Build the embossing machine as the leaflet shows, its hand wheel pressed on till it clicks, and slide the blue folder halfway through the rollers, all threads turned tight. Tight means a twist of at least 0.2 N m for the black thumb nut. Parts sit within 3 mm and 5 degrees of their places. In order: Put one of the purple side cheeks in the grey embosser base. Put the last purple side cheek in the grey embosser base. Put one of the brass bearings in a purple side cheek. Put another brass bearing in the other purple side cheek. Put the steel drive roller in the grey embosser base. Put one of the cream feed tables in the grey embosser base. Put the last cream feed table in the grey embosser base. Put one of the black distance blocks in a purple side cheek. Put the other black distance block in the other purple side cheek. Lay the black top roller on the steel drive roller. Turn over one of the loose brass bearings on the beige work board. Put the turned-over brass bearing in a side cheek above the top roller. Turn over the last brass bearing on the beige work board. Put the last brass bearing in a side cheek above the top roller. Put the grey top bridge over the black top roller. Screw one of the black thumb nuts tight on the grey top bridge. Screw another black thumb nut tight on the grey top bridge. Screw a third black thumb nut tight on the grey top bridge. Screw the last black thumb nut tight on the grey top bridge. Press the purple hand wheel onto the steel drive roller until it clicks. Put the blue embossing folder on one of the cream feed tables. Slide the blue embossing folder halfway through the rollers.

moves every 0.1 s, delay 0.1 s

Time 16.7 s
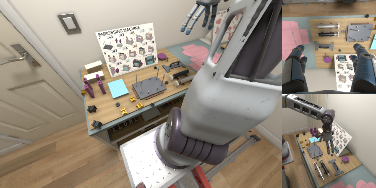C553 R572545391501600501410501456126t518426647i518574647m482574647r482426647e545470301 E474553

hold
Rt500504500i500496500m500496500r500504500
R500501500t500507500i500493500m500493500r500507500
R500502500t500510500i500490500m500490500r500510500
Rt500510500i500490500m500490500r500510500
Rt500509500i500490500m500490500r500510500
Rt500507500i500489500m500489500r500511500
Rt500505500i500489500m500489500r500511500
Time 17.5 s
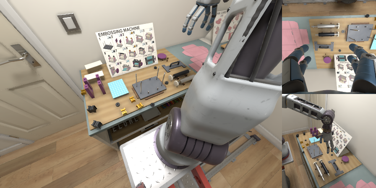C553 R572545391501600501410501456102t518441647i518559647m482559647r482441647e545470301 E474553

Rt500505500i500489500m500489500r500511500
R500501500t500506500i500489500m500489500r500511500e501496501
Rt500507500i500489500m500489500r500511500e502491501
Rt500508500i500489500m500489500r500511500e503487501
Rt500509500i500489500m500489500r500511500e504486502
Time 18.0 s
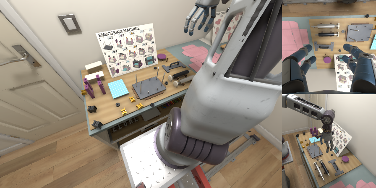C553 R571548391501600500410501456077t518450647i518543647m482543647r482457647e545469302 E474553

Rt500509500i500488500m500488500r500512500e504485502
R500500500t500509500i500488500m500488500r500512500e504485502
Rt500509500i500488500m500488500r500512500e503487501
Rt500509500i500494500m500494500r500506500e502491501
R500500500t500510500i500494500m500494500r500506500
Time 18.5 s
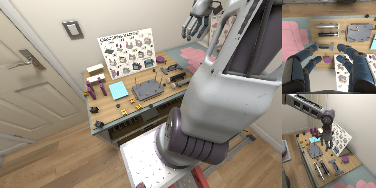C553 R570556395501600500410501456046t518464647i518526647m482526647r482474647e545471306 E474553

Rt500511500
Rt500502499i500497499m500497499r500503499
Rt500509497i500485495m500485495r500515495
Rt500503500i500500499m500500499r500500499
Ri500502501m500502501r500498501
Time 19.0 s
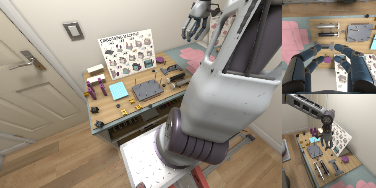C553 R570557395501600501410501456025t518476645i518516645m482516645r482484645e545472306 E474553

Rt500500501i500503501m500503501r500497501 B500504504
Rt500501500i500504501m500504501r500496501 B500515514
B500530527
B501544540
B502555550
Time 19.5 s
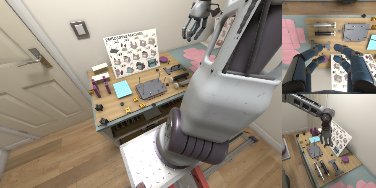C553 R570557395500600500410501456028t518477646i518521646m482521646r482479646e541472305 E474553

B504561556
B507563558
B509560556
B510553550
B510542540
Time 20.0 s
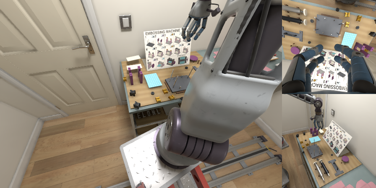C553 R570557395501600500410501456029t518478646i518522646m482522646r482478646e541472305 E474553

B507528528
R501500500 B503513514
hold
hold
hold
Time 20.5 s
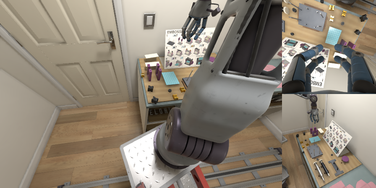C553 R570557395501600500410501456029t518478646i518522646m482522646r482478646e545472306 E474553

hold
hold
E495500
E474498
E441495
E408492
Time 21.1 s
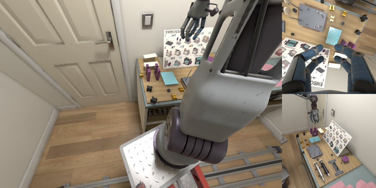C553 R562557398501600501412501452029t518478646i518522646m482522646r482478646e542472308 E471553

E386490
E385489
E403491
E438494
hold
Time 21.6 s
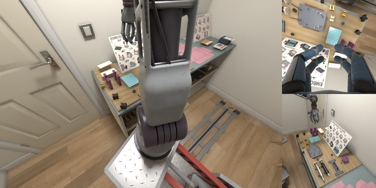C550 R470558405500600501449501414029t518478646i518522646m482522646r482478646e498473318 E441550

hold
hold
hold
hold
hold
R494509497500502500500
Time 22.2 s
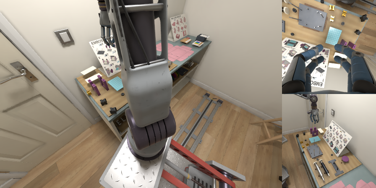C550 R458558403500600501455501411029t518478646i518522646m482522646r482478646e492473318 E437550

R488518494500503500500
R481529490500505500500
R477535487500507500500
R473541485500508500500
R473542486500508500500
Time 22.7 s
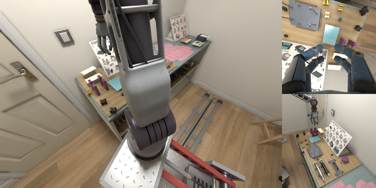C550 R448573398500600501446501416029t518478646i518522646m482522646r482478646e487474320 E437550

R473541486500507500500
R473540486500507500500
R473540486500508501500
R473541486500508501500
R473540486500507500500
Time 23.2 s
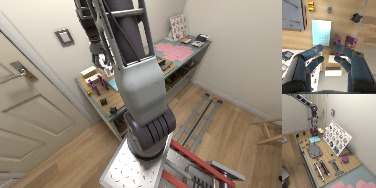C550 R434594391500600501435501424029t518478646i518522646m482522646r482478646e477479325 E437550

R475539487499507500500
R482532490500506501500
R489523494500503501500
R496512497
hold
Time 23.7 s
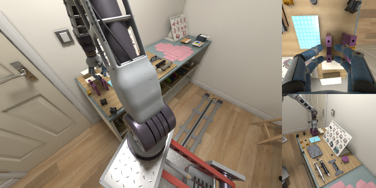C550 R426609386500600500430500429029t518478646i518522646m482522646r482478646e469484330 E437550

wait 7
R500500501
hold
hold
hold
R499510502500501500500
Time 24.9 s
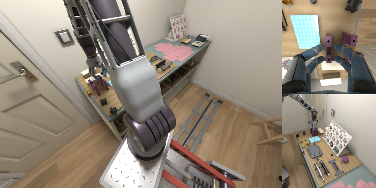C550 R426609387500600500430500429029t518478646i518522646m482522646r482478646e469484330 E437550

R499521504
R499524503500501500500
R500518501
R500510500
R500504500
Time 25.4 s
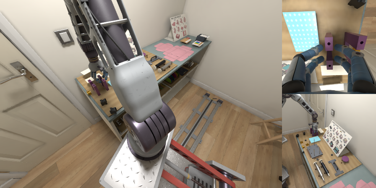C550 R425617388500600500429500430029t518478646i518522646m482522646r482478646e466489334 E437550

hold
Rt500501500i500499500m500499500r500501500
Rt500505500i500496500m500496500r500504500
hold
Rt500504500i500496500m500496500r500504500
Rt500504500i500496500m500496500r500504500
Rt500504500i500496500m500496500r500504500
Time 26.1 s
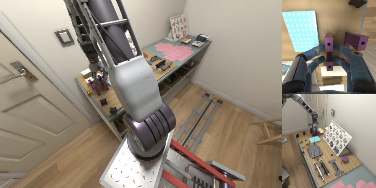C550 R425618388500600500429500430020t518483646i518518646m482518646r482482646e466489334 E437550

Rt500504499i500495499m500495499r500505499
Rt500510496i500485494m500484494r500515494
Rt500517492i500475488m500475488r500524488
Rt500515493i500477489m500477489r500522490
Ri500480490m500480490r500520490
Rt500513494i500481491m500481491r500519491
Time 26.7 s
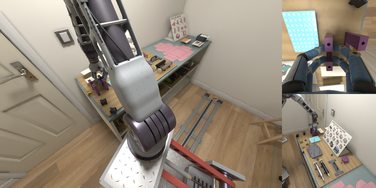C550 R425618388500600500429500430012t518486646i518514646m482514646r482486645e466489335 E437550

hold
R500498500
R502488501
R506475502
R513461504
R520454506
R527453510
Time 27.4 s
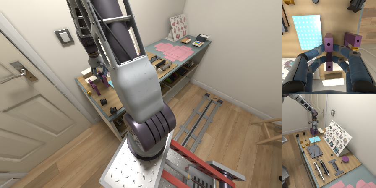C550 R430604389500600500429500430012t518486646i518514646m482514646r482486645e473482329 E437550

R532458513
R538466517
R542472520
R545478523
R547482524
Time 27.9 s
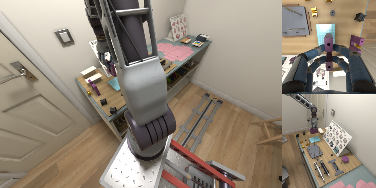C550 R450587398499600500429500430012t518486646i518514646m482514646r482486645e486477325 E437550

R547484525
R547485525
R547486525
R547486524
R547486524500499500500
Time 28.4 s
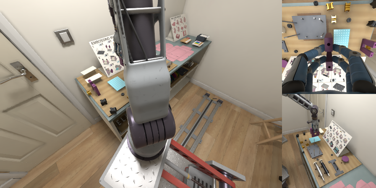C550 R475580411500600500429500430012t518486646i518514646m482514646r482486645e495477328 E437550

R547485525
R548485525
R547485525
R547486525
R546489525
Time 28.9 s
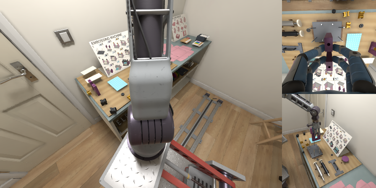C550 R499573423499600500429499429012t518486646i518514646m482514646r482486645e504479335 E437550

R544501523
R537516519
R523524512
R510523505
R502514501
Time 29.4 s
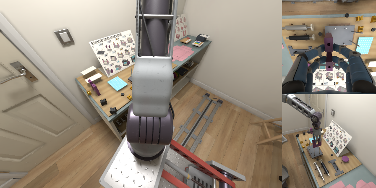C550 R514580432500600500429499429012t518486646i518514646m482514646r482486645e510485343 E437550

hold
hold
hold
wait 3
R502503498501500499500
R503506497
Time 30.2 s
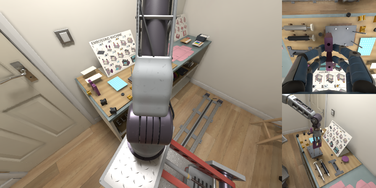C550 R514581431500600500429500429012t518486646i518514646m482514646r482486645e510485343 E437550

R502507497
R501507499
hold
hold
hold
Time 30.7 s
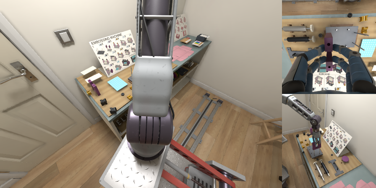C550 R515585431501600501429501429012t518486646i518514646m482514646r482486645e510485344 E437550

R500509500
R500520500
R500529500
R500530500
R500532500
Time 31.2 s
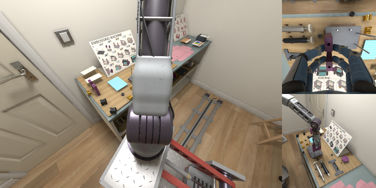C550 R515595431501600501429501429012t518486646i518514646m482514646r482486645e510488347 E437550

R500532499
R500532499
R500530499
R500523500
R500515500t500510495i500486494m500485494r500514494
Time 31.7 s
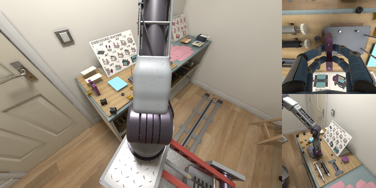C550 R515611431501600501429501429012t518486646i518514646m482514646r482486645e510493354 E437550

R500508500t500504498i500495498m500495498r500505498
Rt500499500i500501500m500501500r500499500
hold
Rt500499500
Rt500499500i500501500m500500499r500499500
Rt500497500i500502500m500502500r500497500
Rt500496500i500504500m500504500r500496500
Rt500497500
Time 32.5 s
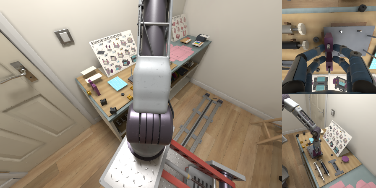C550 R515613431501600501429501429019t518482646i518518646m482517646r482483646e510494355 E437550

Rt500498500
Rt500498500i500502500m500502500r500498500
hold
Rr500498501
hold
Rm500501501
R500498500
R500487500
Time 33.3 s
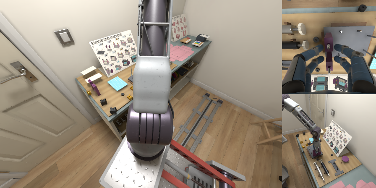C550 R515613431501600501429501429027t518478646i518521646m482522647r482478647e510494355 E437550

R499473499
R493460496
R484456492
R469468483
R457486476
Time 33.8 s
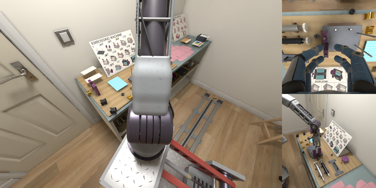C550 R509596427501600501429501429027t518478646i518521646m482522647r482478647e507486345 E437550

R450500472
R449505472
R449507471499500500500
R449506471
R450506472
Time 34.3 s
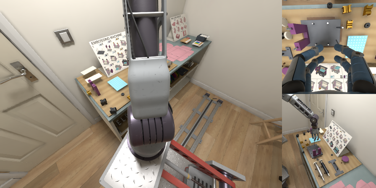C550 R483597413501600501429501429027t518478646i518521646m482522647r482478647e496481336 E437550

R449507472
R449507472
R449506472
R450506472
R450506472
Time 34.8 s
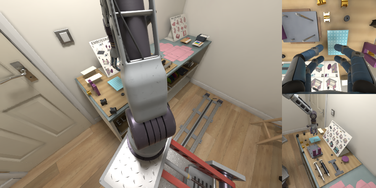C550 R457601398501600501429501429027t518478646i518521646m482522647r482478647e485479330 E437550

R450507472
R449507472
R449507471
R449506472
R450506472
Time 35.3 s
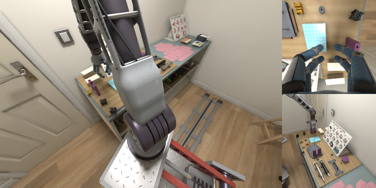C550 R430604383501600501429501429027t518478646i518521646m482522647r482478647e473481326 E437550

R452507474
R462509479
R474510486
R488507493
hold
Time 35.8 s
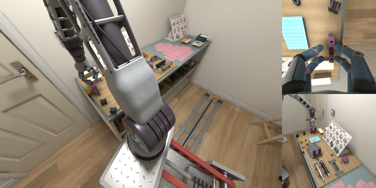C550 R413608374501600500430501429027t518478646i518521646m482522647r482478647e464484324 E437550

R500500500
hold
hold
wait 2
R498511500
R495521501
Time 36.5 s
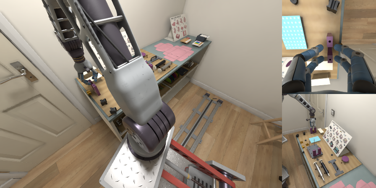C550 R413609374500600500429500429027t518478646i518521646m482522647r482478647e463484324 E437550

R496525501
R499519500
R500511500
hold
hold
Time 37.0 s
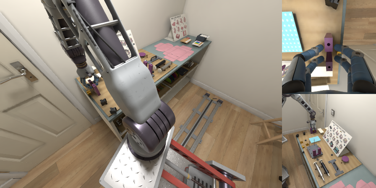C550 R412618374500600500430500429027t518478646i518521646m482522647r482478647e459488328 E437550

Rm500497500r500502500
Rt500504501i500496501m500494500r500506500
hold
Rm500494500r500506500
Rt500505500i500495500r500504500
Rt500507498i500490497m500490497r500509497
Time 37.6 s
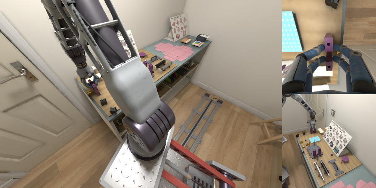C550 R412618374500600500430500429019t518483647i518517647m482516647r482484647e459488328 E437550

Rt500513495i500482492m500481492r500518492
Rt500509496i500487495m500485494r500514494
Rt500507497i500490496m500488495r500512495
Rt500506497i500491496m500489495
Ri500490496m500488495
Rt500507497i500489496m500487495
Rt500509496i500486494m500484493r500515493
R501498500t500511495i500484493m500482492r500518492
R506491502
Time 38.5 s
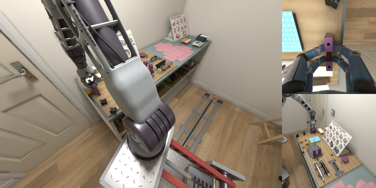C550 R412618374500600500430500429013t518485646i518514646m482514646r482486646e459488328 E437550

R514482505t500512495i500483492m500481491r500519491
R527477510i500482492m500480491
R539476514r500520491
R546476517t500512495m500479491
R547476518
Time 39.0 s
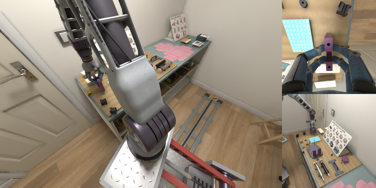C550 R427607380500600500429500429013t518486646i518514646m482514646r482486646e471481325 E437550

R547477518
R547477518
R548477517
R548477518
R548477518
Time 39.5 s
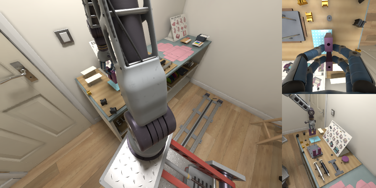C550 R452596389500600500429500429013t518486646i518514646m482514646r482486646e486476322 E437550

R547477518
R547477517
R547477518
R546477518
R543479517
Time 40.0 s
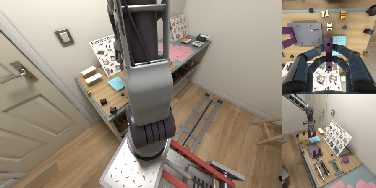C550 R476584398500600500429500429013t518486646i518514646m482514646r482486646e496473320 E437550

R535487513
R524495509
R512499505
hold
hold
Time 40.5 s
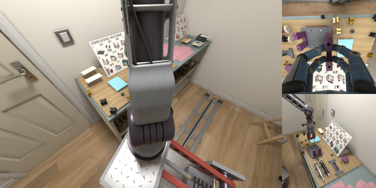C550 R487581402501600500429501429013t518486646i518514646m482514646r482486646e500473321 E437550

hold
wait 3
R500504500
R500508501
R500509501
R500507500500500501500
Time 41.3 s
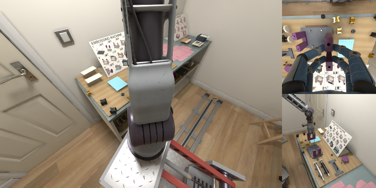C550 R487584403501600500429501429013t518486646i518514646m482514646r482486646e500474322 E437550

R500504500
hold
hold
hold
R500509500
R500520500
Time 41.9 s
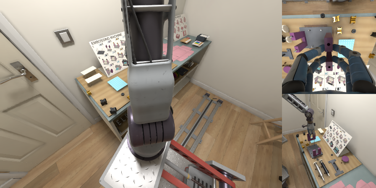C550 R487585403500600500429500429013t518486646i518514646m482514646r482486646e500474323 E437550

R500529500
R500531499
R500532499
R500532500
R500532500
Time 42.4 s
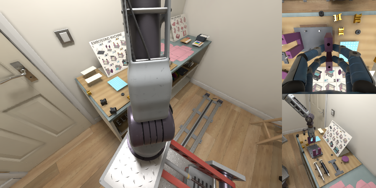C550 R487601403500600500429500429013t518486646i518514646m482514646r482486646e498478332 E437550

R500530500
R500522500
R500516500t500509497i500487495m500484493r500515494
R501508500t500503499i500495498m500494498r500505498
Rt500499500i500501500m500501500r500499500
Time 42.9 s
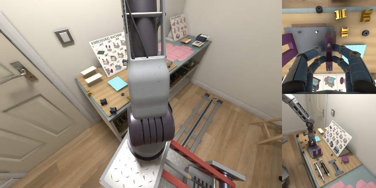C550 R487613403500600500430500429013t518485646i518514646m482514646r482486646e497482339 E437550

hold
Rt500499500r500499500
Rt500499500i500500499m500500499r500499500
Rt500497500i500502500m500502500r500497500
Rt500496500i500504500m500504500r500496500
Rt500497500i500504500m500504500
Rr500497500
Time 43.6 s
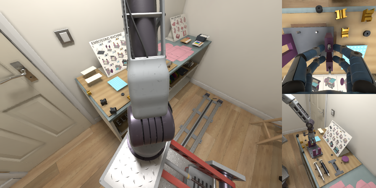C550 R487613403500600500430500429022t518481646i518519646m482519647r482481646e497482339 E437550

Rt500499500i500502500m500503500
Rt500498500r500498500
hold
Ri500501501
hold
R500498499
R500487499500501500500
R501475498500504500500t500497501i500502500m500502500r500498500
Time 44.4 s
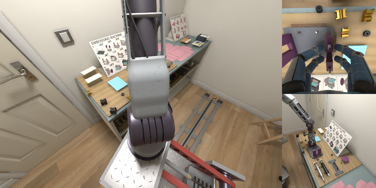C550 R487613403500600500429500429028t518478646i518522647m482522647r482478646e497481337 E437550

R503467492500513500500t500496501i500503500m500503500r500496500
R506468485500523500500m500503500
R509479479500530500500i500502500r500498500
R510492478500533500500
R510499477499535500500
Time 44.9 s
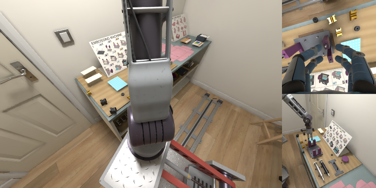C550 R490600396500600501410500457034t518475647i518525647m482525647r482475646e500474324 E437550

R510500477499535500500
R511500476499535500500
R511500476499535500500
R510501477499535499500
R510504478500534499500
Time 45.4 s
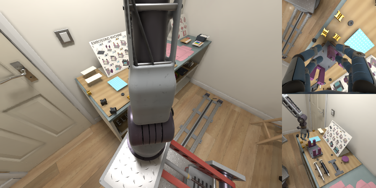C550 R495600384500600500402499518035t518474647i518525647m482525647r482475646e503471316 E437550

R509518479500531500500
R508534482500526500500
R504548490499516500500
R502550496
R500544499500501500500
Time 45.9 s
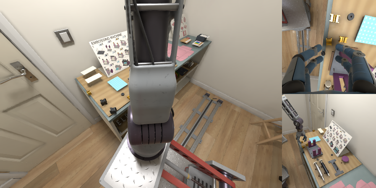C550 R499615376500600500418500558035t518474647i518525647m482525647r482475646e503475326 E437550

R500531499
R500516500
R500506500
hold
hold
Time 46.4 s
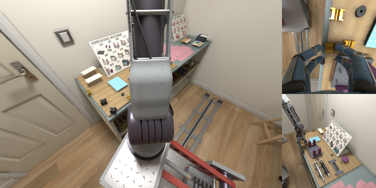C550 R499626376500600500418500558035t518474647i518525647m482525647r482475646e502479334 E437550

hold
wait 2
R499510500
R499520500500501500500
R499523500
R500518500
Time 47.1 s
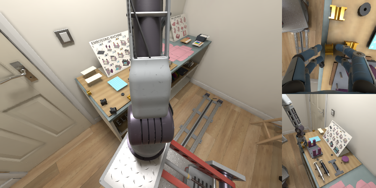C550 R498632376500600500419500558035t518474647i518525647m482525647r482475646e501483340 E437550

R499510500
R500504500
hold
Rt500503500i500498500m500498500r500501500
Rt500506500i500495500m500495500r500505500
hold
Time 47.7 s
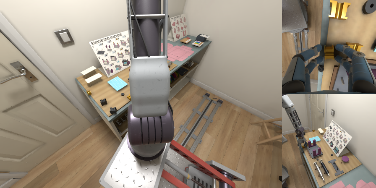C550 R498635376500600500419500558033t518476647i518524647m482525647r482475646e501484342 E437550

Rt500505500i500495500m500495500r500505500
Rt500502500i500498500m500499500r500501500
Rt500506498i500492498m500493498r500507498
Rt500510496i500487495m500487495r500512496
Rt500510496i500486495m500486495r500513496
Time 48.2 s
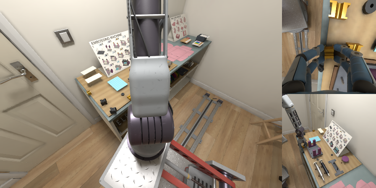C550 R498635376500600500419500558021t518482647i518519647m482519646r482481646e501484342 E437550

Ri500488495m500489496r500510496
Rt500508497i500489496r500510497
hold
Ri500488496
hold
R500497500
R500487500
R500473500
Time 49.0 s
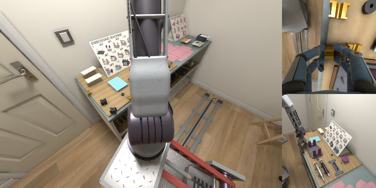C550 R498633376500600500419500558021t518482646i518519646m482518646r482482646e501483340 E437550

R500458500
R499448501
R499443501
R500443502500498500500
R503447510500492500500
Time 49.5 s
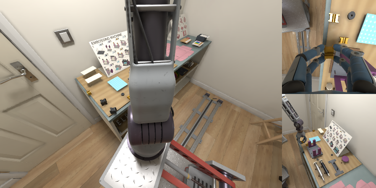C550 R498607376500600501418500558020t518482646i518518646m482518646r482482646e503471317 E437550

R506453522500485500500
R510470535499476500500
R514485543500469500500
R515497548500465500500
R516498549500464500500
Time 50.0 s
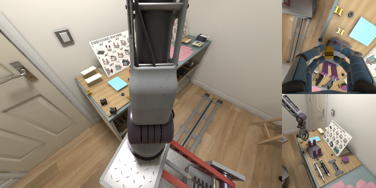C550 R504593393500600500402500518020t518482646i518519646m482518646r482482646e505472319 E437550

R515500549500464500500
R516500548501464500500
R515500548501464500500
R515501548501465499500
R514508547501466499500
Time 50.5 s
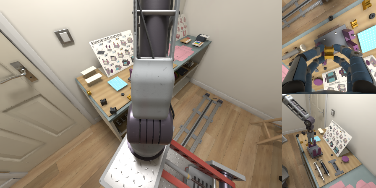C550 R512593418500600500410500456020t518482646i518519646m482518646r482482646e508481338 E437550

R513517542501469500500
R509524528501479500500
R504524513501490500500
R501516504
R500506501501499500500
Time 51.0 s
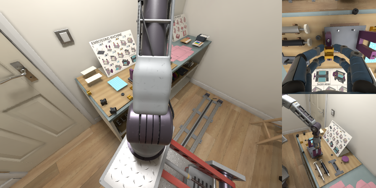C550 R515603431500600500429501430020t518482646i518519646m482518646r482482646e510491351 E437550

hold
hold
hold
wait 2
R500503500499500499500
R500507500498499499500
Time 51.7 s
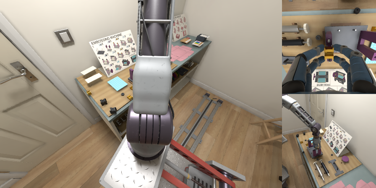C550 R515603431501600501429501429020t518482646i518519646m482518646r482482646e510491351 E437550

R499509500
R500507499
R500504500500500499500
Rm500490497r500511496
hold
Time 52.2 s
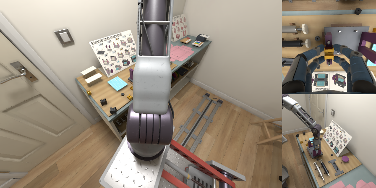C550 R515607431502600499430501429020t518482646i518519646m482518646r482482646e510492353 E437550

hold
R500508500
R500518499
R500526499
R500528500
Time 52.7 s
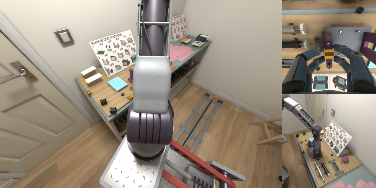C550 R515613431502600499430501429020t518482646i518519646m482519646r482482646e510495355 E437550

R500529500
R501527500
R501521500
R500514499t500506498i500491497m500492498r500508497
R500507499t500502499i500497499m500497499r500503499
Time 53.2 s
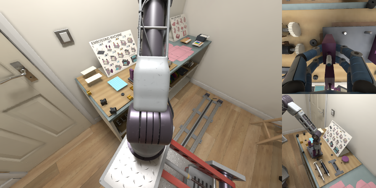C550 R515625431502600499430501429021t518482646i518519646m482519646r482482646e510500360 E437550

Rt500499500i500501500m500501500r500499500
hold
Rt500499500i500501500m500501500r500499500
Rt500499500m500501500r500499500
Rt500497500i500503500m500503500r500497500
Rt500497500i500503500m500503500r500497500
Rt500497500
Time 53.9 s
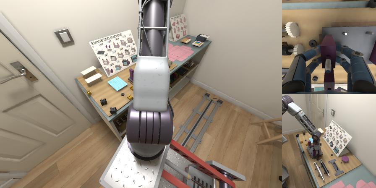C550 R515626431502600499430501429027t518479647i518522646m482522646r482479646e510500361 E437550

Rt500498500r500498500
Ri500501500m500501500
Rt500499500
Ri500501500
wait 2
R500487500
R500473501r500499500
R500458501
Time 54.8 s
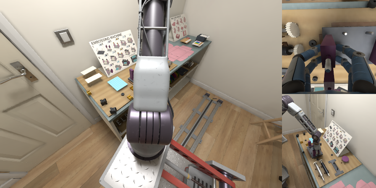C550 R515622431502600499430501429033t518476647i518524647m482524646r482476646e510498358 E437550

R500450501
R499444500
R497445498t500499500i500501500m500502500r500499500
R486453492
R473463485500501500500m500501500
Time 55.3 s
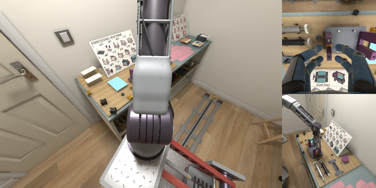C550 R514596430502600500430501429034t518475647i518525647m482525646r482475646e509487347 E437550

R461482477
R456497473
R453507471499501501500
R452509470
R452509471
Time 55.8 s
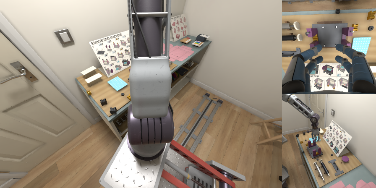C550 R494591418502600500429501430035t518475647i518525647m482525646r482475646e500481336 E437550

R452509471500501500500
R453508471
R453509471
R453509471500501501500
R452509471
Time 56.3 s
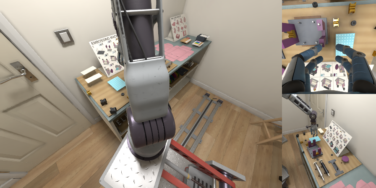C550 R469596403502600500428501431035t518475647i518525647m482525646r482475646e490478329 E437550

R453509471
R453509472
R453509471500501501500
R452509472
R452509471
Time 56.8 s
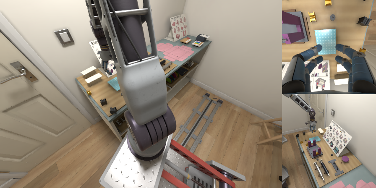C550 R444600388501600501427501432035t518475647i518525647m482525646r482475646e480478325 E437550

R453510472499501501500
R453511473
R453515475
R453522478500501500500
R455528483
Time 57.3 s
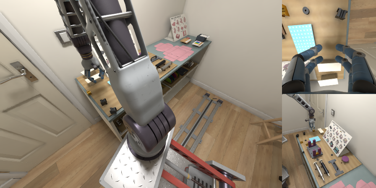C550 R420607374501600500426500433035t518475647i518525647m482525646r482475646e466482323 E437550

R459534489500501501500
R464537494
R473534497
R483526498
R493513499
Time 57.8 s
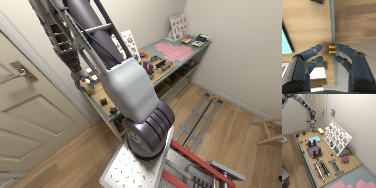C550 R402624370501600500425500434035t518475647i518525647m482525646r482475646e451494328 E437550

R498505500
hold
hold
hold
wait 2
R498510500500501500500
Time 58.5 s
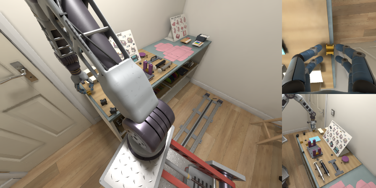C550 R401626370500600500425500434035t518475647i518525647m482525646r482475646e450494328 E437550

R496519500500502500500
R496522500500502500500
R499516500
R500510500
hold
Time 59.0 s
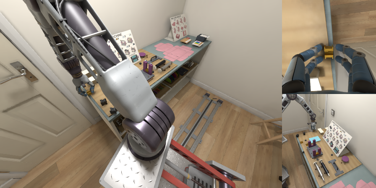C550 R399634370500600500424500435035t518475647i518525647m482525646r482475646e446499331 E437550

hold
Rt500502500i500498500m500499500r500501500
Rt500505500i500495500m500495500r500504500
hold
Rt500505500i500495500m500495500r500504500
Ri500496500m500496500r500504500
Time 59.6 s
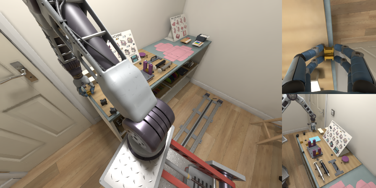C550 R399634370500600500424500435025t518480647i518521647m482521646r482478646e446499331 E437550

Rt500501500i500499500m500499500r500500501
Rt500507497i500489496m500490496r500510497
Rt500514494i500480492m500481492r500519493
Rt500516493i500478490m500479491r500521491
Rt500514495i500481492m500481493r500518493
Rt500513495m500482493
Rr500517493
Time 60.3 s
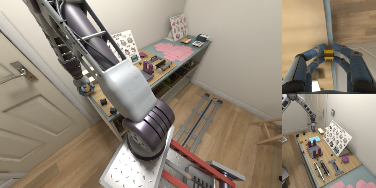C550 R399634370500600500424500435019t519482646i518518646m482517645r482482646e446499331 E437550

Ri500482493m500483493
R501498501t500512495m500484494r500516494
R507491503
R516482506
R530477512500499500500
R542477516
R549478519500499500500
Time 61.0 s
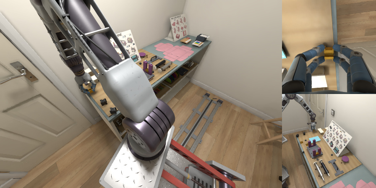C550 R408627373500600500424500435019t519482646i518518646m482518645r482482646e455492331 E437550

R550478518500498499500
R551478519
R551478518
R551479519500499500500
R550479518500498500500
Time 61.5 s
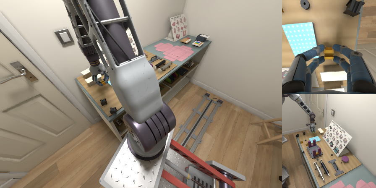C550 R434616383500600500425500433019t519482646i518518646m482518645r482482646e473483331 E437550

R550478519
R550478519500499499500
R550478519500499499500
R550478519500498499500
R550478519
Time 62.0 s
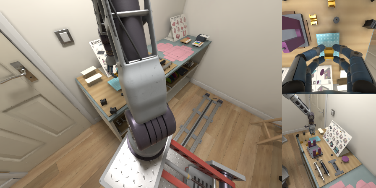C550 R460605392500600500427500431019t519482646i518518646m482518645r482482646e488478328 E437550

R550480519500499499500
R549487519500499499500
R545496518
R531509512500499500500
R515518505
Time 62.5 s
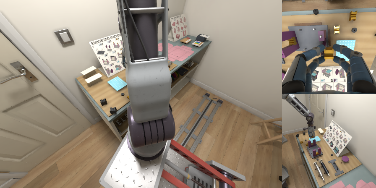C550 R485599402500600500429500430019t519482646i518518646m482518645r482482646e498477330 E437550

R504515501
R501506500
hold
hold
hold
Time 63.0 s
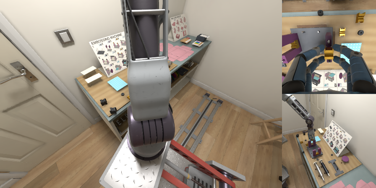C550 R487604402500600500429500430019t519482646i518518646m482518645r482482646e498479333 E437550

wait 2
R500503500501499499500
R500506500501499498500
R500507500
R500506500
R500504500
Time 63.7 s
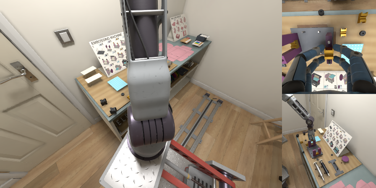C550 R487606403502600501430502429019t519482646i518518646m482518645r482482646e497479334 E437550

hold
hold
R500509500
R500518500
R500526500
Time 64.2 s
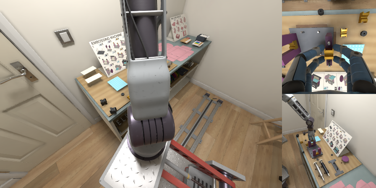C550 R487610403502600501430502429019t519482646i518518646m482518645r482482646e497481336 E437550

R500527500
R500529500
R501527499
R500521500
R500514500t500509496i500487495m500488496r500512495
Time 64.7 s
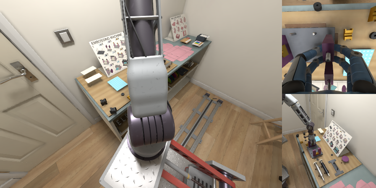C550 R487624403502600501430502429019t519482646i518518646m482518645r482482646e495487345 E437550

Rt500503499i500495499m500496499r500504499
Rt500499500i500501500m500501500r500499500
R500500500
Rt500499500i500501500m500501500
Rr500499500
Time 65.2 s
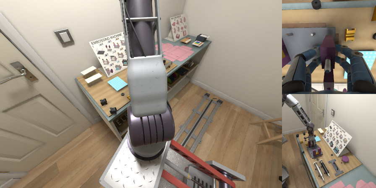C550 R487626403502600501430502429024t519480646i518520646m482520646r482479646e495488346 E437550

Rt500497500i500503500m500503500r500497500
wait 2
Rt500499500i500502500m500502500
Rt500499500i500502500r500499500
Rt500499500m500502500
Rm500502501
Rm500501501r500499501
Rt500499501
R500498500
R500487500t500499500
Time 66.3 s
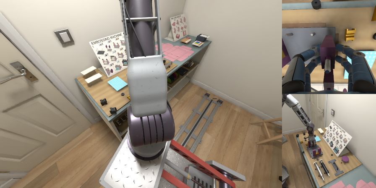C550 R487626403502600501430502429032t519476647i518524646m482524647r482475647e495488346 E437550

R500473500
R500458500
R501448501500501500500t500499500i500502501m500502500r500498500
R506444505500504500500t500495501i500506501m500505500r500495500
R513448510500508500500t500494501m500506500r500494500
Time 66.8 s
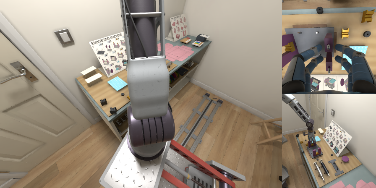C550 R487607403502600501429502430034t519475646i518525647m482525647r482475647e498479333 E437550

R526464519500515500500t500495500i500505500
R538480528500523501500
R545493533500528501500
R547497534500529500500
R547500534500528500500
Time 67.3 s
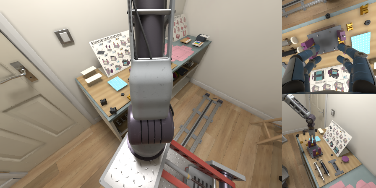C550 R504593415501600501409501459045t519469647i518530647m482530647r482469647e506480336 E437550

R548501534500528500500
R548501534500529500500
R548501534500529500500
R547501534501529500500
R547501534501528500500
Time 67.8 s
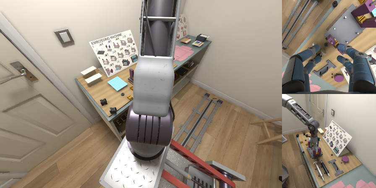C550 R529593432501600500400501509046t519469647i518531647m482530647r482469647e517490350 E437550

R547500534500528500500
R548501534500529500500
R547504534500529500500
R545510532500527500500
R536525525500521500500
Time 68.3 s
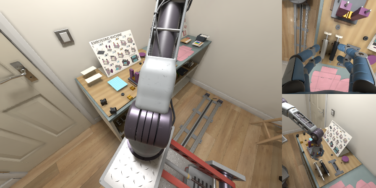C550 R553594449500600499418500557046t519469647i518531647m482530647r482469647e530508364 E437550

R525541517501515499500
R512553509501508499500
R504554503
R500545500
R499533499
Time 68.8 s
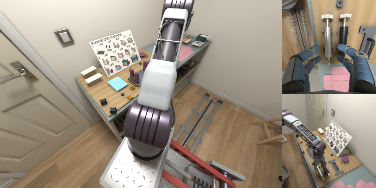C550 R562616456500600500430500571046t519469647i518531647m482530647r482469647e535522372 E437550

R499518500
hold
hold
hold
hold
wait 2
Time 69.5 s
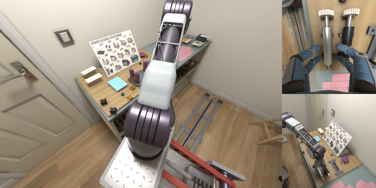C550 R562623456500600500429500571046t519469647i518531647m482530647r482469647e535524373 E437550

R501512498
R502523496
R502527496
R501521498
R500513500
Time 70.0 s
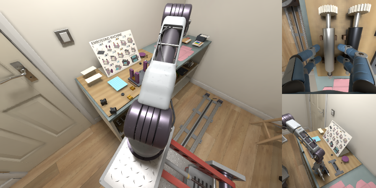C550 R562632455500600500429500571046t519469647i518531647m482530647r482469647e536527374 E437550

hold
hold
Rt500502500i500498500m500498500r500503500
Rt500505500i500494500m500494500r500506500
Rt500509500i500491500m500491500r500509500
Ri500495500m500495500r500506500
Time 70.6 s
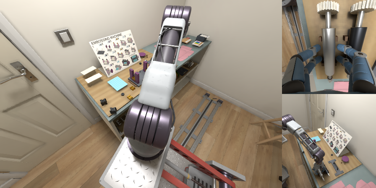C550 R562633455500600500429500571036t519474647i518526647m482526647r482474647e536528374 E437550

Rt500505500i500494500m500494500r500506500
Rt500501499i500498499m500498499r500502499
Rt500510497i500484495m500484495r500516495
Rt500519492i500472487m500472487r500528487
Rt500524490i500465483m500465483r500535483
Rt500522490i500468484m500468484r500533483
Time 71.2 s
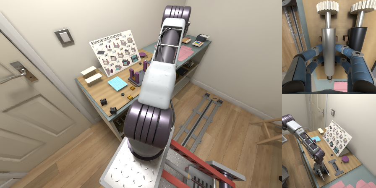C550 R562633455500600500429500571025t519480646i518521646m482521646r482480646e536528374 E437550

Rt500521491i500470486m500470486r500531485
Rt500520492i500471487r500530486
Rm500471487r500529486
Rt500519492
Ri500472488m500472488
R500497500r500528487
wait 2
R500485500
R500471500
R500454500
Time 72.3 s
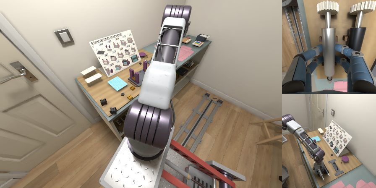C550 R562629454500600500429500571025t519480646i518521646m482521646r482480646e536526373 E437550

R500444501
R500439501
R499440500
R491445494
R481451488
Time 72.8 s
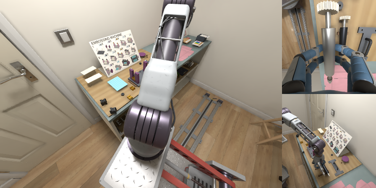C550 R561601454500600500429500571025t519480646i518521646m482521646r482480646e533513367 E437550

R468466480
R459482474
R453493471
R453495471
R453496471
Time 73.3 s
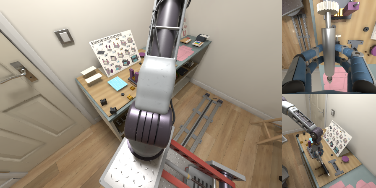C550 R541593441500600501429500571025t519480646i518521646m482521646r482480646e522496355 E437550

R453496471500500500500
R453497471
R453496471
R453496471
R454498471
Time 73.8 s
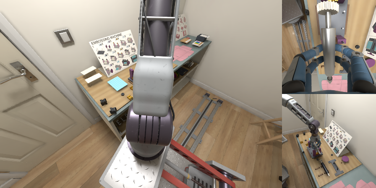C550 R516593427501600501429500571025t519480646i518521646m482521646r482480646e510485343 E437550

R457507473500500500500
R463517476
R477523485
R490521493
R498512498
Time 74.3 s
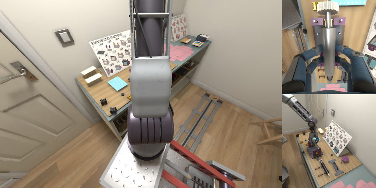C550 R501602417501600501429500571025t519480646i518521646m482521646r482480646e504483340 E437550

hold
hold
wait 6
R500498500
hold
R500498500
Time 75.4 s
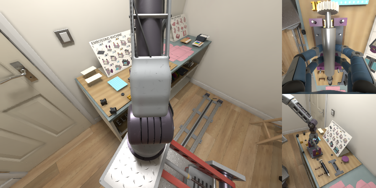C550 R501604417501600501429500571025t519480646i518521646m482521646r482480646e504484341 E437550

hold
Rt500518492m500473488
R500498500
R501503500498500501500
R501510499497500502500
R501519499
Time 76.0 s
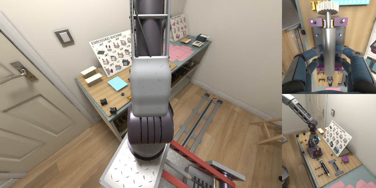C550 R501606417500600499429500571025t519480646i518521646m482521646r482480646e504485343 E437550

R500524499
R500526500
R500524500
R500518499
R500511499
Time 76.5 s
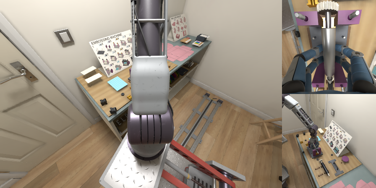C550 R501620417499600498429500571025t519480646i518521646m482521646r482480646e504491351 E437550

R500506500
R500505500
hold
hold
hold
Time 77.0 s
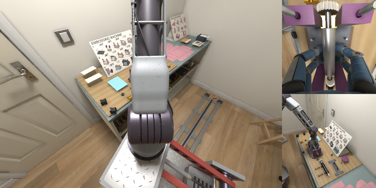C550 R501623417499600499429500571025t519480646i518521646m482521646r482480646e504492352 E437550

hold
R500502500
R500510499t500514495i500478492m500479492r500522491
R500509499t500505499i500492498m500492498r500508498
Rt500499500i500501500m500500501r500500501
Rm500501500r500499500
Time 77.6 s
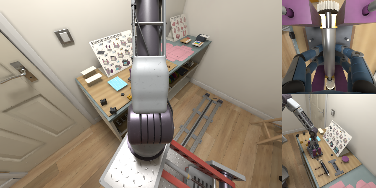C550 R501626417499600499429500571028t519478646i518522647m482522647r482479647e504493354 E437550

Rt500499500
Ri500500499m500500499r500499499
Rt500497500i500502500m500502500r500497500
Rt500494500i500506500m500506500r500492500
Rt500494500i500506500m500507500r500493500
Ri500504500m500505500r500495500
Rm500502500
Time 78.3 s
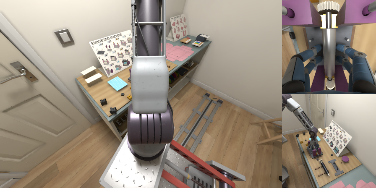C550 R501626417499600499429500571041t519472646i518529646m482529646r482471646e504493354 E437550

hold
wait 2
R500487500
R500473500
R499457500
R496451499t500497500i500502500m500502500r500498500
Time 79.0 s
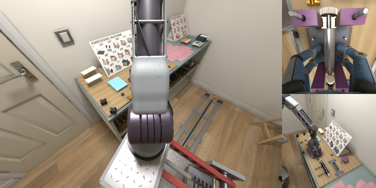C550 R501616416499600499429500571042t519471646i518529646m482529646r482471647e504489348 E437550

R484453493t500494500i500506500m500505500r500494500
R469465486t500491500i500509500m500509500r500491500
R456483481t500489500i500511500m500511500r500489500
R451497478t500491500i500510500m500510500r500491500
R448505477r500494500
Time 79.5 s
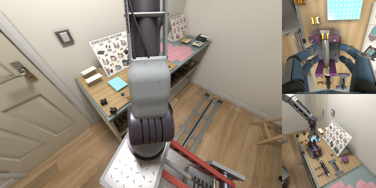C550 R485602409499600499429500571064t519459646i518540646m482540646r482460647e497481337 E437550

R448506476500500500500
R448506477
R449505477
R449505477
R448506477
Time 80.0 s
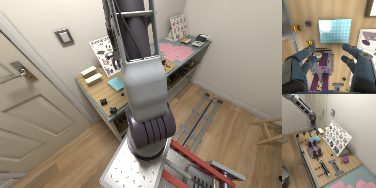C550 R458604397500600499429500571070t519457646i518543646m482543646r482458647e485480332 E437550

R447507479500499500500
R447507482
R446508488
R445510495
R445512506
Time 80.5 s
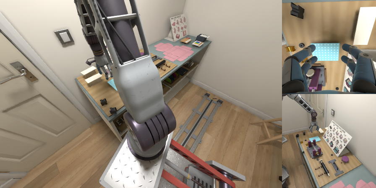C550 R430608390500600499429501570070t519457646i518543646m482543646r482458647e471485332 E437550

R447513515
R450514522501500500500
R454514525
R465515521
R477514514
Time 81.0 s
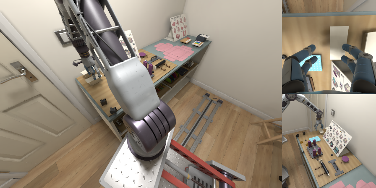C550 R406615399501600500429501570070t519457646i518543646m482543646r482458647e456499341 E437550

R489509507
hold
hold
hold
hold
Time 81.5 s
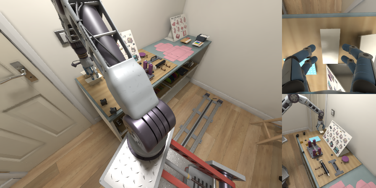C550 R403618401500600500429500570070t519457646i518543646m482543646r482458647e454502342 E437550

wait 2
R498508501
R496517502500501500500
R496520502
R499515501
R500508500
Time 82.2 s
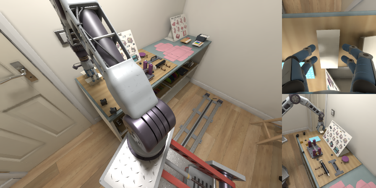C550 R402624402500600500429500571070t519457646i518543646m482543646r482458647e452505345 E437550

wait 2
Rt500502500i500498500m500498500r500502500
Rt500505500i500495500m500495500r500505500
Rt500505500
Rt500505500i500495500m500495500r500505500
Rt500505500i500495500m500495500r500505500
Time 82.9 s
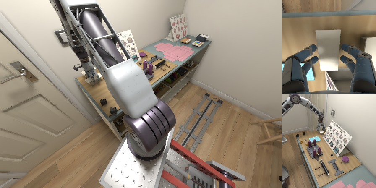C550 R402625402500600500429500571061t519462646i518539646m482539646r482461647e451506345 E437550

Rt500503500i500495500m500495500r500505500
Rt500513498i500481497m500481497r500519497
Rt500522495i500469491m500469491r500531491
Rt500522494i500469491m500469491r500531490
Rt500516496i500477494m500476494r500524493
Rt500511497i500483496m500483496r500517496
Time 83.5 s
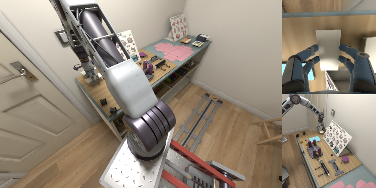C550 R402625402500600500429500571053t519465646i518534646m482534646r482465646e451506345 E437550

Rt500508499i500488498m500488498r500512498
Rt500506499i500491498m500491498r500509498
R501498500t500505499i500493499m500493499r500508499
R505488498
R510475496t500506499i500491499m500491499r500510499
R520463493t500508499i500489498m500489498r500511498
R529457491m500488498r500512498
R537455490
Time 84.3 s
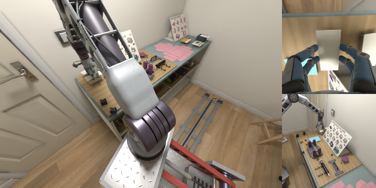C550 R408614400500600500429500571054t519465646i518535646m482535646r482465647e459496339 E437550

R541459492t500507499m500489498r500511498
R546465496
R550471500t500506499i500491499m500491499r500510499
R554476503r500509499
R556481505
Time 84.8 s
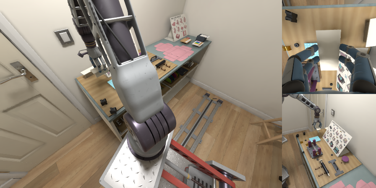C550 R431596397500600500429500571054t519465646i518535646m482535646r482465647e476482330 E437550

R556483507r500509498
R556485507
R557485507499500500500
R557485508t500505499i500492499m500492499r500508499
R557485508
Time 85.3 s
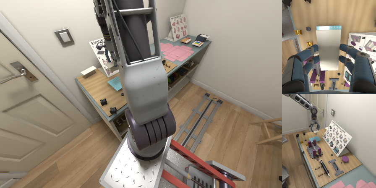C550 R460588401499600500429500571054t519465646i518535647m482535647r482465646e491476325 E437550

R557485508
R557485507t500506499i500491498m500491498r500509498
R556485508m500490498r500510498
R556485508i500490498
R555488508
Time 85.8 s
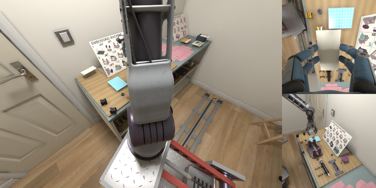C550 R489580405499600499429500571054t519465646i518535646m482535646r482465646e502473322 E437550

R551503507
R543521506
R526541503
R510552501
R501557500
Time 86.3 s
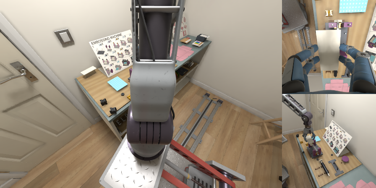C550 R510589408500600499429500571054t519465646i518535646m482535646r482465646e508477330 E437550

R500555499
R500545499
R500533499
R500517500
hold
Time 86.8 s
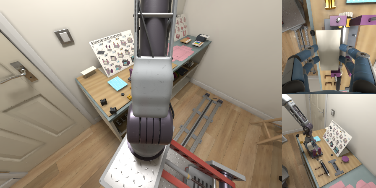C550 R510613407500600499429501571054t519465646i518535646m482535646r482465646e508484341 E437550

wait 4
R500500500
hold
hold
R499503500
R499506500501500500500
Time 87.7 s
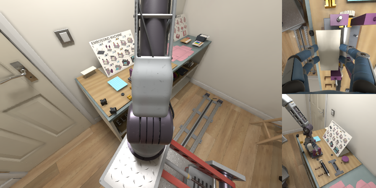C550 R510613408500600499429500571054t519465646i518535646m482535646r482465646e508484342 E437550

R500508499
R500506499
R500504500
hold
hold
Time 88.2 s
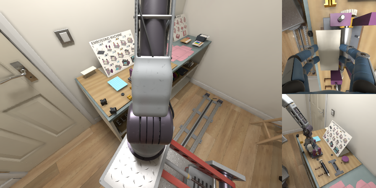C550 R510616408500600500429500571054t519465646i518535646m482535646r482465646e508485343 E437550

hold
R500504500
R500508500
R500509500
R500506500t500505499i500493499m500493499r500507499
R500503500t500502500i500498500m500498500r500503500
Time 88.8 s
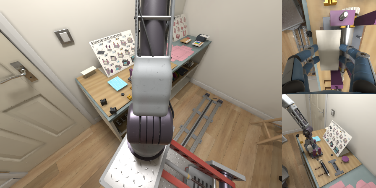C550 R510619408500600500429500571054t519465646i518535646m482535646r482465646e508486345 E437550

Rt500499500i500501500m500501500r500499500
hold
Rt500499500i500501500m500501500r500499500
Rt500499500m500501500r500499500
Rt500497500i500503500m500503500r500497500
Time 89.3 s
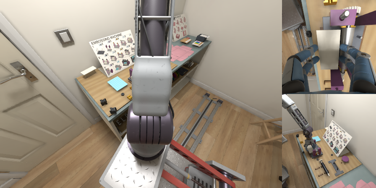C550 R510620408500600500429500571058t519463647i518537647m482537646r482463647e508486345 E437550

Rt500497500m500503500
Rr500497500
Ri500502500m500503500
Ri500502500
R500500500m500503500
R500498500i500503500m500503500
R500497500m500503500
R500496500i500501500
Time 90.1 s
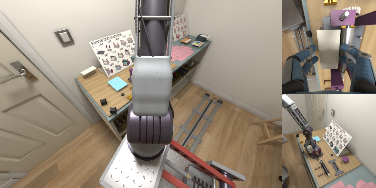C550 R510619408500600500429500571064t519461647i518540646m482540646r482460647e508486345 E437550

Rm500500501
Rm500499500
hold
hold
R500487500
R499472500
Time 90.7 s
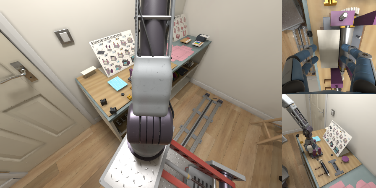C550 R510617407500600500429500571064t519461647i518541646m482540646r482460647e508485343 E437550

R498457500
R494451500500500499500t500498500i500501500m500502500r500498500
R479456498502500498500
R462469497504499497500t500498500m500502500
R449487495505498496500i500501500
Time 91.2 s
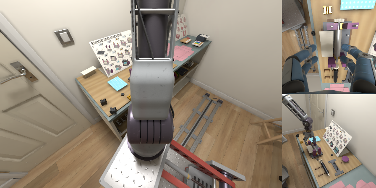C550 R502596407503600503429499570066t519459647i518541646m482541646r482459647e504477329 E437550

R444499495505498495500
R442506495505498495500
R442507494506499495500
R442507494506499496500
R442507495506498496500
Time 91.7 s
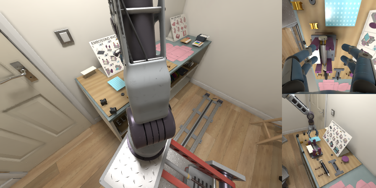C550 R473597404511598514427499569067t519458647i518542646m482541646r482459647e490477327 E437550

R442507495506498496500
R442507495506498495500
R442508495506498495500
R443507496506498495500
R443508499506498496500
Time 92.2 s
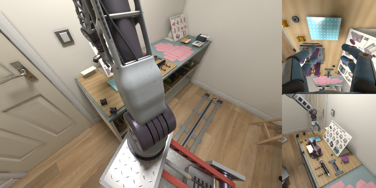C550 R443601402520595524425499566067t519458647i518542646m482541646r482459647e473482328 E437550

R443509504506498495500
R444510510506498495500
R445511516506498495500
R448511523506498495500
R450512527506498495500
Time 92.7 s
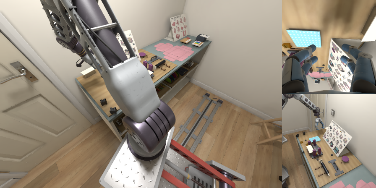C550 R415605408527590535423499563067t519458647i518542646m482541646r482459647e453495333 E437550

R452512531506498495500
R453513533506498495500
R454513534506498495500
R456512531506498495500
R466513525505499496500
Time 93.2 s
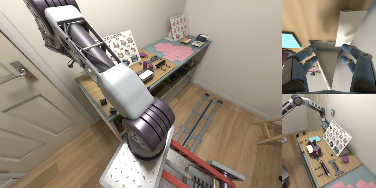C550 R391611425534583544421500562067t519458647i518542646m482541646r482459647e435520342 E437550

R477513517504499498500
R489508509
hold
hold
hold
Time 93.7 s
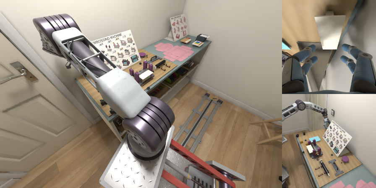C550 R385615429536581547421500561067t519458647i518542646m482541646r482459647e431530344 E437550

R500500500
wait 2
R498508501500501500500
R497516502
R498521502
R499517501
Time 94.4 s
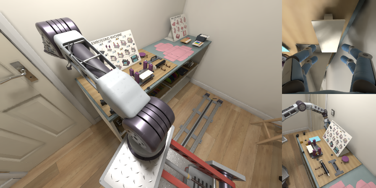C550 R384620430536581546421500562067t519458647i518542646m482542646r482459647e429534345 E437550

R500511500
hold
hold
Rt500502500i500498500m500498500r500502500
Rt500505500i500495500m500495500r500505500
hold
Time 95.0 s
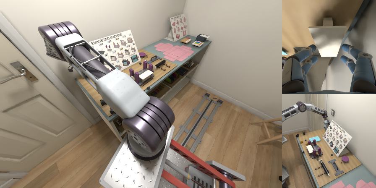C550 R384623430536581546421500562064t519460647i518540646m482540646r482460647e429536345 E437550

Rt500505500i500495500m500495500r500505500
Rt500505500i500495500m500495500r500505500
Rt500505500i500495500m500495500r500505500
Rt499500500i500500501m500495500r500505500
Rt500499500m500495500r500505500
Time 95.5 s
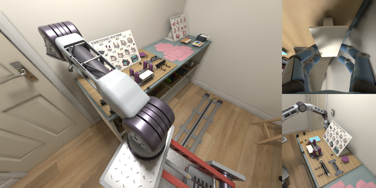C550 R384622430536581546421500562056t519465647i518536647m482533646r482467647e429536345 E437550

Rm500495500r500505500
Ri500499499m500495500r500505500
Rm500495500r500505500
Rm500495500r500505500
Rm500495500r500505500
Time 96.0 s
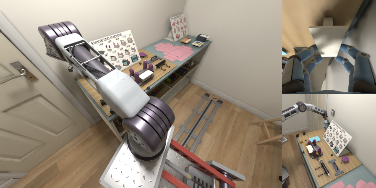C550 R384622430536581546421500562057t519463647i518536646m482526646r482474647e429536345 E437550

Rm500495500r500505500
Rm500495500r500505500
Rm500495500r500505500
Rm500495500r500505500
Rm500495500r500505500
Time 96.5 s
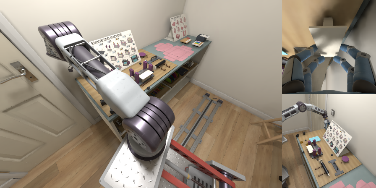C550 R384623430536581546421500562057t519463647i518536646m482519646r482481647e429536345 E437550

Rm500495500r500505500
Rm500495500r500505500
Rm500495500r500505500
Rm500495500r500505500
Rm500495500r500505500
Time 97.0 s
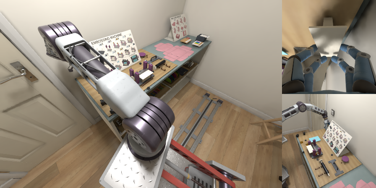C550 R384622430536581546421500562057t519463647i518536646m482512647r482488647e429536345 E437550

Rm500495500r500506500
Rm500495500r500506500
Rm500495500r500505500
Rt500507499i500491499m500492496r500508496
Rt500514497i500481496m500484491r500516490
Rt500519495i500473493m500477486r500523485
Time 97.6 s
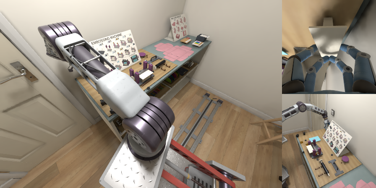C550 R384623430536581546421500562053t519466646i518534646m482505645r482495645e429536345 E437550

Rm500478487
Rt500519495i500473493m500478487r500523487
Rt500518496m500478488
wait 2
R501498495
R503497491
R503499490
R502502494
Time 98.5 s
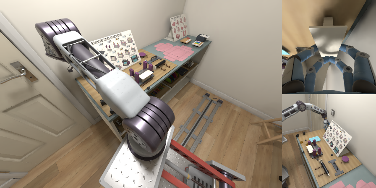C550 R385622427536581547421499561052t519466646i518534646m482505645r482495645e429532344 E437550

R501502497
R500500499
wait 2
Rt500509499i500486498m500488495r500512495
Rt500499500i500499500m500499500r500501500
Ri500501500m500501500r500499500
hold
Rt500500499i500501500m500500499r500500499
Rt500499500m500501499r500499499
Rt500495500i500504500m500505500r500496500
Rt500491500i500508500m500512500r500488500
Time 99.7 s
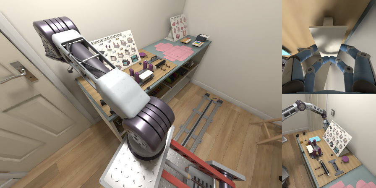C550 R385623426536581546421500562057t519463646i518536646m482508645r482493646e429532344 E437550

Rt500490500i500511500m500519501r500481501
Rt500490500i500512500m500523501r500477501
Rt500494500i500507500m500521501r500479501
Rt500498500i500503500m500518500r500482500
Rt500501500i500499500
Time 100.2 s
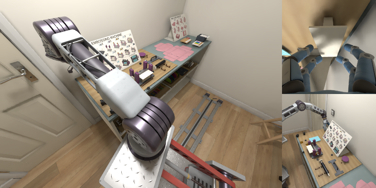C550 R385623426536581546421500562083t519450646i518549647m482533647r482467647e429532344 E437550

Rt500502500i500498500
Rt500503500i500497500r500497500
Rt500503500i500497500
Rt500503500i500497500
Rt500503500i500497500
Rt500503500i500497500
Rt500503500i500497500
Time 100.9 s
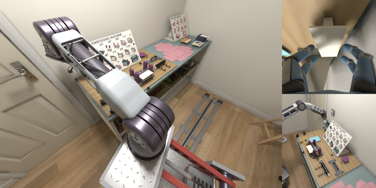C550 R385623426536581546421500562072t519456646i518544647m482542646r482458647e429532344 E437550

R500495500498501501500t500501500i500498500m500501500r500499500
R500485499496501503500i500499500
R500481499490500508500
R499486499482500515500r500499500
R499492500476500519500
R498495499474500521500
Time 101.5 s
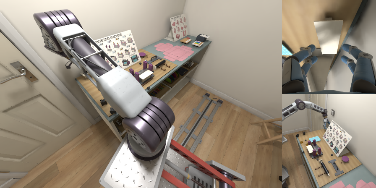C550 R385617425524592530422500562070t519457646i518543647m482542646r482458647e436526348 E437550

R498498499477500518500
R499503500482500514500
R499505500489500509500
R500503500
hold
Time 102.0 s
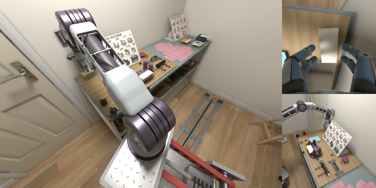C550 R383617424500600501421500562070t519457646i518543647m482542646r482457647e443528355 E437550

hold
hold
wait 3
R500509499
R500518499
R500520499
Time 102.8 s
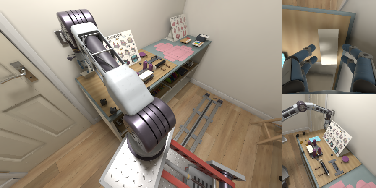C550 R383621424500600500421500562070t519457646i518543647m482542646r482457647e442530356 E437550

R500514500
R500508500
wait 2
Rt500502500i500498500m500498500r500502500
Rt500505500i500495500m500495500r500505500
hold
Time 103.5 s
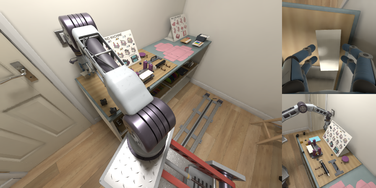C550 R383625424500600500421500562069t519458646i518542647m482542646r482458647e442531356 E437550

Rt500505500i500495500m500495500r500505500
Rt500505500i500495500m500495500r500505500
Rt500503500i500495500m500495500r500505500
Rt500513498i500481496m500481496r500519496
Rt500520495i500471492m500471492r500529492
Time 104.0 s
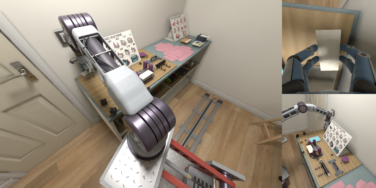C550 R383625424500600500421500562054t519465646i518535646m482535646r482465647e442531356 E437550

Ri500473492
Rt500515497i500479495m500478495r500523494
Rt500511498i500484497m500483497r500518496
Rt500508499i500487498m500486498r500514498
Rt500507499i500489498m500489498r500512498
R501499499t500506499i500491498m500490498r500509498
R507491495500501500500t500505499i500492499m500491499
R515482489
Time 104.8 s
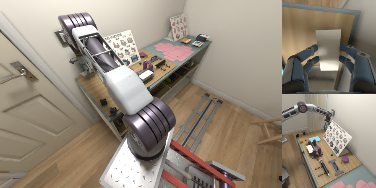C550 R385624423500600500422500562054t519465646i518535646m482535646r482465646e442529356 E437550

R528476480500501500500t500506499i500491498m500490498r500510498
R539477472499501500500t500508499i500489498m500488498r500512498
R545477468500502500500i500488498
R546478469500502500500i500489498
R547478471
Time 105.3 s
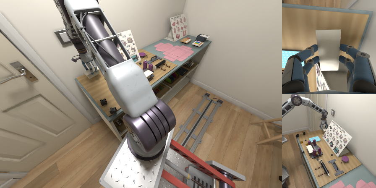C550 R403613410500600501423499564053t519465646i518535646m482535646r482465646e455504346 E437550

R549478475499502499500
R552478482t500506499i500490499m500489499r500511499
R554480490500502500500
R555481500500502500500
R555483509i500491498m500490498r500510498
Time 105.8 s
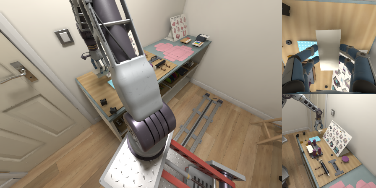C550 R430603402499600501425499566054t519465646i518535647m482535647r482465647e472487336 E437550

R554485516499501499500t500505499m500491498r500509498
R554486521499502499500i500492498
R553487522i500493499m500492498
R554486522500502499500t500507499i500491499m500490498r500510498
R553486522t500508499i500489499m500489498r500512498
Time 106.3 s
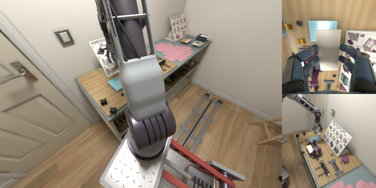C550 R458595412500600500427500568054t519465646i518535646m482535646r482465647e486483337 E437550

R553486523500502500500i500489498m500488498
R553486523
R553489521t500507499i500490498m500489498r500511498
R549503519501501499500m500490498r500510498
R542521517501502499500t500506499i500491499
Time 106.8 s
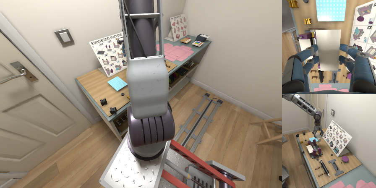C550 R485591423500600500429499570054t519465646i518535646m482535646r482465647e497484341 E437550

R526539511i500492499m500491499
R511549504r500509499
R502545500
R500533499
R500517500
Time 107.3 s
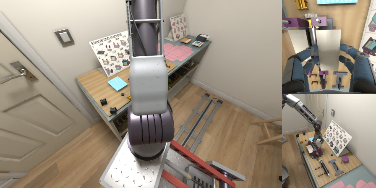C550 R492611426500600501429500571054t519465646i518535647m482535647r482465647e499491351 E437550

hold
R500500500
hold
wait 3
R500503499
R499507499500500501500
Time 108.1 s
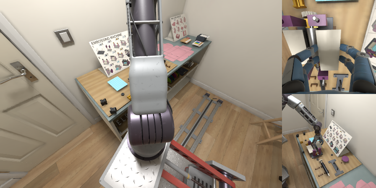C550 R492613426500600501429500571054t519465646i518535647m482535647r482465647e499492352 E437550

R499509499
R500507500
hold
hold
R500500500
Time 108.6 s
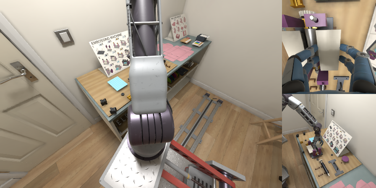C550 R492616426499600501429499571054t519465646i518535647m482535647r482465647e499493353 E437550

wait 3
R500504500
R500508500
R500509500
R500506500t500504499i500494499m500493499r500507499
R500503500t500501500i500498500m500498500r500502500
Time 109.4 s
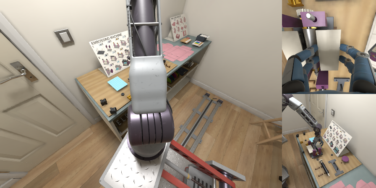C550 R492619426499600501429499571054t519465646i518535647m482535647r482465647e499495355 E437550

Rt500499500i500501500m500501500r500499500
hold
Rt500499500i500501500m500501500r500499500
Rt500498500r500498500
Rt500496500i500503500m500503500r500496500
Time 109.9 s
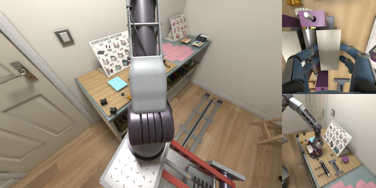C550 R491620426499600501429499571057t519464646i518537647m482537647r482464647e499495355 E437550

Rt500495500i500503500m500503500r500495500
Rt500494500r500495500
Rr500495500
Rt500494500r500495500
R501500499
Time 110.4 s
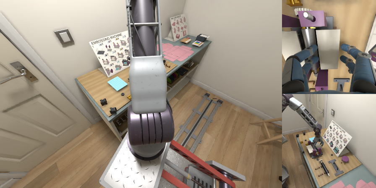C550 R491619426499600501429499571062t519462646i518540647m482540647r482461647e499495355 E437550

R501499499
R501498499t500494501r500496500
R501497499
hold
Rr500501500
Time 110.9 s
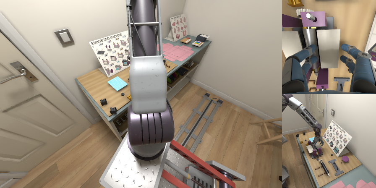C550 R492618426499600501429499571066t519457647i518540647m482540647r482457646e499494354 E437550

Rt500499500r500503500
hold
R500498500
R500487500t500500499
R499473500t500502500
R499458499t500503500
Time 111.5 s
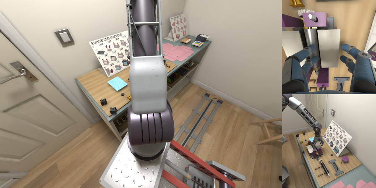C550 R492615426499600501429499571067t519457646i518540647m482540647r482460646e499492352 E437550

R496451495t500502500i500498500m500498500r500502500
R487458482500502500500t500504500i500495500m500495500r500505500
R476475468499504500500t500507500i500491500m500491500r500509500
R470495457499506500500t500510500i500489500m500489500r500511500
R468508454499506500500t500511500i500490500m500490500r500511500
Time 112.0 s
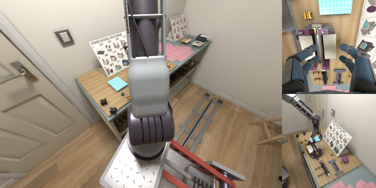C550 R485597417499600501432499573054t519464647i518534647m482534647r482465647e497481337 E437550

R467514454500507500500t500505500i500495500m500495500r500505500
R467514454500507500500t500505500i500496500m500496500r500504500
R468514453499506500500i500495499m500495499r500504499
R468515453499506500500t500509498i500486497m500487497r500513497
R467515454499506500500t500501500i500499500m500499500r500501500
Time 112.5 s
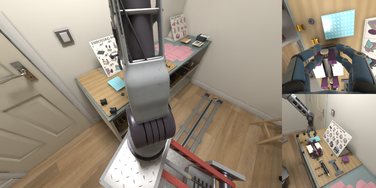C550 R468604393500600501441499581035t519474647i518525646m482525646r482475646e490476326 E437550

R467514454499506500500i500503501m500503501
R468514454500506500500
R468514454500506501500
R468515454499506501500m500501500
R468515454499506500500
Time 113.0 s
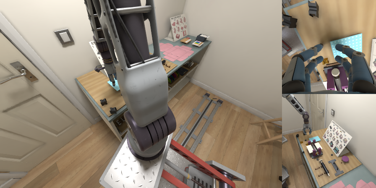C550 R451611369500600501450499587035t519474646i518525647m482525647r482475646e482475318 E437550

R468515454500506500500
R469515456500506500500
R476515466499505501500
R484514477499503501500
R493508489
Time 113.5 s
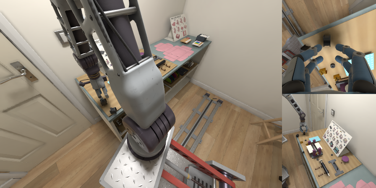C550 R437619348500600500459500591035t519474646i518525647m482525647r482475646e472476314 E437550

R497503496
hold
hold
hold
hold
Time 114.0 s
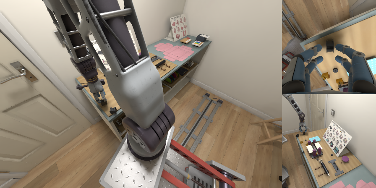C550 R435621346500600500459500591035t519474646i518525647m482525647r482475646e471477314 E437550

hold
R498511501
R496521502500501500500
R496525502
R499518501
R500511500
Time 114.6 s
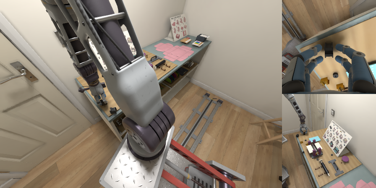C550 R434629347500600500460500592035t519474646i518525647m482525647r482475646e465481319 E437550

hold
hold
Rt500501500i500497500m500498500r500501500
Rt500505500i500494500m500495500r500505500
hold
Rt500505500i500495500m500495500
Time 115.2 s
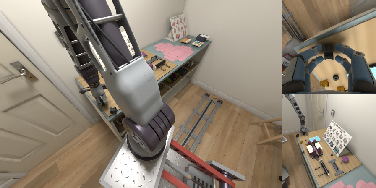C550 R434630347500600500460500592029t519477646i518522647m482523647r482477646e464482320 E437550

Rt500501500i500497499m500498499r500501500
Rt500507498i500489496m500490497r500510497
Rt500513495i500480492m500481492r500519493
Rt500518493i500475489m500476490r500525490
Rt500516493i500477490r500523490
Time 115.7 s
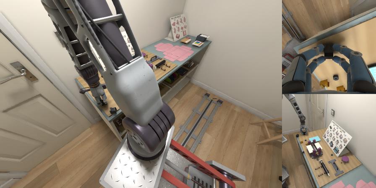C550 R434630347500600500460500592020t519481646i518517646m482517645r482482646e464482320 E437550

Rt500515494i500479491m500479491r500521491
Rt500514495i500480492m500480492r500520492
Rt500513495m500481492r500519492
Ri500481492
R501498501i500482493m500482493r500518493
R506491506500502500500t500512495
R512482513500505500500
R523477524500510500500
R531476533500514500500
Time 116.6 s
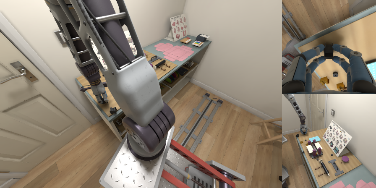C550 R438625350500600500464500593020t519481646i518517646m482518646r482482646e471479319 E437550

R536476538500516499500
R537476539500516499500
R537476539500516499500
R537476539500516500500
R537475539501516499500
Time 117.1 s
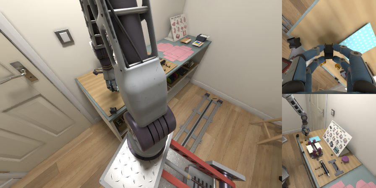C550 R456613370500600499492501600020t519481646i518517646m482517646r482482646e486475320 E437550

R537476539501516499500
R537476538500516499500
R537476539500516500500
R537476539501516499500
R537476539501516499500
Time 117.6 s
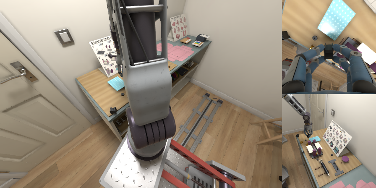C550 R476600390499600500520500598020t519481646i518517646m482517646r482482646e496474323 E437550

R537476539500516499500
R537476539500516500500
R537476539500516499500
R538476539501516499500
R537476539500516499500
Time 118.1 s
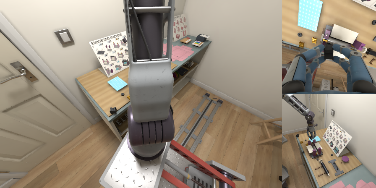C550 R495587410500600500547500588020t519481646i518517646m482517646r482482646e503477330 E437550

R537478539500516500500
R536487539500516500500
R535501536501515500500
R523525525501510499500
R512542512
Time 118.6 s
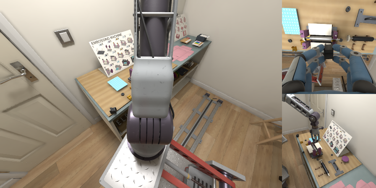C550 R513582429500600500569500572020t519481646i518517646m482518646r482482646e509485343 E437550

R503545503500501499500
R501533500
R499518500
hold
hold
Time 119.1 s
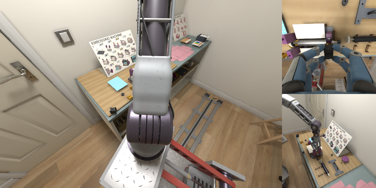C550 R515598431501600500571499571020t519481646i518517646m482517646r482482646e510489349 E437550

hold
hold
Rt500513495r500519492
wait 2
R501504500500501501500
R501508500499501502500
R501510500499501501500
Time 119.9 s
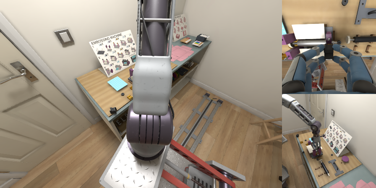C550 R515600431499600500571501570020t519481646i518517646m482518646r482482646e510490349 E437550

R500507501
R500504500
hold
hold
hold
R500509500
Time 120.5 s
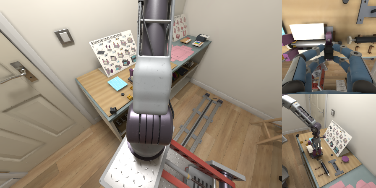C550 R515602431499600500572501570020t519481646i518517646m482518646r482482646e510490350 E437550

R500520500
R500528500
R500528500
R500523500
R500516500t500510496i500486495m500486495r500514494
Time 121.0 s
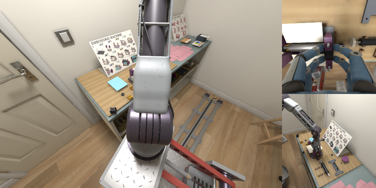C550 R515614431499600499572501570020t519481646i518517646m482518646r482482646e511495355 E437550

R500507500t500503499i500495499m500495499r500505499
Rt500499500i500501500m500501500r500499500
hold
R500500500t500499500
Ri500500499m500501500r500499500
Rt500497500i500502500m500503500r500497500
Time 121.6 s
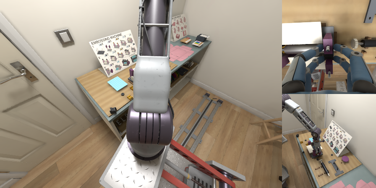C550 R515616431499600500572501570024t519479646i518519646m482520646r482480646e511496356 E437550

Ri500503500
hold
Ri500503500m500502500
Ri500503500r500499500
Rt500499500m500502500r500499500
hold
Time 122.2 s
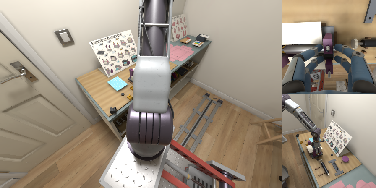C550 R515616431499600500572501570032t519476646i518524646m482524646r482476646e511496356 E437550

Rr500499500
hold
R500499500
R500491500
R500481500
R500469500
R500463500
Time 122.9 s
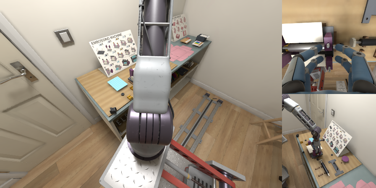C550 R515609431499600500572501570033t519476646i518524646m482524646r482476646e511493353 E437550

R500467500
R500477501
R500488501
hold
hold
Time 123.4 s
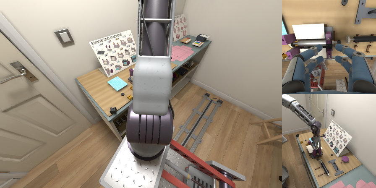C550 R515598431500600500572501570033t519476646i518524646m482524646r482476646e510489349 E437550

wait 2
B500499500
B499496500
B497491500
B495485500
B493478500
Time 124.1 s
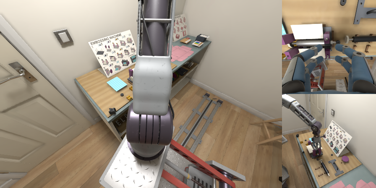C550 R515598431500600500572501570033t519476646i518524646m482524646r482476646e510489349 E437550

R500500500 B491472500
B489466501
B487461501
B485455501
B484450500
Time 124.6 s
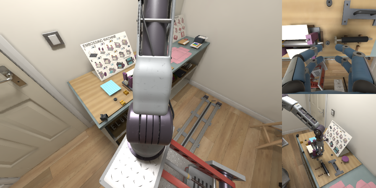C550 R515598431500600500572501570033t519476646i518524646m482524646r482476646e510489349 E437550

B483446500
B481442501
B479438501
B478434501
B478431501
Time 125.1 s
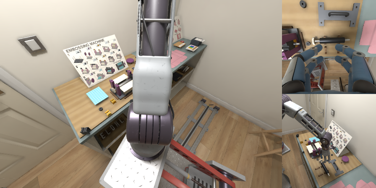C550 R515598431499600500572501570033t519476646i518524646m482524646r482476646e510489349 E437550

B477429501
B476428501
B475427501
B475426501
B475426501
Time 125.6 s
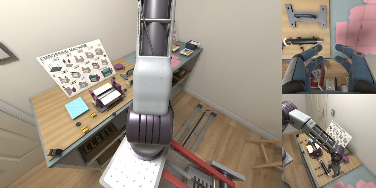C550 R515598431499600500572501570033t519476646i518524646m482524646r482476646e510489349 E437550

B476427501
B476428501
B476430501
B477432501
B478435501
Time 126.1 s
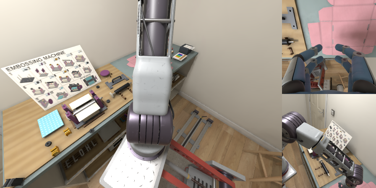C550 R515598431499600500572501570033t519476646i518524646m482524646r482476646e510489349 E437550

B479438501
B480442501
B482446501
B483451501
B485456501
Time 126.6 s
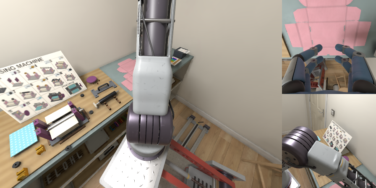C550 R515598431499600499572501570033t519476646i518524646m482524646r482476646e510489349 E437550

B487461500
B489467500
B490473500
B493479501
B495485500
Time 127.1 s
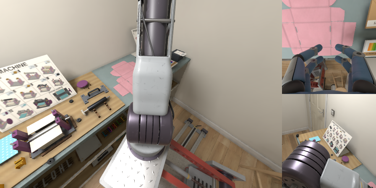C550 R515598431499600500572501570033t519476646i518524646m482524646r482476646e510489349 E437550

B497492500
hold
hold
hold
hold
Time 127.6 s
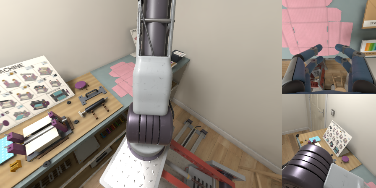C550 R515598431499600500572501570033t519476646i518524646m482524646r482476646e510489349 E437550

hold
E513500
E539500
E574500
E607500
E633500
E647500
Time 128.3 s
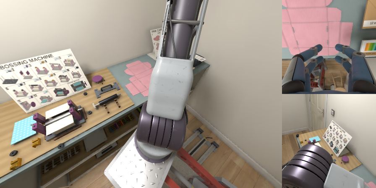C550 R574598417499600500589501545033t519476646i518524646m482524646r482476646e545489341 E454550

E649500
E637500
E614500
E580500
hold
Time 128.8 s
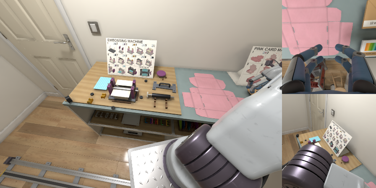C550 R677598325499600500597501477033t519476646i518524646m482524646r482476646e605489286 E495550

hold
hold
hold
hold
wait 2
R487500503500499500500t500499500i500501500m500501500r500499500
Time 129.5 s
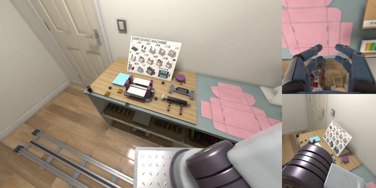C550 R686598306499600500594501466033t519476646i518524646m482524646r482476646e610489274 E501550

R473500507500498500500
R458499511500496500500
R450500512500495500500
R444500513500495500500
R443500514500495500500
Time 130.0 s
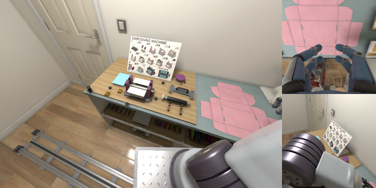C550 R668598310500600500596500472034t519475646i518525646m482525646r482475646e597481275 E501550

R443500514500495500500
R443500514500495501500
R444500514500495501500
R444500514500495501500
R444500513500495500500
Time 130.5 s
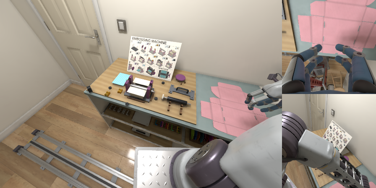C550 R639598318500600500598500480034t519475646i518525646m482525646r482475646e580474274 E501550

R443500513500495501500
R443499514500495501500
R444500514500495501500
R444500514501495500500
R444500514501495501500
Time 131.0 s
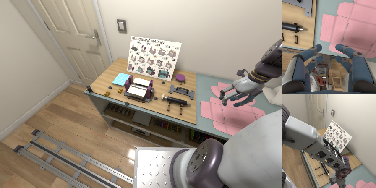C550 R610599325500600500599500489034t519475646i518525646m482525646r482475646e566470272 E501550

R444500513500495501500
R444501514500495501500
R444500514500495501500
R444500514500495501500
R444500514500495501500
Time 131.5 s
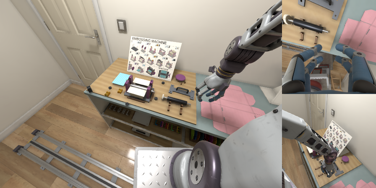C550 R581599332500600500600500498034t519475646i518525646m482525646r482475646e556468271 E501550

R444500514500495501500
R444501514500495501500
R444501515500495501500
R444500515501495501500
R444500515501495501500
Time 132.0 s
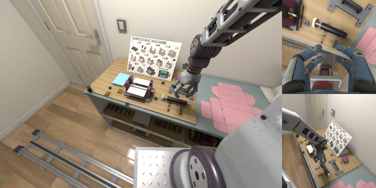C550 R552599339500600500600500507034t519475646i518525646m482525646r482475646e548469274 E501550

R444500515500495501500
R444501515500495501500
R444500515500495501500
R443501515500495501500
R443501516500495501500
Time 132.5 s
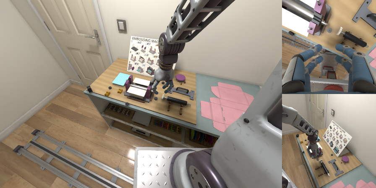C550 R523599346500600500599500516034t519475646i518525646m482525646r482475646e539471281 E501550

R444501516500495501500
R444500515500495501500
R444501514500495501500
R443501514500495500500
R444501515500495500500
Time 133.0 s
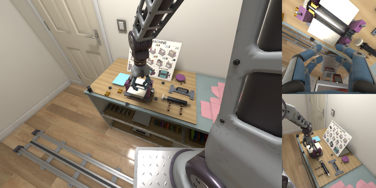C550 R493599353500600500597500525034t519475646i518525646m482525646r482475646e525477290 E501550

R444500515500495501500
R444500514500495501500
R443501514500495501500
R443501514500495501500
R444501515500495501500
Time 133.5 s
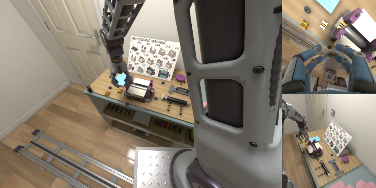C550 R464599360500600500594500534034t519475646i518525646m482525646r482475646e510486298 E501550

R444501514501495500500
R444501514501495500500
R443501514500495501500
R443501515500495501500
R443501514500495501500
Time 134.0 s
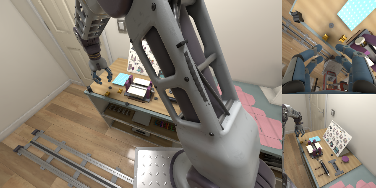C550 R435599368500600500591500542034t519475646i518525646m482525646r482475646e493501306 E501550

R444501514500495500500
R445502515500495500500
R448508513500496501500
R453515512501496501500
R465529509501497501500
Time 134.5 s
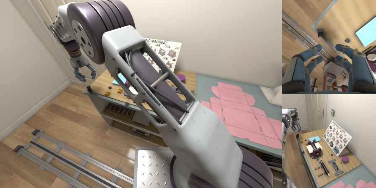C550 R408601374500600499587500549034t519475646i518525646m482525646r482475646e475529313 E501550

R479544506
R491545503500499501500
R497537501
R500521500
R500509500
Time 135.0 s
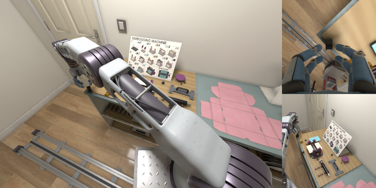C550 R400620376500600500586500552035t519475646i518525646m482525646r482475646e470543315 E501550

hold
hold
hold
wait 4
R499501501
hold
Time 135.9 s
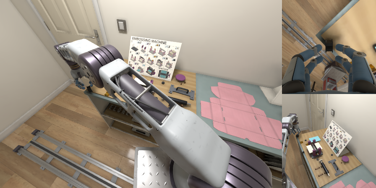C550 R399621376500600500586500552035t519475646i518525646m482525646r482475646e470544315 E501550

hold
hold
R499510502500501500500
R498519505
R498523504
R499517502
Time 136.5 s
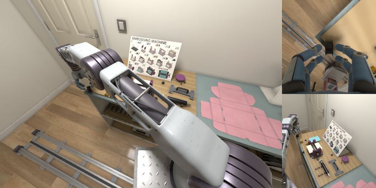C550 R399626378500600500586500551035t519475646i518525646m482525646r482475646e469550317 E501550

R500510500
hold
R500500500
Rt500501500i500499500m500499500r500501500
Rt500504500i500496500m500496500r500504500
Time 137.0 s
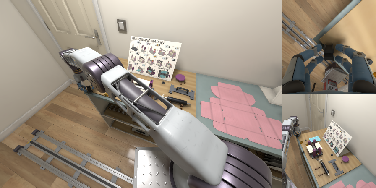C550 R399630378500600500586500551034t519475646i518525646m482525646r482475646e469551317 E501550

hold
Rt500504500i500496500m500496500r500504500
Rt500504500i500496500m500496500r500504500
Rt500502499i500496499m500496499r500504499
Rt500512496i500482494m500483494r500517494
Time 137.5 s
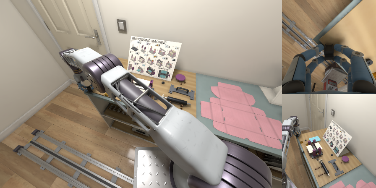C550 R399630378500600500586500551024t519480646i518520646m482520646r482480646e469551317 E501550

Rt500519492i500471487m500472487r500528487
Rt500521491i500470486m500471486r500530486
Rt499519492i500473487m500473487r500528487
Rt499517493i500476489m500475489r500526489
Rt499516494i500477490m500477490r500523490
Rt500515494i500479491m500478491r500522491
R501498500500501500500t500514495i500480492m500480492r500521492
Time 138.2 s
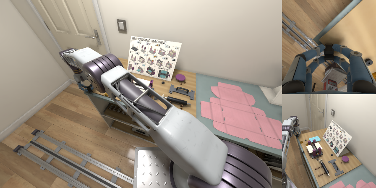C550 R399630378500600500586500551019t518482646i518517646m482518645r482482646e469551317 E501550

R508490500500503499500t500513495i500481492m500481492r500520492
R517481500500506499500i500482493m500481493r500519492
R532475500500510500500i500483493m500482493
R545473501500514500500t500512495m500483493r500518492
R552472501500516500500r500518493
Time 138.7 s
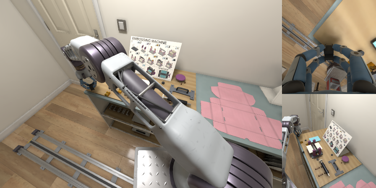C550 R411621378500600500592500539019t519482646i518517646m482518645r482482646e476531316 E501550

R552474500500516500500i500484493r500517493
R552474500500517500500
R553473501500517499500
R552473501500517499500i500482493m500482493r500518493
R552474501500516499500
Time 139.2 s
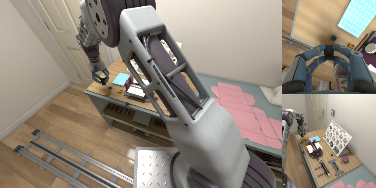C550 R438607378500600501600500510019t519482646i518517646m482518645r482482646e494507312 E501550

R552474500499516499500
R552474501499516499500
R552474501500517500500
R552476501500517500500
R551484500500516499500
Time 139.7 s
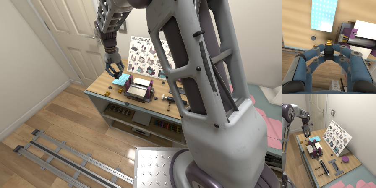C550 R464595379499600501598501480019t519482646i518517646m482518645r482482646e511491307 E501550

R548496500500515499500
R533510500500510499500
R516519500500505499500
R503516500
R501506500
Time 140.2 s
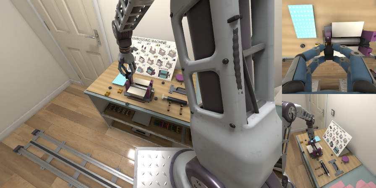C550 R479598379501600501594500465019t519482646i518517646m482518645r482482646e517488307 E501550

hold
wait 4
R499504503499500501500
R499507506499501502500
R500509505
R500506502500500501500
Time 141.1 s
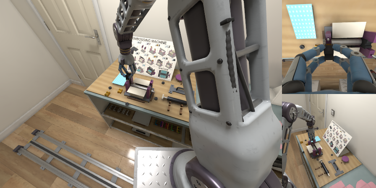C550 R479601380499600500594501465019t519482646i518517646m482518645r482482646e517490309 E501550

R500504500
R500502500
hold
hold
R500509500
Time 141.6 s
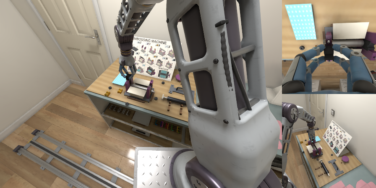C550 R479602381499600500594501465019t519482646i518517646m482518645r482482646e516491309 E501550

R500520500
R500528500
R500528500
R500523500
R500516500t500509497i500486495m500486495r500514495
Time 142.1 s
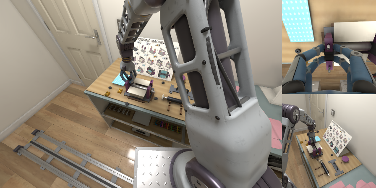C550 R478614381499600499594501465019t519482646i518517646m482518645r482482646e514495314 E501550

R500507500t500503499i500495499m500495499r500505499
Rt500499500i500501500m500501500r500499500
hold
Rt500499500
Ri500501500m500501500r500499500
Rt500497500i500502500m500502500r500498500
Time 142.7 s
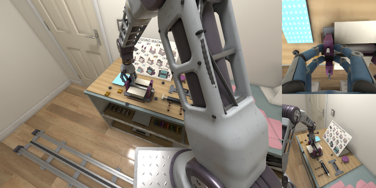C550 R478616381499600500594501465024t519480646i518520646m482520646r482480646e514496315 E501550

Ri500503500m500503500r500497500
Rm500502500
Ri500502500m500502500r500498500
Rt500499500i500502500r500498500
Rm500502500
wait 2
R500487500t500499500
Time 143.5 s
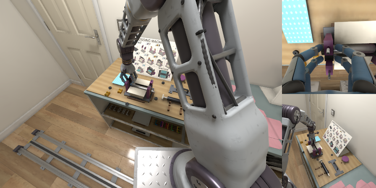C550 R478616381499600500594501465031t519476646i518524646m482524646r482476646e514496315 E501550

R500473500i500501500
R504457499500498500500
R510451497500495500500t499497500i500503500m500503500r500497500
R525457491500487500500t499494500i500506500m500506500r500494500
R540472485500478500500
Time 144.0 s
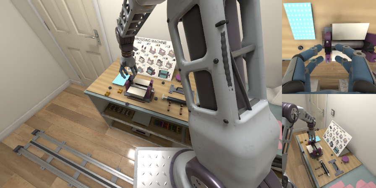C550 R481598380499600500595501470035t518474646i518525646m482526646r482475646e520487306 E501550

R551487482500473500500
R554495480500471500500
R554500480500470500500
R554500479500470500500
R555500480500470499500
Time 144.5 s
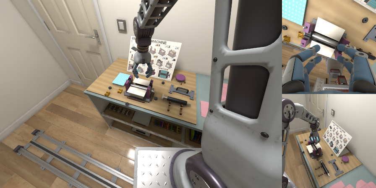C550 R507593370498600500598502519044t518470646i518530646m482530646r482470646e534477295 E501550

R555499480501470499500
R555499480500470500500
R555500479500471500500
R555501480500471499500
R554500480500470499500
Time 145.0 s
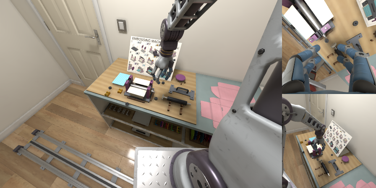C550 R536593360499600500576501565045t518470646i518530646m482530646r482470646e545472285 E501550

R554503481500470499500
R552508481500471499500
R541525484500477499500
R528541489500484499500
R514552495500492499500
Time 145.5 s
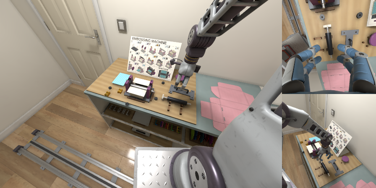C550 R560600351500600500538500592045t518470646i518530646m482530646r482470646e553472286 E501550

R505553498
R500546499
R500533499
R500517500
R500506500
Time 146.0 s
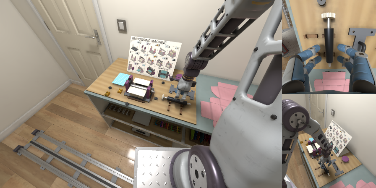C550 R563622350500600500534500594045t518470646i518530646m482530646r482470646e556480301 E501550

hold
hold
hold
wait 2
R500507501
R501515501500499500500
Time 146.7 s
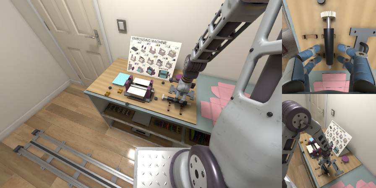C550 R563624350500600500534500594045t518470646i518530646m482530646r482470646e556480302 E501550

R501521501
R501521500
R500519500
R500513500
R500507500
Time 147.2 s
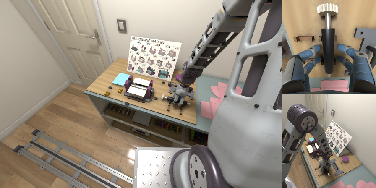C550 R563633350500600500533500594045t518470646i518530646m482530646r482470646e557485310 E501550

hold
R500500500
Ri500499500m500499500r500501500
Rt500504500i500495500m500496500r500505500
Rt500508500i500492500m500492500r500508500
Rt500511500i500490500m500490500r500510500
Rt500503500i500494499m500494499r500506499
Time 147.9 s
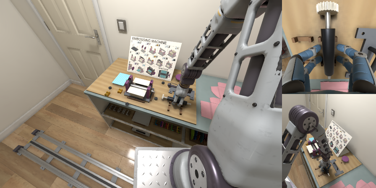C550 R563634350500600500533500594034t518475646i518525646m482526646r482475646e557486310 E501550

Rt500514495i500479492m500479492r500522492
Rt500525488i500464481m500465482r500537481
Rt500530485i500459476m500460477r500543475
Ri500461478
Rt501528486m500463479r500540476
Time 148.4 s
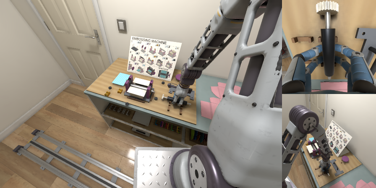C550 R563634350500600500533500594024t518479645i518519645m482519645r482479646e557486311 E501550

Rt501527487i500463479m500463480r500539477
Rt500526487i500463480m500464481r500539478
hold
R500496501
R500486501t500525488i500464480m500465481r500538479
R500473501
R500458500
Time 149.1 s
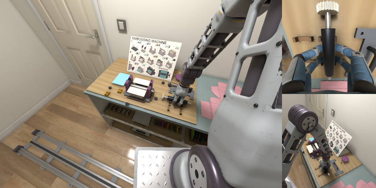C550 R563630350500600500533500594024t518479645i518520645m482520645r482480645e557483307 E501550

R500445500
R497440501
R492443503
R479455508
R466466513
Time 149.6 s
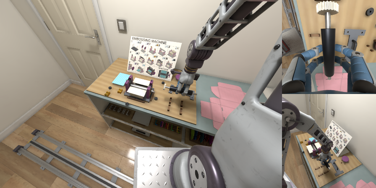C550 R559604352501600501533499594024t518480645i518520645m482520645r482480645e552473287 E501550

R454481516
R450492517
R448498518
R448498518
R447497518
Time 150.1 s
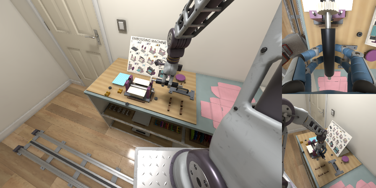C550 R534599360501600500533500594024t518479645i518520645m482520645r482480645e543474290 E501550

R447497519
R447498519501501501500
R448498519
R449499518
R452500517
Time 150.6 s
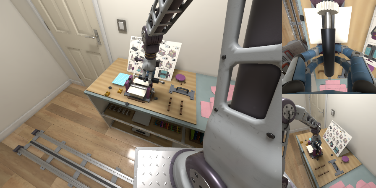C550 R507600369501600501534499594024t518479645i518520645m482520645r482480645e531479298 E501550

R465506512
R480512507
R493509503
R498502501
hold
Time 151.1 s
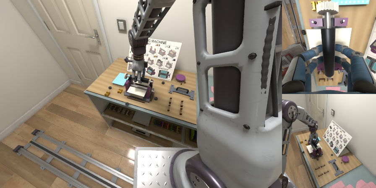C550 R497604373500600501534499594024t518479645i518520645m482520645r482480645e525484304 E501550

hold
hold
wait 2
R500504500500500502500
R500511501501500503500
R501514500
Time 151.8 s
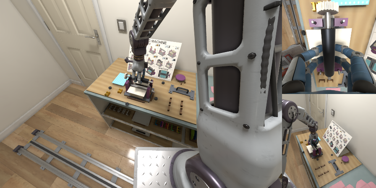C550 R497607373498600501534500594024t518479645i518520645m482520645r482480645e525484305 E501550

R501512499
R500510500500500501500
R500507500
R500502500
hold
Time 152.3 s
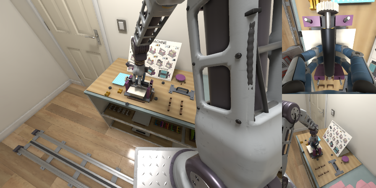C550 R497613373497600501534500594024t518479645i518520645m482520645r482480645e525487307 E501550

hold
hold
R500502500
R500509500t501520492i500471487m500473488r500530486
R500508499t500507498i500490497m500490497r500511497
Rt500499500i500500501m500500501r500500501
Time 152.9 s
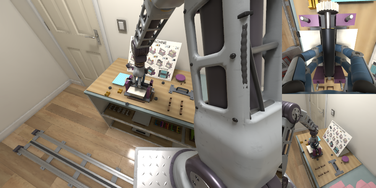C550 R497616373497600501534500594025t518479645i518520646m482520645r482479646e524488309 E501550

R500498499500500500500i500500499m500501500r500499500
Rt500499499i500500499
Ri500500499m500500499r500500499
Rt500498499i500502499m500502499r500498499
Rt500496500i500503499m500503499r500497499
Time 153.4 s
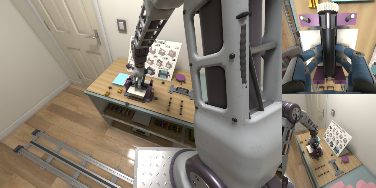C550 R497615373497600501534500594031t518476645i518523646m482523645r482477646e524488309 E501550

Rm500503500r500497500
Rt500498501i500503501r500497501
Rt500499501i500503501m500503501r500497501
Rt500499501i500503501m500503501
Rt500498501i500502501m500503501r500498500
Rm500502501
hold
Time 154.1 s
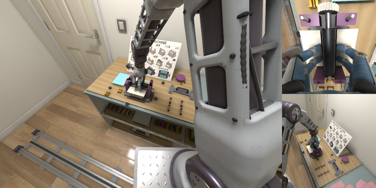C550 R497615373497600501534500594041t518471646i518529647m482529646r482471646e524488309 E501550

R500498500
R500488501
R500475501
R498460500500502500500
R494453499500507500500t500501500i500498500m500499500r500501500
R484459498499517500500i500499500
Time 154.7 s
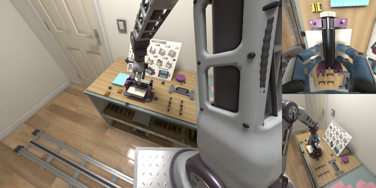C550 R496601373497600502538499593041t518471646i518528647m482529646r482471646e526482302 E501550

R474473497499527499500t500508498i500488497m500488497r500512497
R469487496498533499500t500501500i500499500m500499500r500501500
R468495496499534500500i500499500m500499500r500500501
R468500497499534500500t500509498i500487497m500487497r500512497
R468500496499535499500t500500501i500501501m500500501r500500501
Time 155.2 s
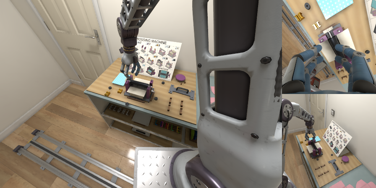C550 R481593371498600501580501560031t518475646i518522646m482523646r482476646e521482299 E501550

R468500496499535499500t500504499i500495499m500495499r500506499
R468501496499535500500t500496501i500508502m500507502r500493502
R468500496499535500500i500505501
R468502496500534500500
R469512496500533499500
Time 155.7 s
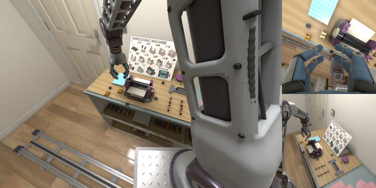C550 R465593369499600500600501502032t518476646i518524646m482523646r482476646e512486300 E501550

R472523496500531499500
R481539497499521500500
R491549498500510500500
R499556500500503500500
R500553499
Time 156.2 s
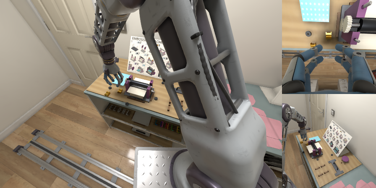C550 R456613368501600500596499471032t518476646i518524647m482524646r482475647e503496307 E501550

R501543500
R500531500
R500516500
hold
hold
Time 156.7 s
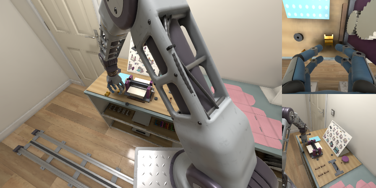C550 R456627368500600500596500471032t518476646i518524647m482524646r482475647e499502312 E501550

hold
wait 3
R500509500500501500500
R500518500
R500522500
R500518500
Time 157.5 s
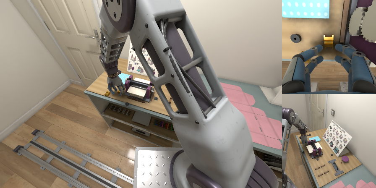C550 R456633368500600500595500470032t518476646i518524647m482524646r482475647e498505314 E501550

R500511500
hold
hold
Ri500498500m500499500r500502500
Rt500504500i500495500m500495500r500505500
hold
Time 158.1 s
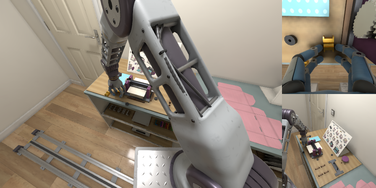C550 R456636368500600500595500470030t518477646i518523647m482523646r482477647e497506315 E501550

Ri500495500r500505500
Rt500504501i500495500m500495500r500505500
Ri500495500r500505500
Rt500499500i500500499m500495500r500505500
Ri500500499m500495500r500505500
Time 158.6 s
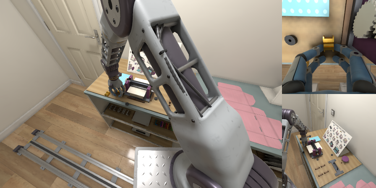C550 R456635368500600500595500470023t518480647i518519647m482516646r482484647e497506315 E501550

Rm500495500r500505500
Rm500495500r500505500
Rm500495500r500505500
Rm500495500r500505500
Rm500495500r500505500
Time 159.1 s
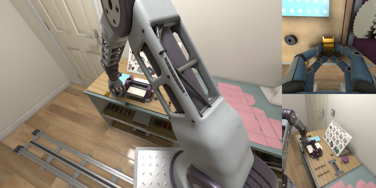C550 R456636368500600500595500470025t518479646i518520646m482509647r482491647e497506315 E501550

Rm500495500r500505500
Rt500503499i500495499m500496498r500504498
Rt500504499r500504497
Ri500494498m500496497r500505497
Ri500495499m500496498
hold
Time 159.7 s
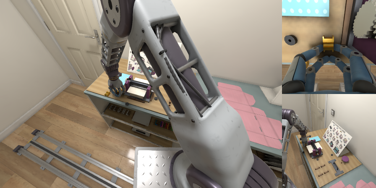C550 R456636368500600500595500470022t518480646i518518646m482507646r482494646e497506315 E501550

hold
R498500494
R497499490
R497495491
R499491497
R501489504
R502488509
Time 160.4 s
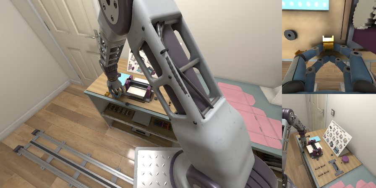C550 R455633365500600500595500470022t518480646i518518647m482507646r482494646e497504313 E501550

R503488509
R502488507
R502492504
hold
R500500500
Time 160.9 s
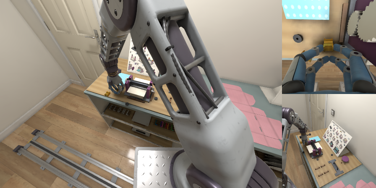C550 R457628369500600500595500470022t518480646i518518647m482507646r482494646e499503313 E501550

hold
hold
hold
Rt500509497i500488495m500489495r500511495
R499498501500501501500t500516494i500477490m500479489r500521489
R494492505499505504500t500522490i500469483m500471481r500529481
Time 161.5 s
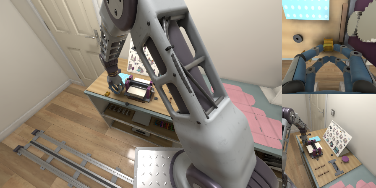C550 R457628369500600500595500470021t518481646i518517646m482506646r482494646e499503313 E501550

R487485510498510507500i500469484
R477484517496517513500t501522490m500471481r500529481
R468486522493523517500m500471483r500529482
R465489525490526519500
R464488526489526519500
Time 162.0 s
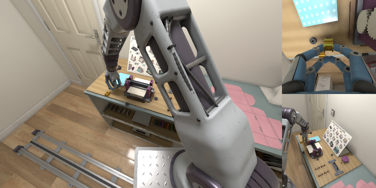C550 R445622376480598495583514445019t519482646i518517646m482505645r482495645e501506317 E501550

R464488526487525519500
R463489526485525519500
R463490526483524519500
R464490526482523519500
R466496524481521517500
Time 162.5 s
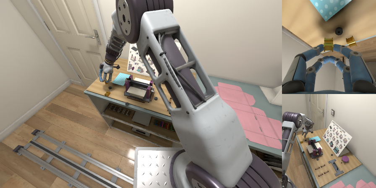C550 R426616388446583487546516413019t519482646i518517646m482505646r482495645e501518327 E501550

R469504521482518515500
R478515516486512511500
R487522510492508507500
R493525504496504504500
R497523501
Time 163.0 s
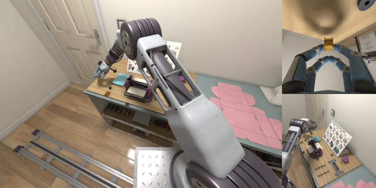C550 R414621396428568484522501403019t519482646i518517646m482505646r482495645e499534335 E501550

R503517501
R508510502
R510505502t499521491i501470485m500472482
R511505502i501470485
R511506502i502470485
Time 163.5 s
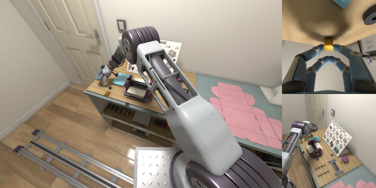C550 R416627397428567484522500402019t518482646i518517646m482505646r482495645e500536337 E501550

R510508503i502470485
R508509502i502470485
R506510501i502470485
R505510500i502470485
R504511501i502470485
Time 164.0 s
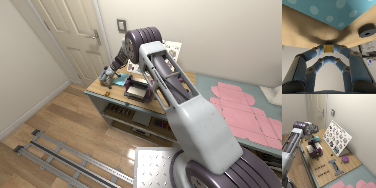C550 R420631398427567484522500402019t518482646i518517646m482505646r482495645e502538338 E501550

R503507500i502470485
R501503500i501470485
Ri501470485
Ri501470485
Rt500516493i501476489m500478487r500523487
Rt500506498i500492497m500492496r500508496
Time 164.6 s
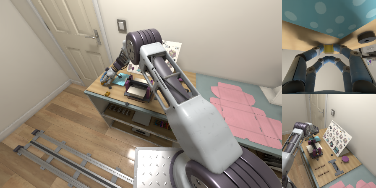C550 R421633398427567484522500402019t518482646i518517646m482505646r482495645e502539339 E501550

Rt500499500i500500501m500500501r500500501
Ri500501500m500501500r500499500
Ri500501500
Rt500500499i500502500m500500499r500500499
Rt500498499i500504500m500502499r500498499
Rt501494500i500509501m500508500r500492500
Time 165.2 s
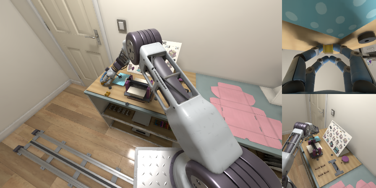C550 R421633398427567484522500402023t518479646i518517645m482507646r482493646e502539339 E501550

Rt501489500i500515501m500516500r500484500
Rt501487501i500518502m500518501r500482501
Rt501487501i500517502
Rt501491501i500514502
R500501500t500498500i500504501m500501500r500499500
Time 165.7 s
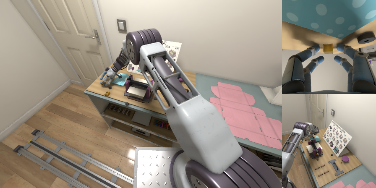C550 R421633399428567484522500402049t518466646i518530646m482525647r482475647e502538339 E501550

R500493500503497500500t500505501i500497501
R499485500508493499500t500510500
R498484500516486498500t500505500i500495500
R499491499522479497500t500504500i500495500
R499496499524475496500t500504499i500494498m500494498r500506498
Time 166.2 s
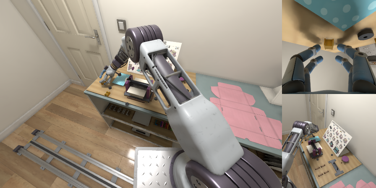C550 R421628399431571485535515408041t518472646i518529647m482525647r482474647e501534336 E501550

R499497500524474496500t500512497i500483495m500482495r500518495
R498497500523474496500t500502500i500499500m500501500r500499500
R499497500523473496500
R498497500522472495500i500508503
R499498500521471495500
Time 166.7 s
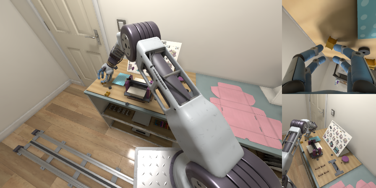C550 R421627398443581487573543446031t518476646i518522646m482522646r482477646e498532334 E501550

R499498499520471495500
R499497499519470495500
R498497499518470495500i500500499
R499498500517469494500
R499498500516469494500
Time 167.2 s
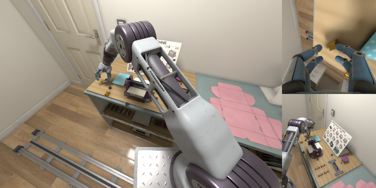C550 R421626398457590490590544506035t518475646i518526647m482525646r482475646e494532331 E501550

R498498500515468494500
R498498500513468494500
R498497500513468494500
R499498499512467493500
R499498499511467493500
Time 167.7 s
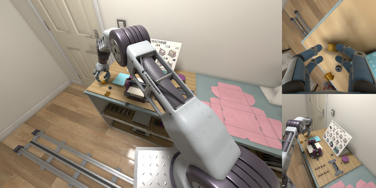C550 R421625398472596494573526564035t518475646i518526646m482525646r482475646e490535329 E501550

R499499500509467493500
R498498500509466493500
R498498499508466492500
R499498499506466492500
R499498500505466492500
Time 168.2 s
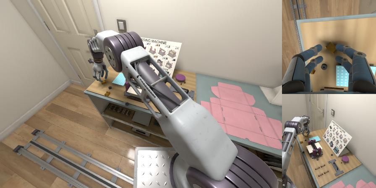C550 R421624398488599497525506597035t518475646i518526646m482525646r482475646e485540328 E501550

R498499500504467492500
R499503500503474493500
R500506500502482495500
R500505500501490498500
hold
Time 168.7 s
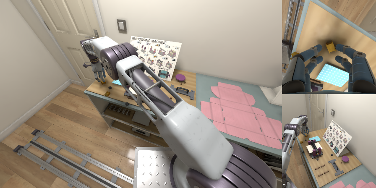C550 R421625398500600500479500598035t518475646i518526646m482525646r482475646e481547327 E501550

hold
hold
hold
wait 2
R499503501500496500500
R499506502500491500500
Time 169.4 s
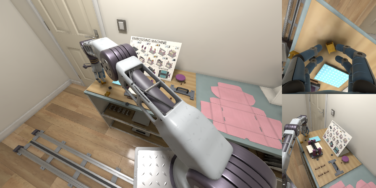C550 R420625399500600500476500597035t518475646i518526646m482525646r482475646e481547327 E501550

R499511503500486500500
R499514503500485500500
R499518502500490500500
R499518501500496500500
R499511500500499500500
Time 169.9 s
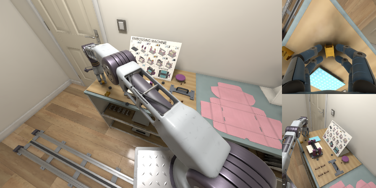C550 R420633400500600500459500591035t518475646i518526646m482525646r482475646e480554328 E501550

R500505500
hold
Rt500501500m500499500r500501500
Rt500505500i500496500m500496500r500504500
hold
Rt500505500m500496500r500504500
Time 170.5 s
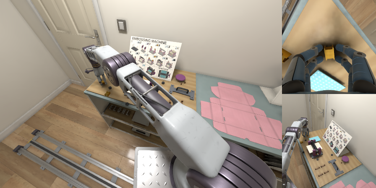C550 R420634400500600500459500591029t518479646i518523646m482523646r482477646e480555329 E501550

Rt500503500i500496500m500496500r500504500
Rm500496500r500504500
Ri500496500m500501500
Rt500509497i500488496m500487496r500512496
Rt500518492i500476490m500475489r500524489
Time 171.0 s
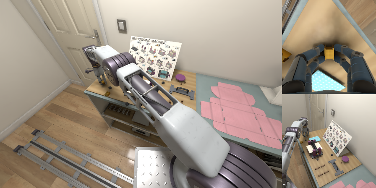C550 R420634400500600500459500591022t518482646i518520646m482520646r482482646e480555329 E501550

Rt500520490i500473487m500471486r500527487
Rt500516493i500478490m500477490r500522490
Rt500514495i500480492m500479492r500519492
Rt500513495i500481493m500481492r500518493
R501498500t500512495i500482493m500481493r500517493
R506490498500499500500t500512495i500483493m500482493r500516493
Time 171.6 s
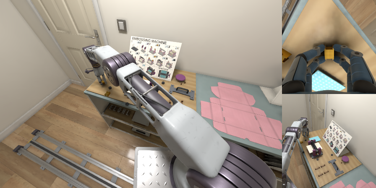C550 R420634400500600500459500591020t519483646i518519646m482518646r482483645e480555328 E501550

R513480495500497500500i500484494m500483494r500515494
R526473490500493500500t500511496i500485494m500484494
R538471486500491500500
R545469484500490500500r500514495
R546469484500489500500
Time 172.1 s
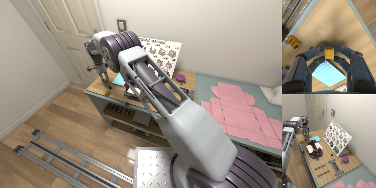C550 R432623395500600501450499587020t519483646i518519646m482519646r482483645e489526324 E501550

R545470484500489500500
R545470485500490500500t500510496i500486495m500485494
R544470485499490500500
R545470485499489500500r500513495
R545470484499489499500
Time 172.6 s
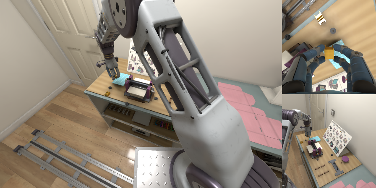C550 R455608387499600501434499576020t519483646i518519646m482519646r482483646e504502315 E501550

R545470484500489499500
R544470485500489500500
R544470485500490500500
R545471485500490499500
R545471484500489499500
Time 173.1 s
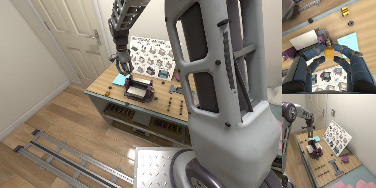C550 R478593379499600501421498562020t519483646i518519646m482518646r482482646e520485304 E501550

R544470485499489500500
R544470485499490500500
R544470485500490499500
R545473484500489499500
R545483484500489500500
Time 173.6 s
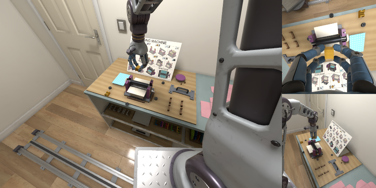C550 R501578371499600501411499546020t519483646i518519646m482518646r482482646e533475289 E501550

R542497485500490500500
R528521490500493499500
R513542495
R504555499
R501552499500500500500
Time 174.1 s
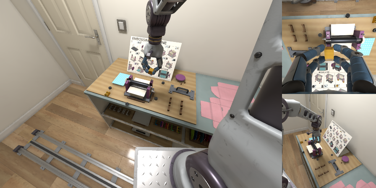C550 R516587366499600501406499534020t519483646i518519646m482518646r482482646e537475290 E501550

R500542500
R500530500
R500516499
hold
hold
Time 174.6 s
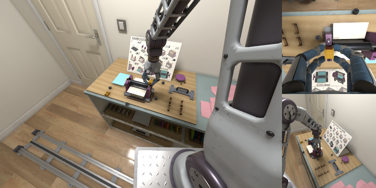C550 R516603366499600501406499534020t519483646i518519646m482518646r482482646e535478297 E501550

hold
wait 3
R500503501499500500500
R500507501498499499500
R500509501
R500507500
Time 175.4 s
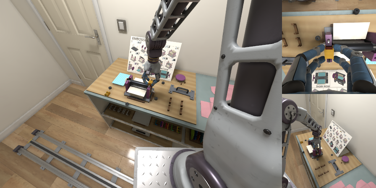C550 R516605366500600499406500533020t519483646i518519646m482518646r482482646e534480299 E501550

hold
hold
hold
R500503500
R500507500
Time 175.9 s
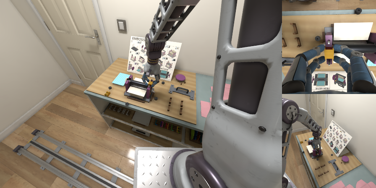C550 R516607366500600499406500533020t519483646i518519646m482518646r482482646e534480300 E501550

R500508500
R500506500t500508497i500489496m500489496r500511496
R500504500t500503499i500496499m500496499r500504499
Rt500499500i500501500m500501500r500499500
hold
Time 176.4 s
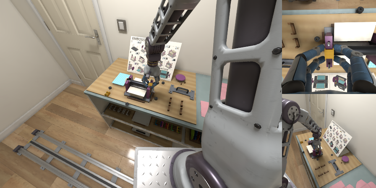C550 R516610366500600499406500533022t519482646i518520646m482520646r482482646e534481302 E501550

Rt500499500i500501500r500499500
Rt500499500m500501500r500499500
Rt500497500i500503500m500503500r500497500
hold
hold
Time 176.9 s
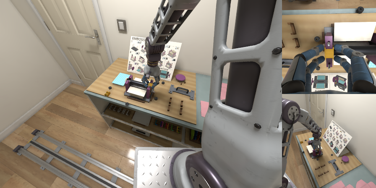C550 R516610366500600499406500533028t519479646i518523646m482522646r482479646e534481302 E501550

Rt500498500r500498500
Rt500498500m500501500
Rr500498500
hold
Ri500501500
hold
R500498500
R500488500
R499475500500502500500
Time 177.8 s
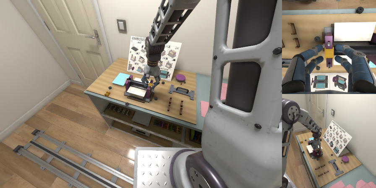C550 R516608366500600499406500533032t519476646i518524646m482524646r482476646e534480301 E501550

R492463500500509500500
R484460500500517500500
R476471499500526500500
R471487498500532500500
R468498498499534500500
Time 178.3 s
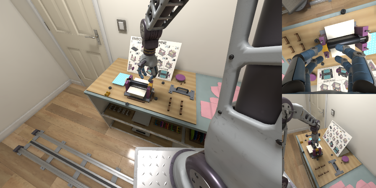C550 R507593366500600500422500563032t519476646i518524646m482524646r482476646e533477293 E501550

R468500498500534499500
R468500498500535499500
R468499498500535500500
R469500498500535500500
R469501498500535500500
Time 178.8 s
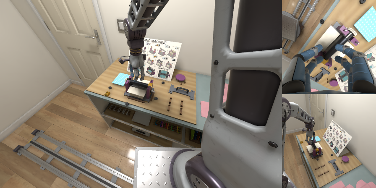C550 R491593365500600499473501596032t519476646i518524646m482524646r482476646e525479294 E501550

R468501498500535500500
R468500498500535500500
R468500497500535500500
R468500498500535500500
R468500498500535500500
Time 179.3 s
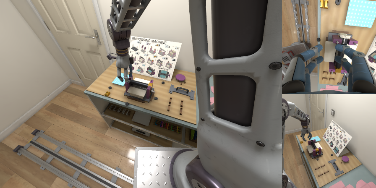C550 R474593363500600499534501594032t519476646i518524646m482524646r482476646e518482296 E501550

R469500498500534500500
R469500498501534500500
R468501498500535500500
R468500498500535500500
R468500498500535500500
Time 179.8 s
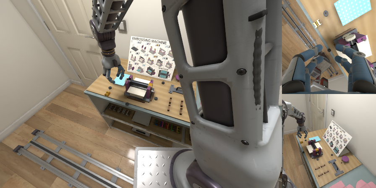C550 R458593362500600500582500557032t519476646i518524646m482524646r482476646e509486297 E501550

R468500498500535499500
R468500498500535500500
R468500498500535500500
R469502498501535500500
R469512498501533500500
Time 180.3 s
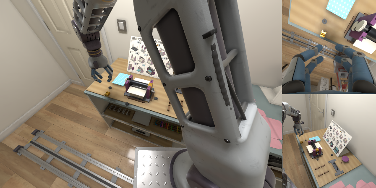C550 R441593361500600500600500499032t519476646i518524646m482524646r482476646e500491299 E501550

R473524497500530500500
R482539498500521500500
R491549499500511500500
R498555500
R500553500
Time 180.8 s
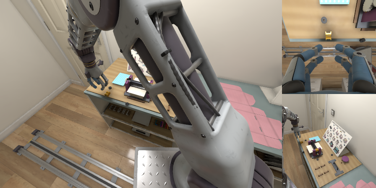C550 R433613361500600500595500468032t519476646i518524646m482524646r482476646e491502304 E501550

R501543500
R500531499
R500517500
hold
hold
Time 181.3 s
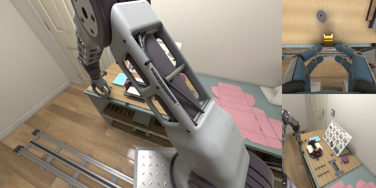C550 R433627361500600500595500468032t519476646i518524646m482524646r482476646e487508308 E501550

hold
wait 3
R500509500
R499518500
R499522500
R499517500
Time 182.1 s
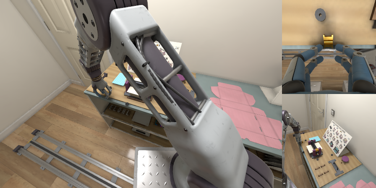C550 R433633361500600500595500468032t519476646i518524646m482524646r482476646e486511309 E501550

R500511500
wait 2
Rt500501500i500499500m500499500r500501500
Rt500504500i500496500m500496500r500504500
hold
Rt500504500i500496500m500496500r500504500
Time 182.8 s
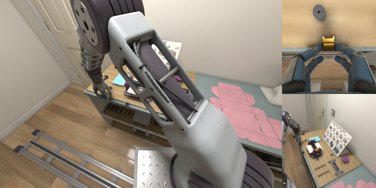C550 R433636361500600500595500468029t519478646i518523646m482522646r482477646e485513310 E501550

Rt500504500i500496500m500496500r500504500
Rt500504500i500496500m500496500r500504500
Rt500499500m500496500
Ri500501500m500496500r500504500
Rm500496501r500504501
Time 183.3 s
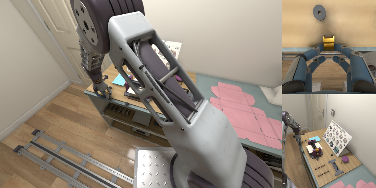C550 R433635361500600500595500468023t519480647i518520647m482516646r482483646e485513310 E501550

Rm500496500
Rm500496500r500504500
Rm500495500r500506500
Rm500495500r500506500
Rm500495500r500505500
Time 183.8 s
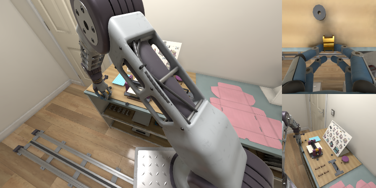C550 R433635361500600500595500468025t519479646i518521646m482511647r482489647e485513310 E501550

Rm500495500r500506500
Rt500502500i500498500m500498499r500503499
Rt500504499i500494499m500496498r500505498
Rt500503500i500497500m500497499r500503499
Rt500501500i500499500m500499500
Rt500503499i500496499m500495498r500506498
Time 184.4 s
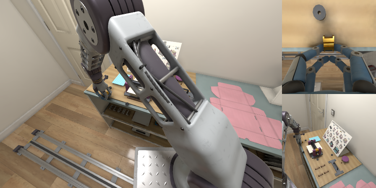C550 R433635361500600500595500468022t519481647i518519647m482507647r482494647e485513310 E501550

hold
Rt500504499i500494499m500494498
Ri500495498
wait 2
R501495503
R502490506
R503488509
R503489510
R503489509
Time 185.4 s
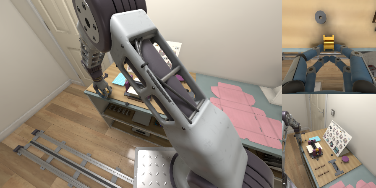C550 R434632363500600500595500468022t519481647i518519646m482507647r482494647e487511311 E501550

R503488507
hold
hold
R500500500
hold
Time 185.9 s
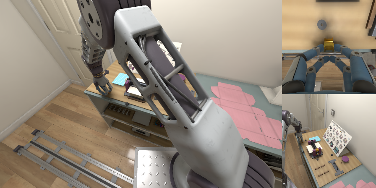C550 R435628366500600500595500468022t519481647i518519646m482507647r482494647e488510311 E501550

Rt500506498i500492498m500492496r500509496
Rt500513495i500482494m500482491r500518491
R499498500500501501500t500520491i500472487m500472483r500528483
R497493502499505503500t500522489i500469484m500469480r500531479
R494489505498510507500t500523489i500469484m500469480
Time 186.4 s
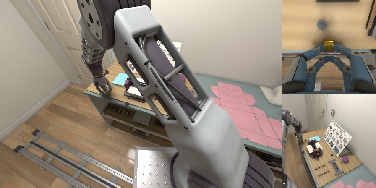C550 R435628366499600500594501467019t519482646i518518646m482505646r482495646e488510311 E501550

R490490509496516512500t500522490r500531480
R488494512494522517500
R487497514492525519500
R486498514490525519500
R485499514488524518500
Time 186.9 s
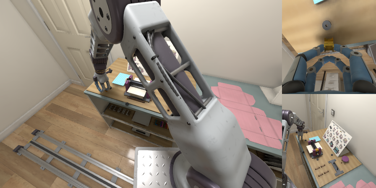C550 R428624371473596494575517437019t519483646i518518646m482505646r482496646e494510316 E501550

R485498514487524518500
R485498513485523518500
R485499513483522518500
R485500514482521518500
R486501512482519516500
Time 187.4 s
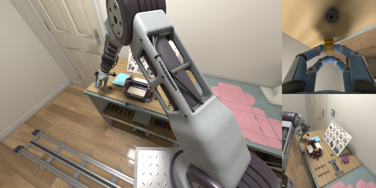C550 R419623377442581488538514409019t519483646i518518646m482505646r482496646e498516324 E501550

R489505510485514513500
R493510506489509509500
R500511504494505505500
R506508503
R510505502
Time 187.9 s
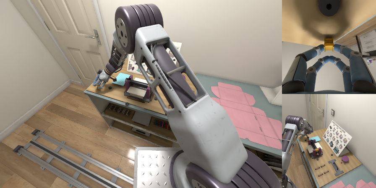C550 R416626381427567486519500402019t519483646i518518646m482505646r482496646e499523329 E501550

R511504501
R510506501
R510508501
R509510502
R507510502
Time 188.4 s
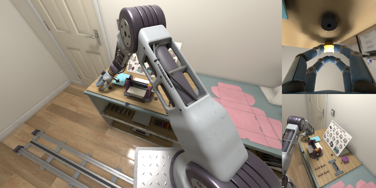C550 R421629382427567486519500402018t518483646i518518646m482505646r482496646e501524331 E501550

R505511501
R504510500
R502507500
hold
hold
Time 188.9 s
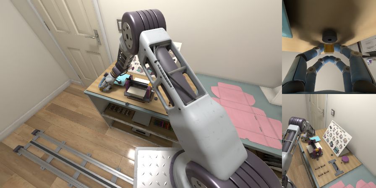C550 R423633382427567486519500402019t518483646i518518646m482505646r482496646e501525332 E501550

Rt500511496i500483494m500483492r500517492
Rt501500500i500499500m500499500r500501500
Rt500499500i500501500m500501500r500499500
hold
Rt500499500i500501500m500500499r500500499
Ri500501500m500500499r500500499
Rt500495500i500505501m500504500r500496500
Rt501490500i500511501m500512500r500489500
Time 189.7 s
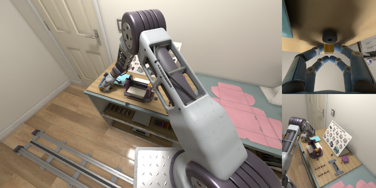C550 R423633382427567486519500402023t518481646i518519646m482508646r482493646e501525332 E501550

Rt501484500i500516500m500518500r500482500
Rt501485500i500518501m500516500r500483500
Rt501487500i500516500m500511500r500488500
Ri500511500
Rt500501501i500499501
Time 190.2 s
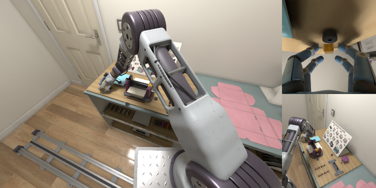C550 R423633382427567486519500402054t519465645i518535646m482526646r482474647e501525332 E501550

Ri500497501
Rt500504501i500493501
Rt500504500i500495500
Rt500505500
Rt500505500i500495500
Rt500505500
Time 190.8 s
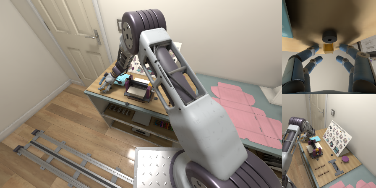C550 R423633382427567486519500402051t518468647i518535646m482527646r482473647e502525332 E501550

hold
Ri500495500
hold
hold
Ri500495500
hold
hold
Ri500495500
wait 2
Ri500495500
hold
Ri500497500m500498500r500502500
Rt500508498i500487497m500488497r500512497
Rt500515496i500478495m500480494r500520494
R500498500502498500500t500522493i500468490m500472489r500529489
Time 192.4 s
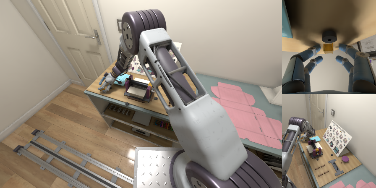C550 R423633382427567485519500402039t518475646i518530646m482522645r482478645e501525332 E501550

R500487500506495499500i500476492m500480492r500519492
R499482500512490498500t501509498i500489497m500493499r500507499
R498486500519483497500t500502501i500499501m500506505r500494504
R499494500523477496500t500496502i500507503m500514506r500487506
R499496500525474496500
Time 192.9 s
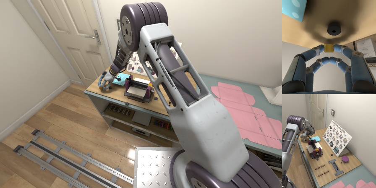C550 R423628382432572487537518409022t518482645i518520645m482508643r482492642e501520329 E501550

R499497500524473496500
R499498500523473495500i500499500m500506501r500493501
R499498500522473495500t500496501i500501500m500507501r500492501
R498497500521472495500
R498498500520471494500
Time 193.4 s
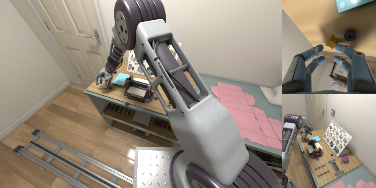C550 R423627382444582489574544450032t518477647i518525647m482523646r482477647e498518326 E501550

R498498499519470494500r500498500
R499497500518470494500
R499497500517470495500
R498497499517469494500
R499498499516468494500
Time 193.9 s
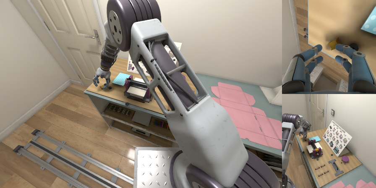C550 R422626382458590491590543510034t518475647i518525647m482525647r482475647e494518323 E501550

R499498500514468494500
R499498500513468493500
R498498499512467493500
R499498500511467493500
R499499500510467493500
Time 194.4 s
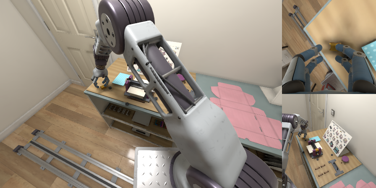C550 R422625382473596494570523567034t518475647i518525647m482525647r482474647e490519321 E501550

R498498499509467493500
R498498500508466492500
R499498500507466492500
R498498499506466492500
R499498500504466492500
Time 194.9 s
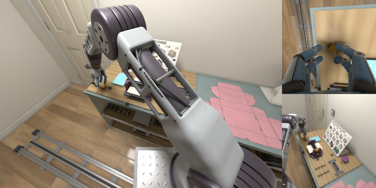C550 R422624382489599498521504598034t518475647i518525647m482525647r482474647e485523319 E501550

R499501500503470492500
R499504500502478494500
R499506499501486497500
R500504500
hold
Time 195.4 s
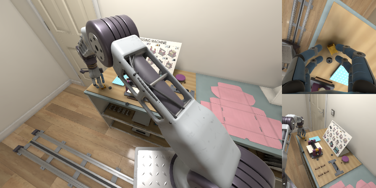C550 R422625382500600500481500598034t518475647i518525647m482525647r482474647e482527319 E501550

hold
hold
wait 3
R500499502500494500500
R501498504500486500500
R502496507500479500500
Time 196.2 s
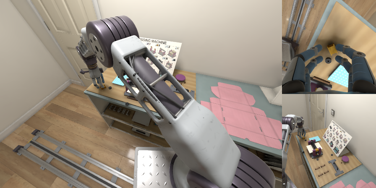C550 R422625383500600500472500596034t518475647i518525647m482525647r482474647e482527319 E501550

R502496508500475500500
R501500507500479500500
R501505504500485500500
R500504502500492500500
hold
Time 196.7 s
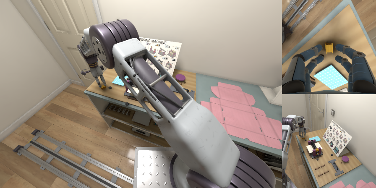C550 R423625386500600500444500583034t518475647i518525647m482525647r482474647e482529320 E501550

R500500500
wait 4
R500510500
R499520500
R499523499
R500517499
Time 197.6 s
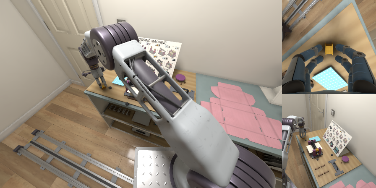C550 R423630386500600499444500583034t518475647i518525647m482525647r482474647e481532321 E501550

R500510500
hold
hold
Rt500503500i500498500m500498500r500502500
Rt500506500i500495500m500495500r500505500
hold
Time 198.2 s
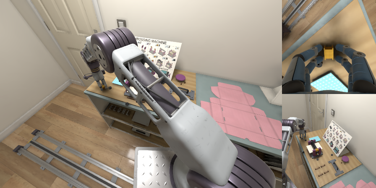C550 R423634386500600500444500583032t518476647i518525647m482525647r482475647e481534322 E501550

Rt500504500i500495500m500495500r500505500
Rt500504499i500497499m500496499r500504499
Rt500509497i500489497m500489497r500511497
Rt500511496i500486495m500486495r500514495
Rt500509497i500487496m500488496r500512496
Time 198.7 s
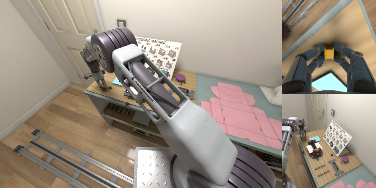C550 R423634385500600500444500583021t518482647i518519646m482519646r482481646e481534322 E501550

Rt500507498i500490497m500490497r500510497
Rt500506498i500491497m500492497r500508497
Rt500505498i500492498m500493498r500507498
R501498500i500494498m500494498r500505498
R507489499500498500500t500504498m500495498
R516479498500495500500i500495498
R529470497501490500500t500505499i500493498m500494498r500506498
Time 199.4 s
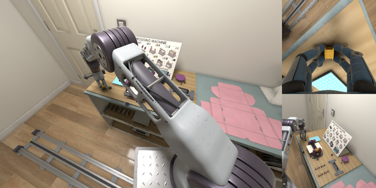C550 R424631385500600500442500582021t518482646i518520646m482519646r482481646e483529321 E501550

R541468496500487500500t500507498i500489497m500490497r500510497
R548466496500485500500t500509497i500486496m500487496r500512496
R549467496500485500500i500487496m500488496
R548467495500484500500t500508497i500490496m500490497r500510497
R549467495499484500500t500506498i500492497m500492498r500508498
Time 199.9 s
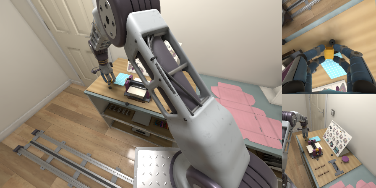C550 R446615383499600501425499566020t518483647i518519646m482518646r482481646e498506316 E501550

R549467496499484499500i500493497m500493498r500507498
R549468496500485499500t500505498i500493498m500494498r500506498
R549472495500484500500i500494498
R548480495499485500500t500504498
R534498497499489499500i500493498
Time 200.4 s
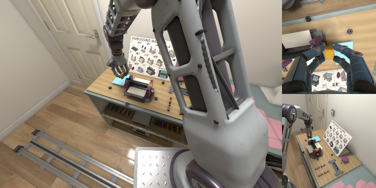C550 R471600381499600500409499542021t518482646i518520646m482519646r482481646e515491309 E501550

R518514498500494499500t500505498i500492497m500493497r500507497
R505515499t500507498i500489497m500490497r500510497
Rt500509497i500487496m500488496r500512496
Rt500510496i500486495m500487495r500513495
R500500500t500509497i500487495r500513496
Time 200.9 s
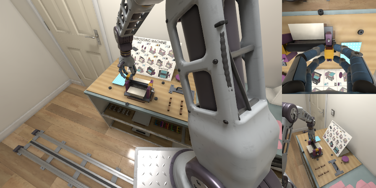C550 R478603380500600500406500534020t518483646i518519646m482518646r482481646e516491309 E501550

Ri500488496m500489496r500511496
Rt500508497
hold
Ri500489496m500490496
Rr500510497
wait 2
R500503499499498500500
R500506499499497500500
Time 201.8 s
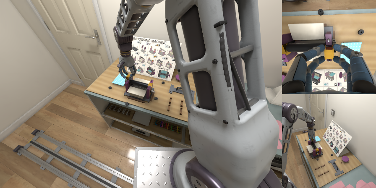C550 R478603380500600500406500534020t518483646i518519646m482518646r482481646e516491310 E501550

R500508499
R500507499500499500500
R500505500
Ri500488496r500511496
hold
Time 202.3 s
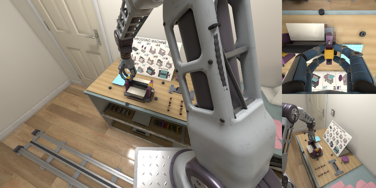C550 R478606380500600499405500532020t518483646i518519646m482518646r482481646e515492311 E501550

hold
R500503500
R500507500
R500508500
R500506500t500506498i500491497m500492497r500509497
R500504500t500502499i500497499m500497499r500503499
Rt500499500i500501500m500500501r500499500
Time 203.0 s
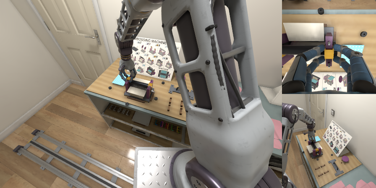C550 R478609380500600500405500532021t518482646i518519646m482518645r482481646e515493312 E501550

Rm500501501
Ri500501500m500502501
Rt500500499i500501500m500503501r500500499
Rt500497500i500503500m500505501r500498500
Rt500496500i500504500m500507501r500497500
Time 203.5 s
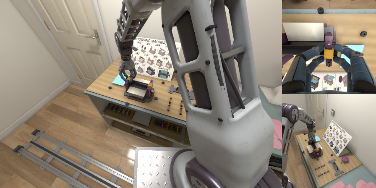C550 R478609380500600500405500532025t518480646i518521646m482518645r482479646e515493312 E501550

Rt500497500m500507501
Rt500499500m500507501r500499500
Ri500503501m500507502
Rm500507502
Ri500503501
Rm500507502
hold
Ri500503500m500506502
hold
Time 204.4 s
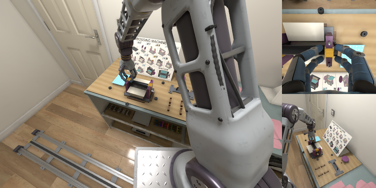C550 R478609380500600500405500532031t518477646i518524646m482524645r482477646e515493312 E501550

Ri500503501
R500499499m500505502
R500487499
R499472500i500501500m500504502
R499455500t500499500i500498500m500499500
R505449500500502500500t500502501i500497500m500497500r500501501
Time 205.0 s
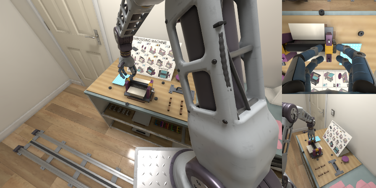C550 R478599380500600499405500532033t518477646i518526647m482528648r482477646e517489308 E501550

R518453499500508500500t501500500i500498500m500496499r500500501
R533469499500516500500t500508498i500489497m500487496r500510497
R546492498500522499500t500501500i500498500m500497499r500502500
R553510497499524499500t500503499i500495499m500495499r500505499
R555519497499525500500t500497501i500502501m500502501r500497501
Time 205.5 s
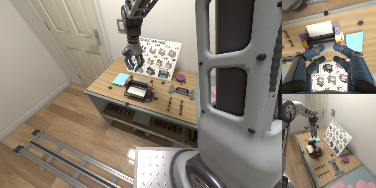C550 R496587379500600500418500557023t518481646i518520646m482520646r482481646e527482301 E501550

R555519497500526500500m500501501r500498501
R554520497500526499500
R554521497500525499500
R554520497500525499500
R555520497500526499500
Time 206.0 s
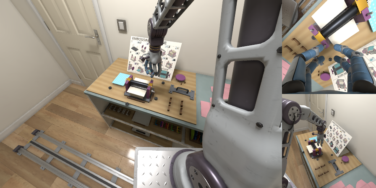C550 R524598378500600499451500587026t519479646i518520646m482521646r482479647e538481302 E501550

R554520497500526499500
R554520497500526499500
R554520497500525499500
R555521497500525500500
R554520497501525500500
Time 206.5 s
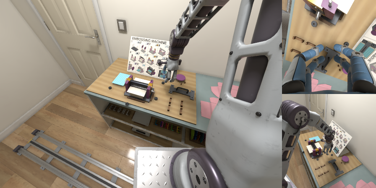C550 R552608376499600499495501600026t519479646i518520646m482521647r482479647e550483306 E501550

R554520497501526499500
R553520497500525499500
R550520498500523499500
R538518498500518499500
R524515499500511499500
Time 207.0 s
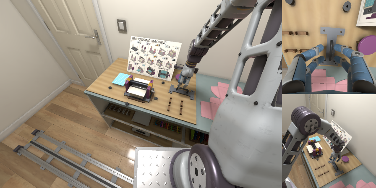C550 R577618375500600500536500593026t519479646i518520646m482521647r482479647e563487312 E501550

R510509499500505500500
R503503500
hold
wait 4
R501509500
R502518500
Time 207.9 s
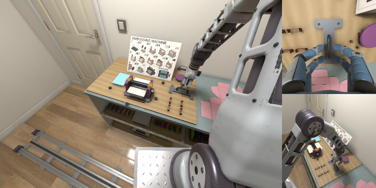C550 R580621375500600500540500592026t519479646i518520646m482521647r482479647e565489313 E501550

R501521500
R500516500
R500510500
hold
hold
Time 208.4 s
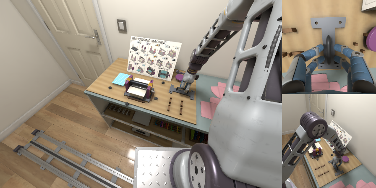C550 R581629375499600500540500592026t519479646i518520646m482521647r482479647e566493317 E501550

Rt500501500i500499500m500498500r500502500
Rt500505500i500496500m500495500r500505500
Rr500505500
Rt500505500i500496500m500495500r500506500
Rt500505500i500496500m500495500r500506500
Rt500505500i500496500m500495500r500506500
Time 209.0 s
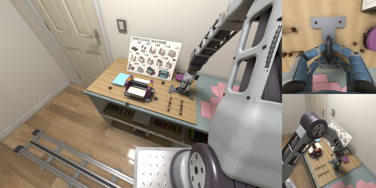C550 R581629375499600500540500592015t519485646i518516646m482515647r482486647e566493317 E501550

Rt500505500i500496500m500495500r500506500
Rt500499500i500496500m500495500r500500499
Ri500496500m500500499
Rt500504499i500496499m500495498r500507498
Rt500510497i500491496m500489495r500514495
Rt500514495i500485493m500483493r500520492
Ri500484492m500482492
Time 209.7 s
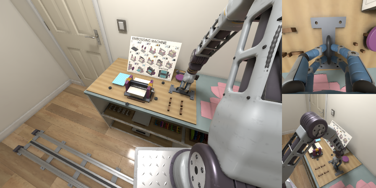C550 R581629375499600500540500592007t519489647i518512646m482512646r482489647e566493317 E501550

Rt500511495
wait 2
R500488500
R500474500
R500458500
R500450501
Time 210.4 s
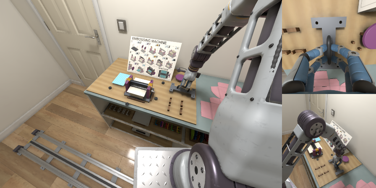C550 R581620375500600500540500592007t519489646i518512646m482512646r482489647e565488312 E501550

R500444501
R497445501
R487449500
R475457500
R461472500500499500500
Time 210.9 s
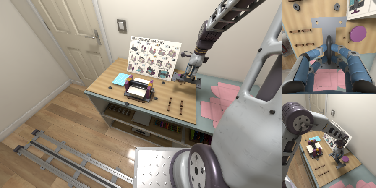C550 R576593375500600500540500592007t519489646i518512646m482512646r482489647e559478298 E501550

R451486501
R445496501499499500500
R444499501500499500500
R445500500500499500500
R445499500500499500500
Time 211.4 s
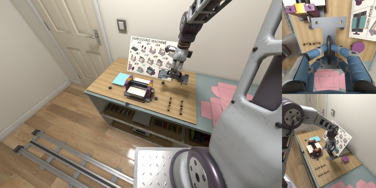C550 R549590375501600500538499592007t519489646i518512646m482512646r482489647e548476296 E501550

R445500500
R445500500500499501500
R445499500
R445499501500499500500
R444499501500498500500
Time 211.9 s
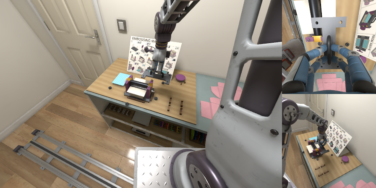C550 R520590375501600500537499593007t519489646i518512646m482512646r482489647e537478297 E501550

R445500500
R446500500
R448500501500499501500
R459504500
R473506500
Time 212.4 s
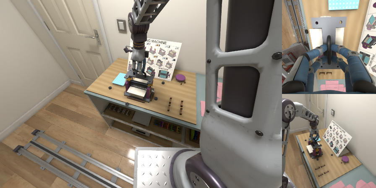C550 R494591375500600500534500594007t519489646i518512646m482512646r482489647e526481300 E501550

R487505500i500485494r500518492
hold
hold
hold
hold
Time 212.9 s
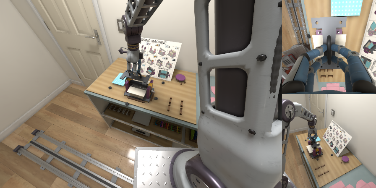C550 R490592375500600500535500594007t519489646i518512646m482512646r482489647e524482301 E501550

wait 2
R508499497501499500500
R516500494
R518502493
R513505495
R508507497
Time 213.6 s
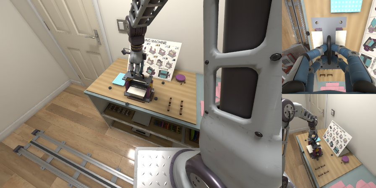C550 R496593373500600501534499594007t519489646i518512646m482512646r482489647e527480299 E501550

R503507499
R500505500
hold
hold
hold
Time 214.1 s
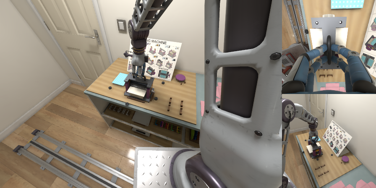C550 R497595373500600501534499594007t519489646i518512646m482512646r482489647e527481299 E501550

R500504500
R500508500
R500509500
R500507500t500508497i500489496m500487495r500514494
R500504500t500503499i500496499m500495499r500505498
Rt500499500i500501500m500501500r500499500
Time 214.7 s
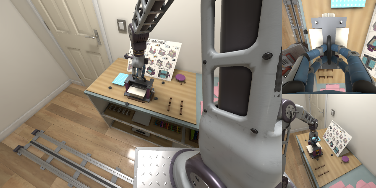C550 R497599373500600501534499594007t519489646i518512646m482512646r482489647e526482301 E501550

hold
Rt500499500r500499500
Rt500499500i500501500m500501500
Rt500497500i500503500m500503500r500497500
Rt500493500i500507500m500507500r500492500
hold
Ri500504500m500504500r500495500
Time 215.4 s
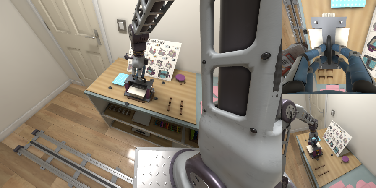C550 R497599373500600501534499594019t519483647i518518647m482518647r482483647e526482301 E501550

Ri500501500
hold
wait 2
R495489501500494500500t500501500i500499500m500499500r500501500
R487480503500486500500
R471480506500471500500
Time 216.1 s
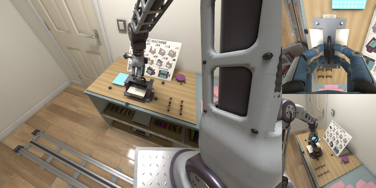C550 R495595373500600501525499597023t519481647i518520647m482520647r482480647e526481300 E501550

R457489509500457500500
R448494510500449500500
R447494511500447500500
R447495511500447500500
R447495511500447500500
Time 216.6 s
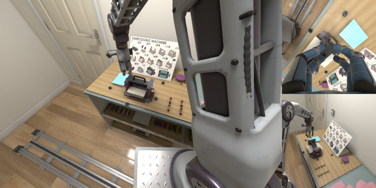C550 R470590378500600501444499583022t519481647i518519647m482519647r482481647e514488305 E501550

R448495511499447501500
R448495511499448501500
R448499511500448501500
R450507510500450500500
R462525508500461500500
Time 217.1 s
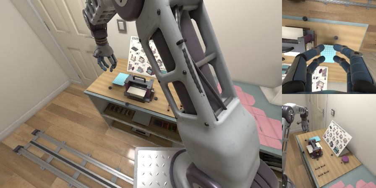C550 R444590384500600500400500505022t519481647i518519647m482519647r482481647e499502312 E501550

R476543504500475501500
R489554502500488501500
R497558500
R501558500
R501555500
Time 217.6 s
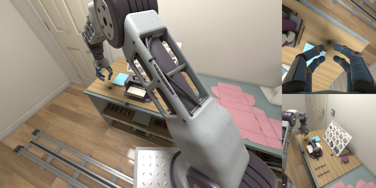C550 R437616385500600499402500482022t519481647i518519647m482519647r482481647e491515318 E501550

R501545500
R501533499
R500517500
hold
R500500500
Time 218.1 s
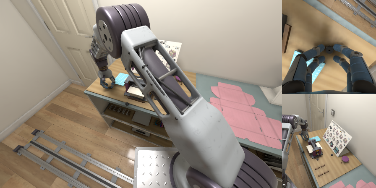C550 R437630385500600499402500482022t519481647i518519647m482519647r482481647e489522321 E501550

hold
R500500500
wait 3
R499507500
R499513500
R499516499
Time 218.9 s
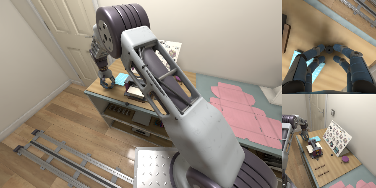C550 R437632385500600500402500482022t519481647i518519647m482519647r482481647e488523322 E501550

R500512499
R500507500
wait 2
R500501500
R500501500500500500500t500502500i500498500m500498500r500502500
R500500500t500506500i500495500m500495500r500505500
Ri500495500
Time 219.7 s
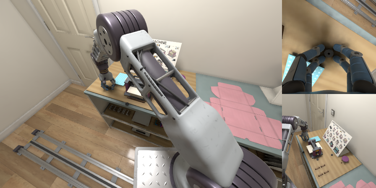C550 R437636385500600500402500482021t519482647i518519647m482519647r482482647e488524322 E501550

Rt500506500i500495500m500495500r500505500
Rt500506500i500495500m500495500r500505500
Rt500506500i500495500m500495500r500505500
Rt500506500i500495500m500495500r500505500
Rt500505500i500495500m500495500r500506500
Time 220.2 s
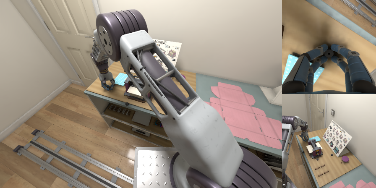C550 R437635385500600500402500482003t519492647i518511647m482511647r482489647e488524322 E501550

Ri500495500m500495500r500506500
Rm500499500r500503500
Rt500505497i500493497m500494497r500506497
R500501500t500509495i500488493m500488493r500511493
Rt500512493i500484491m500484491r500515491
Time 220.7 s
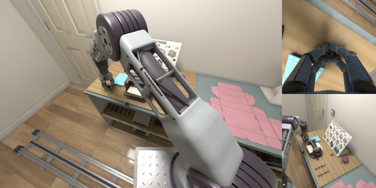C550 R437635385500600500402500482000t519495647i518508647m482507646r482494646e488524322 E501550

R500498500t500512494i500483491m500484492r500515492
R500488500i500484492m500485493
R500476500
R500461501
R501452500500499500500
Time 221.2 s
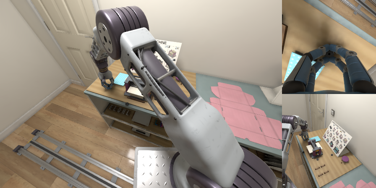C550 R437629385500600500402500482000t519496646i518507646m482506645r482495645e489520320 E501550

R505447501500494500500
R512450501500487500500
R525460502500474500500
R537472502500461500500
R545483503499454500500
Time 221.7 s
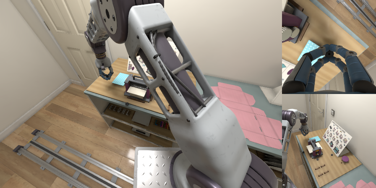C550 R444606385500600501410500457000t519496646i518507646m482506645r482495645e498506315 E501550

R547488504499452500500
R547491504500451500500
R547492503500450500500
R547492503500451500500
R544493503500454500500
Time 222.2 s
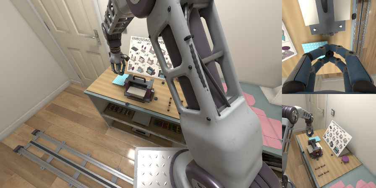C550 R468600387500600500474500404000t519496646i518507646m482506645r482495645e512496313 E501550

R534497502500463500500
R523503501500474500500
R512504501500487500500
hold
hold
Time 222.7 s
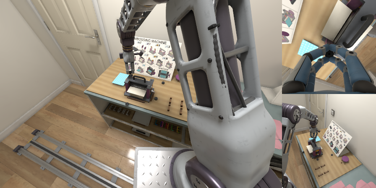C550 R481600388499600500521500402000t519496646i518507646m482506645r482495645e517493313 E501550

R500500500500500499500
hold
hold
hold
R499504500
R499507500
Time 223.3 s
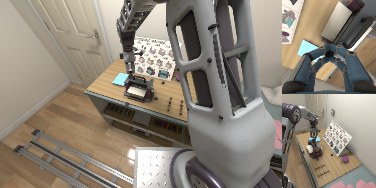C550 R481600388500600500521500402000t519496646i518507646m482506645r482495645e517493313 E501550

R500509500
R500507500
hold
R500501500
hold
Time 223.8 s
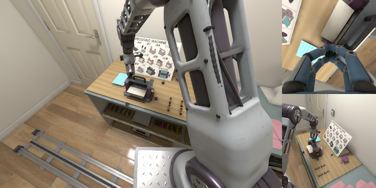C550 R481603388500600500521500402000t519496646i518507646m482506645r482495645e517494314 E501550

hold
R500503500t500519489i500473484m500474485r500525485
R500505500500504500500t500522487i500468480m500470481r500530481
R500504500500525500500t500523486i500468479m500470480r500530480
R501501500500548500500t499522485i500468478m500469478r500530479
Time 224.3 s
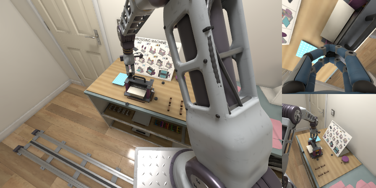C550 R481604388500600500516500401000t519499645i518505645m482504645r482497644e516494314 E501550

R501501500500561500500t499525483i500464474m500465474r500534475
R501501500500563499500t499528480i500461470m500462470r500536472
R500501500500563499500t499529479i500460468m500460468r500538469
R500501500500564500500
R500501500500564500500
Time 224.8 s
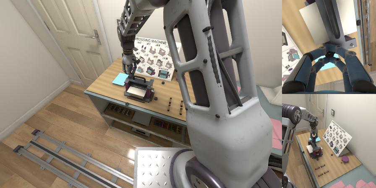C550 R481604388500600500422500437000t519498645i518505645m482505645r482498644e517494314 E501550

R500501500500564500500
R500501500500564499500m500459467
R500501500500564500500r500536470
R500501501500563500500t499530478
R500500501500563500500
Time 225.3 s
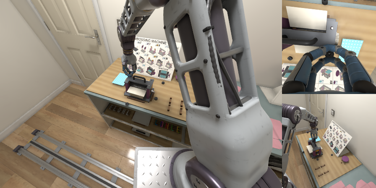C550 R481604388500600500410500544000t519497646i518504644m482505646r482499643e517494314 E501550

R500501501500564499500
R500500501500564500500m500459466
R500501501500564500500
R500500501500564500500
R500500501500564499500
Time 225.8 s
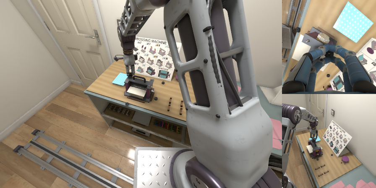C550 R481604388500600500500500600000t519496646i518504645m482505646r482499643e517494314 E501550

R500500501500564499500t499529480i500463473m500462471r500533475
R500500500500563499500t499532477i500460468m500459466r500536471
R500500500500563500500
R500500500500564500500
R500500500500564500500
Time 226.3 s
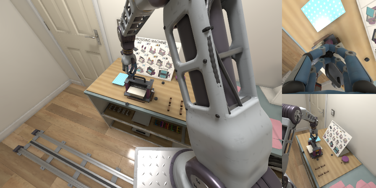C550 R481604388500600500590500543000t519496646i518505645m482506646r482499643e517494314 E501550

R500500500500564499500
R500500501500564499500
R500500501500564499500m500457464
R500499501500559499500i500461469m500457465r500535472
R500494501500538500500t499523485i500470479m500466476r500525482
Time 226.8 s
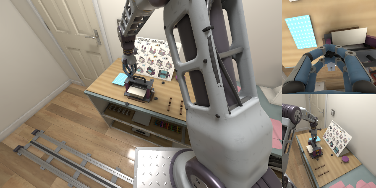C550 R481604388500600500578500437000t519496646i518505645m482507647r482500643e516494314 E501550

R500489501500516500500t499504495i500491495m500488492r500504497
R500489501t499490500i500508501m500506499r500487503
Rt499489501i500511502m500507500r500485504
hold
Rt500496501m500505501
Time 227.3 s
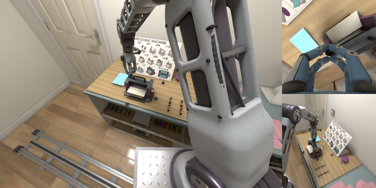C550 R481601388500600500561500421009t518487646i518511646m482512646r482489645e517493313 E501550

R500501499500496500500
R500500500500475500500
R500500500500452500500
R500500500500439501500
R500500500500437501500
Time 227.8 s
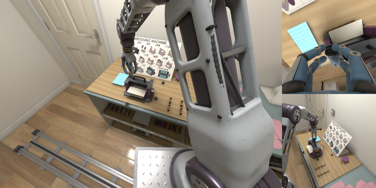C550 R481601388500600500589500455015t518485647i518515647m482515647r482485646e517493313 E501550

R500500500500437501500
R500500500500436500500
R500500500500436500500
R500500500500436501500
R500500500500437501500
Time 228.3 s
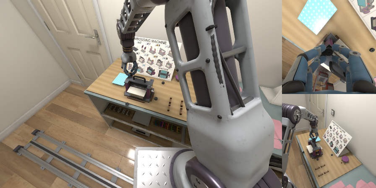C550 R481601388500600500580500561015t518485647i518516647m482515647r482485646e517493313 E501550

R500500500500437501500
R500500500500436501500
R500500500500436500500
R500500500500437500500
R500500500500437501500
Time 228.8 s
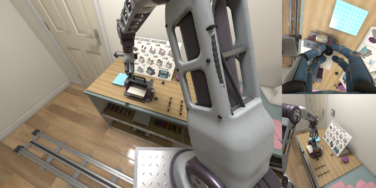C550 R481601388500600500480500598015t518485647i518516647m482515647r482485646e517493313 E501550

R501501500500436501500
R500500500500436500500
R500500500500437500500
R500500500500437501500
R500500500500436501500
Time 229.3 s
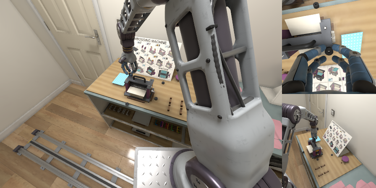C550 R481601388500600500403500525015t518485647i518516647m482515647r482485646e517493313 E501550

R500500500500436500500
R500500500500437500500
R500500500500437500500
R500500500500436501500
R500500500500436501500
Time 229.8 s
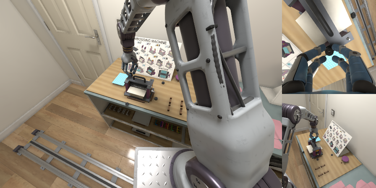C550 R481601388500600500436500423015t518485647i518516647m482515647r482485646e517493313 E501550

R500500500500437501500
R500501500501441500500t500502500i500498500m500498500r500501500
R500505500501461500500t500506500i500495500m500495500r500504500
R500509500500484500500m500495500
Rt500506500i500495500m500494500r500505500
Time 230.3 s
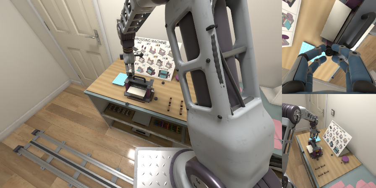C550 R481602388500600500521500402009t518488647i518513647m482513647r482486646e517494314 E501550

R500503500t500506500i500495500m500494500r500505500
Rt500505500i500495500m500494500r500505500
Ri500495500m500495500r500505500
R500499500500504500500i500495499m500496499r500505500
R500500500500525500500t500510496i500487494m500486494r500512495
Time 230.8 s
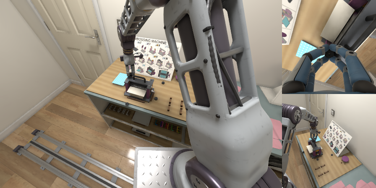C550 R481604388500600500521500402000t518494647i518508647m482507648r482492647e517494314 E501550

R500500500500548500500t500518490i500475486m500474485r500523487
R500500500500561499500t500523487i500470481m500468480r500529482
R500500500500563499500t500525484i500466477m500465476r500531478
R500500500500563499500t500528482i500463473m500462472r500534475
R500499500500564500500t500530479i500460469m500459468r500537471
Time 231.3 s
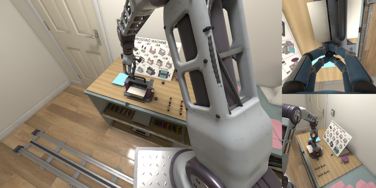C550 R481604388500600500437500422000t519496646i518506646m482505647r482496645e516494314 E501550

R500499500500564500500t500532477i500457465m500456463r500540467
R500499500500564500500t500530479i500459468m500458467r500538470
R500499500500563500500t499528480i500462470m500460468r500535473
R500499501500563500500
R500499501500564499500t499529479i500461469m500458466r500536471
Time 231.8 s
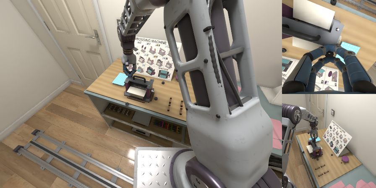C550 R481604388500600500403500522000t519497646i518504645m482505647r482498644e517494314 E501550

R500500501500564499500t499531477i500460467m500457463r500538469
R500500501500564500500t499532477i500459467m500456463
R500500500500564500500
R500499500500564500500t499532477
R500499500500563499500
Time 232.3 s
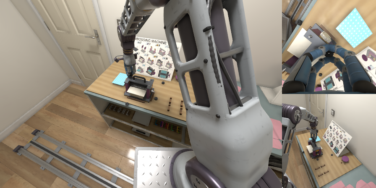C550 R481604388500600500479500598000t519496646i518504645m482504647r482498644e517494314 E501550

R501500501500563499500i500459466
R500500501500564500500
R500500500500564500500r500537470
R500500500500564500500
R500500500500563499500
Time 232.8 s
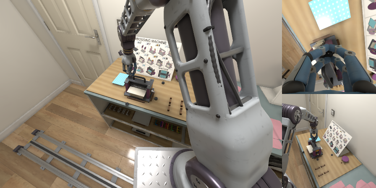C550 R481604388500600500579500562000t519496647i518504645m482506648r482499643e517494314 E501550

R500499500500563499500m500455461
R500500500500564499500t499533476
R500500501500564500500
R500500501500564500500
R500499501500559499500t499532477i500459467m500455463r500536471
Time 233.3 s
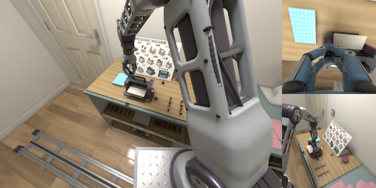C550 R481604388500600500590500456000t519496646i518504645m482506648r482499643e517494314 E501550

R500495501500539499500t499523485i500469478m500465474r500526482
R500491501t499504495i500491494m500488491r500505497
R500491501t500491500i500509501m500506499r500488503
R500496500500500500500t500490500i500511501m500508499r500486503
hold
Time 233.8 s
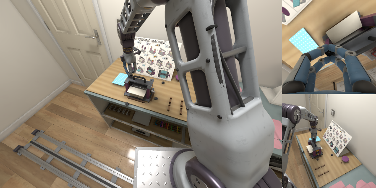C550 R481601388500600500561500421000t519491646i518507645m482509646r482494644e517493313 E501550

hold
R500500500500475500500r500497501
R500500500500450500500
R500500500500437501500
R500501500500437501500
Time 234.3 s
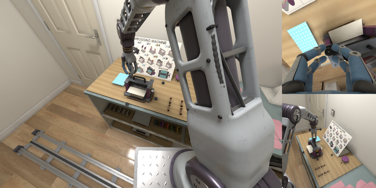C550 R481601388500600500589500454015t519485646i518515646m482515647r482485647e517493313 E501550

R500500500500437501500
R500500500500436500500
R500500500500436500500
R500500500500436501500
R500500500500437501500
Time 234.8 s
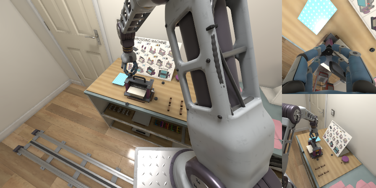C550 R481601388500600500580500561015t519485646i518515646m482515647r482484647e517493313 E501550

R500500500500437501500
R500500500500436500500
R500500500500436500500
R500500500500436501500
R500500500500437501500
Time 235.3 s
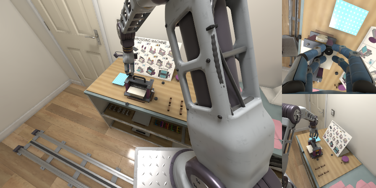C550 R481601388500600500480500598015t519485646i518515646m482515647r482484647e517493313 E501550

R500500500500437500500
R500500500500436500500
R500501500500436501500
R500500500500437501500
R500500500500437500500
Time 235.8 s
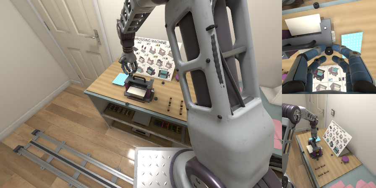C550 R481601388500600500403500524015t519485646i518515646m482515647r482484647e517493313 E501550

R500500500500436500500
R500500500500436500500
R500500500500437501500
R500500500500437501500
R500500500500436501500
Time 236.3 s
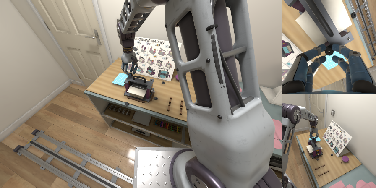C550 R481601388500600500436500423015t519485646i518515646m482515647r482484647e517493313 E501550

R500500500500436500500
R500501500500441500500t500501500i500499500m500498500r500502500
R500505500500462500500t500504500i500496500m500495500r500505500
R500509500500484500500m500495500r500505500
R500508500t500504500i500496500m500495500r500505500
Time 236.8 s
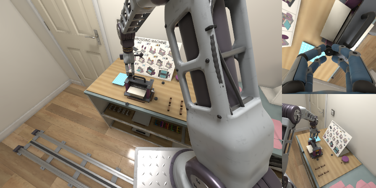C550 R481603388500600500520500402011t519487646i518514646m482513647r482487647e517494314 E501550

Rt500504500i500495500m500494500r500505500
Rt500504500m500495500r500505500
Rt500504500i500495500m500494500r500506500
R500500500500504500500t500504500i500495500
R500500500500525500500t500503499i500495498m500493497r500506497
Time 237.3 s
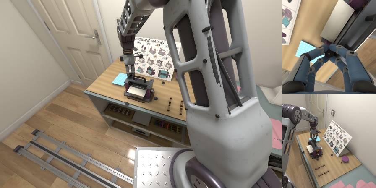C550 R481604388500600500521500402000t519493646i518508647m482507648r482493647e516494314 E501550

R500500500500548500500t500514493i500480490m500478488r500522488
R501500500501561500500t500518490i500475485m500472483r500527484
R501500500500563499500t500527483i500464474m500460471r500538472
R500499500500564499500t500531478i500458465m500455462r500543464
R500500501500564500500i500458466
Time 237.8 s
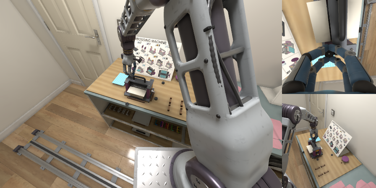C550 R481604388500600500437500422000t519495646i518505646m482506647r482496646e516494314 E501550

R500499500500564500500
R500499500500563500500
R500499500500563499500
R500499500500564499500
R500499501500564500500
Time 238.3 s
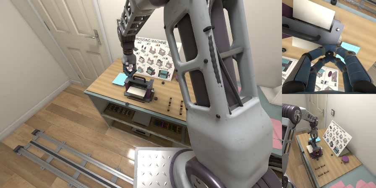C550 R481604388500600500403500522000t519496645i518505645m482506647r482497646e516494314 E501550

R500499501500564500500
R500499501500564500500
R500499500500564500500
R501499500500563500500t499530479i500459466m500455463
R501499501500563499500
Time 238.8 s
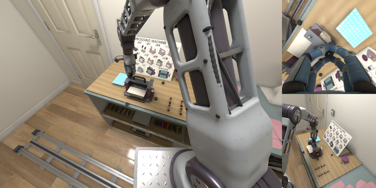C550 R481604388500600500479500598000t519496645i518505645m482506647r482497646e517494314 E501550

R500500501500564499500
R500500500500564500500
R500499500500564500500
R500499500500563499500
R500500500500563499500
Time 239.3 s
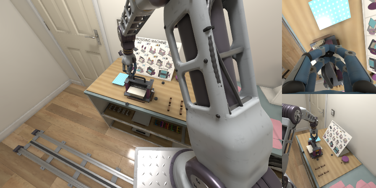C550 R481604388500600500579500562000t519496645i518505645m482506647r482497646e517494314 E501550

R500500500500564500500
R500499500500564500500
R500499500500564499500
R500499501500563499500
R500499501500559500500i500459467r500541466
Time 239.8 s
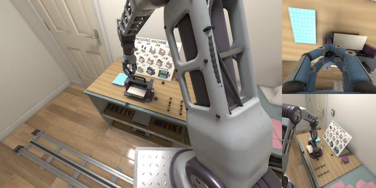C550 R481604388500600500590500456000t519496645i518505645m482506647r482497646e517494314 E501550

R500494501500539500500t500521486i500469478m500465475r500531477
R500490501t500503496i500491493m500488492r500508493
R500490501500503500500t500490501i500508500m500507499r500490500
Rt500490501i500511501m500510500r500488501
Rt500492502r500490502
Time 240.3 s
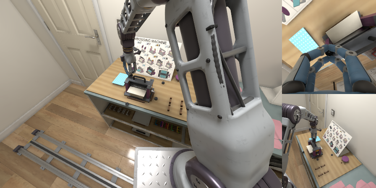C550 R481601388500600500561500421000t519491645i518507644m482508645r482493645e517493313 E501550

hold
R500501500500496500500
R500501500500475500500
R500500500500452500500
R500500500500439500500
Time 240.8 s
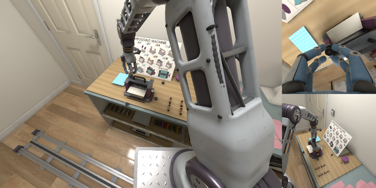C550 R481601388500600500577500436015t519485647i518515646m482515647r482485647e517493313 E501550

R500500500500437501500
R500500500500436501500
R500500500500436501500
R500500500500436500500
R500500500500437500500
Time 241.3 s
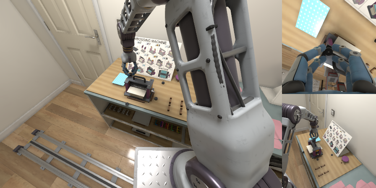C550 R481601388500600500591500541015t519485647i518515646m482516647r482485647e517494313 E501550

R500500500500437501500
R500500500500437501500
R500500500500436501500
R500500500500436501500
R500500500500437501500
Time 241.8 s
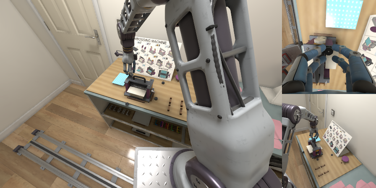C550 R481601388500600500502500600015t519485647i518515646m482516647r482485647e517493313 E501550

R500500500500437500500
R500500500500436500500
R500500500500436500500
R500500500500437501500
R500500500500437501500
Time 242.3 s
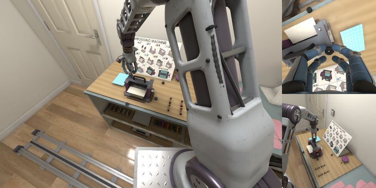C550 R481601388500600500411500545015t519485647i518515646m482516647r482485647e517493313 E501550

R500500500500436501500
R500500500500436500500
R500500500500436500500
R500500500500437500500
R500500500500437501500
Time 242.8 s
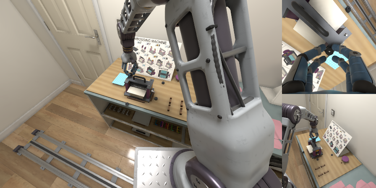C550 R481601388500600500421500439015t519485647i518515646m482516647r482485647e517493313 E501550

R500500500500436501500
R500500500500436501500
R500501500500441500500t500502500i500499501m500498500r500502500
R500506500501462500500t500505500i500496501m500495500r500505500
R500510499500484500500
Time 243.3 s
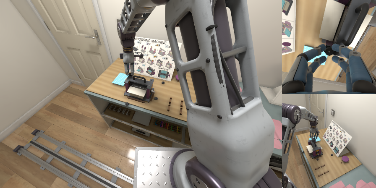C550 R481602388500600500515500401014t519486647i518515647m482515647r482485647e517494314 E501550

R500508499500497500500t500505500i500494500m500495500r500505500
Rt500505500i500494500m500495500r500505500
Rt500505500i500494500m500495500r500505500
Rt500505500i500494500m500495500r500506500
R500500500500504500500t500505497i500491496m500492496r500509496
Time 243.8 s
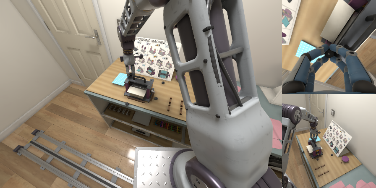C550 R481604388500600500521500402000t519493647i518508647m482508647r482492647e516494314 E501550

R500500500500525500500t500517491i500474485m500475486r500525486
R500500500500548500500t500513494i500481490m500482491r500518491
R500500501500561500500t500521489i500470482m500471483r500528483
R500499501500563499500t500530479i500458467m500459468r500540468
R500500500500564499500t499532477i500456464m500457465r500542465
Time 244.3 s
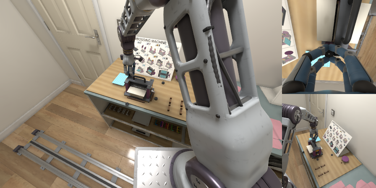C550 R481604388500600500456500410000t519496646i518506647m482506646r482496646e516494314 E501550

R500500500500564500500
R500499500500564500500
R500499500500563500500
R500499500500563499500
R500499501500564500500
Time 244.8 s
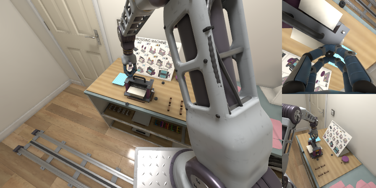C550 R481604388500600500400500500000t519496646i518505646m482505646r482496646e517494314 E501550

R500500501500564500500
R500499501500564500500
R500499501500563499500
R500499501500563499500t500531478
R500499500500564500500r500539467
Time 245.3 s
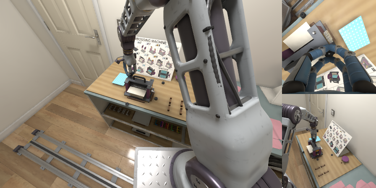C550 R481604388500600500457500590000t519496646i518505646m482504645r482498645e516494314 E501550

R500499500500564500500
R501499501500564500500
R500500501500564499500
R500499501500564499500
R500499500500563499500
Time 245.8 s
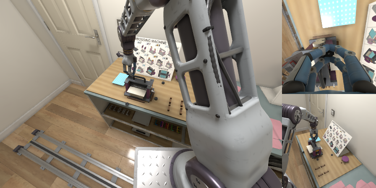C550 R481604388500600500563500578000t519496646i518505646m482505646r482498644e516495314 E501550

R500499500500563500500
R500500500500564500500
R500500500500564499500
R500500500500564499500
R500500501500563499500m500456464
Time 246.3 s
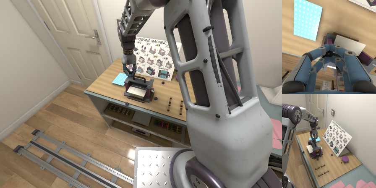C550 R481604388500600500597500477000t519496646i518505646m482506647r482498644e517494314 E501550

R500499501500559499500t499530479i500457465m500456465r500538469
R500494501500539499500t499522485i500467476m500467476r500527480
R500489501501516500500t499503496i500489493m500490493r500505496
R500490501t500490500i500508499m500507499r500487502
R500496500500500500500t500489501i500510500m500509499r500485503
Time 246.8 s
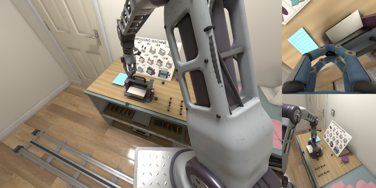C550 R481601388500600501561501421000t518494645i518505646m482508647r482499643e517493313 E501550

R500501500m500507500
hold
Rm500502501
hold
R500500500500486500500
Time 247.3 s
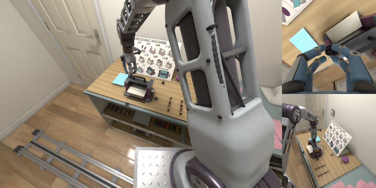C550 R481601388500600500561500421014t519485646i518515646m482515646r482485646e517493313 E501550

R500500500500463500500
R500500500500444500500
R500500500500437501500
R500500500500437501500
R500500500500437501500
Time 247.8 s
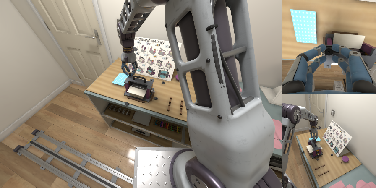C550 R481601388500600500600500498015t519485646i518515646m482516647r482485646e517493313 E501550

R500500500500436500500
R500500500500436500500
R500500500500437500500
R500500500500437501500
R500500500500436501500
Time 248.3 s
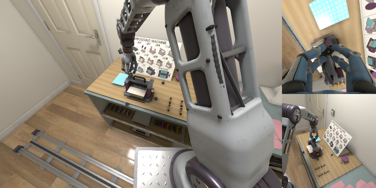C550 R481601388500600500546500589015t519485646i518515646m482516647r482485646e517493313 E501550

R500500500500436501500
R500500500500436500500
R500500500500437500500
R500500500500437500500
R500500500500437501500
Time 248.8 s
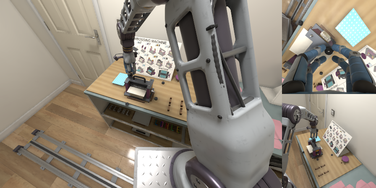C550 R481601388500600500440500580015t519485646i518515646m482516647r482485646e517493313 E501550

R500500500500436501500
R500500500500436500500
R500500500500436500500
R500500500500437500500
R500500500500437501500
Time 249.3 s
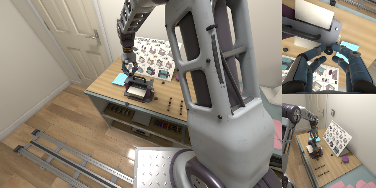C550 R481601388500600500402500480015t519485646i518515646m482516647r482485646e517493313 E501550

R500500500500436501500
R500500500500436500500
R500500500500437500500
R500501500500437500500
R500500500500436501500
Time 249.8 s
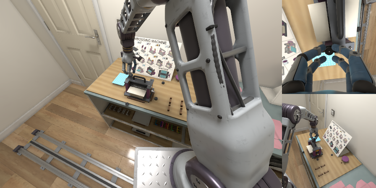C550 R481601388500600500475500403015t519485646i518515646m482516647r482485646e517494313 E501550

R500503500500449501500t500503500i500498500m500496500r500503500
R500509500500474500500t500505500i500496500m500495500r500504500
R500511500m500495500r500504500
R500506499t500505500i500496500m500495500r500504500
Rt500505500i500496500m500495500r500504500
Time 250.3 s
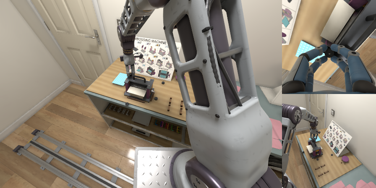C550 R481604388500600500521500402006t519490646i518511646m482511647r482489646e516495314 E501550

R500500500i500496500m500495500r500504500
Rt500505500i500496500m500495500r500505500
R500500500500513500500t500503500i500496500r500505500
R500500500500537500500i500496500
R500501500500556500500t500510495i500486493m500484492r500514493
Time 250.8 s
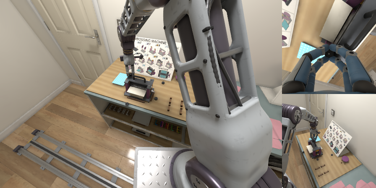C550 R481604388500600500499500400000t519494647i518508647m482507648r482493647e517494314 E501550

R500501501500562499500t500522487i500470481m500467479r500530481
R500501501500563499500t500532477i500458466m500455463r500542465
R500500500500564499500t500532477i500458466m500455463
R500499500500564500500
R500499500500564500500i500459467
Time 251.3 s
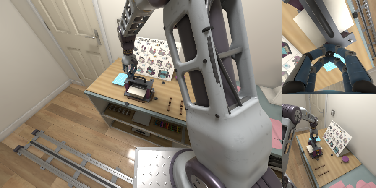C550 R481604388500600500410500457000t519496646i518505645m482505647r482496645e516494314 E501550

R501499500500564499500
R500500500500564499500t499528481i500462471m500459468r500537471
R500500500500563500500t499530478i500459467m500456463r500540467
R500500500500563500500
R500500501500564500500
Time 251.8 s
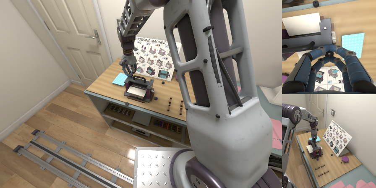C550 R481604388500600500422500563000t519496646i518505645m482505647r482496645e517494314 E501550

R500500501500564499500
R501500501500564500500m500457464
R500499500500564500500r500538469
R500499500500564500500m500457464
R500500501500563499500
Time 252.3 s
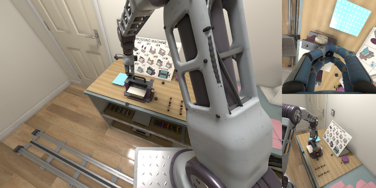C550 R481604388500600500523500597000t519496646i518505645m482505647r482498644e516494314 E501550

R501500500500563500500t500526483i500465474m500462471r500532476
R500500500500564500500t500525484i500466476m500462472r500532477
R500500500500564500500t500528481i500462471m500459467r500535473
R500500500500564499500t499531478i500459467m500455463r500538469
R500500500500564499500m500455462
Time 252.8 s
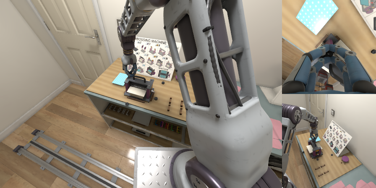C550 R482604388500600500598500522000t519497645i518503644m482507647r482499643e517494314 E501550

R498500500500564500500t499529479i500461469
R498500501500564500500
R498501502500564500500r500535471
R499498502500550500500t499527481i500465473m500457466r500531475
R499492502501526500500t499513491i500481488m500473483r500514490
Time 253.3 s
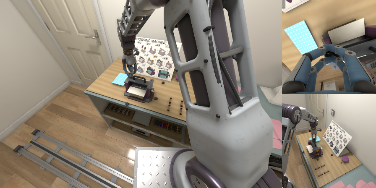C550 R481604387500600500567500425000t519496646i518503644m482509648r482501642e517494314 E501550

R500490502t499496499i500503500m500497496r500492502
R500493500500501500500t499489501i500511502m500510500r500484504
R500499500i500511502
hold
hold
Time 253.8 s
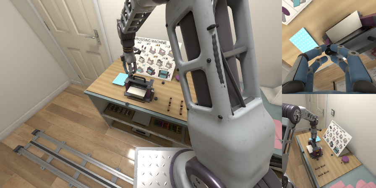C550 R481601388499600500561500421013t518485647i518514646m482515646r482486646e517493313 E501550

R500500500500477500500
R500500500500454500500
R500500500500442500500
R500500500500441500500
R500500500500441501500
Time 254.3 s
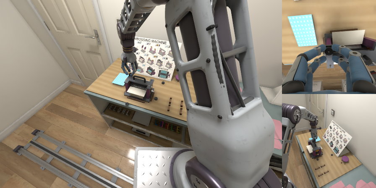C550 R481601388500600500598500481015t518484647i518515646m482516647r482485647e517493313 E501550

R500500500500441501500
R500500500500441501500
R500500500500441500500
R500500500500441500500
R500500500500441501500
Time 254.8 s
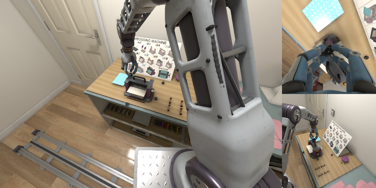C550 R481601388500600500566500575015t518484647i518515646m482516647r482484647e517493313 E501550

R500500500500442501500
R500500500500442501500
R500500500500441500500
R500500500500441500500
R500500500500441501500
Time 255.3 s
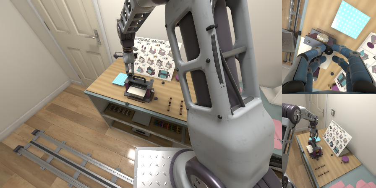C550 R481601388500600500469500595015t518484647i518515646m482516647r482484647e517493313 E501550

R500500501500441501500t500499500i500502500m500501500r500499500
R501500503500441501500t500495500i500505500m500505500r500495500
R501500505500441500500t500492500i500508500m500508500r500492500
R500500507500441500500t500492500i500508500m500508500r500492500
R497500508500441500500m500505500
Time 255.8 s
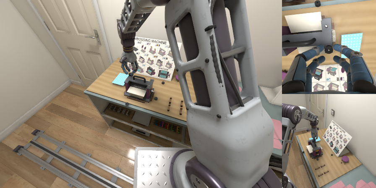C550 R481601390500600500402500521029t518477647i518522646m482522647r482478647e517494314 E501550

R494500507500441501500
R493501505500445501500
R495506502500464500500
R498511501
R499509500
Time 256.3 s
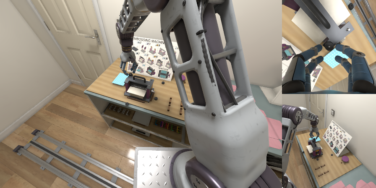C550 R479603392500600500414500450034t518475647i518525647m482524647r482476647e515497317 E501550

hold
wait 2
Rt500502500i500498500m500498500r500502500
Rt500506500i500495500m500495500r500506500
hold
Rt500506500i500495500m500495500r500506500
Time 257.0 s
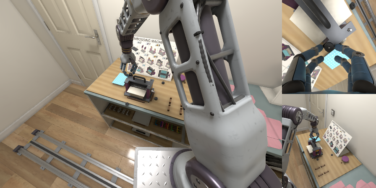C550 R479604392500600500413500450025t518480647i518521647m482521647r482480647e515497317 E501550

Rt500506500i500495500m500495500r500506500
Rt500506500i500495500m500495500r500506500
Rt500501500i500500499m500495500r500506500
Rt500500499m500495500r500506500
Rm500495500r500506500
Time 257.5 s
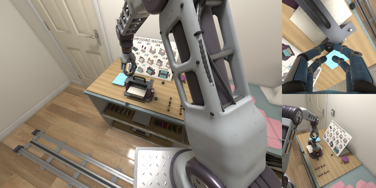C550 R479604392500600500413500450022t518482648i518520647m482514647r482488647e515497317 E501550

Rm500495500r500506500
Ri500501501m500495500r500506500
Rm500495500r500505500
Rm500495500
Rt500507497i500491497m500492496r500509495
Rt500520492i500472488m500475485r500526484
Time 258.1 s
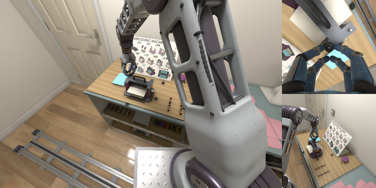C550 R479604392500600500413500450022t518482647i518520647m482507647r482494647e515497317 E501550

Rt500530483i500459475m500462470r500540468
R500500500500501500500t500533480i500456471m500459466r500542464
R502500501500511500500m500459467r500542465
R503499501500522500500t500532481i500457472
R504499501500529500500
R504499501500528500500
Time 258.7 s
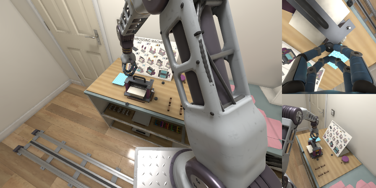C550 R480604392500600500405500468017t517485645i518518646m482506645r482497645e516497317 E501550

R502499501500519500500
hold
hold
hold
R501499501500512500500
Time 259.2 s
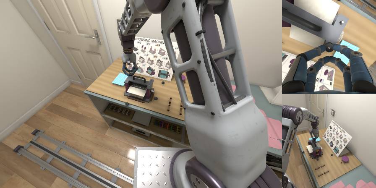C550 R481605392500600500401500489017t517485646i518518646m482506645r482497645e516497317 E501550

R503499501500522500500
R502499501500518500500
R500499501500508500500
hold
hold
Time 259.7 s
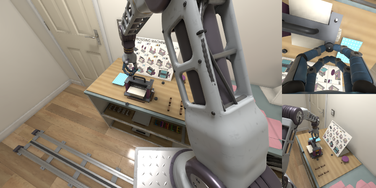C550 R482605392500600500400500509017t517485646i518518646m482506645r482497645e516497317 E501550

R501499500501512500500
R503499500501522500500t502532481i499457472
R502499500500519500500i499457472
Ri498456472
Ri498456472
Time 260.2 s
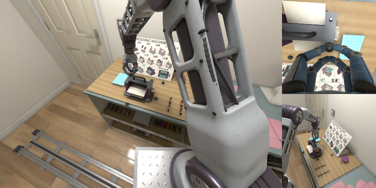C550 R483605392500600500404500529017t517485646i518518646m482506645r482497645e517496317 E501550

Ri498457472
R500499501500503500500i498457472
R501499501500513500500i498457472
R502499500500522500500i498457472
R502499500500518500500i498457472
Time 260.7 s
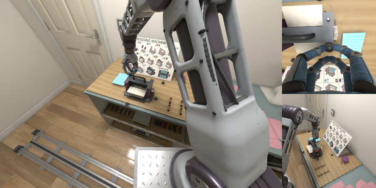C550 R483605392500600500410500543017t517485646i518518646m482506645r482497645e517496317 E501550

Ri498457472
Ri497457472
Ri497457472
Rt502525487i498465481m500467478r500534476
Rt501509497i499487496m500488495r500513494
Rt500499500i500500501m500500501r500500501
Ri500501500m500500499r500499500
Rt500500499m500500499
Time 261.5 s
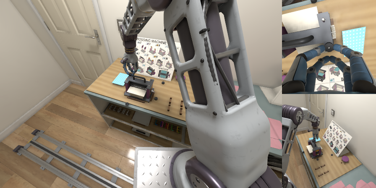C550 R483604392500600500413500549022t516482646i518520647m482508646r482495647e517496317 E501550

Ri500500499m500500499r500500499
Rt500498499i500502499m500502499r500498499
Rt501494500i500507500m500508500r500492500
Rt502491500i500509500m500513500r500487500
Rt502493501i500506501m500513501r500485501
Rt501498501i500502501m500509501
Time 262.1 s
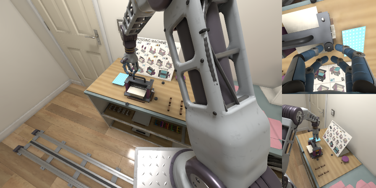C550 R483604392500600500413500550036t518475646i518527646m482517646r482486646e517496317 E501550

Rt500502501i500499501
R500498500t500503500i500497500r500497500
R500488500i500497500
R499475498m500502501r500498500
R498463490500499500500m500502500
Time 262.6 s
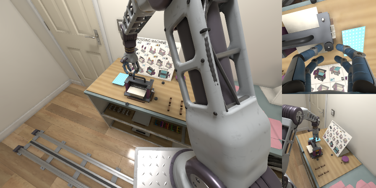C550 R483601392500600500413500550034t518476647i518526647m482523646r482477647e518494315 E501550

R496460479500498500500
R493469464500496500500
R491485452500495500500
R489495445500495500500
R489498445500495500500
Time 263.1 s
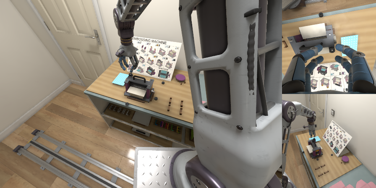C550 R480587375500600500410500545033t518476646i518525647m482525646r482476647e521482298 E501550

R489499445499495500500
R490502445499495500500
R490511449499495500500
R492523456500496500500
R495539471500497500500
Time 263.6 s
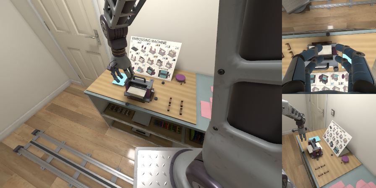C550 R475590348500600500407500536033t518476646i518525647m482525646r482476647e521475284 E501550

R498549485
R499556496
R500555498
R500555500
R501552500
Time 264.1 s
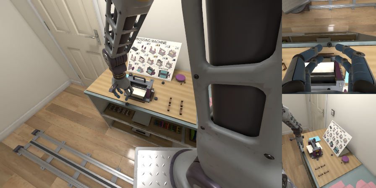C550 R474616342500600500406500535033t518476646i518525647m482525646r482476647e511484295 E501550

R500543500500500500500
R500531499
R500516499
hold
R500500500
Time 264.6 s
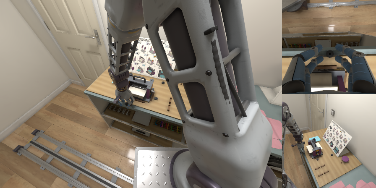C550 R474633342500600500406500535033t518476646i518525647m482525646r482476647e505491302 E501550

hold
hold
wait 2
R500501499503500499500
R500501499505500498500
R499501498507500497500
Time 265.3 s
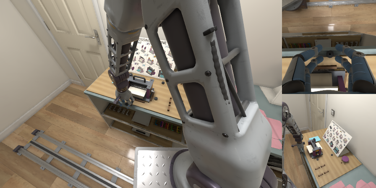C550 R474633342501600504406500535033t518476646i518525647m482525646r482476647e505490301 E501550

R499501498507500497500
R498502497508500497500
R499502498508500497500
R499502498508500497500
R499501498507500497500
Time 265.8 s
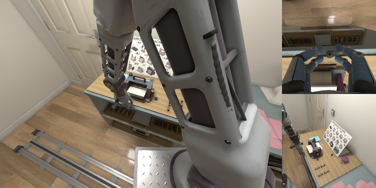C550 R473634341507598517406500535033t518476646i518525647m482525646r482476647e501490297 E501550

R499502498507500497500
R499502498508500497500
R499502497508500497500
R499502497507500497500
R499502498507500497500
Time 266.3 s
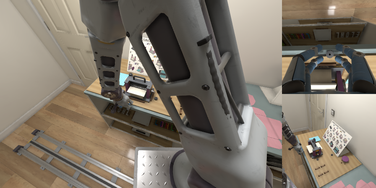C550 R473635341511595530406500535033t518476646i518525647m482525646r482476647e497491294 E501550

R499502499508500497500
R499502498508500497500
R500502498507500497500
R499503498506500498500
R499505499505500499500
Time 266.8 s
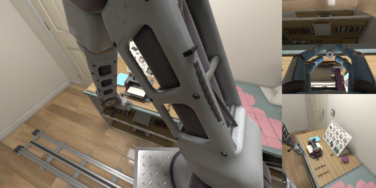C550 R472636340516590541406500535033t518476646i518525647m482525646r482476647e492493292 E501550

R499504499503500499500
hold
hold
hold
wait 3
R500502501502500500500
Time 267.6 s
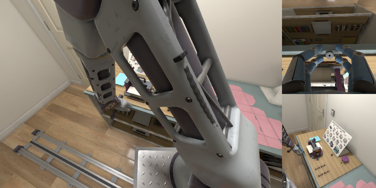C550 R472636340516588544406500535033t518476646i518525647m482525646r482476647e490494291 E501550

R500504502503500499500
R501506503504500499500
R501506504503500499500
R502508505502500499500
R502509505
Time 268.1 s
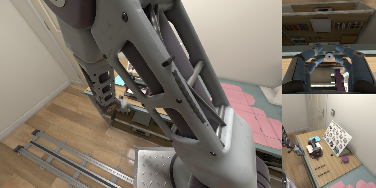C550 R473639342518586548406500535033t518476646i518525647m482525646r482476647e487497293 E501550

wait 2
R500500500
hold
Rt500501500i500498500m500499500r500502500
Rt500505500i500495500m500496500r500505500
Ri500495500r500505500
Rt500505500i500495500m500496500r500505500
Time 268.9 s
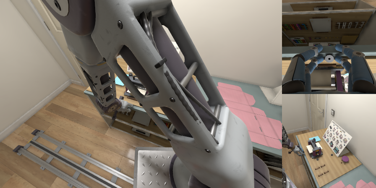C550 R473641343518586548406500535028t518479646i518522647m482523646r482478647e487498294 E501550

Rt500505500i500494500m500496500r500505500
Rt500505500i500494500m500496500r500505500
Rt500505500i500494500m500496500r500506500
Rt500505500i500494500m500501500r500501500
Rt500505500i500494500m500501500r500500499
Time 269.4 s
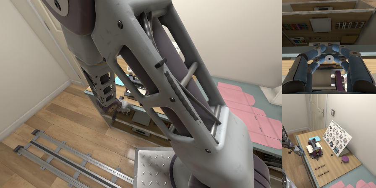C550 R473641343518586548406500535012t518486646i518514647m482520647r482483648e487498294 E501550

Rt500505500i500494500
Rt500505500i500494500
Rt500505500i500494500
Rt500503500i500498499m500499500r500501500
Rt500502498i500495497m500494498r500506498
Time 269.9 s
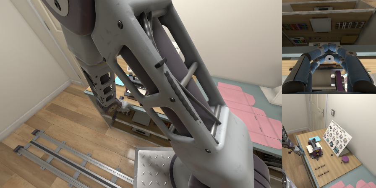C550 R473641343518586548406500535000t518493647i518507647m482521647r482482647e487498294 E501550

hold
Rt500503498i500494497m500493498r500507498
Rt500503499
hold
hold
hold
hold
hold
hold
hold
hold
hold
Rt500502499
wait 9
Ri500496498
hold
hold
hold
hold
hold
hold
hold
hold
Rt500502499i500496499
hold
hold
hold
hold
hold
hold
hold
hold
R500487500
R500473500
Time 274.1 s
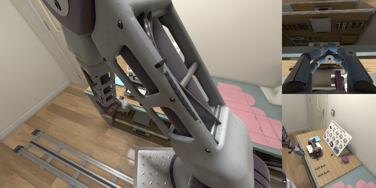C550 R473641343518586548406500535000t518493646i518506646m482519646r482483646e487497293 E501550

R500457500
R499449501
R500443501
R500444502499498499500
R501448506496490496500
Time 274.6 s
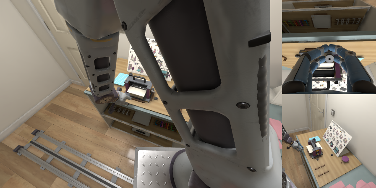C550 R473616343518586548406500535000t518493646i518506646m482519646r482483646e504481282 E501550

R501453512491481492500
R502468516488473489500
R503484519487468488500
R504495520486466488500
R504498520486465489500
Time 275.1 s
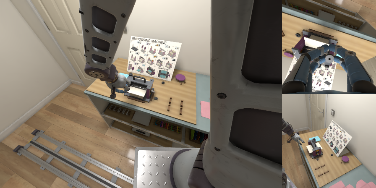C550 R474600349514591539402518493000t518493646i518506646m482519646r482483646e515476280 E501550

R504498520486463490500
R504499520487462492500
R504498521487462493500
R504498521488461494500
R505499521488460495500t500502499
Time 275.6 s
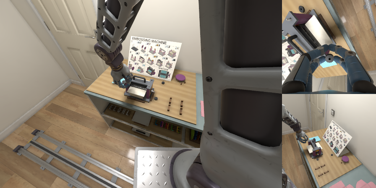C550 R476599359508597524431523432000t518493646i518506646m482519646r482483646e517479289 E501550

R505499521488459496500
R505499522488457498500
R505498523488455499500
R505500522489458501500
R503504518492466501500
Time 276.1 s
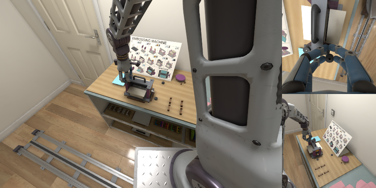C550 R479598370502600506498506400000t518493646i518506646m482519646r482483646e518484300 E501550

R502507512495477501500
R501505505498489501500
hold
hold
R500500500500500500500
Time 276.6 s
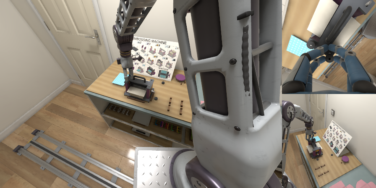C550 R479600374500600500525500403000t518493646i518506646m482519646r482483646e518486304 E501550

hold
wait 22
R499503500
R499507500
R499508500
R500507500
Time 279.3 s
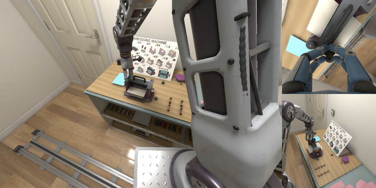C550 R479602374500600500525500403000t518493646i518506646m482519646r482483646e517487305 E501550

hold
R500502500
hold
hold
hold
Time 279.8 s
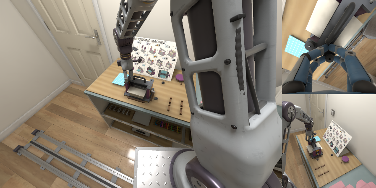C550 R479603374500600500525500403000t518493646i518506646m482520646r482483646e517488305 E501550

R500501500
R500502500
Rt500497500i500502499m500497499r500502499
Rt500488501i500513501m500502500r500496500
Rt500483500i500519500m500505500r500492500
Rt500485500i500518501m500505500r500492500
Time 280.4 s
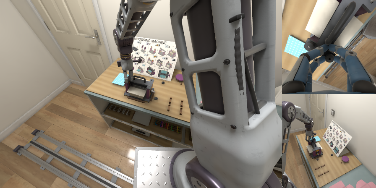C550 R479604374500600500525500403009t518486646i518511646m482521646r482482646e517488306 E501550

Rt500492500m500504500
Ri500505500m500502500
Ri500501500r500499500
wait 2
R496500499
R492500497
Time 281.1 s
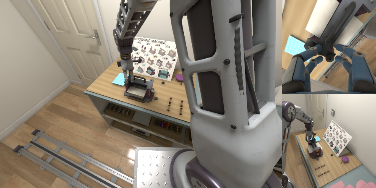C550 R479604374500600500525500403035t518475646i518525647m482525646r482475647e517488305 E501550

R490500496
R491500497
hold
R498500500
hold
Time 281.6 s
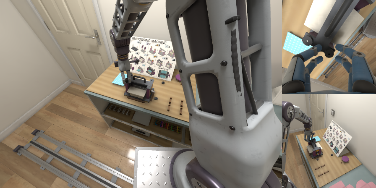C550 R475604372500600500525500403035t518475646i518525647m482525646r482475646e515488305 E501550

Rt500503500i500496500m500497500r500503500
Rt500505500i500495500m500495500r500505500
Ri500495500
Rt500505500i500495500m500495500r500505500
Rt500505500i500495500m500495500r500505500
Rt500505500i500495500m500495500r500505500
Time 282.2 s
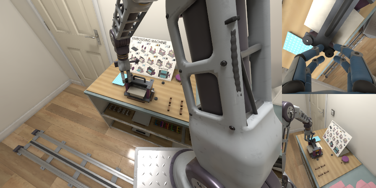C550 R475604372500600500525500403021t518482646i518519647m482519646r482481647e515488305 E501550

Rt500505500i500495500m500495500r500505500
Rt500505500i500495500m500495500r500505500
Rt500505500i500495500m500495500r500505500
Rt500505500i500495500m500495500r500505500
Rt500505500i500495500m500495500r500505500
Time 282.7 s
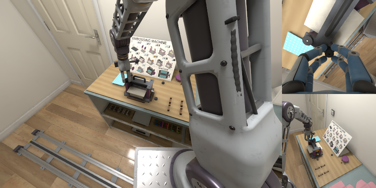C550 R475604372500600500525500403006t518489646i518512647m482512647r482488647e515488305 E501550

Rt500505500i500495500m500495500r500505500
Rt500505500i500494500m500495500r500505500
Rt501500500i500499499m500495500r500505500
Rt500504498i500493497m500495498r500505498
Rt500508496i500487494m500488495r500511495
Ri500488495m500490495r500510495
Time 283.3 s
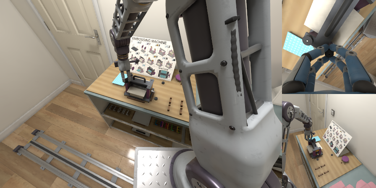C550 R475604372500600500525500403000t519494646i518507646m482507647r482494646e515488305 E501550

Rt500508497i500487495m500489495r500510495
Rm500488495r500511495
hold
Ri500487494
hold
Rm500489494
R500501500t499513493i500479489m500480489r500519490
R500502500t499521488i500469480m500470481r500529481
R500502500500513500500t499523486i500466477m500468478r500532478
R500502500500537499500
R500501500500555499500
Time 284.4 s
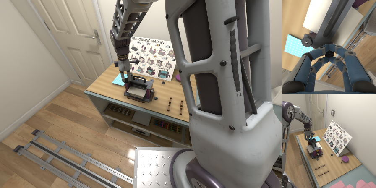C550 R475604372500600500503500400000t518496646i518505646m482505646r482495645e515488305 E501550

R500501500500562500500t500525484i500463474m500465475r500535476
R499501500500563500500t500528481i500460469m500462470r500538471
R499501500500563500500t500530478i500457465m500459466r500541467
R499501500500563499500
R500500500500563499500
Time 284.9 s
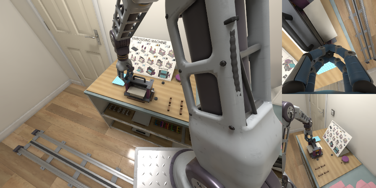C550 R475604372500600500412500452000t519496645i518505646m482505645r482496645e515488305 E501550

R499501500500563500500
R499500500500564500500
R499500500500564500500
R500501500500563500500
R500500500500563500500
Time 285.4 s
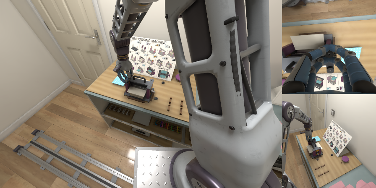C550 R475604372500600500419500558000t519498644i518504646m482505645r482496645e515488305 E501550

R500500500500563499500
R500500500500563499500t500528480
R500500500500563500500
R500500500500563500500
R499500500500563500500i500457464
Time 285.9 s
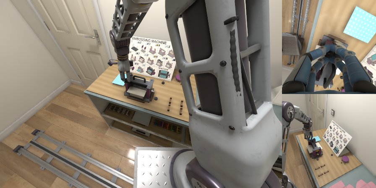C550 R475604372500600500516500599000t519498644i518506647m482505645r482496645e515488305 E501550

R499500500500563499500
R500500500500564500500t499525482
R500500501500564500500
R500500501500563500500
R499500500500563499500
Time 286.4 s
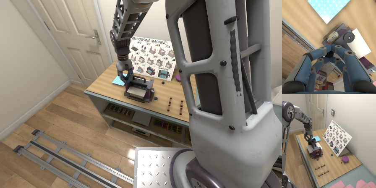C550 R475604372500600500596501529000t519501643i518506647m482505645r482496645e515488305 E501550

R500500500500563499500
R500500501500563499500
R500500501500563499500i500455462
R500497500500550500500t499522485i500458467m500464472r500536472
R500491500500526500500t499508495i500475484m500481488r500519488
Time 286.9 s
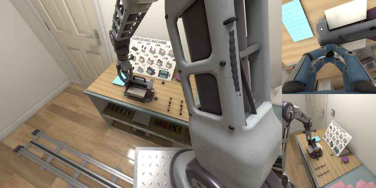C550 R475604372500600500573500431000t519501643i518508648m482503645r482497644e515488305 E501550

R500489500500508500500t499491502i500499496m500503499r500496500
R500492500t499484504i500508499m500512502r500487503
Rr500488502
hold
hold
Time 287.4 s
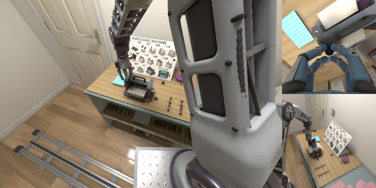C550 R475601372500600500567500426013t518485646i518515647m482514646r482486646e515487304 E501550

R500501500500475500500i500501500
R500500500500450500500
R500500500500437501500
R500500500500437501500
R500500500500437500500
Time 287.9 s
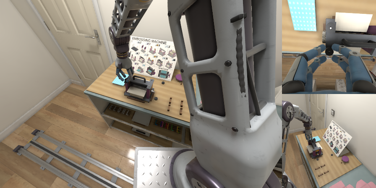C550 R475601372500600500600500495015t518484647i518515647m482515647r482485646e515487304 E501550

R500500500500436500500
R500500500500436501500
R500500500500437501500
R500500500500437500500
R500500500500436500500
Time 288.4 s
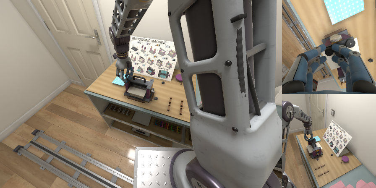C550 R475601372500600500548500588015t518484647i518515647m482515647r482485646e515487304 E501550

R500500500500436501500
R500500500500437501500
R500500500500437500500
R500500500500436500500
R500500500500436500500
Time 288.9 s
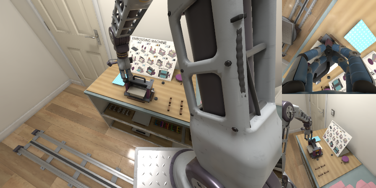C550 R475601372500600500442500581015t518484647i518515647m482515647r482485646e515487304 E501550

R500500500500437501500
R500500500500437501500
R501500500500436500500
R500500500500436500500
R500500500500436500500
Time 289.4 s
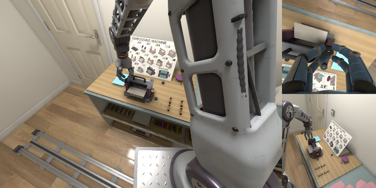C550 R475601372500600500402500482015t518484647i518515647m482515647r482485646e515487304 E501550

R500500500500437500500
R500500500500437500500
R500500500500437501500
R500500500500436501500
R500500500500436500500
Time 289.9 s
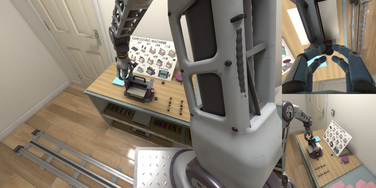C550 R475601372500600500473500404015t518484647i518515647m482515647r482485646e515487304 E501550

R500501500500440500500t500502500i500498500m500498500r500501500
R500505500500461500500t500505500i500495500m500495500r500504500
R500509500t500505500i500495500
R500507500t500505500i500494500m500495500r500504500
R500503500t500505500i500494500m500495500r500505500
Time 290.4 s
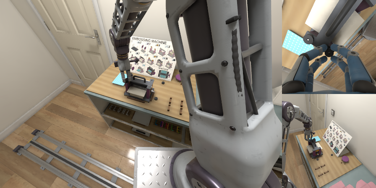C550 R475604372500600500529500404005t518490647i518511647m482510647r482488646e515488305 E501550

R500500500t500505500i500494500m500495500
Rt500505500i500495500m500495500r500505500
R500500500500504500500t500500499i500500499r500505500
R500500500500525500500t500508496i500488494m500489495r500510496
R500500500500548500500t500520488i500470482m500472482r500527484
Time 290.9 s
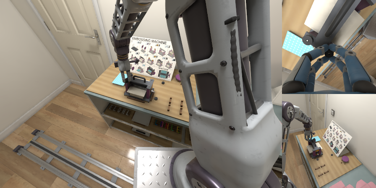C550 R475604372500600500516500401000t518493646i518507647m482506647r482493647e515488305 E501550

R500500500500560500500t500530481i500459470m500460469r500538471
R500500500500563500500t500532478i500457465m500458465r500540467
R500499501500564499500
R500499501500564499500
R499500500500563499500m500459466
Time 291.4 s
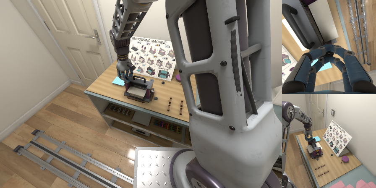C550 R475604372500600500420500440000t519497645i518502645m482504645r482496645e515488305 E501550

R500499500500563500500
R500499500500564500500r500538469
R500499500500564500500
R500500500500564499500i500460467
R500499500500564499500
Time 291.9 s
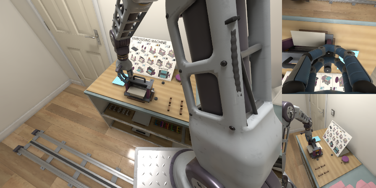C550 R475604372500600500411500546000t519496646i518502645m482504646r482497644e515488305 E501550

R500499500500564500500
R500500500500563500500
R500500500500563500500
R500499500500564499500
R500499500500564499500m500458465
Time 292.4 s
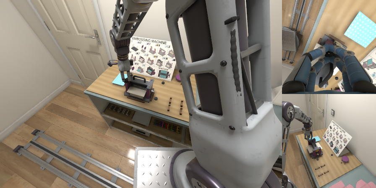C550 R475604372500600500504500600000t519496646i518502645m482505646r482498644e515488305 E501550

R499500500500564499500
R499500500500563500500m500457464
R500500500500563500500
R500500500500564500500
R500500500500564499500
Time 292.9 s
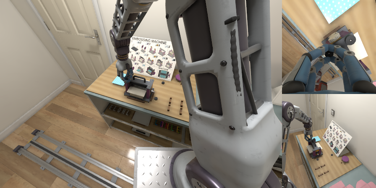C550 R475604372500600500592501540000t519495646i518502645m482506647r482498644e515488305 E501550

R500500500500564499500
R499500501500563499500
R499500500500564499500
R500499500500560499500t499531478i500462468r500537470
R500495500500539500500t499523485i500471479m500466475r500527480
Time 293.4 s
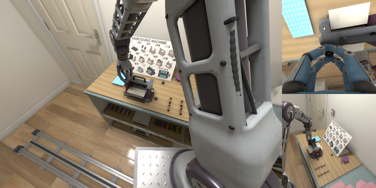C550 R475604372500600500577500436000t519495646i518501644m482506647r482498644e515488305 E501550

R500491500t499505495i500494495m500489492r500506496
R500491500t499492500i500512502m500507499r500489502
R500496500500500500500t499491500i500514502m500509500r500487503
Rt500493501i500512503
hold
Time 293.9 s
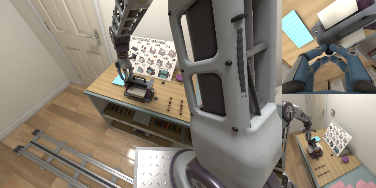C550 R475601372499600500567500426011t518485646i518513646m482513646r482487646e516487304 E501550

R500501500500496500500
R500501500500475500500
R500500500500452500500
R500500500500439500500
R500500500500437501500
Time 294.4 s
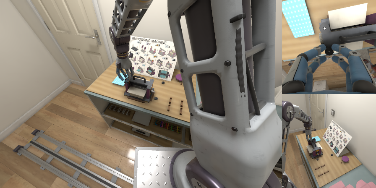C550 R475601372500600500596500473015t519484647i518515647m482515647r482485647e515487304 E501550

R500500500500437501500
R500500500500437501500
R500500500500436501500
R500500500500436501500
R500500500501436501500
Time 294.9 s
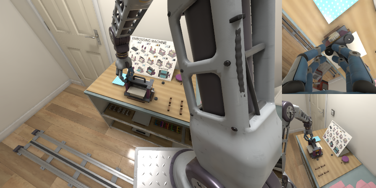C550 R475601372500600500566501575015t519484647i518515647m482515647r482485647e515487304 E501550

R500500500501437500500
R500500500500437500500
R500500500500436500500
R500500500500436501500
R500500500500437501500
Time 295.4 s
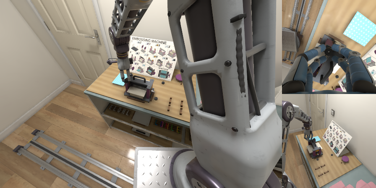C550 R475601372500600500461500592015t519484647i518515647m482515647r482485647e515487304 E501550

R500500500500437500500
R500500500500436500500
R500500500500436500500
R500500500500437500500
R500500500500437500500
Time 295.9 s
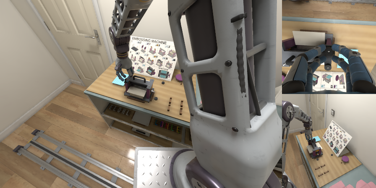C550 R475601372500600500400500505015t519484647i518515647m482515647r482485647e515487304 E501550

R500500500500436500500
R500500500500436501500
R500500500500436501500
R500500500500437500500
R500500500500437500500
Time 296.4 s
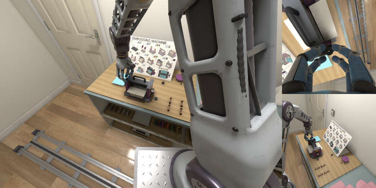C550 R475601372500600500452500412015t519484647i518515647m482515647r482485647e515487304 E501550

R500500500500436500500
R500501500500440500500t500502500i500498500m500498500r500502500
R500505500500461500500t500506500i500495500m500495500r500505500
R500509500
R500508500t500506500i500495500m500495500r500505500
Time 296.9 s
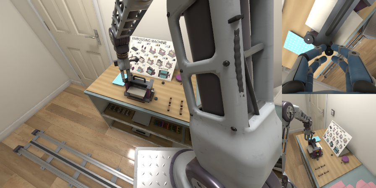C550 R475603372500600500529500404007t519489647i518512647m482512647r482488647e515488305 E501550

Rt500506500i500495500m500495500r500505500
Rt500506500i500495500m500495500r500505500
Ri500495500m500495500r500505500
R500500500500504500500t500507497i500490496m500491496r500509496
R500500500500525500500t500514493i500480490m500481491r500519491
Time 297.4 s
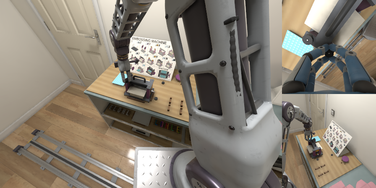C550 R475604372500600500527500404000t519494647i518507648m482507647r482493647e515488305 E501550

R500500500500548500500t500515492i500478488m500479489r500520489
R500500500500560500500t500519490i500473485m500475486r500525486
R500500500500563499500t500522487i500470481m500471481r500528482
R500500500500564499500t500525485i500466477m500467478r500532478
R500500500500564499500t499528482i500463473m500463473r500535474
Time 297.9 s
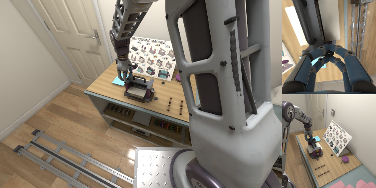C550 R475604372500600500435500424000t519496647i518505646m482505646r482496646e515488305 E501550

R500499500500563500500t499530479i500459468m500460469r500539470
R499500500500563500500t499532477i500456464m500457465r500541466
R500499500500564500500
R500499500500564499500t500531477i500458465m500460467r500538469
R500500500500564499500t500530479i500459467m500460468r500537471
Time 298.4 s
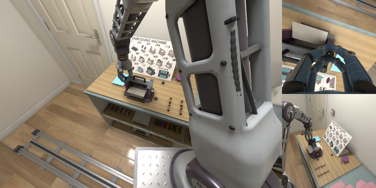C550 R475604372500600500403500526000t519496646i518505646m482504646r482498644e515488305 E501550

R499500500500564500500t500531478i500458466m500459467r500538470
R499499500500564500500t499532477i500457464m500458465r500539468
R500499500500563500500t499530478i500458466m500460467r500536470
R500500500500563499500
R500499500500564499500t499531478m500459466r500537470
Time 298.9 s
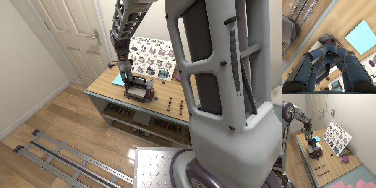C550 R475604372500600500481500598000t519496646i518505646m482505646r482499644e515488305 E501550

R499500501500564500500t499531477i500457464m500457464r500538468
R499499501500564500500r500538469
R500500501500563499500t500532477
R500500500500563499500
R500499500501564499500t500530478i500458466m500459466r500536471
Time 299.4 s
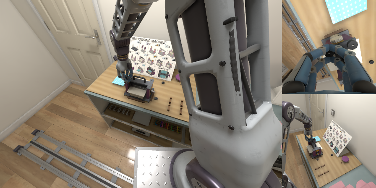C550 R475604372500600499580500560000t519497646i518505646m482505646r482499644e515488305 E501550

R500499501501564500500t499530479i500458467m500459467
R500500501500564500500t499530478i500458466m500458466
R500500501500564500500
R500499500500563499500t499530479i500458467m500458466r500535472
R500498500500559499500i500459467
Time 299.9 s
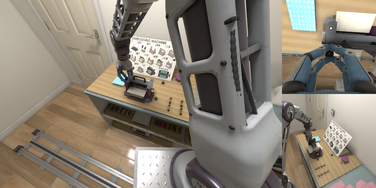C550 R475604372500600500589500454000t519496646i518505646m482507647r482499644e515488305 E501550

R500494500500539500500t500521486i500468478m500467476r500526482
R500490500500516500500t500503496i500490493m500489492r500504497
R500491500t500490500i500508500m500506498r500487503
Rt500489500i500510500m500507499r500485503
Rr500487503
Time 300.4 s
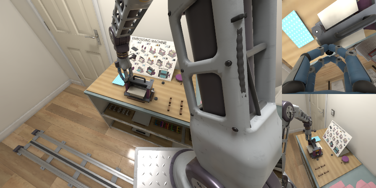C550 R475601372500600500567500426005t519489646i518509645m482511646r482491645e515487304 E501550

Rt500496501i500506501
R500501500500496500500
R500500500500475500500
R500500500500452500500
R500500500500440500500
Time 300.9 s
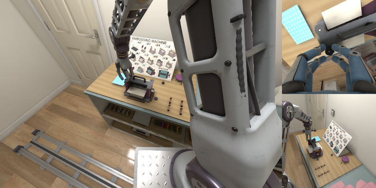C550 R475601372500600500588500452014t519485647i518515646m482515646r482485646e515487304 E501550

R500500500500437501500
R500500500500436501500
R500500500500436501500
R500500500500437500500
R500500500500437500500
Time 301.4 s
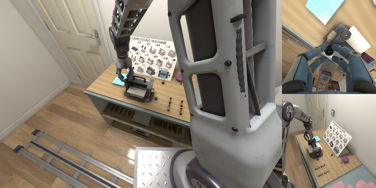C550 R475601372500600500581500558014t519485647i518515646m482515646r482484646e515487304 E501550

R500500500500436500500
R500500500500436501500
R500500500500437501500
R500500500500437501500
R500500500500436500500
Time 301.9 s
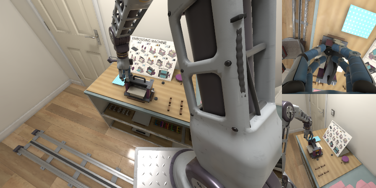C550 R475601372500600500483500599014t519485647i518515646m482515646r482484646e515487304 E501550

R500500500500436500500
R500500500500437500500
R500500500500437501500
R500500500500436501500
R500500500500436500500
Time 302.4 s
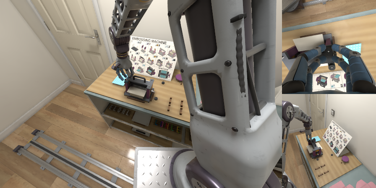C550 R475601372499600500404499527014t519485647i518515646m482515646r482484646e515487304 E501550

R500500500500437500500
R500500500500437500500
R501500500500436501500
R500500500500436501500
R500500500500437500500
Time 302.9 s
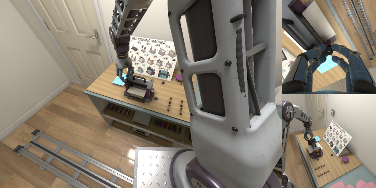C550 R475601372499600500434499425014t519485647i518515646m482515646r482484646e516487304 E501550

R500500500500437500500
R500500500500436500500
R500501500500440501500t500502500i500499500m500499500r500501500
R500506500500461501500t500505500i500496500m500495500r500504500
R500510500
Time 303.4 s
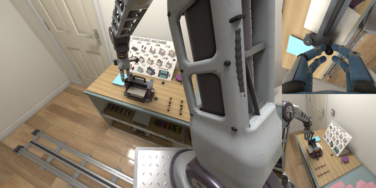C550 R475602372500600500527500404012t519487647i518514646m482514647r482485646e515488305 E501550

R500508500t500505500i500495500m500495500r500504500
Rt500505500i500495500m500495500r500504500
Rt500505500i500495500m500495500r500504500
R500500500t500505500i500495500m500495500r500504500
R500500500500504500500i500495500m500496500r500505500
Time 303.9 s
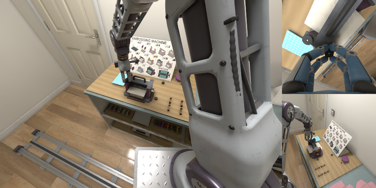C550 R475604372500600500529500404000t519494647i518508647m482507647r482491646e515488305 E501550

R500500500500524499500r500505500
R500500500500547499500t500511495i500485493m500485493r500514494
R500501500500561499500t500516492i500478488m500478488r500520489
R500500500500564500500t499526483i500465476m500464475r500532477
R500500500500564500500t499523486i500469480m500468479r500529481
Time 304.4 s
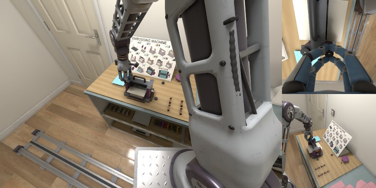C550 R475604372500600500454500411000t519496647i518506647m482505647r482495646e515488305 E501550

R500500500500563499500t499528481i500462472m500461471r500535474
R499500500500563499500t500532477i500456464m500456464r500541467
R499499500500564499500
R500499500500564500500i500457464
R500500500500564500500t499531478i500458466m500458465r500540468
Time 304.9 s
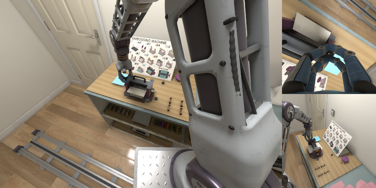C550 R475604372500600500400500503000t519496646i518505646m482505646r482496645e515488305 E501550

R500499500500564500500
R500499500500564499500t499531477i500457464m500457464
R500499500500563499500t499531478i500458466m500459466r500537470
R500500500500563499500i500457465m500458465r500538469
R500499500500564500500t499532477i500457464m500457464r500539468
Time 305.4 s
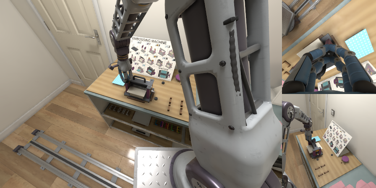C550 R475604372500600500459500591000t519496646i518505646m482504646r482497644e515488305 E501550

R500499500500564500500t500531477i500457465m500457464r500538469
R500499500500564500500t500531478i500458466m500458465r500538470
R500500500500564499500
R499499500500563499500t499531478i500457465m500457464r500538469
R499500500500563499500
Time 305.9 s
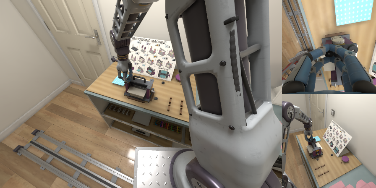C550 R475604372500600500565500576000t519496646i518505646m482505647r482497645e515488305 E501550

R500499500500564500500
R500499500500564500500
R500499501500564499500
R500500501500563499500
R500500500500563499500
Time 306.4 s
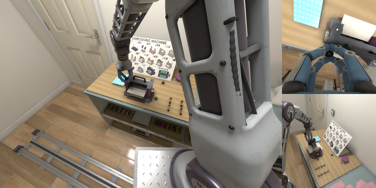C550 R475604372500600500597500474000t519496646i518505646m482506647r482497644e515488305 E501550

R500498500500560499500i500458466r500538470
R499494500500539499500t500522485i500468477m500467476r500528480
R500489500500516500500t500504496i500490493m500489492r500507495
R500490500t499490500i500508500m500507499r500490502
Rt499489501i500510501m500509500r500488502
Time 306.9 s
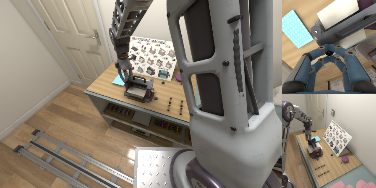C550 R475601372500600500567500426000t519493646i518506645m482507646r482495644e515487304 E501550

hold
Ri500506501m500506501
R500500500500496500500
R500500500500475500500
R500500500500452500500
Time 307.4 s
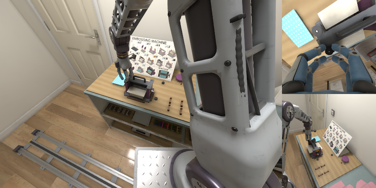C550 R475601372500600500576500435015t518485647i518515647m482515647r482485646e515487304 E501550

R500500500500439501500
R500500500500437501500
R500500500500437501500
R500500500500436501500
R500500500500436501500
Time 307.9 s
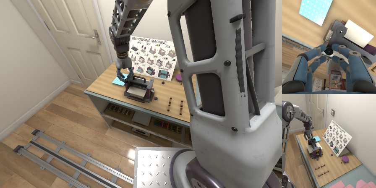C550 R475601372500600500592500539015t518484647i518515647m482515647r482485646e515487304 E501550

R500500500501437501500
R500500500501437500500
R500500500500436500500
R500500500500436500500
R500500500500437501500
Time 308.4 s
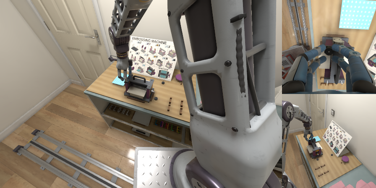C550 R475601372500600500505500600015t518485647i518515647m482515647r482485646e515487304 E501550

R500500500500437501500
R500501500500436500500
R500500500500436500500
R500500500500436500500
R500500500500437500500
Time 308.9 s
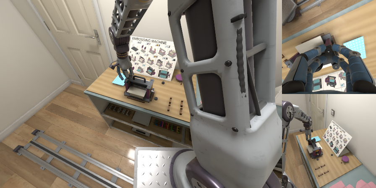C550 R475601372500600500412500548015t518484647i518515647m482515647r482485646e515487304 E501550

R500500500500437500500
R500500500499437500500
R500500500499436501500
R500500500500436501500
R500500500501436501500
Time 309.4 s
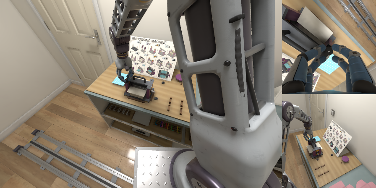C550 R475601372500600500419499442015t518484647i518515647m482515647r482485646e515487304 E501550

R500500500500437500500
R500500500500437500500
R500500500500436500500
R500501500500440501500t500503500i500498500m500498500r500501500
R500506500500461501500t500506500i500495500m500495500r500505500
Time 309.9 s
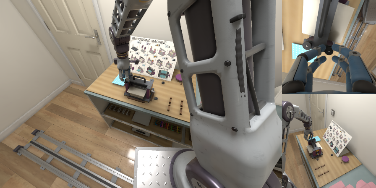C550 R475601372500600500516500401014t518485647i518515647m482515647r482485646e515487304 E501550

R500510500i500495500m500495500
R500509500t500506500i500495500m500495500r500505500
Rt500506500i500495500m500494500r500505500
Rt500505500i500495500m500495500r500505500
Ri500494500m500494500r500505500
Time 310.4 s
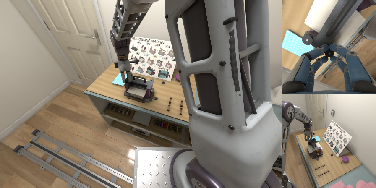C550 R475604372500600500529500404000t518493647i518509647m482508647r482492647e515488305 E501550

R500500500500504500500t500506497i500492497m500493497r500507497
R500500500500525499500t500516492i500478489m500479489r500520490
R500500500500548499500t500523486i500469480m500469480r500530481
R500500500500560500500t500524484i500467476m500465475r500534476
R500500500500563500500t500527482i500464472m500461471r500537473
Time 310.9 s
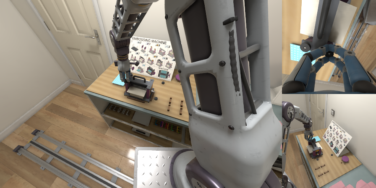C550 R475604372500600500475500403000t518497646i518504646m482504646r482497645e515488305 E501550

R500500500500564499500t500529479i500461468m500460468r500537470
R499500500500564499500t500531478i500459466m500459466r500539468
R499499500500564500500m500458465
R499499500500563500500
R500500500500563500500
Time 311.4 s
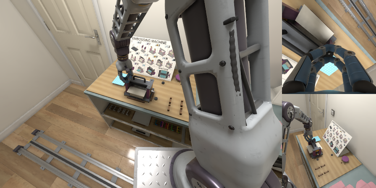C550 R475604372500600500402500481000t519497646i518504645m482504646r482498644e515488305 E501550

R500500500500564499500r500538469
R500499500500564499500t499532477
R499500500500564500500t499530479i500462469m500459467r500537471
R499500500500564500500t499532477i500460467m500457464r500538469
R500500500500564500500t499529480i500463472m500461470r500534474
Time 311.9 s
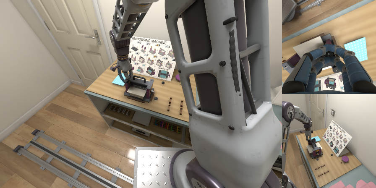C550 R475604372500600500441500580000t519496646i518503645m482504646r482498644e515488305 E501550

R500500500500563499500t499528481i500464473m500462471r500533475
R500499500500563499500i500465474m500462471r500532476
R499500500500564500500t499529480i500464472m500461469r500533475
R500500500500564500500t499531479i500462471m500459467r500535473
R500500500500564500500t499533477i500460468m500457464r500536471
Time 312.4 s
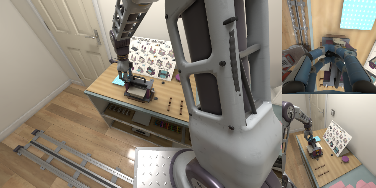C550 R475604372500600500547500588000t519495647i518503645m482506647r482499644e515488305 E501550

R500500501500563499500t499533476i500459467m500455463r500537470
R500500500500563499500m500455462
R499500500500564499500
R499500500500564500500t499534476
R500500500500564499500t499533476
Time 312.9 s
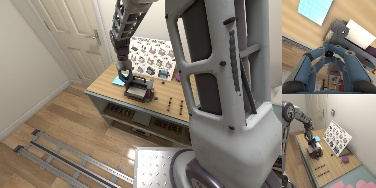C550 R475604372500600500600500496000t519495647i518503645m482507648r482499643e515488305 E501550

R500500501500564499500
R500499501500560499500i500460467m500455463r500536471
R500494500500539500500t500524484i500470478m500465474r500526482
R500489500t500505494i500492494m500487491r500504496
R500491500t500492499i500510501m500506498r500487503
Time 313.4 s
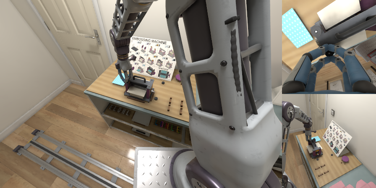C550 R475602372500600500568500426000t519494646i518504645m482508647r482499643e515488305 E501550

Rt499491500i500512502m500508499r500486503
R500500500r500488504
hold
R500500500500496500500
R500500500500477500500
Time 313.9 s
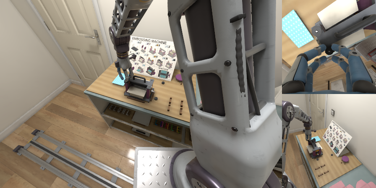C550 R475601372500600500569500428014t518485646i518515647m482515646r482485647e515487304 E501550

R500500500500456500500
R500500500500444500500
R500500500500441501500
R500500500500440501500
R500500500500440501500
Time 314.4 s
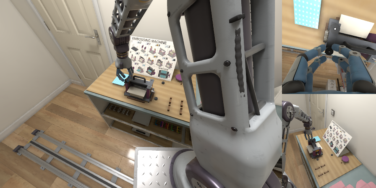C550 R475601372500600500599500511014t518485646i518515647m482515646r482485647e515487304 E501550

R500500500500441501500
R500500500500441501500
R500500500500441501500
R500500500500440500500
R500500500500440500500
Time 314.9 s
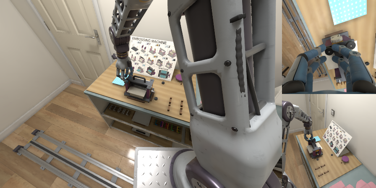C550 R475601372500600500540500592014t518485646i518515647m482515646r482485647e515487304 E501550

R500500500500441501500
R500500500500441501500
R500500500500441501500
R500500500500440500500
R500500500500441500500
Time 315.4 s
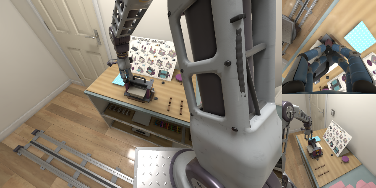C550 R475601372500600500440500580014t518485646i518515647m482515646r482485647e515487304 E501550

R500500500500441501500
R500500500500441501500
R500500500500440501500
R500500500500440500500
R500500500500441500500
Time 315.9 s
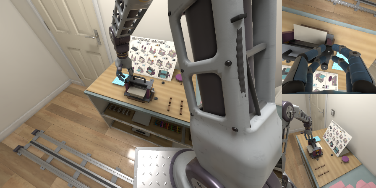C550 R475601372500600500401500488014t518485646i518515647m482515646r482485647e515487304 E501550

R500500500500441500500t500498500i500502500m500502500r500498500
R498500501500440501500t500494500i500505500m500505500r500494500
R495500503500440501500t500491500i500509500m500508500r500491500
R493500502500441500500m500508500
R492500499500441500500m500505500
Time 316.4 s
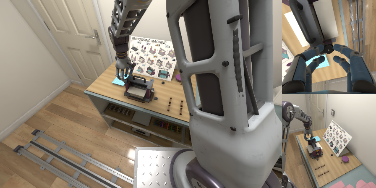C550 R474601373500600500461500408029t518477646i518522647m482522646r482478647e514488305 E501550

R492500495500441501500
R494501493500444501500
R497506495500464500500
R499511498500485500500
hold
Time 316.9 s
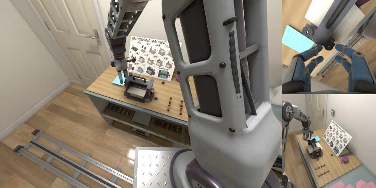C550 R471603371500600500533500406033t518476646i518524647m482524646r482476647e513489305 E501550

R500503500
hold
R500501500
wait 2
Rt500503500i500496500m500497500r500504500
Rt500505500i500495500m500496500r500506500
Ri500495500m500496500
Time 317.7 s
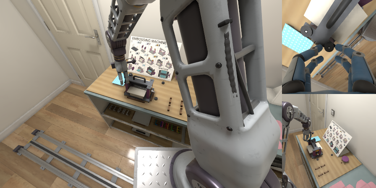C550 R471604371500600500533500406028t518478646i518522647m482522646r482478647e513489305 E501550

Rt500505500i500495500m500496500r500506500
Rt500505500i500495500m500496500r500506500
Rt500502500i500500499m500496500r500506500
Rt500499500m500496501r500506500
Ri500500499m500496500r500506499
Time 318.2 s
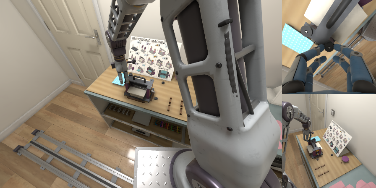C550 R471604371500600500533500406023t518481647i518521647m482517647r482487647e513489305 E501550

Rm500495500r500506500
Ri500501500m500494500r500505500
Rm500495500r500505500
Rm500495500r500505500
Rm500494500r500503500
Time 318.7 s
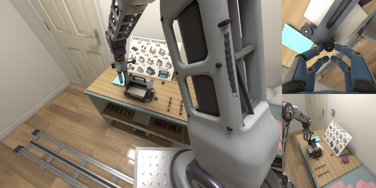C550 R471604371500600500533500406025t518480647i518522646m482510647r482494647e513489305 E501550

Rm500494500
Rt500507498i500491498m500491496r500510496
Rt500521491i500472488m500474484r500528483
Rt500501500i500501500m500497499r500502499
Rt500512495i500483493m500480490r500519489
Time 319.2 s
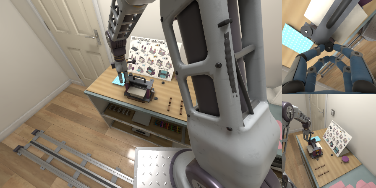C550 R471604371500600500533500406021t518482646i518520646m482507647r482495647e513489305 E501550

Rt500524488i500467483m500465477r500534476
Rt500533481i500456472m500455463r500544463
R500500501500506500500
R500499502500517500500
R499499504500526500500
R499499504500530500500
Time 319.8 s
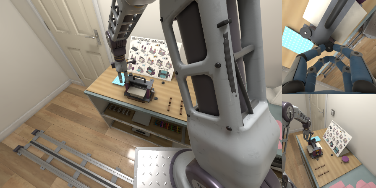C550 R471604371500600500519500402017t518484646i518517645m482505646r482496646e513489305 E501550

R500499503500524499500
R500499502500512499500
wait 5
R499498500
R499498500500501500500
hold
hold
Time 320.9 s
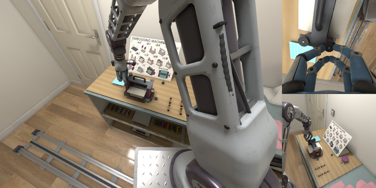C550 R471604373500600500493500400017t517484645i518518645m482505646r482496646e512490306 E501550

R500498501500512500500
R500498503500522500500
R500499502500518500500
R500499501500508500500
hold
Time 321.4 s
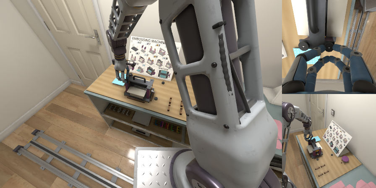C550 R471604374499600500473500404017t517484646i518517645m482505646r482496646e512490306 E501550

hold
R500498501500513499500t502531482i499458473
R501499503500522499500i499458473
R501499502500518500500i499458473
R500498501500509500500i498458473
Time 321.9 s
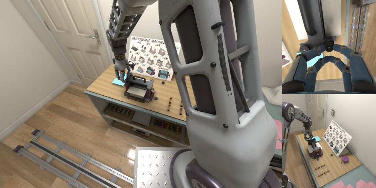C550 R471604374500600500454500411017t518484646i518517645m482505646r482496646e513490307 E501550

Ri498458473
Ri498458473
R500499500500502500500i498458473
R501499501500512500500i498458473
R502499502500521499500i498458473
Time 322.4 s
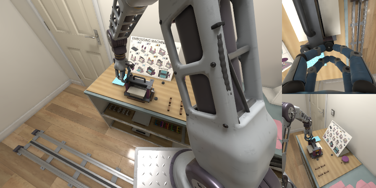C550 R471604375499600500448500415017t518484646i518517645m482505646r482496646e513490307 E501550

R501499502500518499500i498458473
Ri498458473
Ri498458473
Ri498458473
Rt501524488i498466482m500465476r500535475
Rt500509497i499487496m500486494r500514494
Rt500499500i500500501m500500501r500500501
Ri500501500m500501500r500499500
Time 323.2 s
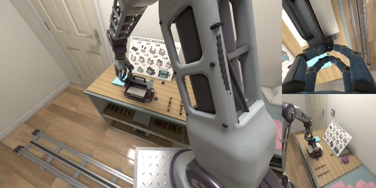C550 R472604375500600500436500423019t517483646i518518646m482506647r482495647e513491307 E501550

Rt501500499
R501500500500501500500t500500499i500500499r500500498
Rt500498499i500502499m500502499r500498499
Rt500493500i500507500m500507499r500493499
Rt501491501i500510500m500512500r500488500
Rt501494501i500507501m500514500r500486500
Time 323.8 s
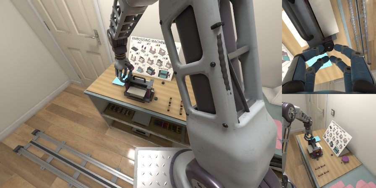C550 R472604375500600500435500424030t517477646i518523646m482511646r482490646e513491307 E501550

Rt501498501i500503501r500488501
Rt500501500i500499501r500493500
R499498500t500502500i500498500
R499488500t500503500i500497500
R500475500i500497500
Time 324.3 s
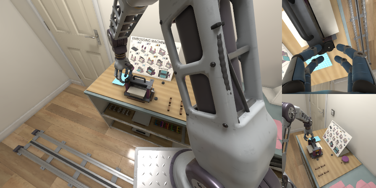C550 R472604375500600500435500424037t518474647i518527647m482523646r482477646e513490307 E501550

R500460500i500497500
R502451500t500501500i500499500m500499500r500501500
R509450502t500504500i500496500m500496500r500504500
R521458504t500505500i500495500
R535480507499499500500
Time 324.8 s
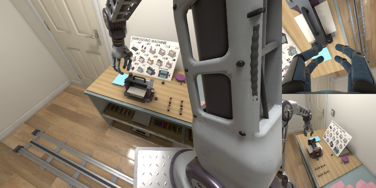C550 R474582376500600501435500424029t518478647i518523647m482521646r482479646e519483299 E501550

R546501509499498500500t500505499i500492498m500492498r500508498
R551517510500498500500t500501500i500499500m500499500r500501500
R551520509t500499500
R551521509500498500500i500502501r500497501
R551521509
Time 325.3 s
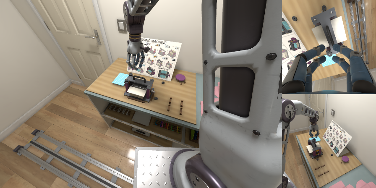C550 R498585380499600500437500422021t518482646i518519646m482518646r482482646e529481301 E501550

R550521509500498499500
R550522509
R549523511
R548525511500499500500
R544529513500498500500
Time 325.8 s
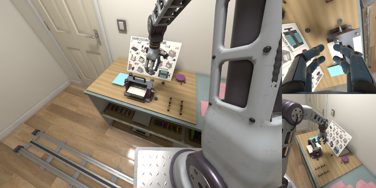C550 R523596385500600500439500421022t518481646i518519647m482518646r482481646e539484308 E501550

R541534515501498500500
R534539517501498499500
R528542519500498499500
R523545520500498500500
R520545519
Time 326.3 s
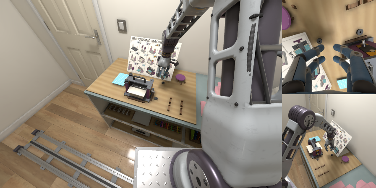C550 R542615394500600499442499419022t518481646i518519647m482518646r482481646e546495323 E501550

R514537514501499500500
R508527510
R503515504
hold
hold
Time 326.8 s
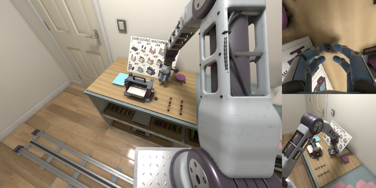C550 R547630399499600500443500418022t518481646i518519647m482518646r482481646e548504330 E501550

R500499500
hold
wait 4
R500501500
hold
hold
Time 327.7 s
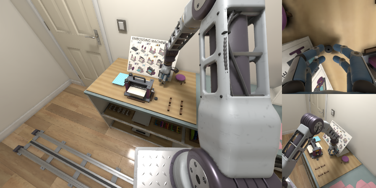C550 R547630399500600500443500418022t518481646i518519647m482518646r482481646e548504330 E501550

hold
R502507500
R503514500
R502517500
R500513500
R500508499
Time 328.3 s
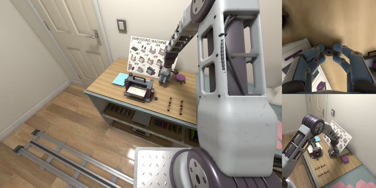C550 R548635400500600500443500418022t518481646i518519647m482518646r482481646e548507333 E501550

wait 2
R500501500
Rt500501500i500499500m500499500r500501500
R500500500t500504500i500495500m500496500r500504500
hold
Rt500504500m500496500r500504500
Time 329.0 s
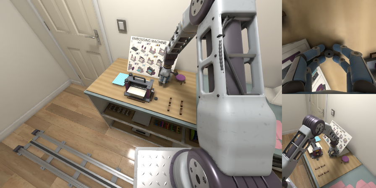C550 R548636399500600500443500418016t518484646i518516646m482516646r482484646e548507333 E501550

Rt500504500i500495500m500495500r500504500
Rt500504500i500495500r500504500
Rt500504500m500495500r500504500
Rt500504500i500495500m500495500r500504500
Rt500504500i500495500m500495500r500504500
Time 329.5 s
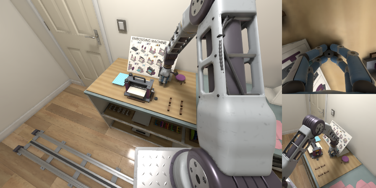C550 R548636399500600500443500418005t518489646i518510646m482510647r482489646e548507333 E501550

Rt500504500i500495500m500495500r500504500
Rt500504500i500495500m500496500r500504500
Rt500504500i500497500r500504500
Rt500504498i500494497m500494497r500506497
Rt500509496i500487494m500487494r500513494
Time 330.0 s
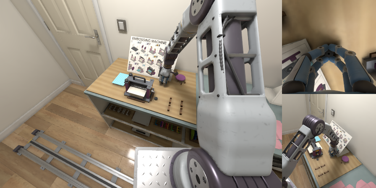C550 R548636399500600500443500418000t518493647i518506647m482506647r482493647e548507333 E501550

Rt500512494i500481491m500481491r500518491
Rr500517492
hold
hold
Rt500508496i500488494m500487493r500511495
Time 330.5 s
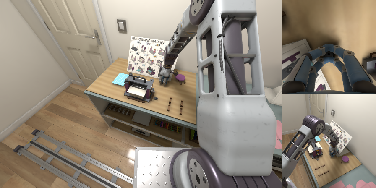C550 R548636399500600500443500418000t519495646i518502646m482503646r482496645e548507333 E501550

Rt500507497i500490495m500489494r500509496
hold
Rm500489494r500510495
R500496500
R500484500m500489495
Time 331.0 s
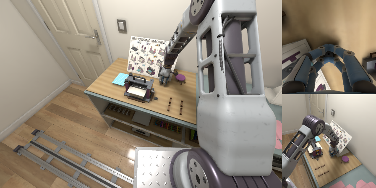C550 R548635399500600500443500418000t519495646i518502646m482503646r482496645e548506332 E501550

R500469500
R500454500r500510496
R500445500
R498441498500499500500
R493446492499496500500t499509496i500489494m500488493r500511494
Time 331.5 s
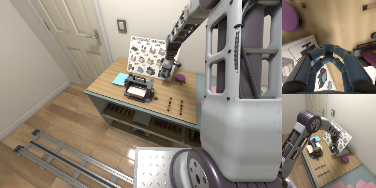C550 R547612399500600501443500418000t519495646i518502646m482503646r482496646e548495322 E501550

R482457479499489500500i500488494m500487493r500513494
R471471466500484500500t500511495i500486493m500485492r500515493
R464484458500480500500t500510495r500514493
R462493456500479500500t500507497i500492496m500491496r500508496
R461498455499478500500t499506497i500493496m500492496
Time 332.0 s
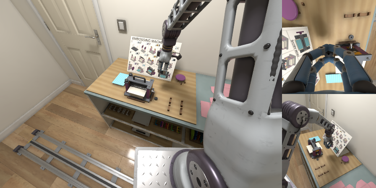C550 R533599382500600501468501405000t519495647i518502646m482503646r482496646e542482305 E501550

R461498454499479500500t499508496i500491495m500490495r500510495
R461498455499479500500t499508496i500489495m500489495r500511495
R464499458500480501500t500511495i500485493m500484492r500515493
R473503468500484501500
R483505478499490500500t500508496i500489495m500488494r500511495
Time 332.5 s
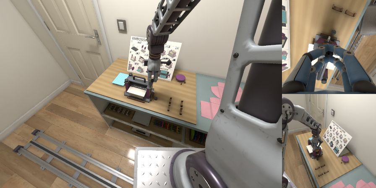C550 R515599361500600501503501400000t519495647i518502646m482503646r482496646e535475292 E501550

R492504490499495500500t499506497i500492496m500492496r500508496
Ri500493496
Rt499508496i500490495m500490495r500511495
R500500500t500509496i500488494m500488494r500512494
Rt500510496m500487493r500513494
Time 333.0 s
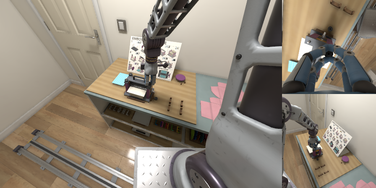C550 R513600358500600500507500400000t519496646i518502646m482503646r482497646e535475291 E501550

Rt500509496i500489494m500488494r500512494
Rt500506497i500493497m500492496r500508497
Rt499505497i500494497m500494497r500506497
hold
Ri500493497m500492497r500507497
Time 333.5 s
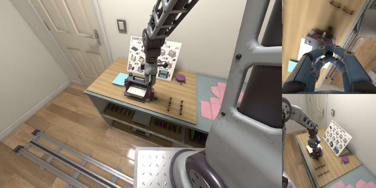C550 R513600358500600500507500400000t519496646i518502646m482503646r482497646e535475291 E501550

R500501500t500507497i500490496m500490496r500509496
R500505501m500490495
R500508501t500506497i500493496m500492496r500508496
R500508501t500504498i500495497m500495497r500505497
R500505500t499506498i500493497m500493497r500507497
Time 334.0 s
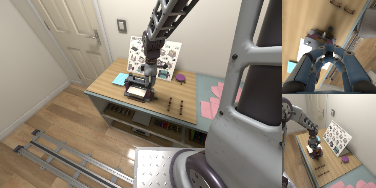C550 R513602359500600500507500400000t519496646i518503646m482503646r482496646e534476292 E501550

R500503500t499508497i500489495m500489495r500511495
Ri500490495r500510495
Rt500503498i500495498m500495498r500505498
Ri500497498m500496498r500504498
R500501500t500505497i500493497m500492496r500507497
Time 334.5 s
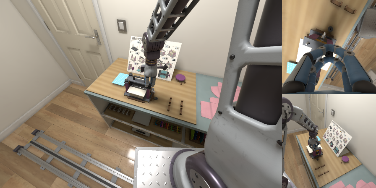C550 R513603359500600500507500400000t519496646i518503646m482503646r482497646e534476293 E501550

R500504500t499513493i500482490m500482490r500518490
R500506500500508500500t499521488i500471481m500471481r500529481
R500504500500530500500
R500502500500551500500t500521487i500470480m500469479r500530480
R500502500500562500500t500522486i500469479m500468478r500531479
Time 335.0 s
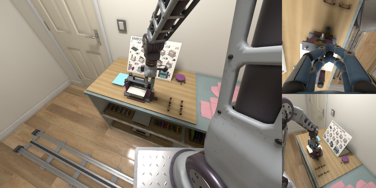C550 R513604359500600500471500404000t519496646i518503646m482504646r482496646e534477294 E501550

R500502501500564499500t500525484i500466475m500465474r500534475
R500502501500564499500t499531477i500457464m500456463r500542465
R500501500500564499500t499528482i500463472m500462471r500537472
R500501500500564500500
R500501500500564500500t499527482i500464473r500536473
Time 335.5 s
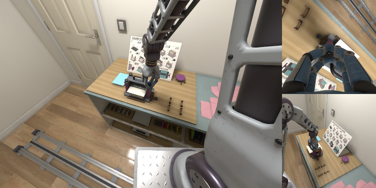C550 R513604359500600500401500485000t519496647i518502645m482504647r482497645e534477294 E501550

R500501501500565500500t499525484i500468477m500465475r500533477
R500501501500565499500t499523486i500471480m500467478r500531480
R500501500500564500500t499525484i500468478m500464475r500533477
R500501500500563500500t499527482i500467475m500462472r500535474
R500501500500563500500t499534476i500459466m500454462r500542465
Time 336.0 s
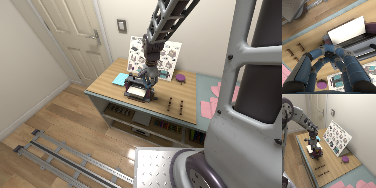C550 R513604359500600500444500583000t519494647i518501645m482506647r482497646e534477294 E501550

R500501500500564499500t499528482i500467475m500462472r500535474
R500500500500564499500i500466475
R500501500500564500500i500467476m500462473r500535475
R500501500500563500500t499531480i500465473m500460470r500537472
R499500500500563500500
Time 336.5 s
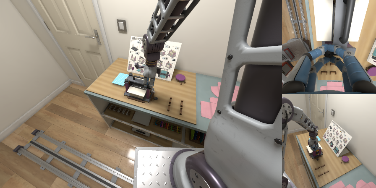C550 R513604359500600500550500586000t519493647i518502645m482506647r482497646e534477294 E501550

R499500500500564500500
R499500500500564500500t499530480i500465474m500461471r500536473
R500500500500564499500
R499500500500564499500t499528482i500468477m500461472r500535474
R499500500500563500500t499529481i500467475m500460470r500536473
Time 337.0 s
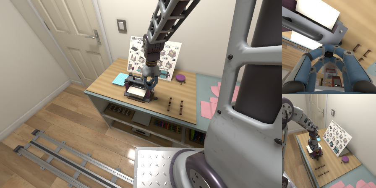C550 R513604359500600500600500492000t519494647i518500644m482506647r482497646e534477294 E501550

R499500501500563500500t499530480r500537472
R500500501500564499500t499529481i500468476m500461471r500535474
R499498501500557499500t500528482i500469478m500463473r500534476
R499493501500534500500t500518489i500481488m500475484r500522486
R499489501t500502496i500502499m500496496r500501497
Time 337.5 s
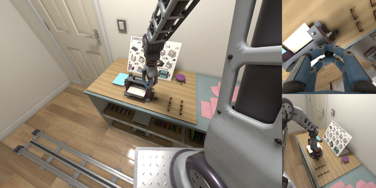C550 R513604359500600500551500414000t519494647i518500644m482506647r482497646e534476293 E501550

R500491500t499491499i500515502m500509499r500489500
Ri500516503m500509500r500489501
hold
hold
R500500500500475500500
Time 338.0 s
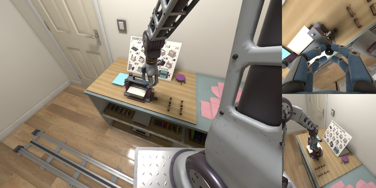C550 R513601359500600500550500413014t518485646i518515646m482515647r482486646e534476292 E501550

R500500500500450500500r500499500
R500500500500438500500
R500500500500437501500
R500500500500437501500
R500500500500436501500
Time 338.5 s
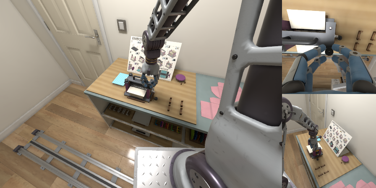C550 R513601359500600500600500495015t518485646i518516646m482515647r482485646e534476292 E501550

R500499500500436501500
R500499500500437501500
R500500501501437501500
R500501500501436501500
R500500500500436500500
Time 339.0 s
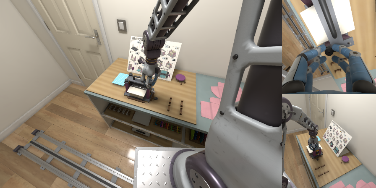C550 R513601359500600500548500588015t518485646i518516646m482515647r482485646e534476292 E501550

R500500500500437500500
R500500500500437500500
R500500500500436501500
R500500500500436501500
R500500500500437500500
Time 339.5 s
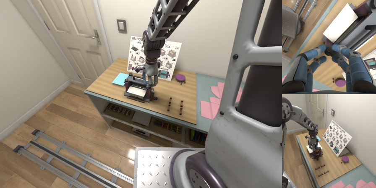C550 R513601359500600500442500581015t518485646i518516646m482515647r482485646e534476292 E501550

R500500500500437500500
R500500500500436500500
R500500500500436501500
R500500500500436501500
R500500500500437500500
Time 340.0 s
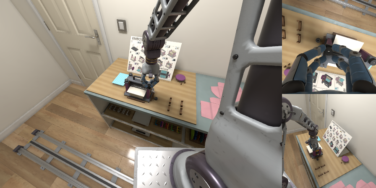C550 R513601359499600500402499482015t518485646i518516646m482515647r482485646e534476292 E501550

R500500500500437500500
R500500500500436500500
R500500500500436501500
R500500500500436501500
R500501500500441501500t500501500i500499500m500498500r500501500
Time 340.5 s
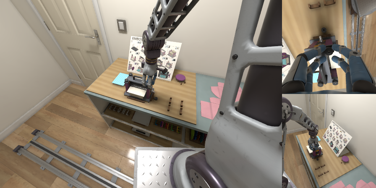C550 R513601359500600500473500404015t518485646i518516646m482515647r482485646e534476292 E501550

R500505500500462500500t500504500i500496500m500495500r500505500
R500508500501484500500
R500507500t500504500i500496500m500495500r500505500
R500503500500500500500t500504500i500496500m500495500r500505500
R500501500t500504500i500496500m500495500r500505500
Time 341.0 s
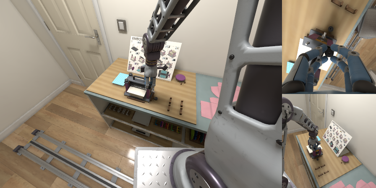C550 R513604359500600500508500400006t518490646i518511646m482509647r482490647e534476293 E501550

Rt500504500i500496500m500495500r500505500
R500500500500504500500t500504500i500495500r500504500
R500500500500525500500t500504500i500495500
R500500500500548500500t500505498i500492497m500490496r500509496
R500500500500561499500t500515493i500479489m500476487r500523488
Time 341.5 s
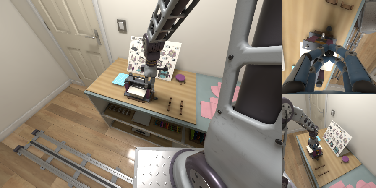C550 R513604359500600500475500403000t518493647i518507647m482507648r482494647e534476293 E501550

R500500500500563499500t500524485i500467477m500463475r500535476
R500500500500564500500t500530479i500459468m500456464r500542466
R500500500500564500500t500531478i500459466m500455462r500543464
R499499500500564500500i500462469
R499499501500564500500i500462469
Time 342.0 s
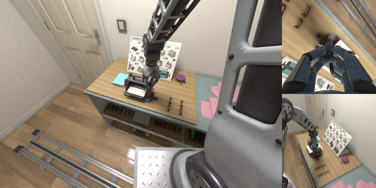C550 R513604359500600500402500481000t519496646i518502644m482504647r482497646e534476293 E501550

R500499501500564500500m500457463
R500500501499563499500r500541466
R500499500500563499500
R500499500500564500500
R500499500500564500500
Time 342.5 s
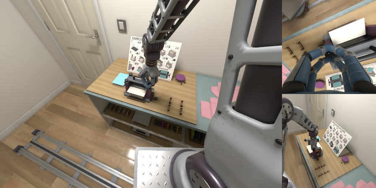C550 R513604359500600500440500580000t519495646i518501644m482505647r482498645e534476293 E501550

R500500501500564500500
R500500500500563499500m500455462r500541466
R499499500500563499500m500456463r500539467
R499500500500564500500
R500500500500564500500t500532477i500463470m500455462
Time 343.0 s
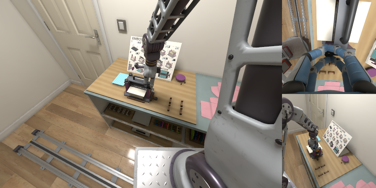C550 R513604359500600500546500589000t519494647i518501644m482506647r482499644e534477293 E501550

R500500500500564500500
R500500501500564499500
R499500501500564499500
R499500500500563499500m500454461
R500500500500563500500
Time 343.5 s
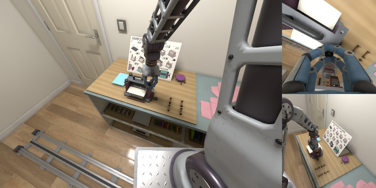C550 R513604359500600500600500497000t519493647i518501644m482507648r482499644e534477293 E501550

R500500501500564500500
R500500501500564500500
R500499500500560499500t499532477i500464470m500454461r500538468
R500495500500539499500t499524485i500473481m500463474r500528480
R500491500t500506495i500495496m500487491r500506495
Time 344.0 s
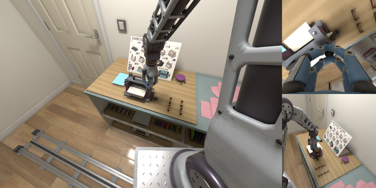C550 R513603359500600500551500414000t518493647i518501643m482507648r482499644e534476293 E501550

R500492500t500493500i500512503m500506498r500488502
R500497500500500500500t500492500i500514503m500508498r500486502
Rm500507500
hold
R500500500500496500500
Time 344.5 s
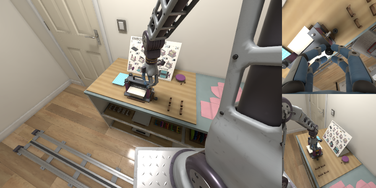C550 R513601359500600500549500413014t518485647i518515646m482514647r482486646e534476292 E501550

R500500500500475500500m500501500
R500500500500452501500
R500500500500439501500
R500500500500437500500
R500500500500437500500
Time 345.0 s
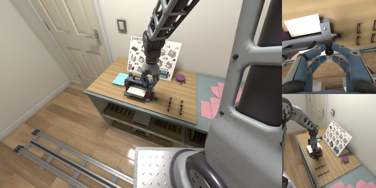C550 R513601359500600500596500473015t518484647i518515646m482515647r482485646e534476292 E501550

R500500500500436501500
R500500500500436501500
R500500500500437501500
R500500500500437500500
R500500500500436500500
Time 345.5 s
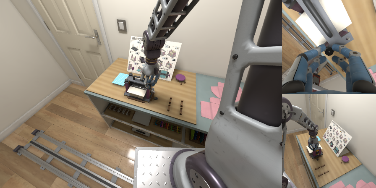C550 R513601359500600500566500575015t518484647i518516646m482515647r482485646e534476292 E501550

R500500500500436501500
R500500500500437501500
R500500500500437501500
R500500500500436500500
R500500501500436500500
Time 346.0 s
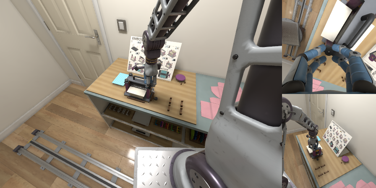C550 R513601359500600500461500592015t518484647i518516646m482515647r482485646e534476292 E501550

R500500500500436501500
R500500500500437501500
R500500500500437501500
R500500500500436500500
R500500500500436500500
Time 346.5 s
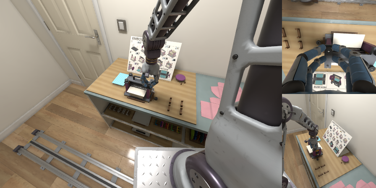C550 R513601359500600500400500505015t518484647i518516646m482515647r482485646e534476292 E501550

R500500500500437500500
R500500500500437501500
R500500500500436501500
R500500500500436501500
R500500500500436500500
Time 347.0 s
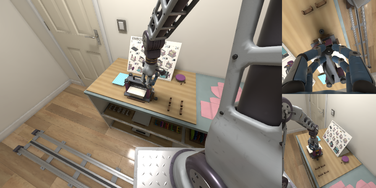C550 R513601359500600500453500412015t518484647i518516646m482515647r482485646e534476292 E501550

R500500500501441500500t500502500i500499500m500498500r500501500
R500505500500462501500t500505500i500496500m500495500r500504500
R500509500500484501500
R500508500500497500500t500505500i500496500m500495500r500504500
R500503499t500505500i500495500m500495500r500504500
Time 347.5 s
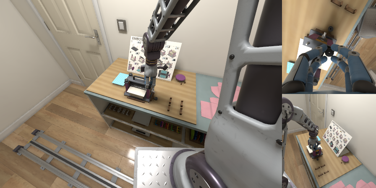C550 R513604359500600500508500400007t518489647i518512646m482511647r482488646e534477293 E501550

Rt500505500m500495500r500504500
Rt500505500i500495500m500495500r500504500
R500500500500504500500i500495500m500496500r500504500
R500500500500525500500i500495500r500505500
R500500500500548500500t500511495i500485493m500485493r500514494
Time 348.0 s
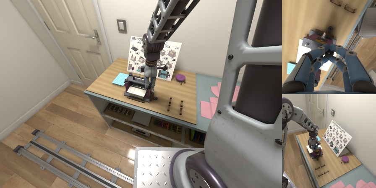C550 R513604359500600500495500400000t518494647i518507647m482507648r482493647e534477293 E501550

R500500500500561499500t500519490i500475486m500474485r500524486
R500500500500563499500t500526484i500467477m500465476r500533478
R500500500500564500500t500528482i500464474m500462472r500535474
R500500500500564500500t500530480i500461470m500459468r500538471
R500500500500564500500t500532476i500458465m500456463r500541466
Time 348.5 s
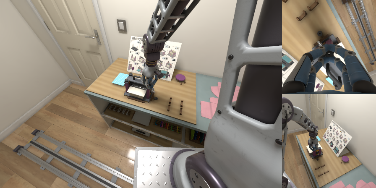C550 R513604359500600500409500460000t519496646i518505646m482505647r482496645e534477293 E501550

R499499500500563500500
R499499500500564500500t499532477
R500500501499564500500
R500500500499564500500m500458464r500539468
R500499500500563499500
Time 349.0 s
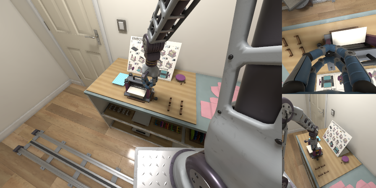C550 R513604359500600500424500565000t519496646i518505646m482504646r482497644e534477294 E501550

R500499500500563499500
R500500500500564500500
R500500501500564500500
R500499501500564499500
R499499501500564499500r500537469
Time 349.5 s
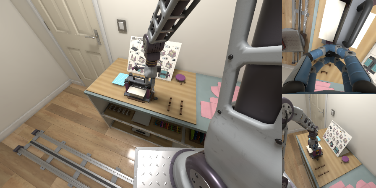C550 R513604359500600500526500597000t519496646i518505646m482504646r482498644e534477294 E501550

R499499500500564500500
R500499500500563500500
R500499501500563499500
R500500501500564499500
R500500501500564499500
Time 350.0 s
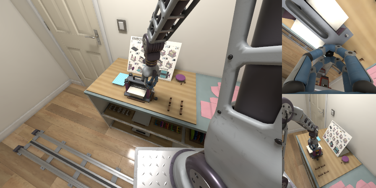C550 R513604359500600500598500519000t518496646i518505646m482506647r482499643e534477294 E501550

R500499500500564500500m500455462r500537470
R500499500500563500500
R500499500500563499500
R500499500500560499500t500531478i500459467r500536471
R500494500500539499500t500522485i500468477m500465474r500527481
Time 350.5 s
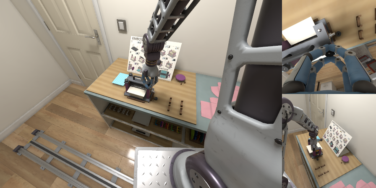C550 R513604359500600500561500421000t519496646i518505646m482506647r482499643e534477294 E501550

R500490500500516500500t500504495i500490493m500488491r500505496
R500491500t500490500i500508500m500506498r500488502
Rt500489501i500510501m500508499r500486503
Ri500510502
hold
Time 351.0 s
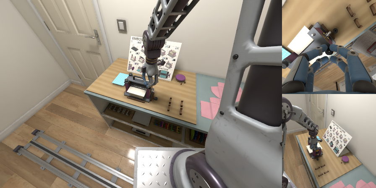C550 R513601359500600500549500413011t519486646i518513646m482513646r482487646e534476292 E501550

R500500500500496500500
R500500500500475500500
R500500500500452500500
R500500500500439500500
R500500500500437501500
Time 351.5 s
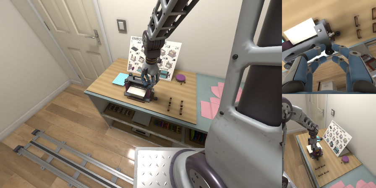C550 R513601359500600500588500452015t519484647i518515646m482515646r482485646e534476292 E501550

R500500500500437501500
R500500500500437501500
R500500500500436501500
R500500500500436501500
R500500500500436501500
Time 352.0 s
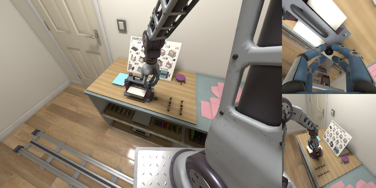C550 R513601359500600500581500558015t519484647i518515646m482515646r482485646e534476292 E501550

R500500500501437500500
R500500500501437500500
R500500500500436501500
R500500500499436501500
R500500500500437500500
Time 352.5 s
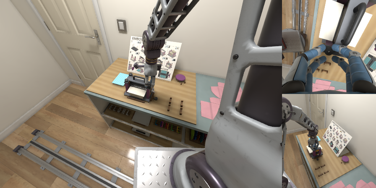C550 R513601359500600500482500598015t519484647i518515646m482515646r482485646e534476292 E501550

R500500500500437500500
R500500500500436501500
R500500500500436501500
R500500500500436501500
R500500500500437500500
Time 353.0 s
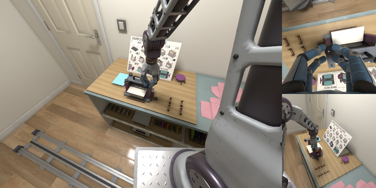C550 R513601359500600500404500527015t519484647i518515646m482515646r482485646e534476292 E501550

R500500500500437500500
R500500500500436500500
R500500500500436501500
R500500500500437501500
R500500500500437501500
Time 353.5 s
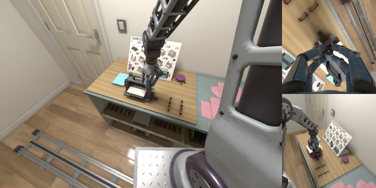C550 R513601359500600500434500425015t519484647i518515646m482515646r482485646e534476292 E501550

R500500500501436500500
R500501500501440500500t500502500i500499500m500499500r500501500
R500506500500461500500t500505500i500495500m500496500r500504500
R500510500t500505500
R500508500t500505500i500495500m500496500r500504500
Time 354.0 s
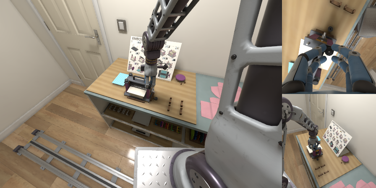C550 R513603359500600500507500400008t519488647i518512647m482512646r482487646e534476293 E501550

Rt500505500i500495500m500496500r500504500
R500501500t500505500i500495500m500496500r500504500
Rt500505500i500495500m500496500r500504500
R500500500500504500500i500496500m500495500r500504500
R500500500500525500500r500504500
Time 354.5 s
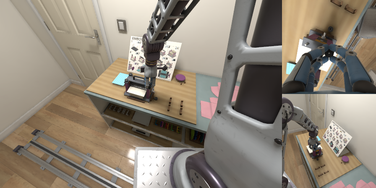C550 R513604359500600500505500400000t519494647i518508647m482507647r482492646e534477294 E501550

R500500500500548500500t500507497i500490496m500492497r500508497
R500500500500560500500t500517491i500476487m500479488r500521488
R500500500500563500500t500527484i500464476m500466477r500533478
R500500500500564499500t500533477i500457465m500459467r500540468
R500500500500564499500t499533476i500456463m500458465r500540467
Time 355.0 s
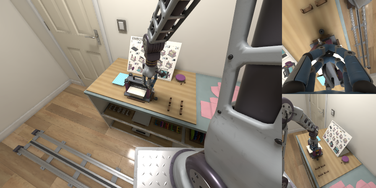C550 R513604359500600500420500440000t519496647i518505647m482505646r482496645e534477294 E501550

R499500500500563499500
R500499500500563500500m500458466
R500499501500564500500
R500499501500564500500
R499499501500564500500
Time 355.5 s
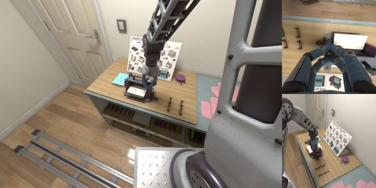C550 R513604359500600500411500546000t519496646i518505647m482505646r482496645e534477294 E501550

R500499500500564500500
R500499500500564499500
R500499500500563499500
R500500500500563500500
R500499500500564500500
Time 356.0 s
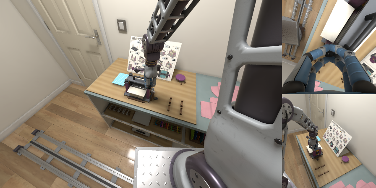C550 R513604359500600500503500600000t519496646i518505647m482505646r482496645e534477294 E501550

R500499500500564500500
R500499500500563499500
R500499500500563499500
R499500500500564499500
R499499500500564500500
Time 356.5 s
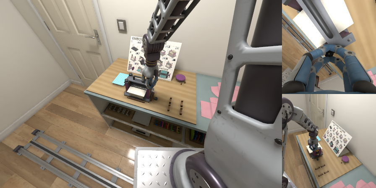C550 R513604359500600500591500540000t519496646i518505647m482505646r482496645e534477294 E501550

R500499500500564500500
R500499501500564500500r500539468
R500499501500564499500
R500499500500563499500
R499498500500559499500t500531477i500457464
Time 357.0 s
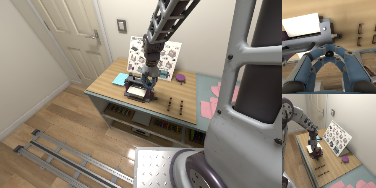C550 R513604359500600500576500435000t519496646i518505647m482505646r482496645e534477294 E501550

R500494500500539500500t500522485i500466476m500468478r500529480
R500489501t500504495i500489492m500490493r500508494
R500490500500503500500t499490500i500508499m500508500r500490501
Rt499489501i500511501m500510501r500489502
Ri500510502
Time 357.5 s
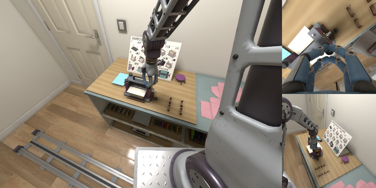C550 R513601359500600500549500413004t518489646i518509645m482510645r482490645e534476292 E501550

hold
R500500500500496500500t500499500
R500500500500475500500i500501500r500499500
R500500500500452501500
R500500500500439501500
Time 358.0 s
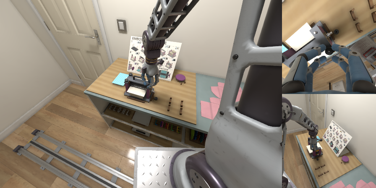C550 R513601359500600500575500434015t518485647i518515647m482515647r482485647e534476292 E501550

R500500500500437501500
R500500500500436500500
R500500500500436500500
R500500500500437501500
R500500500500437501500
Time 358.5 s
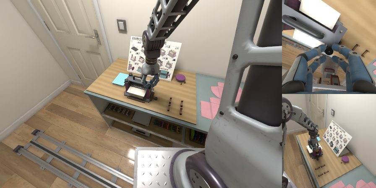C550 R513601359500600500592500539015t518485646i518515647m482515647r482485647e534476292 E501550

R500500501500437501500
R500500500500436500500
R500500500500436501500
R500500500500436501500
R500500501500437501500
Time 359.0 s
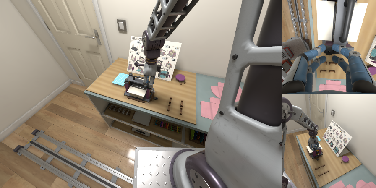C550 R513601359500600500505500600015t518485646i518515647m482515647r482485647e534476292 E501550

R500500500500437500500
R500500500500436501500
R500500500500436501500
R500500500500437501500
R500500500501437500500
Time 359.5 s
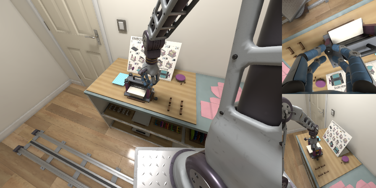C550 R513601359500600500412500548015t518485646i518515647m482515647r482485647e534476292 E501550

R500500500501436500500
R500500500500436500500
R500500500499437500500
R500500500500437501500
R500500500500436501500
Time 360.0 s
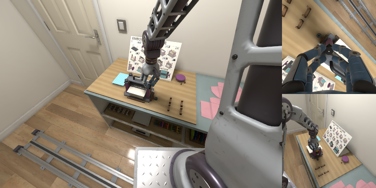C550 R513601359500600500419500442015t518485646i518515647m482515647r482485647e534476292 E501550

R500500500500436501500
R500500500500436500500
R500501500500441500500t500502500i500498500m500498500r500502500
R500506500500462500500t500505500i500495500m500495500r500505500
R500511500500484500500i500495500r500505500
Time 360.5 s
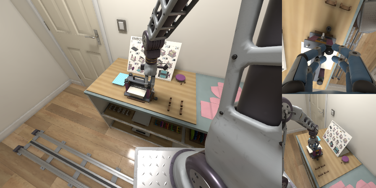C550 R513602359500600500505500400011t518487647i518514647m482514647r482486647e534476293 E501550

Rt500505500i500494500m500495500r500505500
R500504499t500505500i500494500m500495500r500505500
Rt500505500i500494500m500495500r500505500
Rt500505500i500495500m500495500r500506500
R500500500500505500500t500508496i500487494m500487494r500513494
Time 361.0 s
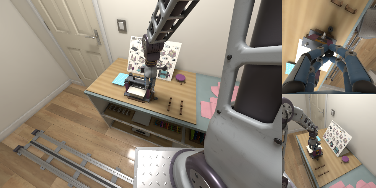C550 R513604359500600500508500400000t518493647i518507648m482507647r482493647e534477294 E501550

R500500500500525500500t500515492i500477487m500479488r500522488
R500500500500548500500t500517491i500475485m500476486r500524486
R500499500500561500500t500516491i500477486m500474485r500525485
R500499501500563500500t500520489i500473483m500470482r500529482
R499499501500563499500t500523486i500470479m500467478r500533478
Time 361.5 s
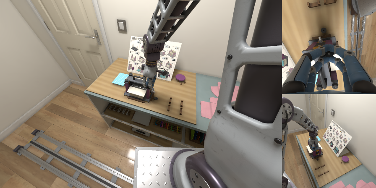C550 R513604359500600500435499424000t518495646i518502645m482505646r482495646e534477294 E501550

R499500501500564499500t500526483i500466475m500463473r500536473
R500500501500564499500t500529480i500463471m500460469r500539469
R500499501500564500500t500532478i500460467m500457465r500542465
R500499501500563500500
R500499500500563499500
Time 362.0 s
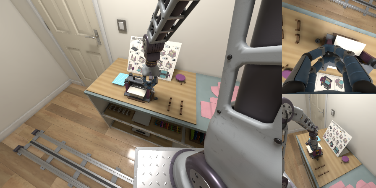C550 R513605359500600500403500525000t519495646i518501644m482504646r482498645e534477294 E501550

R500499500500564499500t499532477r500540467
R500499500500564499500
R500499500500564500500
R500500500500564500500
R500500500500564500500
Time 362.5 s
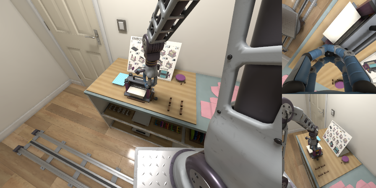C550 R513604359500600500481500598000t519493647i518501644m482505646r482497645e534477294 E501550

R500500500500563499500m500457464
R500499500500563499500
R499500500500564499500
R499500500500564500500
R499500500500564500500
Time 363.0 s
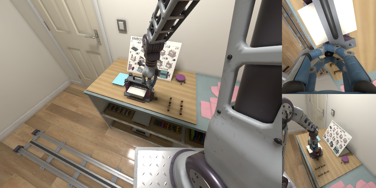C550 R513604359500600500580500560000t519493647i518501644m482506647r482499644e534477294 E501550

R500499500500564500500
R500500501500563499500r500538468
R500500501500563499500m500455463
R499500501500564499500t500531479i500464472m500458467r500535473
R500500500500564500500t500534476i500461468m500454463r500538469
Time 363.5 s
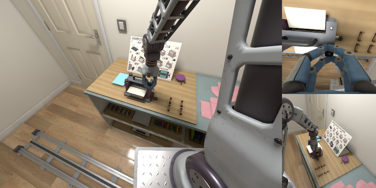C550 R513604359500600500589500454000t519493647i518501644m482508647r482500644e534477294 E501550

R500499500500560500500m500455463r500537469
R500494500500539499500t500525484i500472480m500464475r500527481
R500489500500517499500t500508494i500495495m500487491r500504496
R500492500t500494499i500513502m500505498r500487503
Rt500492500i500514503m500507499r500485503
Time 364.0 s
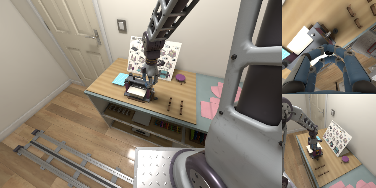C550 R513601359500600500549500413000t519491646i518503643m482509646r482497643e534476292 E501550

hold
Rm500505501
R500500500500496500500
R500500500500477500500r500499500
R500500500500457501500t500499500i500502500m500502500r500498500
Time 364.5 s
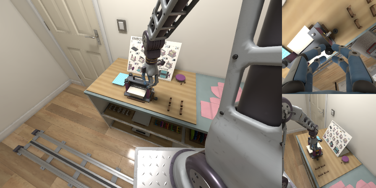C550 R513601359500600500559500420015t519484647i518515647m482515646r482484646e534476292 E501550

R499500497500446501500t500495500i500506500m500506500r500495500
R499499495500443501500t500492500i500509500m500509500r500492500
R500499493500443500500i500508500r500493500
R503500493500443500500r500495500
R506500493500443500500
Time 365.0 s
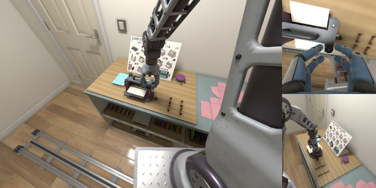C550 R513601356500600500600500505031t519476647i518524647m482523646r482477647e535475290 E501550

R508501495500447501500
R506506497500465501500
R502511499
R500509500
hold
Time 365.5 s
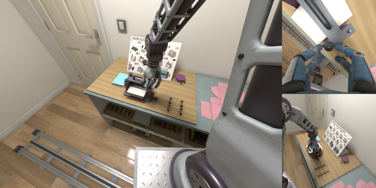C550 R515604355500600500585500553032t519476647i518524647m482524646r482476647e535475291 E501550

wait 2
Rt500502500i500498500m500499500r500502500
Rt500506500i500495500m500495500r500505500
hold
Rt500506500i500495500r500505500
Rt500501500i500495500m500495500r500505500
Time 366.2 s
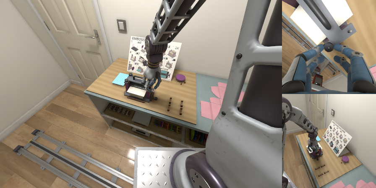C550 R515604355500600500585500553023t519481647i518520647m482520646r482480647e535475291 E501550

Ri500494500r500505500
Ri500499499m500496500r500505500
Ri500500499m500495500r500505500
Rr500505500
Rm500495500r500505500
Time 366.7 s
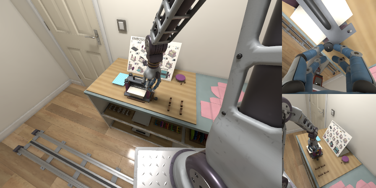C550 R515604355500600500585500553023t519480647i518520647m482514646r482487647e535475291 E501550

Rm500495500r500505500
Rm500495500r500505500
Rm500495500r500505500
Rm500495500r500505500
Rt500507498i500492498m500493497r500508497
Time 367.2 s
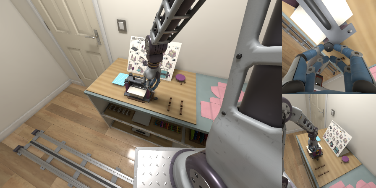C550 R515604355500600500585500553021t519481647i518519647m482507647r482495647e535475291 E501550

Rt500520491i500473488m500476485r500525485
Rt500531483i500459475m500462471r500538470
Rt500534480i500455470m500459466r500541465
R500500500500502500500m500460468r500541466
R498499500500512500500
R497499499500523500500
R496499499500529499500
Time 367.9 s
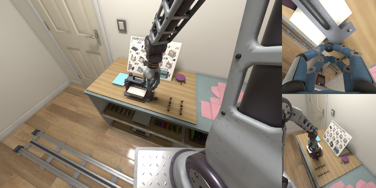C550 R514604355500600500592500540018t518484646i518517646m482505645r482496645e535475291 E501550

R497500498500528499500
R498500497500518500500
R500499496t499530483
hold
hold
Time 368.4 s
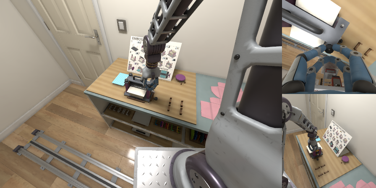C550 R513604355500600501599500515016t518485645i518517646m482505645r482496645e534475291 E501550

Rt501524488i500465480m500468478r500533477
Rt501508497i500487495m500488494r500512494
Rt500499500i500500501m500500501r500500501
R501500496i500501500m500501500r500499500
R501500497499501500500t500500499
Rt500500499i500499499m500500499r500500499
Rt500499499i500501499m500502499r500498499
Rt500494500i500506499m500508500r500492500
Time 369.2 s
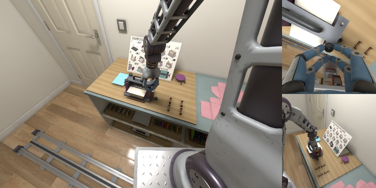C550 R514604355500600500599500514023t518481645i518520646m482508646r482493646e534475291 E501550

Rt500490501i500509500m500514501r500486501
Rt500490501i500507500m500514501r500484501
Rt500496501i500503501m500510501
Rt500501501i500499501
Rt500503500i500497500m500503500
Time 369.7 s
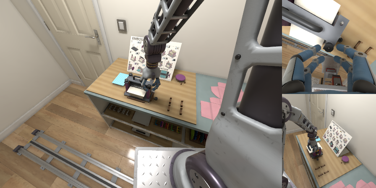C550 R514604354500600500599500514040t518472646i518528646m482522646r482477647e534475291 E501550

Rt500503500i500497500
Rt500502500m500501500
hold
hold
R501500500500494500500
R502499500500486500500
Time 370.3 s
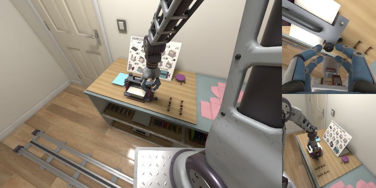C550 R514604354500600500599500517033t518475647i518525647m482524646r482476647e534475291 E501550

R503499501500479500500
R504500501500475500500
R503501502500478500500
R502501501500484500500
R501501501500491500500
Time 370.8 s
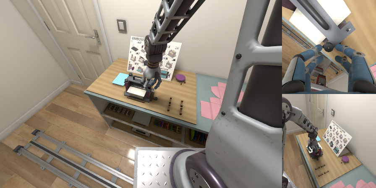C550 R515604355500600500586500551033t518475647i518525647m482524646r482476647e535475291 E501550

hold
R500500500
hold
Rt500502500i500498500m500499500r500502500
Rt500505500i500495500m500496500r500505500
Rt500505500
Rt500505500i500495500m500496500r500505500
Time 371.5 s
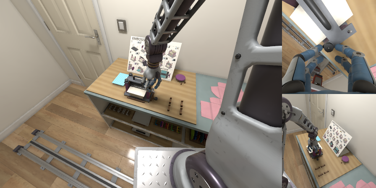C550 R515604355500600500585500553028t518478647i518522647m482523646r482478647e535475291 E501550

Rt500505500i500495500m500496500r500505500
Rt500501500i500495500m500496500r500505500
Ri500499500m500496500r500505500
Ri500500499m500496500r500505500
Rm500496500r500505500
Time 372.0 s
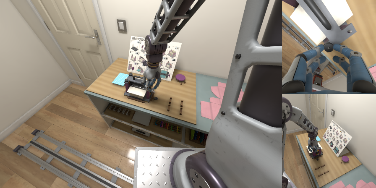C550 R515604355500600500585500553023t518480647i518519647m482517646r482485647e535475291 E501550

Rm500496501r500505500
Rm500496500r500505500
Rm500495500r500506500
Rm500494500r500506500
Ri500500501m500495500
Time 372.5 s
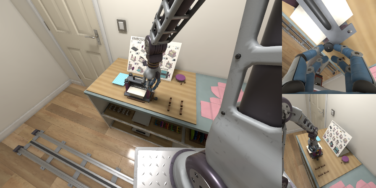C550 R515604355500600500585500553023t518480647i518520646m482511647r482492647e535475291 E501550

Rm500495500
Rt500508497i500491497m500491495r500509495
Rt500520492i500474488m500475485r500526484
Rt500522490i500471485m500472482r500529481
R500499500500503500500t500521490i500472486
R498499499500516500500t500524488i500468483m500469480r500532478
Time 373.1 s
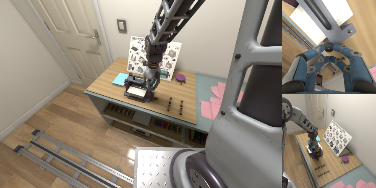C550 R515604355500600499585500552019t518483646i518517646m482506645r482496646e535475291 E501550

R496499498501527500500t500527486i500464480m500465476r500535474
R497499499501522500500t501530484i500460476m500462472r500538470
R499499499500510500500t501532481i500457471m500459467r500541465
hold
R501499497t500530482
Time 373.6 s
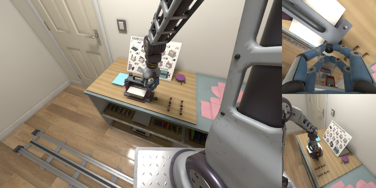C550 R514604355500600500596500528017t518485645i518517646m482506645r482497645e534475291 E501550

Rt500523488i500465481m500467478r500533476
Rt500508497i500487495m500487494r500513494
Rt500499500i500500501m500500501r500500501
Ri500501500m500501500r500499500
Rt500500499
Rt500500499i500500499m500500499r500500499
Rt500498499i500501499m500502499r500498499
Rt500494500i500506499m500508500r500492500
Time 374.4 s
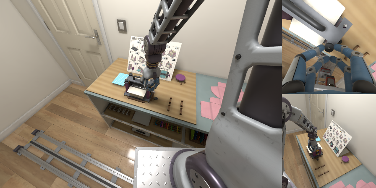C550 R514604355500600500596500528024t518481645i518521646m482509646r482494646e535475291 E501550

Rt500490501i500509500m500514500r500486500
Rm500514501r500484501
Rt500497501i500503501r500487501
Rt500501500i500499500
Rt500503500i500497500
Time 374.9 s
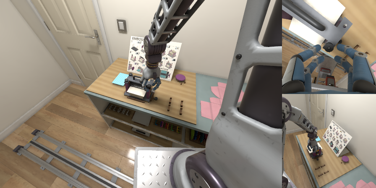C550 R514604354500600500596500528040t518473646i518528646m482523646r482477647e535475291 E501550

Rt500503500i500497500
Ri500497500
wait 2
R502499500500492500500
R504499499500484500500
R505500499500480500500
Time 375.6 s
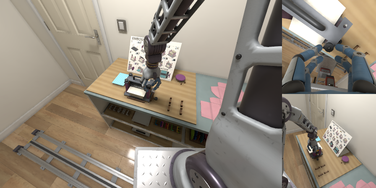C550 R515604354500600500594500535033t518476646i518525646m482524647r482476647e535475290 E501550

R503501500500482500500
R502501501500489500500
hold
hold
hold
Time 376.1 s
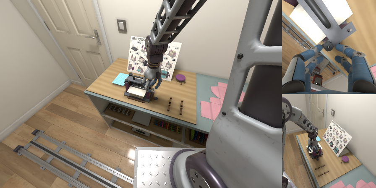C550 R516604355500600500585500553033t518476646i518524646m482524647r482476647e535475291 E501550

Rt500503500i500497500m500497500r500504500
Rt500504500i500496500m500495500r500506500
Rt500504500i500496500
Rt500504500i500496500m500495500r500506499
Rt500504500i500496500m500495500r500506499
Rt500499500i500496500m500495500r500505500
Rt500499500i500496500m500495500r500504500
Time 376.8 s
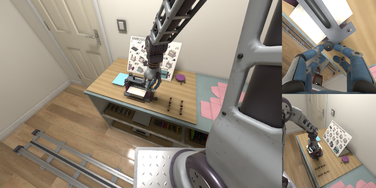C550 R516604354500600500585500553023t518481647i518519646m482517647r482484646e535475291 E501550

Ri500501500m500495500r500504500
Rm500495500r500505500
Rm500495500r500505500
Rm500495500r500505500
Rm500495500r500505500
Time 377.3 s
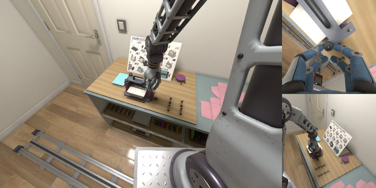C550 R516604354500600500585500553025t518479647i518520647m482510647r482490647e535475291 E501550

Rm500495500r500505500
Rt500508498i500490497m500491496r500509496
Rt500521492i500471487m500474484r500526484
Rt500501500i500499500m500497499r500503499
Rt500513495i500481493m500480490r500520490
Rt500525487i500465481m500465476r500535476
Rt500533481i500456470m500456464r500543464
Ri500457471
R498500499500508500500i500457471r500543465
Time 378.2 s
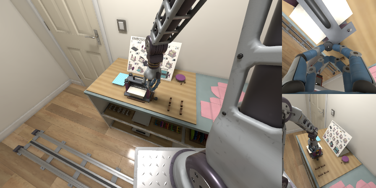C550 R516604354500600500585500553018t518483646i518516646m482505646r482496646e535475291 E501550

R496500498500523500500
R496499498500527500500
R498499500500516500500
hold
hold
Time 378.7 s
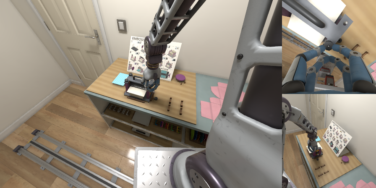C550 R515605353500600499596500528015t517484645i518515645m482505646r482496646e535475290 E501550

R499499503t501524488i500467481m500465476r500534476
Rt500508497i500487496m500487494r500513494
Rt500499500i500499500m500500501r500500501
Ri500501500m500501500r500499500
hold
Rt500500499m500500499r500500499
Rt501498499i500501499m500502499r500498499
Rt501493500i500506500m500507500r500492500
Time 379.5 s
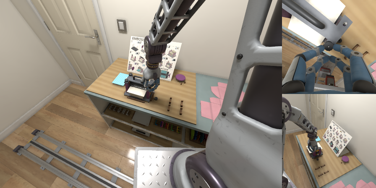C550 R515604354500600500596500528022t517481645i518519646m482508647r482493647e535475290 E501550

Rt502489501i500510500m500513500r500487500
Ri500510500m500515500r500485500
Rt501496501i500504501r500488500
Rt500501500i500499500
Rt500503500m500503500
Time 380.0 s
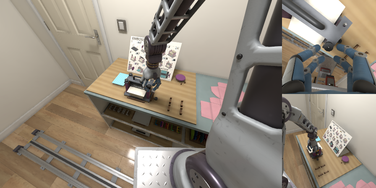C550 R515604354500600500596500528042t519470646i518528646m482522646r482478646e535475290 E501550

Rt500503500i500497500
Rt500503500
Rt500503500
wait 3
R502499501500492500500
R503499503500484500500
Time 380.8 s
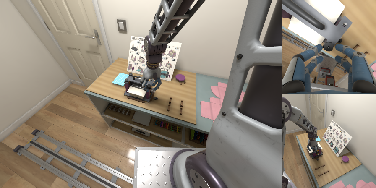C550 R515604354500600500596500529033t519476646i518525646m482524646r482475646e535475290 E501550

R503500503500481500500
R502501502500482500500
R502501501500489500500
hold
hold
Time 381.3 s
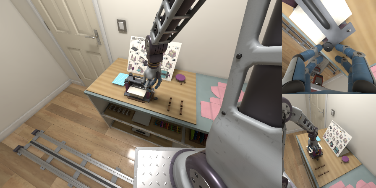C550 R516604355500600500585500553033t519476646i518525646m482524646r482475646e535475291 E501550

hold
Rt500502500i500497500m500497500r500503500
Rt500504500i500496500m500495500r500505500
Ri500496500
Rt500504500i500496500m500495500r500505500
Rt500499500i500496500m500495500r500505500
Ri500496500m500495500
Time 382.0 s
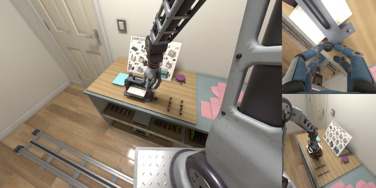C550 R516604355500600500585500553025t519479647i518520646m482518646r482482646e535475291 E501550

Ri500496500m500495500r500505500
Ri500496500m500495500r500505500
Ri500495500m500495500
Ri500501500m500495500r500505500
Ri500501500m500495500r500505500
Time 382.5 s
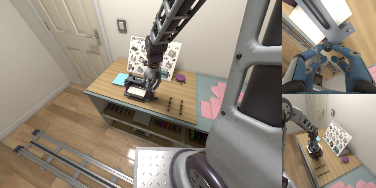C550 R516604355500600500585500553023t519477646i518516647m482511647r482488646e535475291 E501550

Rm500495500r500505500
R499500500500499500500m500495500r500505500
Rm500496500r500505500
Rt500507498i500489496m500491496r500509496
Rt500520493i500471486m500474484r500526484
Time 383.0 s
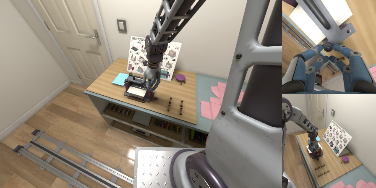C550 R516604355500600500585500553023t519478646i518517647m482506647r482493647e535475291 E501550

Rt500530485i500457473m500461469r500539469
Rt500531483i500456469m500459465r500541466
R499499499500509500500t500532483i500455469m500458466r500541467
R497499498500524500500
R496499498500527500500
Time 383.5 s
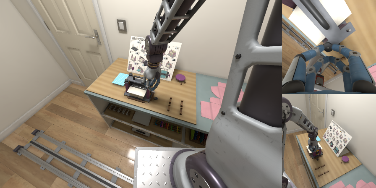C550 R515604355500600500591500541018t518481645i518515646m482504645r482495645e535475291 E501550

R498499499500516500500t501531483
hold
hold
hold
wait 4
R499499499500512500500
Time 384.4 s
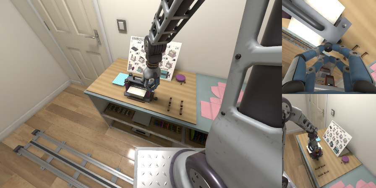C550 R515604355500600500596500529018t517481645i518515646m482504645r482495645e535475291 E501550

R497499499500521500500
R498499499500517500500
R499499500501508500500i499455469
Ri499455469
Ri498455469
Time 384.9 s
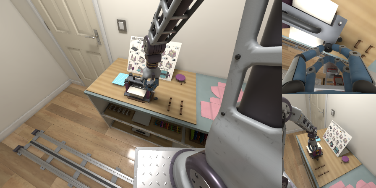C550 R514604355500600500600500509017t518482645i518514646m482504645r482495645e534475291 E501550

Rt500524489i499464479m500467477r500533478
Rt500509497i499487495m500487494r500512494
Rt499500500i500501500m500500501r500500501
Rt500499500m500501500r500499500
hold
Rt500500499i500500499m500500499r500500499
Rt500498499i500501499m500502499r500498499
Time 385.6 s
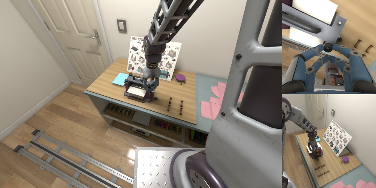C550 R514604355500600500600500509023t519479646i518518647m482507646r482493646e535475291 E501550

Rt500493500i500506500m500507500r500492500
Rt500492500i500507500m500512500r500488500
Rt500494501i500505500m500514501r500486501
R500498500500499500500t500498501i500502500m500511501
R501491500500492500500i500501501m500508501r500493501
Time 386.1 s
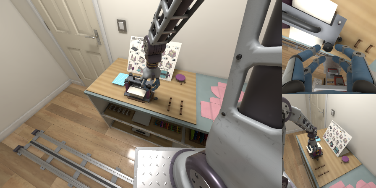C550 R514604354500600500600500509037t519471646i518524646m482520646r482479646e535475290 E501550

R503484500500483500500t500501500i500501500m500504500
R505485500500468500500t500502500
R507492501500455500500t500503500
R508497500499448500500
R508497500499447501500t500503500
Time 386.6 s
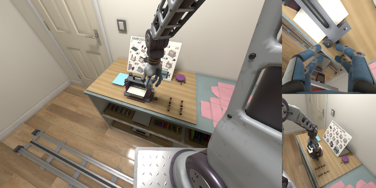C550 R517599354500600500577500564035t519474646i518525646m482524646r482476647e537473287 E501550

R508496500500447501500
R508497501500447501500
R508497500500447500500
R508497500500446500500
R508497500501446500500
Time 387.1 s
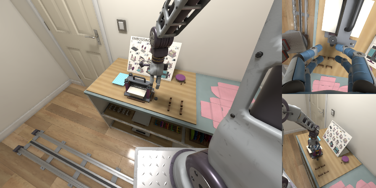C550 R521597354500600500493500600033t519476646i518525646m482524646r482476647e539473286 E501550

R508497501500447501500
R508497500500447500500
R508497500500447500500
R508497500500447500500
R508497500500447501500
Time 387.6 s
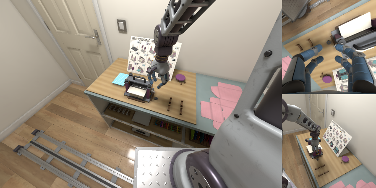C550 R525595355500600500416500554033t519476646i518525646m482524646r482476647e540472284 E501550

R508497500500447501500
R508497500500446500500
R508497500500446500500
R508499500500447500500
R508511500500450500500
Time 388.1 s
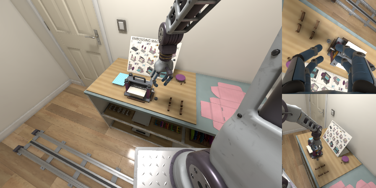C550 R529594355500600500407500463033t519476646i518525646m482524646r482476647e542471283 E501550

R507526500500455500500
R504542500500470500500
R502552500501486500500
R501557499
R500555499
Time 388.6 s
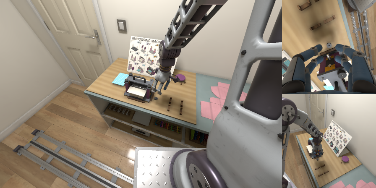C550 R531615355500600500433500426033t519476646i518525646m482524646r482476647e540478298 E501550

R500545499
R500533500500500500500
R500517500
hold
hold
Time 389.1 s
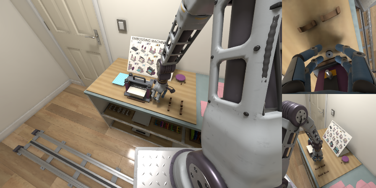C550 R531630355500600500433500426033t519476646i518525646m482524646r482476647e538485309 E501550

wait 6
R500501500
hold
hold
hold
R500507500
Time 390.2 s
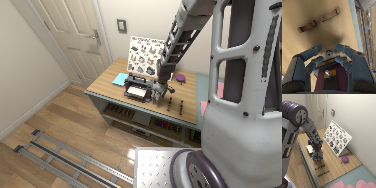C550 R531630355500600500433500426033t519476646i518525646m482524646r482476647e538485309 E501550

R501514499
R501517500
R500513500
R500508500
hold
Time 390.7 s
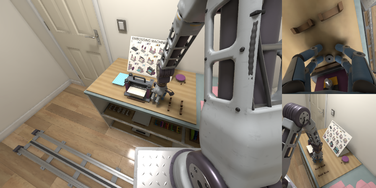C550 R531636355500600500433500426033t519476646i518525646m482524646r482476646e538489314 E501550

hold
R500501499
R500500499t500501500i500499500m500499500r500501500
Rt500504500i500496500m500495500r500504500
Rr500505500
Rt500504500i500496500
Rt500504500i500496500m500495500r500504500
Rt500504500i500496500m500495500r500505500
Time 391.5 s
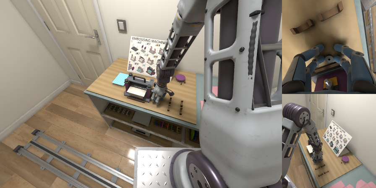C550 R531636354500600500433500426025t519480646i518521646m482520646r482480646e538489314 E501550

Rt500504500i500496500m500498500
Rt500504501i500496501m500501500r500499500
Rt500504500i500496500r500500499
Rt500504500i500495500
Rt500505500i500494500
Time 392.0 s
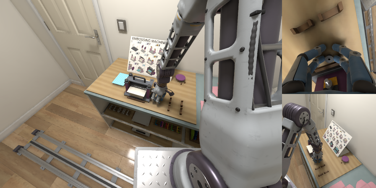C550 R531636354500600500433500426013t519486647i518515647m482519647r482480647e538489314 E501550

Rt500505500
Rt500505500i500495500r500499500
Rt500505500i500495500
Rt500505500i500494500
Rt500501499i500497499m500497499r500503500
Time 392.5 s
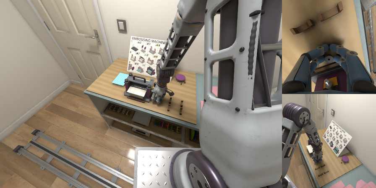C550 R531636354500600500433500426000t519493647i518508647m482519647r482479646e538489314 E501550

Rt500504498i500492497m500491498r500509498
Rt500505497i500492496
Rt500505498m500492498
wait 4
Rt500503499i500496498m500494498r500505499
hold
hold
hold
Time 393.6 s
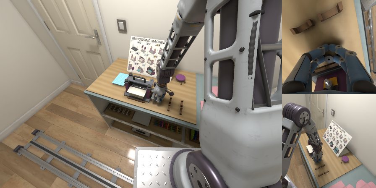C550 R531636354500600500433500426000t519494646i518507646m482518647r482481647e538489314 E501550

hold
hold
hold
Ri500496498
hold
hold
hold
Rt500502498
hold
hold
Rt500502499
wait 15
R500489500
R500476501
R500461501
R500453501
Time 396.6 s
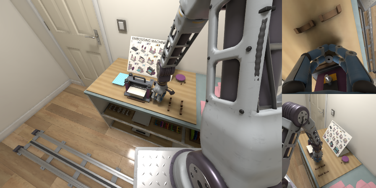C550 R531630354500600500433500426000t519494646i518507646m482517646r482481647e539484307 E501550

R499447501
R498447504500497500500
R495452513500487500500
R491459524500476500500
R485473536499465500500
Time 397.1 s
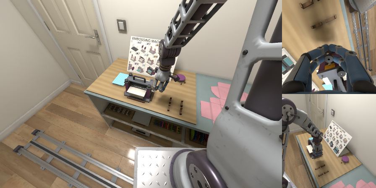C550 R530604358500600501442501419000t519494646i518507646m482517646r482481647e541475291 E501550

R483486541499459500500
R486500536500465501500
R491505524500476501500
R495505512500488500500
hold
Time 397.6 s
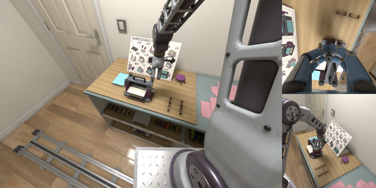C550 R523600374500600499493499400000t519494646i518507646m482517646r482481647e538480301 E501550

R500500500501499500500
hold
hold
hold
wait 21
R500503499
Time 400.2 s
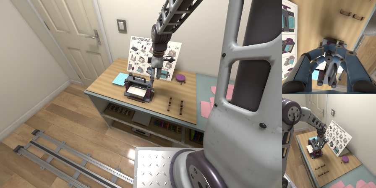C550 R523600374500600500495500400000t519494646i518507646m482517646r482481647e538480301 E501550

R500506498
R500507498
R500506499
hold
R500502500
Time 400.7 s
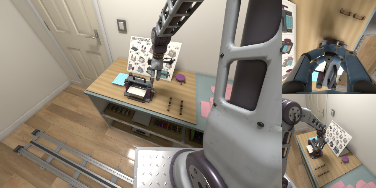C550 R523603374500600500495500400000t519494646i518507646m482517646r482481647e537480302 E501550

hold
hold
hold
hold
R500501500i500497498
Rt500497500i500502500m500498499r500503499
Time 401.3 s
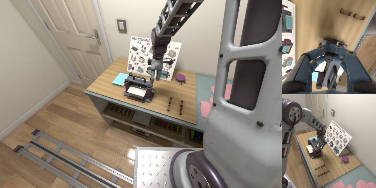C550 R523603374500600500495500400000t519494646i518507646m482517646r482481647e537481302 E501550

Rt500487501i500512501m500503500r500498500
Rt500481501i500519501m500507500r500495500
R499500500m500507500r500495500
Rr500496500
hold
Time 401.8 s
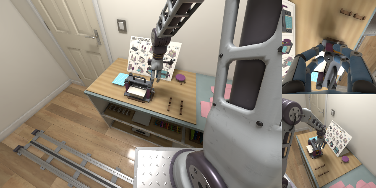C550 R523603374500600500495500400032t519476647i518523647m482523647r482476647e537481302 E501550

hold
Rt500501500i500499500
Ri500499500
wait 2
R496500500
R491500501
R489500501
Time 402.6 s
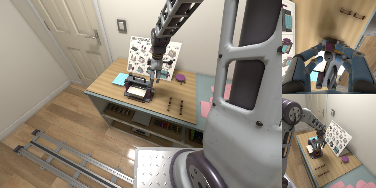C550 R521603374500600500495500400034t519475647i518525647m482525647r482475647e537481302 E501550

R490501501
hold
hold
R500499500
Rt500504500i500496500m500497500r500504500
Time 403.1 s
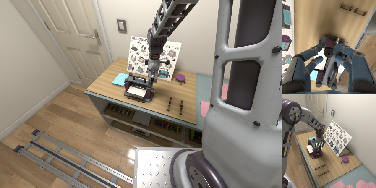C550 R519603374500600500495500400034t519475647i518525647m482525647r482475647e535481303 E501550

Rt500505500i500495500m500495500r500506500
Rt500505500i500495500
Rt500505500i500495500m500495500r500506500
Rt500505500i500495500m500495500r500506500
Rt500505500i500495500m500495500r500506500
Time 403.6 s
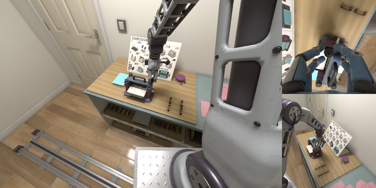C550 R519603374500600500495500400020t519483647i518518647m482519647r482482647e535481303 E501550

Rt500505500i500495500m500495500r500506500
Rt500505500i500495500m500495500r500506500
Rt500505500i500495500m500495500r500506500
Rt500505500i500494500m500495500r500506500
Rt500505500i500494500m500495500r500506500
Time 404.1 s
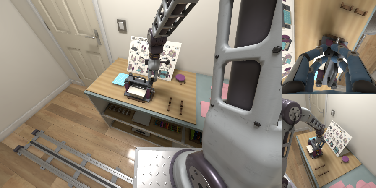C550 R519603374500600500495500400005t519490647i518511647m482512647r482491647e535481303 E501550

Rt500505500i500494500m500495500r500505500
Rt500504500i500495500m500495500r500502499
Rt500501500i500498500m500497500r500503499
Rt500505497i500492496m500494497r500509496
Rt500509495i500486493m500488494r500516493
Rt500512493i500482490m500484491r500519490
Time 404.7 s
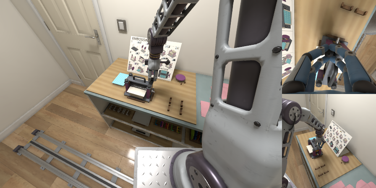C550 R519603374500600500495500400000t519494647i518507647m482507647r482493647e535481303 E501550

R500501500t500519489i500472482m500474484r500530481
R500502500t500528481i500460469m500462471r500542468
R500503500500513500500t500530479i500457465m500460468r500544464
R500502499500537500500i500457465m500460468r500544464
R500501499500555500500
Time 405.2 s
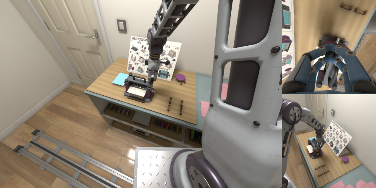C550 R519604374500600500483500402000t519498644i518504645m482505645r482496646e535481303 E501550

R500501499500562500500
R500501500499564500500
R500501500499564499500
R500501500499563499500
R500500499500563499500
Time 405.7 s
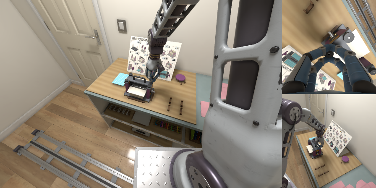C550 R519604374500600500404500470000t519498644i518505646m482503644r482496646e535482303 E501550

R500500499500563500500r500543463
R500500499500563500500m500462470r500542464
R500501500500563500500
R500500500500563499500
R500500499500563499500
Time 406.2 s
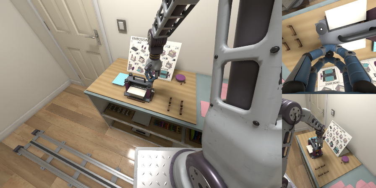C550 R519604374500600500431500572000t519498645i518506647m482503644r482496647e535482303 E501550

R500500499500563500500r500543463
R500500500500563500500
R500500500500563500500r500544462
R500500500500563499500i500457464
R500500500500564500500
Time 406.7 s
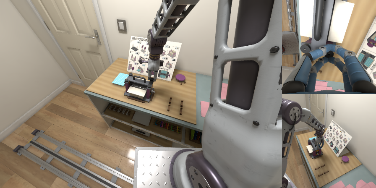C550 R519604374500600500534500594000t520500643i518506647m482503644r482495647e535482303 E501550

R500500500500564500500
R500500500500563500500i500456463
R500500500500563499500
R500500500500563499500
R500500500500563500500
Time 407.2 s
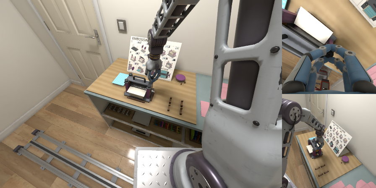C550 R519604374500600500599500510000t520500643i518507648m482503644r482495647e535482303 E501550

R500500500500563500500
R500500500500563500500
R500500500499563499500
R500496500499550499500t499523484i500459467m500466474r500541466
R500491500500526500500t499509494i500475483m500482489r500524483
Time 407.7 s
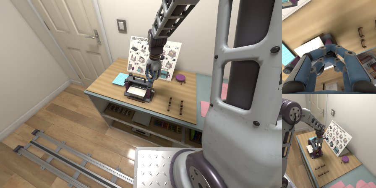C550 R519604374500600500554500416000t520500643i518507648m482503644r482495647e535482303 E501550

R500488500501508500500t499492501i500499496m500504500r500499496
R500493500500501500500t499485503i500508499m500513503r500490499
hold
hold
hold
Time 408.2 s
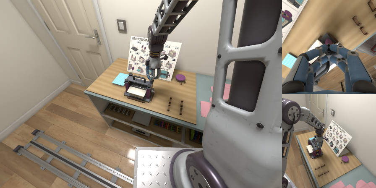C550 R519601374500600500542500409011t519486646i518513646m482513646r482486646e536480302 E501550

R500500500500475500500
R500500500500450500500
R500500500500437501500
R500500500500437501500
R500500500500437501500
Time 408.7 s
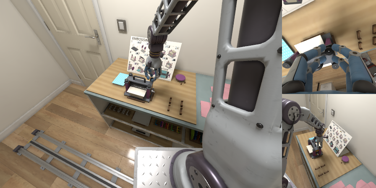C550 R519601374500600500589500455015t519485646i518515647m482515646r482484647e536481302 E501550

R500500500501436500500
R500500500501436501500
R500500500500437501500
R500500501500437500500
R500500500500436500500
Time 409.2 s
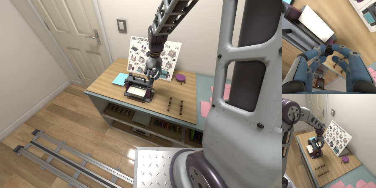C550 R519601374500600500579500561015t519485646i518515647m482515646r482484647e536481302 E501550

R500500500500436501500
R500500500500437501500
R500500500500437500500
R500500500500436500500
R500500500500436501500
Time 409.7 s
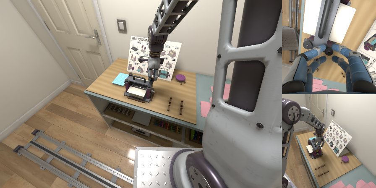C550 R519601374500600500479500598015t519485646i518515647m482515646r482484647e536481302 E501550

R500500500500437501500
R500500500500437501500
R500500500500436500500
R500500500500436500500
R500500500500436500500
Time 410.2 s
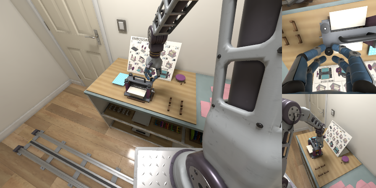C550 R519601374500600500403500524015t519485646i518515647m482515646r482484647e536481302 E501550

R500500500500437501500
R500500500500437501500
R500500500500437501500
R500500500501436500500
R500500500501436500500
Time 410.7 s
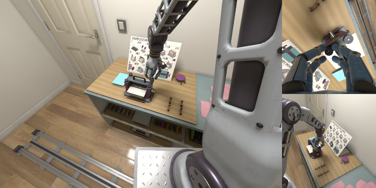C550 R519601374500600500436500423015t519485646i518515647m482515646r482484647e536481302 E501550

R500500500500440500500t500501500i500498500m500499500r500502500
R500505500500461501500t500504500i500495500m500496500r500505500
R500509500
R500508500500498500500t500504500i500495500m500495500r500505500
Rt500504500i500495500m500495500r500505500
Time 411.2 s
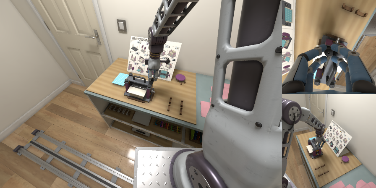C550 R519603374499600500500500400007t519488646i518511647m482512646r482488647e535481303 E501550

Rt500504500i500495500m500495500r500505500
Rt500504500i500495500m500495500r500505500
R500500500500504500500t500504500i500496500m500495500r500504500
R500500500500525500500t499500500i500498499m500499499r500502499
R500500500500548500500t500511494i500481490m500482490r500519490
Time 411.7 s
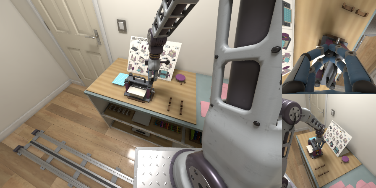C550 R519604374500600500494500400000t519493647i518507647m482507647r482493647e535481303 E501550

R500500500500560499500t500523486i500466476m500467477r500534476
R500500500500563499500t500532478i500456464m500457465r500544464
R500500500500564500500i500458465
R500499500500564500500
R500499500499564500500
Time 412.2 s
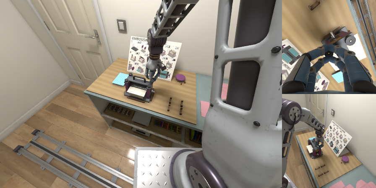C550 R519604374500600500410500457000t519495645i518504645m482505645r482496645e535481303 E501550

R500499500499563500500r500541466
R501499500500563500500m500459467
R500499499500564499500r500540467
R500500499500564499500
R500500500500564500500m500458466
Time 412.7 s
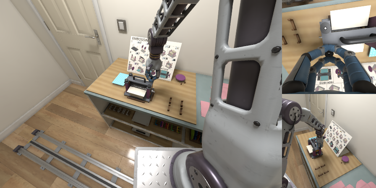C550 R519604374500600500422500562000t519495645i518504645m482505646r482498645e535481303 E501550

R500500500500564500500
R500500500499564500500
R500500500499563500500
R500500499500563499500
R500499499500564499500
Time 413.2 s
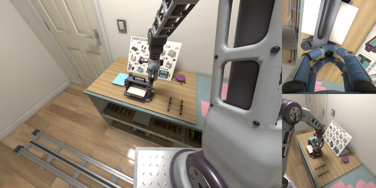C550 R519604374500600500522500598000t519495645i518504645m482506646r482497645e535481303 E501550

R500499500500564499500
R500500500500564500500
R500500500500563500500
R500499500500563500500
R500500500500564499500
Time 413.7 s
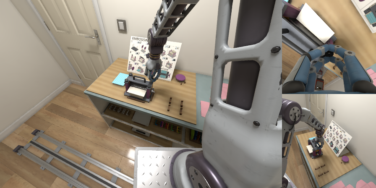C550 R519604374500600500597500522000t519495645i518504645m482506646r482497645e535481303 E501550

R500500500500564499500
R500499500500564499500
R500499500500564500500
R500499500500559500500t500530480i500459467r500540467
R500495500500538500500t500522487i500469478m500467477r500531478
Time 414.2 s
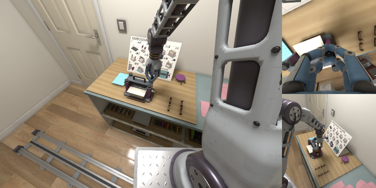C550 R519604374500600500562500422000t519495645i518504645m482506646r482497645e536481303 E501550

R500491500500516499500t500504496i500491494m500490493r500508494
R500491500t499492501i500510501m500507500r500490501
Rt499490501i500512501m500510500r500488501
Ri500511502
Rt500496501m500506501
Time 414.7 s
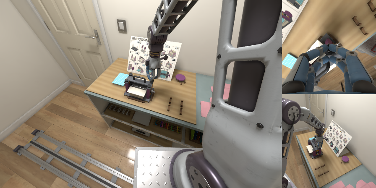C550 R519601374500600500542500409009t518487646i518512646m482512646r482488646e536481302 E501550

R500500500500496501500
R500500500500475501500
R500500500500452500500
R500500500500439500500
R500500500500437500500
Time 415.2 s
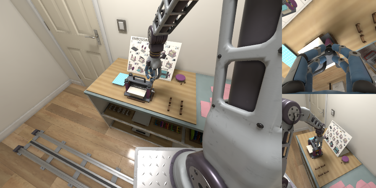C550 R519601374500600500577500436015t518485647i518515647m482515646r482484646e536481302 E501550

R500500500500437501500
R500500500500436501500
R500500500500436501500
R500500500500436501500
R500500500500437501500
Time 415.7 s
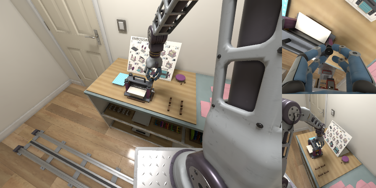C550 R519601374500600500591500542015t518485647i518515647m482515646r482484646e536481302 E501550

R500500500501437500500
R500500500501436500500
R500500500500436500500
R500500500500437501500
R500500500500437501500
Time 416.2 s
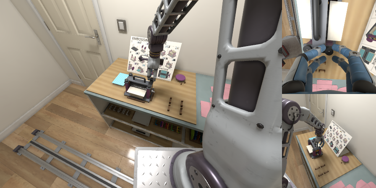C550 R519601374500600500502500600015t518485647i518515647m482515646r482484646e536480302 E501550

R500500500500436501500
R500500500500436500500
R500500500500436500500
R500500500500437500500
R500500500500437501500
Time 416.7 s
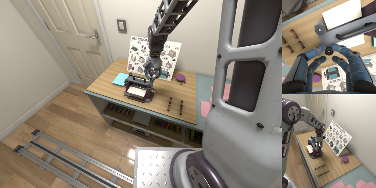C550 R519601374500600500410500544015t518485647i518515647m482515646r482484646e536481302 E501550

R500500500500436501500
R500500500500436500500
R500500500501436500500
R500500500500437501500
R500500500500437501500
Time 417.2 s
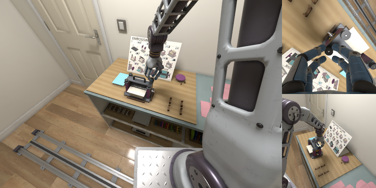C550 R519601374500600500421500438015t518485647i518515647m482515646r482484646e536481302 E501550

R500500500500437500500
R500500500501440500500t500502500i500498500m500499500r500501500
R500505500500461500500t500505500i500495500m500496500r500505500
R500510500500484500500i500494500
Rt500505500i500494500m500496500r500505500
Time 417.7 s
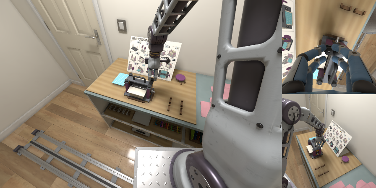C550 R519602374500600500499500400009t518488647i518513647m482514646r482486647e535481303 E501550

R500503500t500505500i500494500m500496500r500505500
Rt500505500i500494500m500496500r500505500
Rt500505500m500496500r500505500
R500500499500504500500m500496500r500505500
R500500500500525500500m500496500
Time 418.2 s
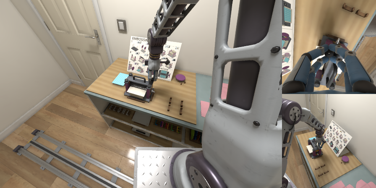C550 R519604374500600500499500400000t518493647i518507648m482508646r482493647e535481303 E501550

R500500500500548500500t500508496i500488494m500491496r500510495
R500501500500561500500t500520489i500471483m500475485r500526484
R500500499500563500500t500532478i500457466m500460469r500540468
R500500500500564499500t500534476i500455462m500458465r500542464
R500500500499564499500m500458466r500541465
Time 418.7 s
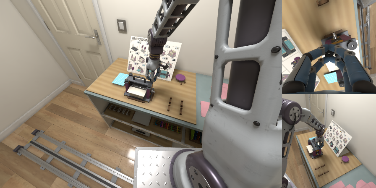C550 R519604374500600500422500437000t518495647i518504646m482506645r482496645e535481303 E501550

R500499500499564500500i500456463r500541466
R500499500500564500500m500460468r500539468
R500499499500563499500
R500499500500563499500
R500499500500564500500t500532477r500539467
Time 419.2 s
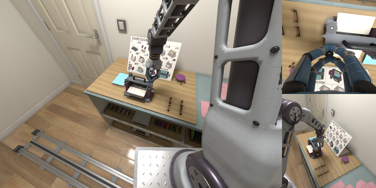C550 R519604374500600500410500543000t519496646i518504646m482506645r482498645e535482303 E501550

R500499500500564500500m500459467
R500499500500564500500r500540467
R500500500500563499500
R500500500500563499500
R500499500500564499500
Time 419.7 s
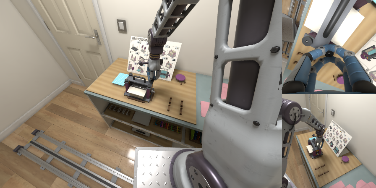C550 R519604374500600500499500600000t519496646i518504646m482506646r482497645e535482303 E501550

R500499500500564500500
R500500500500564500500
R500500500500564500500
R500499500500564499500
R500499500500563499500
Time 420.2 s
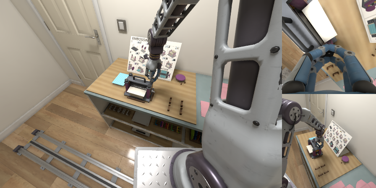C550 R519604374500600500590500543000t519496646i518504646m482506646r482497645e535481303 E501550

R500499500500563499500
R500499500500564500500
R500499500500564500500
R500499500500564499500
R500499500500559499500i500457464r500538468
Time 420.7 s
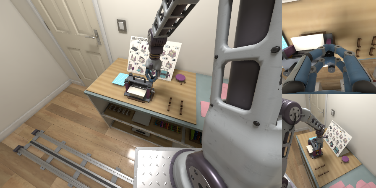C550 R519604374500600500578500438000t519495646i518504646m482506646r482499644e535481303 E501550

R500494500500539500500t500523485i500467476m500469478r500528479
R500490499t500505495i500490492m500490493r500506495
R500491499t499491500i500509500m500507500r500488502
R500497500t500490500i500511500m500509500r500487502
Rt500491501m500508501
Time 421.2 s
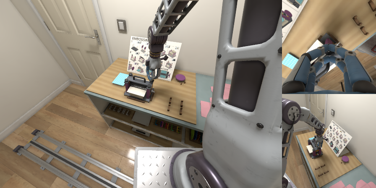C550 R519601374500600500543500409000t518491645i518507645m482509645r482493645e536480301 E501550

Ri500506501
R500500500500496500500m500502501
R500500500500475500500
R500500500500452500500
R500500500500440500500
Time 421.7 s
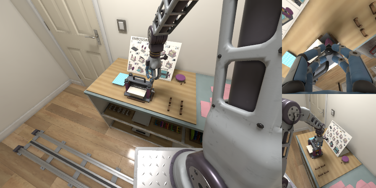C550 R519601374500600500562500421015t519484646i518515646m482516647r482485646e536480302 E501550

R500500500500437500500
R500500500500436501500
R500500500500436501500
R500500500500437501500
R500500500500437500500
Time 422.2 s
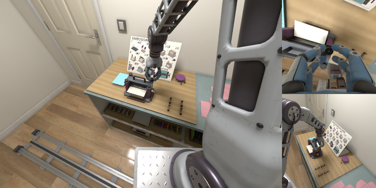C550 R519601374500600500598500521015t519484646i518515646m482516647r482485646e536481302 E501550

R500500500500437500500
R500500500500436501500
R500500500500436501500
R500500500500436501500
R500500500500437501500
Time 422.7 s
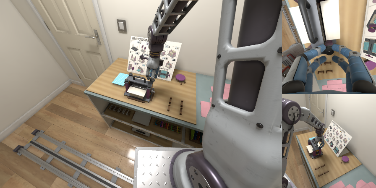C550 R519601374500600500524500597015t519484646i518515646m482516647r482485646e536481302 E501550

R500500500500437501500
R500500500500437500500
R500500500501436500500
R500500500500436501500
R500500500500436501500
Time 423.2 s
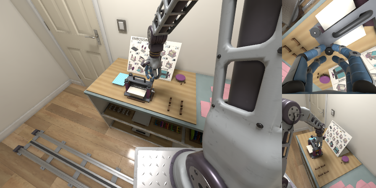C550 R519601374500600500423500563015t519484646i518515646m482516647r482485646e536480302 E501550

R500500501500437500500
R500500500500437500500
R500500500500436500500
R500500500500436501500
R500500500500437501500
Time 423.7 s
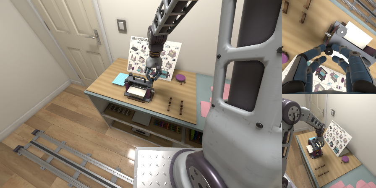C550 R519601374500600500409500458015t519484646i518515646m482516647r482485646e536481302 E501550

R500500500500437501500
R500500500501436500500
R500501500501440500500t500501500i500499500m500498500r500501500
R500505500500461500500t500504500i500496500m500495500r500505500
R500510500m500495500
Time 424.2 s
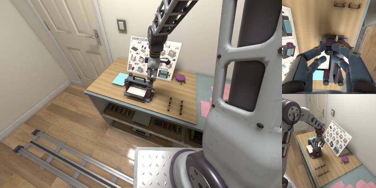C550 R519601374500600500494500400014t519485646i518515646m482515647r482485646e536481302 E501550

R500508500t500504500i500495500m500495500r500505500
R500504499500500500500t500504500i500495500m500495500r500505500
Rt500504500i500495500m500495500r500505500
R500500500t500504500i500495500m500494500r500505500
R500500500500504500500t500504500i500495500r500504500
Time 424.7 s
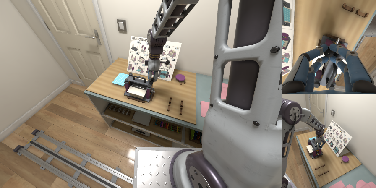C550 R519604374500600500500500400001t519491646i518508647m482508647r482492647e535481303 E501550

R500500500500525500500i500499500m500498499r500501499
R500500500500548500500t500508496i500487494m500486493r500514493
R500500500500561500500t500519489i500472483m500471482r500529482
R500500500500563499500t500529481i500460469m500458468r500541469
R500499500500564499500t500531478i500458464m500455463r500543464
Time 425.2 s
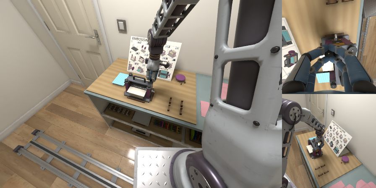C550 R519604374500600500438500422000t519494646i518504646m482505647r482495646e535481303 E501550

R500499500500564500500i500458465r500542465
R501499500500564500500t499530479
R501500500499563500500
R500500500499563500500
R500499500500564499500
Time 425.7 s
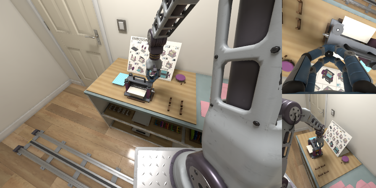C550 R519604374500600500402500522000t519495645i518504646m482505646r482496645e535482303 E501550

R500499499500564499500
R501499499500564499500
R501499499500564500500
R500500500500564500500
R500500500500563500500
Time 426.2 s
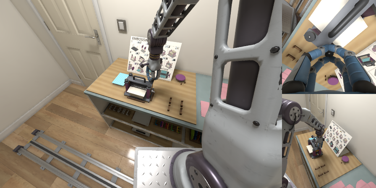C550 R519604374500600500478500598000t519495645i518504646m482505646r482496645e535481303 E501550

R500499500500563500500
R500499499500564500500
R500500500500564500500
R500499500499564499500
R500499500499564499500
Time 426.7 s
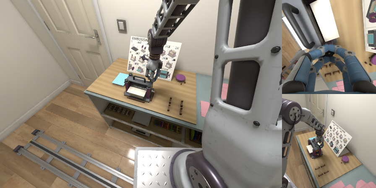C550 R519604374500600500578500562000t519495645i518504646m482505646r482496645e535482303 E501550

R500500500500563499500
R500499499500563500500
R500499500500564500500
R500499500500564499500
R500499500500563499500
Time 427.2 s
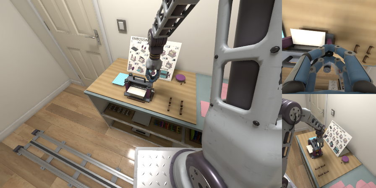C550 R519604374500600500590500456000t519495645i518504646m482505646r482496645e535482303 E501550

R500498500500559499500i500459466m500456464r500541466
R500494500500539500500t500521487i500469478m500466476r500531478
R500489500500516500500t500504497i500491494m500489493r500509494
R500490500t500491501i500509501m500508500r500491501
Rt500490501i500511501m500510500r500489501
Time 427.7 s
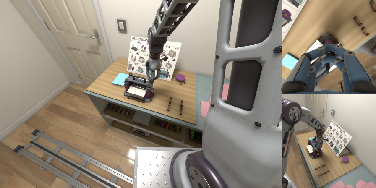C550 R519601374500600500542500409000t519494645i518505645m482506646r482495645e536480302 E501550

hold
hold
R500500500500475500500
R500500500500450500500
R500500500500438501500
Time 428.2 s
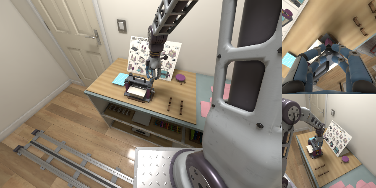C550 R519601374500600500562500421015t519484646i518515647m482515646r482485647e536481302 E501550

R500500500500437501500
R500500500500436501500
R500500500501436500500
R500500500501437500500
R500500500500437501500
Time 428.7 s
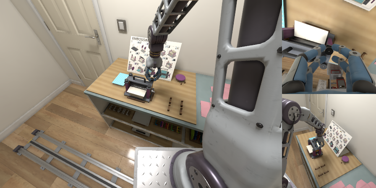C550 R519601374500600500598500521015t519484646i518515647m482515646r482485647e536480301 E501550

R500500500500436501500
R500500500500436501500
R500500500500437500500
R500500500500437500500
R500500500500436500500
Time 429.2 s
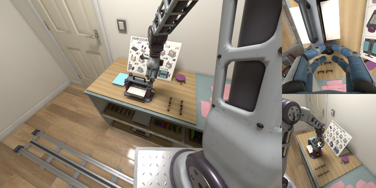C550 R519601374500600500524500597015t519484646i518515647m482515646r482485647e536481302 E501550

R500500500500436501500
R500500500500437501500
R500500500500437501500
R500500500500436500500
R500500500500436500500
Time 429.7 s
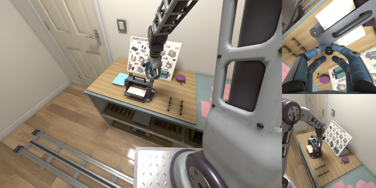C550 R519601374500600500423500564015t519484646i518515647m482515646r482485647e536481302 E501550

R500500500500436501500
R500500500500437501500
R500500500500437500500
R500500500501436500500
R500500500500436501500
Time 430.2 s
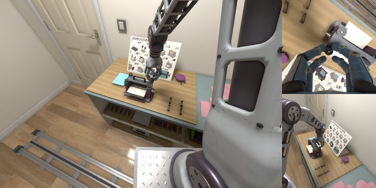C550 R519601374500600500409500458015t519484646i518515647m482515646r482485647e536481302 E501550

R500500500500437501500
R500500500500437500500
R500501500501440500500t500501500i500498500m500499500r500502500
R500506500500461500500t500505500i500495500m500495500r500505500
R500510500i500495500r500505500
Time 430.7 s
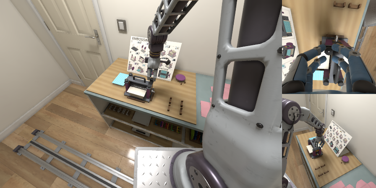C550 R519601374500600500494500400014t519485646i518515647m482515646r482485647e536481302 E501550

R500509500500498500500t500505500i500495500m500495500r500505500
Rt500505500i500495500m500495500r500505500
Rt500505500i500495500m500495500r500505500
Rt500505500i500495500m500495500r500505500
R500500500500504500500t500505498i500492497m500493497r500508497
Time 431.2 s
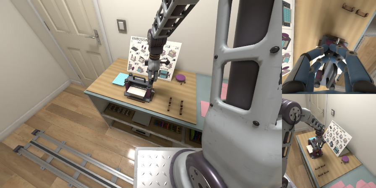C550 R519604374500600500499500400000t519493647i518508647m482508647r482492647e535482303 E501550

R500500500500525500500t500516492i500476487m500477488r500524487
R500500500500547500500t500520489i500471482m500472483r500529482
R500500500500560500500t500522487i500468479m500469480r500531479
R500500500500563500500t500525485i500465476m500465476r500534476
R500500500500564499500t499527482i500462471m500462472r500537472
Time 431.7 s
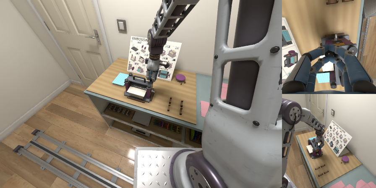C550 R519604374500600500438500421000t519495646i518505646m482506646r482496646e535481303 E501550

R500500500499564499500t499530479i500459466m500459467r500540467
R500500500499564500500t499531478i500458464m500457465r500542465
R500499500500564500500
R500499500500564499500i500458465
R500500500500563499500r500541466
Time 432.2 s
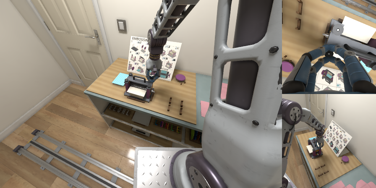C550 R519604374500600500403500522000t519495646i518504646m482505646r482496645e535482303 E501550

R500500500500563500500
R500499500500564500500
R500499500500564500500
R500499500500564499500
R500499499500564499500
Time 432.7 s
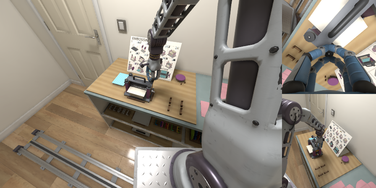C550 R519604374500600500478500597000t519495646i518504646m482505646r482496645e535482303 E501550

R500500500500563500500
R500499500500563500500
R500499500500564500500
R500499499500564499500
R500499499500564499500
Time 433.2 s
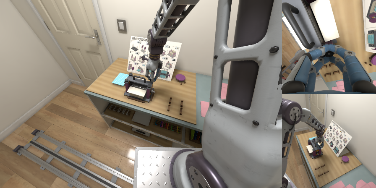C550 R519604374500600500578500562000t519495646i518504646m482505646r482496645e535482303 E501550

R500499500500563500500
R500499500500563500500
R500499500500564500500
R500500500499564499500
R500499500499564499500t500528481i500461469m500460470r500538470
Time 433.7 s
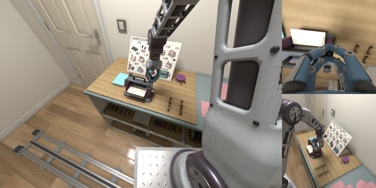C550 R519604374500600500590500457000t519495646i518504646m482505646r482496645e535482303 E501550

R500498500500560499500t500529480i500460468m500459468r500539469
R500493500501539500500t500521487i500469479m500469479r500530480
R500489500500516500500t500503496i500491494m500491494r500508494
R500491500t500489501i500510500m500508500r500490500
R500497500t500489502i500512501m500510501r500489501
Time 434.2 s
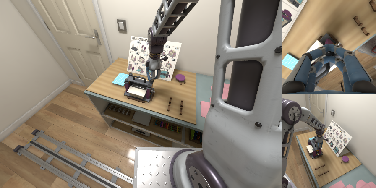C550 R519601374500600500542500409000t519494645i518504645m482506646r482495645e536481302 E501550

hold
hold
R500500500500476500500
R500500500500451501500
R500500500500439501500
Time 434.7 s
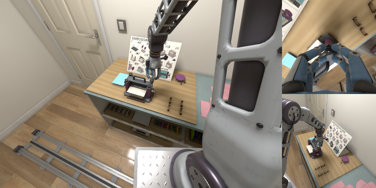C550 R519601374500600500561500420014t519485647i518515646m482515647r482485647e536481302 E501550

R500500500501439501500
R500500500501439500500
R500500500500439500500
R500500500500438500500
R500500500500438501500t500499499i500501500m500501500r500499500
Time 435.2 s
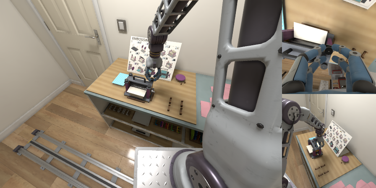C550 R519601374500600500599500516015t519485647i518515646m482515647r482485647e536481302 E501550

R502499499500439501500t500495499i500505500m500504500r500495500
R505500498500439501500t500492500i500508500m500508500r500492500
R507500498500439501500t500492500i500508500m500508500r500492500
R508500501500438500500r500494500
R508500505500438500500
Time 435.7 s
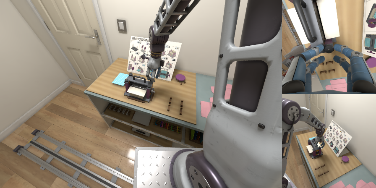C550 R521601373500600500532500595030t519477647i518523646m482522647r482478647e537480301 E501550

R506501507500442500500
R504506505500463501500
R501510502500485500500
R500509500
R499504500500500500500
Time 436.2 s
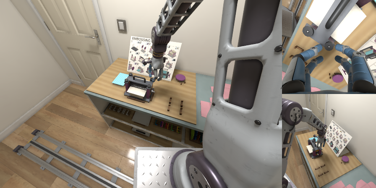C550 R523604376500600500467500594033t519476646i518524646m482524647r482476647e537482304 E501550

hold
hold
hold
R501500500t500501500i500498500m500497500r500502500
Rt500506498i500491497m500490497r500510497
Rt500503500i500497500m500497500r500503500
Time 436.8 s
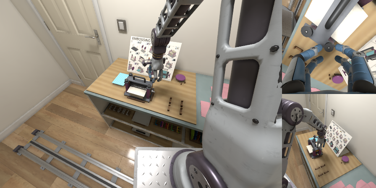C550 R523604376500600500467500594029t519477646i518522646m482521646r482478646e537482304 E501550

Rt500504500i500496500m500496500r500504500
Rt500502501i500503501m500498501r500502501
Rt500504501m500496501r500504501
Rt500499500m500496500r500504500
Ri500501500m500495500r500505500
Rm500494500r500505500
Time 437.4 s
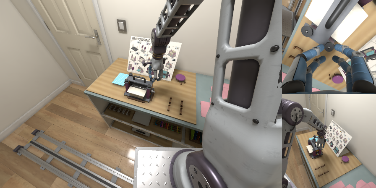C550 R523604375500600500467500594027t519480647i518523646m482515647r482484647e537482304 E501550

Rm500495500r500505500
Rm500495500r500505500
Rm500494500r500505500
Rr500505500
Rm500495500r500505500
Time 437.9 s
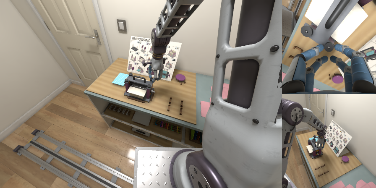C550 R523604376500600500467500594028t519479646i518523646m482508647r482491647e537482304 E501550

Rt500508497i500487496m500488494r500512494
Rt500522491i500469486m500471481r500529482
Rt500499501i500499501m500498500r500503500
Rt500509497i500486495m500483492r500516492
Rt499521490i500469485m500468478r500532479
R500500500500502500500t499532482i500456472m500456463r500544464
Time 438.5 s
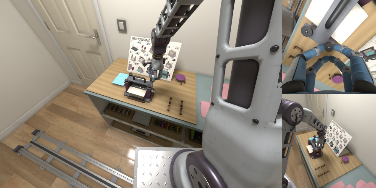C550 R523604376500600500467500594021t519482646i518519646m482505647r482494647e537482304 E501550

R501500499500512500500i500458473
R501500497500522500500i500458473m500457464
R501502495500528500500i500462476m500457465r500542466
R501504495500528499500t501524487i500463476
R501504496499518499500t502524486m500457464r500543465
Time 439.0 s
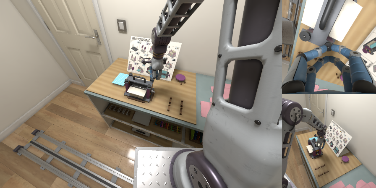C550 R523603375499600500497499600009t517488643i518513644m482504646r482495646e538481303 E501550

R501504498499507499500
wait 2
Rt501524486m500457465r500542466
Rt501516492i500473485m500469478r500531478
Rt501501500i500493498m500496495r500504495
Rt501489503i500509502m500518500r500483500
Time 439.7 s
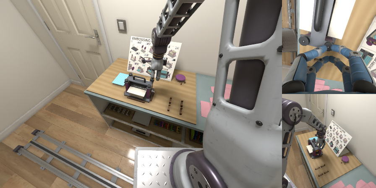C550 R523603374499600500508500600009t517488643i518513644m482505646r482495646e538481303 E501550

Rt501486504i500512503m500520501r500481501
Rt501484504i500515503m500518502
Rt501483505i500510502
Rt501482505i500503501
R500503499t500491502i500499500
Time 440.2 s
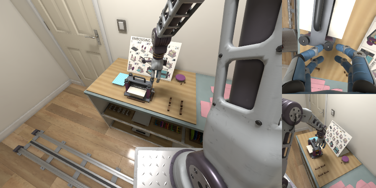C550 R524604374500600500508500600039t519471648i518527647m482524647r482476647e537481303 E501550

Rt500502499
Rt500506499
Rt500506499
hold
hold
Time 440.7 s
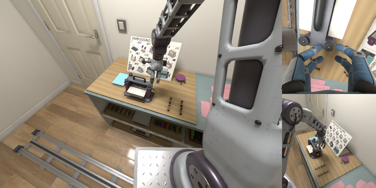C550 R524604374500600500508500600034t519475647i518525647m482524647r482476647e537481303 E501550

R500500501500494500500
R500499502500487500500
R499500503500479500500
R499501504500475501500
R499501504500477501500
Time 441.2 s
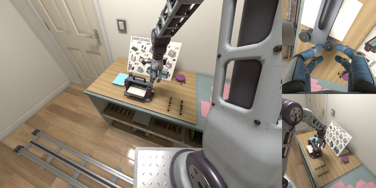C550 R523604375500600500482500598034t519475647i518525647m482524647r482476647e537482304 E501550

R500501503500484500500
R500500501500491500500
hold
hold
hold
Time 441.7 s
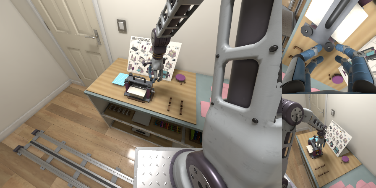C550 R523604376500600500467500594034t519475647i518525647m482524647r482476647e537482304 E501550

hold
Rt500504500i500497500m500496500r500503500
Rt500505500i500495500m500495500r500505500
Rt500505500m500495500
Rt500505500i500495500m500495500r500505500
Rt500505500i500495500m500495500r500505500
Rt499500500i500498500m500495500r500505500
Ri500500499m500495500r500505500
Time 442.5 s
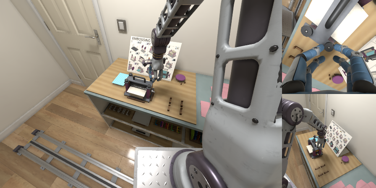C550 R523604376500600500467500594023t519481647i518520647m482517647r482483647e537482304 E501550

Rt500499499i500500499m500495500r500505500
R500501500m500495500r500505500
Rm500495500r500505500
Rm500495500r500505500
Rm500495500r500505500
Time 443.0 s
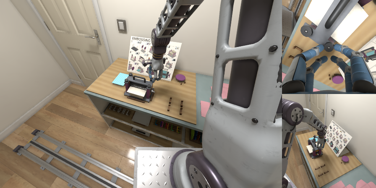C550 R523604376500600500467500594025t519480646i518521646m482510647r482490647e537482304 E501550

Rm500495500r500505500
Rt500507498i500491497m500491496r500509496
Rt500520492i500472488m500474484r500526484
Rt500530484i500458475m500461469r500538469
R500500499500508500500t500532482i500456472m500460466r500540466
R501499496500523500500t500532482i500456472m500459467r500540467
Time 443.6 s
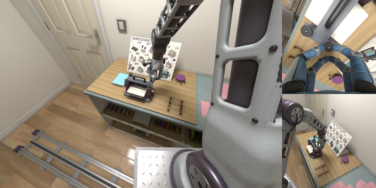C550 R523605376500600500467500594019t518483646i518518645m482505645r482495645e537482304 E501550

R501499496500527500500r500540468
R500499497500517500500
hold
hold
hold
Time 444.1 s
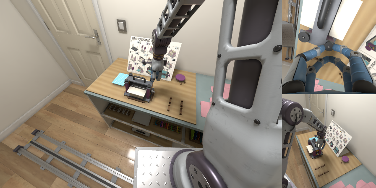C550 R524605374500600500494500600018t517483645i518517645m482505645r482496645e538481303 E501550

Rt501517493i500476490m500477487r500523487
R498499500500500500500t500501500i500499500m500499500r500501500
Rt500499500i500500501m500501500r500499500
Ri500500499
Rt500500499i500500499m500500499r500500499
Rt500500499m500500499r500500499
Rt500496500i500504500m500504500r500496500
Rt501491500i500508500m500511500r500489500
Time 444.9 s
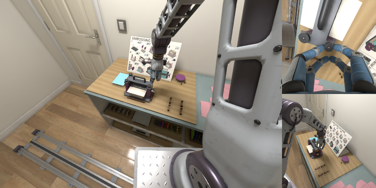C550 R523604374500600500495500600024t517480646i518520646m482507646r482493645e537481303 E501550

Ri500509500m500515501r500485501
Rt501496501i500505501m500514501r500486501
Ri500501501
Rt500502500i500498500
Rt500503500i500497500
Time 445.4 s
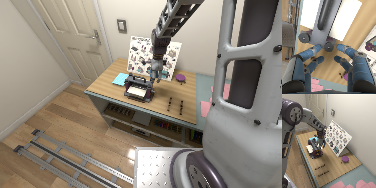C550 R523604374500600500494500600039t518472647i518528647m482523647r482477646e537481303 E501550

Rt500503500i500497500
hold
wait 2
R500499502500491500500
R500498503500483500500
R499499503500480500500
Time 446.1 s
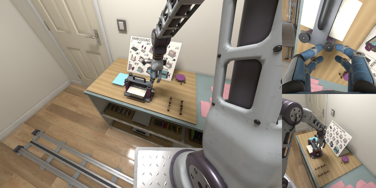C550 R523604375500600500486500599033t518476647i518524647m482524647r482476646e537481304 E501550

R499501502500483500500
R499501502500489500500
R500500501
hold
hold
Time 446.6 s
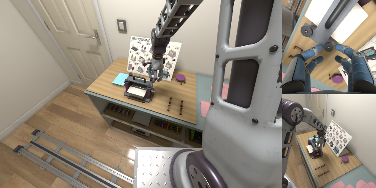C550 R523604376500600500467500594033t518476647i518524647m482524647r482476646e537482304 E501550

hold
Rt500502500i500498500m500498500r500502500
R500500501t500505498i500492498m500493498r500507498
Rt500503500i500497500m500497500r500503500
Rt500504500i500495500m500496500r500504500
Ri500497501m500497501r500502501
Rt500504500i500496500m500496500r500503500
Rt500499500i500501500m500496500r500504500
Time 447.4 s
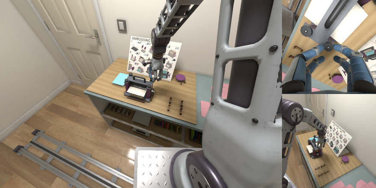C550 R523604376500600500467500594023t518480647i518519647m482519646r482481646e537482304 E501550

Ri500501500m500495500r500504500
Rr500504501
Rm500495500r500504500
Rm500495500r500505500
Rm500495500r500505500
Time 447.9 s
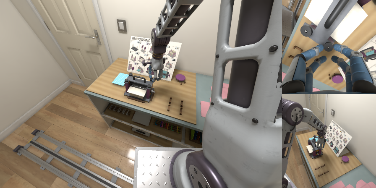C550 R523604376500600500467500594025t518479647i518520647m482513647r482486647e537482304 E501550

Rm500495500r500505500
Rm500495500r500505500
Rm500495500r500505500
Rt500506499i500491498m500492497r500508497
Rt500519492i500472487m500475485r500525485
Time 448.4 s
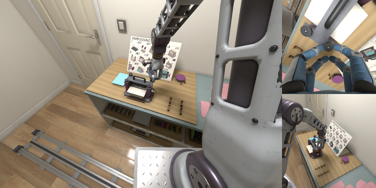C550 R523604376500600500467500594022t518480646i518518647m482506647r482493647e537482304 E501550

Rt500499500i500499500m500498500r500503500
Rt500512496i500482493m500482491r500518491
Rt500524489i500466482m500466478r500534478
Rt500533481i500455469m500456463r500544463
Rt500532482i500456470m500457464r500543464
R501500499500508500500t501532482i500456470m500457464r500543464
R501499496500523500500
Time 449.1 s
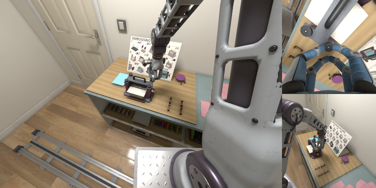C550 R523604376500600500470500595018t518483645i518516646m482504646r482495646e537482304 E501550

R501499496500527500500
R501500498500517500500
hold
R500499500
hold
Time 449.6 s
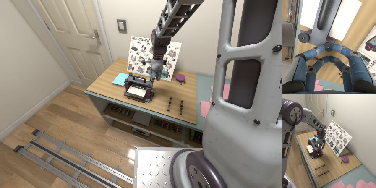C550 R524604375500600500494500600018t518483646i518516646m482504646r482495646e537481303 E501550

R500500499500506500500
R500500498500516500500
R500499497500519500500
R500499498500512500500
hold
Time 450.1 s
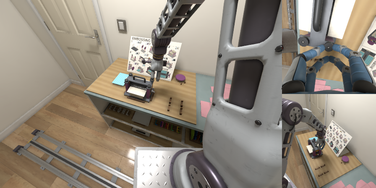C550 R523604374500600500512500599018t518483646i518517646m482504646r482495646e537481303 E501550

hold
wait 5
R499499498500512500500
R499499497500521500500
R499499498500517500500
hold
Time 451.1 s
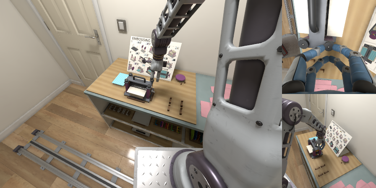C550 R524604373500600500529500596017t518483645i518516646m482504646r482495646e537481302 E501550

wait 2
R497499501t501517493i500475488m500475485r500525485
Rt501500500i500499500m500499500r500501500
Rt500499500i500500501m500501500r500499500
Ri500500499
Rt500500499i500499499m500500499r500500499
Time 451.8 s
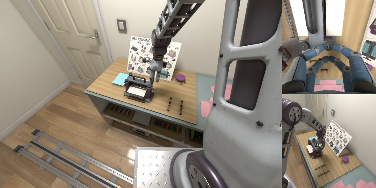C550 R523604373500600500532500595022t518480646i518518647m482506647r482493647e537481302 E501550

Ri500500499m500500499r500500499
Rt500496499i500503499m500504499r500496499
Rt501491500i500508500m500511500r500489500
Rt501490501i500509500m500514501r500486501
Rt501495501i500506501m500515501r500486501
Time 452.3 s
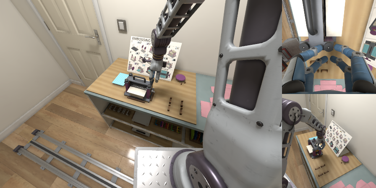C550 R523604373500600500532500595037t518472646i518525646m482515646r482484646e537481302 E501550

Rt500500501i500501500
Ri500498501
Rt500503500i500497500
Rt500503500i500498500
Rt500503500
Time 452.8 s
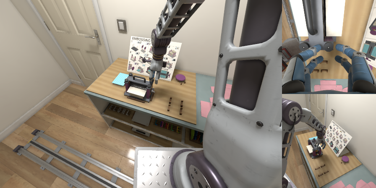C550 R523604373500600500532500595036t518473647i518525647m482525647r482475647e537481302 E501550

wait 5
R501501500
hold
R500500500
hold
R500500500500499500500
R500500502500490500500
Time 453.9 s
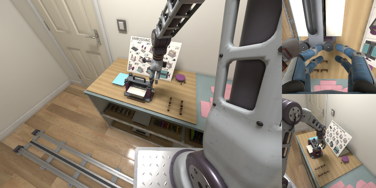C550 R523604373500600500532500595033t518475647i518525647m482525647r482475647e537481302 E501550

R500499503500479500500
R500499505500467500500
R500500506500461501500
R500501506500465501500
R500501504500474500500
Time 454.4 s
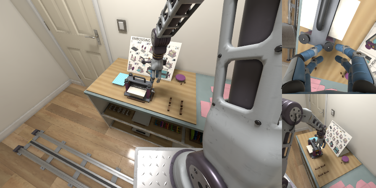C550 R523604375500600500484500599033t518475647i518524647m482525647r482475647e537482304 E501550

R500501502500486500500
R500500501500495500500
hold
hold
hold
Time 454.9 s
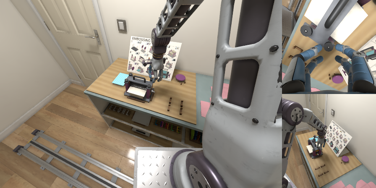C550 R523604376500600500467500594033t518475647i518524647m482525647r482475647e537482304 E501550

Rt500504500i500497500m500495500r500504500
Rt500505500i500495500m500494500r500506500
Rt500505500
Rt500505500i500495500m500494500r500506500
Rt500505500i500495500m500494500r500506500
Rt500500499i500495500m500494500r500506500
Rt500499500i500500499m500494500r500506500
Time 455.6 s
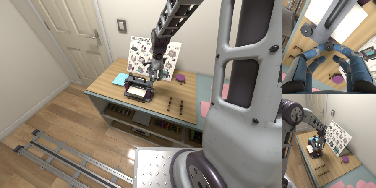C550 R523604376500600500467500594022t518481647i518519647m482516647r482484647e537482304 E501550

Rm500494500r500506500
Ri500501500m500494500r500506500
Rm500494499r500506499
Rm500494499r500506499
Rt500514495i500482493m500482491r500517491
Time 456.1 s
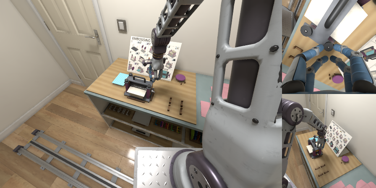C550 R523604376500600500467500594024t518479647i518519647m482508647r482492647e537482304 E501550

Rt500527488i500465482m500468479r500532479
Rt500535480i500455469m500458465r500542465
R500500499500508500500i500456470m500459466r500541467
R501500497500523500500
R501499496500526500500
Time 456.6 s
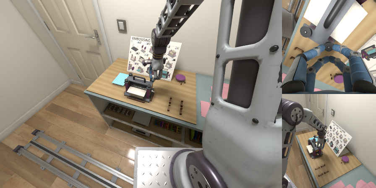C550 R523604375500600500480500598017t518483646i518516646m482504645r482495645e537482304 E501550

R500499498500516500500
hold
hold
R500500499500511500500
R500500497500520500500
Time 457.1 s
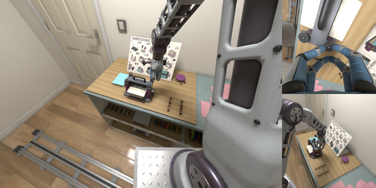C550 R523604374500600500498500600017t517483646i518516646m482504645r482495645e537481303 E501550

R500499498500517500500
R500499499500508500500
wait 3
Ri499456471
Ri499456471
Ri498456471
Ri498456471
Ri498456471
Ri498456471
Ri498456471
R500499500500507500500i498456471
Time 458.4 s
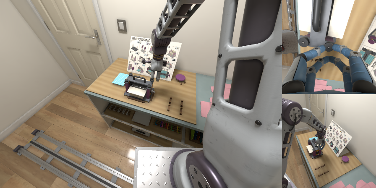C550 R523604374500600500512500599017t516484646i518516646m482504645r482495645e537481303 E501550

R500499498500518500500i498456471
R500499498500520500500t503532481i497456471
Ri497456471
R500499500500505500500i497457471
Ri497457471
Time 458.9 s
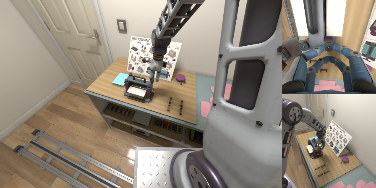C550 R523604373500600500530500595017t517483646i518516646m482504645r482495645e537481302 E501550

Ri497457471
Ri497457471
Rt501518493i498475489m500477487r500523487
Rt499500500i500499500m500499500r500501500
Rt500499500i500501500m500501500r500499500
hold
Rt501500499m500500499r500500499
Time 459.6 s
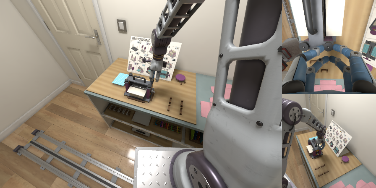C550 R523604373500600500532500595022t517480647i518518646m482507646r482493646e537481302 E501550

Ri500500499m500500499r500500499
R500500500500500500500t501497500i500504500m500504500r500496500
Rt501492499i500509500m500511500r500489500
Rt501491500m500515501r500485501
Rt501496500i500504501
Rt501501501i500500501m500508501r500492501
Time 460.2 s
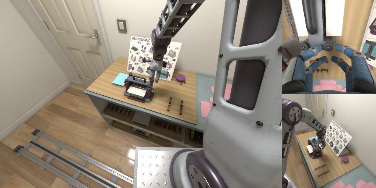C550 R523604373500600500532500595038t518472646i518526646m482518646r482482646e537481302 E501550

Ri500498500
Rt500503500i500497500
Rt500503500
R501493501
R504482502500500502500
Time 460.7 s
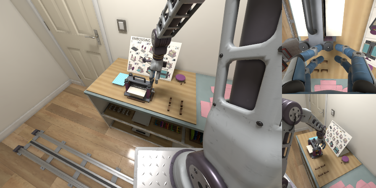C550 R524603373500600500532500595031t519476647i518524647m482523647r482477646e538480302 E501550

R515478508501499506500t500499500i500502500m500502500r500498500
R532486517502497513500
R545500523502496518500
R550511526502496520500
R550518526503496520500
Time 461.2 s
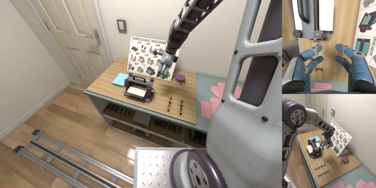C550 R539599381477597502527505596034t519475647i518525647m482525647r482475646e550482305 E501550

R551520526504496521500
R551519526504496521500
R550520526504496520500
R549520526505496520500
R549521526505496520500
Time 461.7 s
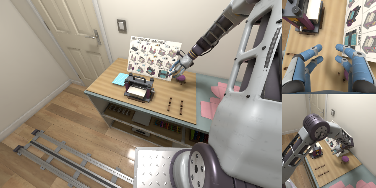C550 R564608395444583504517507598034t519475647i518525647m482525647r482475646e574499322 E501550

R550521526505497520500
R549520526505497520500
R549520526506497520500
R548521526506498520500
R542521522505499517500
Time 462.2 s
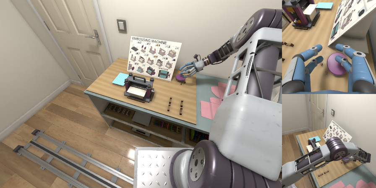C550 R589618408419558506510502600034t519475647i518525647m482525647r482475646e598534334 E501550

R530520516504499513500
R516514509502499508500
R506507504
hold
hold
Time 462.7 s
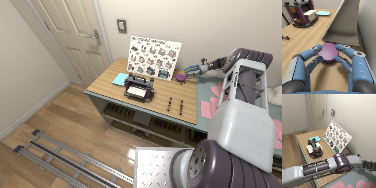C550 R597623412412547507508500600034t519475647i518525647m482525647r482475646e605554337 E501550

hold
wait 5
R500501500
hold
hold
hold
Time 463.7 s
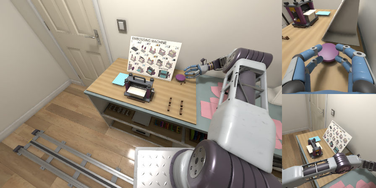C550 R597624413412547507508500600034t519475647i518525647m482525647r482475646e605554337 E501550

R503510500500498500500
R506520500501495500500
R503525500
R496519499500498500500
R489511500
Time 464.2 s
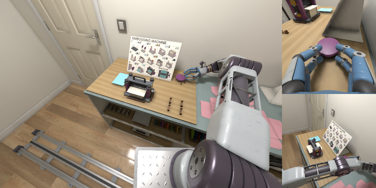C550 R598632412412547503503500600034t519475647i518525647m482525647r482475646e606565338 E501550

R486504500
R487496500
R488492500
R489490501
R488493501
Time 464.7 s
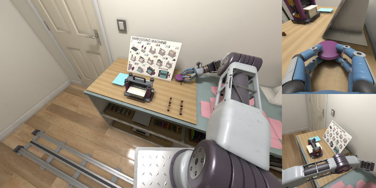C550 R591630412412547503503500600034t519475647i518525647m482525647r482475646e603558339 E501550

R488499501
R488504500
R489508500
R490507500
R494505500
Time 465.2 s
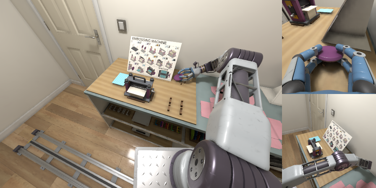C550 R585632413412547503503500600034t519475647i518525647m482525647r482475646e600555340 E501550

hold
hold
R500500500
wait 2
R497501500
R495503500t500502500i500498500m500498500r500501500
Rt500505500i500495500m500495500r500505500
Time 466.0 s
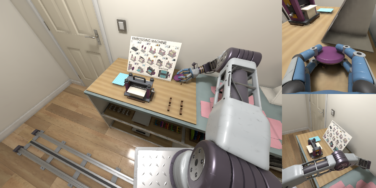C550 R584633413412547503503500600034t519475647i518525647m482524646r482475646e600555340 E501550

hold
Rt500505500i500495500m500495500r500505500
Rt500505500i500495500m500494500r500505500
Rt500505500i500495500r500505500
Rt500505500i500495500m500494500r500505500
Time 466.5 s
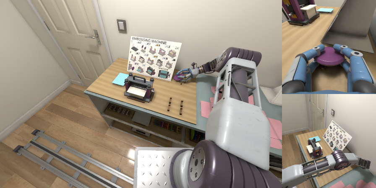C550 R584633413412547503503499600019t519484647i518518647m482521647r482481647e599555340 E501550

Rt500505500i500495500m500493499r500505500
Rt500505500i500495500r500502500
Rt500505500i500495500m500498499r500500499
Rt500505500i500495500m500498499
Rt500505500i500495500
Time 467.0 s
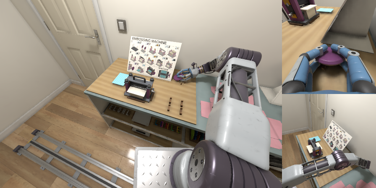C550 R584633413412547503503499600004t519491647i518511647m482520647r482483647e599555340 E501550

Rt500505500i500495500
Ri500494500m500499500r500499500
Rt500503498i500494497m500492497r500506498
Rt500509495i500486492m500483494r500515495
Rt500503497i500495496m500492497r500506498
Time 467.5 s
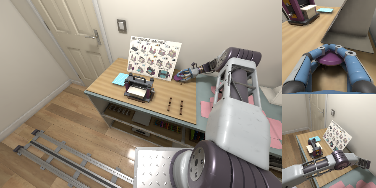C550 R584633413412547503503499600000t519495646i518507646m482519646r482484646e599555340 E501550

Rt500502499i500497498m500495499r500503499
Rt500501499
Ri500497499
Rr500504499
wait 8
R500489499500500500500
R499478497502498499500
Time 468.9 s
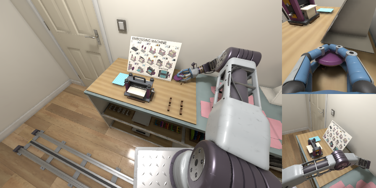C550 R584633413412547503503500600000t519494646i518507646m482519647r482483646e599554340 E501550

R495475489511493494500
R490484479520487490500t500507497i500489495m500487495r500512496
R487490473526483487500t500513494i500481490m500478491r500520492
R487496472526481487500t500516491i500476486m500474487r500525488
R487498472525480487500m500474488
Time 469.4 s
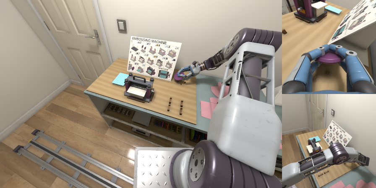C550 R580625404419558503483472594000t519495645i518506645m482517646r482484646e594530335 E501550

R487499472525479487500i500477487
R486498472524477486500
R486498473523476486500
R486498473521475487500
R486498473520474487500
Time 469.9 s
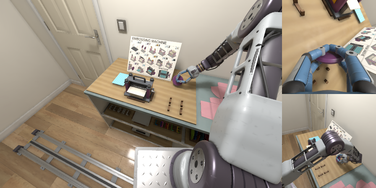C550 R573625390433574502442446561000t519496645i518506645m482517646r482484646e585510327 E501550

R485498473518473487500
R484498475517472487500
R482499477516472488500
R479499479516471488500
R477499482515471488500
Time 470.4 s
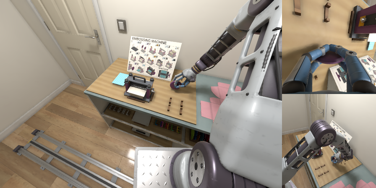C550 R565624377451587500413451508000t519496645i518506645m482517646r482484646e574497320 E501550

R475498484514471487500
R473499485513470487500
R472499486511469488500
R472499486509469488500
R471499487508469488500
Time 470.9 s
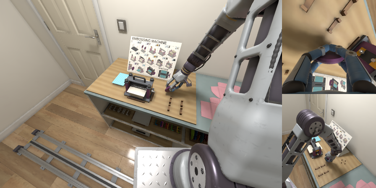C550 R553624369471596500417475451000t519496645i518506645m482517646r482484646e559488313 E501550

R471499487507468488500
R472499487505468488500
R472499487503468488500
R473500487502469488500
R478500490501474491500
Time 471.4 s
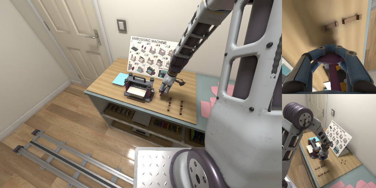C550 R538624363492600499454496411000t519496645i518506645m482517646r482484646e544484309 E501550

R484499493500482494500
R491500497500491497500
R495500499
R498500501
R499499501500500500500
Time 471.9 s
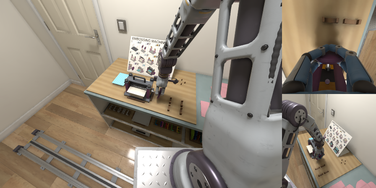C550 R533624360501600500474500403000t519496645i518506645m482517646r482484646e540484308 E501550

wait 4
R500500500
hold
hold
R499500500499501498500
R498500501499501497500
R497500502499502496500
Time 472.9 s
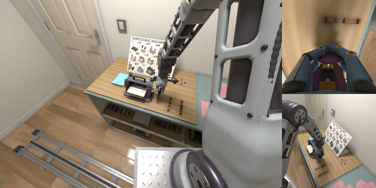C550 R532624360502600499474499404000t519496645i518506645m482517646r482484646e539484308 E501550

R498500501499502496500
R497500501499502496500
R497500501499501496500
R497501502499501496500
R497501501499501497500
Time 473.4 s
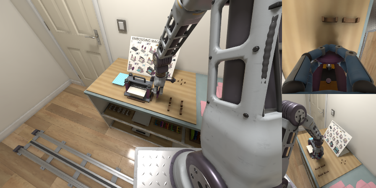C550 R531624361509600497471500404000t519496645i518506645m482517646r482484646e536485309 E501550

R496500501
R496499501500501500500
R497500501500501501500
R499500501500500502500
R499500501501500503500
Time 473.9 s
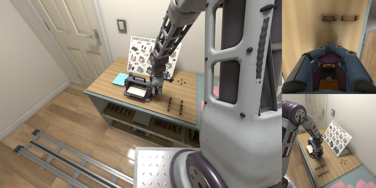C550 R529625362510599496469500405000t519496645i518506645m482517646r482484646e535486310 E501550

hold
hold
hold
R499500500500500502500
R499500501501500503500
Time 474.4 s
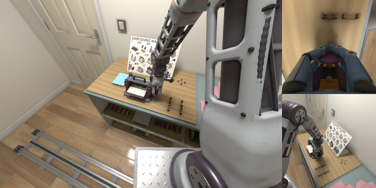C550 R529625362508600497469500405000t519496645i518506645m482517646r482484646e536486310 E501550

R499500501501500503500
R499500500501500502500t500514492i500478487m500475489r500524489
R499500500501500502500t500507495i500486492m500482492r500517493
R499500500501500503500t500493500i500503499m500495498r500504498
Rt500483501i500516501m500505500r500494500
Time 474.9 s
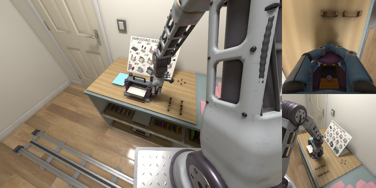C550 R528625362503600499470500405000t519495645i518506645m482517646r482484646e537485309 E501550

R499500500500500502500t500483502i500517502m500506501r500493501
R499499500501501502500t500486502m500507501r500493501
Rt500495501i500507501m500504501
Rm500501500r500499500
R500501500500500501500
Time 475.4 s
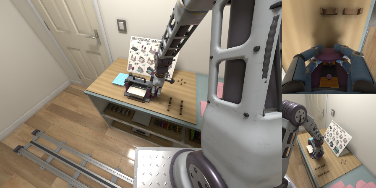C550 R528625362500600500469500405030t519477647i518522647m482524647r482476647e537485309 E501550

R500500500500500502500
R500500500501501502500
R499500500
R499500500501500501500
R499500500500500502500
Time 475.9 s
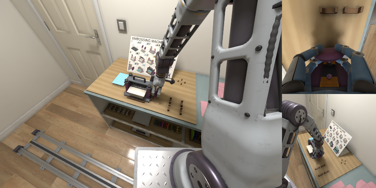C550 R528625362498600501468500405030t519477647i518523647m482523647r482477646e538485309 E501550

hold
R500500500500501501500
R499500500501501501500
R499500500501501502500
hold
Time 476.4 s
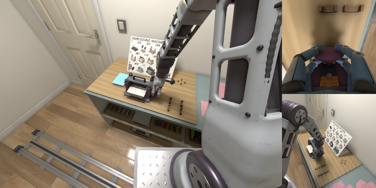C550 R527625362495600502467500406030t519477647i518523647m482523647r482477646e539484308 E501550

R500500500500500501500t499501499
R499500500501500501500
R499500500501501502500
R499500501
R497500502
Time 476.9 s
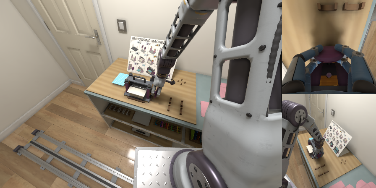C550 R527625362492600503466500406029t518478646i518523647m482523647r482477646e539484308 E501550

R495500502t500499500
R494500502t501499501
R495500502
R496500502
hold
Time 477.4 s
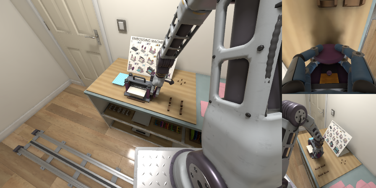C550 R525624363492600503466500406030t519478646i518523647m482523647r482477646e538484308 E501550

R498501501
Rt499498501
R499501500
R502501499i500499500
R506501498
R510501497
R510500496t500500499
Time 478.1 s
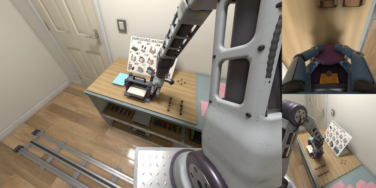C550 R527625362492600503466500406030t518476647i518523647m482523647r482477646e540484308 E501550

R507500497
hold
hold
hold
R497500501m500499500
R494500502
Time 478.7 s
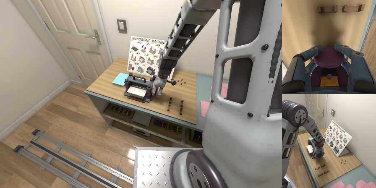C550 R528625362492600503466500406030t518477646i518523647m482523647r482477646e540484308 E501550

R491500503
R491500503
R494500502
Rt500501500
Ri500501500
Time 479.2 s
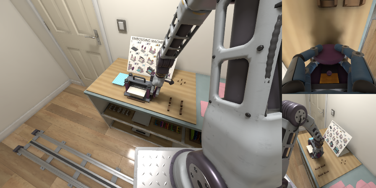C550 R525624363492600503466500406030t518477646i518523647m482523647r482477646e538484308 E501550

hold
R500500500
R504499499
R507495497t500500501
R508484497
R505472498
R503465499
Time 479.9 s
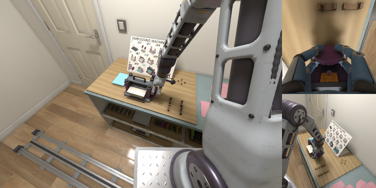C550 R528620362492600503466500406030t518477647i518523647m482523647r482477646e541481303 E501550

R502462499t500500499
R502455500
R499450501500501501500t500499499m500501500r500499500
R489449506499506500500t500496500i500504500m500505500r500496500
R477456512498513500500t500492500i500508500m500508500r500492500
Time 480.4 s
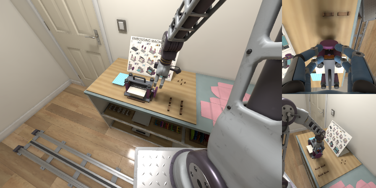C550 R528598362491600504465500406031t518476646i518523647m482523647r482477646e542473288 E501550

R463472519497521499500t500490500i500510500m500511500r500490500
R454487524497528499500t500489500i500512500m500512500r500488500
R448497527497531499500t500489500i500512500m500512500r500488500
R448499526498531499500t500489500i500512500m500512500r500488500
R448501526498531499500t500488500i500512500m500512500r500488500
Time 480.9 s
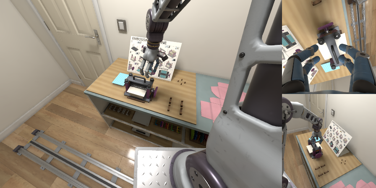C550 R507587373495600502429497430061t518462646i518538647m482538647r482462647e533477295 E501550

R448501527498531499500t500488500i500512500m500512500r500488500
R449501527498531499500t500488500i500512500m500512500r500488500
R449501526499531499500t500489500i500512500m500512500r500488500
R448501526499532499500t500489500i500512500m500512500r500488500
R448501527499532499500t500489500i500512500m500512500r500488500
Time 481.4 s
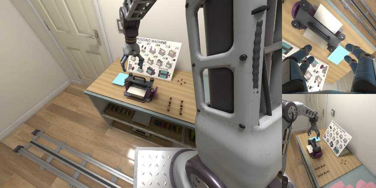C550 R481587386498600501403498478096t518443647i518556647m482556647r482444647e518489309 E501550

R448502527499531499500t500490500i500510500m500510500r500490500
R450506525500530499500
R458521521500525499500
R469537516500519500500
R483550509500511500500
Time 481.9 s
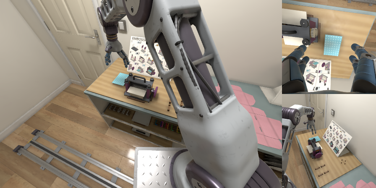C550 R456593398500600500404501528120t518432647i518568647m482568647r482432647e503509321 E501550

R493555503
R499557500
R501556500
R501545500
R501533500
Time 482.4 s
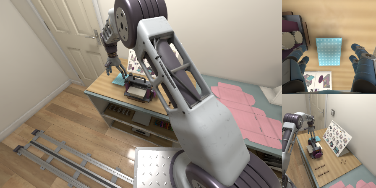C550 R453620400500600500406501534120t518432647i518568647m482568647r482432647e499520327 E501550

R500516499
R500506500
hold
hold
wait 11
R500509500
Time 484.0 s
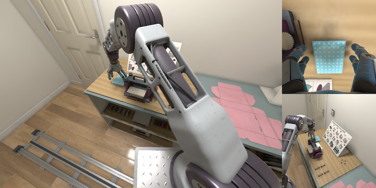C550 R453627400500600500406500534120t518432647i518568647m482568647r482432647e498522328 E501550

R500517500500501500500
R500522500
R500517501
R500511500
R500504500
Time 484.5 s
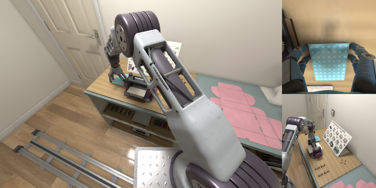C550 R453635400500600500406500534120t518432647i518568647m482568647r482432647e497526330 E501550

hold
Rt500503500i500499500r500501500
Rt500506500i500496500m500496500r500505500
Rt500509500i500492500m500493500r500508500
Rt500510500i500490500m500490500r500510500
Rt500505500i500498500m500497500r500499500
Rt500500501i500496501m500497501r500504501
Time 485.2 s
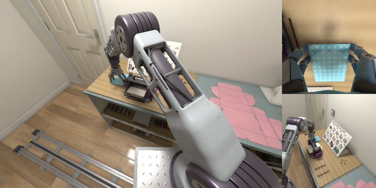C550 R453635400500600500406500534105t518440647i518561647m482561647r482440647e497526330 E501550

Rt500503502i500490502m500491502r500510502
Rt500506502i500486502m500487502r500515502
Rt500507501m500489502r500513502
hold
hold
R500488500
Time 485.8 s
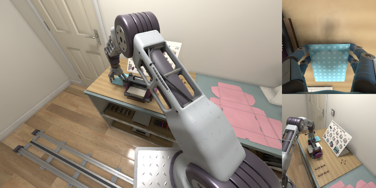C550 R453635400500600500406500534104t518440648i518560647m482560648r482440648e497526330 E501550

R500474500
R500457500r500512501
R500450501
R500444501
R500444500
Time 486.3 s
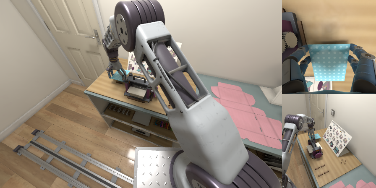C550 R453617400500600500406500534103t518440647i518560647m482560648r482441648e500517326 E501550

R500443499
R502445496
R508453483
R515464469
R520479457
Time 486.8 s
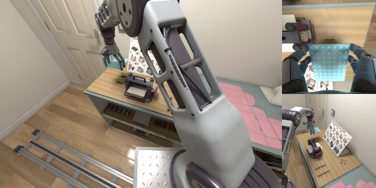C550 R456590395500600500406500535103t518440647i518560647m482560648r482441648e505502316 E501550

R524492452
R525498449
R525499449
R524500449
R525500449
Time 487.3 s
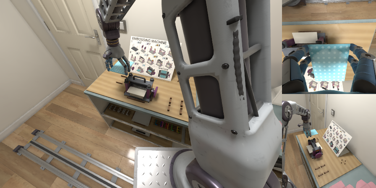C550 R468587370500600500406500534103t518440647i518560647m482560648r482441648e516483297 E501550

R525500449
R525500449
R524506450
R522513454
R517529466
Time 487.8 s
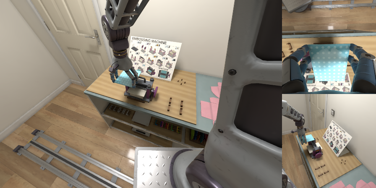C550 R480589345500600500406500534103t518440647i518560647m482560648r482441648e526473280 E501550

R511543479
R505553491
R502552496
R500543499
R500531500
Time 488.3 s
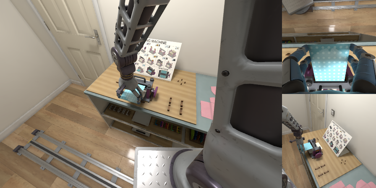C550 R484612337500600500406500534103t518440647i518560647m482560648r482441648e519478289 E501550

R500516500
hold
hold
hold
hold
hold
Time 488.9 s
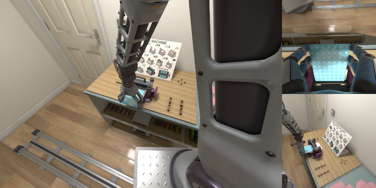C550 R484618337500600500406500534103t518440647i518560647m482560648r482441648e517480291 E501550

hold
R501503507500499500500
R503505513
R505505519
R506501519
R506501519
R506500516
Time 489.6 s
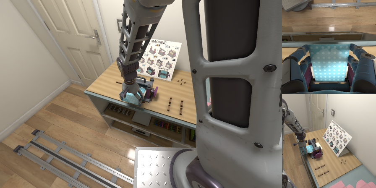C550 R486619344500600499406500533103t518440647i518560647m482560648r482441648e517482297 E501550

R504500510501500500500
hold
hold
hold
Rt500503501i500494501m500495501r500506501
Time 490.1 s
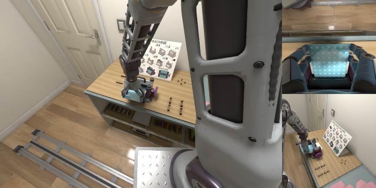C550 R488620348500600500406500533103t518440647i518560647m482560648r482441648e518483298 E501550

Rt500499500i500500501m500500501r500500501
Ri500501500m500501500r500499500
hold
Rt500499500i500501500m500501500r500499500
Rm500501500
Rt500497500i500503500m500503500r500497500
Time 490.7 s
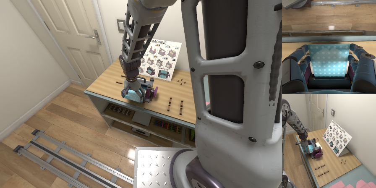C550 R487619348500600500406500533108t518438647i518562648m482562648r482438648e518483298 E501550

Rt500496500
Rm500503499
Rt500498499i500502499r500498499
R500498500
R499493500
R498490499500501500500
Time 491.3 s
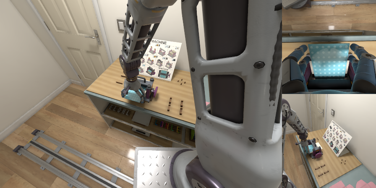C550 R487619348500600500406500533115t518434647i518565647m482566647r482435647e518482297 E501550

R498490496r500499500
R497493493t500505500i500497500m500498499r500503500
R496497488t500509500i500493500m500494499r500507500
R495500485t500511500i500490500m500491500r500510500
R494500484t500509500i500489500m500490500r500511500
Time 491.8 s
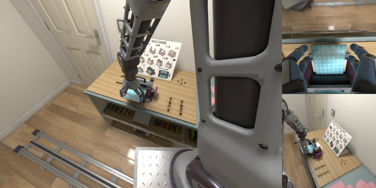C550 R486615344500600500406500534105t518440646i518561647m482562647r482439647e519480293 E501550

R494500484t500506500i500489500m500489500r500511500
R494501484t500504500i500495500m500495500r500505500
R495501485t500505500i500495500m500495500r500505500
R495500487t500496500i500497500m500497500
R496502490t500500501i500490500m500490500r500510500
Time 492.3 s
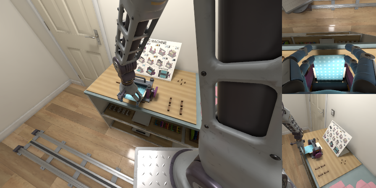C550 R483616336500600500406500534084t518450646i518550647m482551647r482450647e517478289 E501550

R497506494t500499500i500499500m500498500r500501500
R500507499t500505500
R502503504
R504501509t500503500
R505500513
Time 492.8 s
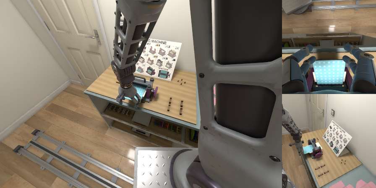C550 R483618335500600500406500534081t518451647i518548647m482548647r482452647e517479290 E501550

R506500516
R506500518
R507501519
R506500519
R506500518
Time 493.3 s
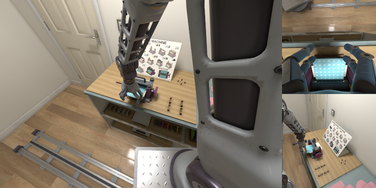C550 R486618344500600500406500534080t518452647i518548647m482548647r482452647e518481295 E501550

R506500515
R505499513
R504499510
R502500507
hold
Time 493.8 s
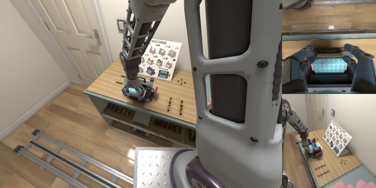C550 R488617350500600500406500534080t518452647i518548647m482548647r482452647e519482298 E501550

hold
hold
R498496495
R497492490
R495484486
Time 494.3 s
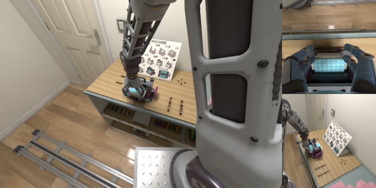C550 R488616349500600500406500534080t518452647i518548647m482548647r482452647e519481296 E501550

R494477484t500498500i500502500m500502500r500498500
R493469482t500495500i500506500m500506500r500495500
R494466483t500491500i500509500m500509500r500491500
R495470487t500490500i500511500m500511500r500489500
R497478492t500490500i500510500m500510500r500489500
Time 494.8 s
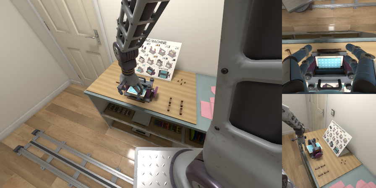C550 R485601341500600501406500534097t518444647i518556647m482556647r482444647e524474284 E501550

R498489496
hold
hold
hold
hold
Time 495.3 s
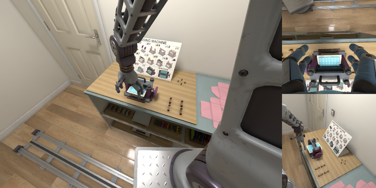C550 R484599340500600500406500534109t518437647i518562647m482562647r482437647e525474282 E501550

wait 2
R500506499t500504500i500497500m500497500r500502500
R499513498t500508500i500494500m500494500r500506500
R499517498t500511500i500490500m500490500r500509500
R499516498t500510500i500489500m500489500r500511500
R500516497i500495500m500495500r500510500
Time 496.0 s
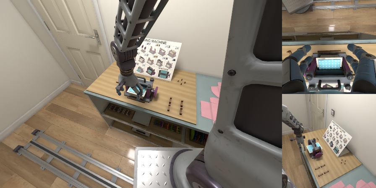C550 R484604339500600500406500534090t518448647i518553647m482553647r482445647e523475285 E501550

R500517497t500504500i500496500m500496500r500504500
R499516497t500501500i500499500m500499500r500499500
R499516498t500497500i500492500m500492500r500505500
R500515500i500499500m500499500r500501500
R501514502t500501500i500499500m500499500r500502500
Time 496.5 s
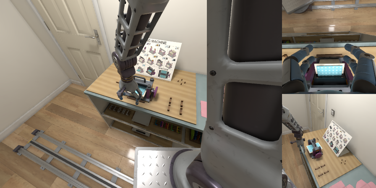C550 R484613338500600500406500534082t518449647i518547647m482547647r482452647e519478289 E501550

R502512504i500498500m500498500r500502500
R503510506t500507500i500492500m500492500r500508500
R503507508t500500499i500499500m500499500r500500499
R503505508t500501500i500502500m500503500r500498500
R503502509t500499500i500505500m500505500
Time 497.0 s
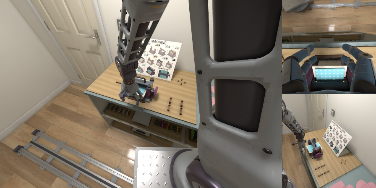C550 R485618341500600500406500534077t518452646i518545647m482545647r482454647e518480293 E501550

R503500509r500498500
R503500509
R503500509
R503500509
R503500509
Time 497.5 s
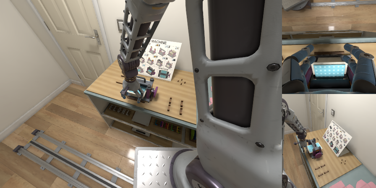C550 R487618346500600500406500534080t518452647i518548647m482548647r482452647e518481296 E501550

R504500509
R504500509
R503500509
R502500509
R502500506
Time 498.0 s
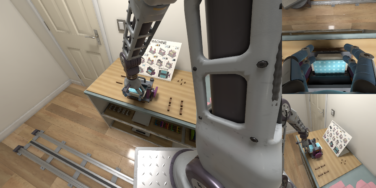C550 R488618350500600500406500534080t518452647i518548647m482548647r482452647e519482298 E501550

hold
hold
hold
R498497495
R496492490
R494484485
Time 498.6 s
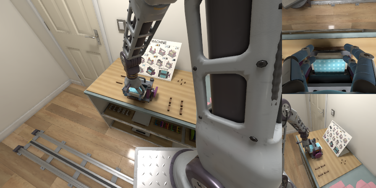C550 R488616349500600500406500534080t518452647i518548647m482548647r482452647e519482297 E501550

R494477483t500498500i500502500m500502500r500498500
R493469481t500495500i500505500m500505500r500495500
R494466483t500491500i500508500m500508500r500491500
R495470487t500490500i500511500m500510500r500489500
R497478492t500490500i500511500m500511500r500489500
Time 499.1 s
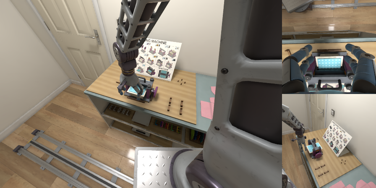C550 R485602341500600501406500534095t518444647i518555647m482555647r482444647e524474284 E501550

R498488496t500493500
hold
hold
hold
hold
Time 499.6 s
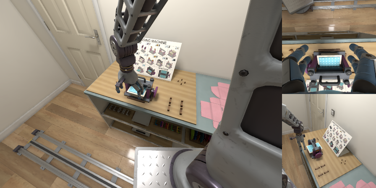C550 R484599340500600500406500534110t518437647i518563647m482563647r482437647e525473282 E501550

hold
hold
hold
hold
hold
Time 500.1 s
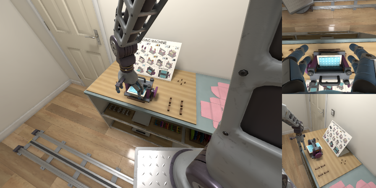C550 R484599340500600500406500534110t518437647i518563647m482563647r482437647e525473282 E501550

hold
hold
hold
hold
hold
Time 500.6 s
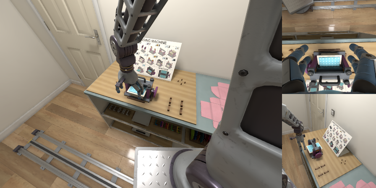C550 R484599340500600500406500534110t518437647i518563647m482563647r482437647e525473282 E501550

done
